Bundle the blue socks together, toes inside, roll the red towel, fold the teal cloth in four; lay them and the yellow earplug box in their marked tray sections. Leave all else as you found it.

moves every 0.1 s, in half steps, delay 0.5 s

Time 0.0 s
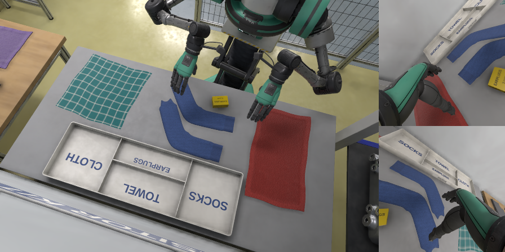C567 R509700387501600500451500413096t515488623i521606624m504606625r487607622l472604602e473682473 L579699360500600500550500586096t515512623i521394624m504394625r488393622l472396602e662699389

hold
B500496506
B499485520
B498471539
B497459553
B497454560
B497456558
B498465548
B499478531
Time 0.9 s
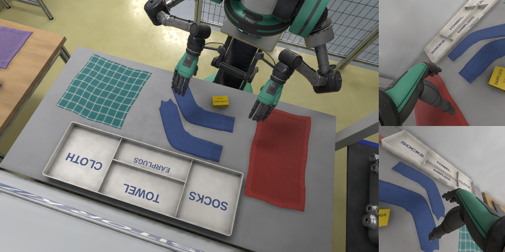C567 R511700385500600500454500411096t515488623i521606624m504606625r487607622l472604602e472682472 L581699361499600500547500588096t515512623i521394624m504394625r488393622l472396602e662699391

hold
hold
R506498499 L506500499
hold
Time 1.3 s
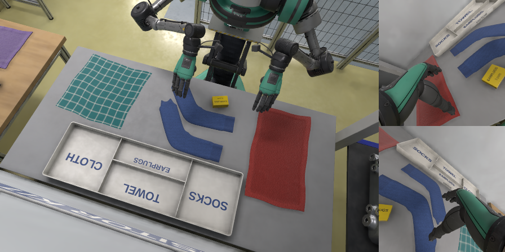C567 R510700384501600500469500405096t515488623i521606624m504606625r487607622l472604602e459682462 L583699371500600499532501595096t515512623i521394624m504394625r488393622l472396602e660699413

hold
hold
hold
hold
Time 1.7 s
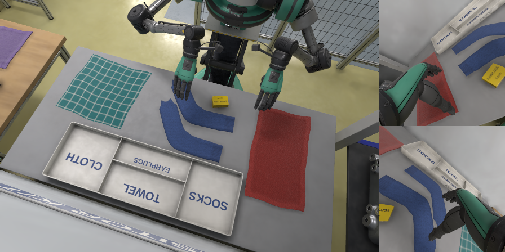C567 R511700382501600500472500404096t515488623i521606624m504606625r487607622l472604602e456682458 L585699372500600500529500596096t515512623i521394624m504394625r488393622l472396602e659699420

hold
hold
Li501500500r500516501l500505503
Li502500500m501500500r500544493l502529507
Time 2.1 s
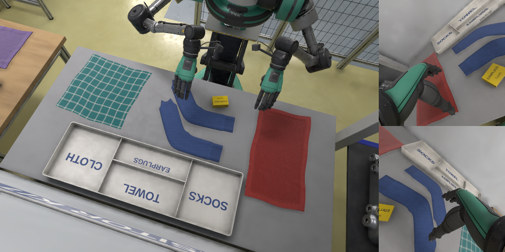C567 R511700383501600500472500404096t515488623i521606624m504606625r487607622l472604602e456682458 L585699373500600500529500596096t515512623i521394624m504394625r488393622l472396602e659699420

Li502500500m502500500r502562465l506558492
Lr503547448l507558463
Lr502519457l504532454
Lr501503481l501507467
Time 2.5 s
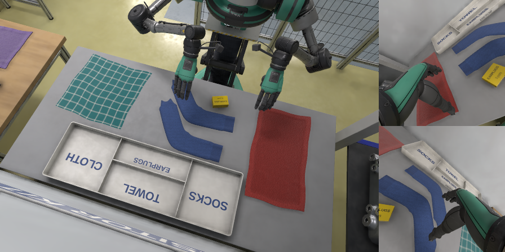C567 R511700382501600500472500404096t515488623i521606624m504606625r487607622l472604602e456682458 L585699373500600500529500596096t515512623i521394624m504394625r488394622l472396602e659699420

Ll500500489
Lr500501496l501500495
Lr500500496
Ri501500500m501500500r500484501l500495502 Lr500500498l500500498
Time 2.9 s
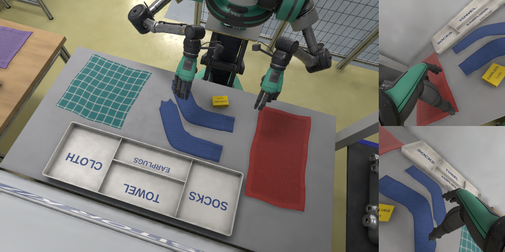C567 R511700382501600500472500404096t515488623i521606624m504606625r487607622l472604602e456682458 L585699372500600500529500596096t515512623i523394624m506394625r490460579l479460582e659699420

Ri502500500r500456492l502471507 Lr500500499l500499500
Ri502500500m502500500r502438465l506442491
Rr503453448l507442463
Rr502479458l505468455
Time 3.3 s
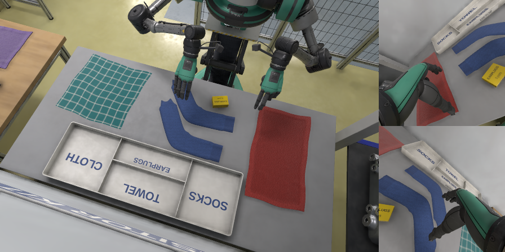C567 R511700382501600500472500404096t515488623i521606624m504606625r487607622l472604602e456682458 L585699372500600500529500596096t515512623i523394624m506394625r490460568l479462561e659699420

Rl501493470
Rl500501487
Rt500501500i500495501m500498500r500501496l500500494 Lt500498500i501505501m500502500
R496502499500506500500t500507501i500490501m500493500 L490502489500502500500t500493501i501510501m500507500
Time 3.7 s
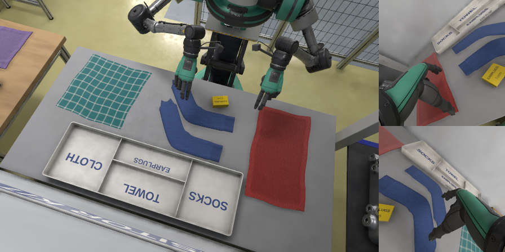C567 R511700382501600500472500404096t515488623i523605624m506606625r489549600l475557603e456682458 L585699372500600500529500596096t515512623i523394624m506394625r490460566l479461560e659699420

R489506494498514500500t500511501i501486501m500488500 L478508473498504500500t500489501i500514501m500512500
R480514489498524502500t500514501i501488500m500488500 L461514456498506500500t500486501i500512500m500512500
R472518486498532502500t500513500i500489500m500488500 L448518441498508502500t500488500i500511500m500512500
R470520487498538502500t500512500i500489500m500488500 L441520432496508503500t500490500i500511500m500512500
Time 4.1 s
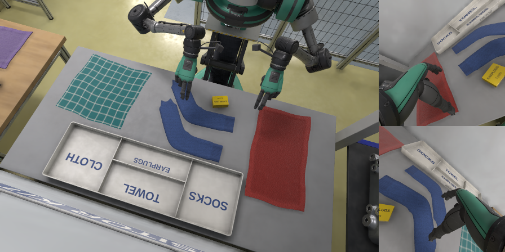C567 R511700382501600500472500404096t515488623i523605624m506606625r490539569l479539562e456682458 L585699372500600500529500596096t515512623i523395624m506394625r490460566l479461560e659699420

R470520487497538505500t500513500i500489500m500488500 L439520431496508503500t500489500i500511500m500512500
R471518484497538505500t500506500i500496500m500489500 L437520433496510501500t500489500i500505500m500511500
R469518485497538505500t500504500i500496500m500495500 L439520431494510501500t500496500i500504500m500505500
R469520485496538503500t500503500m500496500 L439520431494510503500t500497500m500504500
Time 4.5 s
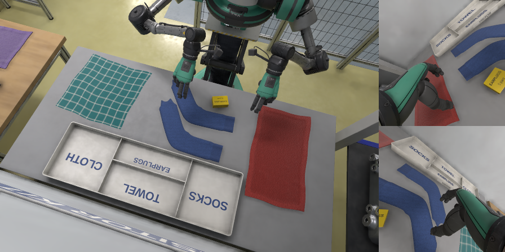C567 R508701381500600499461499408075t515501624i524589626m506593625r490540566l478539559e456683458 L579701366500600499532501595075t515499625i524411626m506407625r490460566l479461560e655699417

R470520487496538503500t500503500 L439520431494508503500t500501500m500501500
R472518486498538502500t500502500i500498500 L439520431496508503500t500495499i500503499m500503499r500499498l500500499
R469518485499538504500t500506499i500496499m500496499r500500498l501501499e517500481 L439522431496510503500t500497500i500501500m500501500r500499500
R469520485497538505500t500501500i500500499m501500500r500500499l501500500e515498481 L439520431494510503500t500496500i500502500m500502500r500500499
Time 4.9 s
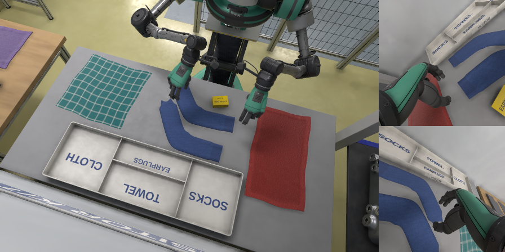C567 R502705378497600498438497422051t515513624i524579626m506579625r490540566l478539559e459685455 L567705352499600498538502592049t515486624i524422626m506421625r490460566l479461560e644699411

R471518484497538505500i500501500m500501500e507482479 L441520432494508503500t500500501i500499500m501499500r500500501l500501500
R476516488498532502500r500500501l500500501e499472480 L449518443496506503500t500501500i500499500
R480510489498524502500e496468484 L461512456496506503500m500499500
R487506496498514500500e497480492 L478506475
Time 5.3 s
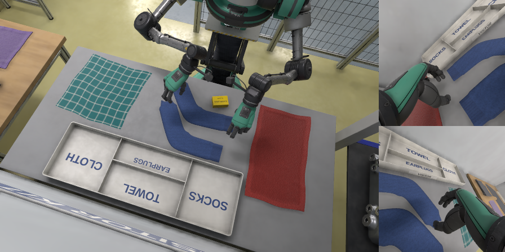C567 R495710375495600497419495442045t515516624i524576626m506576625r490540566l478539559e462687453 L554710338498600496544505590044t515483624i524425625m506424625r490460565l479460559e632698405

R496500499
L500500500
hold
R500500500
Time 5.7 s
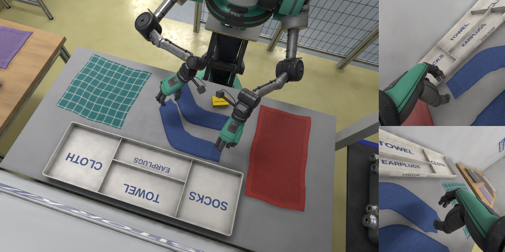C567 R490713372492600497408492461044t515517624i524576625m506576625r490540566l479539559e464684448 L544713326497600494548507587043t515482625i524424625m507424625r490460566l478461559e620694401

R502516500502498498500 L500516498502500500500
R504536497503498493500 L500534498506500497500
R505558495504498489500 L500558498509500495500
R505570495504496489500 L500570498509500495500
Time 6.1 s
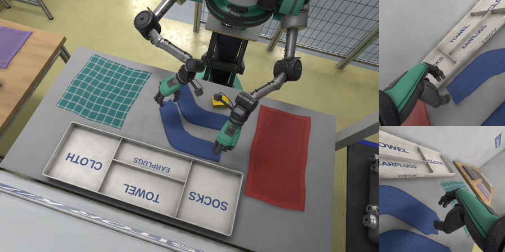C567 R488714371492600497406491467044t515517624i524576625m506577625r490540566l479539560e464681447 L541714323496600493550508586044t515483624i524424625m506423625r490460566l478461559e617692400

R504564497 L500566498508500497500
R502548498499498496500 L502548498504500497500
R502534500 L502532500
R500526502e500504502 L500526502
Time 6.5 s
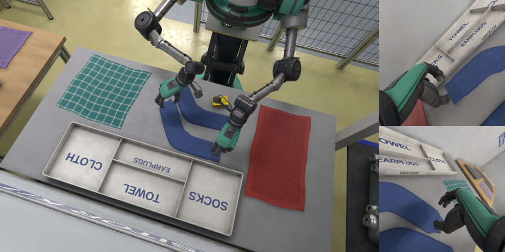C567 R489719371495600498406495466044t515517624i524576625m506577625r490540566l479539560e464682448 L541719322497600495550506587044t515483624i524424625m506423625r490460566l478461559e616693401

R500516500500500500500 L498516502
L500508500
hold
R502500502
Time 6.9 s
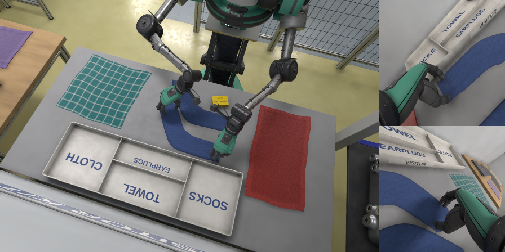C567 R490731370500600500406500465044t515517624i524576625m506577625r490540566l479539560e465687450 L541731322500600500550500587044t515483624i524424625m506423625r490460566l478461559e614694402

hold
R500506500 L500506500
R500514500 L500514500
R500514500 L500516502
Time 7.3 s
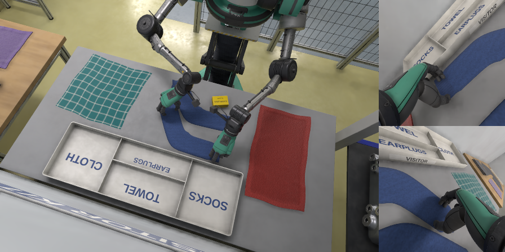C567 R490734370500600500406500465044t515517624i524576625m506577625r490540566l479539560e465688450 L541734322500600500550500587044t515483624i524424625m506424625r490460566l478461559e613695402

hold
hold
hold
Rt500504500i500496500m500496500 Lt500496500i500504500m500503500
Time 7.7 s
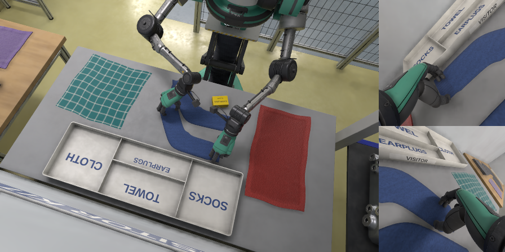C567 R490734370500600500406500465044t515517624i524576625m506577625r490540566l479539560e465688450 L541734322500600499550501587044t515483624i524424625m506424625r490460566l478461559e613695403

Rt500505500i500495500 Lt500495500m500504500
Ri500495500m500496500 Li500504500
Rt500504500i500495500m500496500 Lt500496500i500504500m500504500
Rt500504500i500495500m500496500 Lt501496500i500504500
Rt500504500i500495500m500496500 L502514500i500504500m500504500
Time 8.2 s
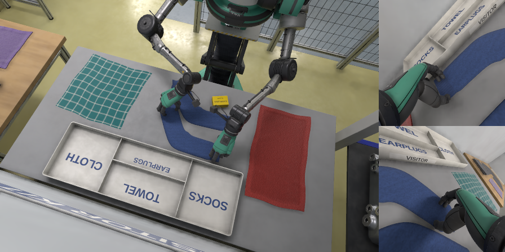C567 R490735370500600499406500465044t515518624i524576625m506577625r490540566l479539560e465688450 L541734322499600499550502587044t515483624i523424625m506424625r490460566l478461559e613696403

Rt500504500i500495500m500496500 Lt501496500i500504500m500503501
Rt500505500i500495500m500496500 Lt500496500i500504500m500503500
Ri500495500m500496500 Li500504500m500504500
Rt501505500i500495500m500496501 Lt500496500i500504500m500504500
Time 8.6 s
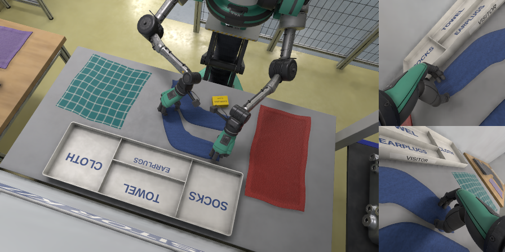C567 R490735370500600499406500465035t515521624i524571625m506571625r490540566l479539560e465688450 L541734322499600499550502587035t514479624i523428625m506429625r490460566l478461559e613696403

Rt501505500i500495500m500496501 Lt500496500i500504500
Rt500505500i500495500m500496500 Lt500496500m500504500
Rt500505500i500494500m500495500 Lt500496500i500503500
Rt500506500i500494500m500495500 Lt500496500i500503500m500504500
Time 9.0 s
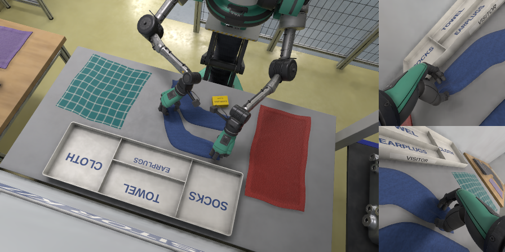C567 R490735370500600499406500465027t514523624i524565625m506566625r490540566l479539560e465688450 L541734322499600499550502587028t515475624i524432625m506433625r490460566l478461559e613696403

Rt500506500i500494500m500495500 Lt501496500i500503501m500503501
Rt500506500i500494500m500495500 Lt501496500i500503501m500503501
Rt500506500i500494499m500495500 Lt500496500i500504500m500504500
Rt500506500i500494499m500495500 Lt500496500i500505500m500505500
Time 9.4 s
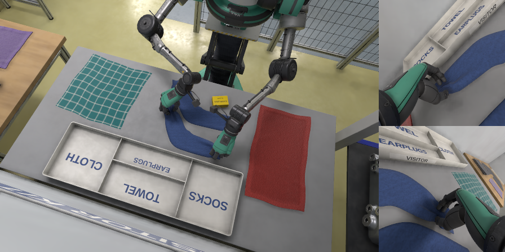C567 R490735370500600499406500465017t515528625i524559626m506561625r490540566l479539560e465688450 L541734322499600499550502587019t515471624i524436625m506438625r490460566l478461559e613696403

Rt500507500m500495500 Lt500496500i500505500m500504500
Rt501502499m500495500 Lt500496500i500504500m500504500
Rt501505498i499500500m500499499 Lt500495500i500505500m500504500
Rt501510497i499498499m500497498r500500499l500500499 Lt500495500i500505500m500504500
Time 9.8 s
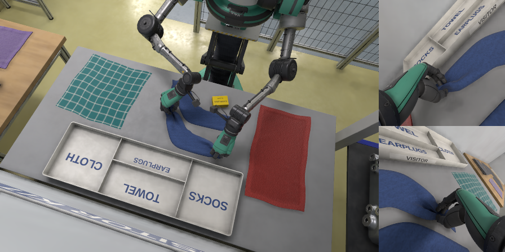C567 R490735370500600499406500465005t515533625i524552626m506554625r490540566l479539560e465688450 L541734322499600499550502587011t515467624i523440626m506442625r490460566l478461559e613696403

Rt501514496i498496498m500496497r500500497l501500497 Lt500498500i500505500m500505500
Rt501515495i498495498m500494497 Lt500498499i500506499m500500499
Rr500500497l501501497 Lt500492498i499503499m500502499
Rt501514496r500500497l501500497 Lt501486496i498505498m500504498r500500498l501499499
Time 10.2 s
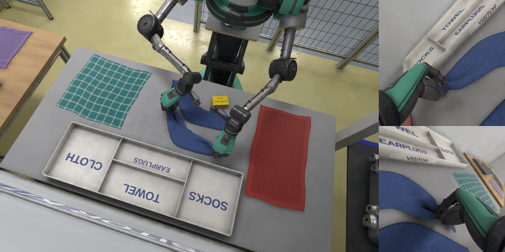C567 R490734370500600499406500465000t515536625i524547625m506550626r490540566l479539560e465688450 L541734322499600499550502587003t515464625i523445625m506446625r490460566l478461559e613696403

Rr500500497l500500498 Lt501482495i498506497m500507497r500500497l501499497
Rr500500497l500500498
R498504498r500500497l500500498 L502508500m499507497r500500497l501500497
R498484498l500501498 L500490500r500500497
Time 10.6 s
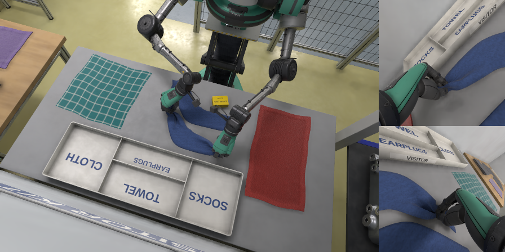C567 R490735370500600499406500465000t515538624i523546624m507550625r490540564l479539557e465688450 L541734322499600499550501587002t515465625i524449626m506447625r490460566l478461559e613695403

R498464498r500501497l500501498 L500470498t501482494l500500498
R500450500 L500452498m499508497r500500497l500500498
R500454502l500501499 L500452502l500500498
R500472502r500501499l500501499 L500472502r500499497l500499498
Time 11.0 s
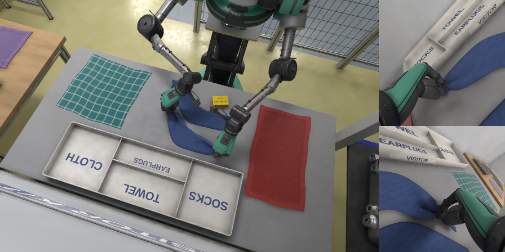C567 R490735370500600499406500465000t515539625i523546624m507551625r490540560l479540554e465688450 L541734322499600499550501587001t515464626i524450626m507447625r490460563l479460557e613695403

L500490500l500499498
Rr500501499 L500500500502500500500t501481494r500499498
Rr499502499 Ll500499499
Lr499499499l500499499
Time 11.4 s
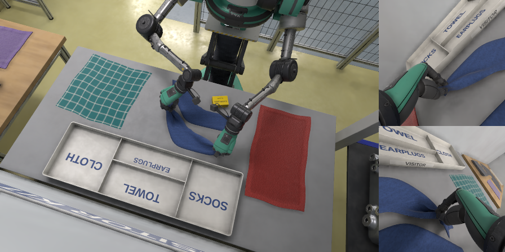C567 R490729370500600500406500465000t515539625i523546624m507551625r490541557l478541552e465687449 L541729322500600500550500587001t515464626i524451625m506447626r490460560l479460554e613694402

Li498506498r499499499
hold
Lr500499499
hold
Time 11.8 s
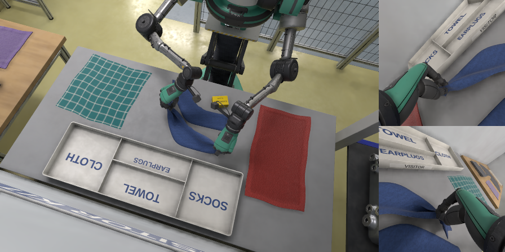C567 R490725370500600500406500465000t515539625i523546624m507551625r490542556l478542551e465686449 L541725322500600500550500587001t515465626i524451625m506448626r490459557l479459552e613693401

hold
hold
hold
hold
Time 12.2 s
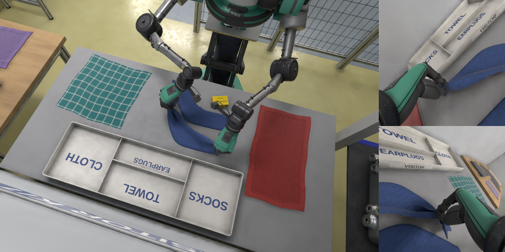C567 R490725370500600500406500465000t515539625i523546624m507551625r490543556l478542551e465686449 L541725322500600500550500587001t515464626i524450626m506448626r490458556l478458551e613693401

hold
hold
R497478496500500502500 L497478496496500501500
R493456493499500504500 L493452493494500503500
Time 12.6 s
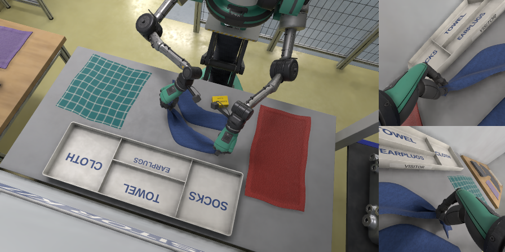C567 R490725370500600500406500465000t515539625i523546624m507551625r490543556l478542551e465686449 L541725322500600500550500587001t515464626i523450626m506448626r490457556l478458551e613693401

R491432491497500509500e494468487 L489428492493500505500
R490424498496498511500e492464489 L490422498493498505500e502476488
R493434523497496509500e479468505 L494432527492496503500e517494495
R498454551497496507500e463464524 L503454558492494503500
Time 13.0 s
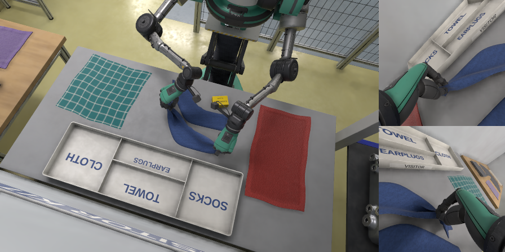C567 R490725370500600500406500465000t515539625i523546624m507551625r490543556l478542551e465686449 L541725322500600500550500587001t515464626i523450626m506448626r490457556l478458551e613693401

R502484566498494502500e457466535 L511486581496494503500
R509502569e461472536 L517504586500492500500
R521524570502496500500e472480529 L527524583
R532534566e481484519 L536536573502496500500
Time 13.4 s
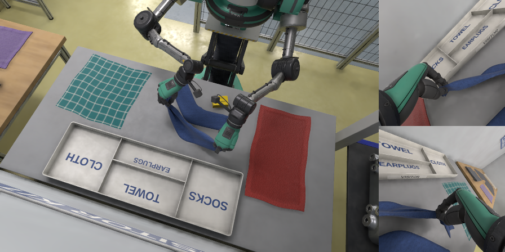C567 R488712369494600498407493464000t515539625i523546624m507551625r490543556l478542551e464680447 L539711321497600495549506587000t515464626i524450626m506448626r490457556l478458551e613689399

R542546560500498500500e491490509 L544548564
R547554555e500500500 L547556557
R546560550e507510495 L546562551
R539564543e511518492 L539566544500500498500
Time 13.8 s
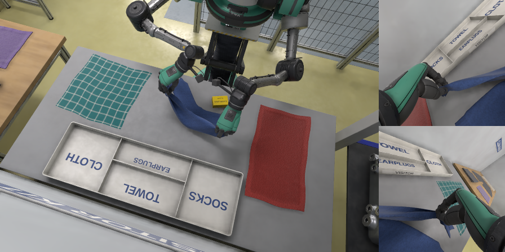C567 R488709380492600496408491461000t515539625i523546624m507551625r490543556l478542551e456674453 L541708335496600492545509589000t515464626i524450626m506448626r490457556l478458551e621695402

R529556532e509512493 L529556532
R522544523e507502491 L520546523
R515532516e506490487 L515534516
R510528513e504488487 L512530514
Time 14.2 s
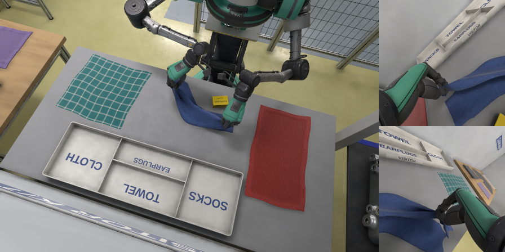C567 R497719394492600496409491460000t515539625i523546624m507551625r490543556l478542551e454672455 L550718350495600492543509590000t515464626i524450626m506448626r490457556l478458551e632703410

R507518507e503492491 L507518507
hold
L500500500
hold
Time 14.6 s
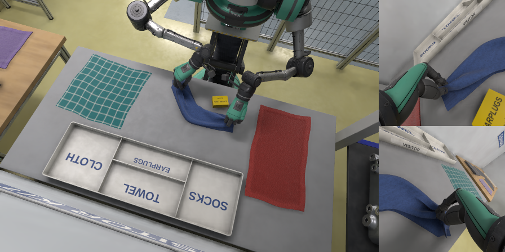C567 R503730401492600496409491460000t515539625i523546624m507551625r490543556l478542551e456674454 L555729356496600492543509590000t515464626i524450626m506448626r490457556l478458551e642707417

hold
R500496500m499494497 L500496500i499506497
R500492500t500503498i501505501m499503499r500499502l500499501 L500492500t501491497i500498500m500499498r500501502l500501501
R500490500t500485500i503521503m500518501r500499504l501499503 L500490500t500508499i501483501m501484500r500501503l501502506
R500490502500498500500t500475500i501534501m500529500r501497507l501498507e497482496 L500488500t500520499i501476501m500479500r500502508l501502505
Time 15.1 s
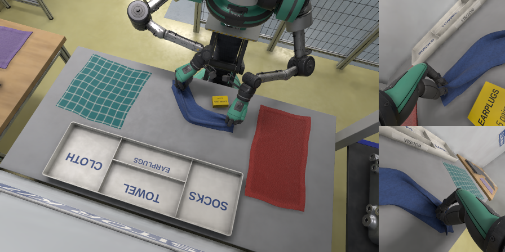C567 R504733402492600496409491460000t515539625i523547624m507551625r490543556l478542551e456672452 L557732357496600492544509590000t515464626i524450626m506448626r490457556l478458551e644708419

R498486502t500472500i500526500m500524500r500498508l501499505e495476497 L502484500t500524499i501475499m500481500r500501505l500501503
R498480502500494500500i498517498m499516499r500499505e494474501 L504476501t500516499i499484498m500486499l500500502
R499474504502484498500i499507499r500500502l500500502e486476512 L510460500r500500502
R497468509502476498500r500500501e477472524 L514444502t500501500m500496500
R497470509502468498500i500502500r500500501l500500502 L520442501i500499500r500500502l500500502
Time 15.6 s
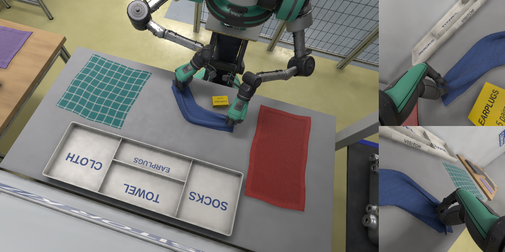C567 R504732402492600496409491460002t515538624i524553626m507556625r490542558l478541552e456672452 L557731357496600492544509590004t515463625i524446627m506443625r490458558l478460553e644708419

R495476509502464498500r500500501 L522444501r500500502
R496486511502462500500 L521458503
R497490509502462500500 L518470501l501500501
R499496506502460498500 L516480501
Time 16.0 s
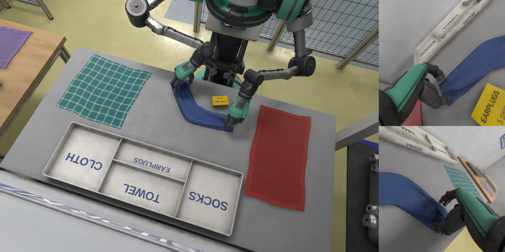C567 R504729402492600496410491457054t515512624i524580625m506581625r490540565l479540557e454667453 L557728357496600492544509590048t515485624i524422625m506423625r490459563l478461557e644707418

R497496507502460498500 L516482500
R495496507502462500500 L516486500
R497498507502462500500 L516488500500498500500
R499500504502462500500 L514490502
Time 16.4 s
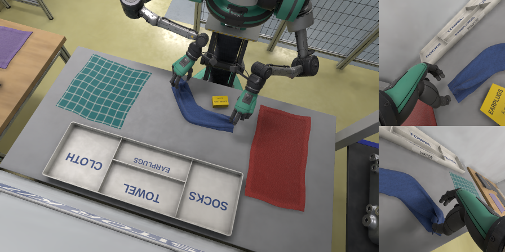C567 R503723404495600496424493435059t515510624i524583625m506583625r490540566l478540559e449662460 L562715357496600492544509590050t515486624i524421625m506421625r490460566l478461559e646704416

R497500505502462500500 L514492502
R497498505502462500500 L514492500
R497498507502462498500 L514494500
R499500506502462498500 L512494500500498500500
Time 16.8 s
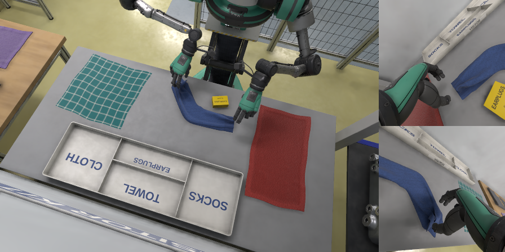C567 R502722405496600496445495416059t515510624i524583625m506583625r490540566l478540559e444660471 L565712357496600492544509590050t515486624i524421625m506421625r490460566l479461559e648702415

R497500505502462500500 L512494500
R497502505502462500500 L512494500
R497502505504462499500 L514496500
R499502504504460499500 L514496500
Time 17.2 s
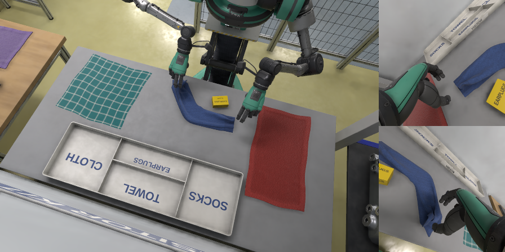C567 R502723406497600497467496406059t515510624i524583625m506583625r490540566l478540559e441659481 L568710358496600492543509590050t515486624i524421625m506421625r490460566l479461559e650702416

R499500504502460500500 L514496500500498500500
R499500504502462500500 L514498502
R499500504502466500500 L522498501500498500500
R498500502500478500500 L555492500500496500500
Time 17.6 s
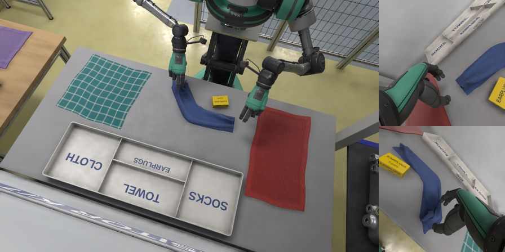C567 R502722407499600498494498400059t515510624i524583625m506583625r490540566l478540559e440658490 L570709358496600492542509590050t515486624i524421625m506421625r490460566l479461559e652701417

L589488500500492500500
L609486501500492500500
L613486501500492500500
R500500500 L611484499500490500500
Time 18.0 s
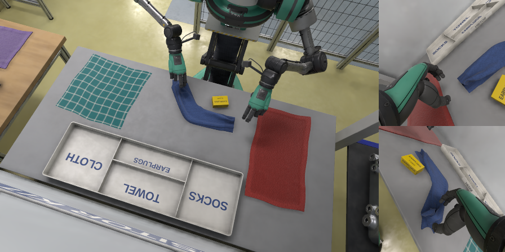C567 R501723408499600500525500403059t515510624i524583625m506583625r490540566l478540559e440658495 L574708358496600492541509591050t515486624i524421625m506421625r490460566l479461559e654700418

L609484499502490500500
L608486502502492500500
L603486500500492498500
L587488501500492498500
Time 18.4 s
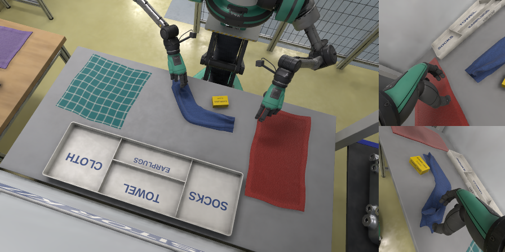C567 R501723409500600500534500406059t515510624i524583625m506583625r490540566l478540559e440657497 L589707358497600492537509592050t515486624i524421625m506421625r490460566l479461559e667696425

L567492500
L538496500
hold
L502500500500498500500
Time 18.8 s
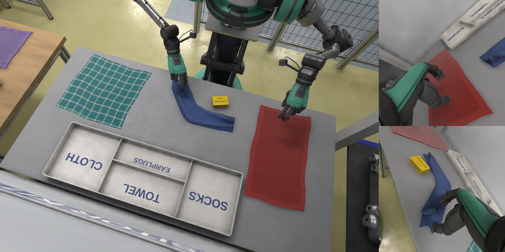C567 R501723409500600500534500406059t515510624i524583625m506583625r490540566l478540559e440657497 L612704357496600492532509594050t515486624i524421625m506421625r490460566l479461559e680687438

hold
hold
R497516507495500497500
R494534511489502496500 L500498500
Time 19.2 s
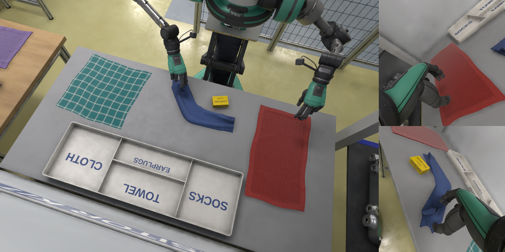C567 R501723409500600500534500406059t515510624i524583625m506583625r490540566l478540559e440657496 L626702358497600492528509595050t515486624i524421625m506421625r490460566l479461559e681690446

R494548513489502496500
R495550509491500497500
R499544504494500499500
R500532500
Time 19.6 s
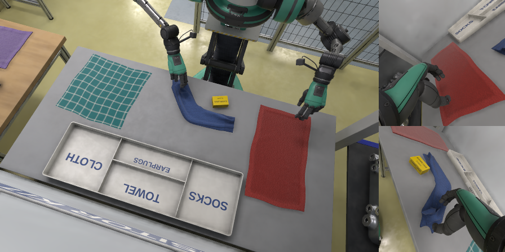C567 R501723409500600500534500406059t515510624i524583625m506583625r490540566l478540559e440657496 L626702357497600492528509596050t515486624i524421625m506421625r490460566l479461559e681691447

R502516500
hold
R498512500500500498500t501502501
hold
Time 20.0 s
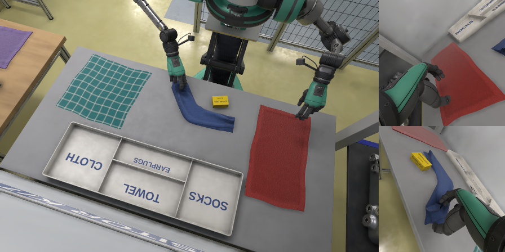C567 R500731410502600493533493406059t515510624i524583625m506583625r490540566l478540559e440659500 L626702358497600491528509596050t515486624i524421625m506421625r490460566l479461559e681690447

Rt502502501
Rt502504501i500497500m500497500
R496512501t501506500i500495500m500495500
Rt501505500i500495500
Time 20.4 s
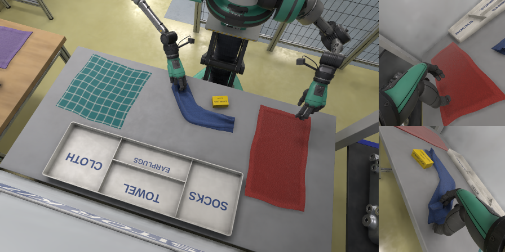C567 R501734410502600492533492406059t514509624i524583625m506583625r490540566l478540559e440660499 L626702358497600491528509596050t515486624i524421625m506421625r490460566l479461559e681690447

Ri500495500m500495500
Rt501506500i500495500m500495500
Ri500495500m500495500
Ri500495500m500495500
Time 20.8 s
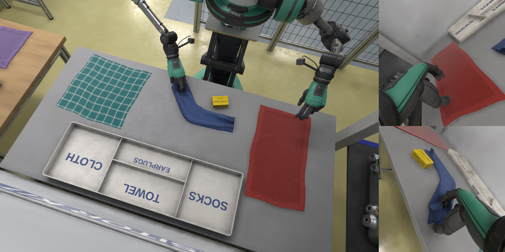C567 R501734410502600493533493406059t514509624i524583625m506583625r490540566l478540559e440660499 L626702358497600491528509596050t515486624i524421625m506421625r490460566l479461559e681690447

Ri500495500m500495500
Ri500495500m500495500
Rt501506500i500495500m500495500
Rt501502500i500495500m500495500
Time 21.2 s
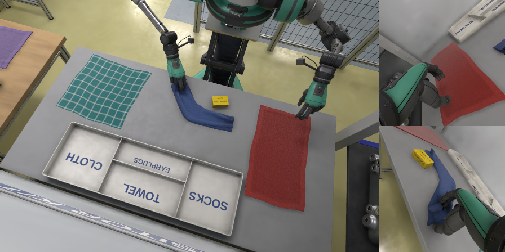C567 R500734411503600493533493406051t514510624i524576625m506576625r490540566l478540559e440660499 L626702358497600491528509596050t515486624i524421625m506421625r490460566l479461559e681690447

Ri500495500m500495500
Ri500495500m500495500
Ri500494500m500495500
Ri500494500m500495500
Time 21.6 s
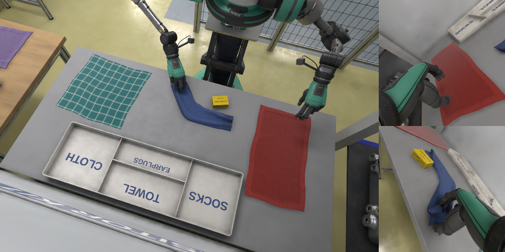C567 R500734411503600493533493406045t514510624i524570625m506570625r490540566l478540559e440660499 L626702358497600491528509596050t515486624i524421625m506421625r490460566l479461559e681690447

Ri500494500m500495500
Ri500494500m500495500
Ri500494500m500495500
Ri500493500m500495500
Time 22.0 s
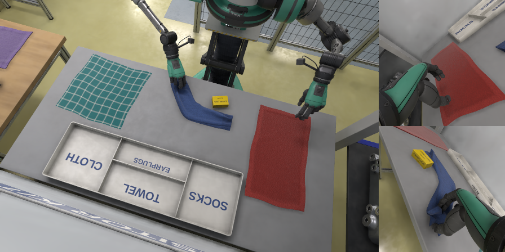C567 R501734410503600493533492406040t514509624i524564626m506564625r490540566l478540559e440660499 L626702358497600491528509596050t515486624i524421625m506421625r490460566l479461559e681690447

Ri500493500m500495500
Ri499493499m500495500
Ri499494498m500495500
Rm500495500
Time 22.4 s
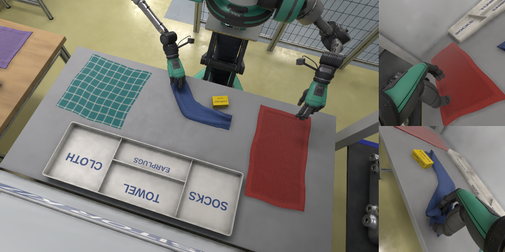C567 R501734410503600492533492406034t514509624i524557626m506558625r490540566l478540559e440660499 L626702358497600491528509596050t515486624i524421625m506421625r490460566l479461559e681690447

Rm500496500
Rt501511500m500500499
Rt501516499i499497499m500499498r500500497l501500498
R498510500500500500500t502520499i498495498m500497498
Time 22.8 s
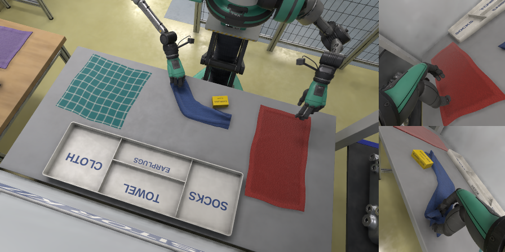C567 R500734410503600492533492406027t514509624i524549625m506552625r490540566l478540559e440660500 L626702358497600491528509596050t515486624i524421625m506421625r490460566l479461559e681690447

R499500494509500503500r500500497l501500497
R500486488517502507500t501513498m500496499r500500497e498490462
R501472484528502510500t501510498m500495499r500500497l500500498
R505466483534500511500r500500497l500500498
R509470480536500513500t501510499m499496499r500500497l500500498
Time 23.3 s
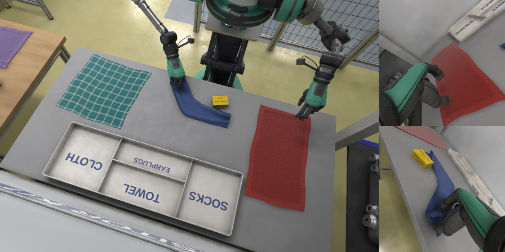C567 R500734410503600493533492406022t514510624i523547624m506548624r490540566l478540559e440660500 L626702358497600491528509596050t515486624i524421625m506421625r490460566l479461559e681690447

R510476476536500513500l500501498
R512484472536500513500t501511498r500501497l500501498
R511492468536500513500t501512498l500501498
R513500466538500512500l500501498
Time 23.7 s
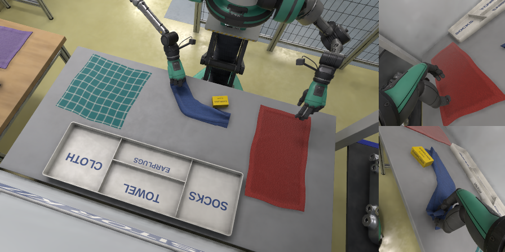C567 R500732409498600504532505405006t515524623i522545624m507545624r490540561l479540556e440658493 L626702357497600491528509596050t515486624i524421625m506421625r490460566l479461559e681690447

R513508464538500512500i499496498r499501499e547490400
R514514461536500513500
R514518461534500513500r500502499
R513520468532500511500
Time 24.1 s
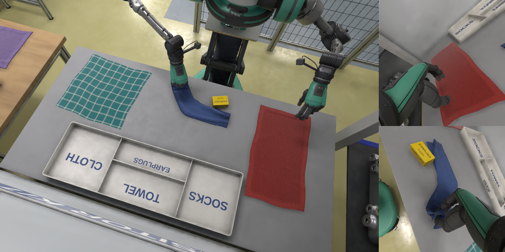C567 R502727406490595530531532410006t515524624i522545624m506544624r490540558l479541553e443655475 L626702357497600491528509596050t515486624i524421625m506421625r490460566l479461559e681690447

R510518474526500510500
R506510485515500506500
hold
hold
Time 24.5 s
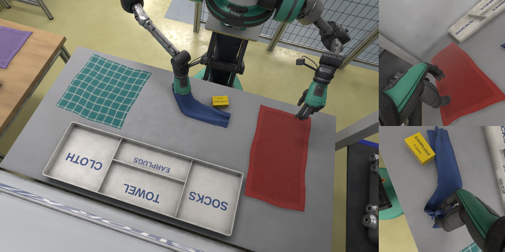C567 R504728399482582554527557422005t515525624i523545624m506545624r490541557l478542551e452654455 L626702357497600491528509596050t515486624i524421625m506421625r490460566l479461559e681690447

hold
R500498498496500499500i499497499
R501496496t500505499i501505502m501506501r500499502l500499501
R501494496494500499500t500495500i502522504m501520502r500499503l500499503
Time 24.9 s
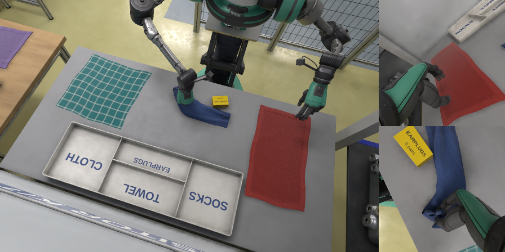C567 R506731394476569568523572435005t515525624i523545624m506545624r490543556l478542551e462656442 L626702357497600492528509596050t515486624i524421625m506421625r490460566l479461559e681690447

R502494498491500497500t499487500i503531502m500531502r500498508l501497506
R501490496485500494500t499485500i500526500m499529500r500499505l501498507
R501484494479500493500t500491500i498515498
R499482496472500490500i498508499m500509499r500500502
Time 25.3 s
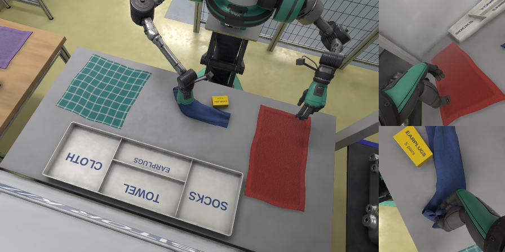C567 R506731394476569568523572434005t515525624i523545624m506545624r490543556l478542551e462656442 L626702358497600491528509596050t515486624i524421625m506421625r490460566l479461559e681690447

R500482498468500489500
R500482500464500487500m500501500r500500502
R498482502464500487500r500500502e462492556
R497484509464502489500
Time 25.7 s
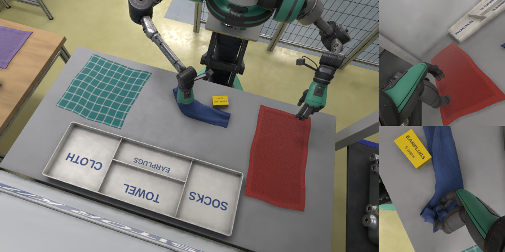C567 R506730393478573564524568431036t515518624i525570627m507569627r490541562l479539556e460656444 L626702357497600492528509596050t515486624i524421625m506421625r490460566l479461559e681690447

R496486513464504489500
R495488517464506489500
R492490524464508489500
R490490530466512491500
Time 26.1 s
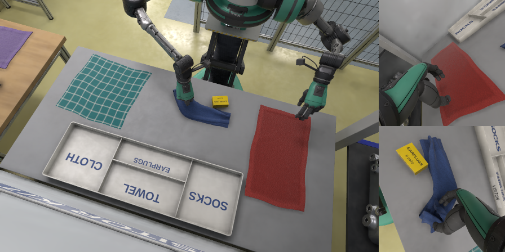C567 R507726391484588545529547417054t515512624i523581626m506582625r491541565l479539559e453654453 L626702357497600492528509596050t515486624i524421625m506421625r490460566l479461559e681690447

R489490532466514491500
R489492536466516491500 L500500500
R490494538469516493500
R491496534473514494500
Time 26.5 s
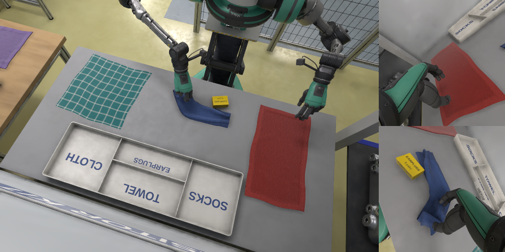C567 R506724392491597524530525408054t515512624i523581626m506582625r491540566l479539559e445654467 L626702357497600492528509596050t515486624i524421625m506421625r490460566l479461559e681691446

R492496528479510495500
R494498515488506498500
hold
hold
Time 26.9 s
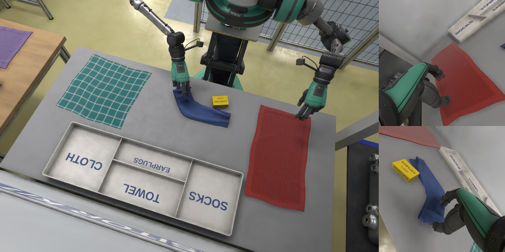C567 R505722397499600499522500403054t515512624i523581626m506582625r491540566l479539559e441657484 L626702357497600492528509596050t515486624i524421625m506421625r490460566l479461559e681691446

hold
R496518499498500500500
R493536497494500499500
R493550493494500499500
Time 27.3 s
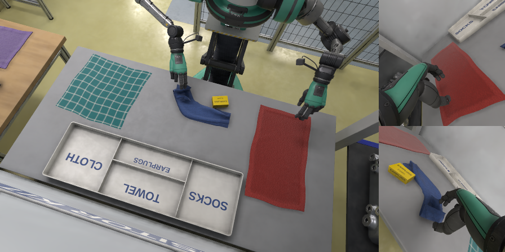C567 R503721403502598481513481403054t515512624i523581626m506582625r491540566l479539559e440659496 L626702358497600491528509596050t515486624i524421625m506421625r490460566l479461559e681691446

R494550489494500499500
R498542490
R501530494
R501514496
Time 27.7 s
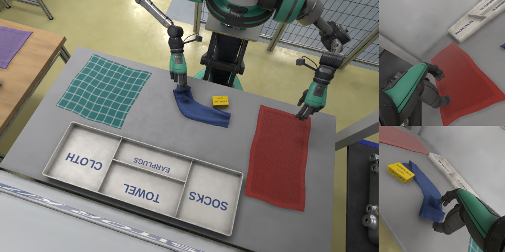C567 R503722403502598480512480403054t515512624i523581626m506582625r491540566l479539559e440659496 L626702357497600492528509596050t515486624i524421625m506421625r490460566l479461559e681690446

R500508500
hold
hold
hold
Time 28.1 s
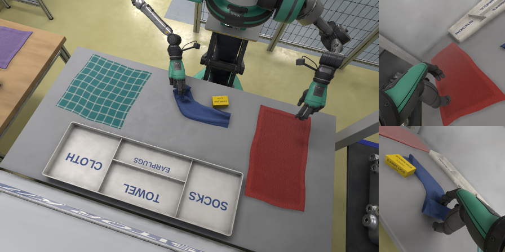C567 R502732401503597477512476404054t515512624i523581626m506582625r491540566l479539559e440662494 L626702357497600492528509596050t515486624i524421625m506421625r490460566l479461559e681691446

Rt501503501i500497500m500496500
Rt501505501i500495500m500495500
Rt501505500m500495499
Ri500494500m500495500
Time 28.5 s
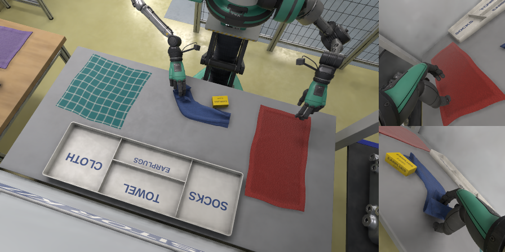C567 R502733401503597477512477404054t514513624i523581626m506582625r491540566l479539559e440663493 L626702358497600491528509596050t515486624i524421625m506421625r490460566l479461559e681690446

Rt501504500i500493500m500495500
Rt501504500i500493499m500496500
Rt500504500i500493499m500495500
Rt500504500i500494500m500495500
R498504498498500500500t500504500m500495500
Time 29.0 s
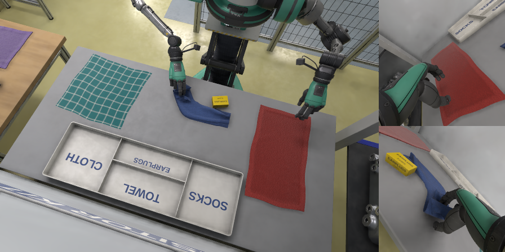C567 R502733401503597477512477403048t514515625i523577626m506577625r491540566l479539559e440663493 L626702358497600491528509596050t515486624i524421625m506421625r490460566l479461559e681691446

Rt500504500i500496500m500495500
Rt500504500i500494500m500495500
Rt500504500i500494500m500495500
Rt500504500i500494500m500495500
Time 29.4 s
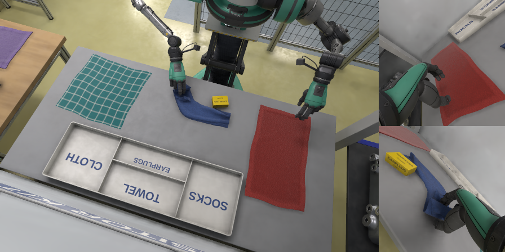C567 R502733401503597477512477404037t515519624i523569625m506572625r491540566l479539559e440663493 L626702358497600491528509596050t515486624i524421625m506421625r490460566l479461559e681691446

Rt500504500i500494500m500495500
Rt500504500i500494500m500495500
Rt500504501i500493500m500495500
Rt500505500i500493499m500495500
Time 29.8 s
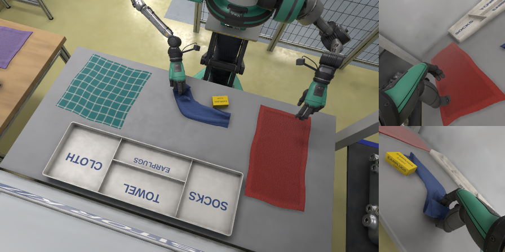C567 R502733400503597476513476404028t515523624i523564626m506566625r491540566l479539559e440663493 L626702357497600491528509596050t515486624i524421625m506421625r490460566l479461559e681691446

Rt500506500i500492498m500494500
Rt500507499m500494499
Rt500507500m500494500
Rt500507499m500494499
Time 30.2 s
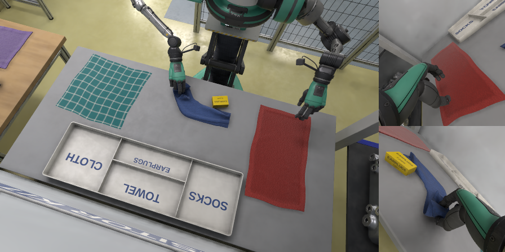C567 R502734400503597476512476404017t515527624i524557626m506560625r491540566l479539559e440663493 L626702357497600491528509596050t515486624i524421625m506421625r490460566l479461559e681691446

Rt500503499m500493499
Rt500508498i498496499m500495498
Rt500513496i498494498m499494496r499500497l500501498
R500500500502500500500t501516495i497493497m499493495l501500497
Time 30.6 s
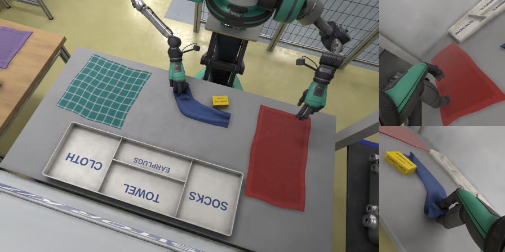C567 R502734400503597476512476404006t515531625i524550626m506554626r491540566l479539559e440663493 L626702357497600491528509596050t515486624i524421625m506421625r490460566l479461559e681690446

R499492496510498500500r500500497l501500497
R500482490521496503500r500500497l501501497e500480472
R504474485529494506500l501500498
R508468485533492507500r500500497l500500498
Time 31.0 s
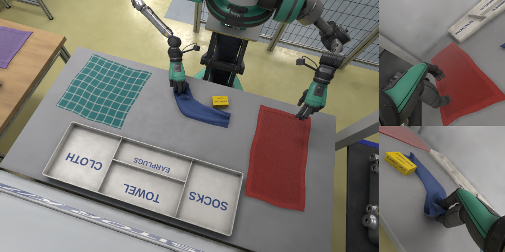C567 R502733400503597476512476404003t516532625i525549625m507551627r491540566l479539559e440663493 L626702357497600491528509596050t515486624i524421625m506421625r490460566l479461559e681690446

R508470485535490507500r500500497l500500498
R509474482535488507500l500500498
R511478480535484507500r500501497l500501498
R511482478533482507500
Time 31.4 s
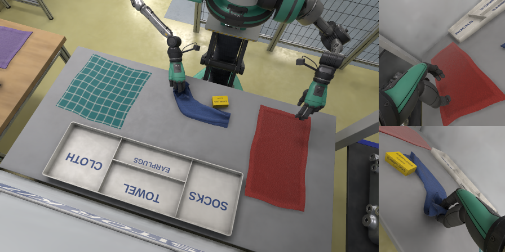C567 R502732400502598483514483402000t516534625i524549625m506550625r490540562l479539556e440662490 L626702358497600491528509596050t515486624i524421625m506421625r490460566l479461559e681690446

R512486476532480509500l500501499
R514488474530480510500r500501499l500501499
R516492471526476510500e535482426
R515496469524474510500r499501499l500501499
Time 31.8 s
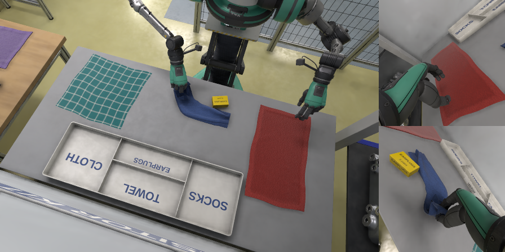C567 R503726397497600507521507402000t516534625i524549625m506550625r490540559l479540553e442656479 L626702357497600492528509596050t515486624i524421625m506421625r490460566l479461559e681690447

R517502469522472511500r499501499
R519506469520472511500
R519514469520472513500r500501500
R517518469519472515500
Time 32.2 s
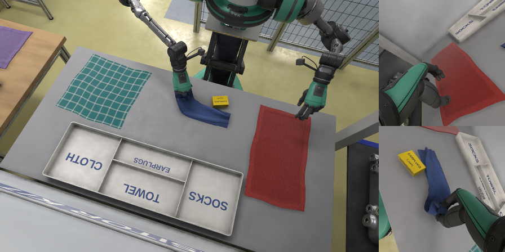C567 R505723393489595528533530410000t516534625i524549625m506550625r490541557l478541552e447653464 L626702357497600491528509596050t515486624i524421625m506421625r490460566l479461559e681690447

R517522469519472515500
R518522471518472513500
R516520475516476512500t500515496
R513518482512480510500
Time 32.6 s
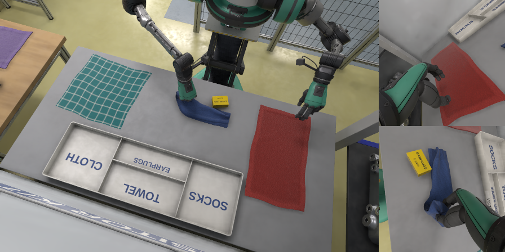C567 R508723387475588540546547424000t516534625i524549625m506550625r490542556l478542551e455651450 L626702357497600491528509596050t515486624i524421625m506421625r490460566l479461559e681691446

R507510491505488507500
hold
R498500500
hold
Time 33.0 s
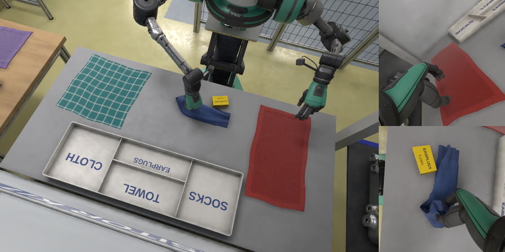C567 R510726382460580544553560440000t516534625i524549625m506550625r490543556l478542551e467653437 L626702357497600491528509596050t515486624i524421625m506421625r490460566l479461559e681691446

hold
hold
hold
R500498500500500498500t500511496i499496498m500498498l500500501
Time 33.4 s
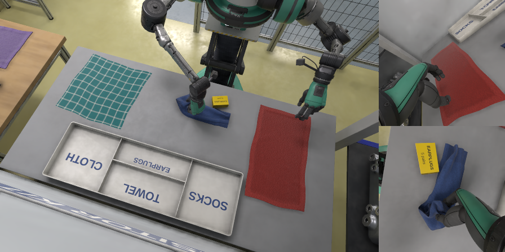C567 R512729378450574544556567451000t516535625i524549625m506550625r490543556l478542551e474655433 L626702357497600492528509596050t515486624i524421625m506421625r490460566l479461559e681691446

R502496498497500496500t499497499i501511502m500512501r500498503l500500503
R504494497495500495500t499482500i502526502m500527501r500499505l501498506
R504492497495500495500t499476500i502532501m500529500r500498506l501498507
R504488497490500489500i500522499l500499503e482492513
R503484495485500484500i498510498m500509499r500500502l500500502e473490520
R504480497481500479500r500500502l500500502
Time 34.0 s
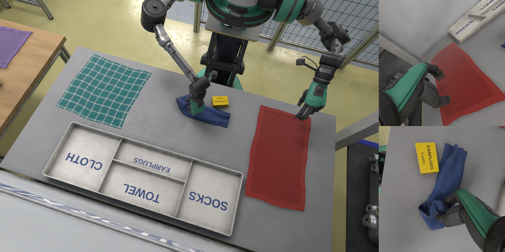C567 R512729378450575544556567451000t516535625i524549625m506550625r490543556l478542551e474655433 L626702357497600492528509596050t515486624i524421625m506421625r490460566l479461559e681691446

R502480500478500475500r500500502l501499502
R498482502475502471500r500500502
R496482503473502472500r500500502
R493484507474506474500
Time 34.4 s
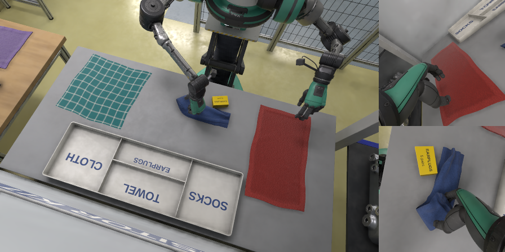C567 R513728378453577542558563449045t515517625i526577627m507577626r490541562l478540557e471654434 L626702357497600492528509596050t515486624i524421625m506421625r490460566l479461559e681691446

R492488513474510476500
R489490518474516478500
R487490520475518480500
R486492525477520479500
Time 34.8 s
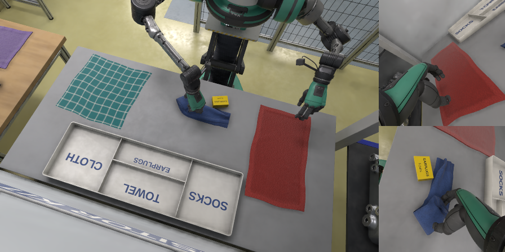C567 R514724377468591528568542440056t515511624i524582625m507582625r490541565l479539559e462654442 L626702357497600492528509596050t515486624i524421625m506421625r490460566l479461559e681690447

R486494526477522481500e466502570
R486494526477524483500
R486494526477524485500
R484496529477526485500
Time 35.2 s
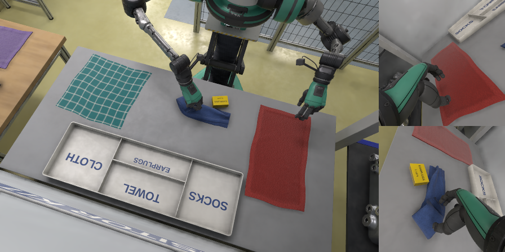C567 R513722378486598511568518429056t515511624i524582625m507582625r490541566l479539559e452656455 L626702357497600492528509596050t515486624i524421625m506421625r490460566l479461559e681690447

R485498531479526485500
R488496526482522487500
R491496520486516490500
R494498511493510495500
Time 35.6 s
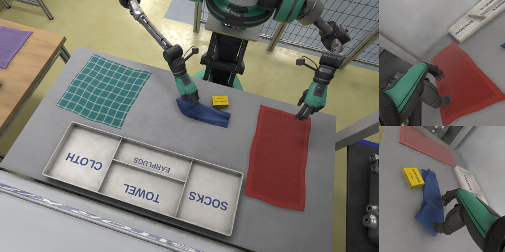C567 R511721382499600497559499419056t515511624i524582625m507582625r490541566l479539559e444657469 L626702357497600492528509596050t515486624i524421625m506421625r490460566l479461559e681690447

R498500502498504498500
hold
hold
R498518500496500499500
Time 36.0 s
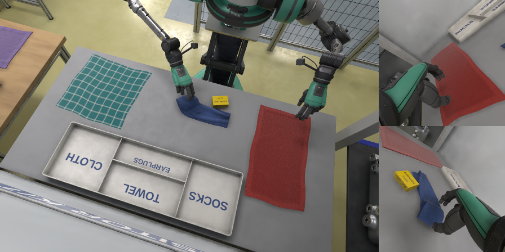C567 R508720388508598480541478411056t515511624i524582625m507582625r490541566l479539559e441660483 L626702357497600492528509596050t515486624i524421625m506421625r490460566l479461559e681690447

R498538502493502497500
R498554500493502497500
R501554496494502499500
R503546495
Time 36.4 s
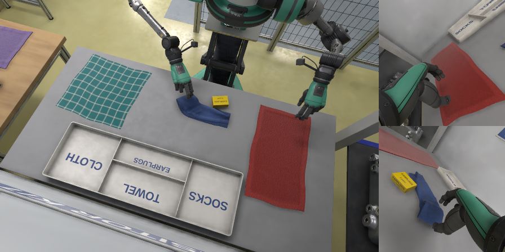C567 R508720389510597476537474411056t515511624i524582625m507582625r490541566l479539559e441661486 L626702357497600492528509596050t515486624i524421625m506421625r490460566l479461559e681690447

R503532495
R501516496
hold
hold
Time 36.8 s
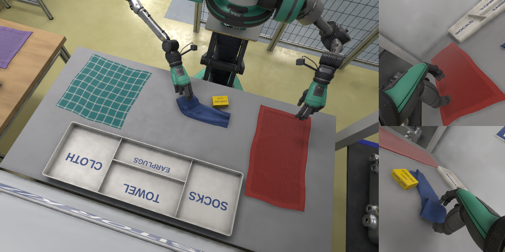C567 R508726389511596473535471411056t515511624i524582625m507582625r490541566l479539559e441664486 L626702357497600491528509596050t515486624i524421625m506421625r490460566l479461559e681690446

R500508498500500498500
Rt501500500
hold
Rt502500501
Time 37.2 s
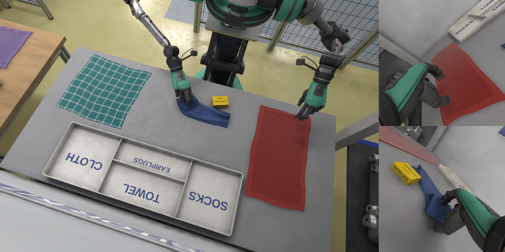C567 R508732388511595471535469411056t514511624i524582625m507582625r490541566l479539559e442667485 L626702358497600491528509596050t515486624i524421625m506421625r490460566l479461559e681690446

Rt502503501i500497500m500497500
Rt501505500i500495500m500495500
Ri500495500
Rt501504500i500495500m500495500
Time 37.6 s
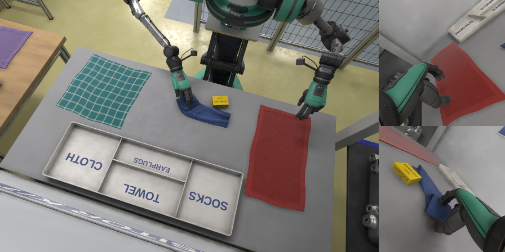C567 R508732388511595472535470411056t514511624i524582625m507582625r490541566l479539559e442667484 L626702358497600491528509596050t515486624i524421625m506421625r490460566l479461559e681690447

Rt501504500i500495500m500495500
Ri500495500m500495500
Rt501503500i500495500m500495500
Rt500503500i500495500m500495500
R498502500t500503501i500495500m500495500
Rt500503501i500495500m500495500
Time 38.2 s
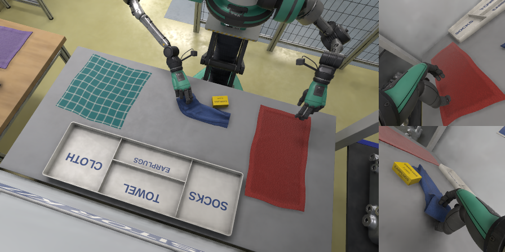C567 R509733388511595472535470411046t514516624i524577625m506577625r490541566l479539559e442667484 L626702358497600491528509596050t515486624i524421625m506421625r490460566l479461559e681690447

Rt500504500i500494500m500495500
Rt500505500i500494500m500495500
Rt500505500i500494500m500495500
Rt500505500i500494500m500494500
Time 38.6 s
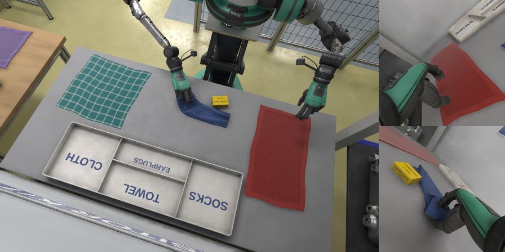C567 R509733388511595472535469411036t515520624i524570625m506571625r490541566l479539559e442667484 L626702357497600491528509596050t515486624i524421625m506421625r490460566l479461559e681690446

Rt500505500i500493500m500494500
Rt500505500i500493500m500494500
Rt500506500i499492499m500494499
Rt500506500i499491499m500493499
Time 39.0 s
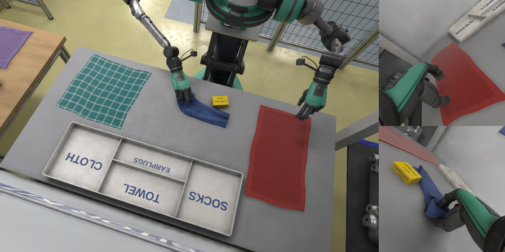C567 R508733388511595471535469411026t515524624i524564626m506566625r490541566l479539559e442668485 L626702357497600491528509596050t515486624i524421625m506421625r490460566l479461559e681690446

Rt500507499i499491498m500493499
Rt500509499i499491498m500493499
Rt500504499i499496499m499493499
Rt500509498i498495498m499496498
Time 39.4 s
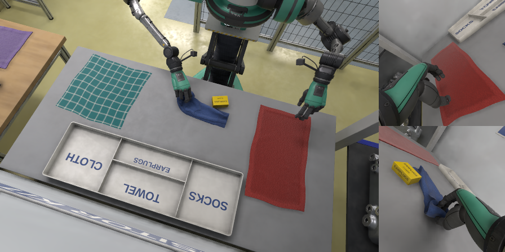C567 R508733388511595471535469412016t515529625i525558626m507560626r490541566l479539559e442668485 L626702357497600491528509596050t515486624i524421625m506421625r490460566l479461559e681690446

Rt501514496i497492497m499494496r500500498l500500498
Rt501519495i497490497m499492496r500500497l501500497
R500502500502500502500
R501496496509498505500t501517495r500500497l501501497
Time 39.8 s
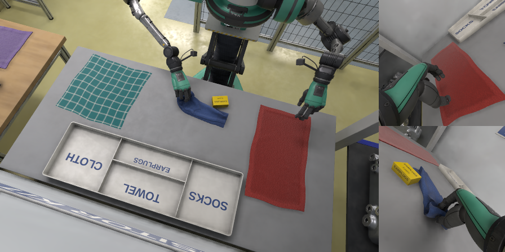C567 R508733388512595471535469412009t515530626i525553626m507555627r490541566l479539559e442667485 L626702357497600491528509596050t515486624i524421625m506421625r490460566l479461559e681690446

R503488493520496509500r500500497
R506480489528492512500l500500498e504462451
R510474488532490513500i498492497r500500497l500500498e509456440
R512472488533486515500l500500498
R517474489531484517500r500501497l500501498
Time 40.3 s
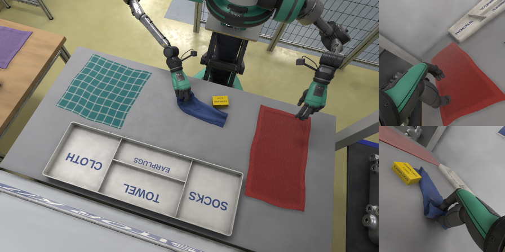C567 R508732388511595472535470411007t515531626i524551626m506554626r490540563l479539557e442667485 L626702357497600491528509596050t515486624i524421625m506421625r490460566l479461559e681690446

R518474487529482518500m500493497l500501498
R518476485529480516500r500501498
R520480483526476514500t502519495i497493497r500501498l500501499
R524482482523472515500l500501499
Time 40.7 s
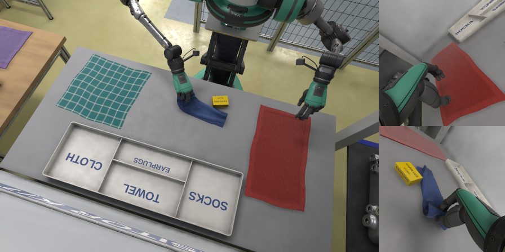C567 R509729386505599488541487410006t514531626i524550626m506553626r490540560l479540554e443661476 L626702357497600491528509596050t515486624i524421625m506421625r490460566l479461559e681690447

R526486482519470515500r499501499
R526490482517468516500r499501499
R526496484515468516500m499494497
R528498484512468514500r500501500e545490449
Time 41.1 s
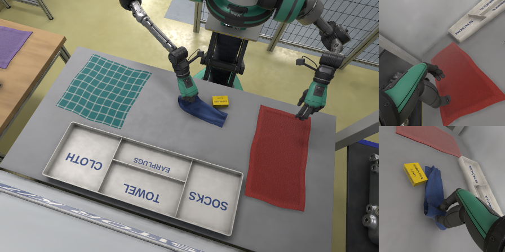C567 R512725385493599509552512415006t514530626i524549625m507553626r490541557l479541552e447655463 L626702357497600491528509596050t515486624i524421625m506421625r490460566l479461559e681690447

R528500484512466512500
R527502482510466513500
R528506484508466513500
R528510484506466513500
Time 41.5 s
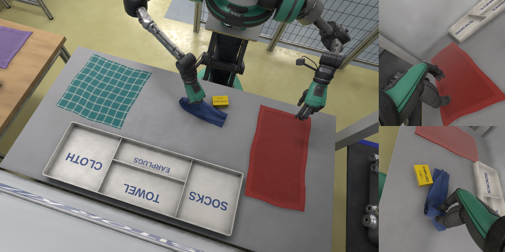C567 R516722381479596520566529431006t514529626i523548625m507552625r490542556l478542551e455653450 L626702357497600491528509596050t515486624i524421625m506421625r490460566l479461559e681690447

R526512484506464513500
R526514484504464514500
R528516484504464514500
R528516484504466514500
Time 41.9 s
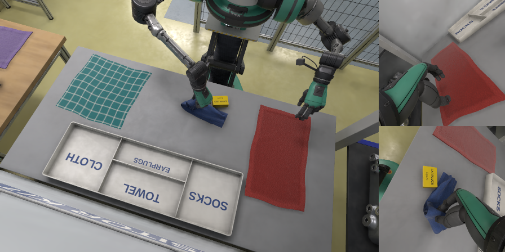C567 R521721378464591522577542451006t514529626i523548625m506552625r490543556l478542551e465652440 L626702357497600491528509596050t515486624i524421625m506421625r490460566l479461559e681690447

R524516486504468512500e547502477
R519514489502474510500
R511508494501484506500
hold
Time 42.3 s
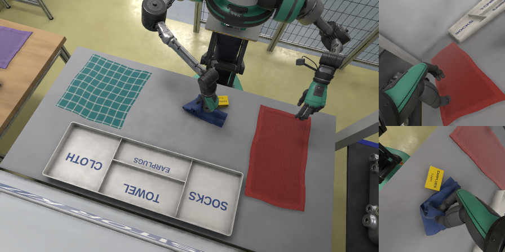C567 R527724374450586513582552476006t515529626i523548625m506551625r490543556l478542551e474653432 L626702357497600492528509596050t515486624i524421625m506421625r490460566l479461559e681690447

hold
R498500500
hold
hold
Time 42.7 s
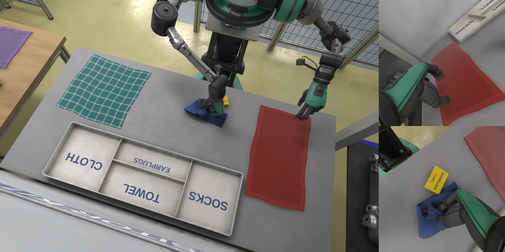C567 R531727371441581504581559494006t515529626i523548625m506551625r490543556l478542551e484654427 L626702357497600491528509596050t515486624i524421625m506421625r490460566l479461559e681690447

hold
hold
R500496500500500498500t501517495i500497499m500498498r500500501l500500501
R502494500499500496500t500503498i503514503m500512501r500498503l500500503
R504494499499500494500t500487499i503527502m500521501r500497506l501498506
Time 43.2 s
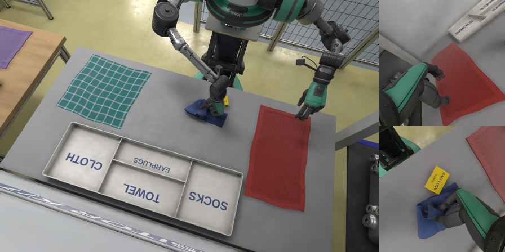C567 R531727371441581504581559495006t515529626i523548625m506551625r490543556l478542551e485654427 L626702357497600492528509596050t515486624i524421625m506421625r490460566l479461559e681690447

R504494501499500492500t500480499i500529500m500524500r500498508l501498507
R506490501500500486500t500480499i499523498m500520499
R506484501499500480500t500490499i498514498m500513499r500500504l500499503
R504480499498500472500i499506499
R502478500497500466500
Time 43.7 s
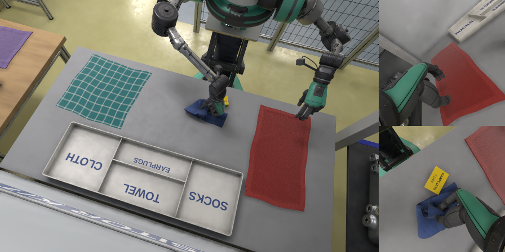C567 R531727370443582504582557495011t515531625i525554627m507558626r490542558l478542553e485654427 L626702357497600492528509596050t515486624i524421625m506421625r490460566l479461559e681690447

R496480501496502464500
R490482502497506466500
R484484504495512468500e449512536
R479488507493518469500e444510543
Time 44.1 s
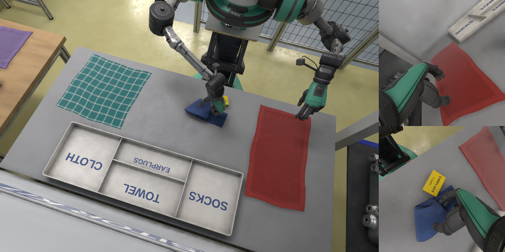C567 R533725371450587503586550495056t515511624i524581626m507581625r490540565l479539559e481655428 L626702357497600492528509596050t515486624i524421625m506421625r490460566l479461559e681690447

R473490508492524473500
R469492509492526475500
R469494509490528477500
R469496509491528479500
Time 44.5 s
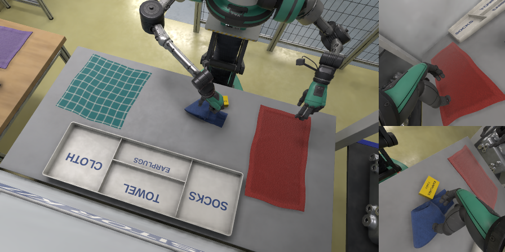C567 R533721371475597502596525491059t515510624i524583625m506584625r490540566l478539559e472658434 L626702357497600492528509596050t515486624i524421625m506421625r490460566l479461559e681690447

R469496509491528479500
R467496509491530479500
R467498511493530481500
R467498511493530481500
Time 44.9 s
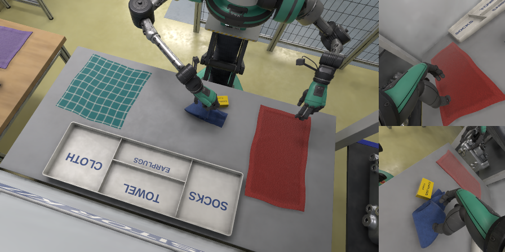C567 R528719372494600498596505474059t515510624i524583625m506584625r490540566l478539559e461661443 L626702357497600492528509596050t515486624i524421625m506421625r490460566l479461559e681690446

R467498509491530481500
R467498509491528481500
R473498508493524483500
R481498507494518487500
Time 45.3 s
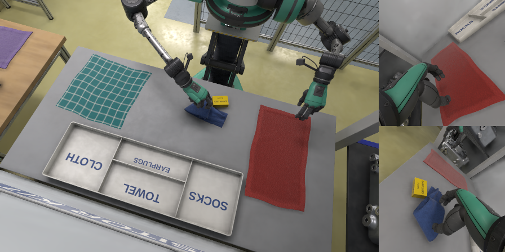C567 R523718373506600492590491457059t515510624i524583625m506584625r490540566l478539559e452663455 L626702357497600492528509596050t515486624i524421625m506421625r490460566l479461559e681690446

R490500504497510494500
R496500503500504498500
hold
hold
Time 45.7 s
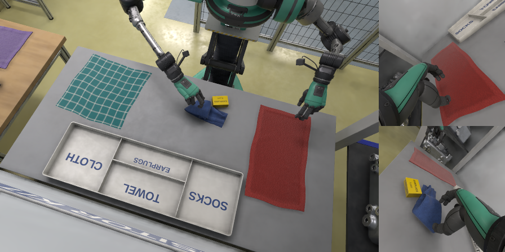C567 R517718375517597484577477440059t515510624i524583625m506584625r490540566l478539559e446665467 L626702357497600492528509596050t515486624i524421625m506421625r490460566l479461559e681690446

R503510504498506500500
R505522507498512498500e497494507
R509540509495518497500
R513550508493522495500
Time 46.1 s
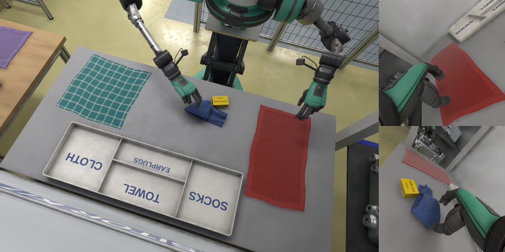C567 R514718376521596480569471434059t515510624i524583625m506584625r490540566l478539559e444665471 L626702357497600492528509596050t515486624i524421625m506421625r490460566l479461559e681690446

R515552508495518497500
R511542504497512496500
R508532499
R504524497
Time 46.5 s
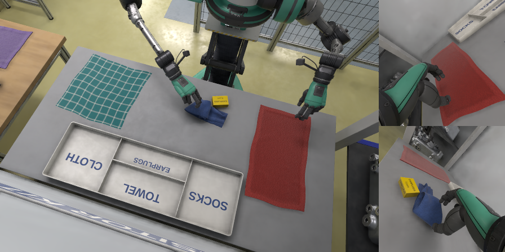C567 R515721376521595478565470431059t515510624i524583625m506584625r490540566l478539559e444665472 L626702357497600492528509596050t515486624i524421625m506421625r490460566l479461559e681690446

R501512496
hold
hold
hold
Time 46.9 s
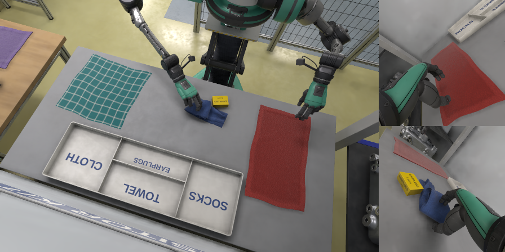C567 R517729377520594473557466425059t515510624i524583625m506584625r490540566l478539559e445668473 L626702357497600492528509596050t515486624i524421625m506421625r490460566l479461559e681690446

Rt500502501i500499500
Rt500507500i500495500m500495500
Rt500506500
Rt500505500i500495500m500495500
R500506500t500504500i500495500m500495500
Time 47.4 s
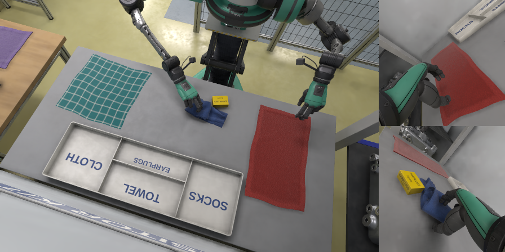C567 R518732377520594473556466424059t515510624i524583625m506584625r490540566l478539559e445670472 L626702358497600491528509596050t515486624i524421625m506421625r490460566l479461559e681690447

Ri500495500m500495500
Rt500503500i500495500m500495500
Rt500503500i500495500m500495500
Rt500503500i500495500m500495500
Rt500503500i500495500m500495500
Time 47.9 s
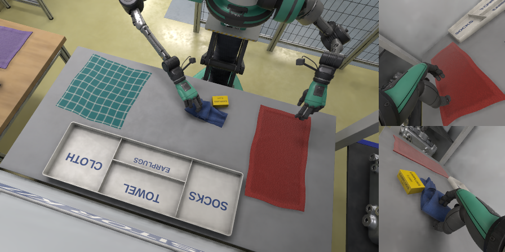C567 R518732377520594473556466424048t515516624i524579625m506579625r490540566l478539559e445670472 L626702357497600492528509596050t515486624i524421625m506421625r490460566l479461559e681690447

Rt500503500i500494500m500495500
Rt500503500i500494500m500495500
Rt500503500i500494499m500495500
Rt500503500i500493499m500495500
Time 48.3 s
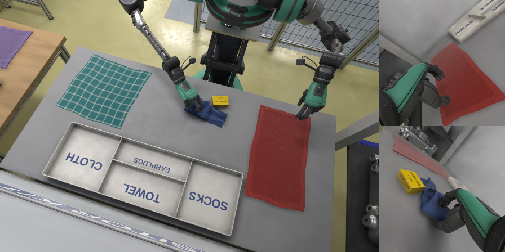C567 R518732377521594473556466425038t515520624i524573625m506573625r490540566l478539559e445670472 L626702357497600491528509596050t515486624i524421625m506421625r490460566l479461559e681690446

Rt500504500i500494500m500495500
Rm500495500
Rt500504500i500494500m500495500
Rt500504500i500493499m500495500
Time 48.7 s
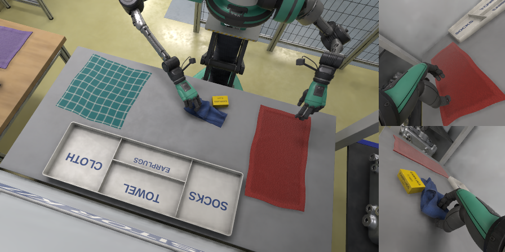C567 R518733377521594473556466425029t515524624i524567626m506567625r490540566l478539559e445671472 L626702357497600491528509596050t515486624i524421625m506421625r490460566l479461559e681690446

Rt500504500i500493499m500494499
Rt500505500i499493499m500494499
Rt500505500i499493500m500494500
Rt500506500i499493500m500494500
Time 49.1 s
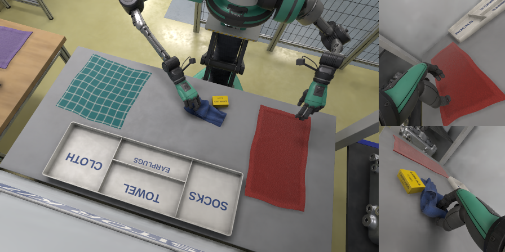C567 R518733377521594473556466425020t515527624i524562626m506562625r490540566l478539559e445671472 L626702357497600491528509596050t515486624i524421625m506421625r490460566l479461559e681690446

Rt500507499i499491498m499493499
Rt500506499
Rt501509498i499493498
Rt501514496i498492497m499493496r500500497l501501498
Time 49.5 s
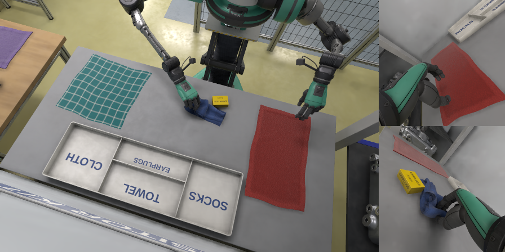C567 R518733377521594473556466425012t515530625i525557626m507557625r490540566l478539559e445671472 L626702357497600491528509596050t515486624i524421625m506421625r490460566l479461559e681690446

Rt502517495i497491497m499492496
R490498500505498505500r500500497l501501497
R477488497512494510500r500500497
R473478496519494515500l500500498
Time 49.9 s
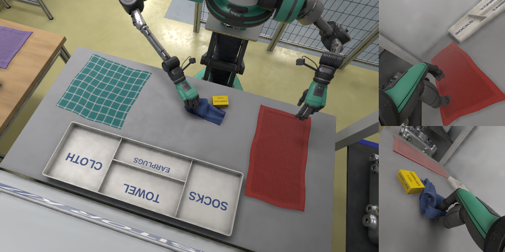C567 R518732377521594472556466425008t515530625i525552626m507554627r490540566l478539559e445671472 L626702357497600491528509596050t515486624i524421625m506421625r490460566l479461559e681690446

R479474495525496518500i497491497r500500497l500500498e505458469
R493474493528496522500l500500498
R504472489528496522500r500501497l500501498
R514474488526492522500l500501498
R520474487526490524500t502517495r500501498l500501498
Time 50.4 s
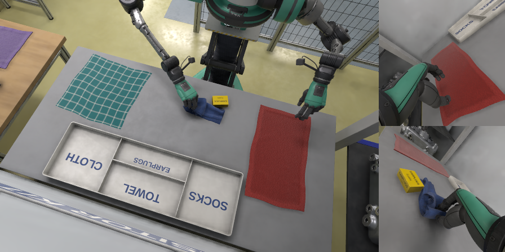C567 R517732377519595475557468425005t515532625i525551626m506553626r490540563l479540557e445668471 L626702357497600491528509596050t515486624i524421625m506421625r490460566l479461559e681690446

R526476486524486525500r500501498l500501498
R532476485524482523500
R536480484521480521500r500501499
R540486484519478521500r499501499
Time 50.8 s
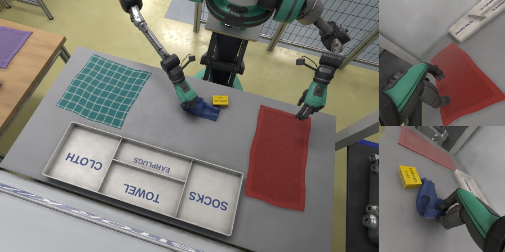C567 R513727376505600494564493423005t514531625i524549625m506552626r490540559l479540554e447661464 L626702357497600491528509596050t515486624i524421625m506421625r490460566l479461559e681690446

R542492483516476522500
R546498483513474520500m500494497r500501499
R548504482513474518500
R548512482513472518500e577496448
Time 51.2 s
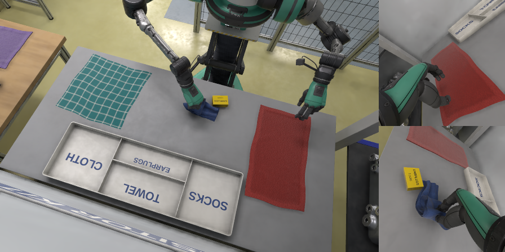C567 R517723374490599509569514429005t514531625i524549625m506551626r490541557l478542552e455656450 L626702357497600491528509596050t515486624i524421625m506421625r490460566l479461559e681690446

R548520484511470519500
R550524482509470519500
R546526485507472517500
R541524488504476516500
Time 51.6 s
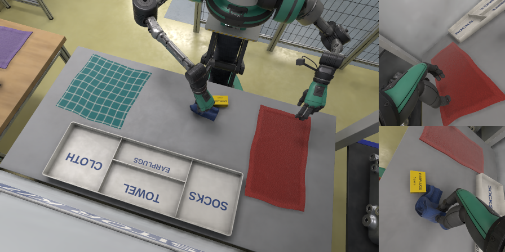C567 R525720371471594519576535446005t515531625i524549625m506551626r490542556l478542551e467654437 L626702357497600491528509596050t515486624i524421625m506421625r490460566l479461559e681690446

R527518492504484510500
hold
hold
hold
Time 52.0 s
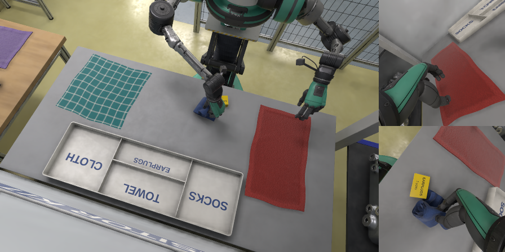C567 R534723367455587519580549466005t515531625i524549625m506551626r490543556l478542551e484655427 L626702357497600491528509596050t515486624i524421625m506421625r490460566l479461559e681690446

hold
hold
hold
hold
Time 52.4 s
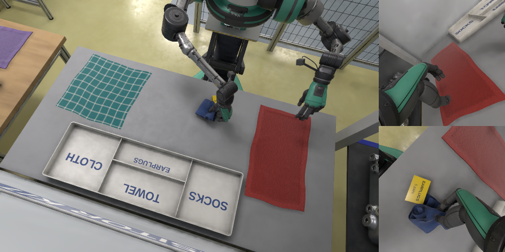C567 R540727365446583516580556477005t515531625i524549625m506551626r490543556l478542551e494657424 L626702357497600492528509596050t515486624i524421625m506421625r490460566l479461559e681690446

hold
hold
hold
hold
hold
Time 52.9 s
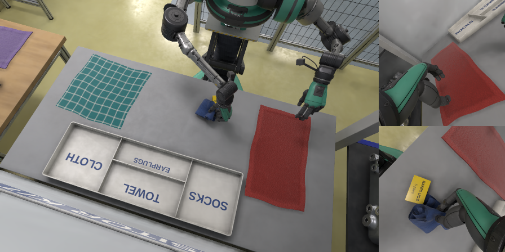C567 R540727365446583516580556477005t515531625i524549625m506551626r490543556l478542551e494657424 L626702357497600492528509596050t515486624i524421625m506421625r490460566l479461559e681690446

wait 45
R502498500t501515496i498495498m500496498r500500501
R502496500499500496500t501504498i501508501m501508500r500499502l501498502
R502494500497500494500t500490499i501523501m500517500r500498505l501498506 L498500500
R502494500497500494500t500484499i500528500m500521499r500498508l501498507
R506490499496498488500t500482500m500520500 L496500503
R506486499495500483500t500490500i499513498m500513500r500499504l500499503 L494500503
R506480499492500473500t500497500i499505499r500500502 L491500505
R504476499491500467500i500502500r500500502l500500501e448502520 L489500506
R503470504490500463500 L483502509
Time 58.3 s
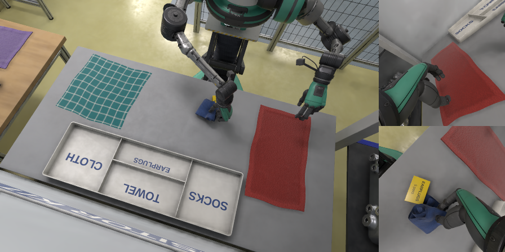C567 R540726365448584515581554476013t515530624i525556627m507559625r490542558l479540553e493657424 L626702357497600492528509596050t515486624i524421625m506421625r490460566l479461559e681690446

R502462514491500465500 L473504510
R509448535492504475500 L456506517
R514440550494512485500 L445508523500502498500
R516450548493522491500 L449508522500506498500
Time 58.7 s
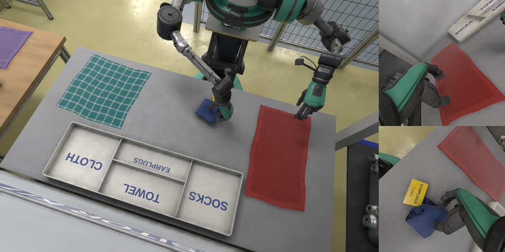C567 R542724365458590512587543475050t515514624i524579625m506579625r490540565l479539559e487657426 L625702358497600491527509596050t515486624i524421625m506421625r490460566l479461559e681690446

R510472539493532495500e462472528 L462506516500508500500
R509486529495536495500e475474520 L472504513500508500500
R508490523495536495500 L477502510500510500500
R507494521493536495500 L479502507500510500500
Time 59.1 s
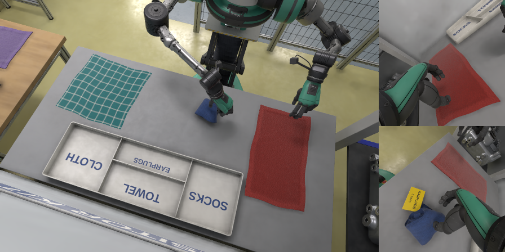C567 R544716367480598506594521472050t515514624i524579625m506579625r490540566l479539560e475657432 L619703360497600492527509596050t515486624i524421625m506421625r490460566l479461559e681690445

R505496519493536497500 L481504507500510500500
R505496517493538497500 L483502507500508500500
R505496517493538497500 L485502508500508500500
R505498517493536497500 L485502506500510500500
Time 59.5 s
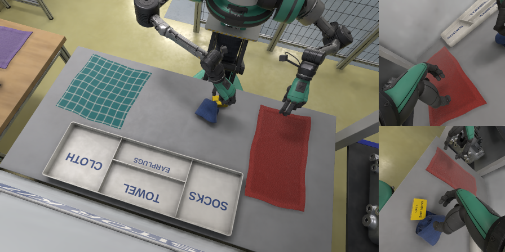C567 R547709376486599504587514453050t515514624i524579625m506579625r490540566l479539560e467652437 L611705364498600492532509594050t515486624i524421625m506421625r490460566l479461559e681688442

R505500517495536497500e498488502 L485502506500510500500
R504500516495538497500e500490500 L485502506500508500500
R504500516493538497500e504492497 L485502506500508500500
R506500515493536497500 L481502507500512500500
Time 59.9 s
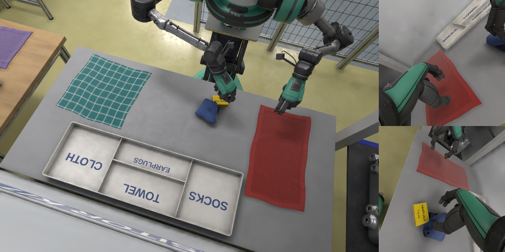C567 R548708380489599503572509432050t515514624i524579625m506579625r490540566l479539560e464649440 L607705365498600492538509592050t515486624i524421625m506421625r490460566l479461559e681687441

R506500515493536497500 L477504510500516500500
R504500516493538495500 L474504512500518500500
R504500516493538495500 L471504511500518500500
R504502516493536497500 L471504511500518500500
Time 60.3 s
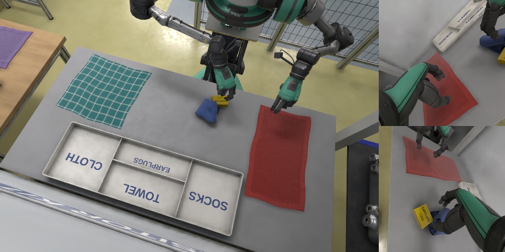C567 R549708383492600501552505415050t515514624i524579625m506579625r490540566l479539560e463647441 L603706367497600492544508589050t515486624i524421625m506421625r490460566l479461559e681687440

R504502516493536497500e522498482 L471504511498518500500
R504500516493536497500 L474504512498518500500
R504500516495536497500 L474504512500518498500
R506500513496530499500 L477502510500514500500
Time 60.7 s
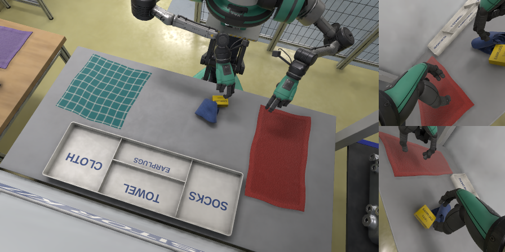C567 R550708386494600498528499404050t515514624i524579625m506579625r490540566l479539560e465647440 L599707369497600492553508584050t515486624i524421625m506421625r490460566l479461559e681687438

R504500510496522499500 L483502507500510500500
hold
L496500503500502500500
hold
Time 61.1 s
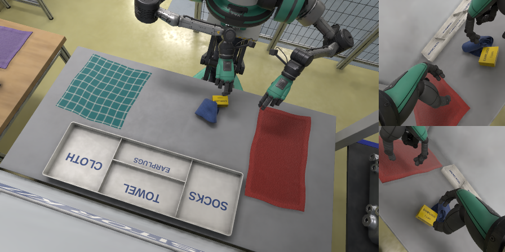C567 R551709389496600494502494400050t515514624i524579625m506579625r490540566l479539560e469648437 L593708371496600492563509577050t515486624i524421625m506421625r490460566l479461559e679687436

hold
B500501500
B501507504
B504520512
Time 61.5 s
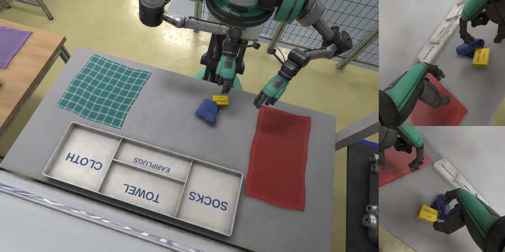C567 R551709391496600492486491401050t515514624i524579625m506579625r490540566l479539560e472649434 L590708372496600492569508572050t515486624i524421625m506421625r490460566l479461559e678688434

B507534521
B508547527
B509555531
B510558534
L502498502 B510556534
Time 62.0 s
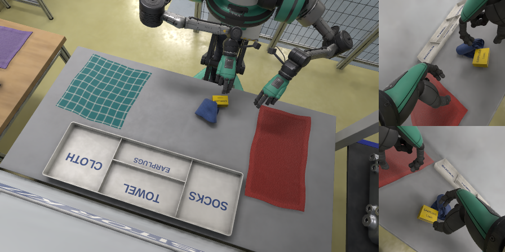C567 R553709391497600492487491401050t515514624i524579625m506579625r490540566l479539560e473649433 L591708372497600492569508572050t515486624i524421625m506421625r490460566l479461559e679688434

B509550530
B507541524
B505529517
B502514509
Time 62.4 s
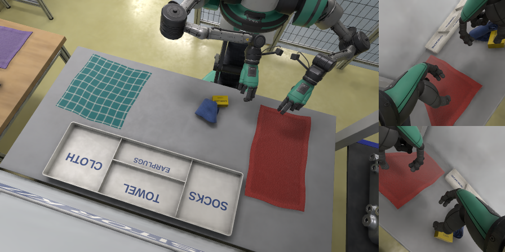C567 R575709382497600492494492401050t515514624i524579625m506579625r490540566l479539560e493649419 L615708366497600492564508576050t515486624i524421625m506421625r490460566l479461559e699688435

hold
hold
hold
hold
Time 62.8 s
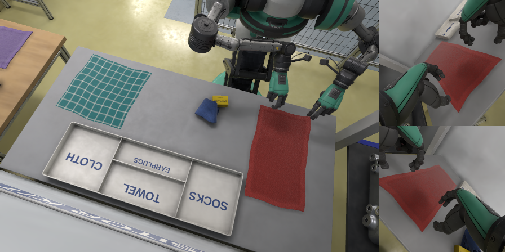C567 R607709373497600492503492400050t515514624i524579625m506579625r490540566l479539560e519649403 L648709361497600492556509582050t515486624i524421625m506421625r490460566l479461559e722688437

hold
hold
hold
hold
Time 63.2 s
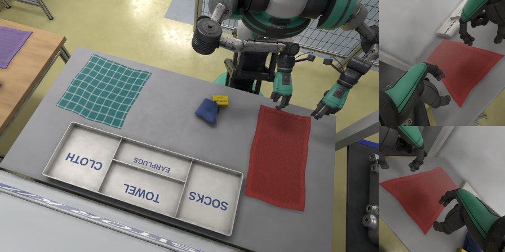C567 R609709373497600491504491400050t515514624i524579625m506579625r490540566l479539560e524649401 L650708361497600491556509583050t515486624i524421625m506421625r490460566l479461559e726688438

hold
hold
R500518502 L500518500
R499538504 L496538501
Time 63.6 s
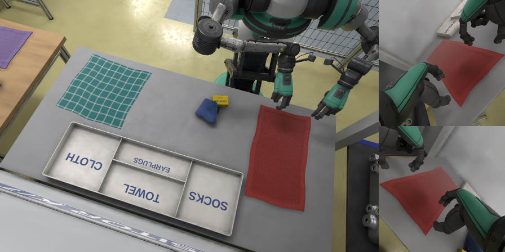C567 R609709373497600491504491400050t515514624i524579625m506579625r490540566l479539560e524649401 L650708361497600492556509583050t515486624i524421625m506421625r490460566l479461559e726688438

R497562507500502500500 L494562501500502500500
R495576507e508536497 L494576499
R497582507e510536496 L494584501
R497576505500502500500e510534496 L496576501
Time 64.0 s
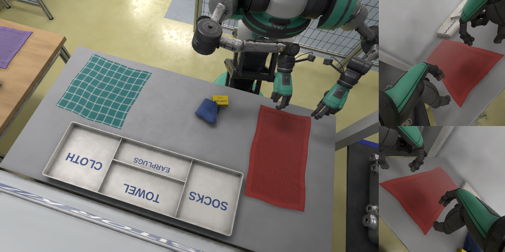C567 R609709373498600491504491400050t515514624i524579625m506579625r490540566l479539560e524649401 L650708361497600491556509583050t515486624i524421625m506421625r490460566l479461559e726688438

R499558504 L498558500
R498540502 L500540498
R498528500 L500528500
R498524500 L500524500
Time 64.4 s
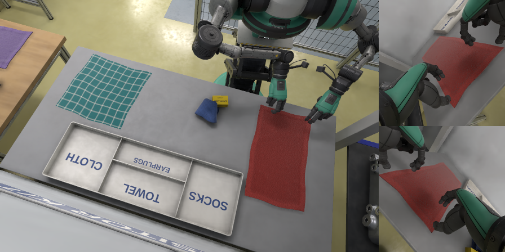C567 R608722374497600491503491400050t515514624i524579625m506579625r490540566l479539560e525655400 L649722361497600492557508582050t515486624i524421625m506421625r490460566l479461559e725691441

R500514500 L498514502
Rt501500500 Lt501500500
hold
Lt503502501
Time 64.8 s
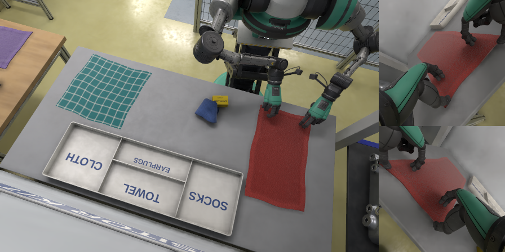C567 R608733374497600492502492400050t515514624i524579625m506579625r490540566l479539560e526661400 L648733361497600492556509582050t515486624i524421625m506421625r490460566l479461559e723695444

Rt501502501i500497500m500497500 Lt503498501i500503500m500503500
Rt501504501i500495500m500495500 Lt502496501i500505500m500505500
Ri500495500m500495500 Lt502496500i500505500m500505500
Rt501504500i500495500m500495500 Lt502496500i500505500m500505500
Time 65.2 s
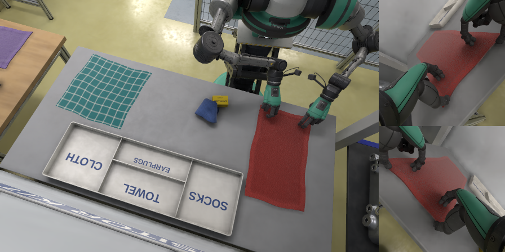C567 R608734375498600492502492400049t514515624i524579625m506579625r490540566l479539560e527662400 L648734361498600491557509582049t513485624i524421625m506421625r490460566l479461559e723696444

Rt501505500i500495500m500495500 Lt502496500i500505500m500505500
Ri500495500m500495500 Lt502496500i500504500m500505500
Ri500495500m500495500 Li500505500m500505500
Rt501505500i500494500m500495500 Lt502495500i500504500m500505500
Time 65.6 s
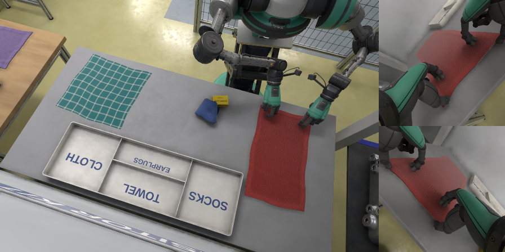C567 R608734375498600492502492400045t514516624i524576625m506576625r490540566l479539560e526662400 L648734361498600492557508582045t513484624i524424625m506424625r490460566l479461559e723696444

Rt501506500i500494500m500495500 Li500504500m500505500
Ri500494500m500495500 Li500505500m500505500
Rt501507500i500494500m500495500 Lt502495500i500505500m500505500
Ri500494500m500495500 Li500505500m500505500
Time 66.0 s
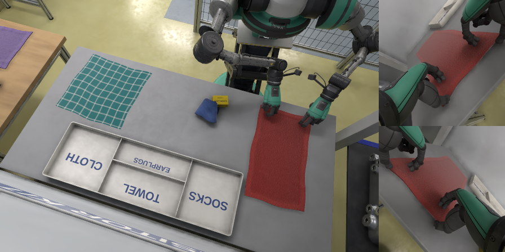C567 R608734375498600492502492400038t514517624i524570626m506570625r490540566l479539560e526662400 L648734361498600492557508582038t513483624i524430625m506430625r490460566l479461559e723696444

Rt502508500i500493500m500495500 Lt502495501i500505500m500505500
Rt502509500i499493500m500495500 Lt502495501i500505500m500505500
Rt502509499i499492499m500494499 Lt502494501i500506500m500506500
Rt501510500i499492499m500494500 Lt502492500i500506500m500506500
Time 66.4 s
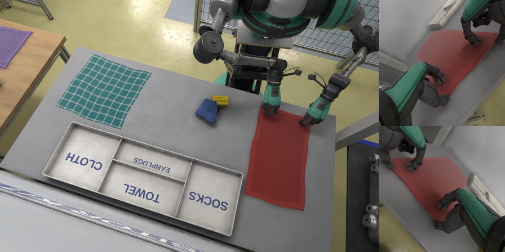C567 R608734375498600492502492400031t514517625i524563626m506564625r490540566l479539560e526662400 L648734361498600491557508582030t513481624i524435625m506436625r490460566l479461559e723696444

Ri500492499m500495500 Lt502491500i500506500m500506500
Rt501508499i500493498m500495500 Lt502491499i500507499m500506499
Rt501510499m500494499 Lt501492499i499507499m500506499
Rm500494500 Lt501492500i499506499m500505500
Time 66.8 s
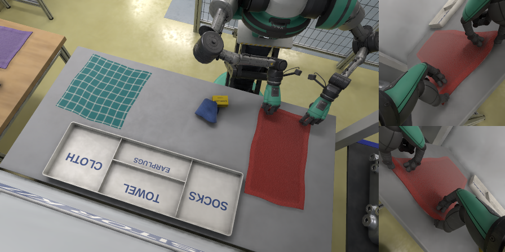C567 R608734375498600492502492400022t514520625i524557626m506558626r490540566l479539560e526662400 L648734361498600491557508582022t513479625i524441626m506443626r490460566l479461559e723696444

Rt501508500 Lt501494500i499505499
Rt501506499m499498499 L502512498t501495499m500502499
Rt501511497i499498499m499496497r500500498l500500499 Lt502489497i498506498m499505497r500500498l500500499
Rt501516496i499497499m499493497r500500497l501500497 L502512498502500500500t502485496i498508497m499507496r500500497l500500497
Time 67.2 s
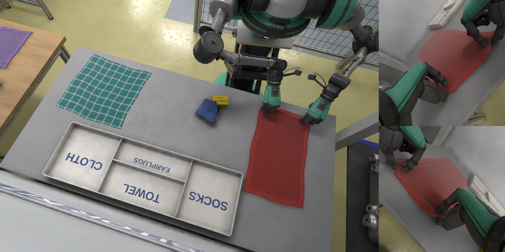C567 R608734375498600492502492400007t514527625i523546624m507551626r490540566l479539560e527662400 L648734361498600491557509582008t514471625i525448626m506449625r490460566l479461559e723696444

R497510496502500500500t502517496i498496499m499492497 L502510498504500499500t502485496m499508496
R495500493510500498500r500500497l501501497 L501500492512500496500r500500497l501500497
R494488487521500495500r500500497l501500497 L498488486521500495500r500500497
R491476481529500491500 L497476480529500491500l501499498
R491468479535500491500r500500497l500500498e473476510 L495468479535500491500r500500497l500500498
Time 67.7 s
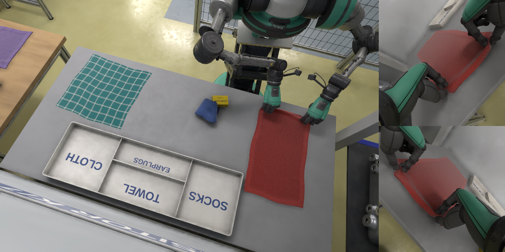C567 R608734375498600491502491400003t514529625i523545624m506549626r490540566l479539560e527662400 L648734361497600491557509582002t514468625i524451625m507451626r490460566l479461559e723696444

R490468475537500490500m500494496l500500498e479478509 L492468477537500490500l500500498
R491474471537500488500r499500497l500500498e483488509 L490474473537500490500r500499497l500500498
R491484469537500488500r499501498l500501498e489498506 L489482469537500488500l500499498
R489496467537500488500 L489492467537502488500t502485496r500499498
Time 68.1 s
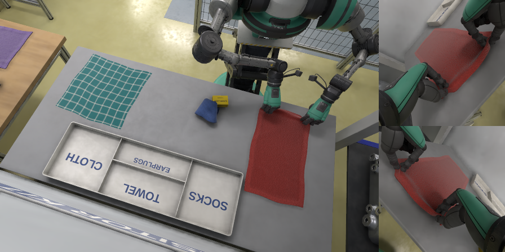C567 R608734374499600498502498400002t515531625i523547625m506548626r491540562l479540556e525662401 L648733360500600499557501582000t514467625i524454624m507452626r490460562l479461555e721697440

R489506465537500488500r500501499l500501499 L489504465537502490500r499499498l500499499
R489514465537500488500r500501499l500501499 L491512465537500490500l500499499
R489518467537500488500 L491520469537500488500r499499499
R489520471537500488500r500501499l500501499 L491520471535500489500r500499499
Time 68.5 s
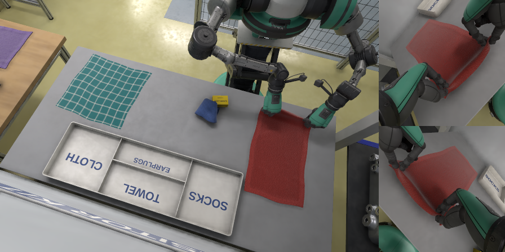C567 R606728370506597523503523403001t515531625i523547625m507547626r491540559l479539553e520658403 L647727356506597524556477580000t514467625i524455624m507452626r490460559l479460553e713698423

R492520477533500491500r500501499 L490520475531500491500e448474451
R493516483525500492500r500502499 L493516481525500492500e462468461
R496508490514500496500 L498508490513500494500r500499500e480478477
R500502498
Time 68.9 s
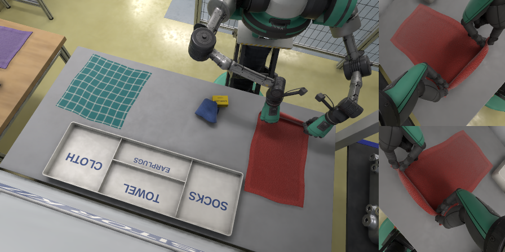C567 R605728364514587548506547412001t515531625i523547625m507547625r490541557l479541552e521661402 L645727350514586548554453570000t515467625i524455624m507452626r490458556l478459551e700697408

R500500502500500500500
hold
hold
hold
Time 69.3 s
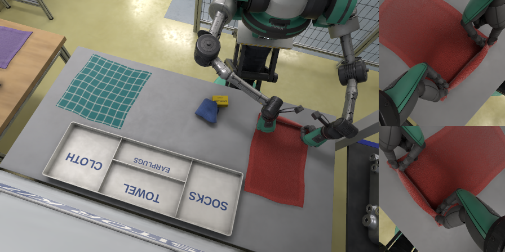C567 R603731359519574565510564424001t515531625i523547625m507547625r490542556l478542551e526666401 L643730346519573565550436558000t515468625i524455624m507452625r490458556l478458551e689692398

R498498498498500500500t501513496i499497499m499497498r500500501l500500501 L500498498498500500500t501487496i499501500m499504498
R497496496496500503500t501503498i501508502m500509501r500498504l501498502 L499496496496500503500t501497498i501490502m500492500r500502503l500501501
R499494496494500503500t500491499i502521502m500523501r500497508l500499504 L499494496494500503500t500510499i502477502m500480500r500503508l501502506
R499492496492500503500t500485500i501526501m500526501r500498505l500498505 L499494496492500503500t500516500i501472502m500478501r500502506l501502505
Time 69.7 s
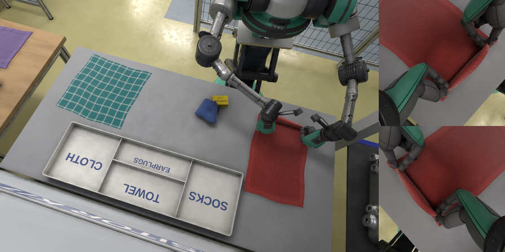C567 R603731359520571568511567427001t515531625i523547625m507547625r490543556l478542551e527667401 L643730345521571568549433556000t515468625i524455624m507452625r490457556l478458551e688691397

R499488496486500504500m499520499l500499504 L497488496486500504500i499479500m499481500l500501503
R499484494479500505500i499512498r500500502l500500502 L497482494479500505500i498487499m499488500r500500502l500500502
R499480494471500509500m500506499r500499503l501500502e483470505 L499480494471500509500i499495499r500500502
R497478496467500511500m500502500r500500502e481466505 L501480496467500509500m500497500r500500502
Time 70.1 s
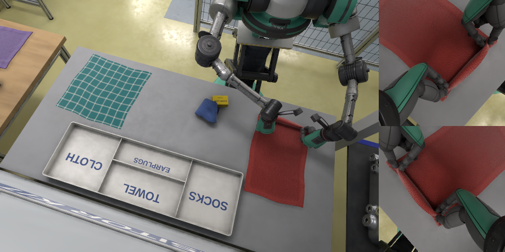C567 R603731358520572567510566426002t515532625i523549625m507550625r490543557l478541552e527667401 L643730345520572567549434556000t515467625i524454624m507451625r490457557l478459551e688691397

R500478500465500511500i500501500m500500501r500500502l500500502e483468505 L502480500465500511500r500500502l500500502
R503482506465500509500m500499500l500500502e481474507 L501482504465498511500
R504482512463500510500m500499500 L504482510463498512500
R507484517463500510500 L505486517463500510500l501500501
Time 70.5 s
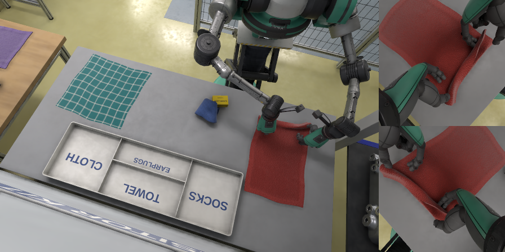C567 R603729357518578560508559420042t515518625i524574626m506575625r490540563l478540557e525664401 L643728343518578560551441562040t515482625i524426626m506426625r490460563l478461556e691691399

R508488525465500511500 L508488527463500510500
R511488531465500511500 L511488531465500509500
R512490539465500511500 L514490536465500511500
R515490542467500509500e513486494 L512492541465500511500
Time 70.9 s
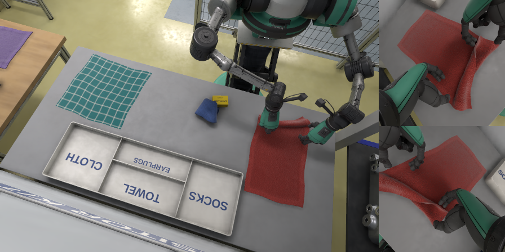C567 R602726356511591539504539408045t515517625i524576625m506577625r490540566l478540559e521658402 L643725342511591539555462574044t515483625i524424626m506423625r490460566l478461559e700693406

R512494541473500508500 L510494537471500509500
R511494533477500508500 L507496529481500505500
R505498519486500504500 L504498516490500504500
R501500506
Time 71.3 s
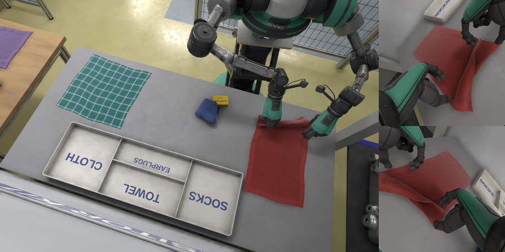C567 R603723360504599514502514401045t515517625i524576625m506577625r490540566l478539560e520654403 L644722346504599514556486581044t515483625i524424626m506423625r490460566l479461559e712694418

hold
hold
R499516492498500502500 L504518510498500500500t500502500i500498500m500498500
R495534483496500503500 L505534519496500501500t500506500i500494500m500494500
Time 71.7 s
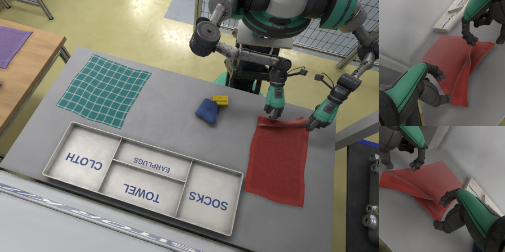C567 R606722367498600493502493400045t515517625i524576625m506577625r490540566l478540560e523653401 L646721353498600493557507582044t515483625i524424626m506423625r490460566l479461559e722691431

R493550481496500501500 L507550519496500501500
R493554483496500501500e508524497 L504554512496500501500
R496548488e510520496 L501550504
R499536492e508516497 L498536502
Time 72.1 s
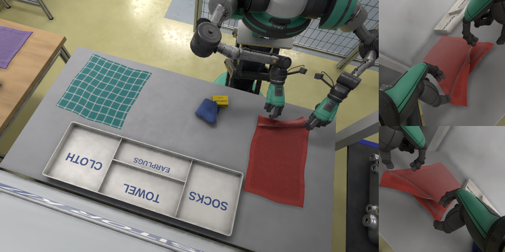C567 R606722367498600491502491400045t515517625i524576625m506577625r490540566l478539560e523653401 L646721353497600492557509582044t515483625i524424626m506423625r490460566l479461559e723690433

R499518496 L500518500
hold
Rt501501500 Lt501501500
Lt502502500
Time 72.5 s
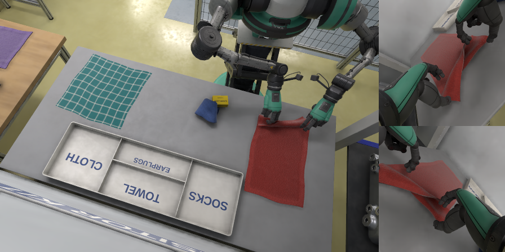C567 R605729364497599489502489401045t515517625i524576625m506577625r490540566l478540560e524657401 L647728356497599489556511582054t515488625i524419626m506418626r490460566l479461559e725690438

Rt501503500i500497500m500497500 Lt501497500i500503500m500503500
Rt501505500i500495500m500495500 Lt501495500i500505500m500505500
R498508498 Li500505500m500505500
Ri500495500m500495500 Li500505500m500505500
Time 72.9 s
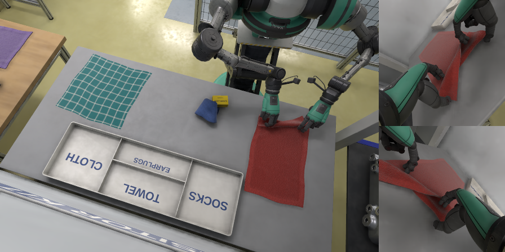C567 R605734363497599488502489401045t514517624i524576625m506577625r490540566l478540560e525659400 L647734356497599488556512582055t514487624i524418626m506418625r490460566l479461559e725691439

Rt500505500i500495500m500495500 Lt501496500i500505500m500505500
Rt500505500i500495500m500495500 Lt501496500i500506500m500505500
Ri500495500m500495500 Lt501496500i500506500m500505500
Rt500505500i500495500m500495500 Lt501495501i500506500m500505500
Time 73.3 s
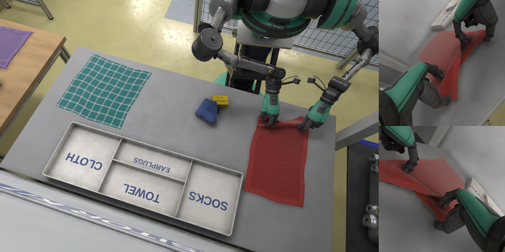C567 R605734363497599489503489401042t514517624i524574625m506574625r490540566l478540560e525659400 L647734356497599489556511582052t514487624i524421626m506420626r490460566l479461559e725691439

Rt500505500i500495500m500495500 Li500506500m500505500
Rt501506500i500494500m500495500 Lt501495500i500506500m500505500
Rt501506500i500494500m500495500 Lt501494500i500506500m500506500
Rt500506500i500494500m500494500 Lt501493500i500506500m500505500
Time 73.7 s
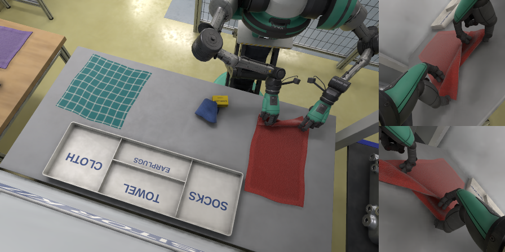C567 R605734363497599489503489401033t515520624i524569625m506568625r490540566l478540560e525659400 L647734356497599489556511582043t514485624i524427626m506426626r490460566l479461559e725691439

Rt500506500i500493500m500494500 Li500506500m500506500
Rt500506500i500493500m500494500 Lt501493500i500507500m500506500
Rt500506499i499492499m500493499 Lt501493500i500507500m500506500
Rt500507500i499497499m500493499 Lt501493499i500507499m500506499
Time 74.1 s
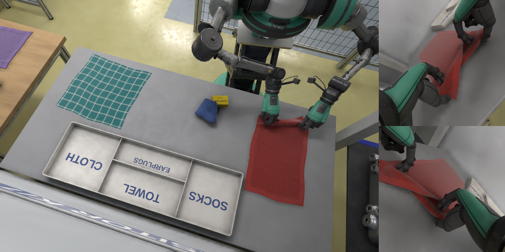C567 R605734363497599488502488401025t515524625i524563626m506564626r490540566l478539560e525659400 L647734356497599489557511582034t514483625i524434626m506433626r490460566l479461559e725691439

Rt500507500m500495499 Lt500493500i500508499m500506500
Rt500503499i500497499m500497499 Lt500494500i499507499m500505500
Rt500508497i499492498m499494497 Lt500495500i499507499m500505500
Rt501513496i498489498m499492497r500500497l500500498 Lt500493499m500506499
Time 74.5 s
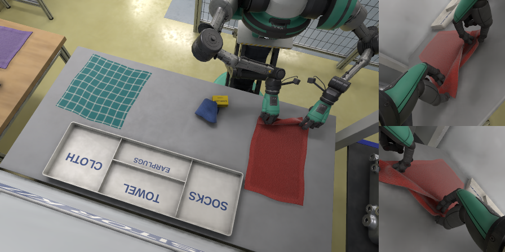C567 R604734362497599487502488401014t515530625i524558627m506559626r490540566l478540560e525659400 L647734356497599489557511582022t514477625i524441626m506440626r490460566l479461559e725691439

Rt501515496i498489497m499491497l501500497 Lt501493499m500506499
Rm499492497r500500497 Lt501496499i499502499m500503499
Rt501515496i498491497r500500497l501501498 Lt501492498i498504499m500504498
Rm499492496r500500497l500500498 Lt501488497i498506498m499506497r500500497l500500498
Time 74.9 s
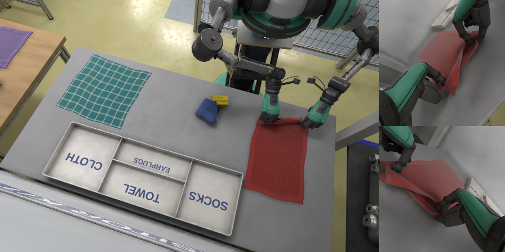C567 R604734362497599487502488401009t515532626i524557626m507556627r490540566l478540560e525659400 L647734356497599488556511582008t515470625i525448626m506446626r490460566l479461559e725691439

R498506502t501516495r500500497l500500498 L502504498502500500500t501485496i498508497m499508496
R496490501508500499500r500500497l500500498 L501486492508500499500r500500497l501500497
R495474495516500498500l500501498 L498470484516500496500t501485496r500500497
R494464485525500494500r500501497l500501498 L494460477523500492500r500500497l501500498
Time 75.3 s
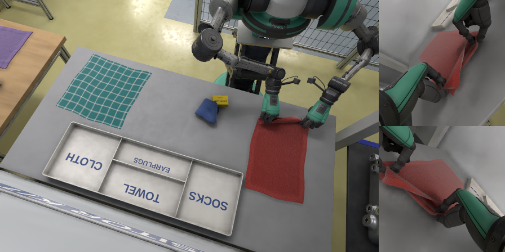C567 R605734362497599487502488401005t515533625i524550626m506554626r490540563l479540557e525659400 L646734356496599488556512582005t515469625i525450626m506449627r490460566l479461559e725691439

R493464481531500491500l500501498 L492464473531500491500r500500497l500500498
R493472479535500489500l500501498 L489472471533500491500r500500497l500500498
R492480477535500489500m500493497r499501499e491486505 L489478471535500491500l500500498
R492486477535500489500 L491484469535500491500r500499497l500499498
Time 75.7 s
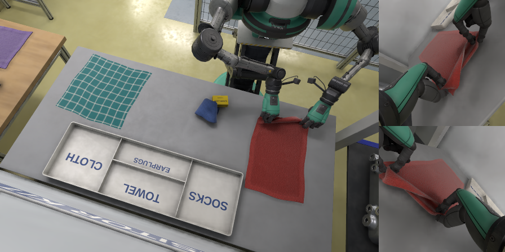C567 R605734362497599488502488401004t515533625i524551626m506554626r491540560l479540555e525659400 L647734356496599489557511582002t515468625i525451625m506450626r490460563l479461558e724691438

R490488475533500491500r499502499 L491488467533500491500m499507497l500499498
R490496473535500491500 L488496463533500489500
R489500467535500491500 L486500460533502489500r499499499l500499499
R489508465533500489500 L485508456535502491500
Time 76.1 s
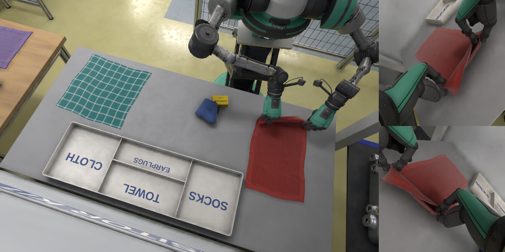C567 R604727360501600506502506400003t515534625i524550626m506553625r491541557l478541552e521655402 L646727352502600507557493582002t515467625i525452625m506450626r490460560l479461555e717694425

R489518467533500489500 L485516456533500491500r500499499l500499499
R489524467533500489500 L487522457533500489500r500498499
R489526469533500491500t501516495 L488526461533500489500
R492524473529500491500 L491526467529500491500
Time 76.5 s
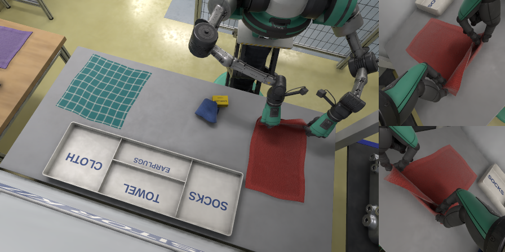C567 R602725356509595530503530405003t515533625i524550626m506552625r490542556l478542551e521655402 L644724346508595531555470578001t515467625i525452625m506451626r490459557l479460552e705694410

R493522481523500492500 L492522475521500493500
R496512488514500496500 L498512486512500496500
L499504496504500497500
hold
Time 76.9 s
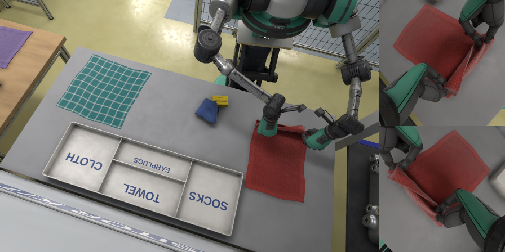C567 R601726350516584552506552415003t515533625i524550626m506551625r490543556l478542551e527661400 L641726338515584552553448567001t515468625i525452625m505451625r490458556l478459551e689689396

hold
R498498500498500500500 L502498498498498500500
R498496498496500501500t501511496i500500499m500500499r500500501l500500501 L499496496496498501500t501490497i499500500m501500499r500501501l500500501
R499494496494500501500t500497499i501513502m501513501r501497503 L499494496494500501500t500503499i501487502m501485501r500502504l501503503
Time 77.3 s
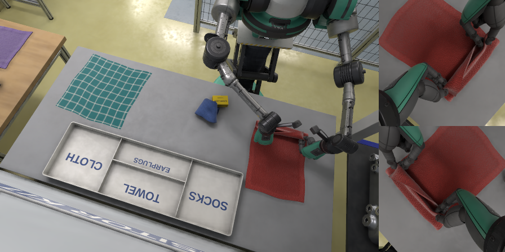C567 R599730345520571567510567426003t515533625i524549625m506551625r490543556l478542551e535666398 L639730332520571567550433556001t515468625i525452625m505452625r490457556l478458551e675682389

R499492496492500503500t500486499i502523501m500520500r500498506l501497506 L500494498494500503500t500514499i500475501m501475501r500501506l501502505
R499490496488500504500t500483499i501525500m500523500r500498509l501498505 L499490496488500504500t499517500i500476501m500480500r500502508l501502507
R499486494484500504500t500486500i499519498l500499503 L499486494483500505500i499482499m500484499
R497482494477500508500t500494500i499510498r500501503l500500502e474472504 L499482494475500506500
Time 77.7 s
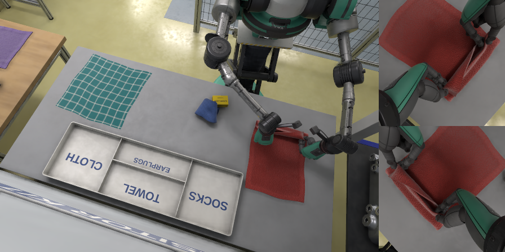C567 R599730345520571568510567426003t515533625i524549625m506551625r490543556l478542551e535666398 L639730332520571568549433556001t515468625i525452625m505452625r490457556l478458551e674682389

R497480496469500509500r500501501e470466505 L499482496471500509500r500500502l500500501
R500478498465500509500 L500482498467500511500
R502480502467500509500l500500502 L500480500467500511500
R503484506467500511500 L503484506467500511500
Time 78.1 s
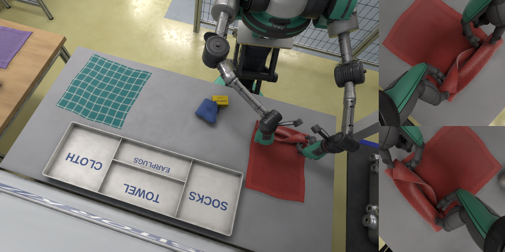C567 R599729344519575563509563423032t515522624i525568627m506570625r490540562l479539556e533664398 L639729331519575564550437559033t515478624i525431626m507430626r490459562l479461556e677683390

R504484512467500511500 L504486512467500509500
R507486519467500509500l501500501 L507488519467500509500
R508488527467500509500 L508488527467500511500
R511490535467500509500e489476506 L511490535467498511500
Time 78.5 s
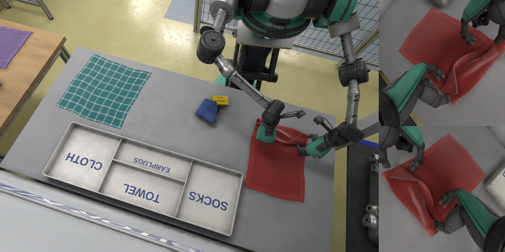C567 R598726342514587547506547412047t515516624i524577625m506578625r490541566l478539558e527658399 L639726329514587547553453570046t515484625i524423626m507422625r490460566l479461559e686687394

R512490541467500511500 L512490541467500509500e569506566
R515492546467500511500 L515492546467500509500
R516492550469500509500 L516494548469500509500
R515494546473500508500 L513496543473500508500
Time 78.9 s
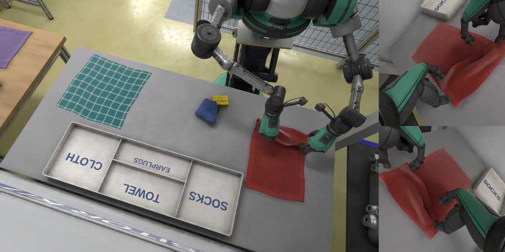C567 R599723344508596526503525403047t515516624i524578625m506578625r490541566l478539560e523654401 L639723330508596525556475579047t515484625i524423626m507422625r490460566l479461559e697692403

R511496535479500505500 L509496531481500507500
R507498519488500504500 L503498518490500504500
L501500506
hold
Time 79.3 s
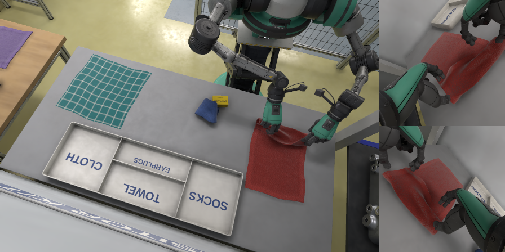C567 R601722351500600502502502400047t515516624i524578625m506578625r490541566l479539560e521650402 L641721337501600502557498582047t515484625i524423626m507422625r490460566l479461559e711694416

L500500498500500500500
hold
R500500500 L500500498
R500508498502500500500 L496508488504500499500
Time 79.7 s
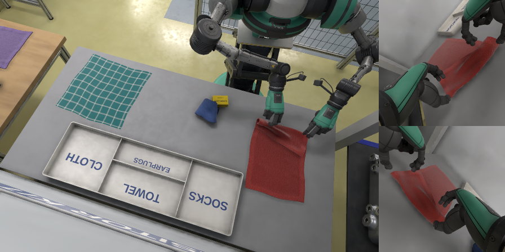C567 R603721358496599486503486401047t515516624i524578625m506578625r490541566l479539560e523650401 L643720344496599487556513582047t515484625i524423626m507422625r490460566l479461559e719692427

R498518498506500499500 L492518477506500499500
R497532496510500496500e498510500 L489530465510500496500
R497540496512500496500e498514500 L488538461512500496500
R499538496510500496500e502516498 L489536469510500496500
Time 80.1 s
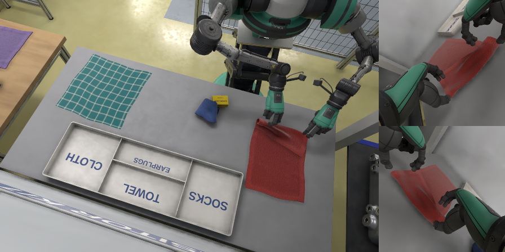C567 R603721358496599487502487401047t515516624i524578625m506578625r490541566l479539560e523650401 L643720344496599487556513582047t515484625i524423626m507422625r490460566l479461559e719692427

R500532498506500499500 L493532483506500499500
R500526500504500499500 L497526492504500499500
R500518498 L499520494
R498512498502500498500 L500512498
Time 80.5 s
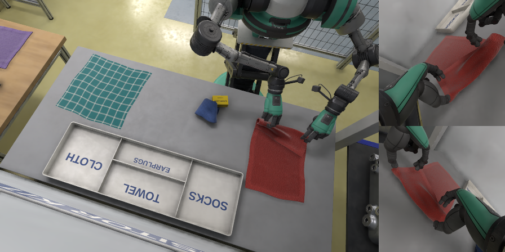C567 R603725357497600491502491400047t515516624i524578625m506578625r490541566l479539560e523651401 L641725339498600492557508582047t515484625i524423626m507422625r490460566l479461559e715695423

hold
hold
Lt501500500
hold
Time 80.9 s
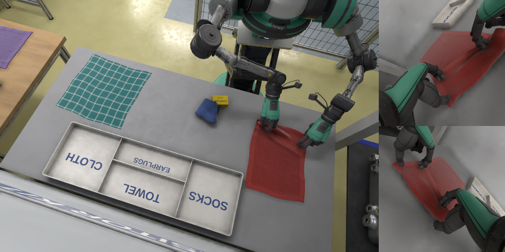C567 R603732357498600496502496400047t515516624i524578625m506578625r490541566l479539560e523654401 L640731335499600497557503582047t515484625i524423626m507422625r490460566l479461559e710698419

L500504500
L500506500
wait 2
Rt500502500i500499500m500499500 Lt500498500i500502500m500501500
Rt500505500i500495500m500496500 L500502500t500495500i500505500m500505500
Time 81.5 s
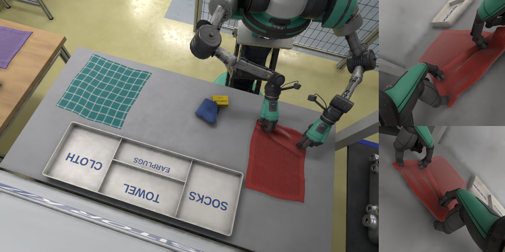C567 R602733357499600496502496400047t515516624i524577625m506578625r490541566l479539560e523655401 L640732335499600496557504582046t515484624i524423626m507422625r490460566l479461559e710698419

Li500505500
Rt500504500i500495500m500496500 Lt500495500i499506500m500505500
Rt500504500i500496500m500496500 Lt500496500i499506500m500505500
Ri500496500m500496500 Lt500496500i500506500
Rt500504500i500495500m500496500 Lt500495500i500506500m500505500
Rt500504500i500495500m500496500 Lt500495500i500506500m500505500
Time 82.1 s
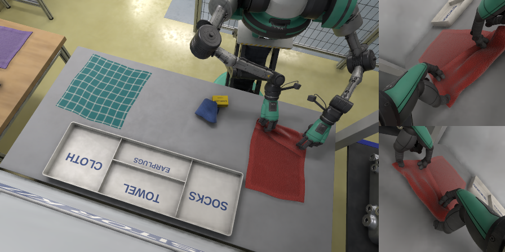C567 R602733357499600496502496400044t515518624i524576625m506576625r490541566l479539560e523655401 L640733335499600496557504582043t515482624i524425626m507424625r490460566l479461559e710698419

Rt500504500i500495500m500496500 Lt500495500i500507500m500505500
Rt500504500i499495500m500496500 Lt500494499i500507499m500505500
Rt500504500i499494500m500496500 Lt500494499i500507499m500505500
Rt500504500i499494500m500496500 Lt500495500i500507499m500505500
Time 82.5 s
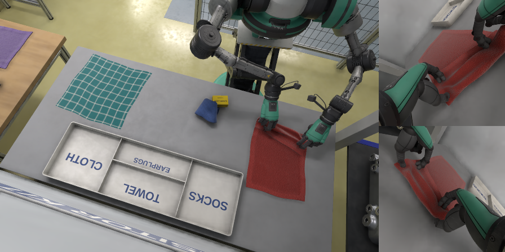C567 R602733357499600496502496400034t515523624i524571625m506571625r490541566l479539560e523655401 L640733335499600496557504582033t515478625i524431626m507430625r490460566l479461559e710698419

Rt500504500i500494500m500496500 Lm500505500
R500500502t500504500i500493499m500496500 Lt499496500i499506500m500505500
Rt500504500i500492499m500495500 Lt499494500i499506500m500505500
Rt499505500i500492499m500495500 Lt500493500i499507500m500506500
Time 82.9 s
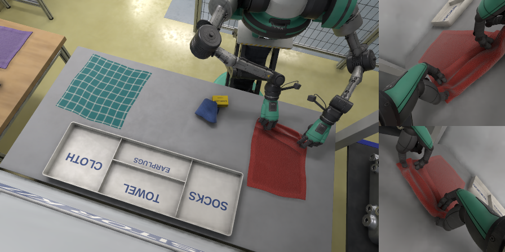C567 R602733357499600496502496400025t515527624i524567626m506566625r490541566l479539560e523655401 L640733335499600496557504582022t515473625i524438626m507436625r490460566l479461559e710698419

Rt499505500i499493499m500495500 Lt500492499i499508498m500506499
Rt499506500i499493500m500495500 Lt500496499i499509498m499507499
Rt499507499i499493499m500494499 Li499505499m499508499
Rt500508499i499491498m500493499
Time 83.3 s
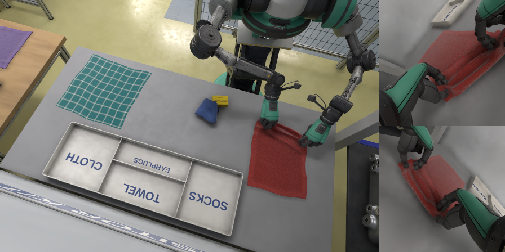C567 R602733357499600496502496400015t516532624i524562626m506561625r490541566l479539560e523655401 L640733335499600496557504582014t515470625i525443626m507441626r490460566l479461559e710698419

Rt500505499i499494498m500493499 Lt500492498i499504499m500503498
Rm500497499 Lt500486497i499505498m500505497r500500499
Rt500511497i498493498m499495497l500500499 Lt501482495i498507497m499506496r500500497l501500498
Rt500516495i498492497m499493496r500500497l500500497 Lt501481495i497508497m499508496
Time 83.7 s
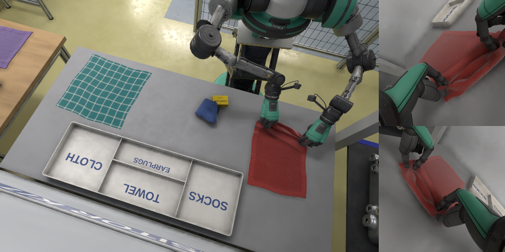C567 R603733357499600496502496400007t515535625i525557627m506557626r490541566l479539560e523655401 L640733335499600496557504582008t515469626i525447626m507445626r490460566l479461559e710698419

Rt500519494i497490497m499491496 Lr500500497l501499497
R499490496506500499500r500500497l501500497 L503492504506500497500r500500497
R496478490510500498500r500500497l501501498 L503476506512500496500r500500497l500500497
R496468486514500496500l501501498 L503464506514500496500i498509497r500500497l500500498
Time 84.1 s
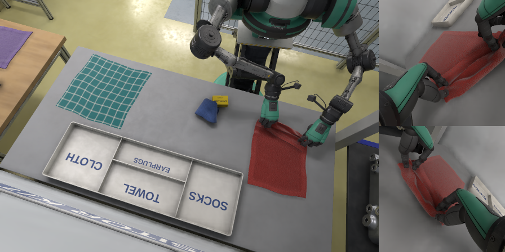C567 R603733357499600496502496400005t516534626i525553626m507555627r490541566l479539560e523655401 L640733335499600496557504582007t515470626i524449626m507447626r490460566l479461559e710698419

R496466486514500496500r500500497l500500498 L503462506514500496500r500500497l500500498
R496474490510500496500l500500498 L501472506r500499497l500499498
Rr500501497l500500498 L501488504504500499500l500499498
Rl500501498 Lt501482495r500499498
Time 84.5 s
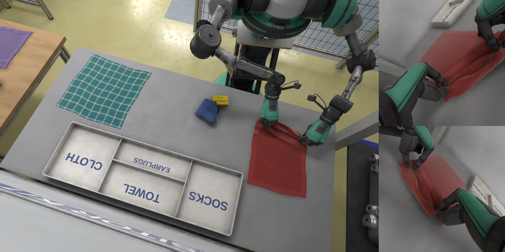C567 R603732357500600498502498400003t516536626i525552626m506555627r490541563l479539557e523655401 L640732335499600498557502582005t515468625i524448626m507447626r490460562l479461556e710698419

Rr500501498l500501498 Ll500499499
Rr500501498 L500498500r499499499l500499499
Rl500501499 Lt501483495i498507498m499507497
Rr499501499 L500496502498500500500t500493497i500496500m500497499r500500502l500500501
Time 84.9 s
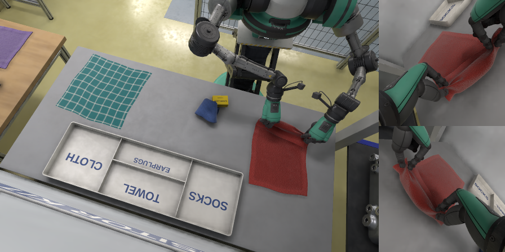C567 R602727355502600506502506400002t516536626i524551626m506554626r490541560l479540554e521652402 L641726337502600506557494582004t515468626i525450626m507447626r490460559l479460554e709696415

Rr499501499 L501494504496500501500t500508499i500483502m500483500r500501506l501502506
L503492506494500501500t500515498i500475500m499479499r500501505l500502505
L503492506t500517499i500476499m499479499l500501503
L501492504496500503500t500511500i499485498m499489500r500500502l500500502
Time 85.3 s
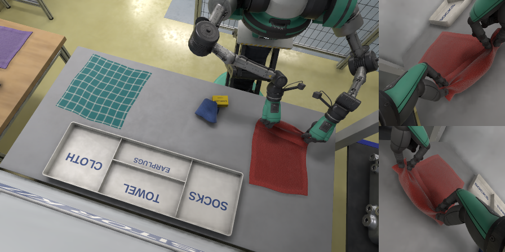C567 R602726355502600506502506400002t516536626i524551626m506554626r490542557l478541552e521652402 L641726337502600507557493582004t515468626i525450626m507447626r490459557l478459552e709696415

L501492504496500503500t500504500i499493498m500496500r500500502
L501490506496500501500r500500502
L503488508494500501500i500500499r500500502l500500502
L504478512492500501500r500500502
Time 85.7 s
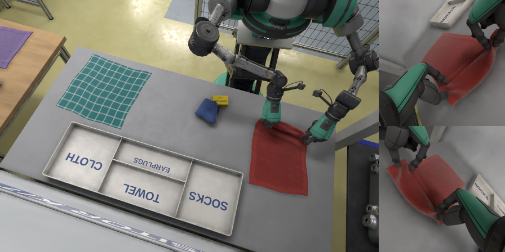C567 R602726355502600506502506400002t516536626i524551626m506554626r490543556l478542551e521652402 L641724338501600504557496582031t515477624i524433628m506430625r490459562l478461556e710695416

L504476514492500503500
L502482510l501500501
hold
hold
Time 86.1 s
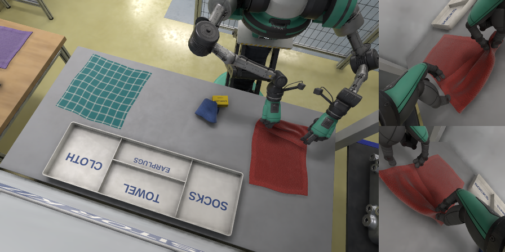C567 R602726355502600506502506400002t516536626i524551626m506554626r490543556l478542551e521652402 L641723338500600502557498582047t515484624i523423625m506422625r490459564l478461558e711695417

R498500500496500499500 L491510505
R498500502491500495500e491496505 L483524511498500500500
R499500504489500494500 L476536516
R501500504489500492500 L476542516
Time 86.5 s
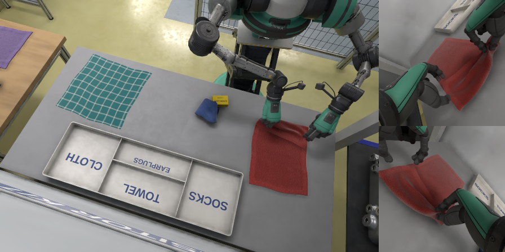C567 R602726355502600506502506400002t516536626i524551626m506554626r490543556l478542551e521652402 L642719340499600497557503582047t515484624i524423625m506423625r490459566l478461560e714694420

R498502502491500493500 L482540513
R500502500495500495500 L489534508502502498500
R500500500499500496500 L494526503
R500500500 L498520500502500500500
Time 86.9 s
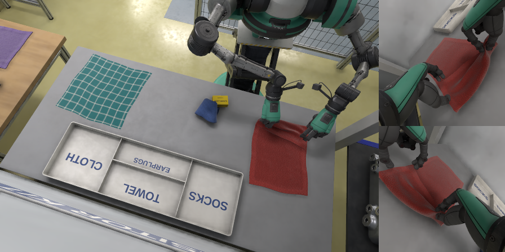C567 R602726355504600504502504400002t516536626i524552626m506554626r490543556l478542551e520652402 L640721341499600497557503582047t515484624i524423625m506423625r490459566l479461560e713695420

L500512500
hold
hold
hold
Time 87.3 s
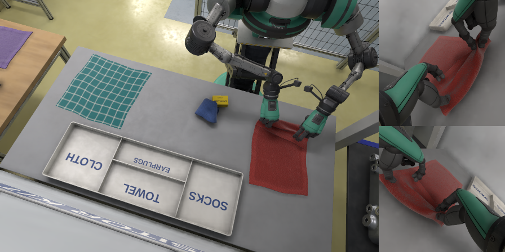C567 R602727355509600497502497400002t516536626i524552626m506554626r490543556l478542551e518653404 L636730344499600497557503582047t515484624i524423625m506423625r490459566l479461560e712698422

Lt500495500i500504500m500505500
hold
Li500504500m500505500
Lt500496500i500504500m500505500
Li500504500m500505500
Lt500496500i500504500m500505500
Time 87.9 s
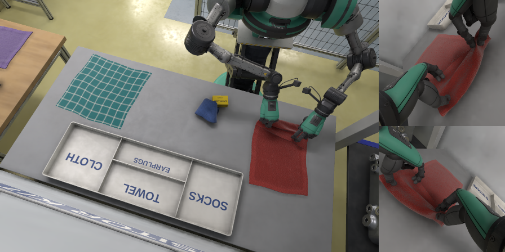C567 R602727355509600498502498400002t516536626i524552626m506554626r490543556l478542551e518653404 L636732344499600498557503582047t515484624i524423625m506423625r490459566l479461560e711698422

Lt500496500i500504500m500505500
Lt500496500i500504500m500505500
Lt500496500i500504500m500505500
Lt500496500i500504500m500505500
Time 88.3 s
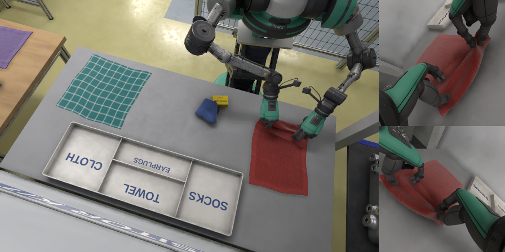C567 R602727355509600498502498400002t516536626i524552626m506554626r490543556l478542551e518653404 L636732344499600498557502582036t515479624i524428625m506429625r490459566l479461560e711698422

Lt500496500i500504500m500505500
Lt500496500i500504500m500505500
Lt500496500i500504500m500505500
Lt500496500i500504500m500505500
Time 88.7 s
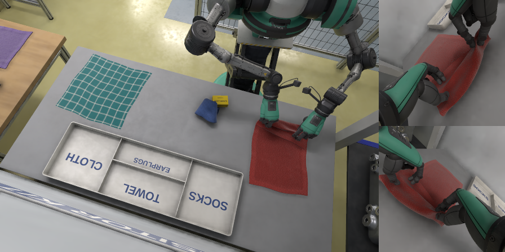C567 R602727355509600498502498400002t516536626i524552626m506554626r490543556l478542551e518653404 L636732344499600498557502582027t515475624i524432625m506434625r490459566l479461560e711698422

Lt500496500i500504500m500505500
Lt500495500i500505500m500506500
Lt499495500i500505500m500506500
Lt499495500i500505500m500506499
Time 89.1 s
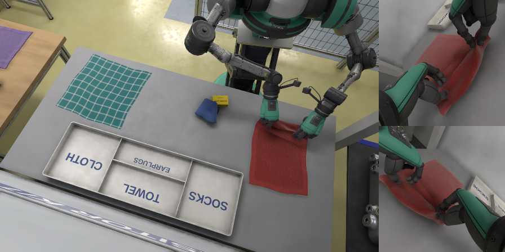C567 R602727355509600498502498400002t516536626i524552626m506554626r490543556l478542551e518653404 L636732344499600498557502582016t515470624i524438625m506441625r490459566l479461560e711698422

Lt500494500i500505500
Lt500493500i500506500
Lt500497499i500507499
Lt500493498i499504499
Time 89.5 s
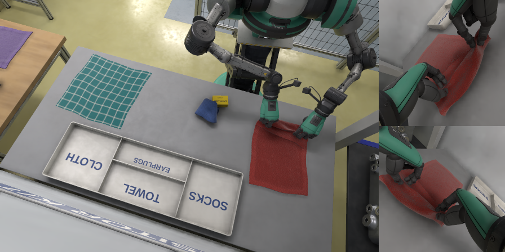C567 R602727355509600498502498400002t516536626i524552626m506554626r490543556l478542551e518653404 L636732344499600498557502582007t516466624i524442625m506447626r490459566l479461560e711698422

Lt500487496i498505498m499507497r500500499l500500499
Lt501482495i497506498m499508496r500500497l500500497
R500496498504500497500 L500492498504500499500t501480494i498506497m499509495
R497490494512500496500 L499478494514500498500r500500497l501500497
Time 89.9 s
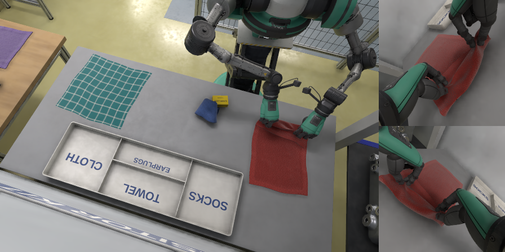C567 R602727355509600498502498400002t516536626i524552626m506554626r490543556l478542551e518653404 L636732344499600498557503582002t515464626i525446626m507449627r490459566l479461560e711698422

R494484489519500495500 L498464490522500497500r500500497l501499498
R496482484525500494500 L496460486528500496500l501499498
R495482483529500493500 L496462484530500495500r500500497l500500498
R495482483529500491500 L493466483532500495500l500500498
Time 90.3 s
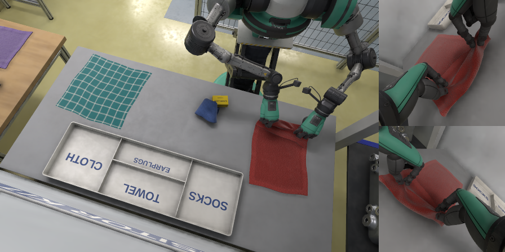C567 R602727355509600498502498400002t516536626i524552626m506554627r490543556l478542551e518653404 L636732344499600498557503582000t515465626i524450626m506450627r490459565l479461559e711698422

R496482484527500492500 L495472483530498495500r500499497l500500498
R496486486525498494500 L496478484528498496500l500499498
R496490490519498495500e509496495 L496484490520500497500r500499498l500499498
Lr500499498
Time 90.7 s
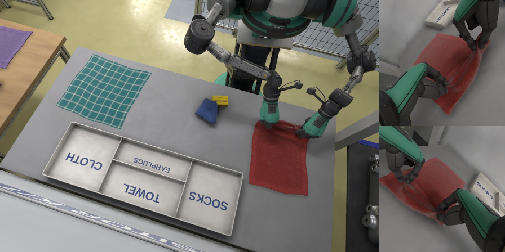C567 R601724353512599510502509400002t516536626i524552626m506554626r490543556l478542551e517652404 L636726343501599511557490582000t515464626i525447626m507450627r490459561l479460555e707697415

Ll500499499
Lr499499499
R500498500 Lr499499499
hold
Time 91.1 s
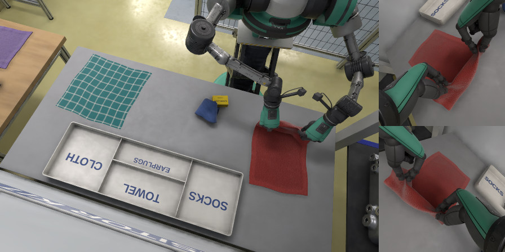C567 R601721351517595527503527404002t516536626i524551626m506553626r490543556l478542551e518652404 L635721340504595529556473579000t515464626i524448626m507450627r490459558l479460553e699693405

hold
hold
hold
R497508496510500498500 L497508494510500496500
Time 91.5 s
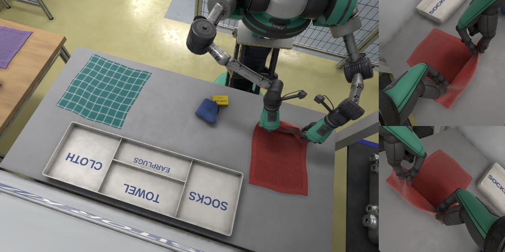C567 R601720350518593533504533406002t516535626i524551626m506553626r490543556l478542551e519651403 L635719340505593535555468577000t515464626i524448626m507450627r490458556l478458551e697692403

R496516490520500497500 L496520488521500493500
R495524483527500494500 L493528481529500491500
R492526477529500493500 L494530477529500491500
R492530475531500493500 L491532471529500491500
R492530473531500491500 L491530467529500491500
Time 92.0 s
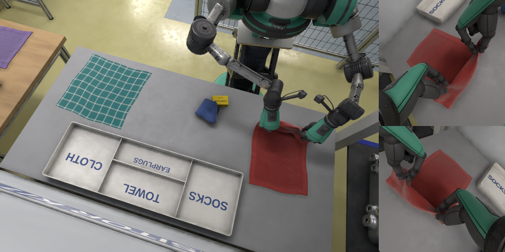C567 R601720350518593533504533406002t516535626i524551626m506553626r490543556l478542551e519651403 L635719340505593536555468577000t515464626i524448626m507450627r490457556l478458551e697692403

R489528471527500492500 L489524465525500492500
R489524469521500493500 L491520467521500493500
R492518475516500496500 L491518469516500496500
R495514483510500496500 L494514477512500496500
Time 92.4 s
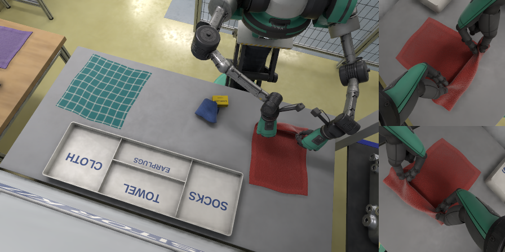C567 R600724347522584550506550414002t515535626i524551626m506553626r490543556l478542551e523656401 L634725336511584553553450568000t515464626i524448626m507450627r490457556l478458551e688690397

L498506488506500497500
R498502498502500500500
L502502500
R500498500
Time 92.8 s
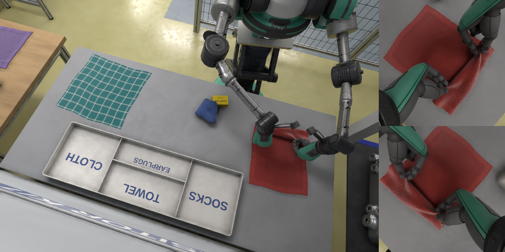C567 R598729342526573563509564423002t515535626i524550626m506553626r490543556l478542551e533663398 L632729330514573566550437559000t515464626i524448626m507450627r490457556l478458551e672682388

hold
hold
hold
R500496498498500500500 L500496498498500500500
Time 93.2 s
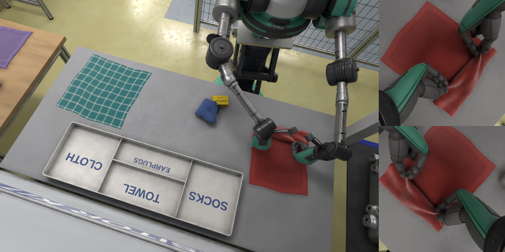C567 R597731340527569567510567427002t515535626i524550626m506553626r490543556l478542551e537666397 L631730327516569570549433555000t515464626i524448626m507450626r490457556l478458551e661674385

R500494498496500501500t501512496i499498499m500499498r500500501l501499501 L499494496496500501500t501489496i499502499m499503497r500500501l500501501
R499494496494500501500t500497499i501513502m500512500r500499504l501498504 L499492496494500501500t500504499i500489501m500487500r501503503l501502503
R499492496492500503500t500484498i502524500m500517499r500498509l500499505 L500492498492500503500t500518499i500481501m500474501r500502506l501503506
R499488496486500504500t500480499i501524499m500522500r500498507l501498506 L499488494486500504500t500521499i500480499m499478499r500501508l501502506
R499482494479500507500i499516498l500499504 L499484492479500507500i499484499m499484499
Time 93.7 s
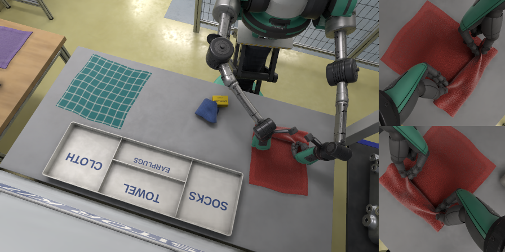C567 R598731340527569567510567427002t515535626i524550626m506553626r490543556l478542551e538666397 L631731327516570570549433555000t515464626i524448626m507450626r490457556l478458551e661674385

R497480494471500509500m500508500r500500502l501499503e464468506 L499480494471500509500r500500504l500500503
R497478496467500511500t500498500r500500502 L499478496467500509500t500502500m500497500
R500478500465500511500 L502480500465500509500i500499500
R503480504463500512500 L503482504465500511500
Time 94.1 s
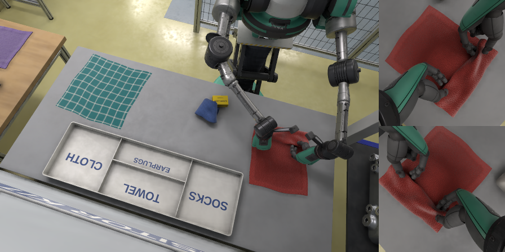C567 R597729339526573564509564423024t515527625i525567627m506566625r490541562l478540556e536665397 L631729326515573567550436559024t515473625i524434627m507432627r490460561l479461556e664676386

R504482512463500512500 L506484511467500511500e569530538
R505486519463500512500 L509484517467500509500
R508488527466498513500 L512488524469500509500
R511490535466498513500e487470508 L517490530471500507500
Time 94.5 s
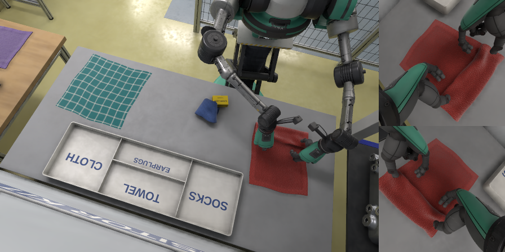C567 R597727337522584550506550414046t515516624i524577625m506577625r490540566l479539559e530659399 L631727324511584553553450569046t515484624i524423626m506422626r490460566l478461559e676683389

R513490543466500515500e495470505 L522492539473500506500
R515492546468500515500e502476502 L527492546471500507500
R515496546472500514500 L534494560469500507500
R514496540476500512500 L539492567466500505500
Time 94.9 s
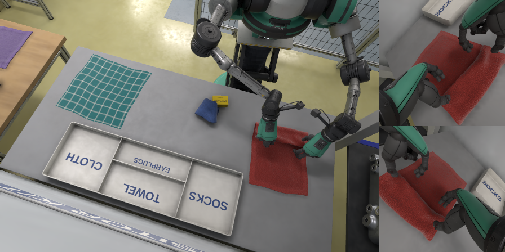C567 R597723339513596523503523403046t515516624i524578625m506577625r490540566l479539559e523652401 L632723326504596528556475579046t515484624i524423626m506422626r490460566l478461560e689690397

R511500535481500509500 L534496562470500505500
R508498525485500506500 L526496549478500503500
R504500514 L512498526488502502500
R501500504498500502500 L504498510
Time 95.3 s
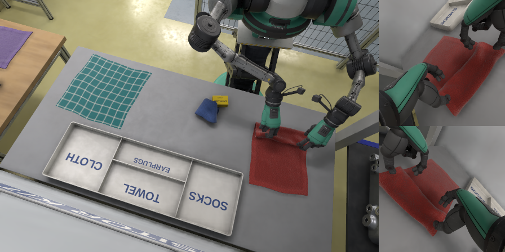C567 R599722346502600500502500400046t515516624i524578625m506577625r490540566l479539559e521647402 L637722333499600507557495582046t515484624i524423626m506422626r490460566l478461560e703694409

hold
hold
R501516504496500501500 L499518496496500501500
R501534508492500503500e513514492 L499536492494500501500
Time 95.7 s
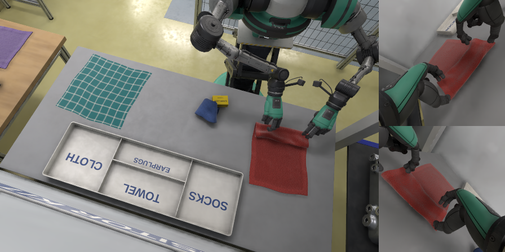C567 R601721352497599487502487401046t515516624i524578625m506577625r490540566l479539559e523646402 L643721344496599487556513582046t515484624i524423626m506422626r490460566l478461560e719691426

R501550506492500503500e513522492 L496550490494500503500
R500550498e515526492 L496552488494500503500
R499544496496500501500 L496544490
R497536496 L497534496
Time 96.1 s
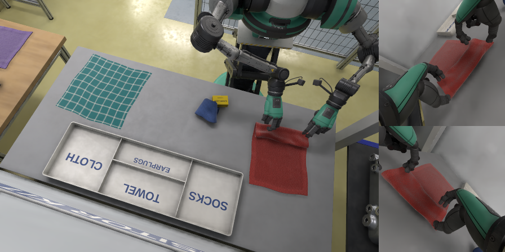C567 R601722352496599487502487401046t515516624i524578625m506577625r490540566l479539559e524646401 L643721344496599487557513581046t515484624i524423626m506422626r490460566l478461560e720690427

L499514496
R498508500
hold
hold
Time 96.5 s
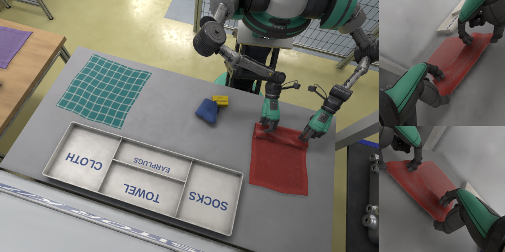C567 R601731353494598482503483402046t515516624i524578625m506577625r490540566l479539559e526650400 L642731342494598482557518580046t515484624i524423626m506422625r490460566l478461560e719694429

Rt500503500i500498500m500498500 Lt500497500i500503500m500503500
Rt500505500i500495500m500495500 Lt500495500i500505500m500505500
Li500505500m500505500
Ri500495500m500495500 Lt500495500i500506500m500505500
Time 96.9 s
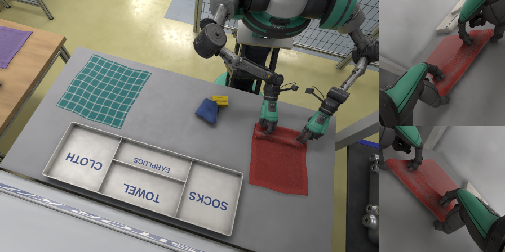C567 R601734353494598481503482402046t515517624i524578625m506577625r490540566l479539559e527653399 L642733341494598482557518580046t515484624i524423626m506422625r490460566l478461560e718695429

Rt501504500i500495500m500495500 Lt500496500i500506500m500505500
Rm500495500 Lt500496500i500506500m500505500
Rt501504500i500495500m500495500 Lt500496500i500507500m500506500
Ri500495500m500495500 Lt500496500i500507500m500506500
Rt500504500i499495500m500495500 Lt500496500i500508499m500506500
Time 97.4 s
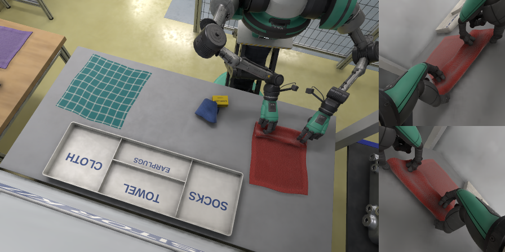C567 R601734353494598482503482402039t514520624i524574625m506573625r490540566l479539559e527653399 L642733341494598482557518580039t515480624i524426626m506426625r490460566l478461560e718696429

Rt500504500i499494500m500495500 Lt500496500i500509499m500506499
Rt500504500i499494500m500494500 Lt500495500i500508499m500506499
Rt500504500i500493499m500494499 Lt500495500i499508500m500506500
Rt500504500i500493499m500494499 Lt500496500i499502499m500505500
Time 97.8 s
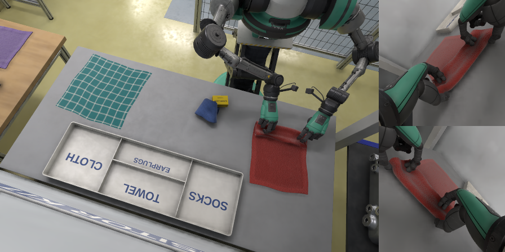C567 R601734352495598481503482402031t515523624i524569625m506568625r490540566l479539559e527653399 L642733341494598481557519580030t515476624i524431626m506431626r490460566l478461560e718696429

Rt500504500i500493499m500494499 Lt500495500m500506500
Rt500504500i499494500m500494500 Lt500495500m500507499
Rt500504500i499493500m500494500 Lt500495500m499502499
Rt499505500i499498499m500493499 Lt500495500
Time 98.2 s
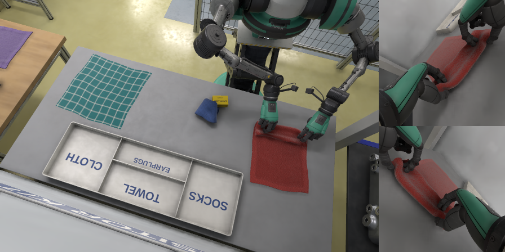C567 R601734352495598481503481402024t515526624i524566626m506564626r490540566l479539559e527653399 L642733341494598481557519580020t515471624i525437626m507436625r490460566l478461560e718696429

Rt499505500m499498499 Lt500494500
Rt499506500 Lt499494500
Rt500507499 Lt499494500m500501500
Rt500507500m500498499 Lt499492499i500501500
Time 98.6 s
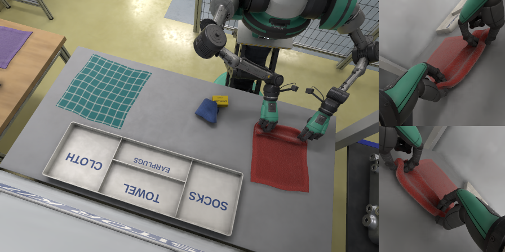C567 R601734352495598481503481402016t516530624i525561626m507560626r490540566l479539559e527653399 L642733341494598481557519580012t515466625i524438625m507439626r490460566l478461560e718696429

hold
Rt500506498i499496499m500495498r500500499 Lt500495498i500502499m500503499
Rt500511496i499492498m500491497r500500497l500500498 Lt500491496i499505499m500505498r500500499l501499499
Rt500514495i499490498m499489496 Lt501487495i499507498m499508497r500500497l501500497
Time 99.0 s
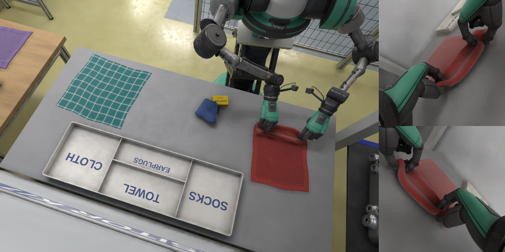C567 R601734352495598481503481402013t515533625i524561626m506560627r490540566l479539559e527653399 L642733341494598481557519580008t515461625i524438625m506438626r490460566l478461560e718696430

Rr500500497l501500497 Lt501486495l501500497
R499506504r500500497 L505506503r500500497l501500497
R503502520504500499500r500500497l501501497 L509502519504498497500r500500497l501500497
R510494537508500499500r500500497 L514494536506498497500
R515484554514500498500r500500497l500500498e498486502 L518482552512500496500r500500497l500500498
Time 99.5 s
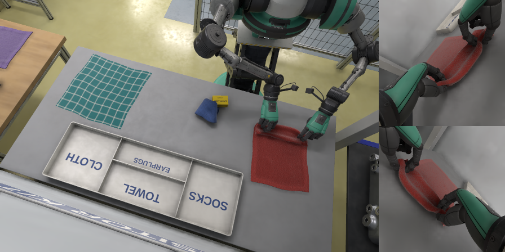C567 R601734352495598481503481402009t516537625i524561626m507560627r490540565l479539559e527653399 L642733341494598481557519580006t515459625i524437625m507438626r490460566l479461559e718696430

R515474558519500495500r500501497l500500498e495480505 L519474556519500493500l500500498
R510470539525500494500l500500498 L512470537527500492500r500499497
R502474516533500491500r500501498l500501498 L504474514533500491500l500499498
R497478494535500491500r500501498 L497476492535500491500
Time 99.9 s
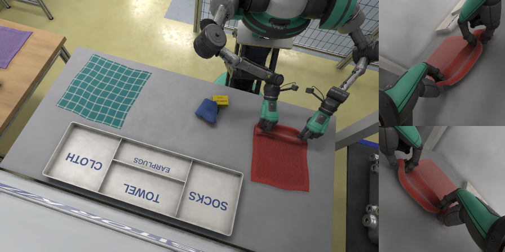C567 R601733353495598481503481402007t516537625i524559626m506559627r490540562l479539556e527653399 L642733343494598482557518580005t515458625i524438625m506439625r490460562l479461556e719695430

R496480484537500488500l500501499 L495480483537500488500m500506498r500499499
R493484481535500489500r500501499l500501499 L493482479537500488500l500499499
R492486477535500489500r499501499 L492484475535500491500r499499499
R492492473535500491500 L489490471535500491500r499499499l500499499
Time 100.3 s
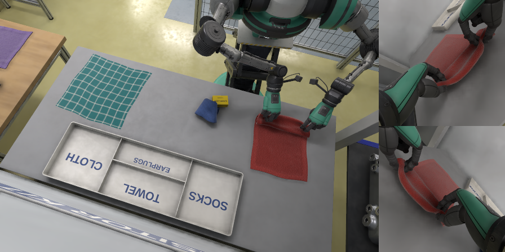C567 R604730363497600491502491400006t516537625i524558626m506558626r490541559l479540553e525650400 L645729352497600491557509582005t515458625i524438625m506439625r490460559l479461553e723689432

R489496467535500491500r500501499 L489498465535500489500
R489506465535500489500e513518492 L488506461535500489500r500499499l500499500
R488514463535500489500t501515495m500493497r500501500 L488512459535500491500
R488522463535500489500 L488520461535500491500
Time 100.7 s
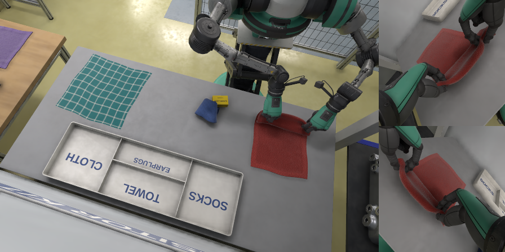C567 R604725363505598518503518402006t516536625i524557626m506557626r490542556l478541551e521649402 L645725351505598518556482581004t515459625i524439625m506440625r490459557l479460552e715691420

R487526466535500491500 L488524461533500489500
R489526471531500491500 L489526467529500489500
R492522477525500492500 L492522475523500492500
R496512486514500496500 L498514486514500496500
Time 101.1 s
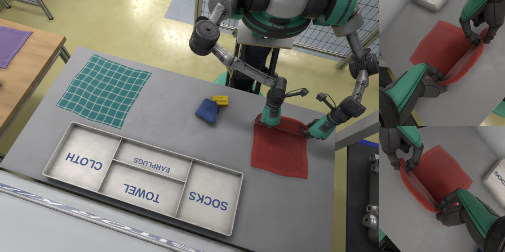C567 R602724357512590542505541409006t516536625i524557626m506556625r490543556l478541551e522652402 L643724345512590542554458573004t515459625i524439625m506440625r490458556l478458551e702691405

L501506496
hold
R498500502
hold
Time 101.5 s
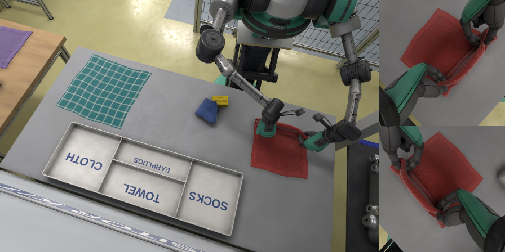C567 R601728351518576562508562422005t516536625i524557625m506556625r490543556l478541551e529659399 L641727338518576562551438560004t515459625i524439625m506441625r490457556l478458551e686687394

hold
L500500500
hold
hold
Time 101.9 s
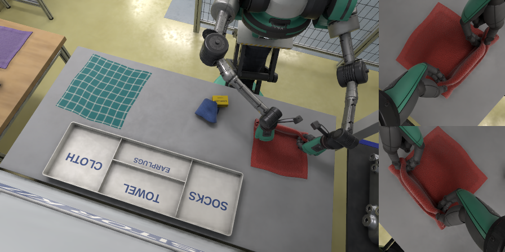C567 R600730349520572567510566426005t516536625i524557625m506556625r490543556l478541551e532662398 L640729336520572567550434556004t515459625i524439625m506440625r490457556l478458551e681685391

R498498498498500500500t500512496i499497498m500496498r500500501l500500501 L500498500498500500500t501489496i499503499m500503499r500500501
R497496496496500501500t499499499i500507500m500507500r500499502l501498502 L500496498496500501500t500504499i500495500m500494500r500501504l501502502
R497494496494500501500t499484499i500517500m500518500r500499505l501498505 L499494496494500501500t500520500i500486501m500485501r500502508l501501505
R500492498494500501500t499479499i500519500m500519500r500498505l501498507 L499492496494500501500t499525499i500484500m500482500r500501506l501502505
R499488496488500504500t499480500i500515500m500516500 L499488494488500504500t499522499i500488500
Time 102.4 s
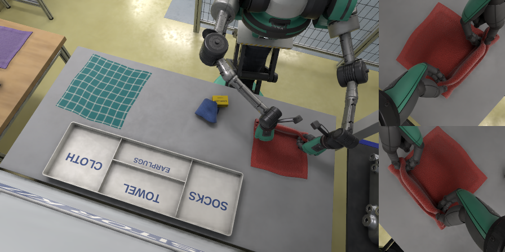C567 R600730349520572566510566425005t516536625i524557625m506556625r490543556l478541551e531662398 L640729336520572566549434557004t515459625i524439625m506440625r490457556l478458551e681685392

R499484494481500507500t500491500i500507500m500508500r500500502 L497484494481500507500t500511499r500500502
R499480494473500508500m500503500r500500502l500500502e481466505 L499482494473500508500t500503500r500500502l500500502
R499478496467500509500r500500502 L499480496467500509500l500500502
R500478500465500511500r500500502 L500480500465500509500r500500502
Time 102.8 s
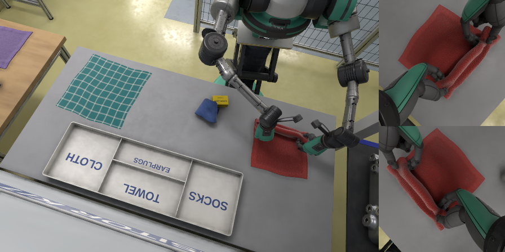C567 R599729349519574564509564423025t515528625i524568625m507568625r490542560l479539554e531661398 L640728336519574564550436559024t516470625i524430626m506431626r490459562l479459554e682685392

R503482504465500511500r500500502 L501480504465500511500r500501501l500500502
R505484507465500509500 L503484508465500511500
R504486514465500509500r500499501 L506486513465500511500e558510546
R507486519465500509500r500499501 L507488519465498509500
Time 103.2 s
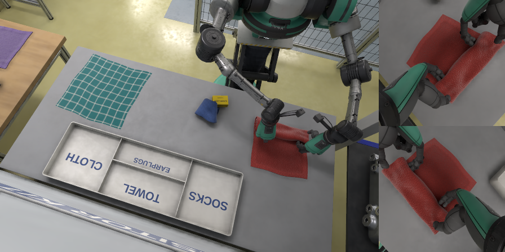C567 R599726347516584552507552415049t515515624i524578625m507579625r490541563l479539559e528657399 L640726334516584552553448567049t515485624i524422625m506421625r490459565l479460557e687687394

R508488525467500511500 L508488523465498509500
R509492529467500511500e500478502 L509492529465500511500
R509492531467500511500e506482499 L511492531465500511500
R511494533467500509500e508484499 L511494533465500509500
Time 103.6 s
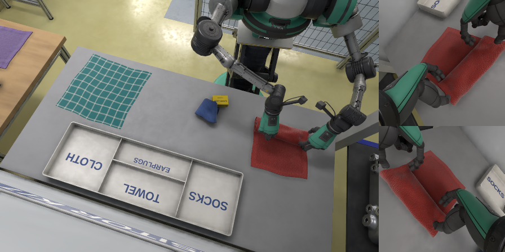C567 R599724347510594533504533406049t515515624i524578625m507579625r490541565l478539560e524650401 L640723334510594533556468577048t515485624i524422625m506421625r490460566l478461559e698690402

R511494535469500509500 L511494533467500509500
R511494531473498508500 L508496527475500508500
R508498527479500507500 L505500519485500506500
R504498514488500504500 L501498508492500503500
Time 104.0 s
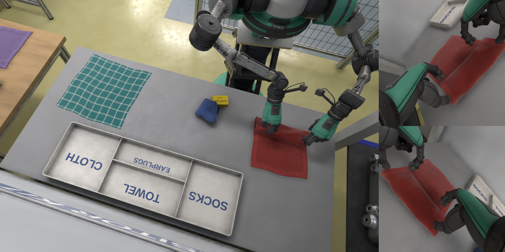C567 R600721350503600509502509400049t515515624i524578625m507579625r490540566l478539560e522645402 L641721337502600508557492582048t515485624i524422625m506421625r490460566l478460560e710692413

hold
R500500500500500500500
hold
hold
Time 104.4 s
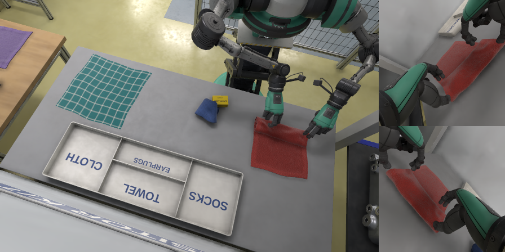C567 R602720357496599485503485401049t515515624i524578625m507579625r490540566l478539560e524643402 L643720343495599484556516581048t515485624i524422625m506421625r490460566l478460560e720689426

R500500500
hold
R500510502498500500500 L500510502498500500500
R501528506494500503500 L501528504494500501500
R501546508492500503500 L501546504492500501500
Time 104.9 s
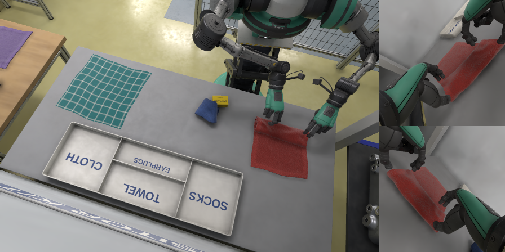C567 R602720358495598482503482402049t515515624i524578625m507579625r490540566l478539560e525644401 L643719344494598482556518581048t515485624i524422625m506421625r490460566l478460560e722689428

R502556502e519530489 L500556500494500501500
R500554498496500501500e517526491 L500554498496500501500
R497542496 L499544496
R498524498498500500500 L499524496498500500500
L500510498
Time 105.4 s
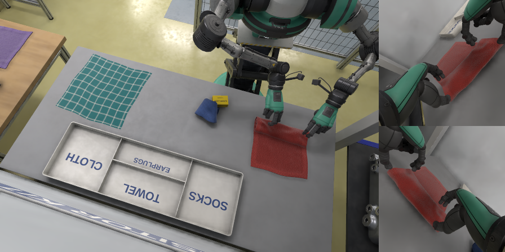C567 R602723358494598480503480402049t515515624i524578625m507579625r490540566l478539560e526645400 L643722344494598480556519581048t515485624i524422625m506421625r490460566l478460560e722689430

L500508500
R500508498
Lt501501500
Rt500501500i500498500m500498500 Lt501498500i500502500m500502500
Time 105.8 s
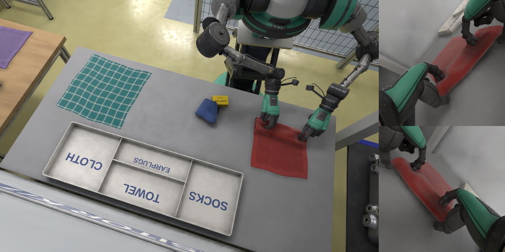C567 R603733358493597477503477403049t515515624i524578625m507579625r490540566l479539560e529651399 L643732344493597477556522580048t515485624i524422625m506421625r490460566l478460560e721693432

Rt500504500i500495500m500495500 Lt501496500i500505500m500504500
Ri500495500 Lm500504500
Rt501504500i500495500m500495500 Lt501496500i500505500m500504500
Rt501504500i500495500m500495500 Lt501496500i500505500m500504500
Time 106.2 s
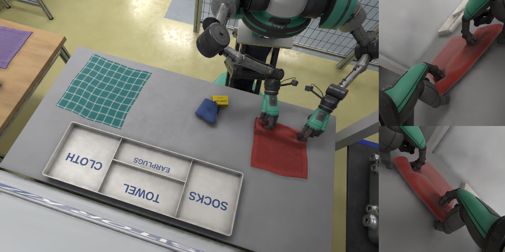C567 R603733358493597477503477403048t515516624i524579625m507579625r490540566l478539560e530651399 L643733344493597477556523580048t514484624i524422625m506421625r490460566l478460560e721693433

Ri500495500m500495500 Li500505500m500504500
Rt501503500i500494500m500495500 Lt501496500i500505500m500504500
R498506500t500503501i500494500m500495500 Li500506500m500505500
Rt500503501i499493500m500494500 Lt500497500i499506500
Rt500504500i499493499m499494499 Lt500496500i499507499m500505500
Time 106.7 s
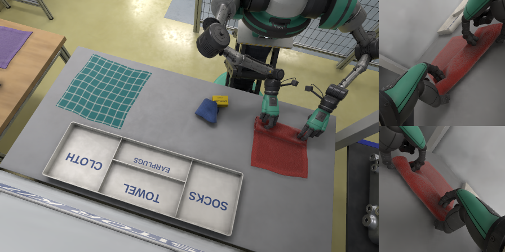C567 R603733358493597477503477403041t514519624i524575625m507574625r490540566l479539560e530651399 L643733344494597477556523580041t514481624i524426625m506425625r490460566l478460560e721693432

Rt500506499i499492499m499494499 Li499507499m500505500
Rt500506499i500492499m500494499 Lt500496500i500507499m500505500
Rt500505500m500494500 Lt500496500i500501500m500506500
Ri499499499 Lt500496500m500506499
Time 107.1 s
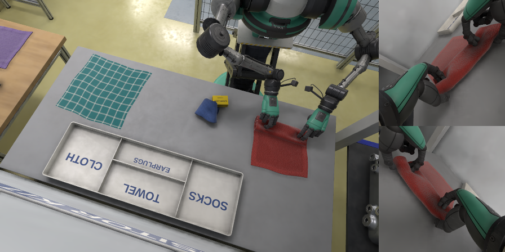C567 R603734358493597476503476403033t515522624i524570626m507569626r490540566l478539560e530651399 L642733344493597477556523580033t515478624i524429626m506430625r490460566l478460560e721693432

Rt500504500m500494499 Lt500495500m500507499
Rt500504500m500493499 Lt500495500m500507499
Rt500505500m500497499 Lt500495500m500507499
Rt500505500i500501500 Lt500495500m500502499
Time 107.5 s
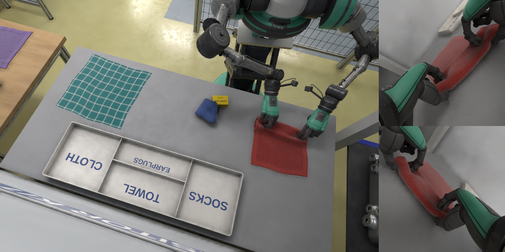C567 R603734358493597476503476403024t515527624i524566626m506565626r490540566l478539560e530652399 L642733343493597477556523579027t515475624i524433626m506434626r490460566l478460560e721693433

Rt500505500 Lt500494500
Rt499506500 Lt500494499
Rt499506500 Lt500493499
Rt499506499 Lt500493499
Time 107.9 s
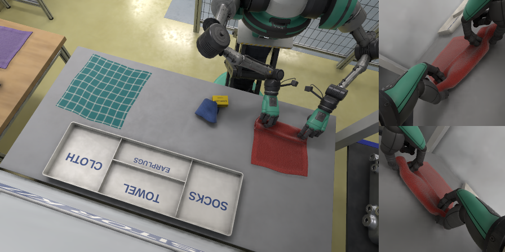C567 R603734358493597476503476403018t515531624i524566625m507562626r490540566l479539560e530652399 L642733344493597476556523579022t515471625i524433626m507437627r490460566l478460560e721693433

Rt499507499
Rt499508499 Lt500498499i499503499m499505498
Rt500505499 Lt500494498i499506499m499507498r500500499l501500499
Rt500509497i499497500m499493498r500500499l500501499 Lt501489496i499508498m499509496r500500497l501500497
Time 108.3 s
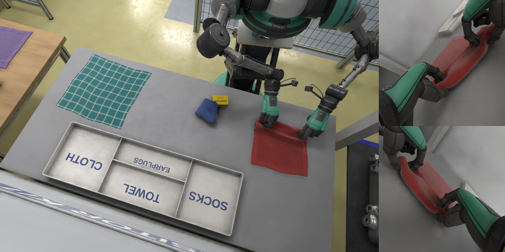C567 R603734358493597476503476403015t516535625i524567625m507563626r490540566l478539560e530652399 L642733344493597476556523579019t515468625i524432626m507436627r490460566l478460560e721693433

Rt500513495i499494499m499491497r500500497l501500497 Lt501487496i499508498m499509496
Rt500513495l501501497 Lr500500497l501500497
R498504502i499494498m499491496r500500497 L502502502r500500497l500500498
R503496518506500499500r500500497l501500498 L506494515506500499500l500500498
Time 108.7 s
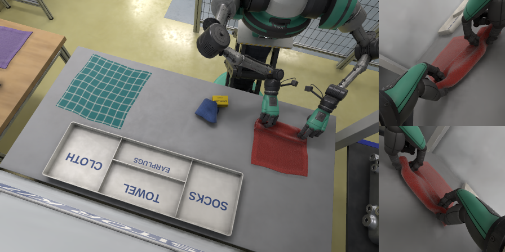C567 R603734358493597476503476403013t516538625i524567625m507564627r490540566l478539560e530652399 L642733344493597476556523579016t515465625i524432626m507435627r490460566l478460560e721693433

R507486533512500498500r500500497l500500498 L513484532512500496500r500500497l500500498
R507480535523500494500r500500497l500500498 L514478536521500493500m500508497l500499498
R506476527531500491500r500500497l500500498e479478509 L511476529531500491500r500499497l500499498
R501478508537500490500i500495499l500501498 L504478512537500490500l500499498
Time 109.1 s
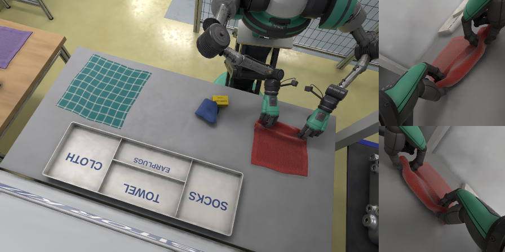C567 R603734358493597476503476403008t516542624i524567625m507563626r490540564l479539557e530652399 L642733344493597476556523579011t516462624i524435625m506437626r490460563l479460557e721693433

R497482492539500490500r500501498l500501498 L499480496539500488500r500499498l500499498
R493482479539502488500t501512496r500501498l500501498 L494482485539500488500r500499499
R490484473539500488500 L493484479539500488500l500499499
R489486469539500488500r499501499l500501499 L492486475539500490500r499499499
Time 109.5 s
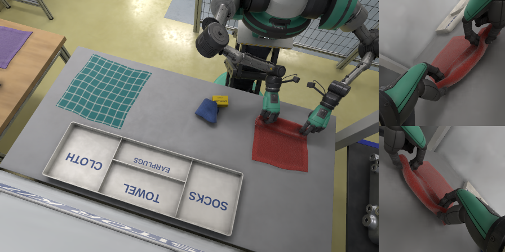C567 R604731363495599484503484401008t515542624i523566625m506563626r490540560l479540555e528650399 L644731349495599484556516581010t516462624i524435625m506438626r490460559l479460554e724689433

R489490467537500488500 L492488473537500490500r499499499
R486498462537500488500r500501499 L489496467537500488500r500499499
R485504456537500488500r500502499e515522492 L488502463537500488500r500499499
R484512452539500490500e526528488 L488510459539500488500
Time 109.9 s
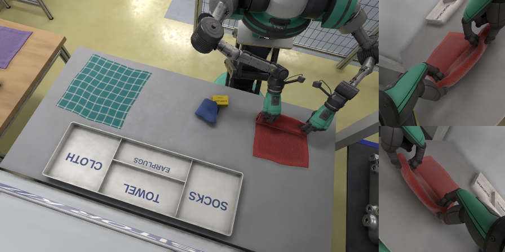C567 R604728364502599510502510401007t515541624i524565625m506562626r490541558l478541552e523647401 L645727350503599510557490582010t516463624i524436625m506439625r490459557l478459552e718691423

R485518454537500490500 L488518459537500488500
R486522460533500491500 L489522465533500489500
R487518466527500492500 L491518471527500492500
R493512481517500493500 L495512483516500496500
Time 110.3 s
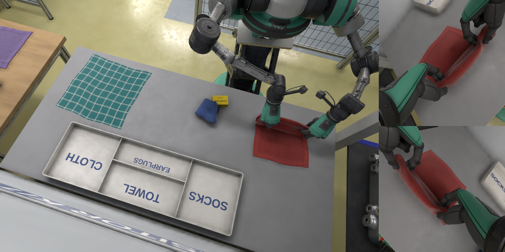C567 R603725359510594532504532405007t515541625i524564625m506562625r490541557l478542551e522650402 L644725346509594533555468577010t516463624i524436625m506440625r490458556l478458551e705691408

L499504494506500497500
R498500500
hold
hold
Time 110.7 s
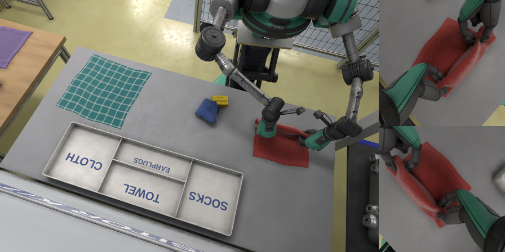C567 R600727350516581556507556417007t515541625i524564625m506562625r490543556l478542551e528657399 L641727339517581556552444565010t516463624i524436625m506440625r490457556l478458551e689687395

R500500500
Rt501511496i499497500m500494498 Lt500491497i499503500m500504499
R500496498498500502500t500500498i500503500m500501499r500499502l500500501 L500498498498500500500t500501499i500497500m500497500r500501502l500501501
R500494498496500503500t500483500i500511501m500512500r500499504l501498506 L499494496496500501500t499515501i500489501m500486501r500502506l501502505
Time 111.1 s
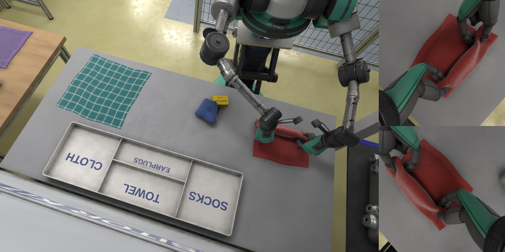C567 R599729347519574564510564424007t515541625i524564625m506561625r490543556l478542551e532660398 L640728336519574564550436558010t516463624i524437625m506440625r490457556l478458551e683685392

R499494496494500503500t500474500i500515500m500518500r500498509l501498507 L499492496494500503500t499522500i500484500m500481500r500502509
R497492496490500502500t500474500i500513500m500517500 L499492496490500504500t499522500i500487500m500483500
R497486494484500504500t500486499i500507500m500509500l500499504 L499488496484500504500t500512500m500492500r500500504l500500502
R499482494479500505500i500502500r500500502l500500502 L499482494479500505500t500504500r500500502l500500502
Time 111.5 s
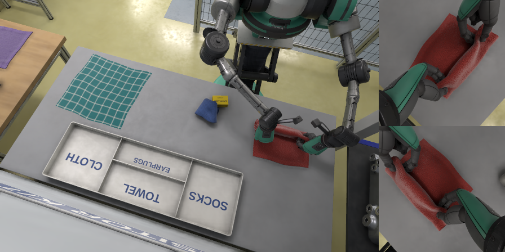C567 R599729347519574564510563423007t515541625i524564625m506561625r490543556l478542551e532660398 L640728336519574564550436559010t516463624i523436625m506440625r490457556l478458551e683685392

R499478494471500509500l500500501 L499478494471500509500
R499476496467500511500m500499500e477458510 L499480496467500509500l500500502
R500478502465500511500 L500480502465500511500
R503482508465500509500 L503482506465500511500
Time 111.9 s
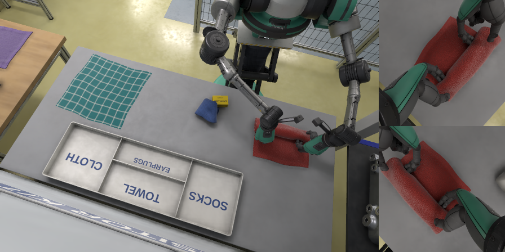C567 R599728346518577561509560421046t515518625i523578625m506578625r490541564l479540558e531659398 L640727335518577561551440561046t515483625i523422625m507422625r490460564l479460556e685685393

R504484514465500509500 L506484513465500509500l500501501
R507486517467500509500 L505486519463500510500
R508488523469500511500 L508488523463500512500l501501501e563506557
R511490529469500509500e499476504 L510492527465500511500
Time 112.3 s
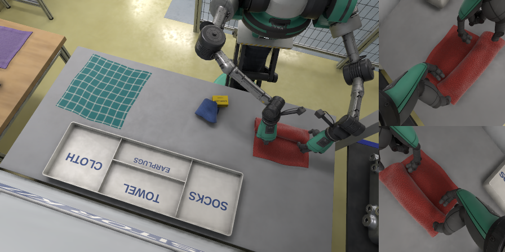C567 R598725344514587548506547412053t515513624i524580625m506581625r490541566l478539560e527653400 L640724333514587548553453570053t515487625i524419625m507420626r490460566l478460558e692688397

R511492531469500509500e501474504 L511492531465500511500
R511494535469500509500 L509494535467500511500
R512494537469500511500 L509494533469500509500
R512496539471500511500 L509496529473500508500
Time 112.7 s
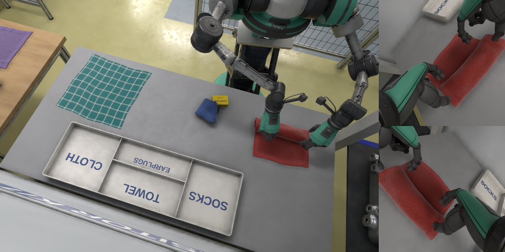C567 R598722345507597522503522403053t515513624i524580625m506580625r490541566l478539560e523646402 L640721335507598521556479580053t515487625i524419625m507420626r490460566l478461559e703691406

R511496533473500508500 L507498521479500505500
R508496525479500505500 L504500514486500504500
R506498513 L501500506
R501500504
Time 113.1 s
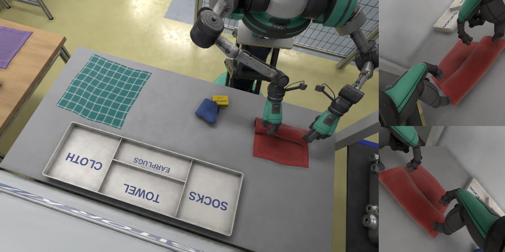C567 R600720350501600503502503400053t515513624i524580625m506580625r490541566l478539560e523641402 L641720339500600499557501582053t515487625i524419625m507420626r490460566l479461560e716690419

hold
hold
R501518504496500501500 L501518504498500500500
R503540508494500503500e517520489 L501538506494500501500
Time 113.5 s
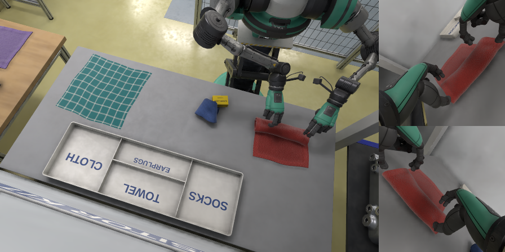C567 R602719357495598481503481402053t515513624i524580625m506580625r490541566l478539560e526641401 L643719344494598480557519580053t515487625i524419625m507420626r490460566l479461560e723688428

R503558508494500503500e522528486 L501556504492500501500
R500558502494500503500e521532489 L502560500494500503500
R497548496496500501500e513528494 L499550496
R497536496e510522496 L497536496498500500500
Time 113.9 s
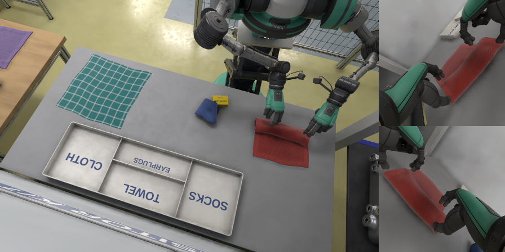C567 R602719357494598480503480402053t515513624i524580625m506580625r490541566l478539560e526641401 L643719344494598480556520580053t515487625i524419625m507420626r490460566l479461560e723687429

R500520498 L500518498
hold
Rt500499501m500501500
hold
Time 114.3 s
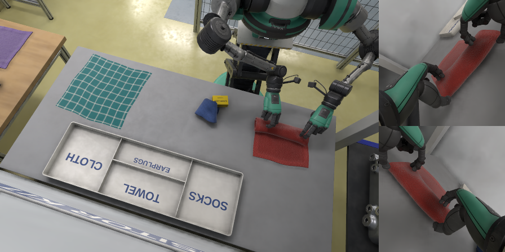C567 R602729358492597476503476403053t515513624i524580625m506580625r490541566l478539560e530647399 L643729345493597476556524579053t515487625i524419625m507420626r490460566l479461560e723690432

Rt501502501i500497500m500497500 L500508498t501498500i500503500m500503500
Rt501504500i500495500m500495500 Lt501495500i500505500m500505500
R498508498t501504500 Li500505500m500505500
Rt501504500i500495500m500495500 Li500505500m500505500
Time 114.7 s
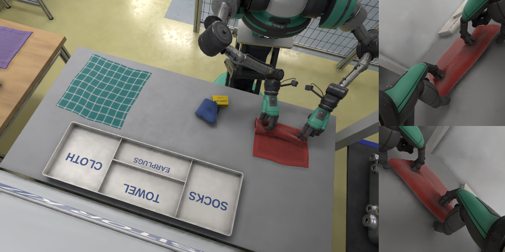C567 R602733357493597475503475403052t515514624i524581625m506580625r490541566l478539560e531649398 L643732344492596475556525579051t514486624i524419625m507420626r490460566l479461560e722691433

Rt500504500i500495500m500495500 Lt500496500i500505500m500506500
Ri500495500m500495500 Lt500496500i500505500m500506500
Rt500504500i500495500m500495500 Lt500496500i500505500m500506500
Ri500495500m500495500 Lt500496500i500505500m500506499
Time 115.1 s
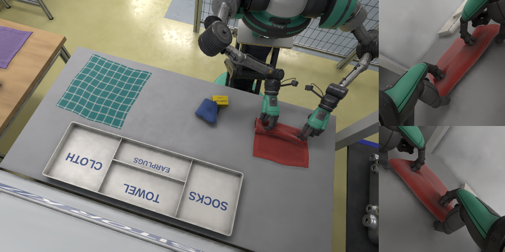C567 R603733358493597475503476403049t514515624i524579625m506579625r490541566l478539560e531649398 L643733344493597475556525579049t514485624i524421625m507422626r490460566l479461560e722692433

Rt500503500i500494500m500495500 Lt500496500i500505500m500507499
Rt500503501i500494500m500494500 L502504500t500496500i500506500
Rt500503500i499493499 Lt500496500i500506500m499506500
Rt500504500i499493499m500494499 Lt500495500i500507500m499506500
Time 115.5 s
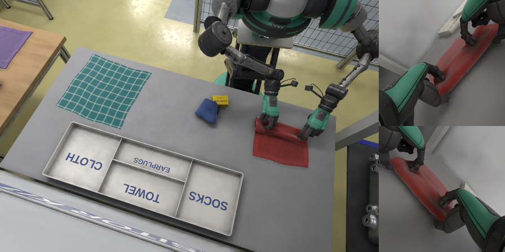C567 R602733357493597475503475403041t515520624i524576625m506574625r490541566l478539560e531649398 L643733344493597475556525579039t515480624i524426625m507427626r490460566l479461560e722692433

Rt500505499i499493499m500493499 Lt500495500i500507500m499506500
Rt500505500 Lt500495500i499508499m500507499
Ri500499500m500494500 Lt500495500i499509499m500507499
Rt500503500m500499499 Lt500495500i499509499m500508499
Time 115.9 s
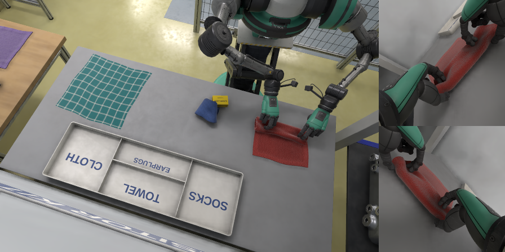C567 R602733357493596475503475403034t515523624i524573626m506571626r490541566l478539560e531649398 L642733344492596475556525579030t515476624i524430626m507432626r490460566l479461560e722692433

Rt500504500 Lt500494500i499504499m500502499
Rt500505500 Lt500493500
Rm499499500 Lt500492499
Rt500505500 Lt499491499
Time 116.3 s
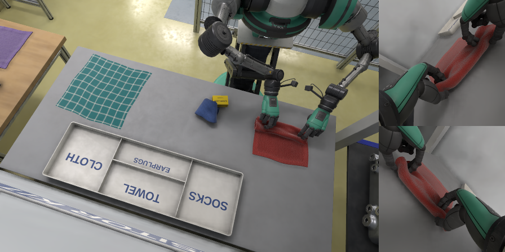C567 R602733357493596474503475403026t515527624i524569626m507567626r490541566l478539560e531649398 L642733344492596474556526579021t515471625i524435626m506436626r490460566l479461560e722692433

Rt499506500m500499500 Lt499495498i500504499m499503499
Lt500491497i499507498m499506498r500500499l500500499
Rt499507499 Lt500487495i499509497m499508497r500500497l500500497
Rt499507499 Lt500486496i499510498m500509497l501500497
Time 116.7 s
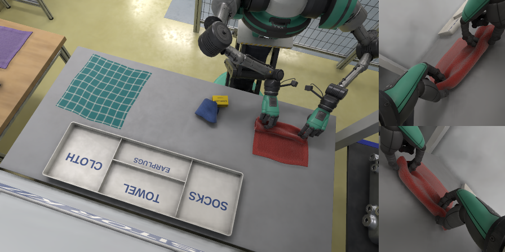C567 R602733357493596474503475403024t515530625i524571626m507568625r490541566l478539560e531649398 L642733344492596474556526579016t516468625i524437626m507438626r490460566l479461560e722692433

Rt499507499 Li499509498r500500497
Rt499506499 Lr500500497l501499497
Rt499507499
Lr500500497l500500498
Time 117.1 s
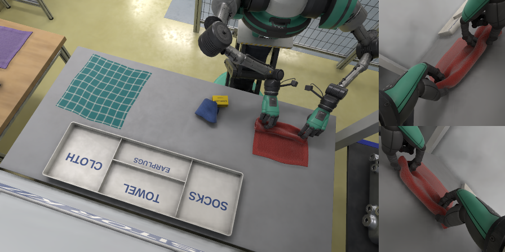C567 R602733357493596474503475403021t516534625i524571626m507569626r490541566l478539560e531649398 L642733344492596475556525579013t516465625i524437626m506437626r490460566l479461560e722692433

Rt499506498i499496499m499496499 Lt500488496r500500497l500500498
Rt500509496i499493498m499494498r500500498l501500498 Ll500500498
R498504502t500512495i499492498m499493497r500500497 L505506503r500499498l500499498
R503496518506500499500m500493498l501500497 L509496519508500497500r500499498
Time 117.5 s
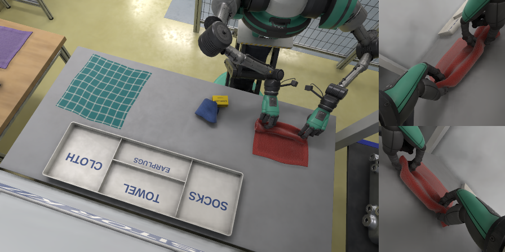C567 R602733357493596475503475403017t516539625i524572626m507570626r490541566l478539560e531649398 L642732344492596474556526579009t516462625i524439626m507438626r490460562l479461556e722692433

R507486533514500498500r500500497 L513486532514500496500l500499499
R507480535523500494500r500500497l501500498 L513480532523498492500r499499499l500499499
R506478523531500491500l500500498 L510478523531498489500
R499480506537500490500r500500497l500500498e474480512 L503480508537500488500i498508497r500499499l500499499
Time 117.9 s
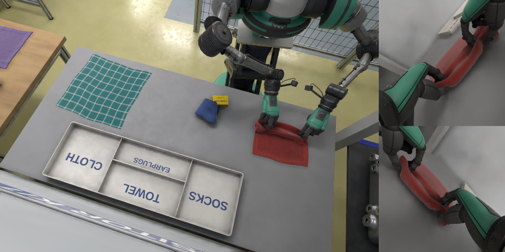C567 R603733357493596475503475403013t516542624i524571626m506569626r490541565l479539559e531649398 L642732344492596474556526579009t516462625i524439626m507438626r490460559l479460553e722692433

R495484491539500490500l500500498e476482512 L497484494539500490500r500498499
R493486481539500490500r500501497l500501498e479490509 L494484485539500490500
R492484475537500488500l500501498e481496509 L493482479537500488500
R489486471537500488500r500501498l500501498 L492486475537502488500
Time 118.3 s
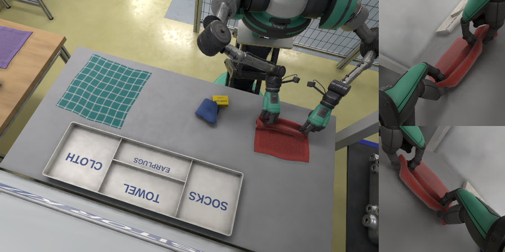C567 R604731362495598483503483402010t516544624i524570625m507568625r490541562l479539556e529648399 L644730349494598483556517581008t516463625i524439626m507439626r490459557l478459552e724688433

R489486467537500488500 L491486471537500490500
R486496464537500488500r499501499l500501499 L489496467539500490500
R485502456537500490500 L488500459537500488500
R482510450537500490500r499501499 L485510454537500488500
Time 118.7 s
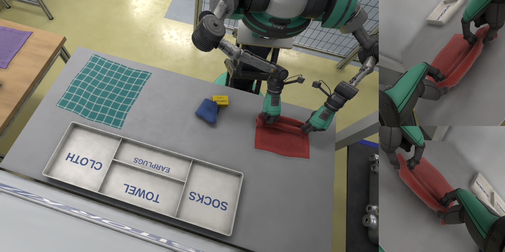C567 R604728363502600509503509400009t516544624i524569625m507567625r490541559l479540553e524645401 L645727350502600509556492582008t516463625i524440626m507440625r490457556l478458551e718690423

R484516448537500488500r500501499 L486516452535500489500
R485520454533500489500 L487518457531500491500
R486518462525500492500 L491516465525500492500
R490510477514500496500 L495512479515500494500
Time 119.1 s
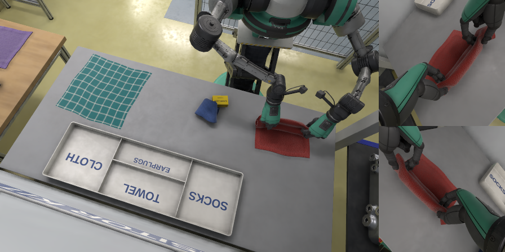C567 R603725358509595531504531405009t516543624i524568625m507567625r490542557l478541552e523647402 L643725346509595531555469577008t516464625i524441625m507441625r490457556l478458551e706691409

R497504492
hold
hold
hold
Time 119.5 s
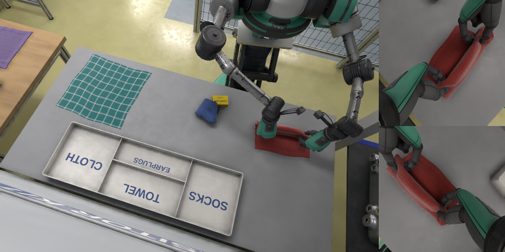C567 R600727348517581557508556418009t516543624i524568625m507566625r490543556l478542551e529655399 L640727336516581557552444565008t516464625i524441625m507441625r490457556l478458551e689686395

hold
R498498498t500507497i499497500m500497499r500500501 L500498498498500500500t500489496i499505499m499503499l500500501
R498496498496500503500t499493500i500503500m500504500r500500503l501499502 L500494498496500503500t499502499i500495500m500493500r500500503l501501503
R497494496494500503500t499475501i500511500m500512500r500498508l501498506 L500494498494500503500t499518500i500482501m500481501r500503505l501502507
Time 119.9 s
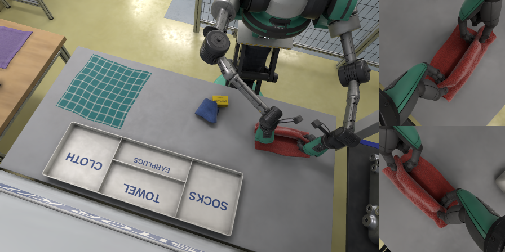C567 R599729345518577561509561421009t516543624i524568625m507566625r490543556l478542551e532658398 L640728334519576562550438561008t516464625i524441625m507441625r490457556l478458551e682684392

R499494496494500503500t498470500i500513500m500515500r500498505l501498507 L499494496492500501500t499524500i500478500m500479501r500503509l500502504
R499488496488500502500t499473499i500511500r500499503 L499490494488500502500t499522499i500482499m500484500
R499484494483500505500t500487499i500505500r500500502l500499502e483472507 L499484494483500505500t500511499i500492499l500500502
R497478492475500508500t500496500r500500502l500500502 L499480494475500508500i500498500
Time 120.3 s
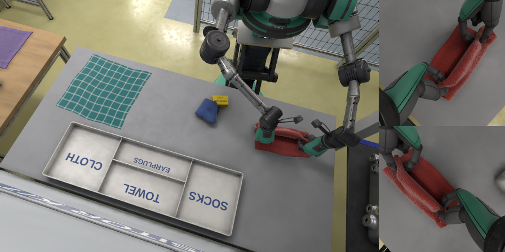C567 R599728345518577561509561421009t516543624i524568625m507566625r490543556l478542551e532658398 L640728334519577561550439561008t516464625i524441625m507441625r490457556l478458551e683684392

R501476496469500509500r500500502 L499478496469500509500
R502476500465500509500r500500502 L500478500467500511500l500500501
R503480506465500511500 L501480506467500511500
R504484512465500511500r500499501 L504484512467500509500
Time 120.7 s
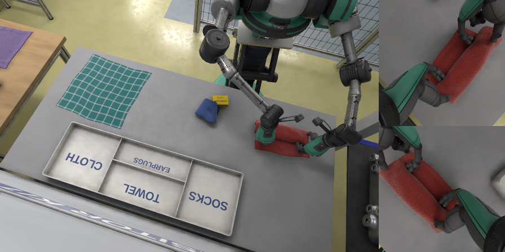C567 R598728344517579558508558419046t515519625i524579625m507579625r490541562l479539557e531657398 L639727333518580558551442564046t515482625i524422626m506422626r490460563l478460556e685685393

R505486517465500509500e489462510 L507488517467500509500l501500501
R508488523467500509500 L507490521467500509500
R510488527467500509500 L508490525467500511500
R511492531465500511500 L509492531469500511500l500501501e560500558
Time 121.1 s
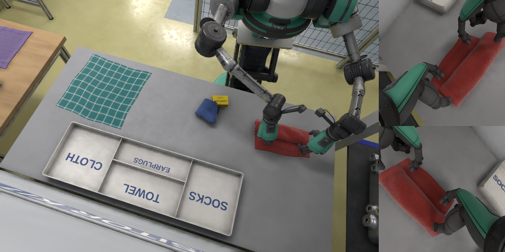C567 R598723342512591539505539408056t515511624i524582625m507582625r490541565l479539560e527649400 L639723331512591539555461574057t515489624i524417626m507417625r490460566l478460558e693687397

R511492533465500511500 L511494533469500509500
R511494535467500509500 L511494535469500509500
R511496533471500509500 L511496535469500509500
R508498527477500508500e517490495 L509496533473500508500
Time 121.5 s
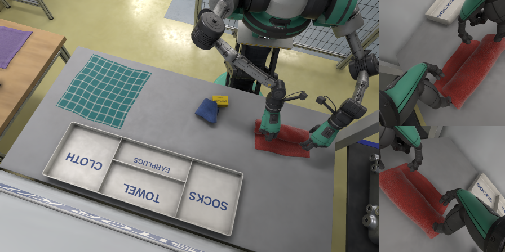C567 R598721344506598519503518402056t515511624i524582625m507582625r490540566l479539560e524642402 L640721333506598520556480580057t515489624i524417626m507417625r490460566l479460559e704690407

R507498519483500505500 L506498525479500507500
R504496510490500504500 L504498514488500504500
hold
R500500498500500500500
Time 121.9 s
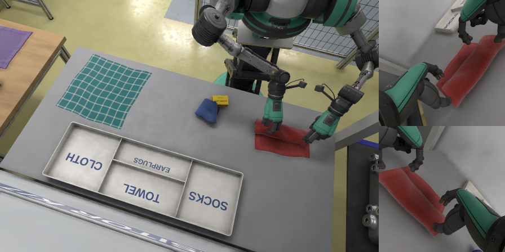C567 R600719350497600492503492400056t515511624i524582625m507582625r490540566l479539560e525639402 L641719339499600494557506582057t515489624i524417626m507417625r490460566l479461560e716690419

L500500500500500500500
hold
L500498502
hold
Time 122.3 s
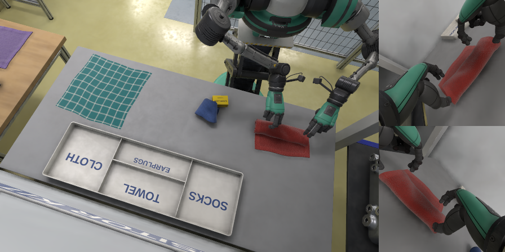C567 R601719354494597479503479402056t515511624i524582625m507582625r490540566l479539560e528638401 L643718344494598479556521580057t515489624i524417626m507417625r490460566l478461560e723686429

hold
hold
R500498500
hold
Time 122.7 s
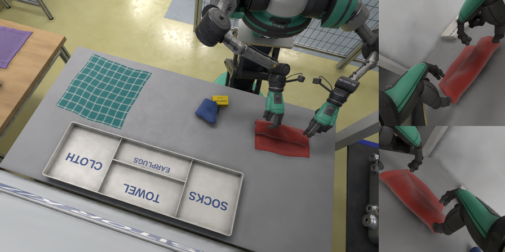C567 R601719354494597479503479402056t515511624i524582625m507582625r490540566l479539560e528638401 L643718344494597478556521580057t515489624i524417626m507417625r490460566l478461560e723686429

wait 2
R501518504496500501500 L500518502496500501500
R501540508494500503500 L500540502494500503500
R503558506492500503500 L502558502494500503500
R500560500e521534489 L500560498494500501500
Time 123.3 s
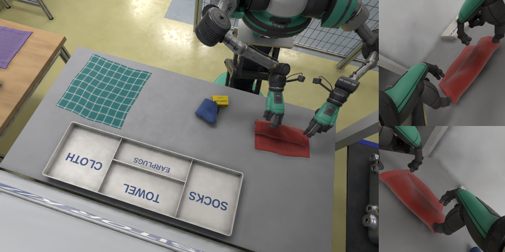C567 R601719354494597479503479402056t515511624i524582625m507582625r490540566l479539560e528638401 L643718344494597478556521580057t515489624i524417626m507417625r490460566l478461560e723686429

R500550498496500501500 L499552496496500501500
R497536496 L497536496
L500518498
R498508498 Li500501500
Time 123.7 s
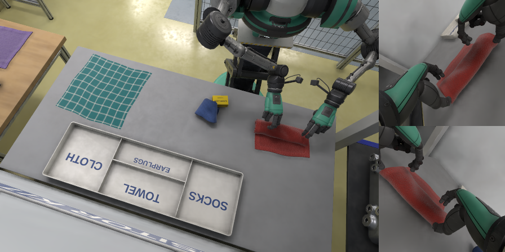C567 R601724355492597476503476403056t515511624i524582625m507582625r490540566l479539560e529641400 L643723344493597476556524579057t515489624i524417626m507417625r490460566l478461560e723687431

hold
L500506498m500501500
Rt501503500i500497500m500498500 Lt500497501i500503500m500503500
Rt501505500i500495500m500495500 Lt500495500i500505500m500505500
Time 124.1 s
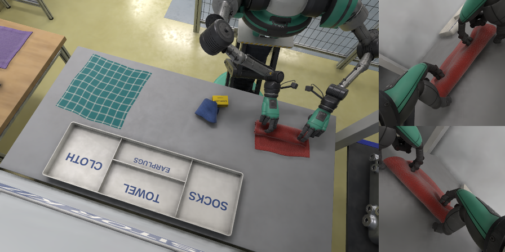C567 R602733354492596473504474404056t514511624i524582625m507582625r490540566l479539560e532647398 L642732343492596474556526579057t515489624i524417626m507417625r490460566l478461560e722691433

R498506498 Lm500505500
Rt500505500i500495500m500496500 Lt501496500i500505500m500505500
Rt500504500i500495500m500496500 Lt500496500i500505500m500505500
Rt500504500m500496500 Li500505500m499505500
Ri500496500m500496500 Lt500496500i500506500m499506500
Rt500503500i500495500m500496500 Lt500496500i500506500m500506500
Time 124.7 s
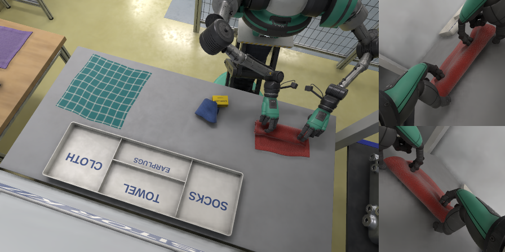C567 R602733354492596474504474404050t515514624i524579625m507579625r490540566l479539560e532647398 L642732343492596474556526579052t515486624i524419626m507420625r490460566l478461560e721691433

Rt500503500m500496500 Lt500496500i500506499m500506499
Rt500503500i500495500m499496500 Lt500496500i500507499m500506499
Rt500503500i500495500m499496500 Lt500496500m500506499
Rt500503501i500494500m500496501 Lt500496500m500506500
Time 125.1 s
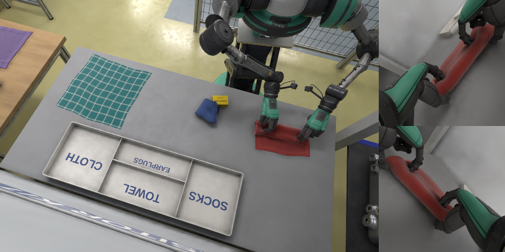C567 R601733354492596473504474404042t515519624i524576625m507575625r490540566l479539560e532647398 L642732343492596474556527579044t515482624i524423626m507423626r490460566l478461560e721691433

Rt500503500m500496500 Lt500496500i500505500
Rt500504500i499493500m500495500 Lt500496500m499506500
Rt500505500i499493500m500494500 L504506501t500496500i499505500m499507499
Ri499492499 Lt500495500i499506500m499507499
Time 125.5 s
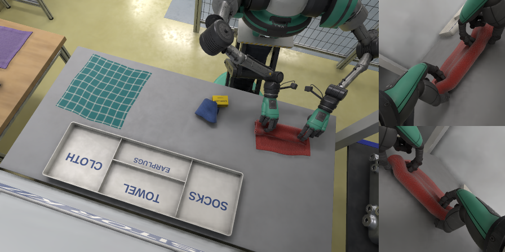C567 R601733354492596473504473404036t515522624i524573626m506572625r490540566l479539560e532647398 L642732343491596473556527578035t515478624i524427625m507428625r490460566l478461560e721691433

Rt500504500i499496499m500494500 Lt500495500i499507500m500502499
Rt500505500m499493499 Lt500495500i500507500
Rt500505500m499493499 Lt499495500i500503499
Rt500505500m500497499 Lt499494500
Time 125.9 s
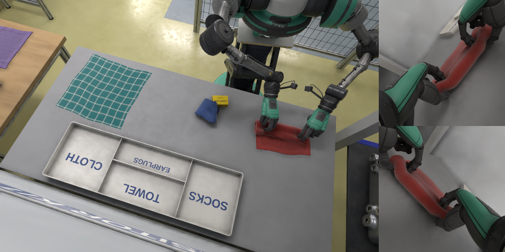C567 R602733354492596473504473404029t515525624i524570626m507569626r490540566l479539560e532647398 L642732343491596473556527578029t515474625i524430626m507430626r490460566l478461560e721691433

Rt500506500m500498499 Lt499493499
Rt500507499 Lt499493499
Rt500507499 Lt499493499i499503499
R498506500t500507499
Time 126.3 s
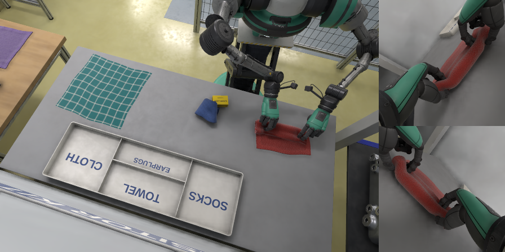C567 R602733354492596473504473404024t515529625i524569626m507566626r490540566l479539560e532647398 L642732343491596473556527578025t516471625i524431627m507431626r490460566l478461560e721691433

Lt499494499
Rt500503499 Lt499496498i499505499m499504498l500500499
Rt501506498i500495499m500495498l500500499 Lt500492497i499507499m499506498r500499498l500499498
Rt501510496i499492498m499493497r500500497l500500497 Lt500488495i499509498m499509497r500500497l501500497
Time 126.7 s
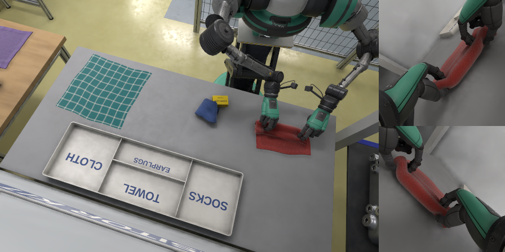C567 R602733354492596473504473404019t515534625i524569626m507566626r490540566l479539560e532647398 L642732343491596473556527578021t516466625i524430626m507430626r490460566l478461560e722691433

R499504504t501513496i499491498m499491497l501500497 L504504501t500488496r500500497l501499497
R503494518508500499500r500500497 L508494515508500497500m500508498r500500497
R507484529516500496500r500500497l501501497 L513484528515498494500r500500497l501499498
R504480528525502494500 L512478524525498490500r500500497l500500498
R502480516531502491500r500500497l500500498e477476510 L508480513533500489500r500500497l500500498
R498482500535500491500r500500497l500500498e474474512 L502482498537500488500l500500498
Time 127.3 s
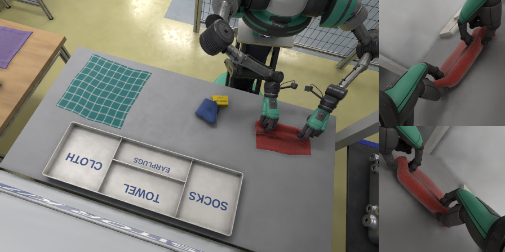C567 R602733354492596473504473404015t515537624i524569626m507566626r490540565l478539559e532647398 L642732343491596473556527578017t516463624i524430626m506430626r490460564l478461558e721691433

R494484489537500490500l500500498 L498486488537500488500r500499497l500499498
R491482479537500488500r500501498l500501498 L495482481537500488500l500499498
R490486477537500488500r500501498l500501498 L494484477537500490500l500499498
R489486471537500488500 L491482471537500490500r500499499
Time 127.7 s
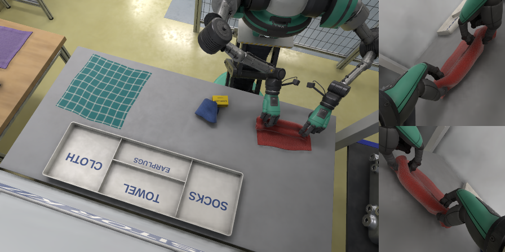C567 R603731358494598479503480402012t515538624i524566625m506564625r490540562l479540556e530646399 L643730347493598479556521580015t516462624i524432625m506432625r490460561l479460555e723688432

R489488467537500488500r499501499l500501499 L491486465537500488500l500499499
R486492462537500488500 L488492459537500488500r499498499
R483496456537500490500r500502499 L487498453537500488500
R482506448537500490500 L484506446535500489500
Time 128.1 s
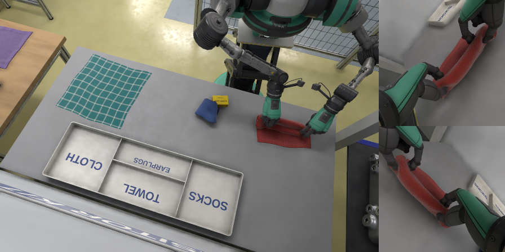C567 R603728358502600507502507400012t515538624i524566625m506563625r490540558l479540553e526642401 L643727346502600507557493582014t516462624i524433625m506433625r490459557l478459552e717689421

R481514442535500489500 L482512438535500489500
R481518442531500489500 L483520440531500491500
R482518452527500492500r499501500 L486520450525500492500
R489512471516500496500 L494514473513500494500
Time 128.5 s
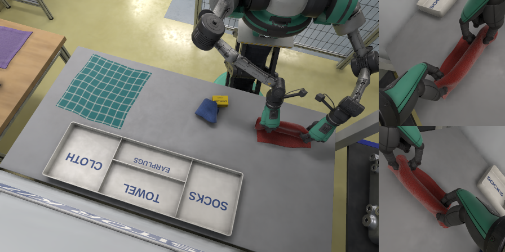C567 R601725353509594532504531405012t515538624i524565625m506563625r490541557l478542551e524645401 L642724340509594532555468577014t516462624i524433625m506433625r490458556l478458551e704689407

hold
hold
L504500501
hold
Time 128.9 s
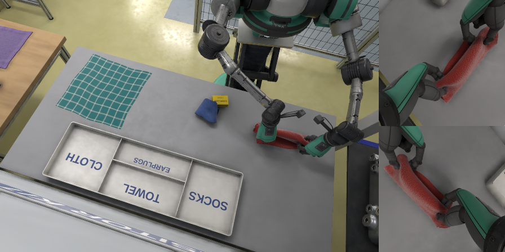C567 R598727342516583553507553415012t515538624i524565625m506563625r490542556l478542551e531654398 L638726329516582554553446566014t516462624i524433625m506433625r490457556l478458551e683682392

hold
R498498498t500510497i499496499m500496499 L502498498498500500500t500492497i499504499m500503499
R498494498496500501500t500498499i500503500m500503500r500499502l501499502 L502496498496500501500t499503499i500498500m500497499r500501503l501502502
R498492498494500501500t499482500i500512500m500514500r500499505l501499503 L502494498496500501500t499519500i500489500m500489500r500501504l501503504
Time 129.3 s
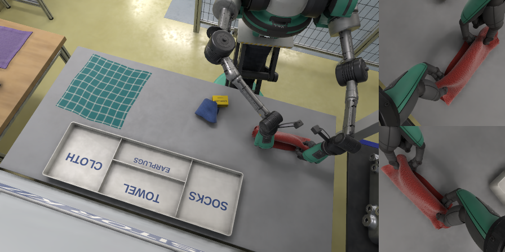C567 R597728339517579559508559420012t516537624i524565625m506563625r490543556l478542551e536657397 L637728326518578559551441562014t516462624i524433625m506433625r490457556l478458551e675678388

R498492498494500501500t499475500i500516500m500518500r500498505l500498505 L499494496494500503500t499525500i500486500m500486500r500502508l501502507
R499488494490500504500t499475500i500514500m500516500l500499503e492480501 L499488494490500504500t499524500i500487500m500487500r500501504l500501506
R499482492484500504500t500487500i500507500m500508500r500500502e486474502 L499482492484500504500t500512500i500494500m500494500
R499472492477500508500t500496500i500501500m500502500r500500502l500500502e481462505 L499474494477498506500t500504500r500500502
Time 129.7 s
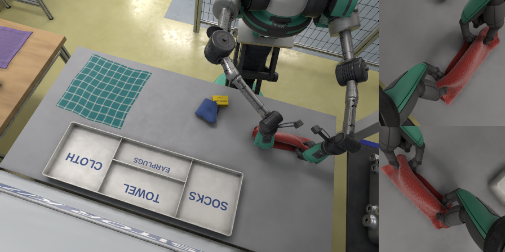C567 R597728339517579559508558419012t516537624i524565625m506563625r490543556l478542551e536657397 L637727326518579559551442563014t516462624i524433625m506433625r490457556l478458551e675678389

R499466496471500509500 L497468496469498509500t500499500r500501503l501500501
R498464500467500509500t500501500r500500502 L498466500465498509500r500500502
R494466503467502509500r500500502l501500502 L497464505467496509500r500500502
R488470504471502509500 L493464509469490509500
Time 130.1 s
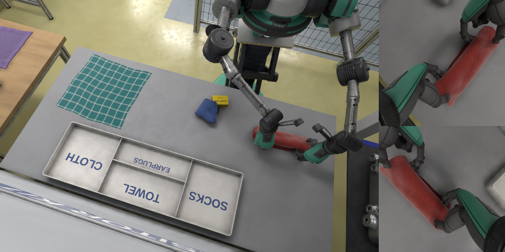C567 R596727338516582555507554416051t515515625i524581626m506581625r490541561l478540556e535655397 L637726325517582555552445565051t515486624i524419625m507419625r490459563l479461557e677679389

R481474507477504508500 L490468516471484507500
R473478510481504507500r500499501 L487470520470480505500
R467480511485506506500 L486470525474476504500e537508527
R460482514486506504500r500499501 L484470525479474505500e530504522
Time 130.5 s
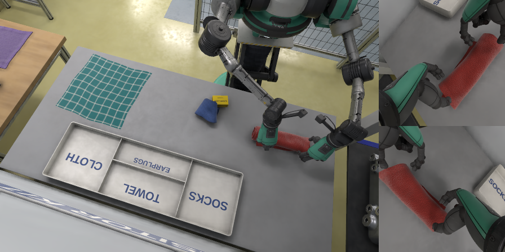C567 R596721336511592538505538408057t515511625i524582626m506583625r490541563l478540558e530647399 L636721323512592538554462575057t515489624i524417625m507417625r490460565l479461559e687683393

R448482518486508504500 L484474525481476505500
R429480525485512506500e445476539 L485482523484478502500
R414476530481516507500e435474553 L487484520486482500500
R408472531479516507500e436480557 L489484518488484500500
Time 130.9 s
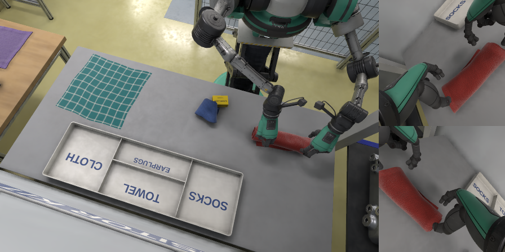C567 R592716337507598521501521402057t515511625i524582626m506583625r490541565l479540559e524640403 L634714325504598517547483586056t515489624i524417625m507417625r490460566l479461559e696686400

R412474532481514507500e437488560 L489486518490484502500
R429478525485512506500 L490488514492486501500
R448486518488510504500 L493492509494490501500
R471492509
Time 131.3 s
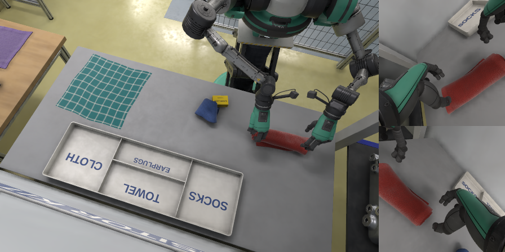C567 R581712340504599510494510401057t515511625i524582626m506583625r490540566l479540559e514636409 L631709330499600503532498595056t515489624i524417625m507417625r490460566l479461559e701688403

L500498502498498500500
L500500500
R502498500500500502500
L500500500
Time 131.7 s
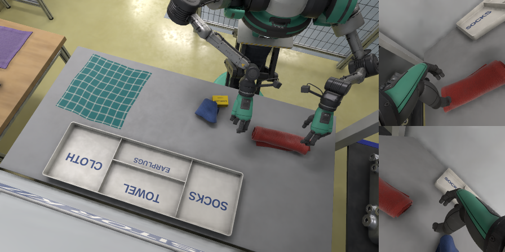C567 R563707345500600496484496401057t515511625i524582626m506583625r490540566l479540559e502633420 L629706333499600495521505598056t515489624i524417625m507417625r490460566l479461559e701689404

hold
R500500500
B500498500
B499494499
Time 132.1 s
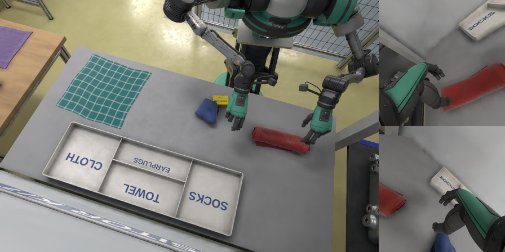C567 R560706346499600493481493402057t515511625i524582626m506583625r490540566l479540559e499633423 L628706333499600493519507598056t515489624i524417625m507417625r490460566l479461559e701689404

B498488498
B498483498
B497478497
B497474496
B496469496
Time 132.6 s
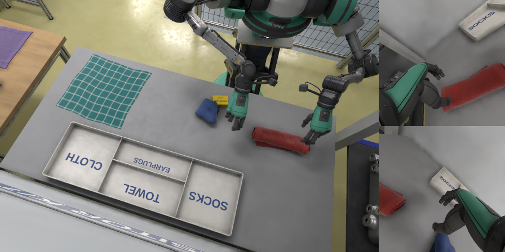C567 R560706346498600493481493402057t515511625i524582626m506583625r490540566l479540559e499633423 L628706333498600493519507598056t515489624i524417625m507417625r490460566l479461559e701689404

B496465496
B494461495
B494457494
B494453493
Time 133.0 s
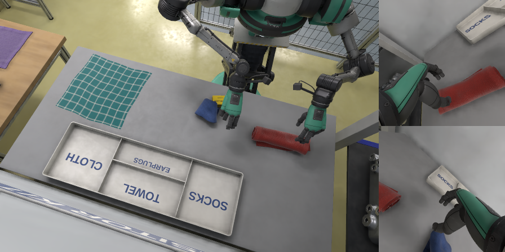C567 R553706348498600493481493402057t515511625i524582626m506583625r490540566l479540559e493633425 L621706335498600493519507598056t515489624i524417625m507417625r490460566l479461559e694689405

B494449493
B493447493
B492444493
B492442492
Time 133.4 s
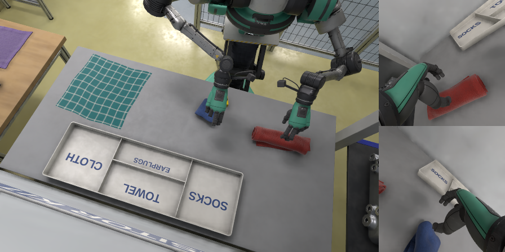C567 R538706352498600493479493402057t515511625i524582626m506583625r490540566l479540559e478633430 L606706338498600493520507598056t515489624i524417625m507417625r490460566l479461559e680689408

B491439491
B491438491
B491437491
B492436492
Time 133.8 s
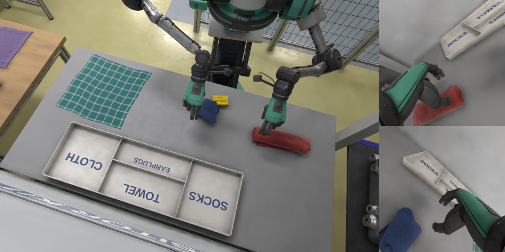C567 R515706358498600493478493403057t515511625i524582626m506583625r490540566l479540559e458633438 L583706343498600493522507597056t515489624i524417625m507417625r490460566l479461559e658689411

B491435492
B491435491
B491436491
B492436491
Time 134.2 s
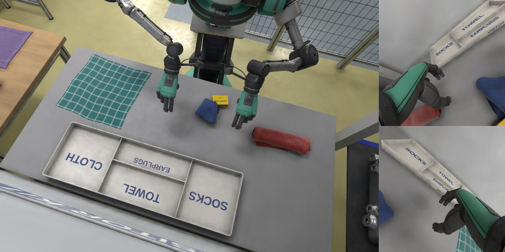C567 R492706366498600493476493403057t515511625i524582626m506583625r490540566l479540559e433633448 L559706349498600493524507597056t515489624i524417625m507417625r490460566l479461559e633689416

B491437492
B491438491
B492440492
B493442492
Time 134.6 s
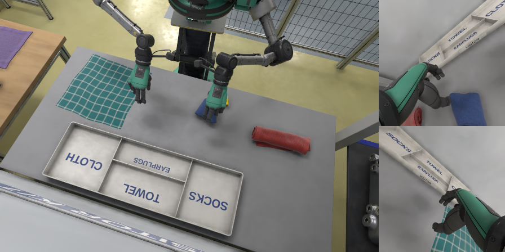C567 R464706375498600493473493404057t515511625i524582626m506583625r490540566l479540559e406633459 L531706357498600493527507596056t515489624i524417625m507417625r490460566l479461559e606689422

B493445493
B493448493
B493451493
B493455494
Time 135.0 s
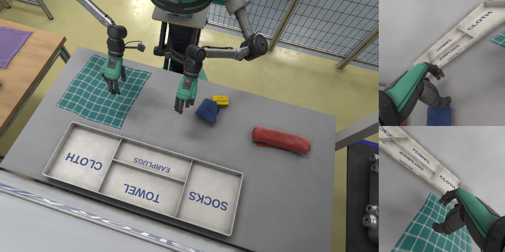C567 R432706387498600493471493405057t515511625i524582626m506583625r490540566l479540559e380633470 L498706366498600493529507595056t515489624i524417625m507417625r490460566l479461559e579689429

B494459494
B495462495
B496466495
B496471496
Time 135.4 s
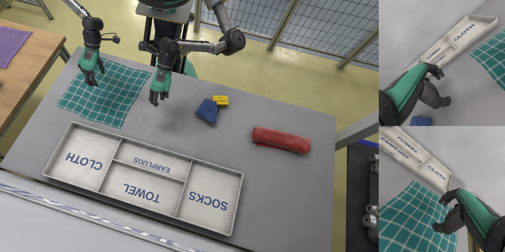C567 R408706396498600493468493405057t515511625i524582626m506583625r490540566l479540559e358633481 L474706374498600493532507595056t515489624i524417625m507417625r490460566l479461559e555689435

B497476497
B498480497
B498485498
B498490498
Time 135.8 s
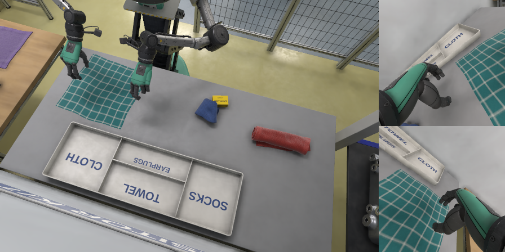C567 R389706405498600493467493406057t515511625i524582626m506583625r490540566l479540559e341633489 L455706381498600493533507594056t515489624i524417625m507417625r490460566l479461559e538689441

hold
hold
hold
hold
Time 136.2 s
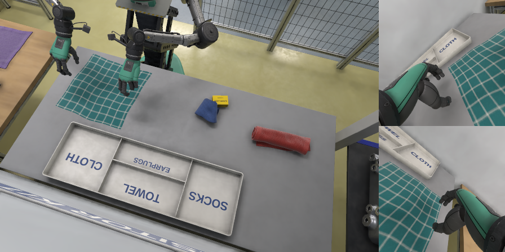C567 R378706409498600493466493406057t515511625i524582626m506583625r490540566l479540559e331633495 L444706385498600493534507594056t515489624i524417625m507417625r490460566l479461559e527689444

hold
hold
R499518506502500500500 L497518505502500500500
R499540508504502497500 L495540505504502497500
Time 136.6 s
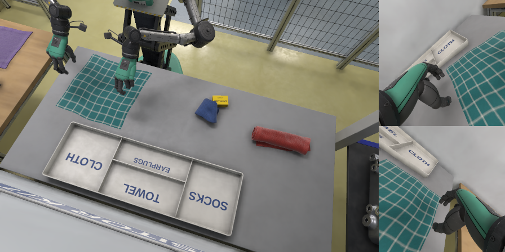C567 R375706411497600493466493406057t515511625i524582626m506583625r490540566l479540559e328633496 L441706387498600493534507594056t515489624i524417625m507417625r490460566l479461559e524689445

R498568512508504497500 L491568507508504497500
R496582515508504497500e501528484 L487582510508504497500
R497590517508504497500e501538484 L487588510508504497500e496524515
R496584513506504497500e496552488 L491584507506504497500
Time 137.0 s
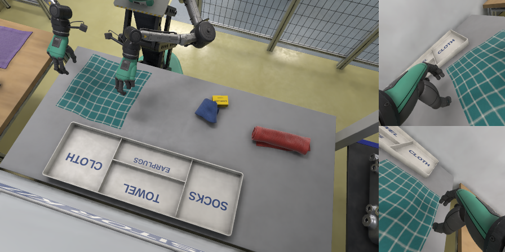C567 R376706410497600493466493406057t515511625i524582626m506583625r490540566l479540559e328633496 L441706386497600493534507594056t515489624i524417625m507417625r490460566l479461559e525689445

R497562507e495544495 L494562503
R499548506502500500500 L499550504502500500500
R500530502 L500530502
R502526502 L500526502
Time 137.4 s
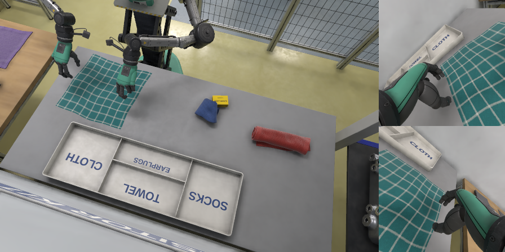C567 R375718413499600498464497407057t515511625i524582626m506583625r490540566l479540559e328638494 L439718388499600498536503593056t515489624i524417625m507417625r490460566l479461559e524693447

R500516502 L500516500
hold
hold
hold
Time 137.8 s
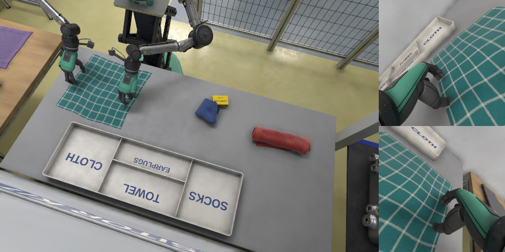C567 R375732415500600501462501407057t515511625i524582626m506583625r490540566l479540559e328646492 L438732389501600501538499593056t515489624i524417625m507417625r490460566l479461559e523697449

Rt500505500i500495500m500495500 Lt500495500i500505500m500505500
hold
Ri500495500m500495500 Lt500495500i500505500
Rt500504500i500495500m500495500 L500506502t500496500i500505500m500504500
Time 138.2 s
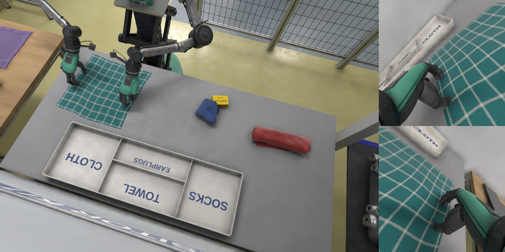C567 R375735415500600500462500407056t515511625i523582626m506583625r490540566l479540559e329648491 L438735389500600500538500593056t515489624i524418625m506418625r490460566l479461559e523698450

Rt500504500i500495500m500495500 Lt500496500i500505500m500504500
R500508500t500505500i500495500m500495500 Lt500496500i500505500m500504500
Ri500494500m500495500 Lt500496500i500504500m500504500
Rt501505500i500494500m500495500 Lt500496500i500504500m500504500
Rt501505500i500494500m500495500 Lt500496500i500504500m500504500
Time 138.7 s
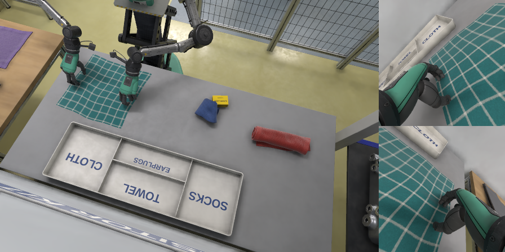C567 R375735415500600500462500407050t515514625i524578626m506578625r490540566l479540559e328648491 L438735389500600500538500593048t515485624i524421625m507422625r490460566l479461559e523698450

Rt501505500i500494500m500495500 Lt500496500i500504500m500504500
Rt501506500i500494500m500495500 Lt500496500i500504500m500504500
Rt501506500i500494500m500495500 Lt500496500i500504500m500504500
Rt500506500i500494500m500495500 Lt500496500i500504500m500504500
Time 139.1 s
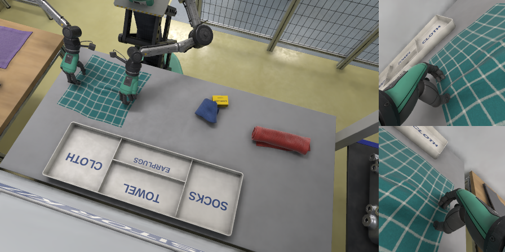C567 R375735415500600500462500407042t514516625i523573626m506572625r490540566l479540559e329648491 L438735389500600500538500593040t515481624i524425625m507427625r490460566l479461559e523698450

Rt500506500i500494500m500495500 Lt500495500i500504500m500504500
Rt500507500i500494500m500495500 Lt500495500i500504501m500504501
R498508500t500507500i500494500m500495500 Lt500495500i500504501m500504501
Rt501508500i500494500m500495500 Lt500495500i500505500m500505500
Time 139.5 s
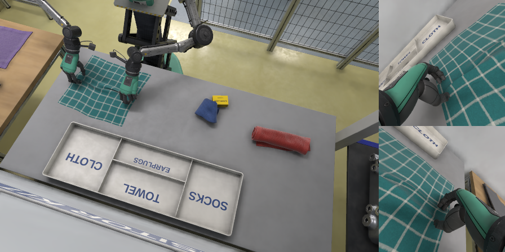C567 R375735415500600500462500407031t515520625i524566626m506566625r490540566l479540559e329648491 L438735389500600500538500593032t515477624i524430625m506432625r490460566l479461559e523698450

Rt501508500i500494500m500495500 Lt500495500i500506500m500506500
Rt500508499i500494499m500495500 Lt500495500i500506500m500506500
Rt500509499i500493499m500495500 Lt500495500i500505500m500505500
Rt500508499m500494499 Lt500495500i500506500m500506500
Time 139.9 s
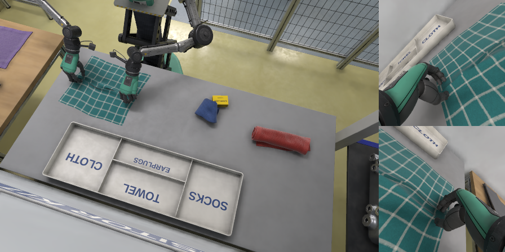C567 R375735415500600500462501407020t514525625i524559626m506560625r490540566l479540559e329648491 L438734389500600500538500593023t515473625i524434625m506436625r490460566l479461559e523698450

Rt500503500m500494500 Lt500495500i500506500m500506500
Rt500506498i499498499m500497498 Lt500494500i500506500m500506500
Rt501514496i498495498m499494497r500500498l500500499 Lt500494500i500506499m500506500
Rt502521493i497492497m499492495r500500497l500500497 Lt500496499i499503499m500502499
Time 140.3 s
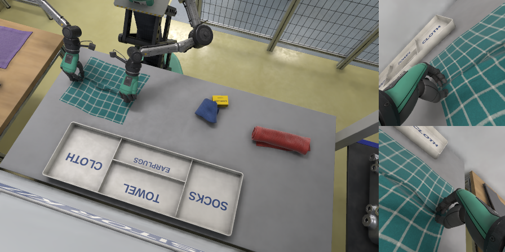C567 R375735415501600501462501407007t515531625i524552626m506554626r490540566l479540559e329648491 L438734389500600500538500593011t515468625i524441626m507443626r490460566l479461559e523698450

Rt502522492i497491496m499491495l501500497 Lt500488496i498507498m499506497r500500499l500500499
Rr500500497 Lt501481493i497509496m498509495r500500497l500500497
Rt502521493r500500497l501501498 Lt501478492i497511496m498511495l501500497
Rl500500498 Lr500500497
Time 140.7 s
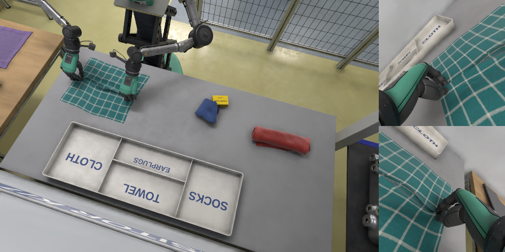C567 R375735415500600500462500407002t515533625i524549625m507550626r490540566l479540559e329648491 L438734389500600500538500593001t515464625i524447626m507449626r490460566l479461559e523698450

Rr500500497l500500498 Lm500510495r500500497l501499498
R498496502l500500498 L502496498l500500498
R498478502r500501497l500501498 L502476498r500500497l500500498
R498458500l500501498 L502458498l500500498
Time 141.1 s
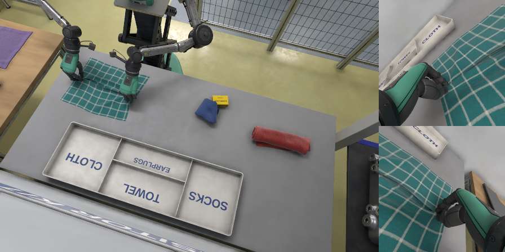C567 R375735415500600500462500407000t514535625i524549625m507551626r490540563l479540556e329648491 L438734389500600500538500593000t515463625i524450626m506451626r490460565l479461558e523698450

R500446500r500501498l500501498e498472510 L502448500r500499497l500499498
R500456502r500501499 L500456502l500499498
Rr500501499l500501499 Lr500499498l500499498
R500496500r500501499 L500494500r500499498
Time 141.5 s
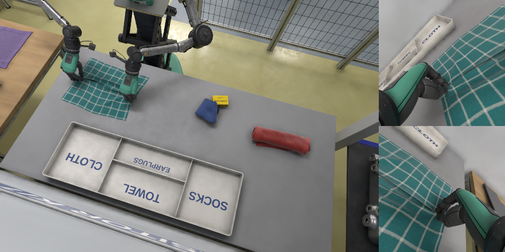C567 R375735415500600500462501407000t513536625i525549625m507551626r490540559l479540554e328648491 L438734390500600501538499593000t516463625i524451625m506452626r490460561l479460555e523698450

Rr500501499 Ll500499499
Rr499502499 Lr500499499
Lr500499499
R500496500 L500496500
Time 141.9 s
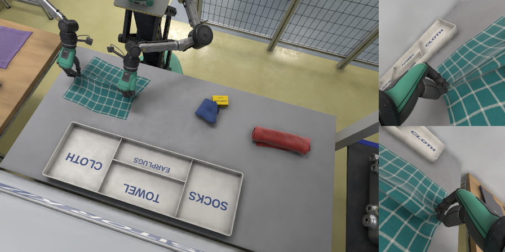C567 R375726415500600500462500407000t513536625i525549625m507551626r490541557l478541551e328644493 L438725389500600501538499593000t516463625i524451625m507452626r490459558l478460553e523695448

R500478500 L500480500r499499499
R500456498498500500500 L498456498498500500500
R500430498496500501500 L498430498496500503500
R500414498494500501500e495466521 L498412500494500503500e496490490
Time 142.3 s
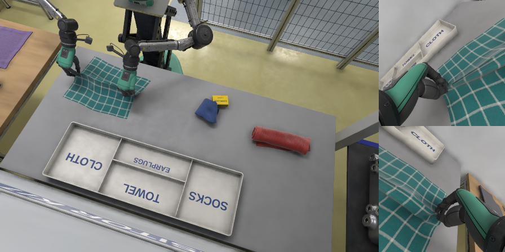C567 R375725415500600501462501407000t513536625i525549625m507551626r490543556l478542551e328643493 L438725389500600501538499593000t516463625i524451625m507452626r490458556l478458551e523695448

R503406493494498503500e499462518 L504404499494492501500e492468477
R504410487494496503500e502464514 L508408501494484501500
R507430481496492501500 L516426500492474499500
R507452477498490500500 L518448501492468499500
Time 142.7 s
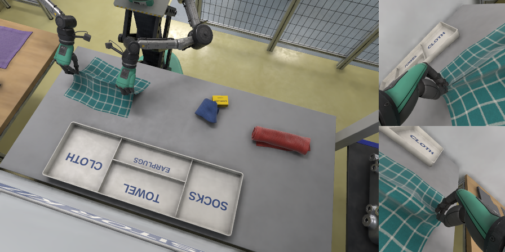C567 R375721415500600500462500407000t513536625i525549625m507551626r489543556l478542551e327642495 L438721389500600500538500593000t516463625i524451625m507452626r490457556l478458551e522694447

R508470476498490500500 L520464501492464499500
R508476476496490501500 L523474503492464499500
R508482476496488501500 L523478505492464499500
R507486477498488500500 L523482505494464499500
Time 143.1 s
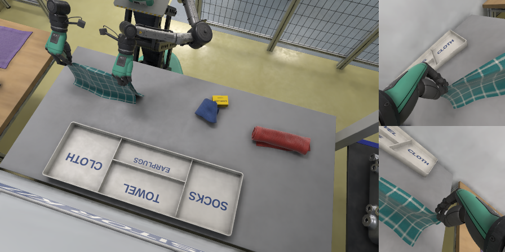C567 R375701413499600495464495407000t513536625i525549625m507551626r489543556l478542551e327635498 L439700389499600495531505595000t516463625i524451625m507452626r489457556l478458551e521688442

R507492479498490500500 L523486503494464499500
R507492477496490501500 L522488501494464499500e491488491
R507494477496490501500i496491497 L523488503494464499500t501478492e505458483
R506496475498488500500 L523488503494466499500e526412474
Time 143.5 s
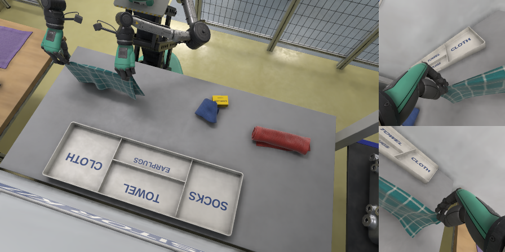C567 R377695407499600493471493404000t513536625i525549625m507551626r489543556l478542551e328633498 L443693389501599489506511599000t516463625i524451625m507452626r489457556l478458551e518686440

R510498462498482500500 L520492501496472499500e529404475
R516496447496476499500i497490496 L520494499498478498500e522424484
R520496432494470499500 L514498498500486498500e511452492
R525496423492466499500 L510498498500490500500e508466497
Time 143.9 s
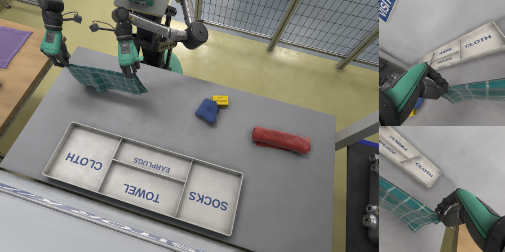C567 R379693403499600491479492403000t514537625i525549625m507551626r489543556l478542551e329632496 L447690389504599485481516597000t516463625i524451625m507452626r489457556l478458551e516685439

R526494421492464501500t503520493 L506498501500492500500e506472497
R527494423492464501500m499490495 L506498501498492500500e504474497
R528494421492462499500 L504498501498492500500e499476496
R526494421492462499500 L504498501500494500500e502476498
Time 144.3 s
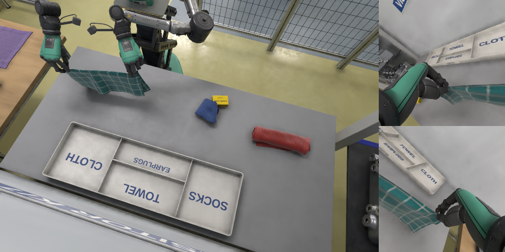C567 R383692394501599490492490401000t513536625i524549625m507551625r489543556l478542551e331633492 L451689390508598482464519591000t516463625i524451625m507452626r489457556l478458551e520670434

R526496421494464499500 L504498501500494500500e502476498
R527494423494466499500i498494497 L504498499500492500500e500476498
R522496436494472499500 L504498501e498482498
R517496453494478499500 L502498502500496500500e502486500
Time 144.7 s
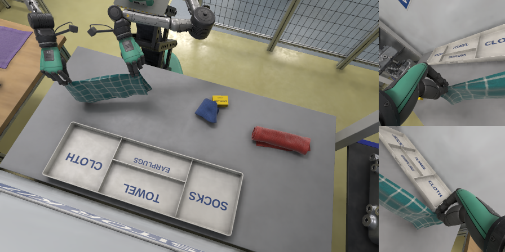C567 R388690378504599486518485403000t515539624i523545624m508551625r489543556l478542551e338636483 L453689389509598482458520588000t516462625i524451625m507452626r489457556l478458551e521663434

R508500476t502517494i498495498 L502498502
hold
R498500500498500500500
Rt502517493m497489495
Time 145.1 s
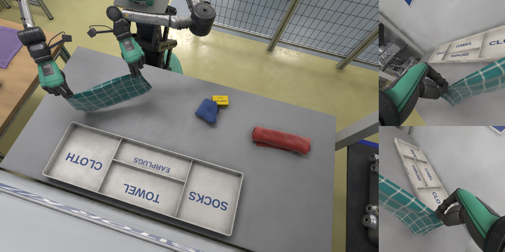C567 R394689362509598483541481411000t515539624i523545624m509550625r489543556l478542551e349644471 L454688389510598482454520586000t516462625i524451625m507452626r489457556l478458551e521658433

R500500500
hold
hold
hold
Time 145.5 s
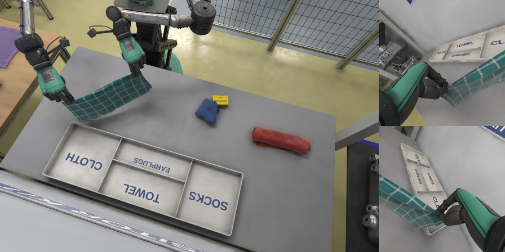C567 R396689357510598482547479414000t515540624i523545624m509551626r489543556l478542551e356648467 L454688390510598482453520586000t516462625i524451625m507452626r489457556l478458551e521657433

R502498502
L500500502498500500500
hold
hold
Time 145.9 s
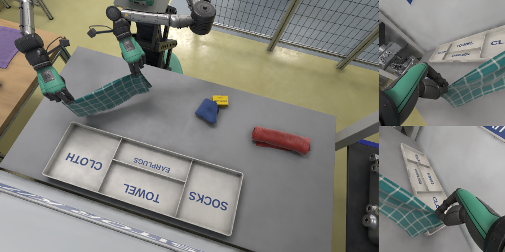C567 R396689357510598482547479414000t515540624i523545624m509550626r489543556l478542551e356648467 L454688389510598482453520586000t516462625i524451625m507452626r489457556l478458551e521657433

hold
hold
hold
L500498500
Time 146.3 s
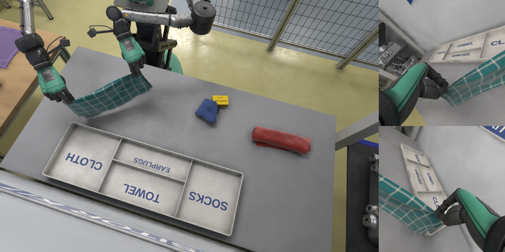C567 R396689357510598482547479414000t515540624i523545624m509550626r489543556l478542551e356648467 L454688390510598482453521586000t516462625i524451625m507452626r489457556l478458551e521657433

hold
hold
hold
hold
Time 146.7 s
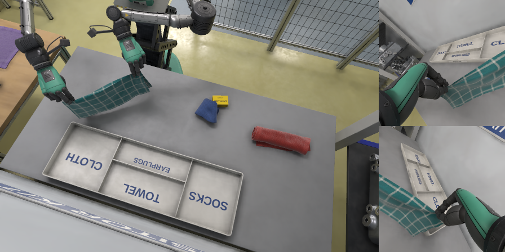C567 R396689357510598482547479414000t515540624i523545624m509550626r489543556l478542551e356648467 L454688390510598481453521586000t516462625i524451625m507452626r489457556l478458551e521657433

hold
hold
hold
hold
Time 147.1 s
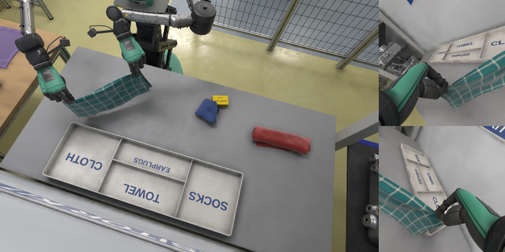C567 R396689357510598482547479414000t515540624i523545624m509550626r489543556l478542551e356648467 L454688390510598482453521586000t516462625i524451625m507452626r489457556l478458551e521657433

hold
hold
hold
R500502500 L500502500
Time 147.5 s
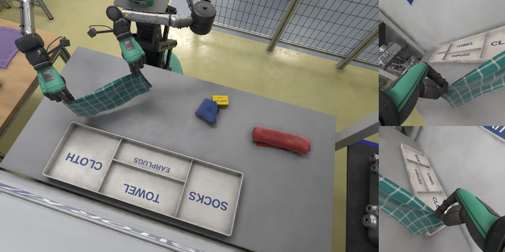C567 R396689357510598482547479414000t515540624i523545624m509550626r489543556l478542551e356648467 L454688390510598482453521586000t516462625i524451625m507452626r489457556l478458551e521657433

R501520496496500499500 L502520498498500498500e500496500
R501540496493500497500 L502540498493500497500e500494500
R490554514495500497500 L494552515493500497500e496498499
R479556536497500496500 L482556537e483496495
R468554554498500498500 L470554555e470488490
R463552564 L463550564500500498500e457484486
R461550565 L464552566e453484487
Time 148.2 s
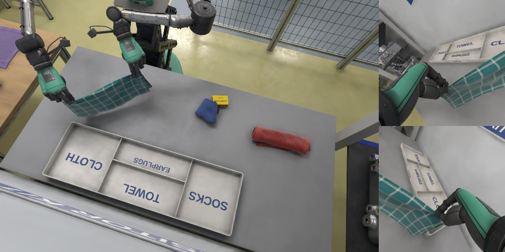C567 R396690357510598481547478415000t515540624i523545624m509550626r489543556l478542551e356649467 L454690389510598481453522585000t516462625i524451625m507452626r489457556l478458551e521656433

R463554564498498498500 L465556564500500498500e445486486
R465556562 L467556562498500498500e437486487
R465560562498500498500 L465556564498500498500e432490490
R465556560 L465554564e426488493
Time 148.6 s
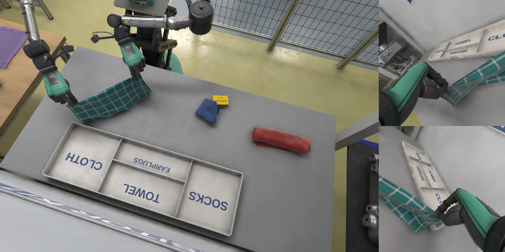C567 R394700361512597478547475415000t515540624i523545624m509550626r489543556l478542551e347653472 L452700394511597478453525585000t516462625i524451625m507452626r489457556l478458551e519655432

R465554562498500498500 L465556564498500500500e418488496
R465560564 L467558564498500498500e413498501
R466552558498500498500 L466550558498500498500e418510507
R471544551493500497500 L471544551495498497500e431526509
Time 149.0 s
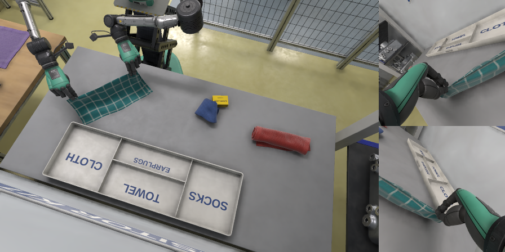C567 R385713376513596477547473416000t515540624i523545624m509550626r489543556l478542551e335656483 L444712408513596477453526584000t516462625i524451625m507452626r489457556l478458551e507652429

R478536540491500495500 L480536542493500495500e445530509
R485526531491500495500 L485524531491500493500e445516513
R488522524491498495500 L488520524489500494500e444504515
R492510513493500495500 L492512515e463498510
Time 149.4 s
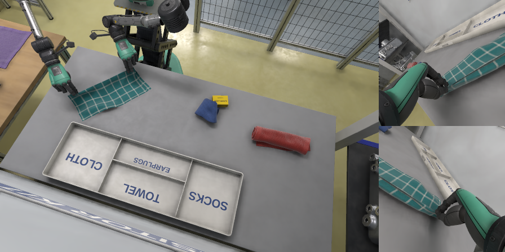C567 R378724388514596475546472416000t515540624i523545624m509550626r489543556l478542551e327659493 L437724421514596475454529584000t516462625i524451625m507452626r489457556l478458551e491651429

L497504507
R500498500498500500500t502518493i497494497
hold
hold
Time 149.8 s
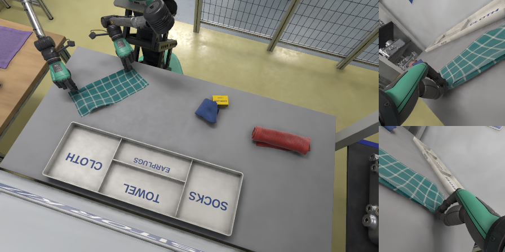C567 R373732397516594470545466418000t515540624i523545624m509550626r489543556l478542551e323663502 L433731430517594470454534582000t516462625i524451625m507452626r489457556l478458551e478655431

hold
R498500500502500502500t502517494m497490495 L500500502502500500500
R498500500504500501500t501507497i501503501m498499498r500499502l500499501 L500500502504500501500t500489496i499500500m499499498r500501502l500500501
R500500500504500501500t500487500i504521503m499518500r500499503l501498505 L500500502t499510500i501482502m500480501r501502507l501502505
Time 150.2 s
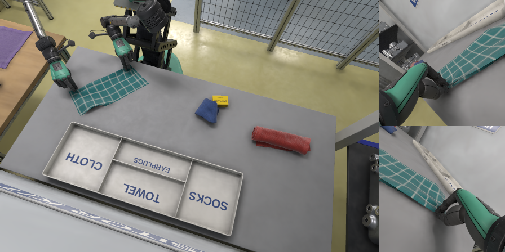C567 R372733398518593467545462419000t515540624i523545624m509550626r489543556l478542551e322665505 L431733431518593467455538581000t516463625i524451625m507452626r489457556l478458551e473655432

R500498500504500501500t501474501i503531502m501528501r500498508 L500498502503500504500t499525500i501470501m500468501r500502506
R500498502t500471501i500527500m499528500r500499505 L498498502505500503500t499528500i501472499m500475500l501502506
R499498504505500503500t500478500i499519498m499517499l500500502 L498498502505500503500i499483498m500483498r500500502
R499502508509500507500t500483500i498509499r500500502l500500502 L497500505509500505500t500514499i498493499m500493499r500500502
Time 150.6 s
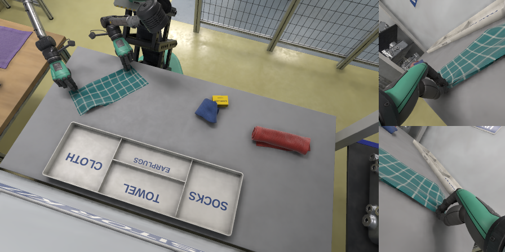C567 R372733398518593467545463419000t515540624i523546624m508550626r489543556l478542551e322665505 L431733431518593467455537581000t516463625i524451625m507452626r489457556l478458551e473655432

R495502509515500508500t500485500 L495498507513500506500t499511499r500500502l500500502
R492498513524500510500t500487500r500500502l500500502 L492494513522500511500t499510499m500499500r500500502
R491490520529500516500r500500502 L490484516527502516500r500500502
R495458517526502514500t500495500l501500501e503458491 L492456513527502516500t500499501e549462490
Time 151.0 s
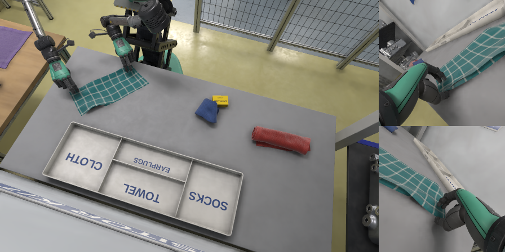C567 R372733398517594469545465418028t515527624i526569627m508570626r490541561l478540555e322664504 L431733432517594469454535582031t515475625i525429627m507428627r490459562l479460556e475654432

R500428514522506511500t500504500r500499501e501452496 L496430503522506513500t500496501e544430497
R516422512515518504500t500507500l501499501 L502432486513514508500e549428501
R528440514508530497500 L507450469507522505500t500497500e559450501
R534456513503536493500 L512468458503526506500e565468502
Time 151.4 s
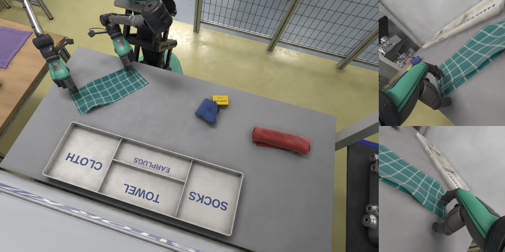C567 R371733400512597479547476415059t515509624i524582625m507582625r490541564l478540558e322661503 L430732434512597479453524585059t515492624i523418626m507417626r490460564l478461559e478654431

R534468509503534491500 L513476453501528506500
R525480506501524494500 L514482449499532504500
R513490504500514498500 L515482443499536504500e582494509
R507496503500508498500 L517482441499538506500
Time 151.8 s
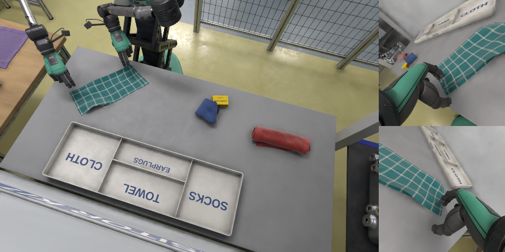C567 R371721404504600494543493410060t515507624i524582625m507582625r490540566l479540559e322652502 L429721435502600494456506589058t515490624i523418626m507417625r490460566l478461560e488643430

R506496501502506498500 L517482441499538506500
R507496503502504498500 L517482441499538506500
R507494503500506500500 L517482441499536506500
R509494503500508498500 L515482441499536506500
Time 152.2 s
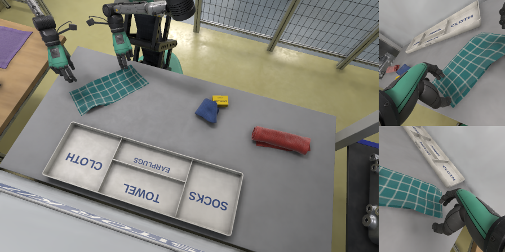C567 R377714406507600495522493403057t515510624i524582625m507582625r490540566l479539560e322649502 L431716426498600495474504597056t515489624i523418626m507417625r490460566l478461560e502638430

R513490504500512498500 L514482445499536504500
R521486507501522496500 L511484452499534504500e542502520
R530482510501532494500 L506488459501532504500e531500517
R536482509501536494500 L500492464501532504500e520496513
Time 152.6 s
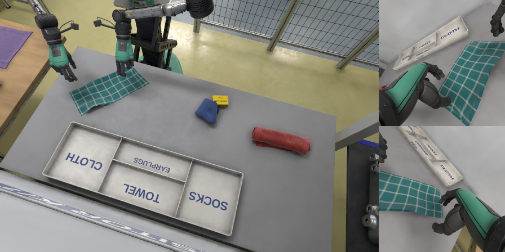C567 R378714407508600495517494402057t515510624i524582625m507582625r490540566l479539560e322648502 L434712414493600497501503600056t515489624i523418626m507417625r490460566l478461560e519638434

R536486509499538494500 L495492466501532504500e511500506
R538488508499538494500 L489492469501534504500e507502503
R535490507499538492500 L486494474503536504500e497504496
R535492505499538494500 L482496476503538504500e493500493
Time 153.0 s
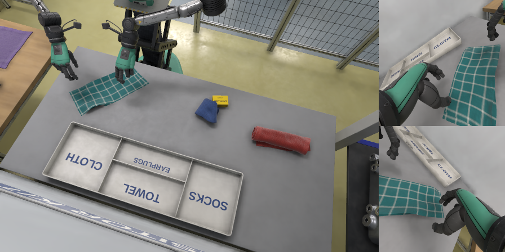C567 R381712408509599494508494401057t515510624i524582625m507582625r490540566l479539560e323648501 L436709403489599499526504596056t515489624i523418626m507417625r490460566l478461560e530639439

R535494505499536494500 L479498479503538504500e482502489
R533496505499534496500 L475498480501538504500
R529498504499530496500 L473498480500538502500
R525500502497526496500 L473498484502538502500
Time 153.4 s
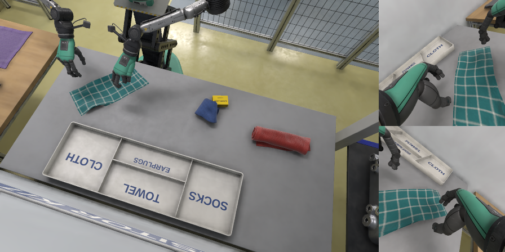C567 R388709410512599491481494402057t515510624i524582625m507582625r490540566l479539560e325648496 L435708396487599503548504588056t515489624i523418626m507417625r490460566l478461560e533639440

R520500501497522496500e524496472 L473500484502538502500
R518500501500520498500 L471500484503538504500
R519500503500520498500 L471500484503538504500
R521498503500520498500 L472500486502538502500
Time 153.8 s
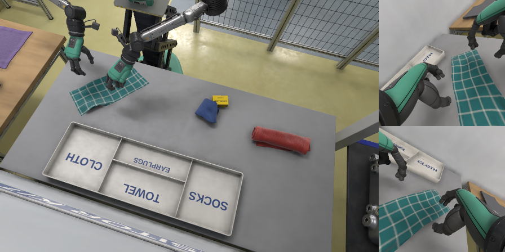C567 R395708410513598487457494410057t515510624i524582625m507582625r490540566l479539560e330647488 L431707391486599509569504572056t515489624i523418626m507417625r490460566l478461560e530639439

R518500501500518498500 L474500486500538502500
R514500502500516498500 L476500490501532504500e457522486
R510500502500512498500 L483500493500524502500
L489498496
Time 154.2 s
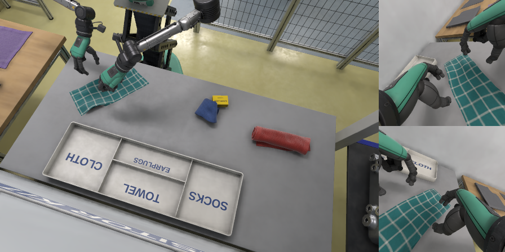C567 R400708411513598484442494419057t515510624i524582625m507582625r490540566l479539560e335647482 L425707388487598514586504552056t515489624i523418626m507417625r490460566l478461560e524645435

L498498498500504500500
L500500500
hold
R502502500 L500502502
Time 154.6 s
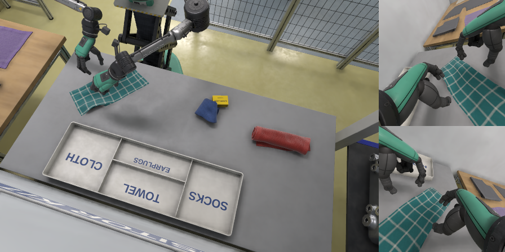C567 R403708411512598482433495426057t515510624i524582625m507582625r490540566l479539560e340648478 L420707385490598518595505530056t515489624i523418626m507417625r490460566l478461560e515652431

R502516500 L501518508500498500500
R502536502502496498500 L500538514502496498500
R503560504502494498500 L499562522503494495500
R501578506501492496500e498530502 L498576525503492495500e502518502
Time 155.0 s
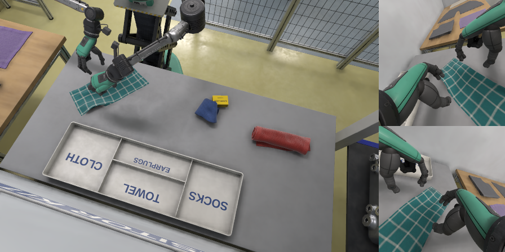C567 R404708411512598482430495429057t515510624i524582625m507582625r490540566l479539560e341648477 L419707384490598519597505523056t515489624i523418626m507417625r490460566l478461560e512652430

R501584506501492496500 L498584525501492496500e500522502
R501578504502494498500 L499578518e496524501
R503564504 L500564512500498498500
R502546502 L499544506500498500500
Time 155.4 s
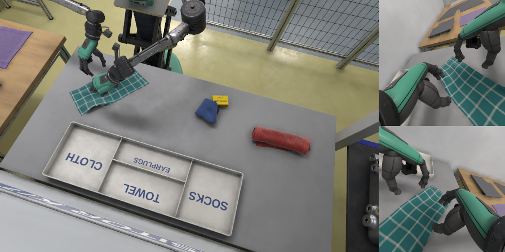C567 R404712411513598482431496428057t515510624i524582625m507582625r490540566l479539560e341650477 L419712386491598520597504525056t515489624i523418626m507417625r490460566l478461560e513654430

R500532500500498498500 L498530502
R498524500 L500524502
R498514502 L500514500
hold
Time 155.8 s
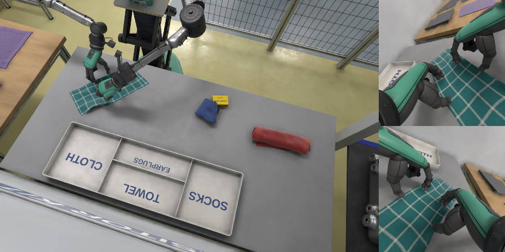C567 R405729412516598484434499425057t515510624i524582625m507582625r490540566l479539560e341656477 L418729391493598521596501529056t515489624i523418626m507417625r490460566l478461560e513658431

Rm499501501 L502504500
Rt500501501
hold
Rm499501501 L500506500
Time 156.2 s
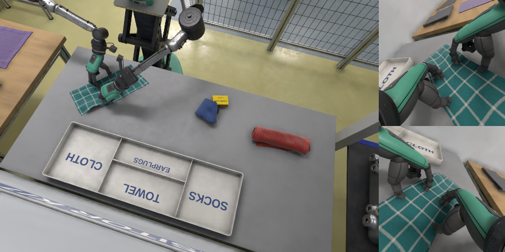C567 R405735412516597484435499424057t515510624i524582625m507581625r490540566l479539560e342660476 L418735391492598521596501529056t515489624i523418626m507418625r490460566l478461560e512662431

Rt499500500 L500508500
R500508500 Lt501499500m499500500
Rm499500501 L502508500m499500501
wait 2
Rt500504500i500495500m500495501 Lt500495500i500504499m500505500
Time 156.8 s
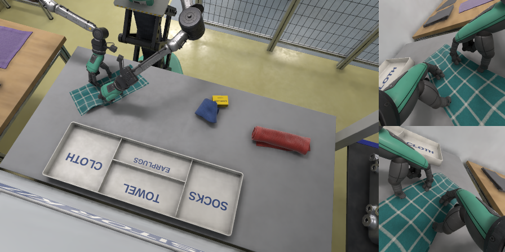C567 R405735412516597484435498424056t515512625i524582625m507582625r490540566l479539560e342661476 L418735391492598520596502529056t515489624i523418626m507418625r490460566l478461560e511662431

Rm500495500
Rt500505500i500495500 Li500505500
Rt500504500i500495500m500495500 Lt499495500i500504500m500505500
Rt500504500i500495500m500495500 Li500505500
Rt500504500i500495500 Lt499496500i500505500m499505500
Rt500504500i500495500m499496501 Lt499496500m499504500
Rt499505500i500495500m499496501 Lt500496500i500504500m499504500
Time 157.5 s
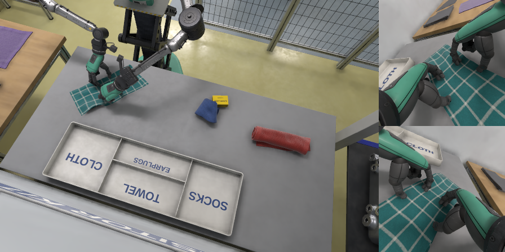C567 R405735412516597484435498424050t515514625i524578625m507580625r490540566l479539560e342661476 L418735391492598520596502529051t516486624i523421625m507420625r490460566l478461560e511663431

Rt499505500i500495500m499495501 Lt500495500i500504500m500504500
Rt499505500i500495500m499495500 Li500504500m500504500
Rt500505500i500495500m499495500 Lt499495500i500504500m500504500
Rt500506500i500494500m499495500 Lt499495500i500504500m499504500
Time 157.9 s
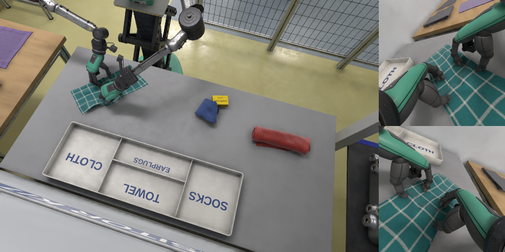C567 R405735412517597484435498424043t516516625i524573625m507576625r490540566l479539560e342661476 L418735391492598520596502529044t515484624i523427625m507423625r490460566l478461560e511663431

Rt500506500i500494500m499495500 Lt499495500i500504500m499505500
Rt500506500i500494500m500495500 Lt499495500i500504500
Rt500506500i500494500m500495500 Lt500495500i500505500m499505500
Rt499506500i500494500m499495500 Lt500495500i500505500m499505500
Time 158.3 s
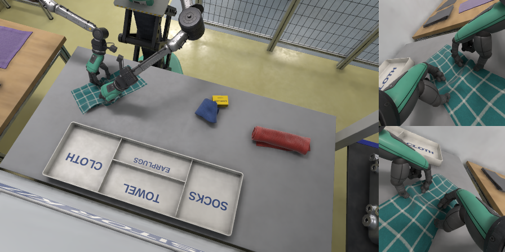C567 R405735412516597484435498424033t515522625i524566626m507573625r490540566l479539560e342661476 L418735391492598520596502529036t516480624i523432625m507426625r490460566l478461560e511663431

Rt499507499i500494499m499498500 Lt500495500i500505500
Rt499507499i500493499m499500500 Lt499495500i500505500m500505500
Rt500507499i500494499 Lt499495500i500505500
Ri499494499 Lt499495500i500505500m499505500
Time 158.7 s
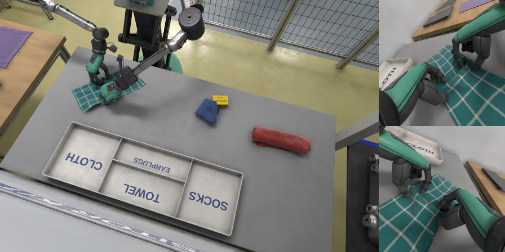C567 R405735412516597483435498424021t516528625i524559626m507570625r490540566l479539560e342661476 L418735391492598520596502529028t515475625i523437625m507428625r490460566l478461560e511663431

Rt500506500 Lt500494500i500505500m499505500
Lt500494500i500506500m499506500
Ri499498499m499500500 Lt500494500i500506499
Rt500509497i498493498m499496499l500500499 Lt500494500i500505499m499506500
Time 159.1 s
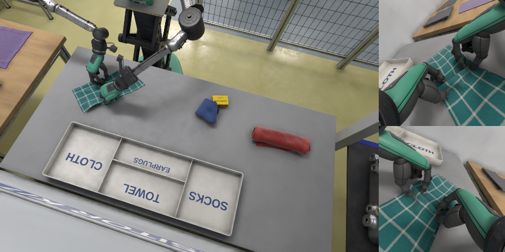C567 R405735412516597483435498424013t515533625i524553626m507569625r490540566l479539560e342661476 L418735391492598520596502529019t516470625i523442625m507430625r490460566l478461560e511663431

Rt501516494i497490496m499492498r500500497l500500497 Lt500493499m499506499
Rt502520492i496487495m499490497l501500497 Lt500491499i499504499m499507500
Rr500500497 Lt499496498i499502499
Rm500495499r500500497l501501497 Li499503499m500506499
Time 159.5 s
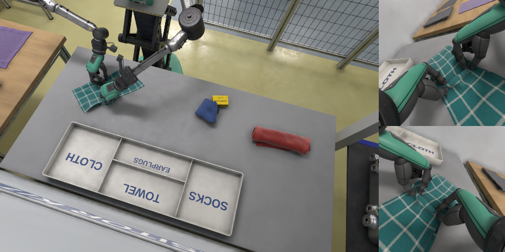C567 R405735412517597484435498424010t515536626i525552626m507570625r490540566l479539560e342661476 L417734392491598520596502529008t515464625i524449626m507433626r490460566l478461560e511663431

Li499503499m500507499
Rr500500497 Li499502499
Rr500501497l500500498 Lt500498499m500503500
Rl500500498 Lt501491498i498505499m499502499l501500499
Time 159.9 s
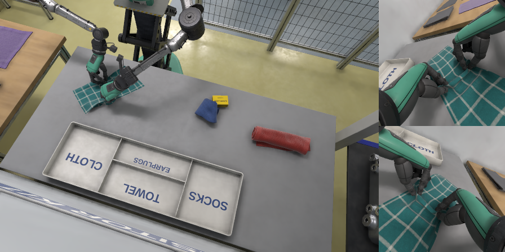C567 R405735412517597484435499424002t515541624i525551626m506563623r490540563l479539557e342661476 L418734391491598520596502529004t516462626i525449626m506437626r490460566l478461560e511663431

Rr500501497l500501498 Lt501485495i497508497m499505497r500500497l501500497
Lt502480493i497511496m499507496
Rr500501498l500501499 Lr500500497l501500497
Rl500501499 Lm500505498r500500497l501500497
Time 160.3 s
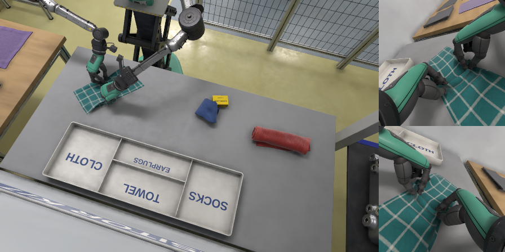C567 R405735412517597484435499424001t515541624i525551626m506562624r490540560l479540554e342661476 L418734391492598520596502529002t515462625i525449626m507442625r490460566l478461560e511663431

R498496502r500501499 L502496498
R498476502r500501499 L502478498r500500497l500500498
R500456500 L500458498m500505498r500499497l500500498
R500448500t502515494e496470501 L500446500t502484494l500500498
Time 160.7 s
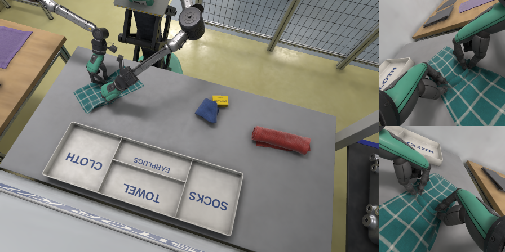C567 R405735412517597484435499424001t515541624i525551626m506562624r490541557l479541552e342661476 L418735392492598520596502529000t515460624i525448626m506444624r490460563l479461557e511663431

R500458502r499501500 L500456502t502490497i496508497m500502500r500499497l500499498e506474499
R500478502 Lt501492498i496507498m500501500
Lr500499499l500499499
L502502500l500499499
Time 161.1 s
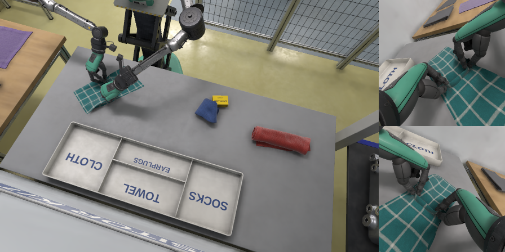C567 R405732412517597484435499424000t514542623i525551626m506561623r490542556l478542551e341660477 L418732391492598521596501529000t514458624i526449626m506444624r490460560l479461554e512662431

Lr499498499
Lt503491497i498508497m499503499l500499500
L500498500t503490496l500499500
R500484500500500502500 L500482500t503488496i497509497m500504499
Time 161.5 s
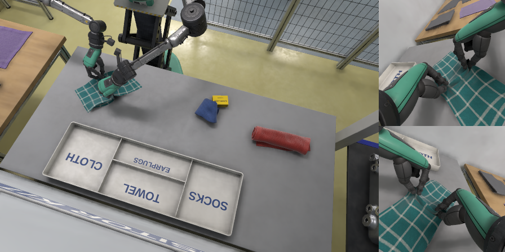C567 R405725412517597484435499424000t513544623i525551626m506561623r490543556l478542551e340655477 L418725391492598520596501529000t514458624i525449626m507444624r490459557l479460552e513657431

R498462500498500502500 L498462500498500502500t503486495i497509497m500504498
R500436500499500504500 L500434500t503484494i496510496m500505498
R500418500497500505500 L500412502497500505500t503486495i497509496m500504498e515462504
R498406498497496505500 L498400502497496507500t503484494i496510496m500505498e519454507
R493404497497490507500 L497400505497490507500t504482493i496510496e520450509
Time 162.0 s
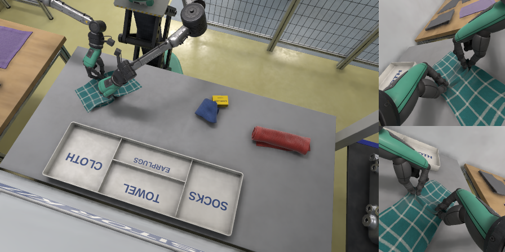C567 R405725412517597484435499424000t513544623i525551626m506561623r489543556l478542551e340655477 L418725391492598521596501529000t513459625i525450626m506444624r490457556l478459551e513657431

R487418496495482507500 L494418511495480505500t504481493m499506497
R481436493495474505500m500498499 L494436515494470503500t503486495i497508497m499504498
R479458493494468503500 L493456517496466503500t503488496i498507497m499503499
R478468491496466503500e464488544 L493464517497464505500t504487495i497508497
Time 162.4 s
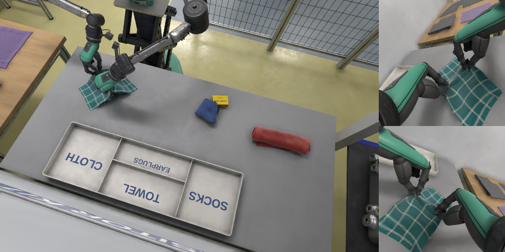C567 R405714412514598483435496424000t513544623i525551626m506561623r489543556l478542551e340651478 L418713391491598519595503529000t513459624i525451625m506445624r489457556l478458551e516652431

R478476491496466503500 L493474519497464505500t504485495m500504498
R478478491496468503500 L493478519496464503500t504486495
R478484491496468503500 L493484517496464503500t504485495i497508497
R476486492496466503500 L493484517496464503500t504483494i497509496m500505498e488452514
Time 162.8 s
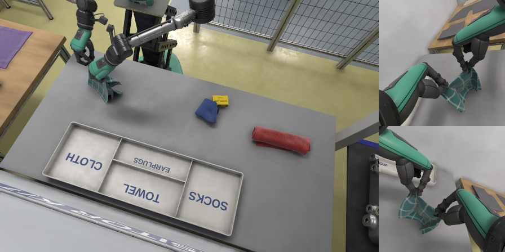C567 R403698411512598481442492419000t512545622i525550626m506561623r489543556l478542551e336643483 L417698392485598515592508539000t513459624i524451625m506445624r489457556l478458551e521642434

R476488492496466503500 L493488517496462503500t504484494e485462510
R479490493496466503500 L493488517496462503500t504487496i497508497m500504499e485472506
R479492493496468503500 L493490517498464502500t503489496i497507497m500503498
R478492491496468503500 L495488517498466502500t504487496m500504498
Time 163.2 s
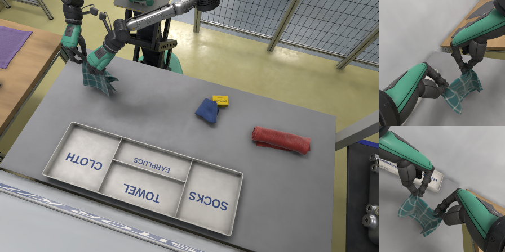C567 R398691409515597482465488407000t512545622i525550626m506561623r489543556l478542551e329642491 L416691396480598507577512563000t512459624i524451625m506445624r489457556l478458551e523632437

R483494493498472500500 L496494513498476502500t503491497i497506498m500502499
R485494494498478500500 L497498505498488500500
R491498497498486500500 Li498505498
L502500500
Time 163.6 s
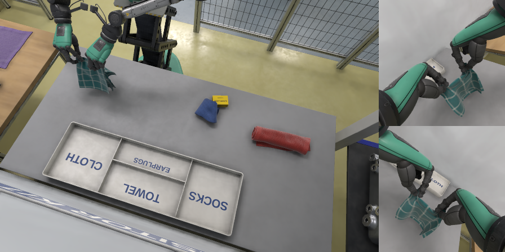C567 R394689407517597484489486402000t512545622i525550626m506561623r489543556l478542551e325643498 L414688399478597498558515580000t513458624i525451625m506445625r489457556l478458551e520624439

R500500500
hold
hold
hold
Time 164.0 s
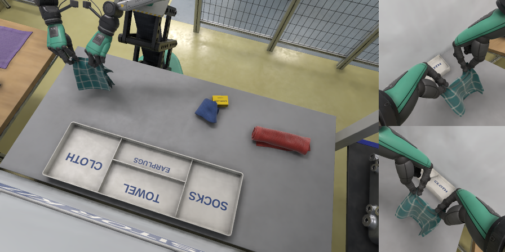C567 R390688406520597486509484402000t512546622i525550626m506561623r489543556l478542551e323644502 L413687401477597493543517588000t512459624i524451625m507445624r489457556l478458551e517622439

B502502499
Lt504490497 B507507497
B514514494
Lt504489497i497506498m499503499 B521522491
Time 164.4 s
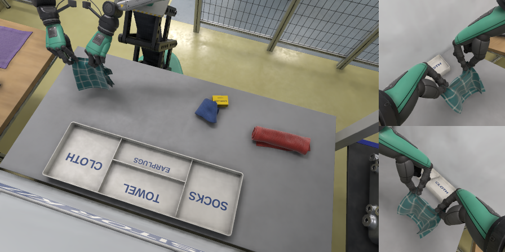C567 R390688405520597485511483402000t512546622i525550626m506561623r489543556l478542551e323645502 L413687401477597493543517589000t512459624i525452625m507445624r489457556l478458551e517622439

Lt504487496i497507498m499504499 B527528488
Lt504485495i497508497m500505498 B532533486
Lt504484494i497510496 B536536485
Lt504490496i497507497m500503498 B538538484
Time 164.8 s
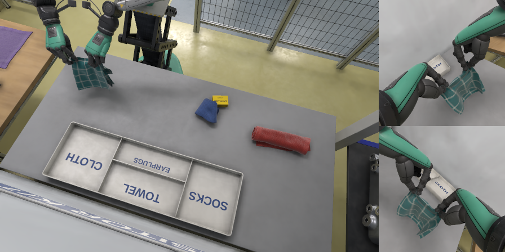C567 R390687405520597485511483402000t512546622i525550626m506561623r489543556l478542551e323645502 L413687401477597493543517588000t512459624i525452625m507445624r489457556l478458551e517622438

Lt503491497i497506498m499503499 B539538483
B538538483
Lm500503499 B536536484
B533533486
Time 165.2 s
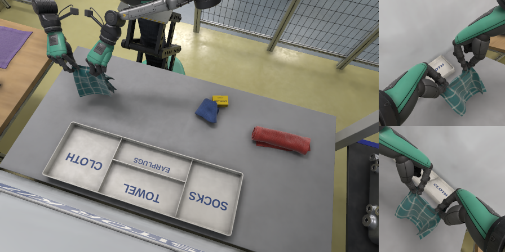C567 R394687393519597485508483402000t512546622i525550626m506561623r489543556l478542551e330645493 L417687389477597493546517587000t512458624i525450626m506444625r489457556l478458551e522622423

B528528488
B522522491
B515515493
B508508496
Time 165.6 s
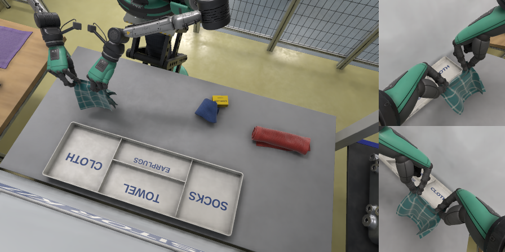C567 R398688376519597484503483401000t512546622i525550626m506561623r489543556l478542551e339645479 L421687370477597495550517585000t512458624i525451625m506444625r489457556l478458551e527622400

hold
hold
hold
hold
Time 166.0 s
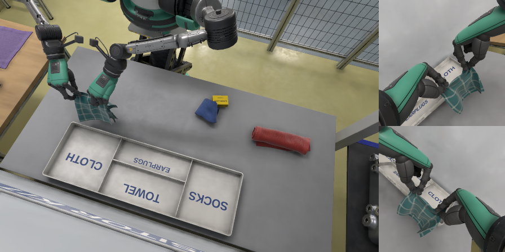C567 R401688364518597484500483401000t512546622i525550626m506561623r489543556l478542551e345645468 L424687357476597496553517583000t512458624i525451625m506444625r489457556l478458551e531622382

hold
hold
hold
hold
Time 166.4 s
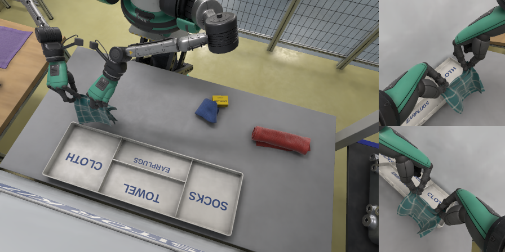C567 R401688361518597483499483401000t512546622i525550626m506561623r489543556l478542551e346645466 L424687355477597496554517583000t512458624i525451625m506444625r489457556l478458551e531622379

hold
hold
hold
hold
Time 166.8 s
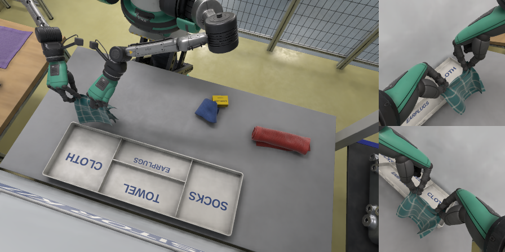C567 R401688361518597483499483401000t512546622i525550626m506561623r489543556l478542551e346645466 L424687354477597496554517583000t512458624i525451625m506444625r489457556l478458551e531622379

hold
hold
hold
hold
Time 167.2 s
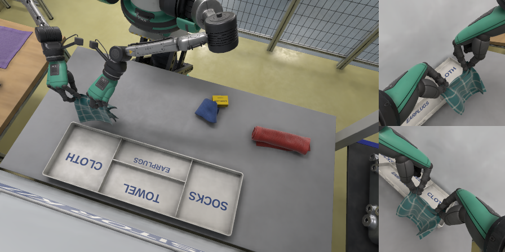C567 R401688361518597483499483401000t512546622i525550626m506561623r489543556l478542551e346645466 L424687355477597496554517583000t512458624i525451625m506444625r489457556l478458551e531622379

hold
hold
hold
hold
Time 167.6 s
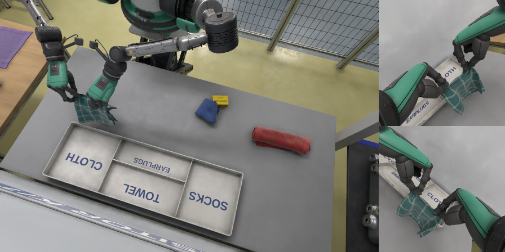C567 R401688361518597483499483401000t512546622i525550626m506561623r489543556l478542551e346645466 L424687355477597496554517583000t512458624i525451625m506444625r489457556l478458551e531622379

hold
hold
hold
hold
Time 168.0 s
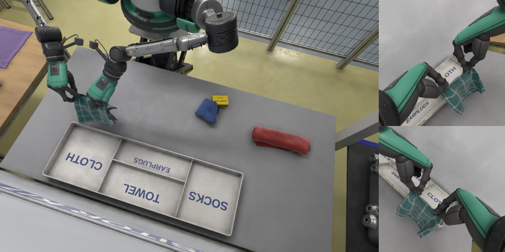C567 R401688361518597483499483401000t512546622i525550626m506561623r489543556l478542551e346645466 L424687354477597496554517583000t512458624i525451625m506444625r489457556l478458551e531622379

hold
hold
hold
hold
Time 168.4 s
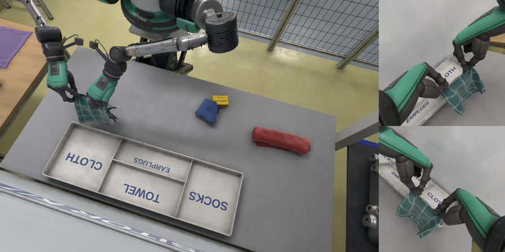C567 R401688361518597483499483401000t512546622i525550626m506561623r489543556l478542551e346645466 L424687354477597496554517583000t512458624i525451625m506444625r489457556l478458551e531622379

R500500498 L500500498
R494512487 L496512484
R487526470 L489528469
R480538450 L482542448t503490497
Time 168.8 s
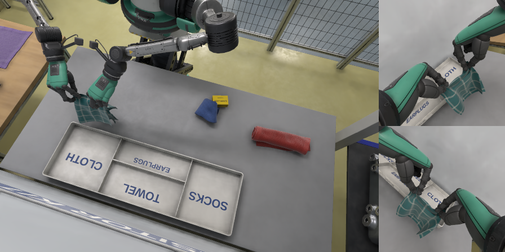C567 R401688361518597483499483401000t512546622i525550626m506561623r489543556l478542551e346645466 L424687354477597496554517583000t512458624i525451625m506444625r489457556l478458551e531622379

R476542435498500502500 L478544435498500502500t504488496i497507497m500504498
R473540427496500503500 L478542426496500503500t504487496i497508497m500505498e467528485
R474536425492500503500 L480534424492500503500t504485495i496509497e466526487
R474532425490502504500 L478530422490500504500t504484494i496510496m499507497e464524489
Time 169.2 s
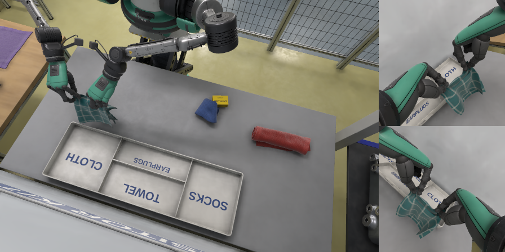C567 R401688360518597483499483401000t512546622i525550626m506561623r489543556l478542551e347645465 L423688354477597496554517582000t512458624i525451625m506444625r489457556l478458551e531623379

R474534425490502504500e527518449 L478532422490500504500t504482493i495511496
R474534423490500504500e530518449 L478534422490500504500
R474536423488500504500e533522450 L480534422488500504500
R475542427486500504500e533530454 L482540424486498504500
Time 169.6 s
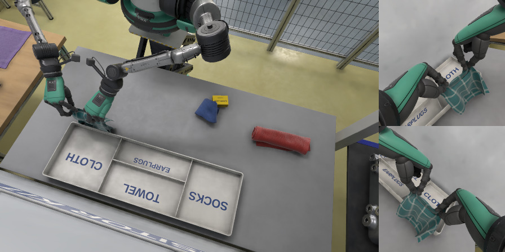C567 R396696348517597483499482402000t512546622i525550626m506561623r489543556l478542551e349648457 L419697341476597495554517582000t513458624i525450626m507444625r489457556l478458551e525629375

R475542429486500504500 L482540426484498504500
R473544429484500504500 L483544428484500504500
R473550433484502504500 L483548428484500504500
R474556437485502506500 L485552431484500504500
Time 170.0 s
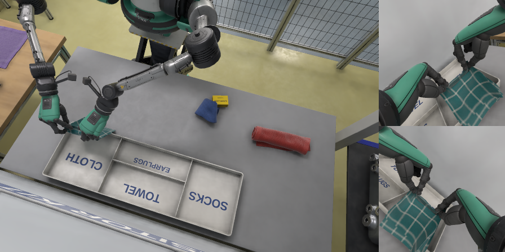C567 R392703332515596477499477403000t512546622i525550626m506561623r489543556l478542551e355652447 L414703326474596490554523581000t512458624i524451625m506444625r489457556l478458551e517634373

R477556441487500506500 L486554437484498504500
R478550451488500504500 L490550451488498504500
R480544465490502504500 L494542462490498504500
R484536474492502503500 L497532470
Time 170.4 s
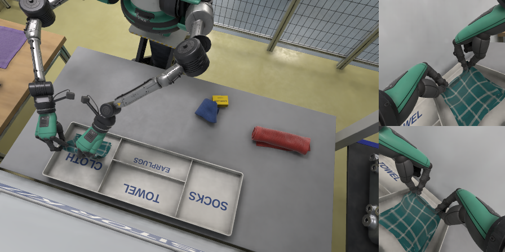C567 R387712317514594469501468405000t512546622i525550626m506561623r489543556l478542551e363659437 L410711311472594481553532579000t512458624i524451625m506444625r489457556l478458551e509644372

R487532482494502503500 L500528476494500501500
R491524491 L501516484
hold
hold
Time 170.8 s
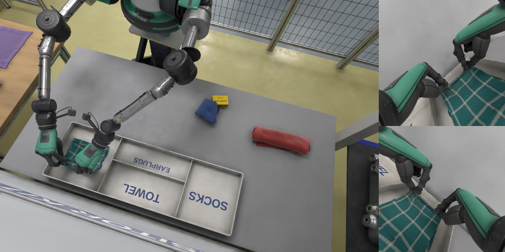C567 R384722305511591461502460408000t512546622i525550626m506561623r489543556l478542551e375670428 L406722298469591473552540576000t512458624i524451625m506444625r489457556l478458551e500657373

hold
R494498501498500502500 L505496495496498501500
R494498499496500503500t504504498i498496498m500501500r500499502l500499501 L505496493t504491496i499504498m500502498r500501502l501501501
R493496497t503490501i500509500m500505501r501496504l501499503 L505496493496498501500t503506500i500491501m500493500r500501503l501501502
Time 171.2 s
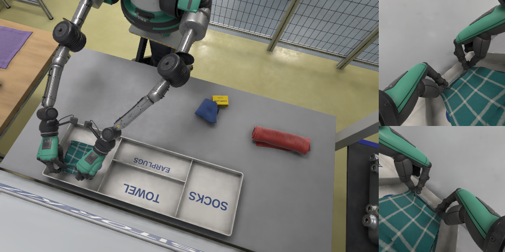C567 R382728300510590457501457410000t512546622i525550626m506561623r489543556l478542551e387676423 L405728294468590470552543574000t512458624i524450625m506444625r489457556l478458551e495665375

R493496497496500503500t503480502i499516500m500508502r500498508l501497506 L503494493496500501500t503517500i501483500m500487500r500502508l501502507
R496494499496500503500t502479502i499517500r500499507l501498507 L501494496496500501500t503519500i501481499m500487501
R500490498494500501500i499512499 L499488496494500503500t501514500i499485499r500501505
R497474494492500501500t500495501i499505500r500500502 L499474496492500503500t500505500i499493499r500501503l500500502
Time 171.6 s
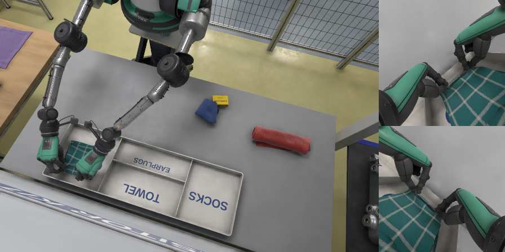C567 R382729300510590457501456410000t512546622i525550626m506561623r489543556l478542551e388676423 L404728294468590469551544574000t512458624i524450625m506444625r489457556l478458551e495665375

R499456494492500501500r500500501l500500501 L499458496492500503500i499498500
R503440504498500500500r500500501 L501446504498500500500e519456489
R505438517506502499500e432438521 L506440515506498499500
R504444528510502496500e437424522 L514442524510498496500
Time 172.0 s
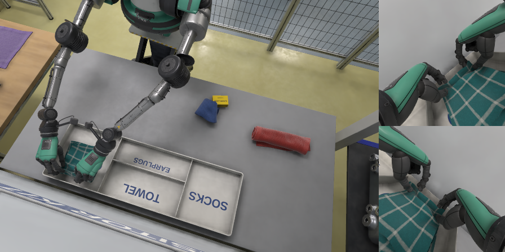C567 R381728299508589454502454411022t515529624i524564626m506568625r490540563l479539557e388677423 L405727293468589467551546573020t515471624i525438626m506433625r490459563l479460557e495666375

R505456546515504494500e438430532 L523454541516496496500
R506470566521508493500e434446545 L533468554521494493500
R506472578525510492500e437452550 L540472565525492492500
R506474588527512490500 L546476576529490491500
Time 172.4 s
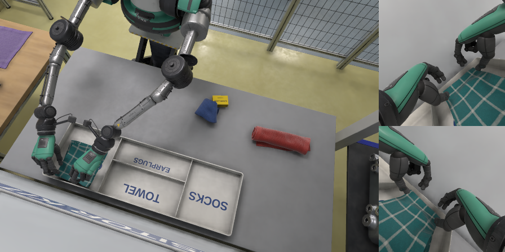C567 R381722298508587451502450413031t515524625i524570626m506569625r490540565l479539559e382674425 L404722292466587463550550571031t515476624i524431625m506430625r490460566l478460559e498663374

R508474594529512489500 L549478581531490491500
R509474596531510489500 L551478581531490489500e554450508
R508474594531510491500 L551478581531490489500e546450509
R508476592531510491500 L551478579531490489500
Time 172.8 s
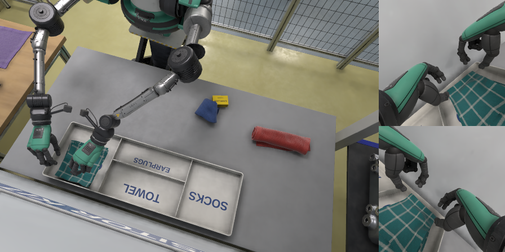C567 R382712308508591460499460408030t515524625i523569626m506569625r490540566l479539559e368660432 L409711300470591471549541577031t515476624i524431625m506430625r490460566l478460559e506649372

R509482582529508491500 L543482570527492490500
R506482564523506492500e485478531 L533482556521494493500
R504486542515504494500 L522490535514496496500
L510496515508498497500
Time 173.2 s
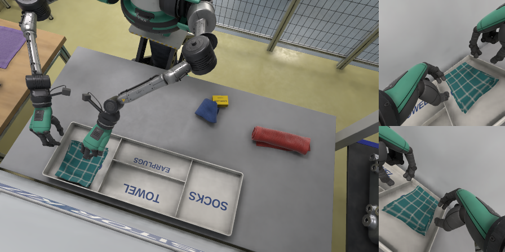C567 R383707327512597477489478403030t515524625i523569626m506569625r490540566l479539559e357652443 L419707316477597488545522587031t515476624i524431625m506430625r490460566l478460559e518639372

L503500504
hold
hold
hold
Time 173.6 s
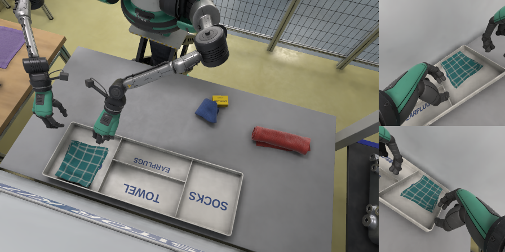C567 R384704344516599494482497402030t515524625i523569626m506569625r490540566l479539559e352647452 L429703331483598504540503592031t515476624i524431625m506430625r490460566l478460559e526632374

L500498500
R500498502 L500498500
L500498500
hold
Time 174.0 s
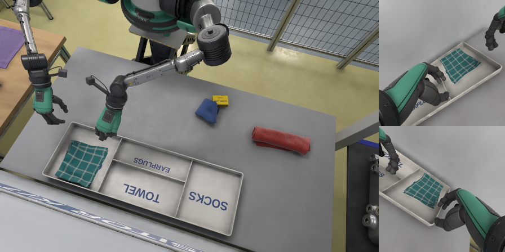C567 R384703347517598497481500402030t515524625i523569626m506569625r490540566l479539559e352647453 L430702333484599507539500592031t515476624i524431625m506430625r490460566l478460559e527631375

hold
R502508486498498500500 L490508489498502502500
R505520467496494501500 L478520475497506505500
R510534444496488499500 L463534457497512505500
R511542427493486497500 L453542445495514505500e448536488
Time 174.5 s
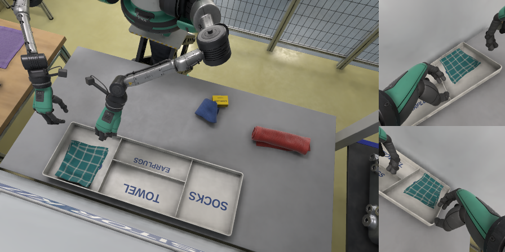C567 R384703347517598497481500402030t515524625i523569626m506569625r490540566l479539559e352647453 L430702333484599507539500592031t515476624i524431625m506430625r490460566l478460559e527631375

R511548417491484497500 L448546437495516505500e440544489
R511550417492484499500 L446548438495516507500e434550492
R508554420492488499500 L452554437495514507500e437562496
R503558427494490499500 L458558440495510505500
R496564446 L474564451
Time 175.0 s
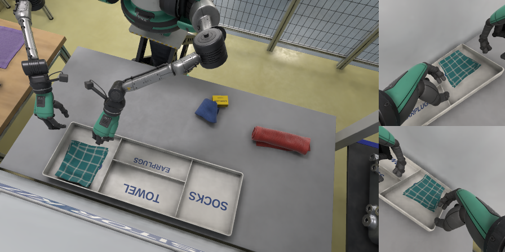C567 R385706341518598496486498401030t515524625i523569626m506569625r490540566l479539559e354649448 L426706328483598506543502590031t515476624i524431625m506430625r490460566l478460559e523635373

R495560466 L485560468
R494548485 L495548483
R499536496 L499534496
R500528500 L500526500
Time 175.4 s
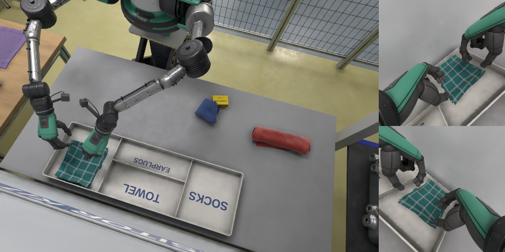C567 R388716324520598493496494400030t515524625i523569626m506569625r490540566l479539559e365658434 L415716315480598506552506585031t515476624i524431625m506430625r490460566l478460559e510645371

R500524500 L500524500498500500500
R500514500 L500516500
R500506500
L500500500
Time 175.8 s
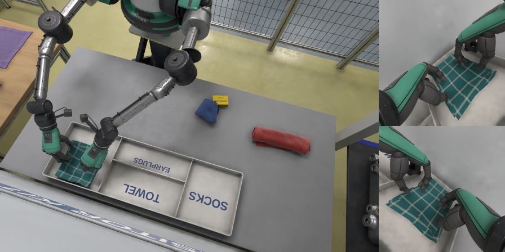C567 R387728315521598493499493400030t515524625i523569626m506569625r490540566l479539559e377668426 L411728308479598505554507584031t515476624i524431625m506430625r490460566l478460559e501657373

hold
hold
Rt499500499
hold
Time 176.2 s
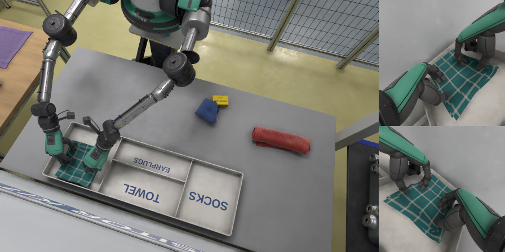C567 R387733315520598492498492400030t515524625i523569626m506569625r490540566l479539559e379670426 L411732308479598504554508584031t515476624i524431625m506430625r490460566l478460559e500660373

L500500498
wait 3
R501502506t499500501 L503502506
R504502514 L504504514
R505502519 L505502517
R505502521t500498501e469488519 L505500521
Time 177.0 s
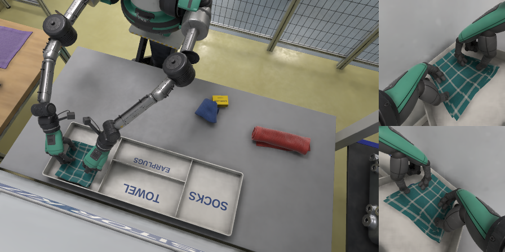C567 R387733315520598492498492400030t515524624i523569626m506569625r490540566l479539559e379670425 L411733308479598504554508584031t515476624i524431625m506430625r490460566l478460559e500661373

R506502523t500497501e471486519 L505500521e514480496
R507502521t500496501 L505500519e512480498
R504504516500500500500 L504500514
Rt500496500
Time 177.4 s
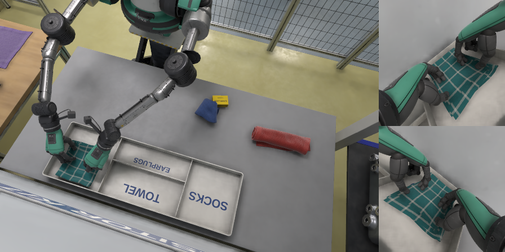C567 R387733317520598492498492400028t515526624i523569626m506569625r490540566l479539559e377670427 L412733309479598504554508584030t515475624i524431625m506430625r490460566l478460559e501660373

hold
Rt500496500
R500502502
R500494502t500496500 L500490500t500501500
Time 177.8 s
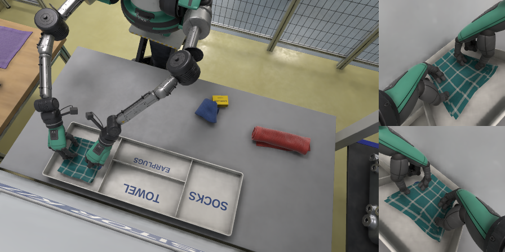C567 R389733321520598492498492400029t515526625i523569626m506569625r490540566l479539559e372668430 L413733313479598504554508584030t515475624i524431625m506430625r490460566l478460559e504656372

R500482502 L500478500
R501462504 L500458502
R501444508t500502500 L503444508
R500428524500502500500 L513428520500498500500e532450497
R497422543502506502500 L528424534502494498500e545432501
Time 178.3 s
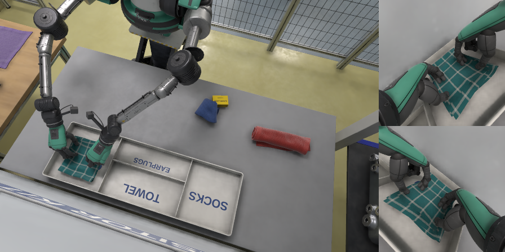C567 R388733321520598492498492400030t515525624i523569626m506569625r490540566l479539559e371667431 L413733314479598504554508584030t515475624i524431625m506430625r490460566l478460559e504656372

R490426564506512501500 L542426548505488495500
R486436577508516501500e449442561 L552436559507484495500
R482444582508516501500 L558446560507484493500
R484448579508514501500 L558450558507486493500
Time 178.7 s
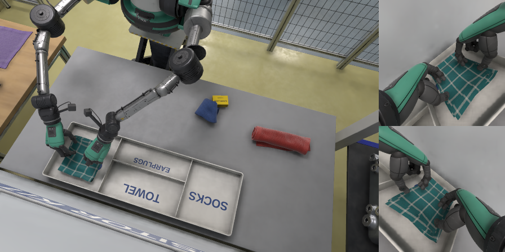C567 R389726322520598492498492400033t515522624i523569626m506569625r490540566l479539559e368664432 L413726314479598504554508584031t515476624i524431625m506430625r490460566l478460559e507652371

R486460567508512501500 L548460547505488495500
R489470548506510501500 L534468535503490495500
R494484525 L517484520
hold
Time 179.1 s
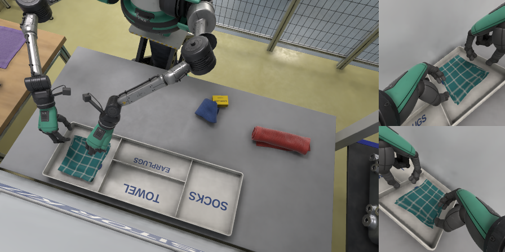C567 R387714331519598493492494400031t515524624i523569626m506569625r490540566l479539559e358653442 L419713321480598505549506587031t515476624i524431625m506430625r490460566l478460559e517638372

R500500500502500500500 L500502500502500500500
hold
R501498504t500498500i500503500m500503500 L502500502t500503500i500497500m500497500
R500498514500492502500t500492500i500508500m500509500 L510498502500502500500t500509500i500491500m500491500
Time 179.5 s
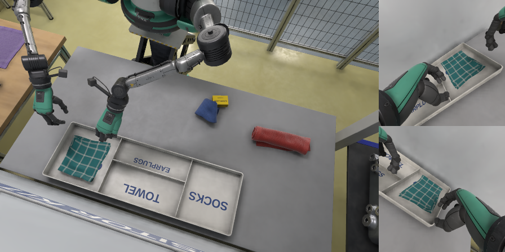C567 R384704346517598495482498402031t515524624i523569626m506569625r490540566l479539559e351647454 L430703332483598506540502591031t515476624i524431625m506430625r490460566l478460559e528631375

R500498528500484502500t500487500i500513499m500514500 L519496503500504500500t500514500i500486500m500486500
R503500544499476504500t500483500i500516499m500516500 L531496503498508500500t500517500i500483500m500484500
R503500558499470504500t500482500i500518500m500517500e479500550 L539496504498510500500t500518500i500483500m500483500e540496510
R504500564499466506500t500482500i500518500m500517500 L545496505498510498500t500518500i500483500m500483500
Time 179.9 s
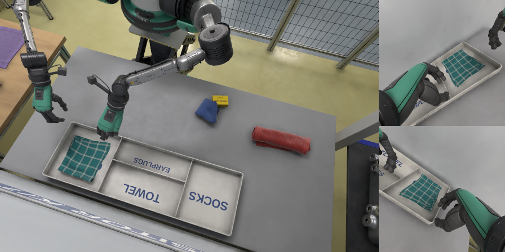C567 R383703348517598496481500402031t515524624i523569626m506569625r490540566l479539559e351647454 L431702333484598507539500592031t515476624i524431625m506430625r490460566l478460559e528631375

R504498566499466506500t500483499i500513500m500518500 L545496505498510498500t500517499i500485499m500483500
R504498566499466506500t500488499i500508500 L545496505498510498500i500490499
R502500566499464506500i500506499 L545498505498510500500i500495499
R502500566499464506500 L545496505498510500500
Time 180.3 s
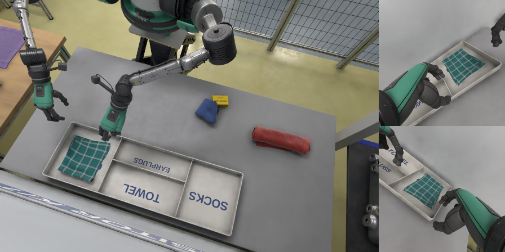C567 R383703353516599498491499400056t515512624i524582625m506583625r490540566l479539559e349647459 L435702334484598507541501591058t515489624i524416625m506416625r490460566l478460559e532631376

R504498566499464506500 L547496505498510500500t500501500m500499500e551524516
R505500568499464504500 L547496505498510498500e551526518
R505500568501464504500 L547498505498512498500
R503502568501466506500 L545498505498512498500
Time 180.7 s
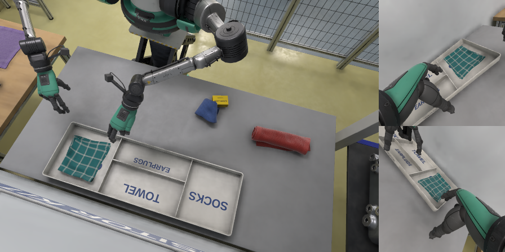C567 R384702365512599499511498401096t515491624i524601625m506603626r490540566l479539559e345648470 L443701335485599506547502588096t515509624i524397625m506397626r490460566l478460559e542631378

R502498564499466506500 L543496505498510500500
R504500566499466506500 L545496505498510500500
R504500562499466506500 L543498505500510500500
R502500552501472504500 L537498504500508498500
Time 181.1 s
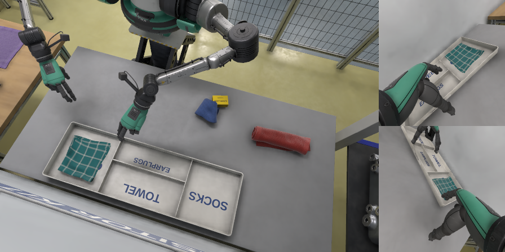C567 R385702380507600500539497408096t515488623i524606624m506606625r490540566l479539559e343650482 L453700336485599505554504584096t515512623i524394624m506394625r490460566l478460559e553635382

R502500538500480502500 L525498504500506498500
R501500520500488502500 L512498502
L504500499
hold
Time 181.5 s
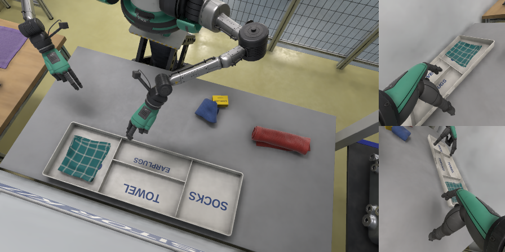C567 R385703392503600500558498418096t515488623i524606624m506606625r490540566l479539559e343652492 L461700337486599505560505580096t515512623i524394624m506394625r490460566l478460559e562639387

hold
hold
hold
hold
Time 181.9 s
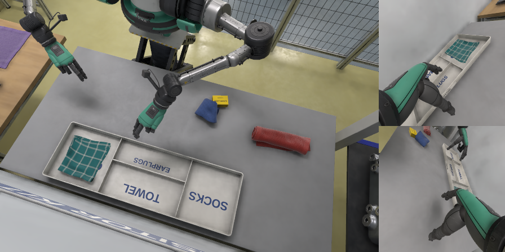C567 R385703403500600499572500431096t515488623i524606624m506606625r490540566l479539559e344653498 L468700338487599505564505577096t515512623i524394624m506394625r490460566l478460559e567641390

B499504501
B498510504
B497517506
B497523508
B496529510
B495535513
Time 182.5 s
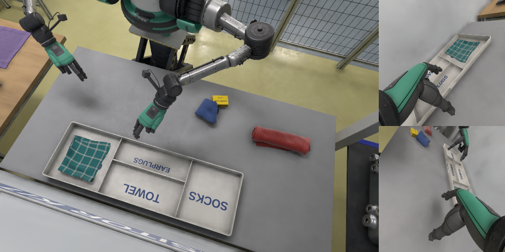C567 R385703403500600500572500431096t515488623i524606624m506606625r490540566l479539559e344653498 L468700337487599505564505577096t515512623i524394624m506394625r490460566l478460559e567641390

B494539515
R502498502 B494544516
B493548517
B492552519
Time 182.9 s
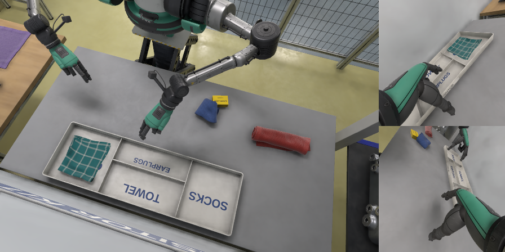C567 R392703400500600500573500432096t515488623i524606624m506606625r490540566l479539559e349653495 L476700336487599505563505578096t515512623i524394624m506394625r490460566l478460559e574641390

B491555520
B491558521
B491560521
B491561522
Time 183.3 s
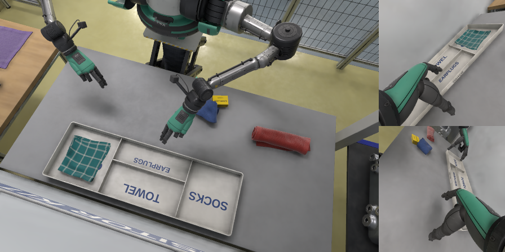C567 R408703394500600500576500435096t515488623i524606624m506606625r490540566l479539559e364653486 L494700333487599504560505580096t515512623i524394624m506394625r490460566l478460559e592641391

B490562522
B490562523
B490561522
B491559522
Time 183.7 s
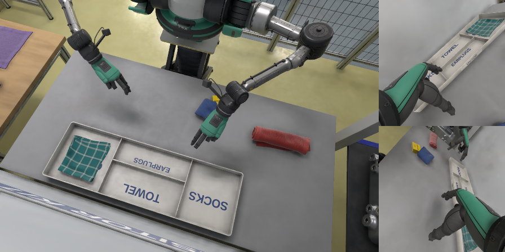C567 R434703385500600500579500439096t515488623i524606624m506606625r490540566l479539559e386653475 L523700329487599504556505583096t515512623i524394624m506394625r490460566l478460559e619641392

B491558521
B492555520
B492552519
B493548517
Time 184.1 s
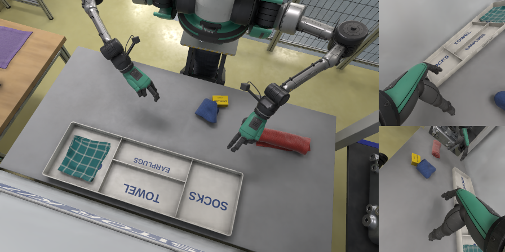C567 R468703376500600500583500445096t515488623i524606624m506606625r490540566l479539559e411653463 L561700327486599503550505587096t515512623i524394624m506394625r490460566l478460559e649641396

B494544516
B495539514
B495534513
B495528510
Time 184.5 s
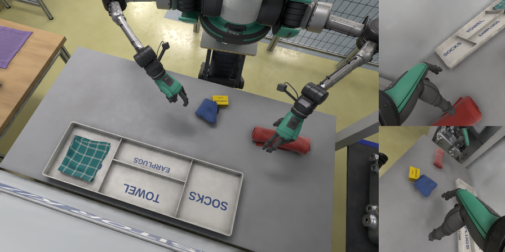C567 R498703371500600500586500450096t515488623i524606624m506606625r490540566l479539559e435653454 L594700327486599502544505590096t515512623i524394624m506394625r490460566l478460559e677641401

B496522508
B498516506
B499510504
hold
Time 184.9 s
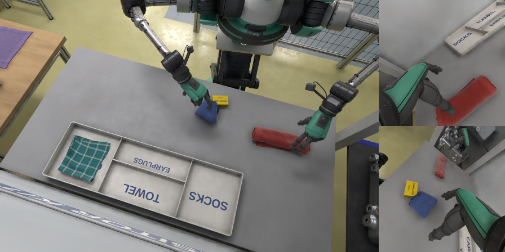C567 R519702368500600500588500453096t515488623i524606624m506606625r490540566l479539559e454653448 L617700328486599501541505591096t515512623i524394624m506394625r490460566l478460559e698641406

hold
hold
hold
hold
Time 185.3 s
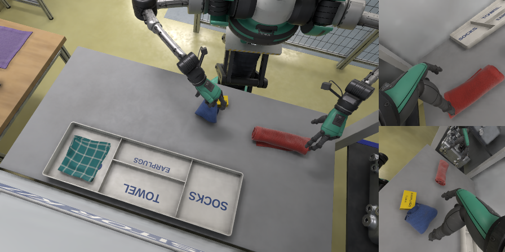C567 R534702367500600500590500456096t515488623i524606624m506606625r490540566l479539559e465653445 L632700330486599501538505592096t515512623i524394624m506394625r490460566l478460559e710641410

hold
hold
hold
hold
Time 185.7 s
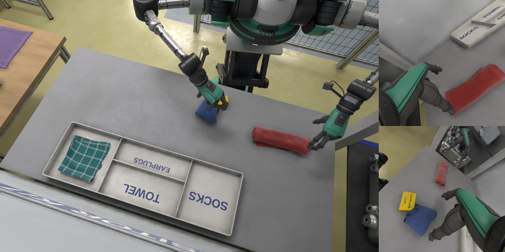C567 R534703366500600500590500456096t515488623i524606624m506606625r490540566l479539559e466653445 L633700330486599501538505593096t515512623i524394624m506394625r490460566l478460559e711641410

R501516504500502500500
R501534508
R502548510500504500500
R502552510500504500500
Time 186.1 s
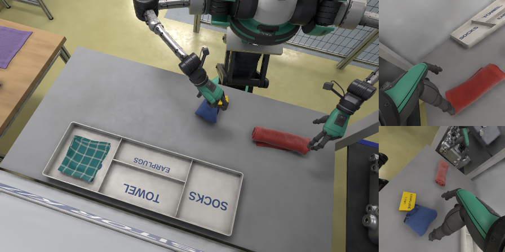C567 R535702366500600500590500456096t515488623i524606624m506606625r490540566l479539559e466653445 L633700330486599501538505593096t515512623i524394624m506394625r490460566l478460559e711641410

R502552510500504500500
R499552508
R499554506500502500500
R501554504
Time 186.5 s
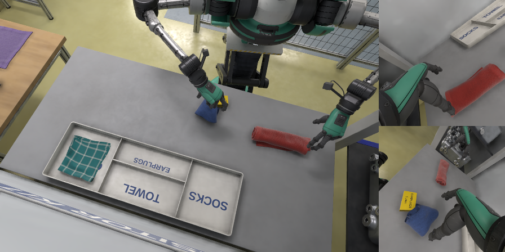C567 R534706367500600500589500455096t515488623i524606624m506606625r490540566l479539559e465653445 L633700330486599501538505593096t515512623i524394624m506394625r490460566l478460559e711641410

R500550502
R500546502
R500538500
R500532500
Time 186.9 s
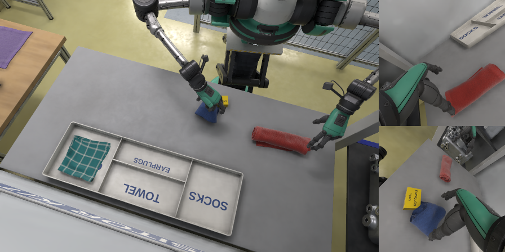C567 R535715369500600500588500453096t515488623i524606624m506606625r490540566l479539559e465655446 L633700330486599501538505593096t515512623i524394624m506394625r490460566l478460559e711641410

R500528500
R500526500
R500516502
hold
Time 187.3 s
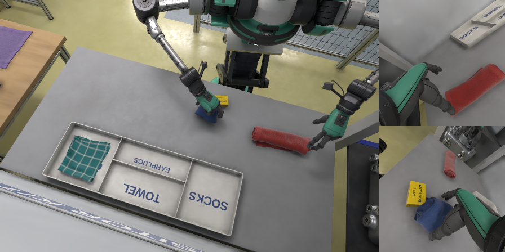C567 R535727369500600500588500453096t515488623i524606624m506606625r490540566l479539559e466657445 L633700330486599501538505593096t515512623i524394624m506394625r490460566l478460559e711641410

hold
R500500500
Rt500502501i500499500
Rt500512502i500494501m500494500
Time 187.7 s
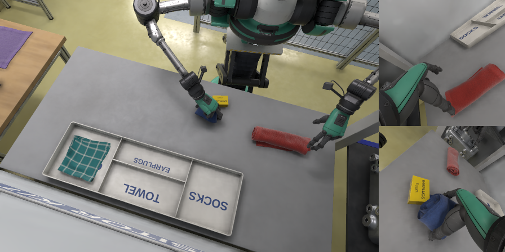C567 R535733369500600500588500453096t515488623i524606624m506606625r490540566l479539559e466658443 L633700330486599501538505593096t515512623i524394624m506394625r490460566l478460559e711641410

Rt500517502i500489501m500488500
Ri500486501m500488500
Rt500509500i500488500m500488500
Rt500509499i500489500m500488500
Rt500510500i500489500m500488500
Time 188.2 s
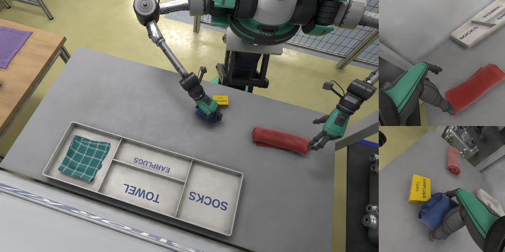C567 R535734369500600500588500453096t515488623i524605624m506606625r490540566l479539559e466659443 L633700330486599501538505593096t515512623i524394624m506394625r490460566l478460559e711641410

Rt500511500i500489500m500488500
Rt500511500i500489500m500488500
Rt500502500i500499500m500499500
Rt500507499i500497499m500497499r500500498l500501498
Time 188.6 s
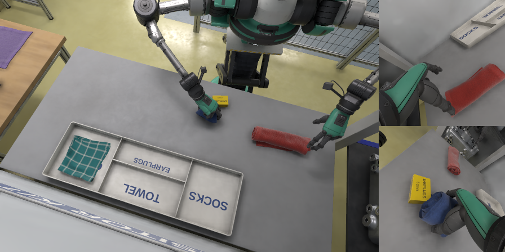C567 R535734369500600500588500453072t515505625i524590626m506593625r490540566l479539559e466659443 L633700330486599501538505593096t515512623i524394624m506394625r490460566l478460559e711641410

Rt501512498i500494499m500494498r500500497l501500497
Rl501501497
Rt501509498i500494499m500494499r500500497l501501497
Rt500507499i499495500m500495500r500500497
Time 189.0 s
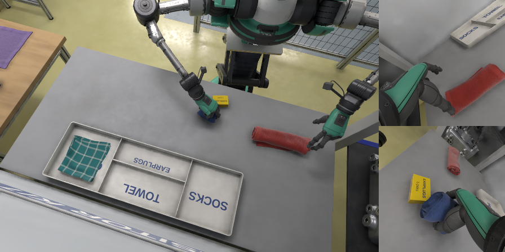C567 R535734369500600500588500453046t515516625i524577626m506578626r490540566l479539559e466659443 L633700330486599501538505593096t515512623i524394624m506394625r490460566l478460559e711641410

R500488500t500504500l500500498
R500472500t500501500i500498500m500498500r500500497l500500498
R500452500m500498500
R502434500t499500500r500501499l500501499
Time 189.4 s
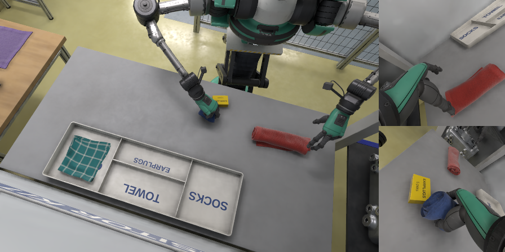C567 R535734369500600500588500453031t516526623i524571625m506572624r490540563l479539557e466659443 L633700330486599501538505593096t515512623i524394624m506394625r490460566l478460559e711641410

R500418500t499499500l500500501
R500408500r500501502l500500502
R500416500t500499500m500500501r500500503l501499503
R500430500i500500501
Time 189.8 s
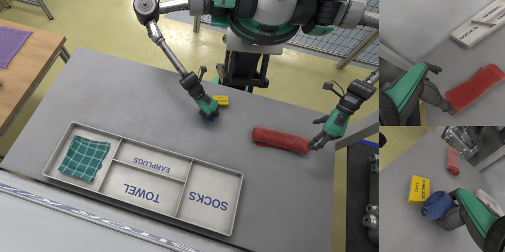C567 R535732369500600500588500453025t516529623i523568625m506569624r490540560l479540554e466658444 L633700330486599501538505593096t515512623i524394624m506394625r490460566l478460559e711641410

R500454500r500500502l501499502
R500478500r500500502
Rl500500501
Rl500500501
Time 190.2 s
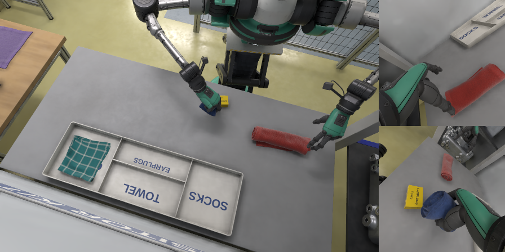C567 R535716369500600500588500453027t515526624i523567625m506568625r490541560l478540554e465656447 L633700330486599501538505593096t515512623i524394624m506394625r490460566l478460559e711641410

Rr500500501l500500501
hold
Rt500500501
R500502498
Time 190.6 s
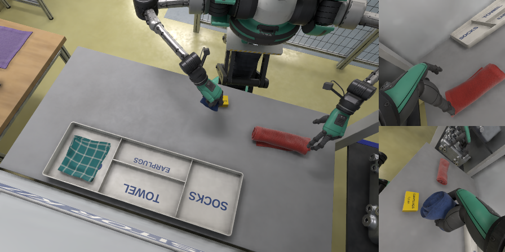C567 R535706369500600500588500453028t515525624i524568626m506569626r490541563l479539557e465654448 L633700330486599501538505593096t515512623i524394624m506394625r490460566l478460559e711641410

hold
Rt500502500i500499500
Rm500498499
Rl500500501
Ri500498500r500500501
hold
R501498494500502500500
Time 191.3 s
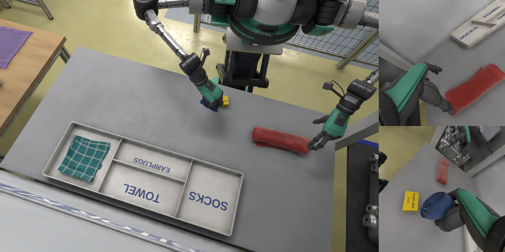C567 R535707369500600500588500453029t515524625i524568626m506569626r490541564l479539558e465654448 L633700330486599501538505593096t515512623i524394624m506394625r490460566l478460559e711641410

R500494474500508498500t500502499
R500490447497514496500e505492465
R500486421495520495500e510488448
R501484405495526495500
R500484397495528493500
R500484395493528493500
R500486395491528493500
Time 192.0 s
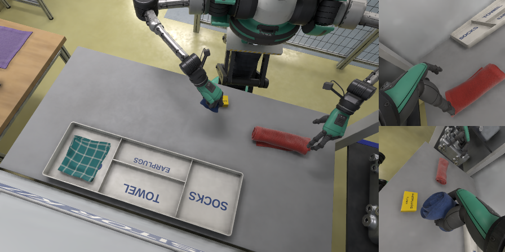C567 R535706367500600500587500451027t515525625i524566626m506568625r490541565l478539559e465654446 L633700330486599501538505593096t515512623i524394624m506394625r490460566l478460559e711641410

R502490394491528495500
R502492394489528496500e531492437
R502496394489530494500e533492440
R500500395487530494500e536496442
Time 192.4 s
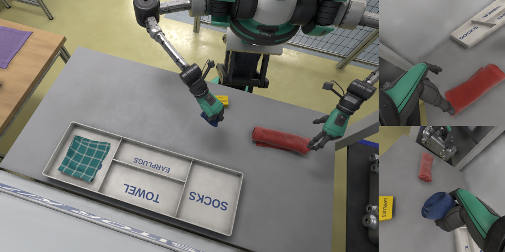C567 R535703349504600497578495437026t515526624i524566626m506568625r490541565l478539559e468652435 L633700330486599501538505593096t515512623i524394624m506394625r490460566l478460559e711641410

R502502394487530494500e541502439
R502506394487530496500m500499500e545504440
R502504394485530496500e550504442
R502506394485530496500e556506443
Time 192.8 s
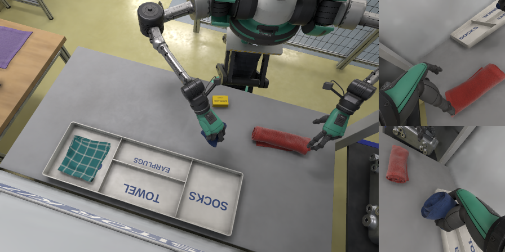C567 R535701327507599491564489424026t515526624i524566626m506568625r490541565l478539559e473652421 L633700330486599501538505593096t515512623i524394624m506394625r490460566l478460559e711641410

R502508394487530496500t500501500e565510439
R504508394487530494500e575516438
R504508394485530496500e586518440
R502508394485530496500e602522442
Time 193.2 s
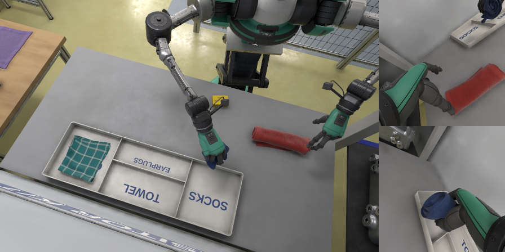C567 R536702308508598483549481415026t515526624i524566626m506568625r490541565l478539559e482651409 L633700330486599501538505593096t515512623i524394624m506394625r490460566l478460559e711641410

R502524409487526496500
R501556443491520497500
R498582484500512500500
R493588523510506500500
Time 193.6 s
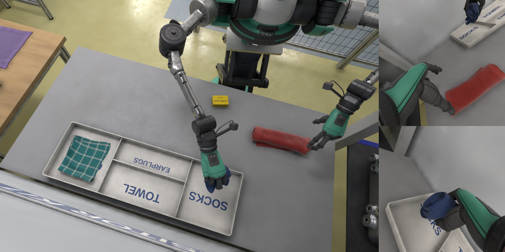C567 R536703286507596474530473408026t515526624i524566626m507567625r490541565l478539559e495653396 L633700330486599501538505593096t515512623i524394624m506394625r490460566l478460559e711641410

R493580548516502501500
R494566554518502501500
R497552545518500501500e475500510
R499538533516500501500
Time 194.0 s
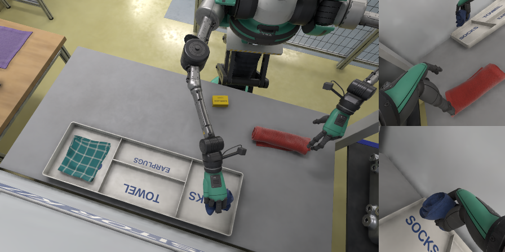C567 R537706266504594465511465407026t515526624i524566626m507567625r490541565l478539559e515660387 L633700330486599501538505593096t515512623i524394624m506394625r490460566l478460559e711641410

R499528520514500502500
R500522512512500500500
R499516508510500500500
R501508504506500501500
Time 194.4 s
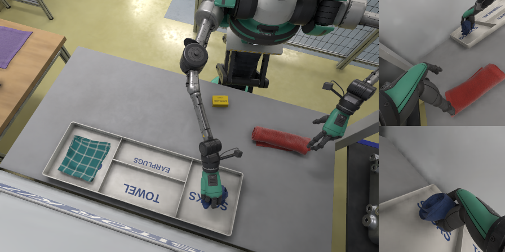C567 R536724272502596473508473404026t515526624i524566626m506567625r490541565l478539559e512664388 L633700330486599501538505593096t515512623i524394624m506394625r490460566l478460559e711641410

R500502502
hold
hold
R500494500
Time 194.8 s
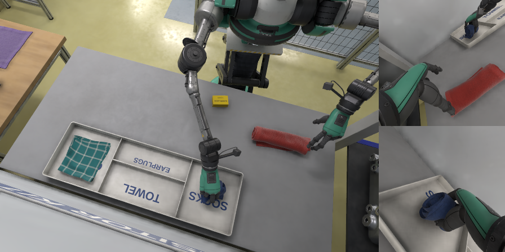C567 R535731277501599483508483402026t515526624i524566626m507567625r490541565l478539559e511665388 L633700330486599501538505593096t515512623i524394624m506394625r490460566l478460559e711641410

R500490500t500496501i500505500m500505501
R500488500t500482502i501520502m500519502
R500488500t500471500i500529500m500530500r500499501
R500486500t500473499i500527499m500526499l500500501
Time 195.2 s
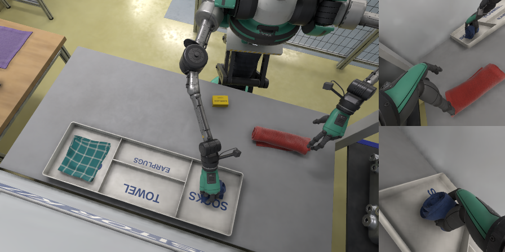C567 R535733278501599486508486401026t515526624i524566626m507567625r490541565l478539559e512666388 L633700330486599501538505593096t515512623i524394624m506394625r490460566l478460559e711641410

R500486500
R500488502
R500486502
R498472502
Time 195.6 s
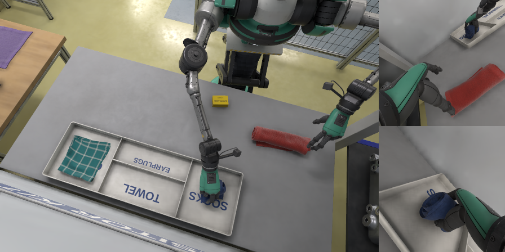C567 R535732278501599486508486401032t515523625i524569626m507570626r490541565l478539559e512665388 L633700330486599501538505593096t515512623i524394624m506394625r490460566l478460559e711641410

R498452502
R500426502
R505410507e479452507 L502502502
R518410522502502498500e472444514 L509518503
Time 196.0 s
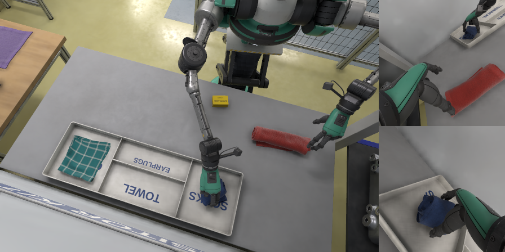C567 R535729278501599486508486401092t515493624i524600626m507600626r490540566l478539560e511664388 L633700330486599501538505593096t515512623i524394624m506394625r490460566l478460559e711641410

R537424541 L515534504
R557456556503504495500 L515538504500498500500
R571482566503506495500 L510528502
R576500571503506495500 L506514501e507516503
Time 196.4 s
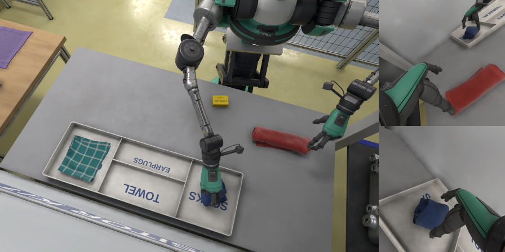C567 R535720278501599486508486401092t515493624i524601626m507600625r490540566l478539560e508659389 L633700330486599501538505593096t515512623i524394624m506394625r490460566l478460559e711641410

R576504571503504495500
R576506571505504495500e493486507
R578504571505506495500e502484502 L498498500
R576502571503506495500e508488497
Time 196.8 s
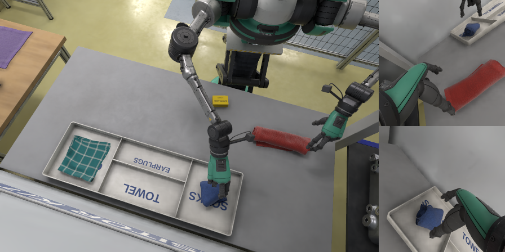C567 R542705286502599487506486401093t515493624i524601626m507600625r490540566l478539560e502649392 L636705330486599501537505593096t515512623i524394624m506394625r490460566l478460559e712643411

R576504573503506495500e509496495
R576504571503504495500e515496492
R578504571505504495500e521494489
R578504571505506495500e526494486
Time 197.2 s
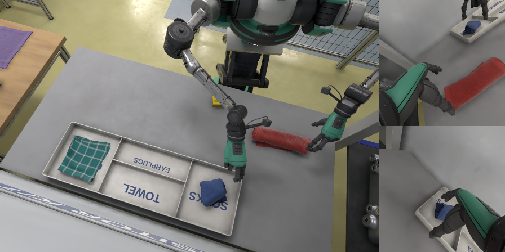C567 R557706300505599489502489401093t515493624i524601626m507600625r490540566l478539560e499647394 L636707330486599501537505593096t515512623i524394624m506394625r490460566l478460559e712645411

R578506573503506495500e532498483
R576502569503506495500e536498482
R571502566503504495500e540500482
R559504556503504495500e534502485
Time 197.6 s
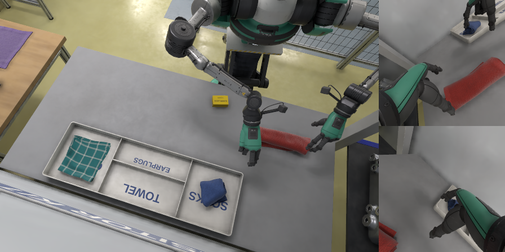C567 R571706314507599490497490401093t515493624i524601626m507600625r490540566l478539560e500645394 L636707330486599501537505593096t515512623i524394624m506394625r490460566l478460559e712645411

R545504542e526504488
R524500523e517502493
R507500509e504498499
hold
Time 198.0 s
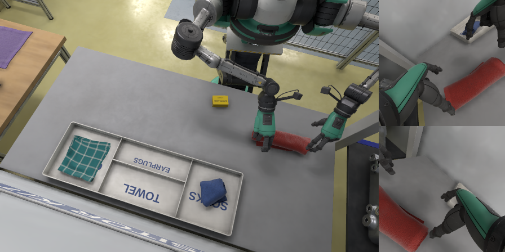C567 R589707330510599492492493401093t515493624i524601626m507600625r490540566l478539560e507644390 L636707330486599501537505593096t515512623i524394624m506394625r490460566l478460559e712645411

hold
R498522500t500497499i500503499m500504500 L498522502
R496542501t500495499i500505499m500507500 L496544503
R492562503 L494562503
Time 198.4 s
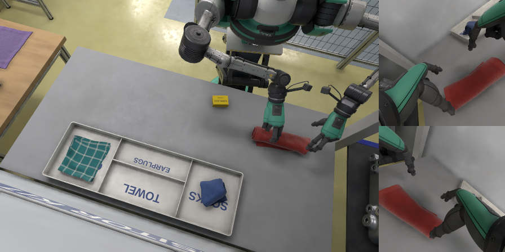C567 R598708339512599493490494401093t515493624i524601626m507600625r490540566l478539560e512645388 L636707330486599501537505593096t515512623i524394624m506394625r490460566l478460559e712645411

R492568503 L492568501
R494570501e505530495 L494568501
R496564501i500502499e509526495 L496564503
R498552500 L500552502
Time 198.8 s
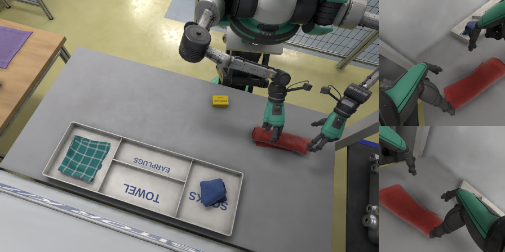C567 R598708339512599493491494401093t515493624i524601626m507600625r490540566l478539560e512645388 L636707330486599500537505593096t515512623i524394624m506394625r490460566l478460559e712645411

R500538502 L500538500
R500532502 L498532500
R498528502 L498528502
R500518500 L500518500
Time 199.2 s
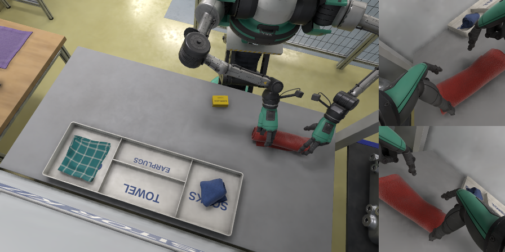C567 R597723340512599494491495401096t515488623i524603625m507607625r490540566l478539560e513652387 L635722331486599501537505593096t515512623i524394624m506394625r490460566l478460559e710648407

hold
hold
hold
R498498500
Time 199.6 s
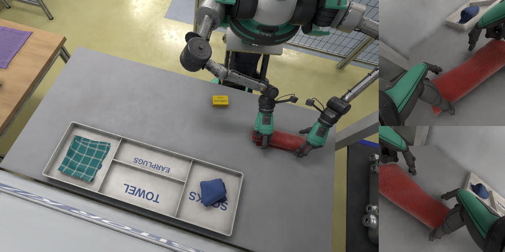C567 R597732340512599494491495401096t515488623i524602626m507607625r490540566l478539560e514656387 L635731331486599501537505593096t515512623i524394624m506394625r490460566l478460559e709651405

Rt500507502i500500499m500497500 Lt500496501i500503501m500503500
Rt500513502i500494500m500491500 Lt500490501i500508501m500508500
Rt500515501i500492500m500488500 Lt500486501i500511501m500512500
Rt500511500i500493499m500488500 Lt500488501i500512500m500512500
Rt500508499i500492499m500488500 Li500510500m500512500
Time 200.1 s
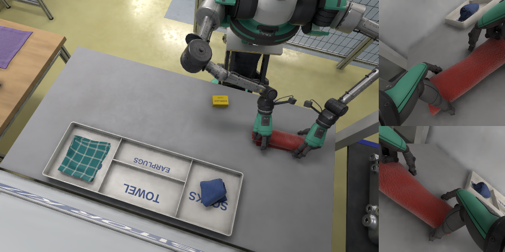C567 R597734340512599494491495401096t515488623i524602626m507607625r490540566l478539560e514658387 L635733331486599501537505593096t515512623i524394624m506394625r490460566l478460559e709652405

Rt500510500i500491500m500488500 Li500511500m500512500
Rt500513500i500489500m500488500 Lt500498498i500511500m500512500
Rt500512500i500489500m500488500 Lt500493499i500511500m500512500
Rt500509500i500489500m500489500 Lt500490500i500511500m500511500
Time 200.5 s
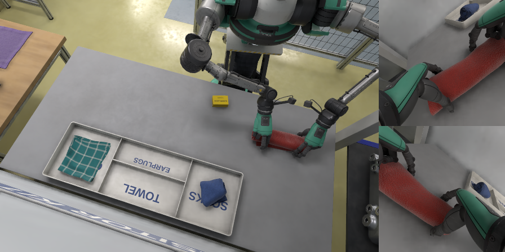C567 R596734340512599494491495401087t515497625i523597627m507601625r490540566l478539560e514658387 L634733331486599501537505593092t515507624i524401626m506399625r490460566l478460559e709652405

Rt500502500i500495500m500494500 Lt500489500i500505500m500505500
Rt500502500i500495500m500496500 Lt500489500i500504500m500504500
Lt500499500i500503500
Rt500507499i500495499m499496499r500501498l501500498 Lt500496499i499507499m500506499r500500498l501500499
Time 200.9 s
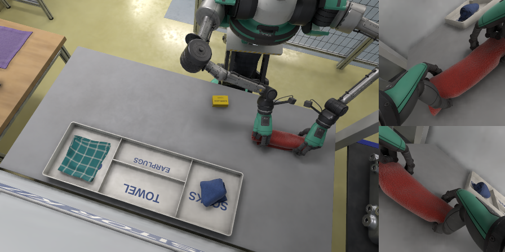C567 R596734340512599494491495401061t515510625i523586626m507585626r490540566l478539560e514658387 L634733331486599501537505593066t515496625i524415626m506415625r490460566l478460559e709652405

Rt501512498i500493499m499493498r500500497 Lt501491498i499510498m500509498r500500497l501500497
Rt501512498i500493499r500500497l501500497 Lt501489498
Rt500507498r500500497 Lt500491499i500506499m500506499r500500497l501500498
R500498500t500503500m500497500r500500497l501500497 L500498500t500496500r500500497l500500498
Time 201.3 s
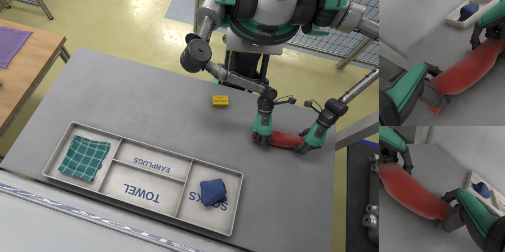C567 R596734340512599493491495401041t515518625i523575626m507574626r490540566l478539560e514658387 L635733331486599501537505593044t515484625i524426626m506426626r490460566l478460559e709652405

R500488500t499501500i500499500r500500497 L500486500t499499500i500502500m500502500l500500498
R500472500t499500500m500498500r500501498l500501498 L500472500t499500500r500500497l500500498
R500456500e494472503 L500454500t499501501i500501501m500501501r500499499l500499499e507482509
R500440500r499501501l500500501e492464503 L500442500r500498500l500499500e506478513
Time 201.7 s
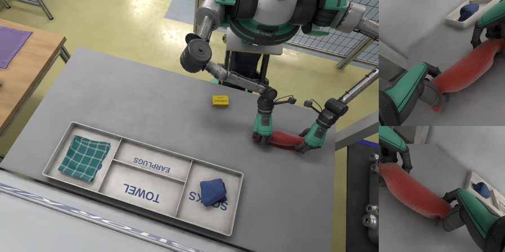C567 R596734340512599493491495401030t516525624i524569625m506570625r490540564l479539558e514658387 L634733331486599501537505593031t516479624i523434625m506433624r490460564l479460557e709652405

R498422498t500500501r499500502e487456506 L498422498r500499501l500500502e506476515
R493410493r500500503l500500502e481454509 L493410495498498500500t500498500i500503500m500502500r500500502e506476511
R481406481498498500500l500500502e474454514 L479404483m500503500r500500502l501501502
R469414468498496500500m500499500r500500502e467458519 L465412471498496500500r500500502l501501502
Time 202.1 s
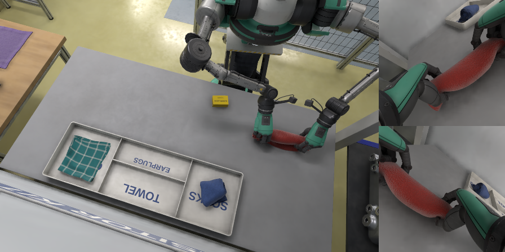C567 R596733340512599494491495401027t516526624i524568625m506568625r491540561l480539555e514657387 L634732331486599501537505593025t516476624i523437624m506436624r490460561l479460555e709651405

R452430451496496501500i500499500 L448428453496496501500i500502500r500500502
R440448439496494501500l500500501 L437446443494494501500m500502500
R433466432494494501500r500500501 L432466440494494501500r500500501l500500501
R430474430492492501500m500499500 L434476439492492501500t500497500i500502500r500500501
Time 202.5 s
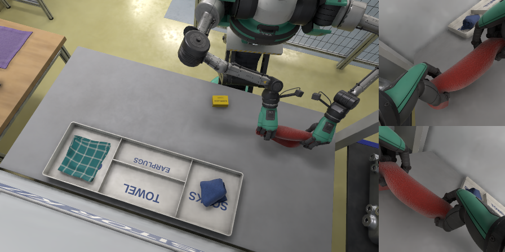C567 R596717339512599493491494401028t515524625i524567625m506567625r490541562l479540556e511648388 L634716330486599500536506593026t515478625i523437625m506437625r490459561l478460555e711647408

R430480430492492501500e469500519 L434480441492492501500
R430480430492494501500e476498516 L436480441492492501500m500502499
R430480430492494501500i500499500e480502513 L437480443492494501500t500497499i500503499m500503499
R433482433494494501500e483506511 L439480445492494501500
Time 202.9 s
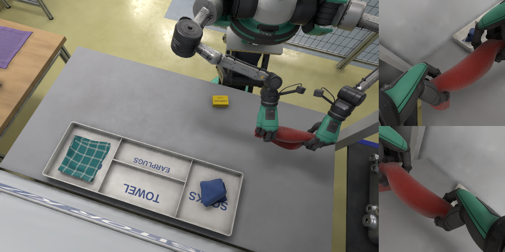C567 R587702330512599491494492401027t515525625i524567625m506567625r490541564l479540557e504642392 L625701322485599497533508594024t515478625i524439626m506439626r490459563l479461557e704640401

R445486446494494501500e491504505 L451486455494494501500l500500501
R459488460 L465488467t500497500
R479492479t500501499m500499500 L483492482496498503500
R493496495498500500500 L495496495
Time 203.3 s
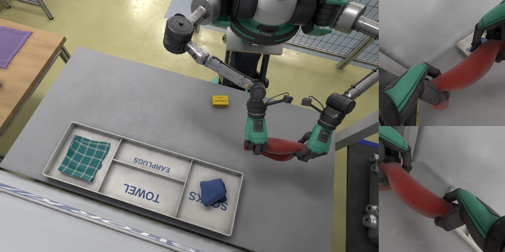C567 R573698315512598487499487401027t515525625i524567625m506566625r490541564l478540558e498642396 L611697309485599492528512595022t515477625i524440626m506439626r490460564l479461558e691637389

hold
Rr500500501
hold
hold
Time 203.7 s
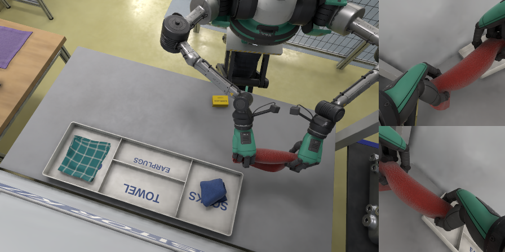C567 R562695304512598484503484401027t515525625i524566625m506566625r490541564l478540558e496643397 L601694300485598488525516596021t515477624i524441625m506441625r490460564l478461559e680636382

hold
B500499500
B501493498
R500498500 B503483494
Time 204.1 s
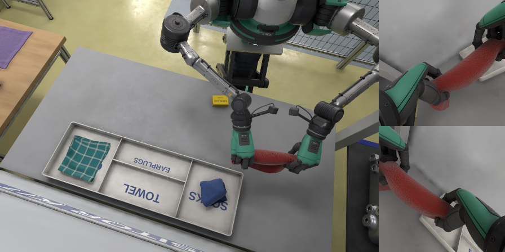C567 R561694302512598483503483402026t515525624i524566625m506566625r490541564l478540558e495643397 L600693298484598486524517595021t515476625i524441625m506441625r490460564l478461559e679637382

B505471490
B507460487
B508450484
B509442482
Lr500500501 B510436480
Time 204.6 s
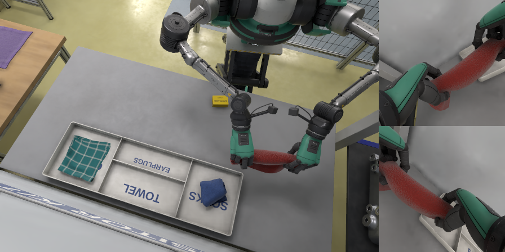C567 R560694303512598483503483402026t515525624i524566625m506566625r490540565l478540558e494643397 L599693298484598486525517595021t515476625i524441625m506441625r490460564l478461559e678637382

B511433478
B511431477
B511432478
B510434479
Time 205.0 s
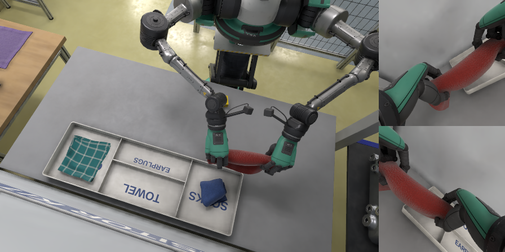C567 R535694302511598483499483401026t515525624i524566625m506566625r490540565l478540558e477643400 L574694297483598487529517594021t515476625i524441625m506441625r490460564l478461559e660637378

B509439480
B508446482
B508455485
B506465489
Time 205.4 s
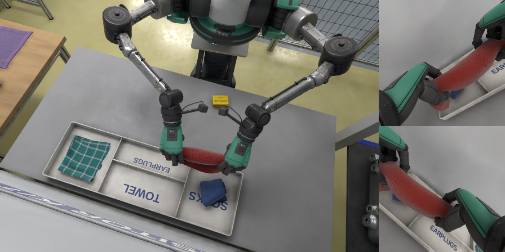C567 R502694304510598482493483402026t515525624i524566625m506566625r490540565l478540558e446643405 L540693297483598488534517593021t516476625i524441625m506441625r490460565l478461559e627637372

B504476492
B502488496
hold
hold
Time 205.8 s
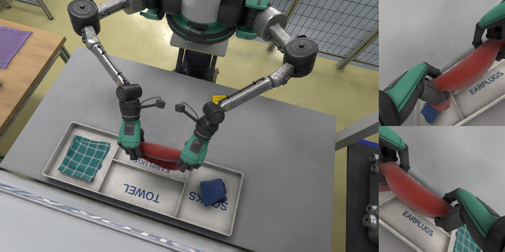C567 R463694309510598481487483402026t515525624i524566625m506566625r490540565l478540558e417643413 L501693299483598489539517590021t516476625i524441625m506441625r490460565l478461559e596637369

hold
hold
hold
hold
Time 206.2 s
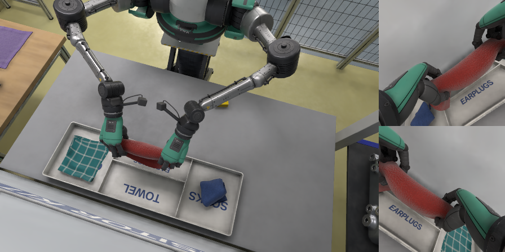C567 R451694311509598481485483403026t515525624i524566625m506566625r490541565l478540558e405643416 L489693300483598489541517590020t516476625i524441625m506441625r490460565l478461559e583637368

hold
hold
R496506484498500500500 L495506483498500500500
R487512466494500501500 L488512463494500501500
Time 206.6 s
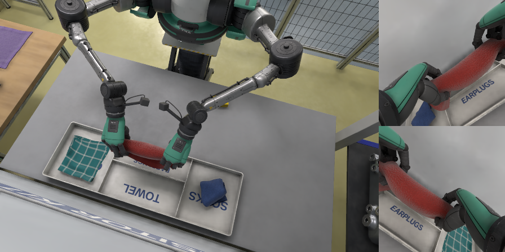C567 R453694311509598481486483403026t515525624i524566625m506566625r490541565l478540558e405643416 L491693300482598489541517590020t516476625i524441625m506441625r490460565l478461559e583637368

R482520446492500503500 L482520446490500504500
R478524437490500504500 L478524437488500504500
R477526433488500504500 L477526433488500504500
R477526433488500504500e536522468 L477524431488500504500e444528490
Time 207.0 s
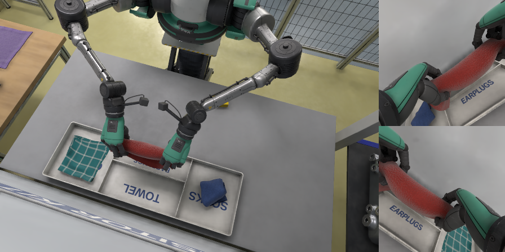C567 R453694311509598481486483403026t515525624i524566625m506566625r490540565l478540558e405643416 L490693300482598489541517590020t516476625i524441625m506441625r490460565l478461559e583637368

R477524433488500504500e541522467 L477524431488500504500e438530491
R477524433486502504500e545526467 L477526431488500502500e435538496
R476530435488502504500 L479530432488500502500e431546499
R479538441488500504500 L480536438488500504500
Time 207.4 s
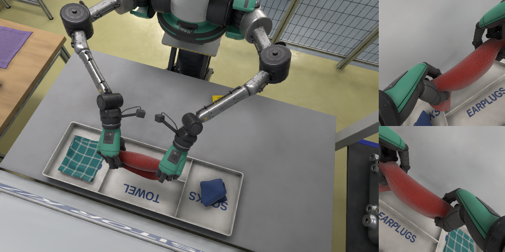C567 R449698299507597476486477404026t515525624i524566625m506566625r490541565l478540558e409647412 L486698288480597484541523588020t516476625i524441625m506441625r490460565l478461559e577641366

R486550462 L488550459
R494566487 L496566484
R502568514502502500500 L504568512500500500500
R509564531506502499500 L509562531506500497500
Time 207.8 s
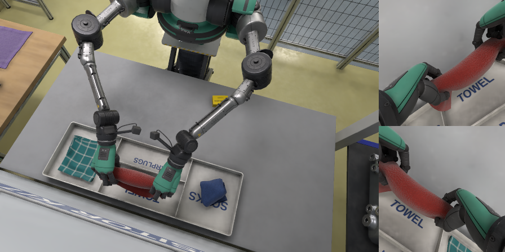C567 R444703285505595468486469406026t515525624i524566625m506566625r490541565l478540558e418652405 L481703274479595477541530586020t516476625i524441625m506441625r490460565l478461559e564648364

R512552539510500496500 L514552538510500496500e526500496
R512546537512500496500 L512546537510500496500
R506536527510500496500 L508536527510500496500
R505530519508500497500e496502503 L505530519508500497500t499497499
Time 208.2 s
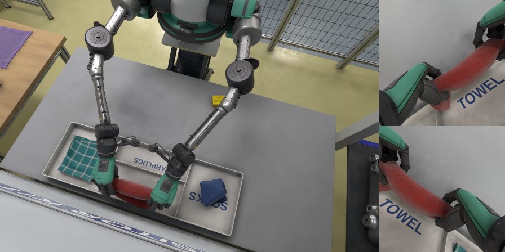C567 R442713278504594465487466407026t515525624i524566625m506566625r490541565l478540558e426660400 L479712267477594473540534585020t516476625i524441625m506441625r490460565l478461559e553658365

R504526516508500497500 L504524516508500499500
R506522515508500499500 L506524515508500499500
R504514510 L504514510
L501504504
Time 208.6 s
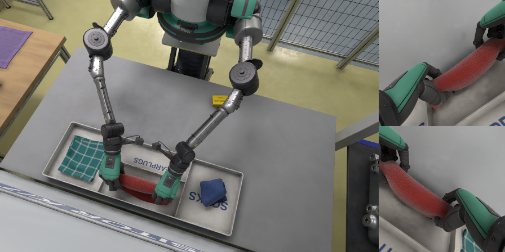C567 R444726286506596471486472405026t515525624i524566625m506566625r490541565l478540558e423664402 L481725275479596479541528587020t516476625i524441625m506441625r490460565l478461559e557660364

hold
hold
R500494502 L500494500
R500490502502500500500t500497501i500504501m500504501l501499501 L500490500502500500500t500501500i500496501m500496501
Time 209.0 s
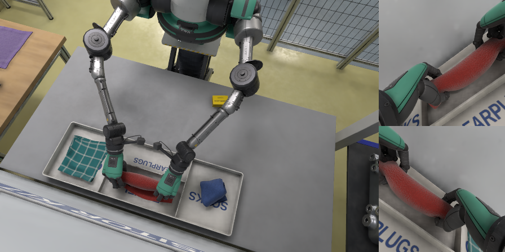C567 R445731289507597476485477404026t515525624i524566625m506566625r490541565l478540558e423664403 L483731278480597484541523588020t515476624i524441625m506441625r490460565l478461559e558661364

R500488500t499487501i500515501m500515501 L500488502t500512501i501481502m500481502
R500486500t500480500i500523500m500523500r500500501 L500488502t500520500i500472500m500472500r500500501
R500486500t500482499i500520499m500520499l500500501 L500486502t500519499i499478499m500478499
R500484502 L500484502502500500500t500511499i499484498m500485498
R502480502502500498500t500495500i500504500 L500480502
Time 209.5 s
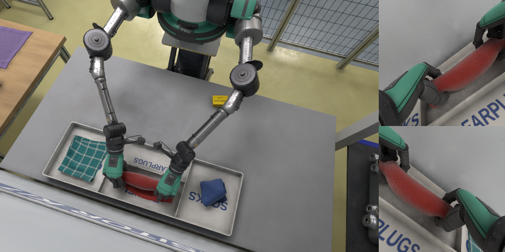C567 R445731289507597476485478404026t515525624i524566625m506566625r490541565l478540558e423664403 L482730278481597484541523588020t515476624i524442625m506441625r490460565l478461559e558662364

R503470504 L501470504502500498500m500496500
R503446508504500499500 L503446508502500498500i500499500
R504424516504498499500 L508424513504500499500e526450496
R514412528504492499500e467448519 L520412523506500499500
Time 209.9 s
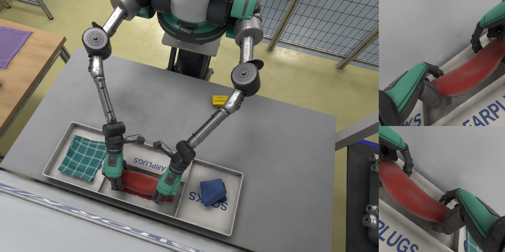C567 R445729289507597477485478403065t515507625i524587626m506587626r490540566l479539559e422663403 L482728278481597485541522588062t515493625i524416626m506416626r490460566l478461559e559660364

R527420546502484500500e458452527 L536416537506498497500
R540446565500474502500e451466536 L554438548503496495500
R550476577500468502500e450480542 L571466554503494495500
R555496582500462502500e454490542 L578486557503494495500
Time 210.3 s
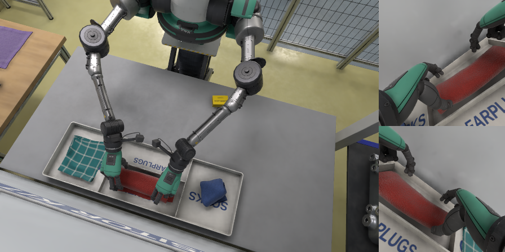C567 R445723290508597479485480403074t515502624i524591626m506591625r490540566l479539560e420660404 L483722279482597486541520589074t515498624i524409625m506409625r490460566l478461559e561657364

R557502582498460502500e459496539 L580492556503496495500
R555506582498460502500e465500536 L580496556503496495500
R555504582498462502500e471498533 L579494554501494496500
R558502584498462502500e476494530 L578494557501494496500
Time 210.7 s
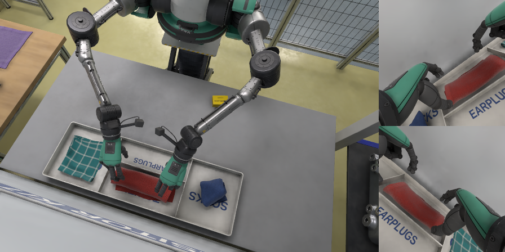C567 R450707299509598481495481402074t515502625i524591626m506591625r490540566l479539560e412651409 L489706286483598489540517590074t515498624i524409625m506409625r490460566l478461559e573644365

R558504584498462502500 L578494557503494493500
R557504582498460502500 L579494554503494493500
R555506582498460502500 L579498554503494495500
R557504580498462502500 L579496554503494495500
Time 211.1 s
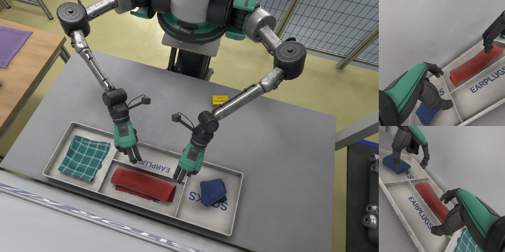C567 R461707316512598482521480404074t515502625i524591626m506591625r490540566l479539560e403650417 L506704297487599489537515592074t515498624i524409625m506409625r490460566l478461559e591640370

R557502582498462502500e494496511 L580494556503494495500
R557502582500462502500e492494511 L580494556503496493500
R555502582498462502500e493496509 L579494554503496493500
R555504581498462502500e498500502 L577494555503494495500
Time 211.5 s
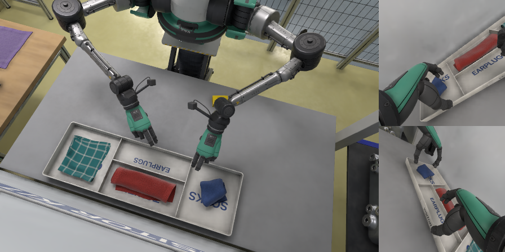C567 R473707333514598484546479414074t515502625i524591626m506591625r490540566l479539560e398649423 L521702308490599489533513593074t515498624i524409625m506409625r490460566l478461559e607639379

R552504577498462502500e502500498 L575496553501494496500
R544502564500470502500 L563498543501496496500
R534500547500478502500 L547498531501496496500
R518500526500488500500 L527500518
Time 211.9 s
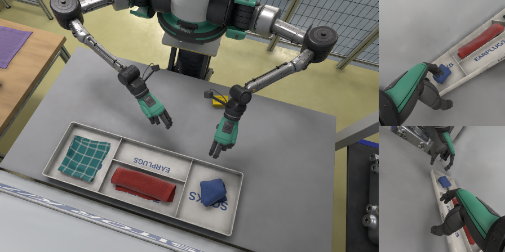C567 R484708349516598486568479430074t515502625i524591626m506591625r490540566l479539560e396649426 L538701320493599490530511595074t515498624i524409625m506409625r490460566l478461559e621644392

hold
hold
hold
R500500500
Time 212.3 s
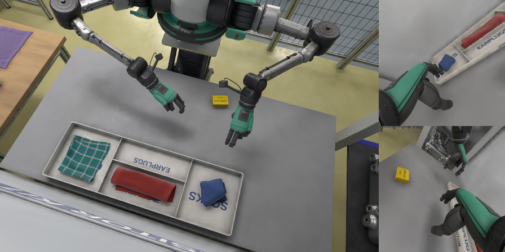C567 R495709365518598489584479449074t515502625i524591626m506591625r490540566l479539560e396648427 L552700330496599491527510596074t515498624i524409625m506409625r490460566l478461559e631652407

B499500508
B497501521
B494502537
L502498502 B491503550
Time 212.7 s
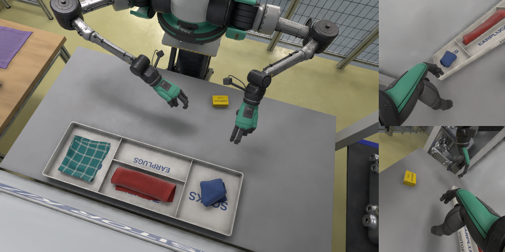C567 R497709368518598490586479454074t515502625i524591626m506591625r490540566l479539560e396649426 L556700332497600491526509596074t515498624i524409625m506409625r490460566l478461559e633654411

B489503561
B488503570
B488503575
B488503577
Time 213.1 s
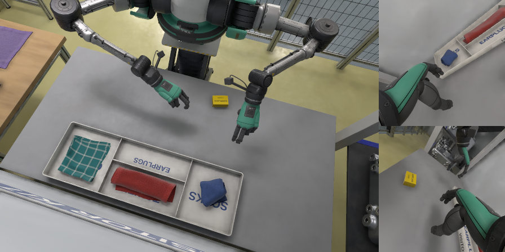C567 R499709368519598491587479456074t515502625i524591626m506591625r490540566l479539560e397649424 L559700334498600491524509597074t515498624i524409625m506409625r490460566l478461559e634654414

B488503575
B488503570
B490503562
B492502550
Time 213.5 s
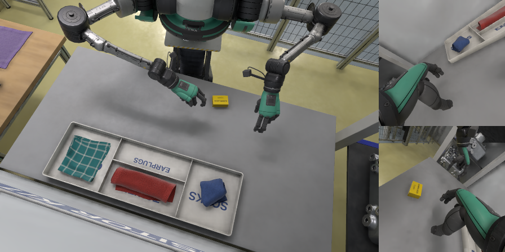C567 R517709371520598494593479471074t515502625i524591626m506591625r490540566l479539560e408649409 L582700347499600491507509599074t515498624i524409625m506409625r490460566l478461559e643654438

B494501536
B496501521
hold
hold
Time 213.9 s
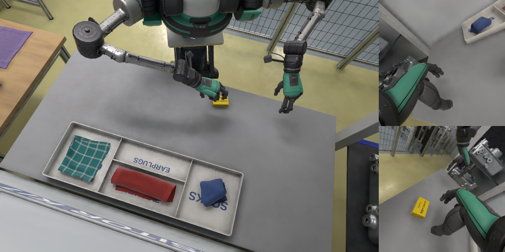C567 R539709378521598498597479491074t515502625i524591626m506591625r490540566l479539560e424649392 L607700368501600491486509599074t515498624i524409625m506409625r490460566l478461559e647654470

hold
hold
hold
hold
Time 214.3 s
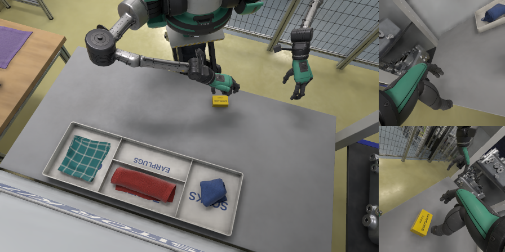C567 R550709384521598500598479502074t515502625i524591626m506591625r490540566l479539560e434649385 L619700382502600491475509596074t515498624i524409625m506409625r490460566l478461559e647654488

R500518502500500502500t500495500i500506500m500506500
R498538502499500506500t500489500i500511500m500511501
R498556502499500508500m500510500
R498562502500500510500m500506500
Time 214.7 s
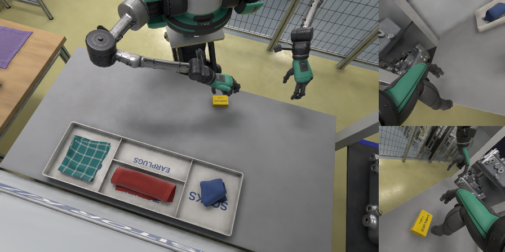C567 R550709384521598500598479502074t515502625i524591626m506591625r490540566l479539560e434649385 L619700382502600491475509596074t515498624i524409625m506409625r490460566l478461559e647654488

R498566502500500512500t500498500i500501500
R500562502500500512500e528514487
R500552502500500510500e525510490
R500538500499500508500e519510493
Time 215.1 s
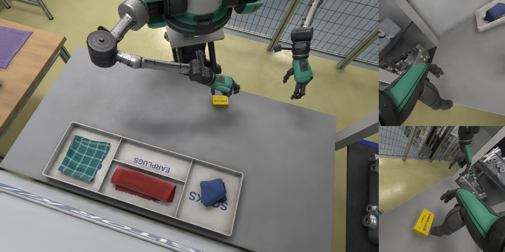C567 R550712384519598500598481503086t515497625i524598626m506597625r490540566l479539560e435650384 L619700382502600491475509596074t515498624i524409625m506409625r490460566l478461559e647654488

R500532500499500506500e515508494
R500528502501502506500e513508494
R500516500
hold
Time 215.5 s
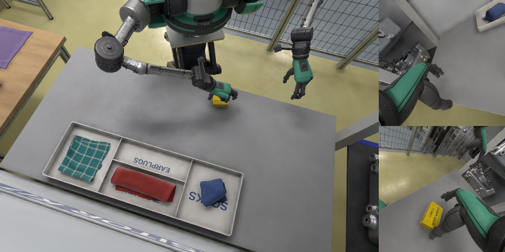C567 R549726385511599500599489503096t515491624i524602626m506603625r490540566l479539560e440654382 L619700382502600491475509596074t515498624i524409625m506409625r490460566l478461559e647654488

R500500500
hold
Rt500503501i500499500m500498500
Rt500505501i500497500m500495500
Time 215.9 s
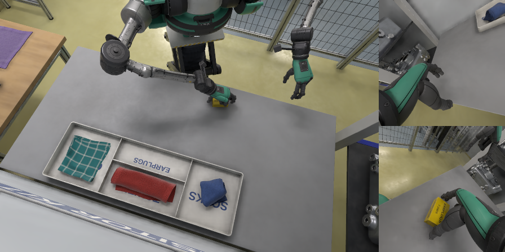C567 R549732385506600500600494503096t515491624i524602626m506603625r490540566l479539560e443656380 L619700382502600491475509596074t515498624i524409625m506409625r490460566l478461559e647654488

Ri500498500
Rt500503500i500501499m500495500
Rt500502499i500504498m500495500
Rt500503499i500504498m500495500
Rt500503500i500509498m500495500
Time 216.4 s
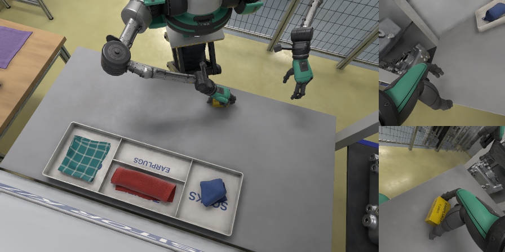C567 R549734385505600500600495502096t515491624i524602626m506603625r490540566l479539560e444656380 L619700382502600491475509596074t515498624i524409625m506409625r490460566l478461559e647654488

Rt500505500m500495500
Rt500506500m500495500
Rm500495500
Rt500501500m500499500
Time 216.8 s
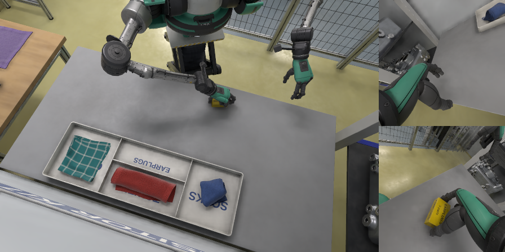C567 R549734385505600500600495502085t515496625i523595627m506597625r490540566l479539560e444656380 L619700382502600491475509596074t515498624i524409625m506409625r490460566l478461559e647654488

Rt500505500i500499500m500497499r500500499l500500499
Rt500510501i500497501m500495500r500500497l500500497
Rt500512501i500497501l501500497
Rm500494499r500500497
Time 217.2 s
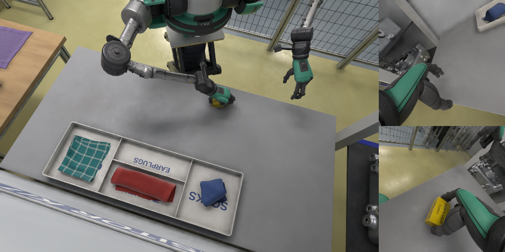C567 R549734385505600500600495502079t515502624i523601626m506590625r490540566l479539560e444656380 L619700382502600491475509596074t515498624i524409625m506409625r490460566l478461559e647654488

Ri500498500m500491499r500500497l501501497
R500496500t499509500m500490499
R500486500500500498500m500491499r500500497l500500498
R500472500r500500497l500500498
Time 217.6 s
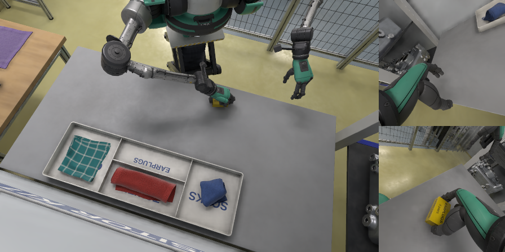C567 R549734385505600500600495502075t516504625i523598627m506590625r490540564l479539558e444656380 L619700382502600491475509596074t515498624i524409625m506409625r490460566l478461559e647654488

R498454500499500496500
R498442500499498494500r500501497l500501498
R498442500499498494500
R498452502501500496500
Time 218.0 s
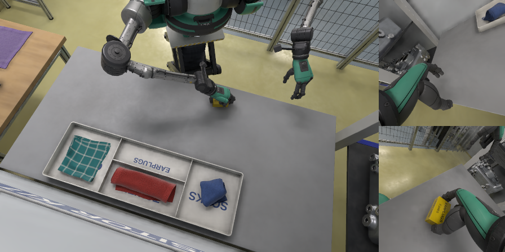C567 R549733385505600500600495502073t516506625i523596627m506590625r490540561l479540555e444656380 L619700382502600491475509596074t515498624i524409625m506409625r490460566l478461559e647654488

R500470502r499501499l500501499
R500488500
hold
Rr500502499
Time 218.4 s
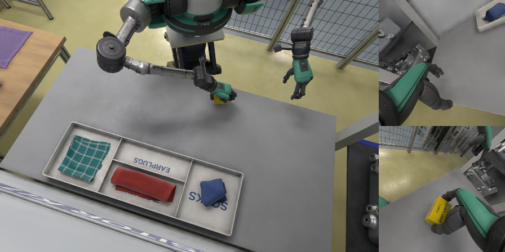C567 R549725385508600500600492502073t515506625i523596627m506590625r490541558l479540553e441653381 L619700382502600491475509596074t515498624i524409625m506409625r490460566l478461559e647654488

R500496498500500498500
R491480493499500496500
R479462483499500494500e468486517
R461446468501502492500e448484528
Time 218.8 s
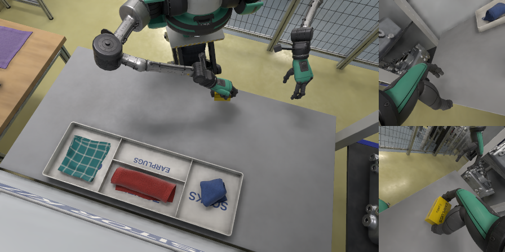C567 R549719385510599500599490502073t515506625i523596627m506590625r490542557l478541551e439651382 L619700382502600491475509596074t515498624i524409625m506409625r490460566l478461559e647654488

R444442454501506492500
R428458442501508496500
R421470433500510500500
R417486432500510502500
R416494430501510504500
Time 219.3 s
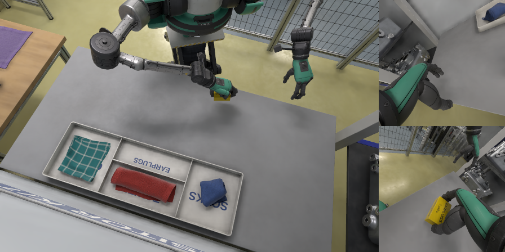C567 R547715383512599500599488502073t515506625i523596627m506590625r490543556l478542551e435650384 L619700382502600491475509596074t515498624i524409625m506409625r490460566l478461559e647654488

R416500428501510504500e463504534
R418506428501510504500
R422508425501510504500
R424510425501510506500
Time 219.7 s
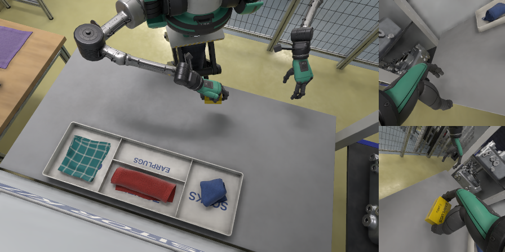C567 R534706372516599499599484497073t515506625i523596627m506590625r490543556l478542551e422650392 L619700382502600491475509596074t515498624i524409625m506409625r490460566l478461559e647654488

R423512423501510506500
R425514423501510506500
R427516422501508504500e505500495
R427516422501508504500
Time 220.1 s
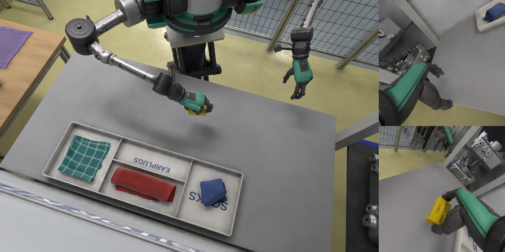C567 R517705357515599499598485490073t515506625i523596627m506590625r490543556l478542551e414651400 L619700382502600491475509596074t515498624i524409625m506409625r490460566l478461559e647654488

R427516422501508506500
R427520422501508506500
R429518422499508506500
R432518426499508504500
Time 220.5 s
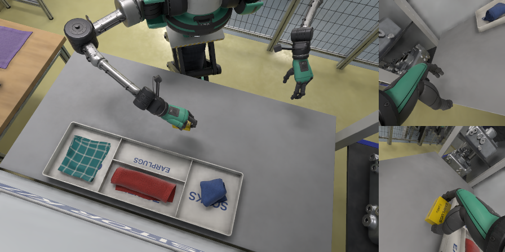C567 R501708341511599499598489483073t515506625i523596627m506590625r490543556l478542551e412653401 L619700382502600491475509596074t515498624i524409625m506409625r490460566l478461559e647654488

R444516438501508504500
R458510454501506504500
R478506475
hold
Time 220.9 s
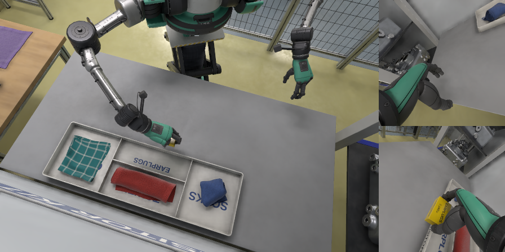C567 R486711325508600499597492478073t515506625i523596627m506590625r490543556l478542551e415654398 L619700382502600491475509596074t515498624i524409625m506409625r490460566l478461559e647654488

hold
hold
hold
hold
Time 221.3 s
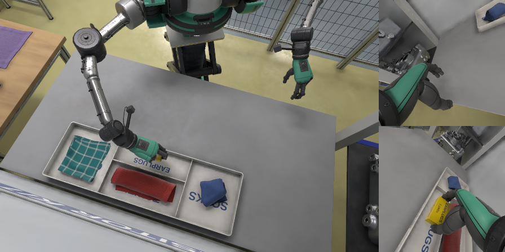C567 R476715313506600499596494473073t515506625i523596627m506590625r490543556l478542551e420656394 L619700382502600491475509596074t515498624i524409625m506409625r490460566l478461559e647654488

R496516501e498498502
R494532501
R492546503500502500500
R496550503
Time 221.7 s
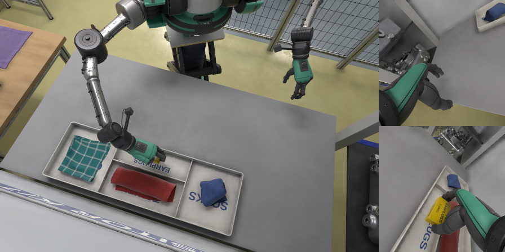C567 R474715311505600499596495472073t515506625i523596627m506590625r490543556l478542551e421657393 L619700382502600491475509596074t515498624i524409625m506409625r490460566l478461559e647654488

R496544503
R498532502
R498526500
R498524500
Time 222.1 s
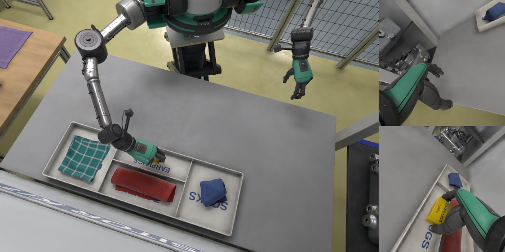C567 R473718311505600499596495472073t515506625i523596627m506590625r490543556l478542551e421657393 L619700382502600491475509596074t515498624i524409625m506409625r490460566l478461559e647654488

R498524500
R500520500
R500514502
hold
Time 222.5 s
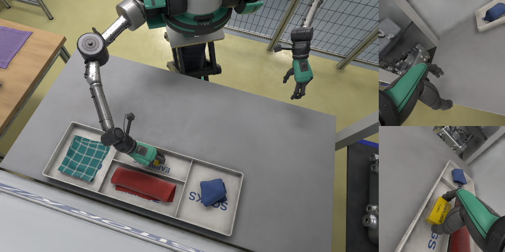C567 R472728311505600499596495472073t515506625i523596627m506590625r490543556l478542551e421660393 L619700382502600491475509596074t515498624i524409625m506409625r490460566l478461559e647654488

hold
R500496500t499504500m500496500
R500492500t501500500m500499500
R500488500t500499500i500501500m500501500
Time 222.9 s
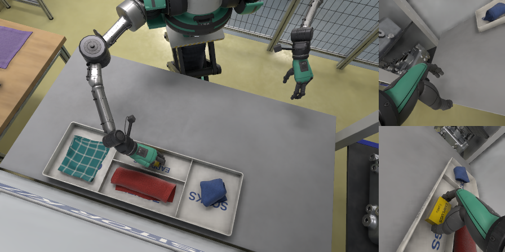C567 R472733311505600499596495472073t515506625i523596627m506590625r490543556l478542551e422663392 L619700382502600491475509596074t515498624i524409625m506409625r490460566l478461559e647654488

R500484500t500499500i500502500m500502500
R500476500t500498500i500503500m500502500
R500464500t500497500i500503499m500503500e494480503
R500438500t500490500i500504499m500509500r500498503l500500502e491470505
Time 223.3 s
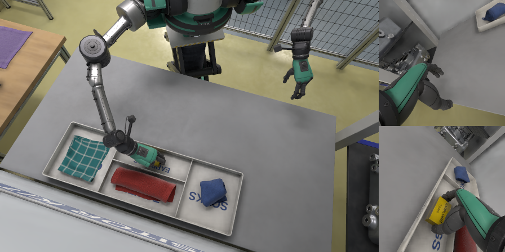C567 R472732312505600499596495472073t515506625i523596627m506590625r490543556l478542551e422663392 L619700382502600491475509596074t515498624i524409625m506409625r490460566l478461559e647654488

R501418504500502500500t500490500i500506498r500499503l500499503e485466508
R499410518500510500500i501507498r500498506l501497504e468464527
R498418537500522500500i501504499l501498505
R496438553500530500500t500499500i501502500l500500503
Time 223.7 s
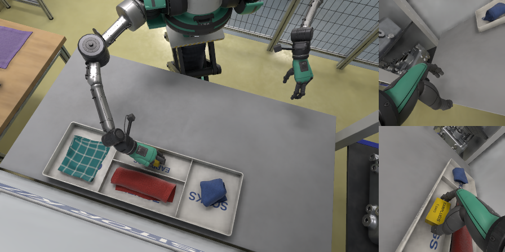C567 R472729311505600498596495472078t515503625i523599627m506593625r490543556l478542551e422662393 L619700382502600491475509596074t515498624i524409625m506409625r490460566l478461559e647654488

R497464561500536500500i500498500r500500502l500500503
R498478563500538498500r500500502
R500480563500538498500r500500502
R500482565502536498500r500500502l501500501
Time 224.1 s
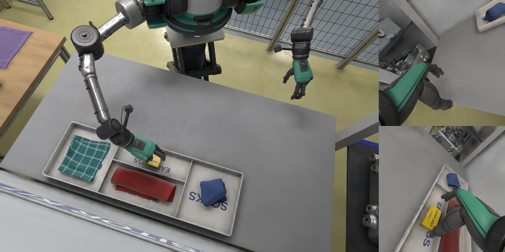C567 R472715313505600498595495469093t515493625i523602626m506601625r490542559l478540554e418655396 L619700382502600491475509596074t515498624i524409625m506409625r490460566l478461559e647654488

R500484565502536500500
R500484563502536500500r500499501
R499484559500536500500r500499501
R497486549500530500500
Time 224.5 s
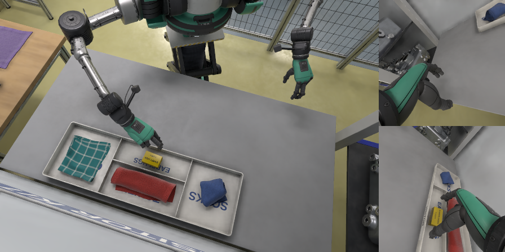C567 R471705324504600496585495447093t515492624i524599626m506601625r490541563l478539558e406652409 L619700382502600491475509596074t515498624i524409625m506409625r490460566l478461559e647654488

R498490537502522500500
R501494520502512500500
R501498508
hold
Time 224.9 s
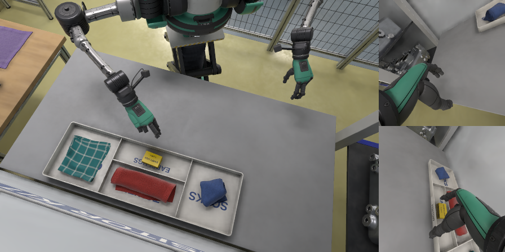C567 R471702337504600496569494427092t515492624i523597627m506601625r490541565l479539559e399654422 L619700382502600491475509596074t515498624i524409625m506409625r490460566l478461559e647654488

hold
hold
hold
hold
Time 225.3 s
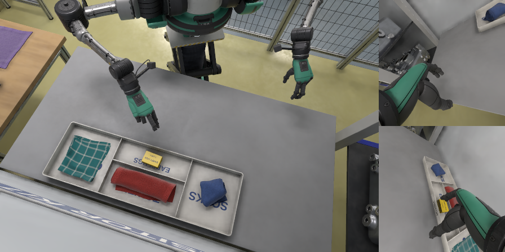C567 R471700345503600495555494417092t515492624i523597627m506601625r490540566l479539559e397655429 L619700382502600491475509596074t515498624i524409625m506409625r490460566l478461559e647654488

hold
hold
hold
hold
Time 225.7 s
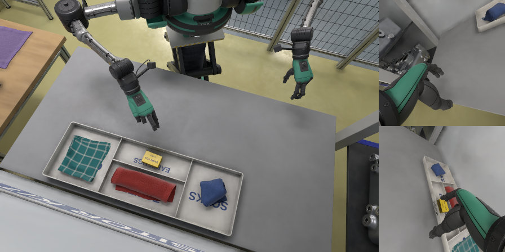C567 R471700345503600495555495417092t515492624i523597627m506601625r490540566l479539559e397655429 L619700382502600491475509596074t515498624i524409625m506409625r490460566l478461559e647654488

hold
hold
hold
hold
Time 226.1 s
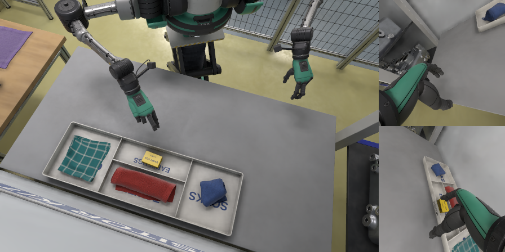C567 R471700345503600496555495417092t515492624i523597627m506601625r490540566l479539559e397655429 L619700382502600491475509596074t515498624i524409625m506409625r490460566l478461559e647654488

done
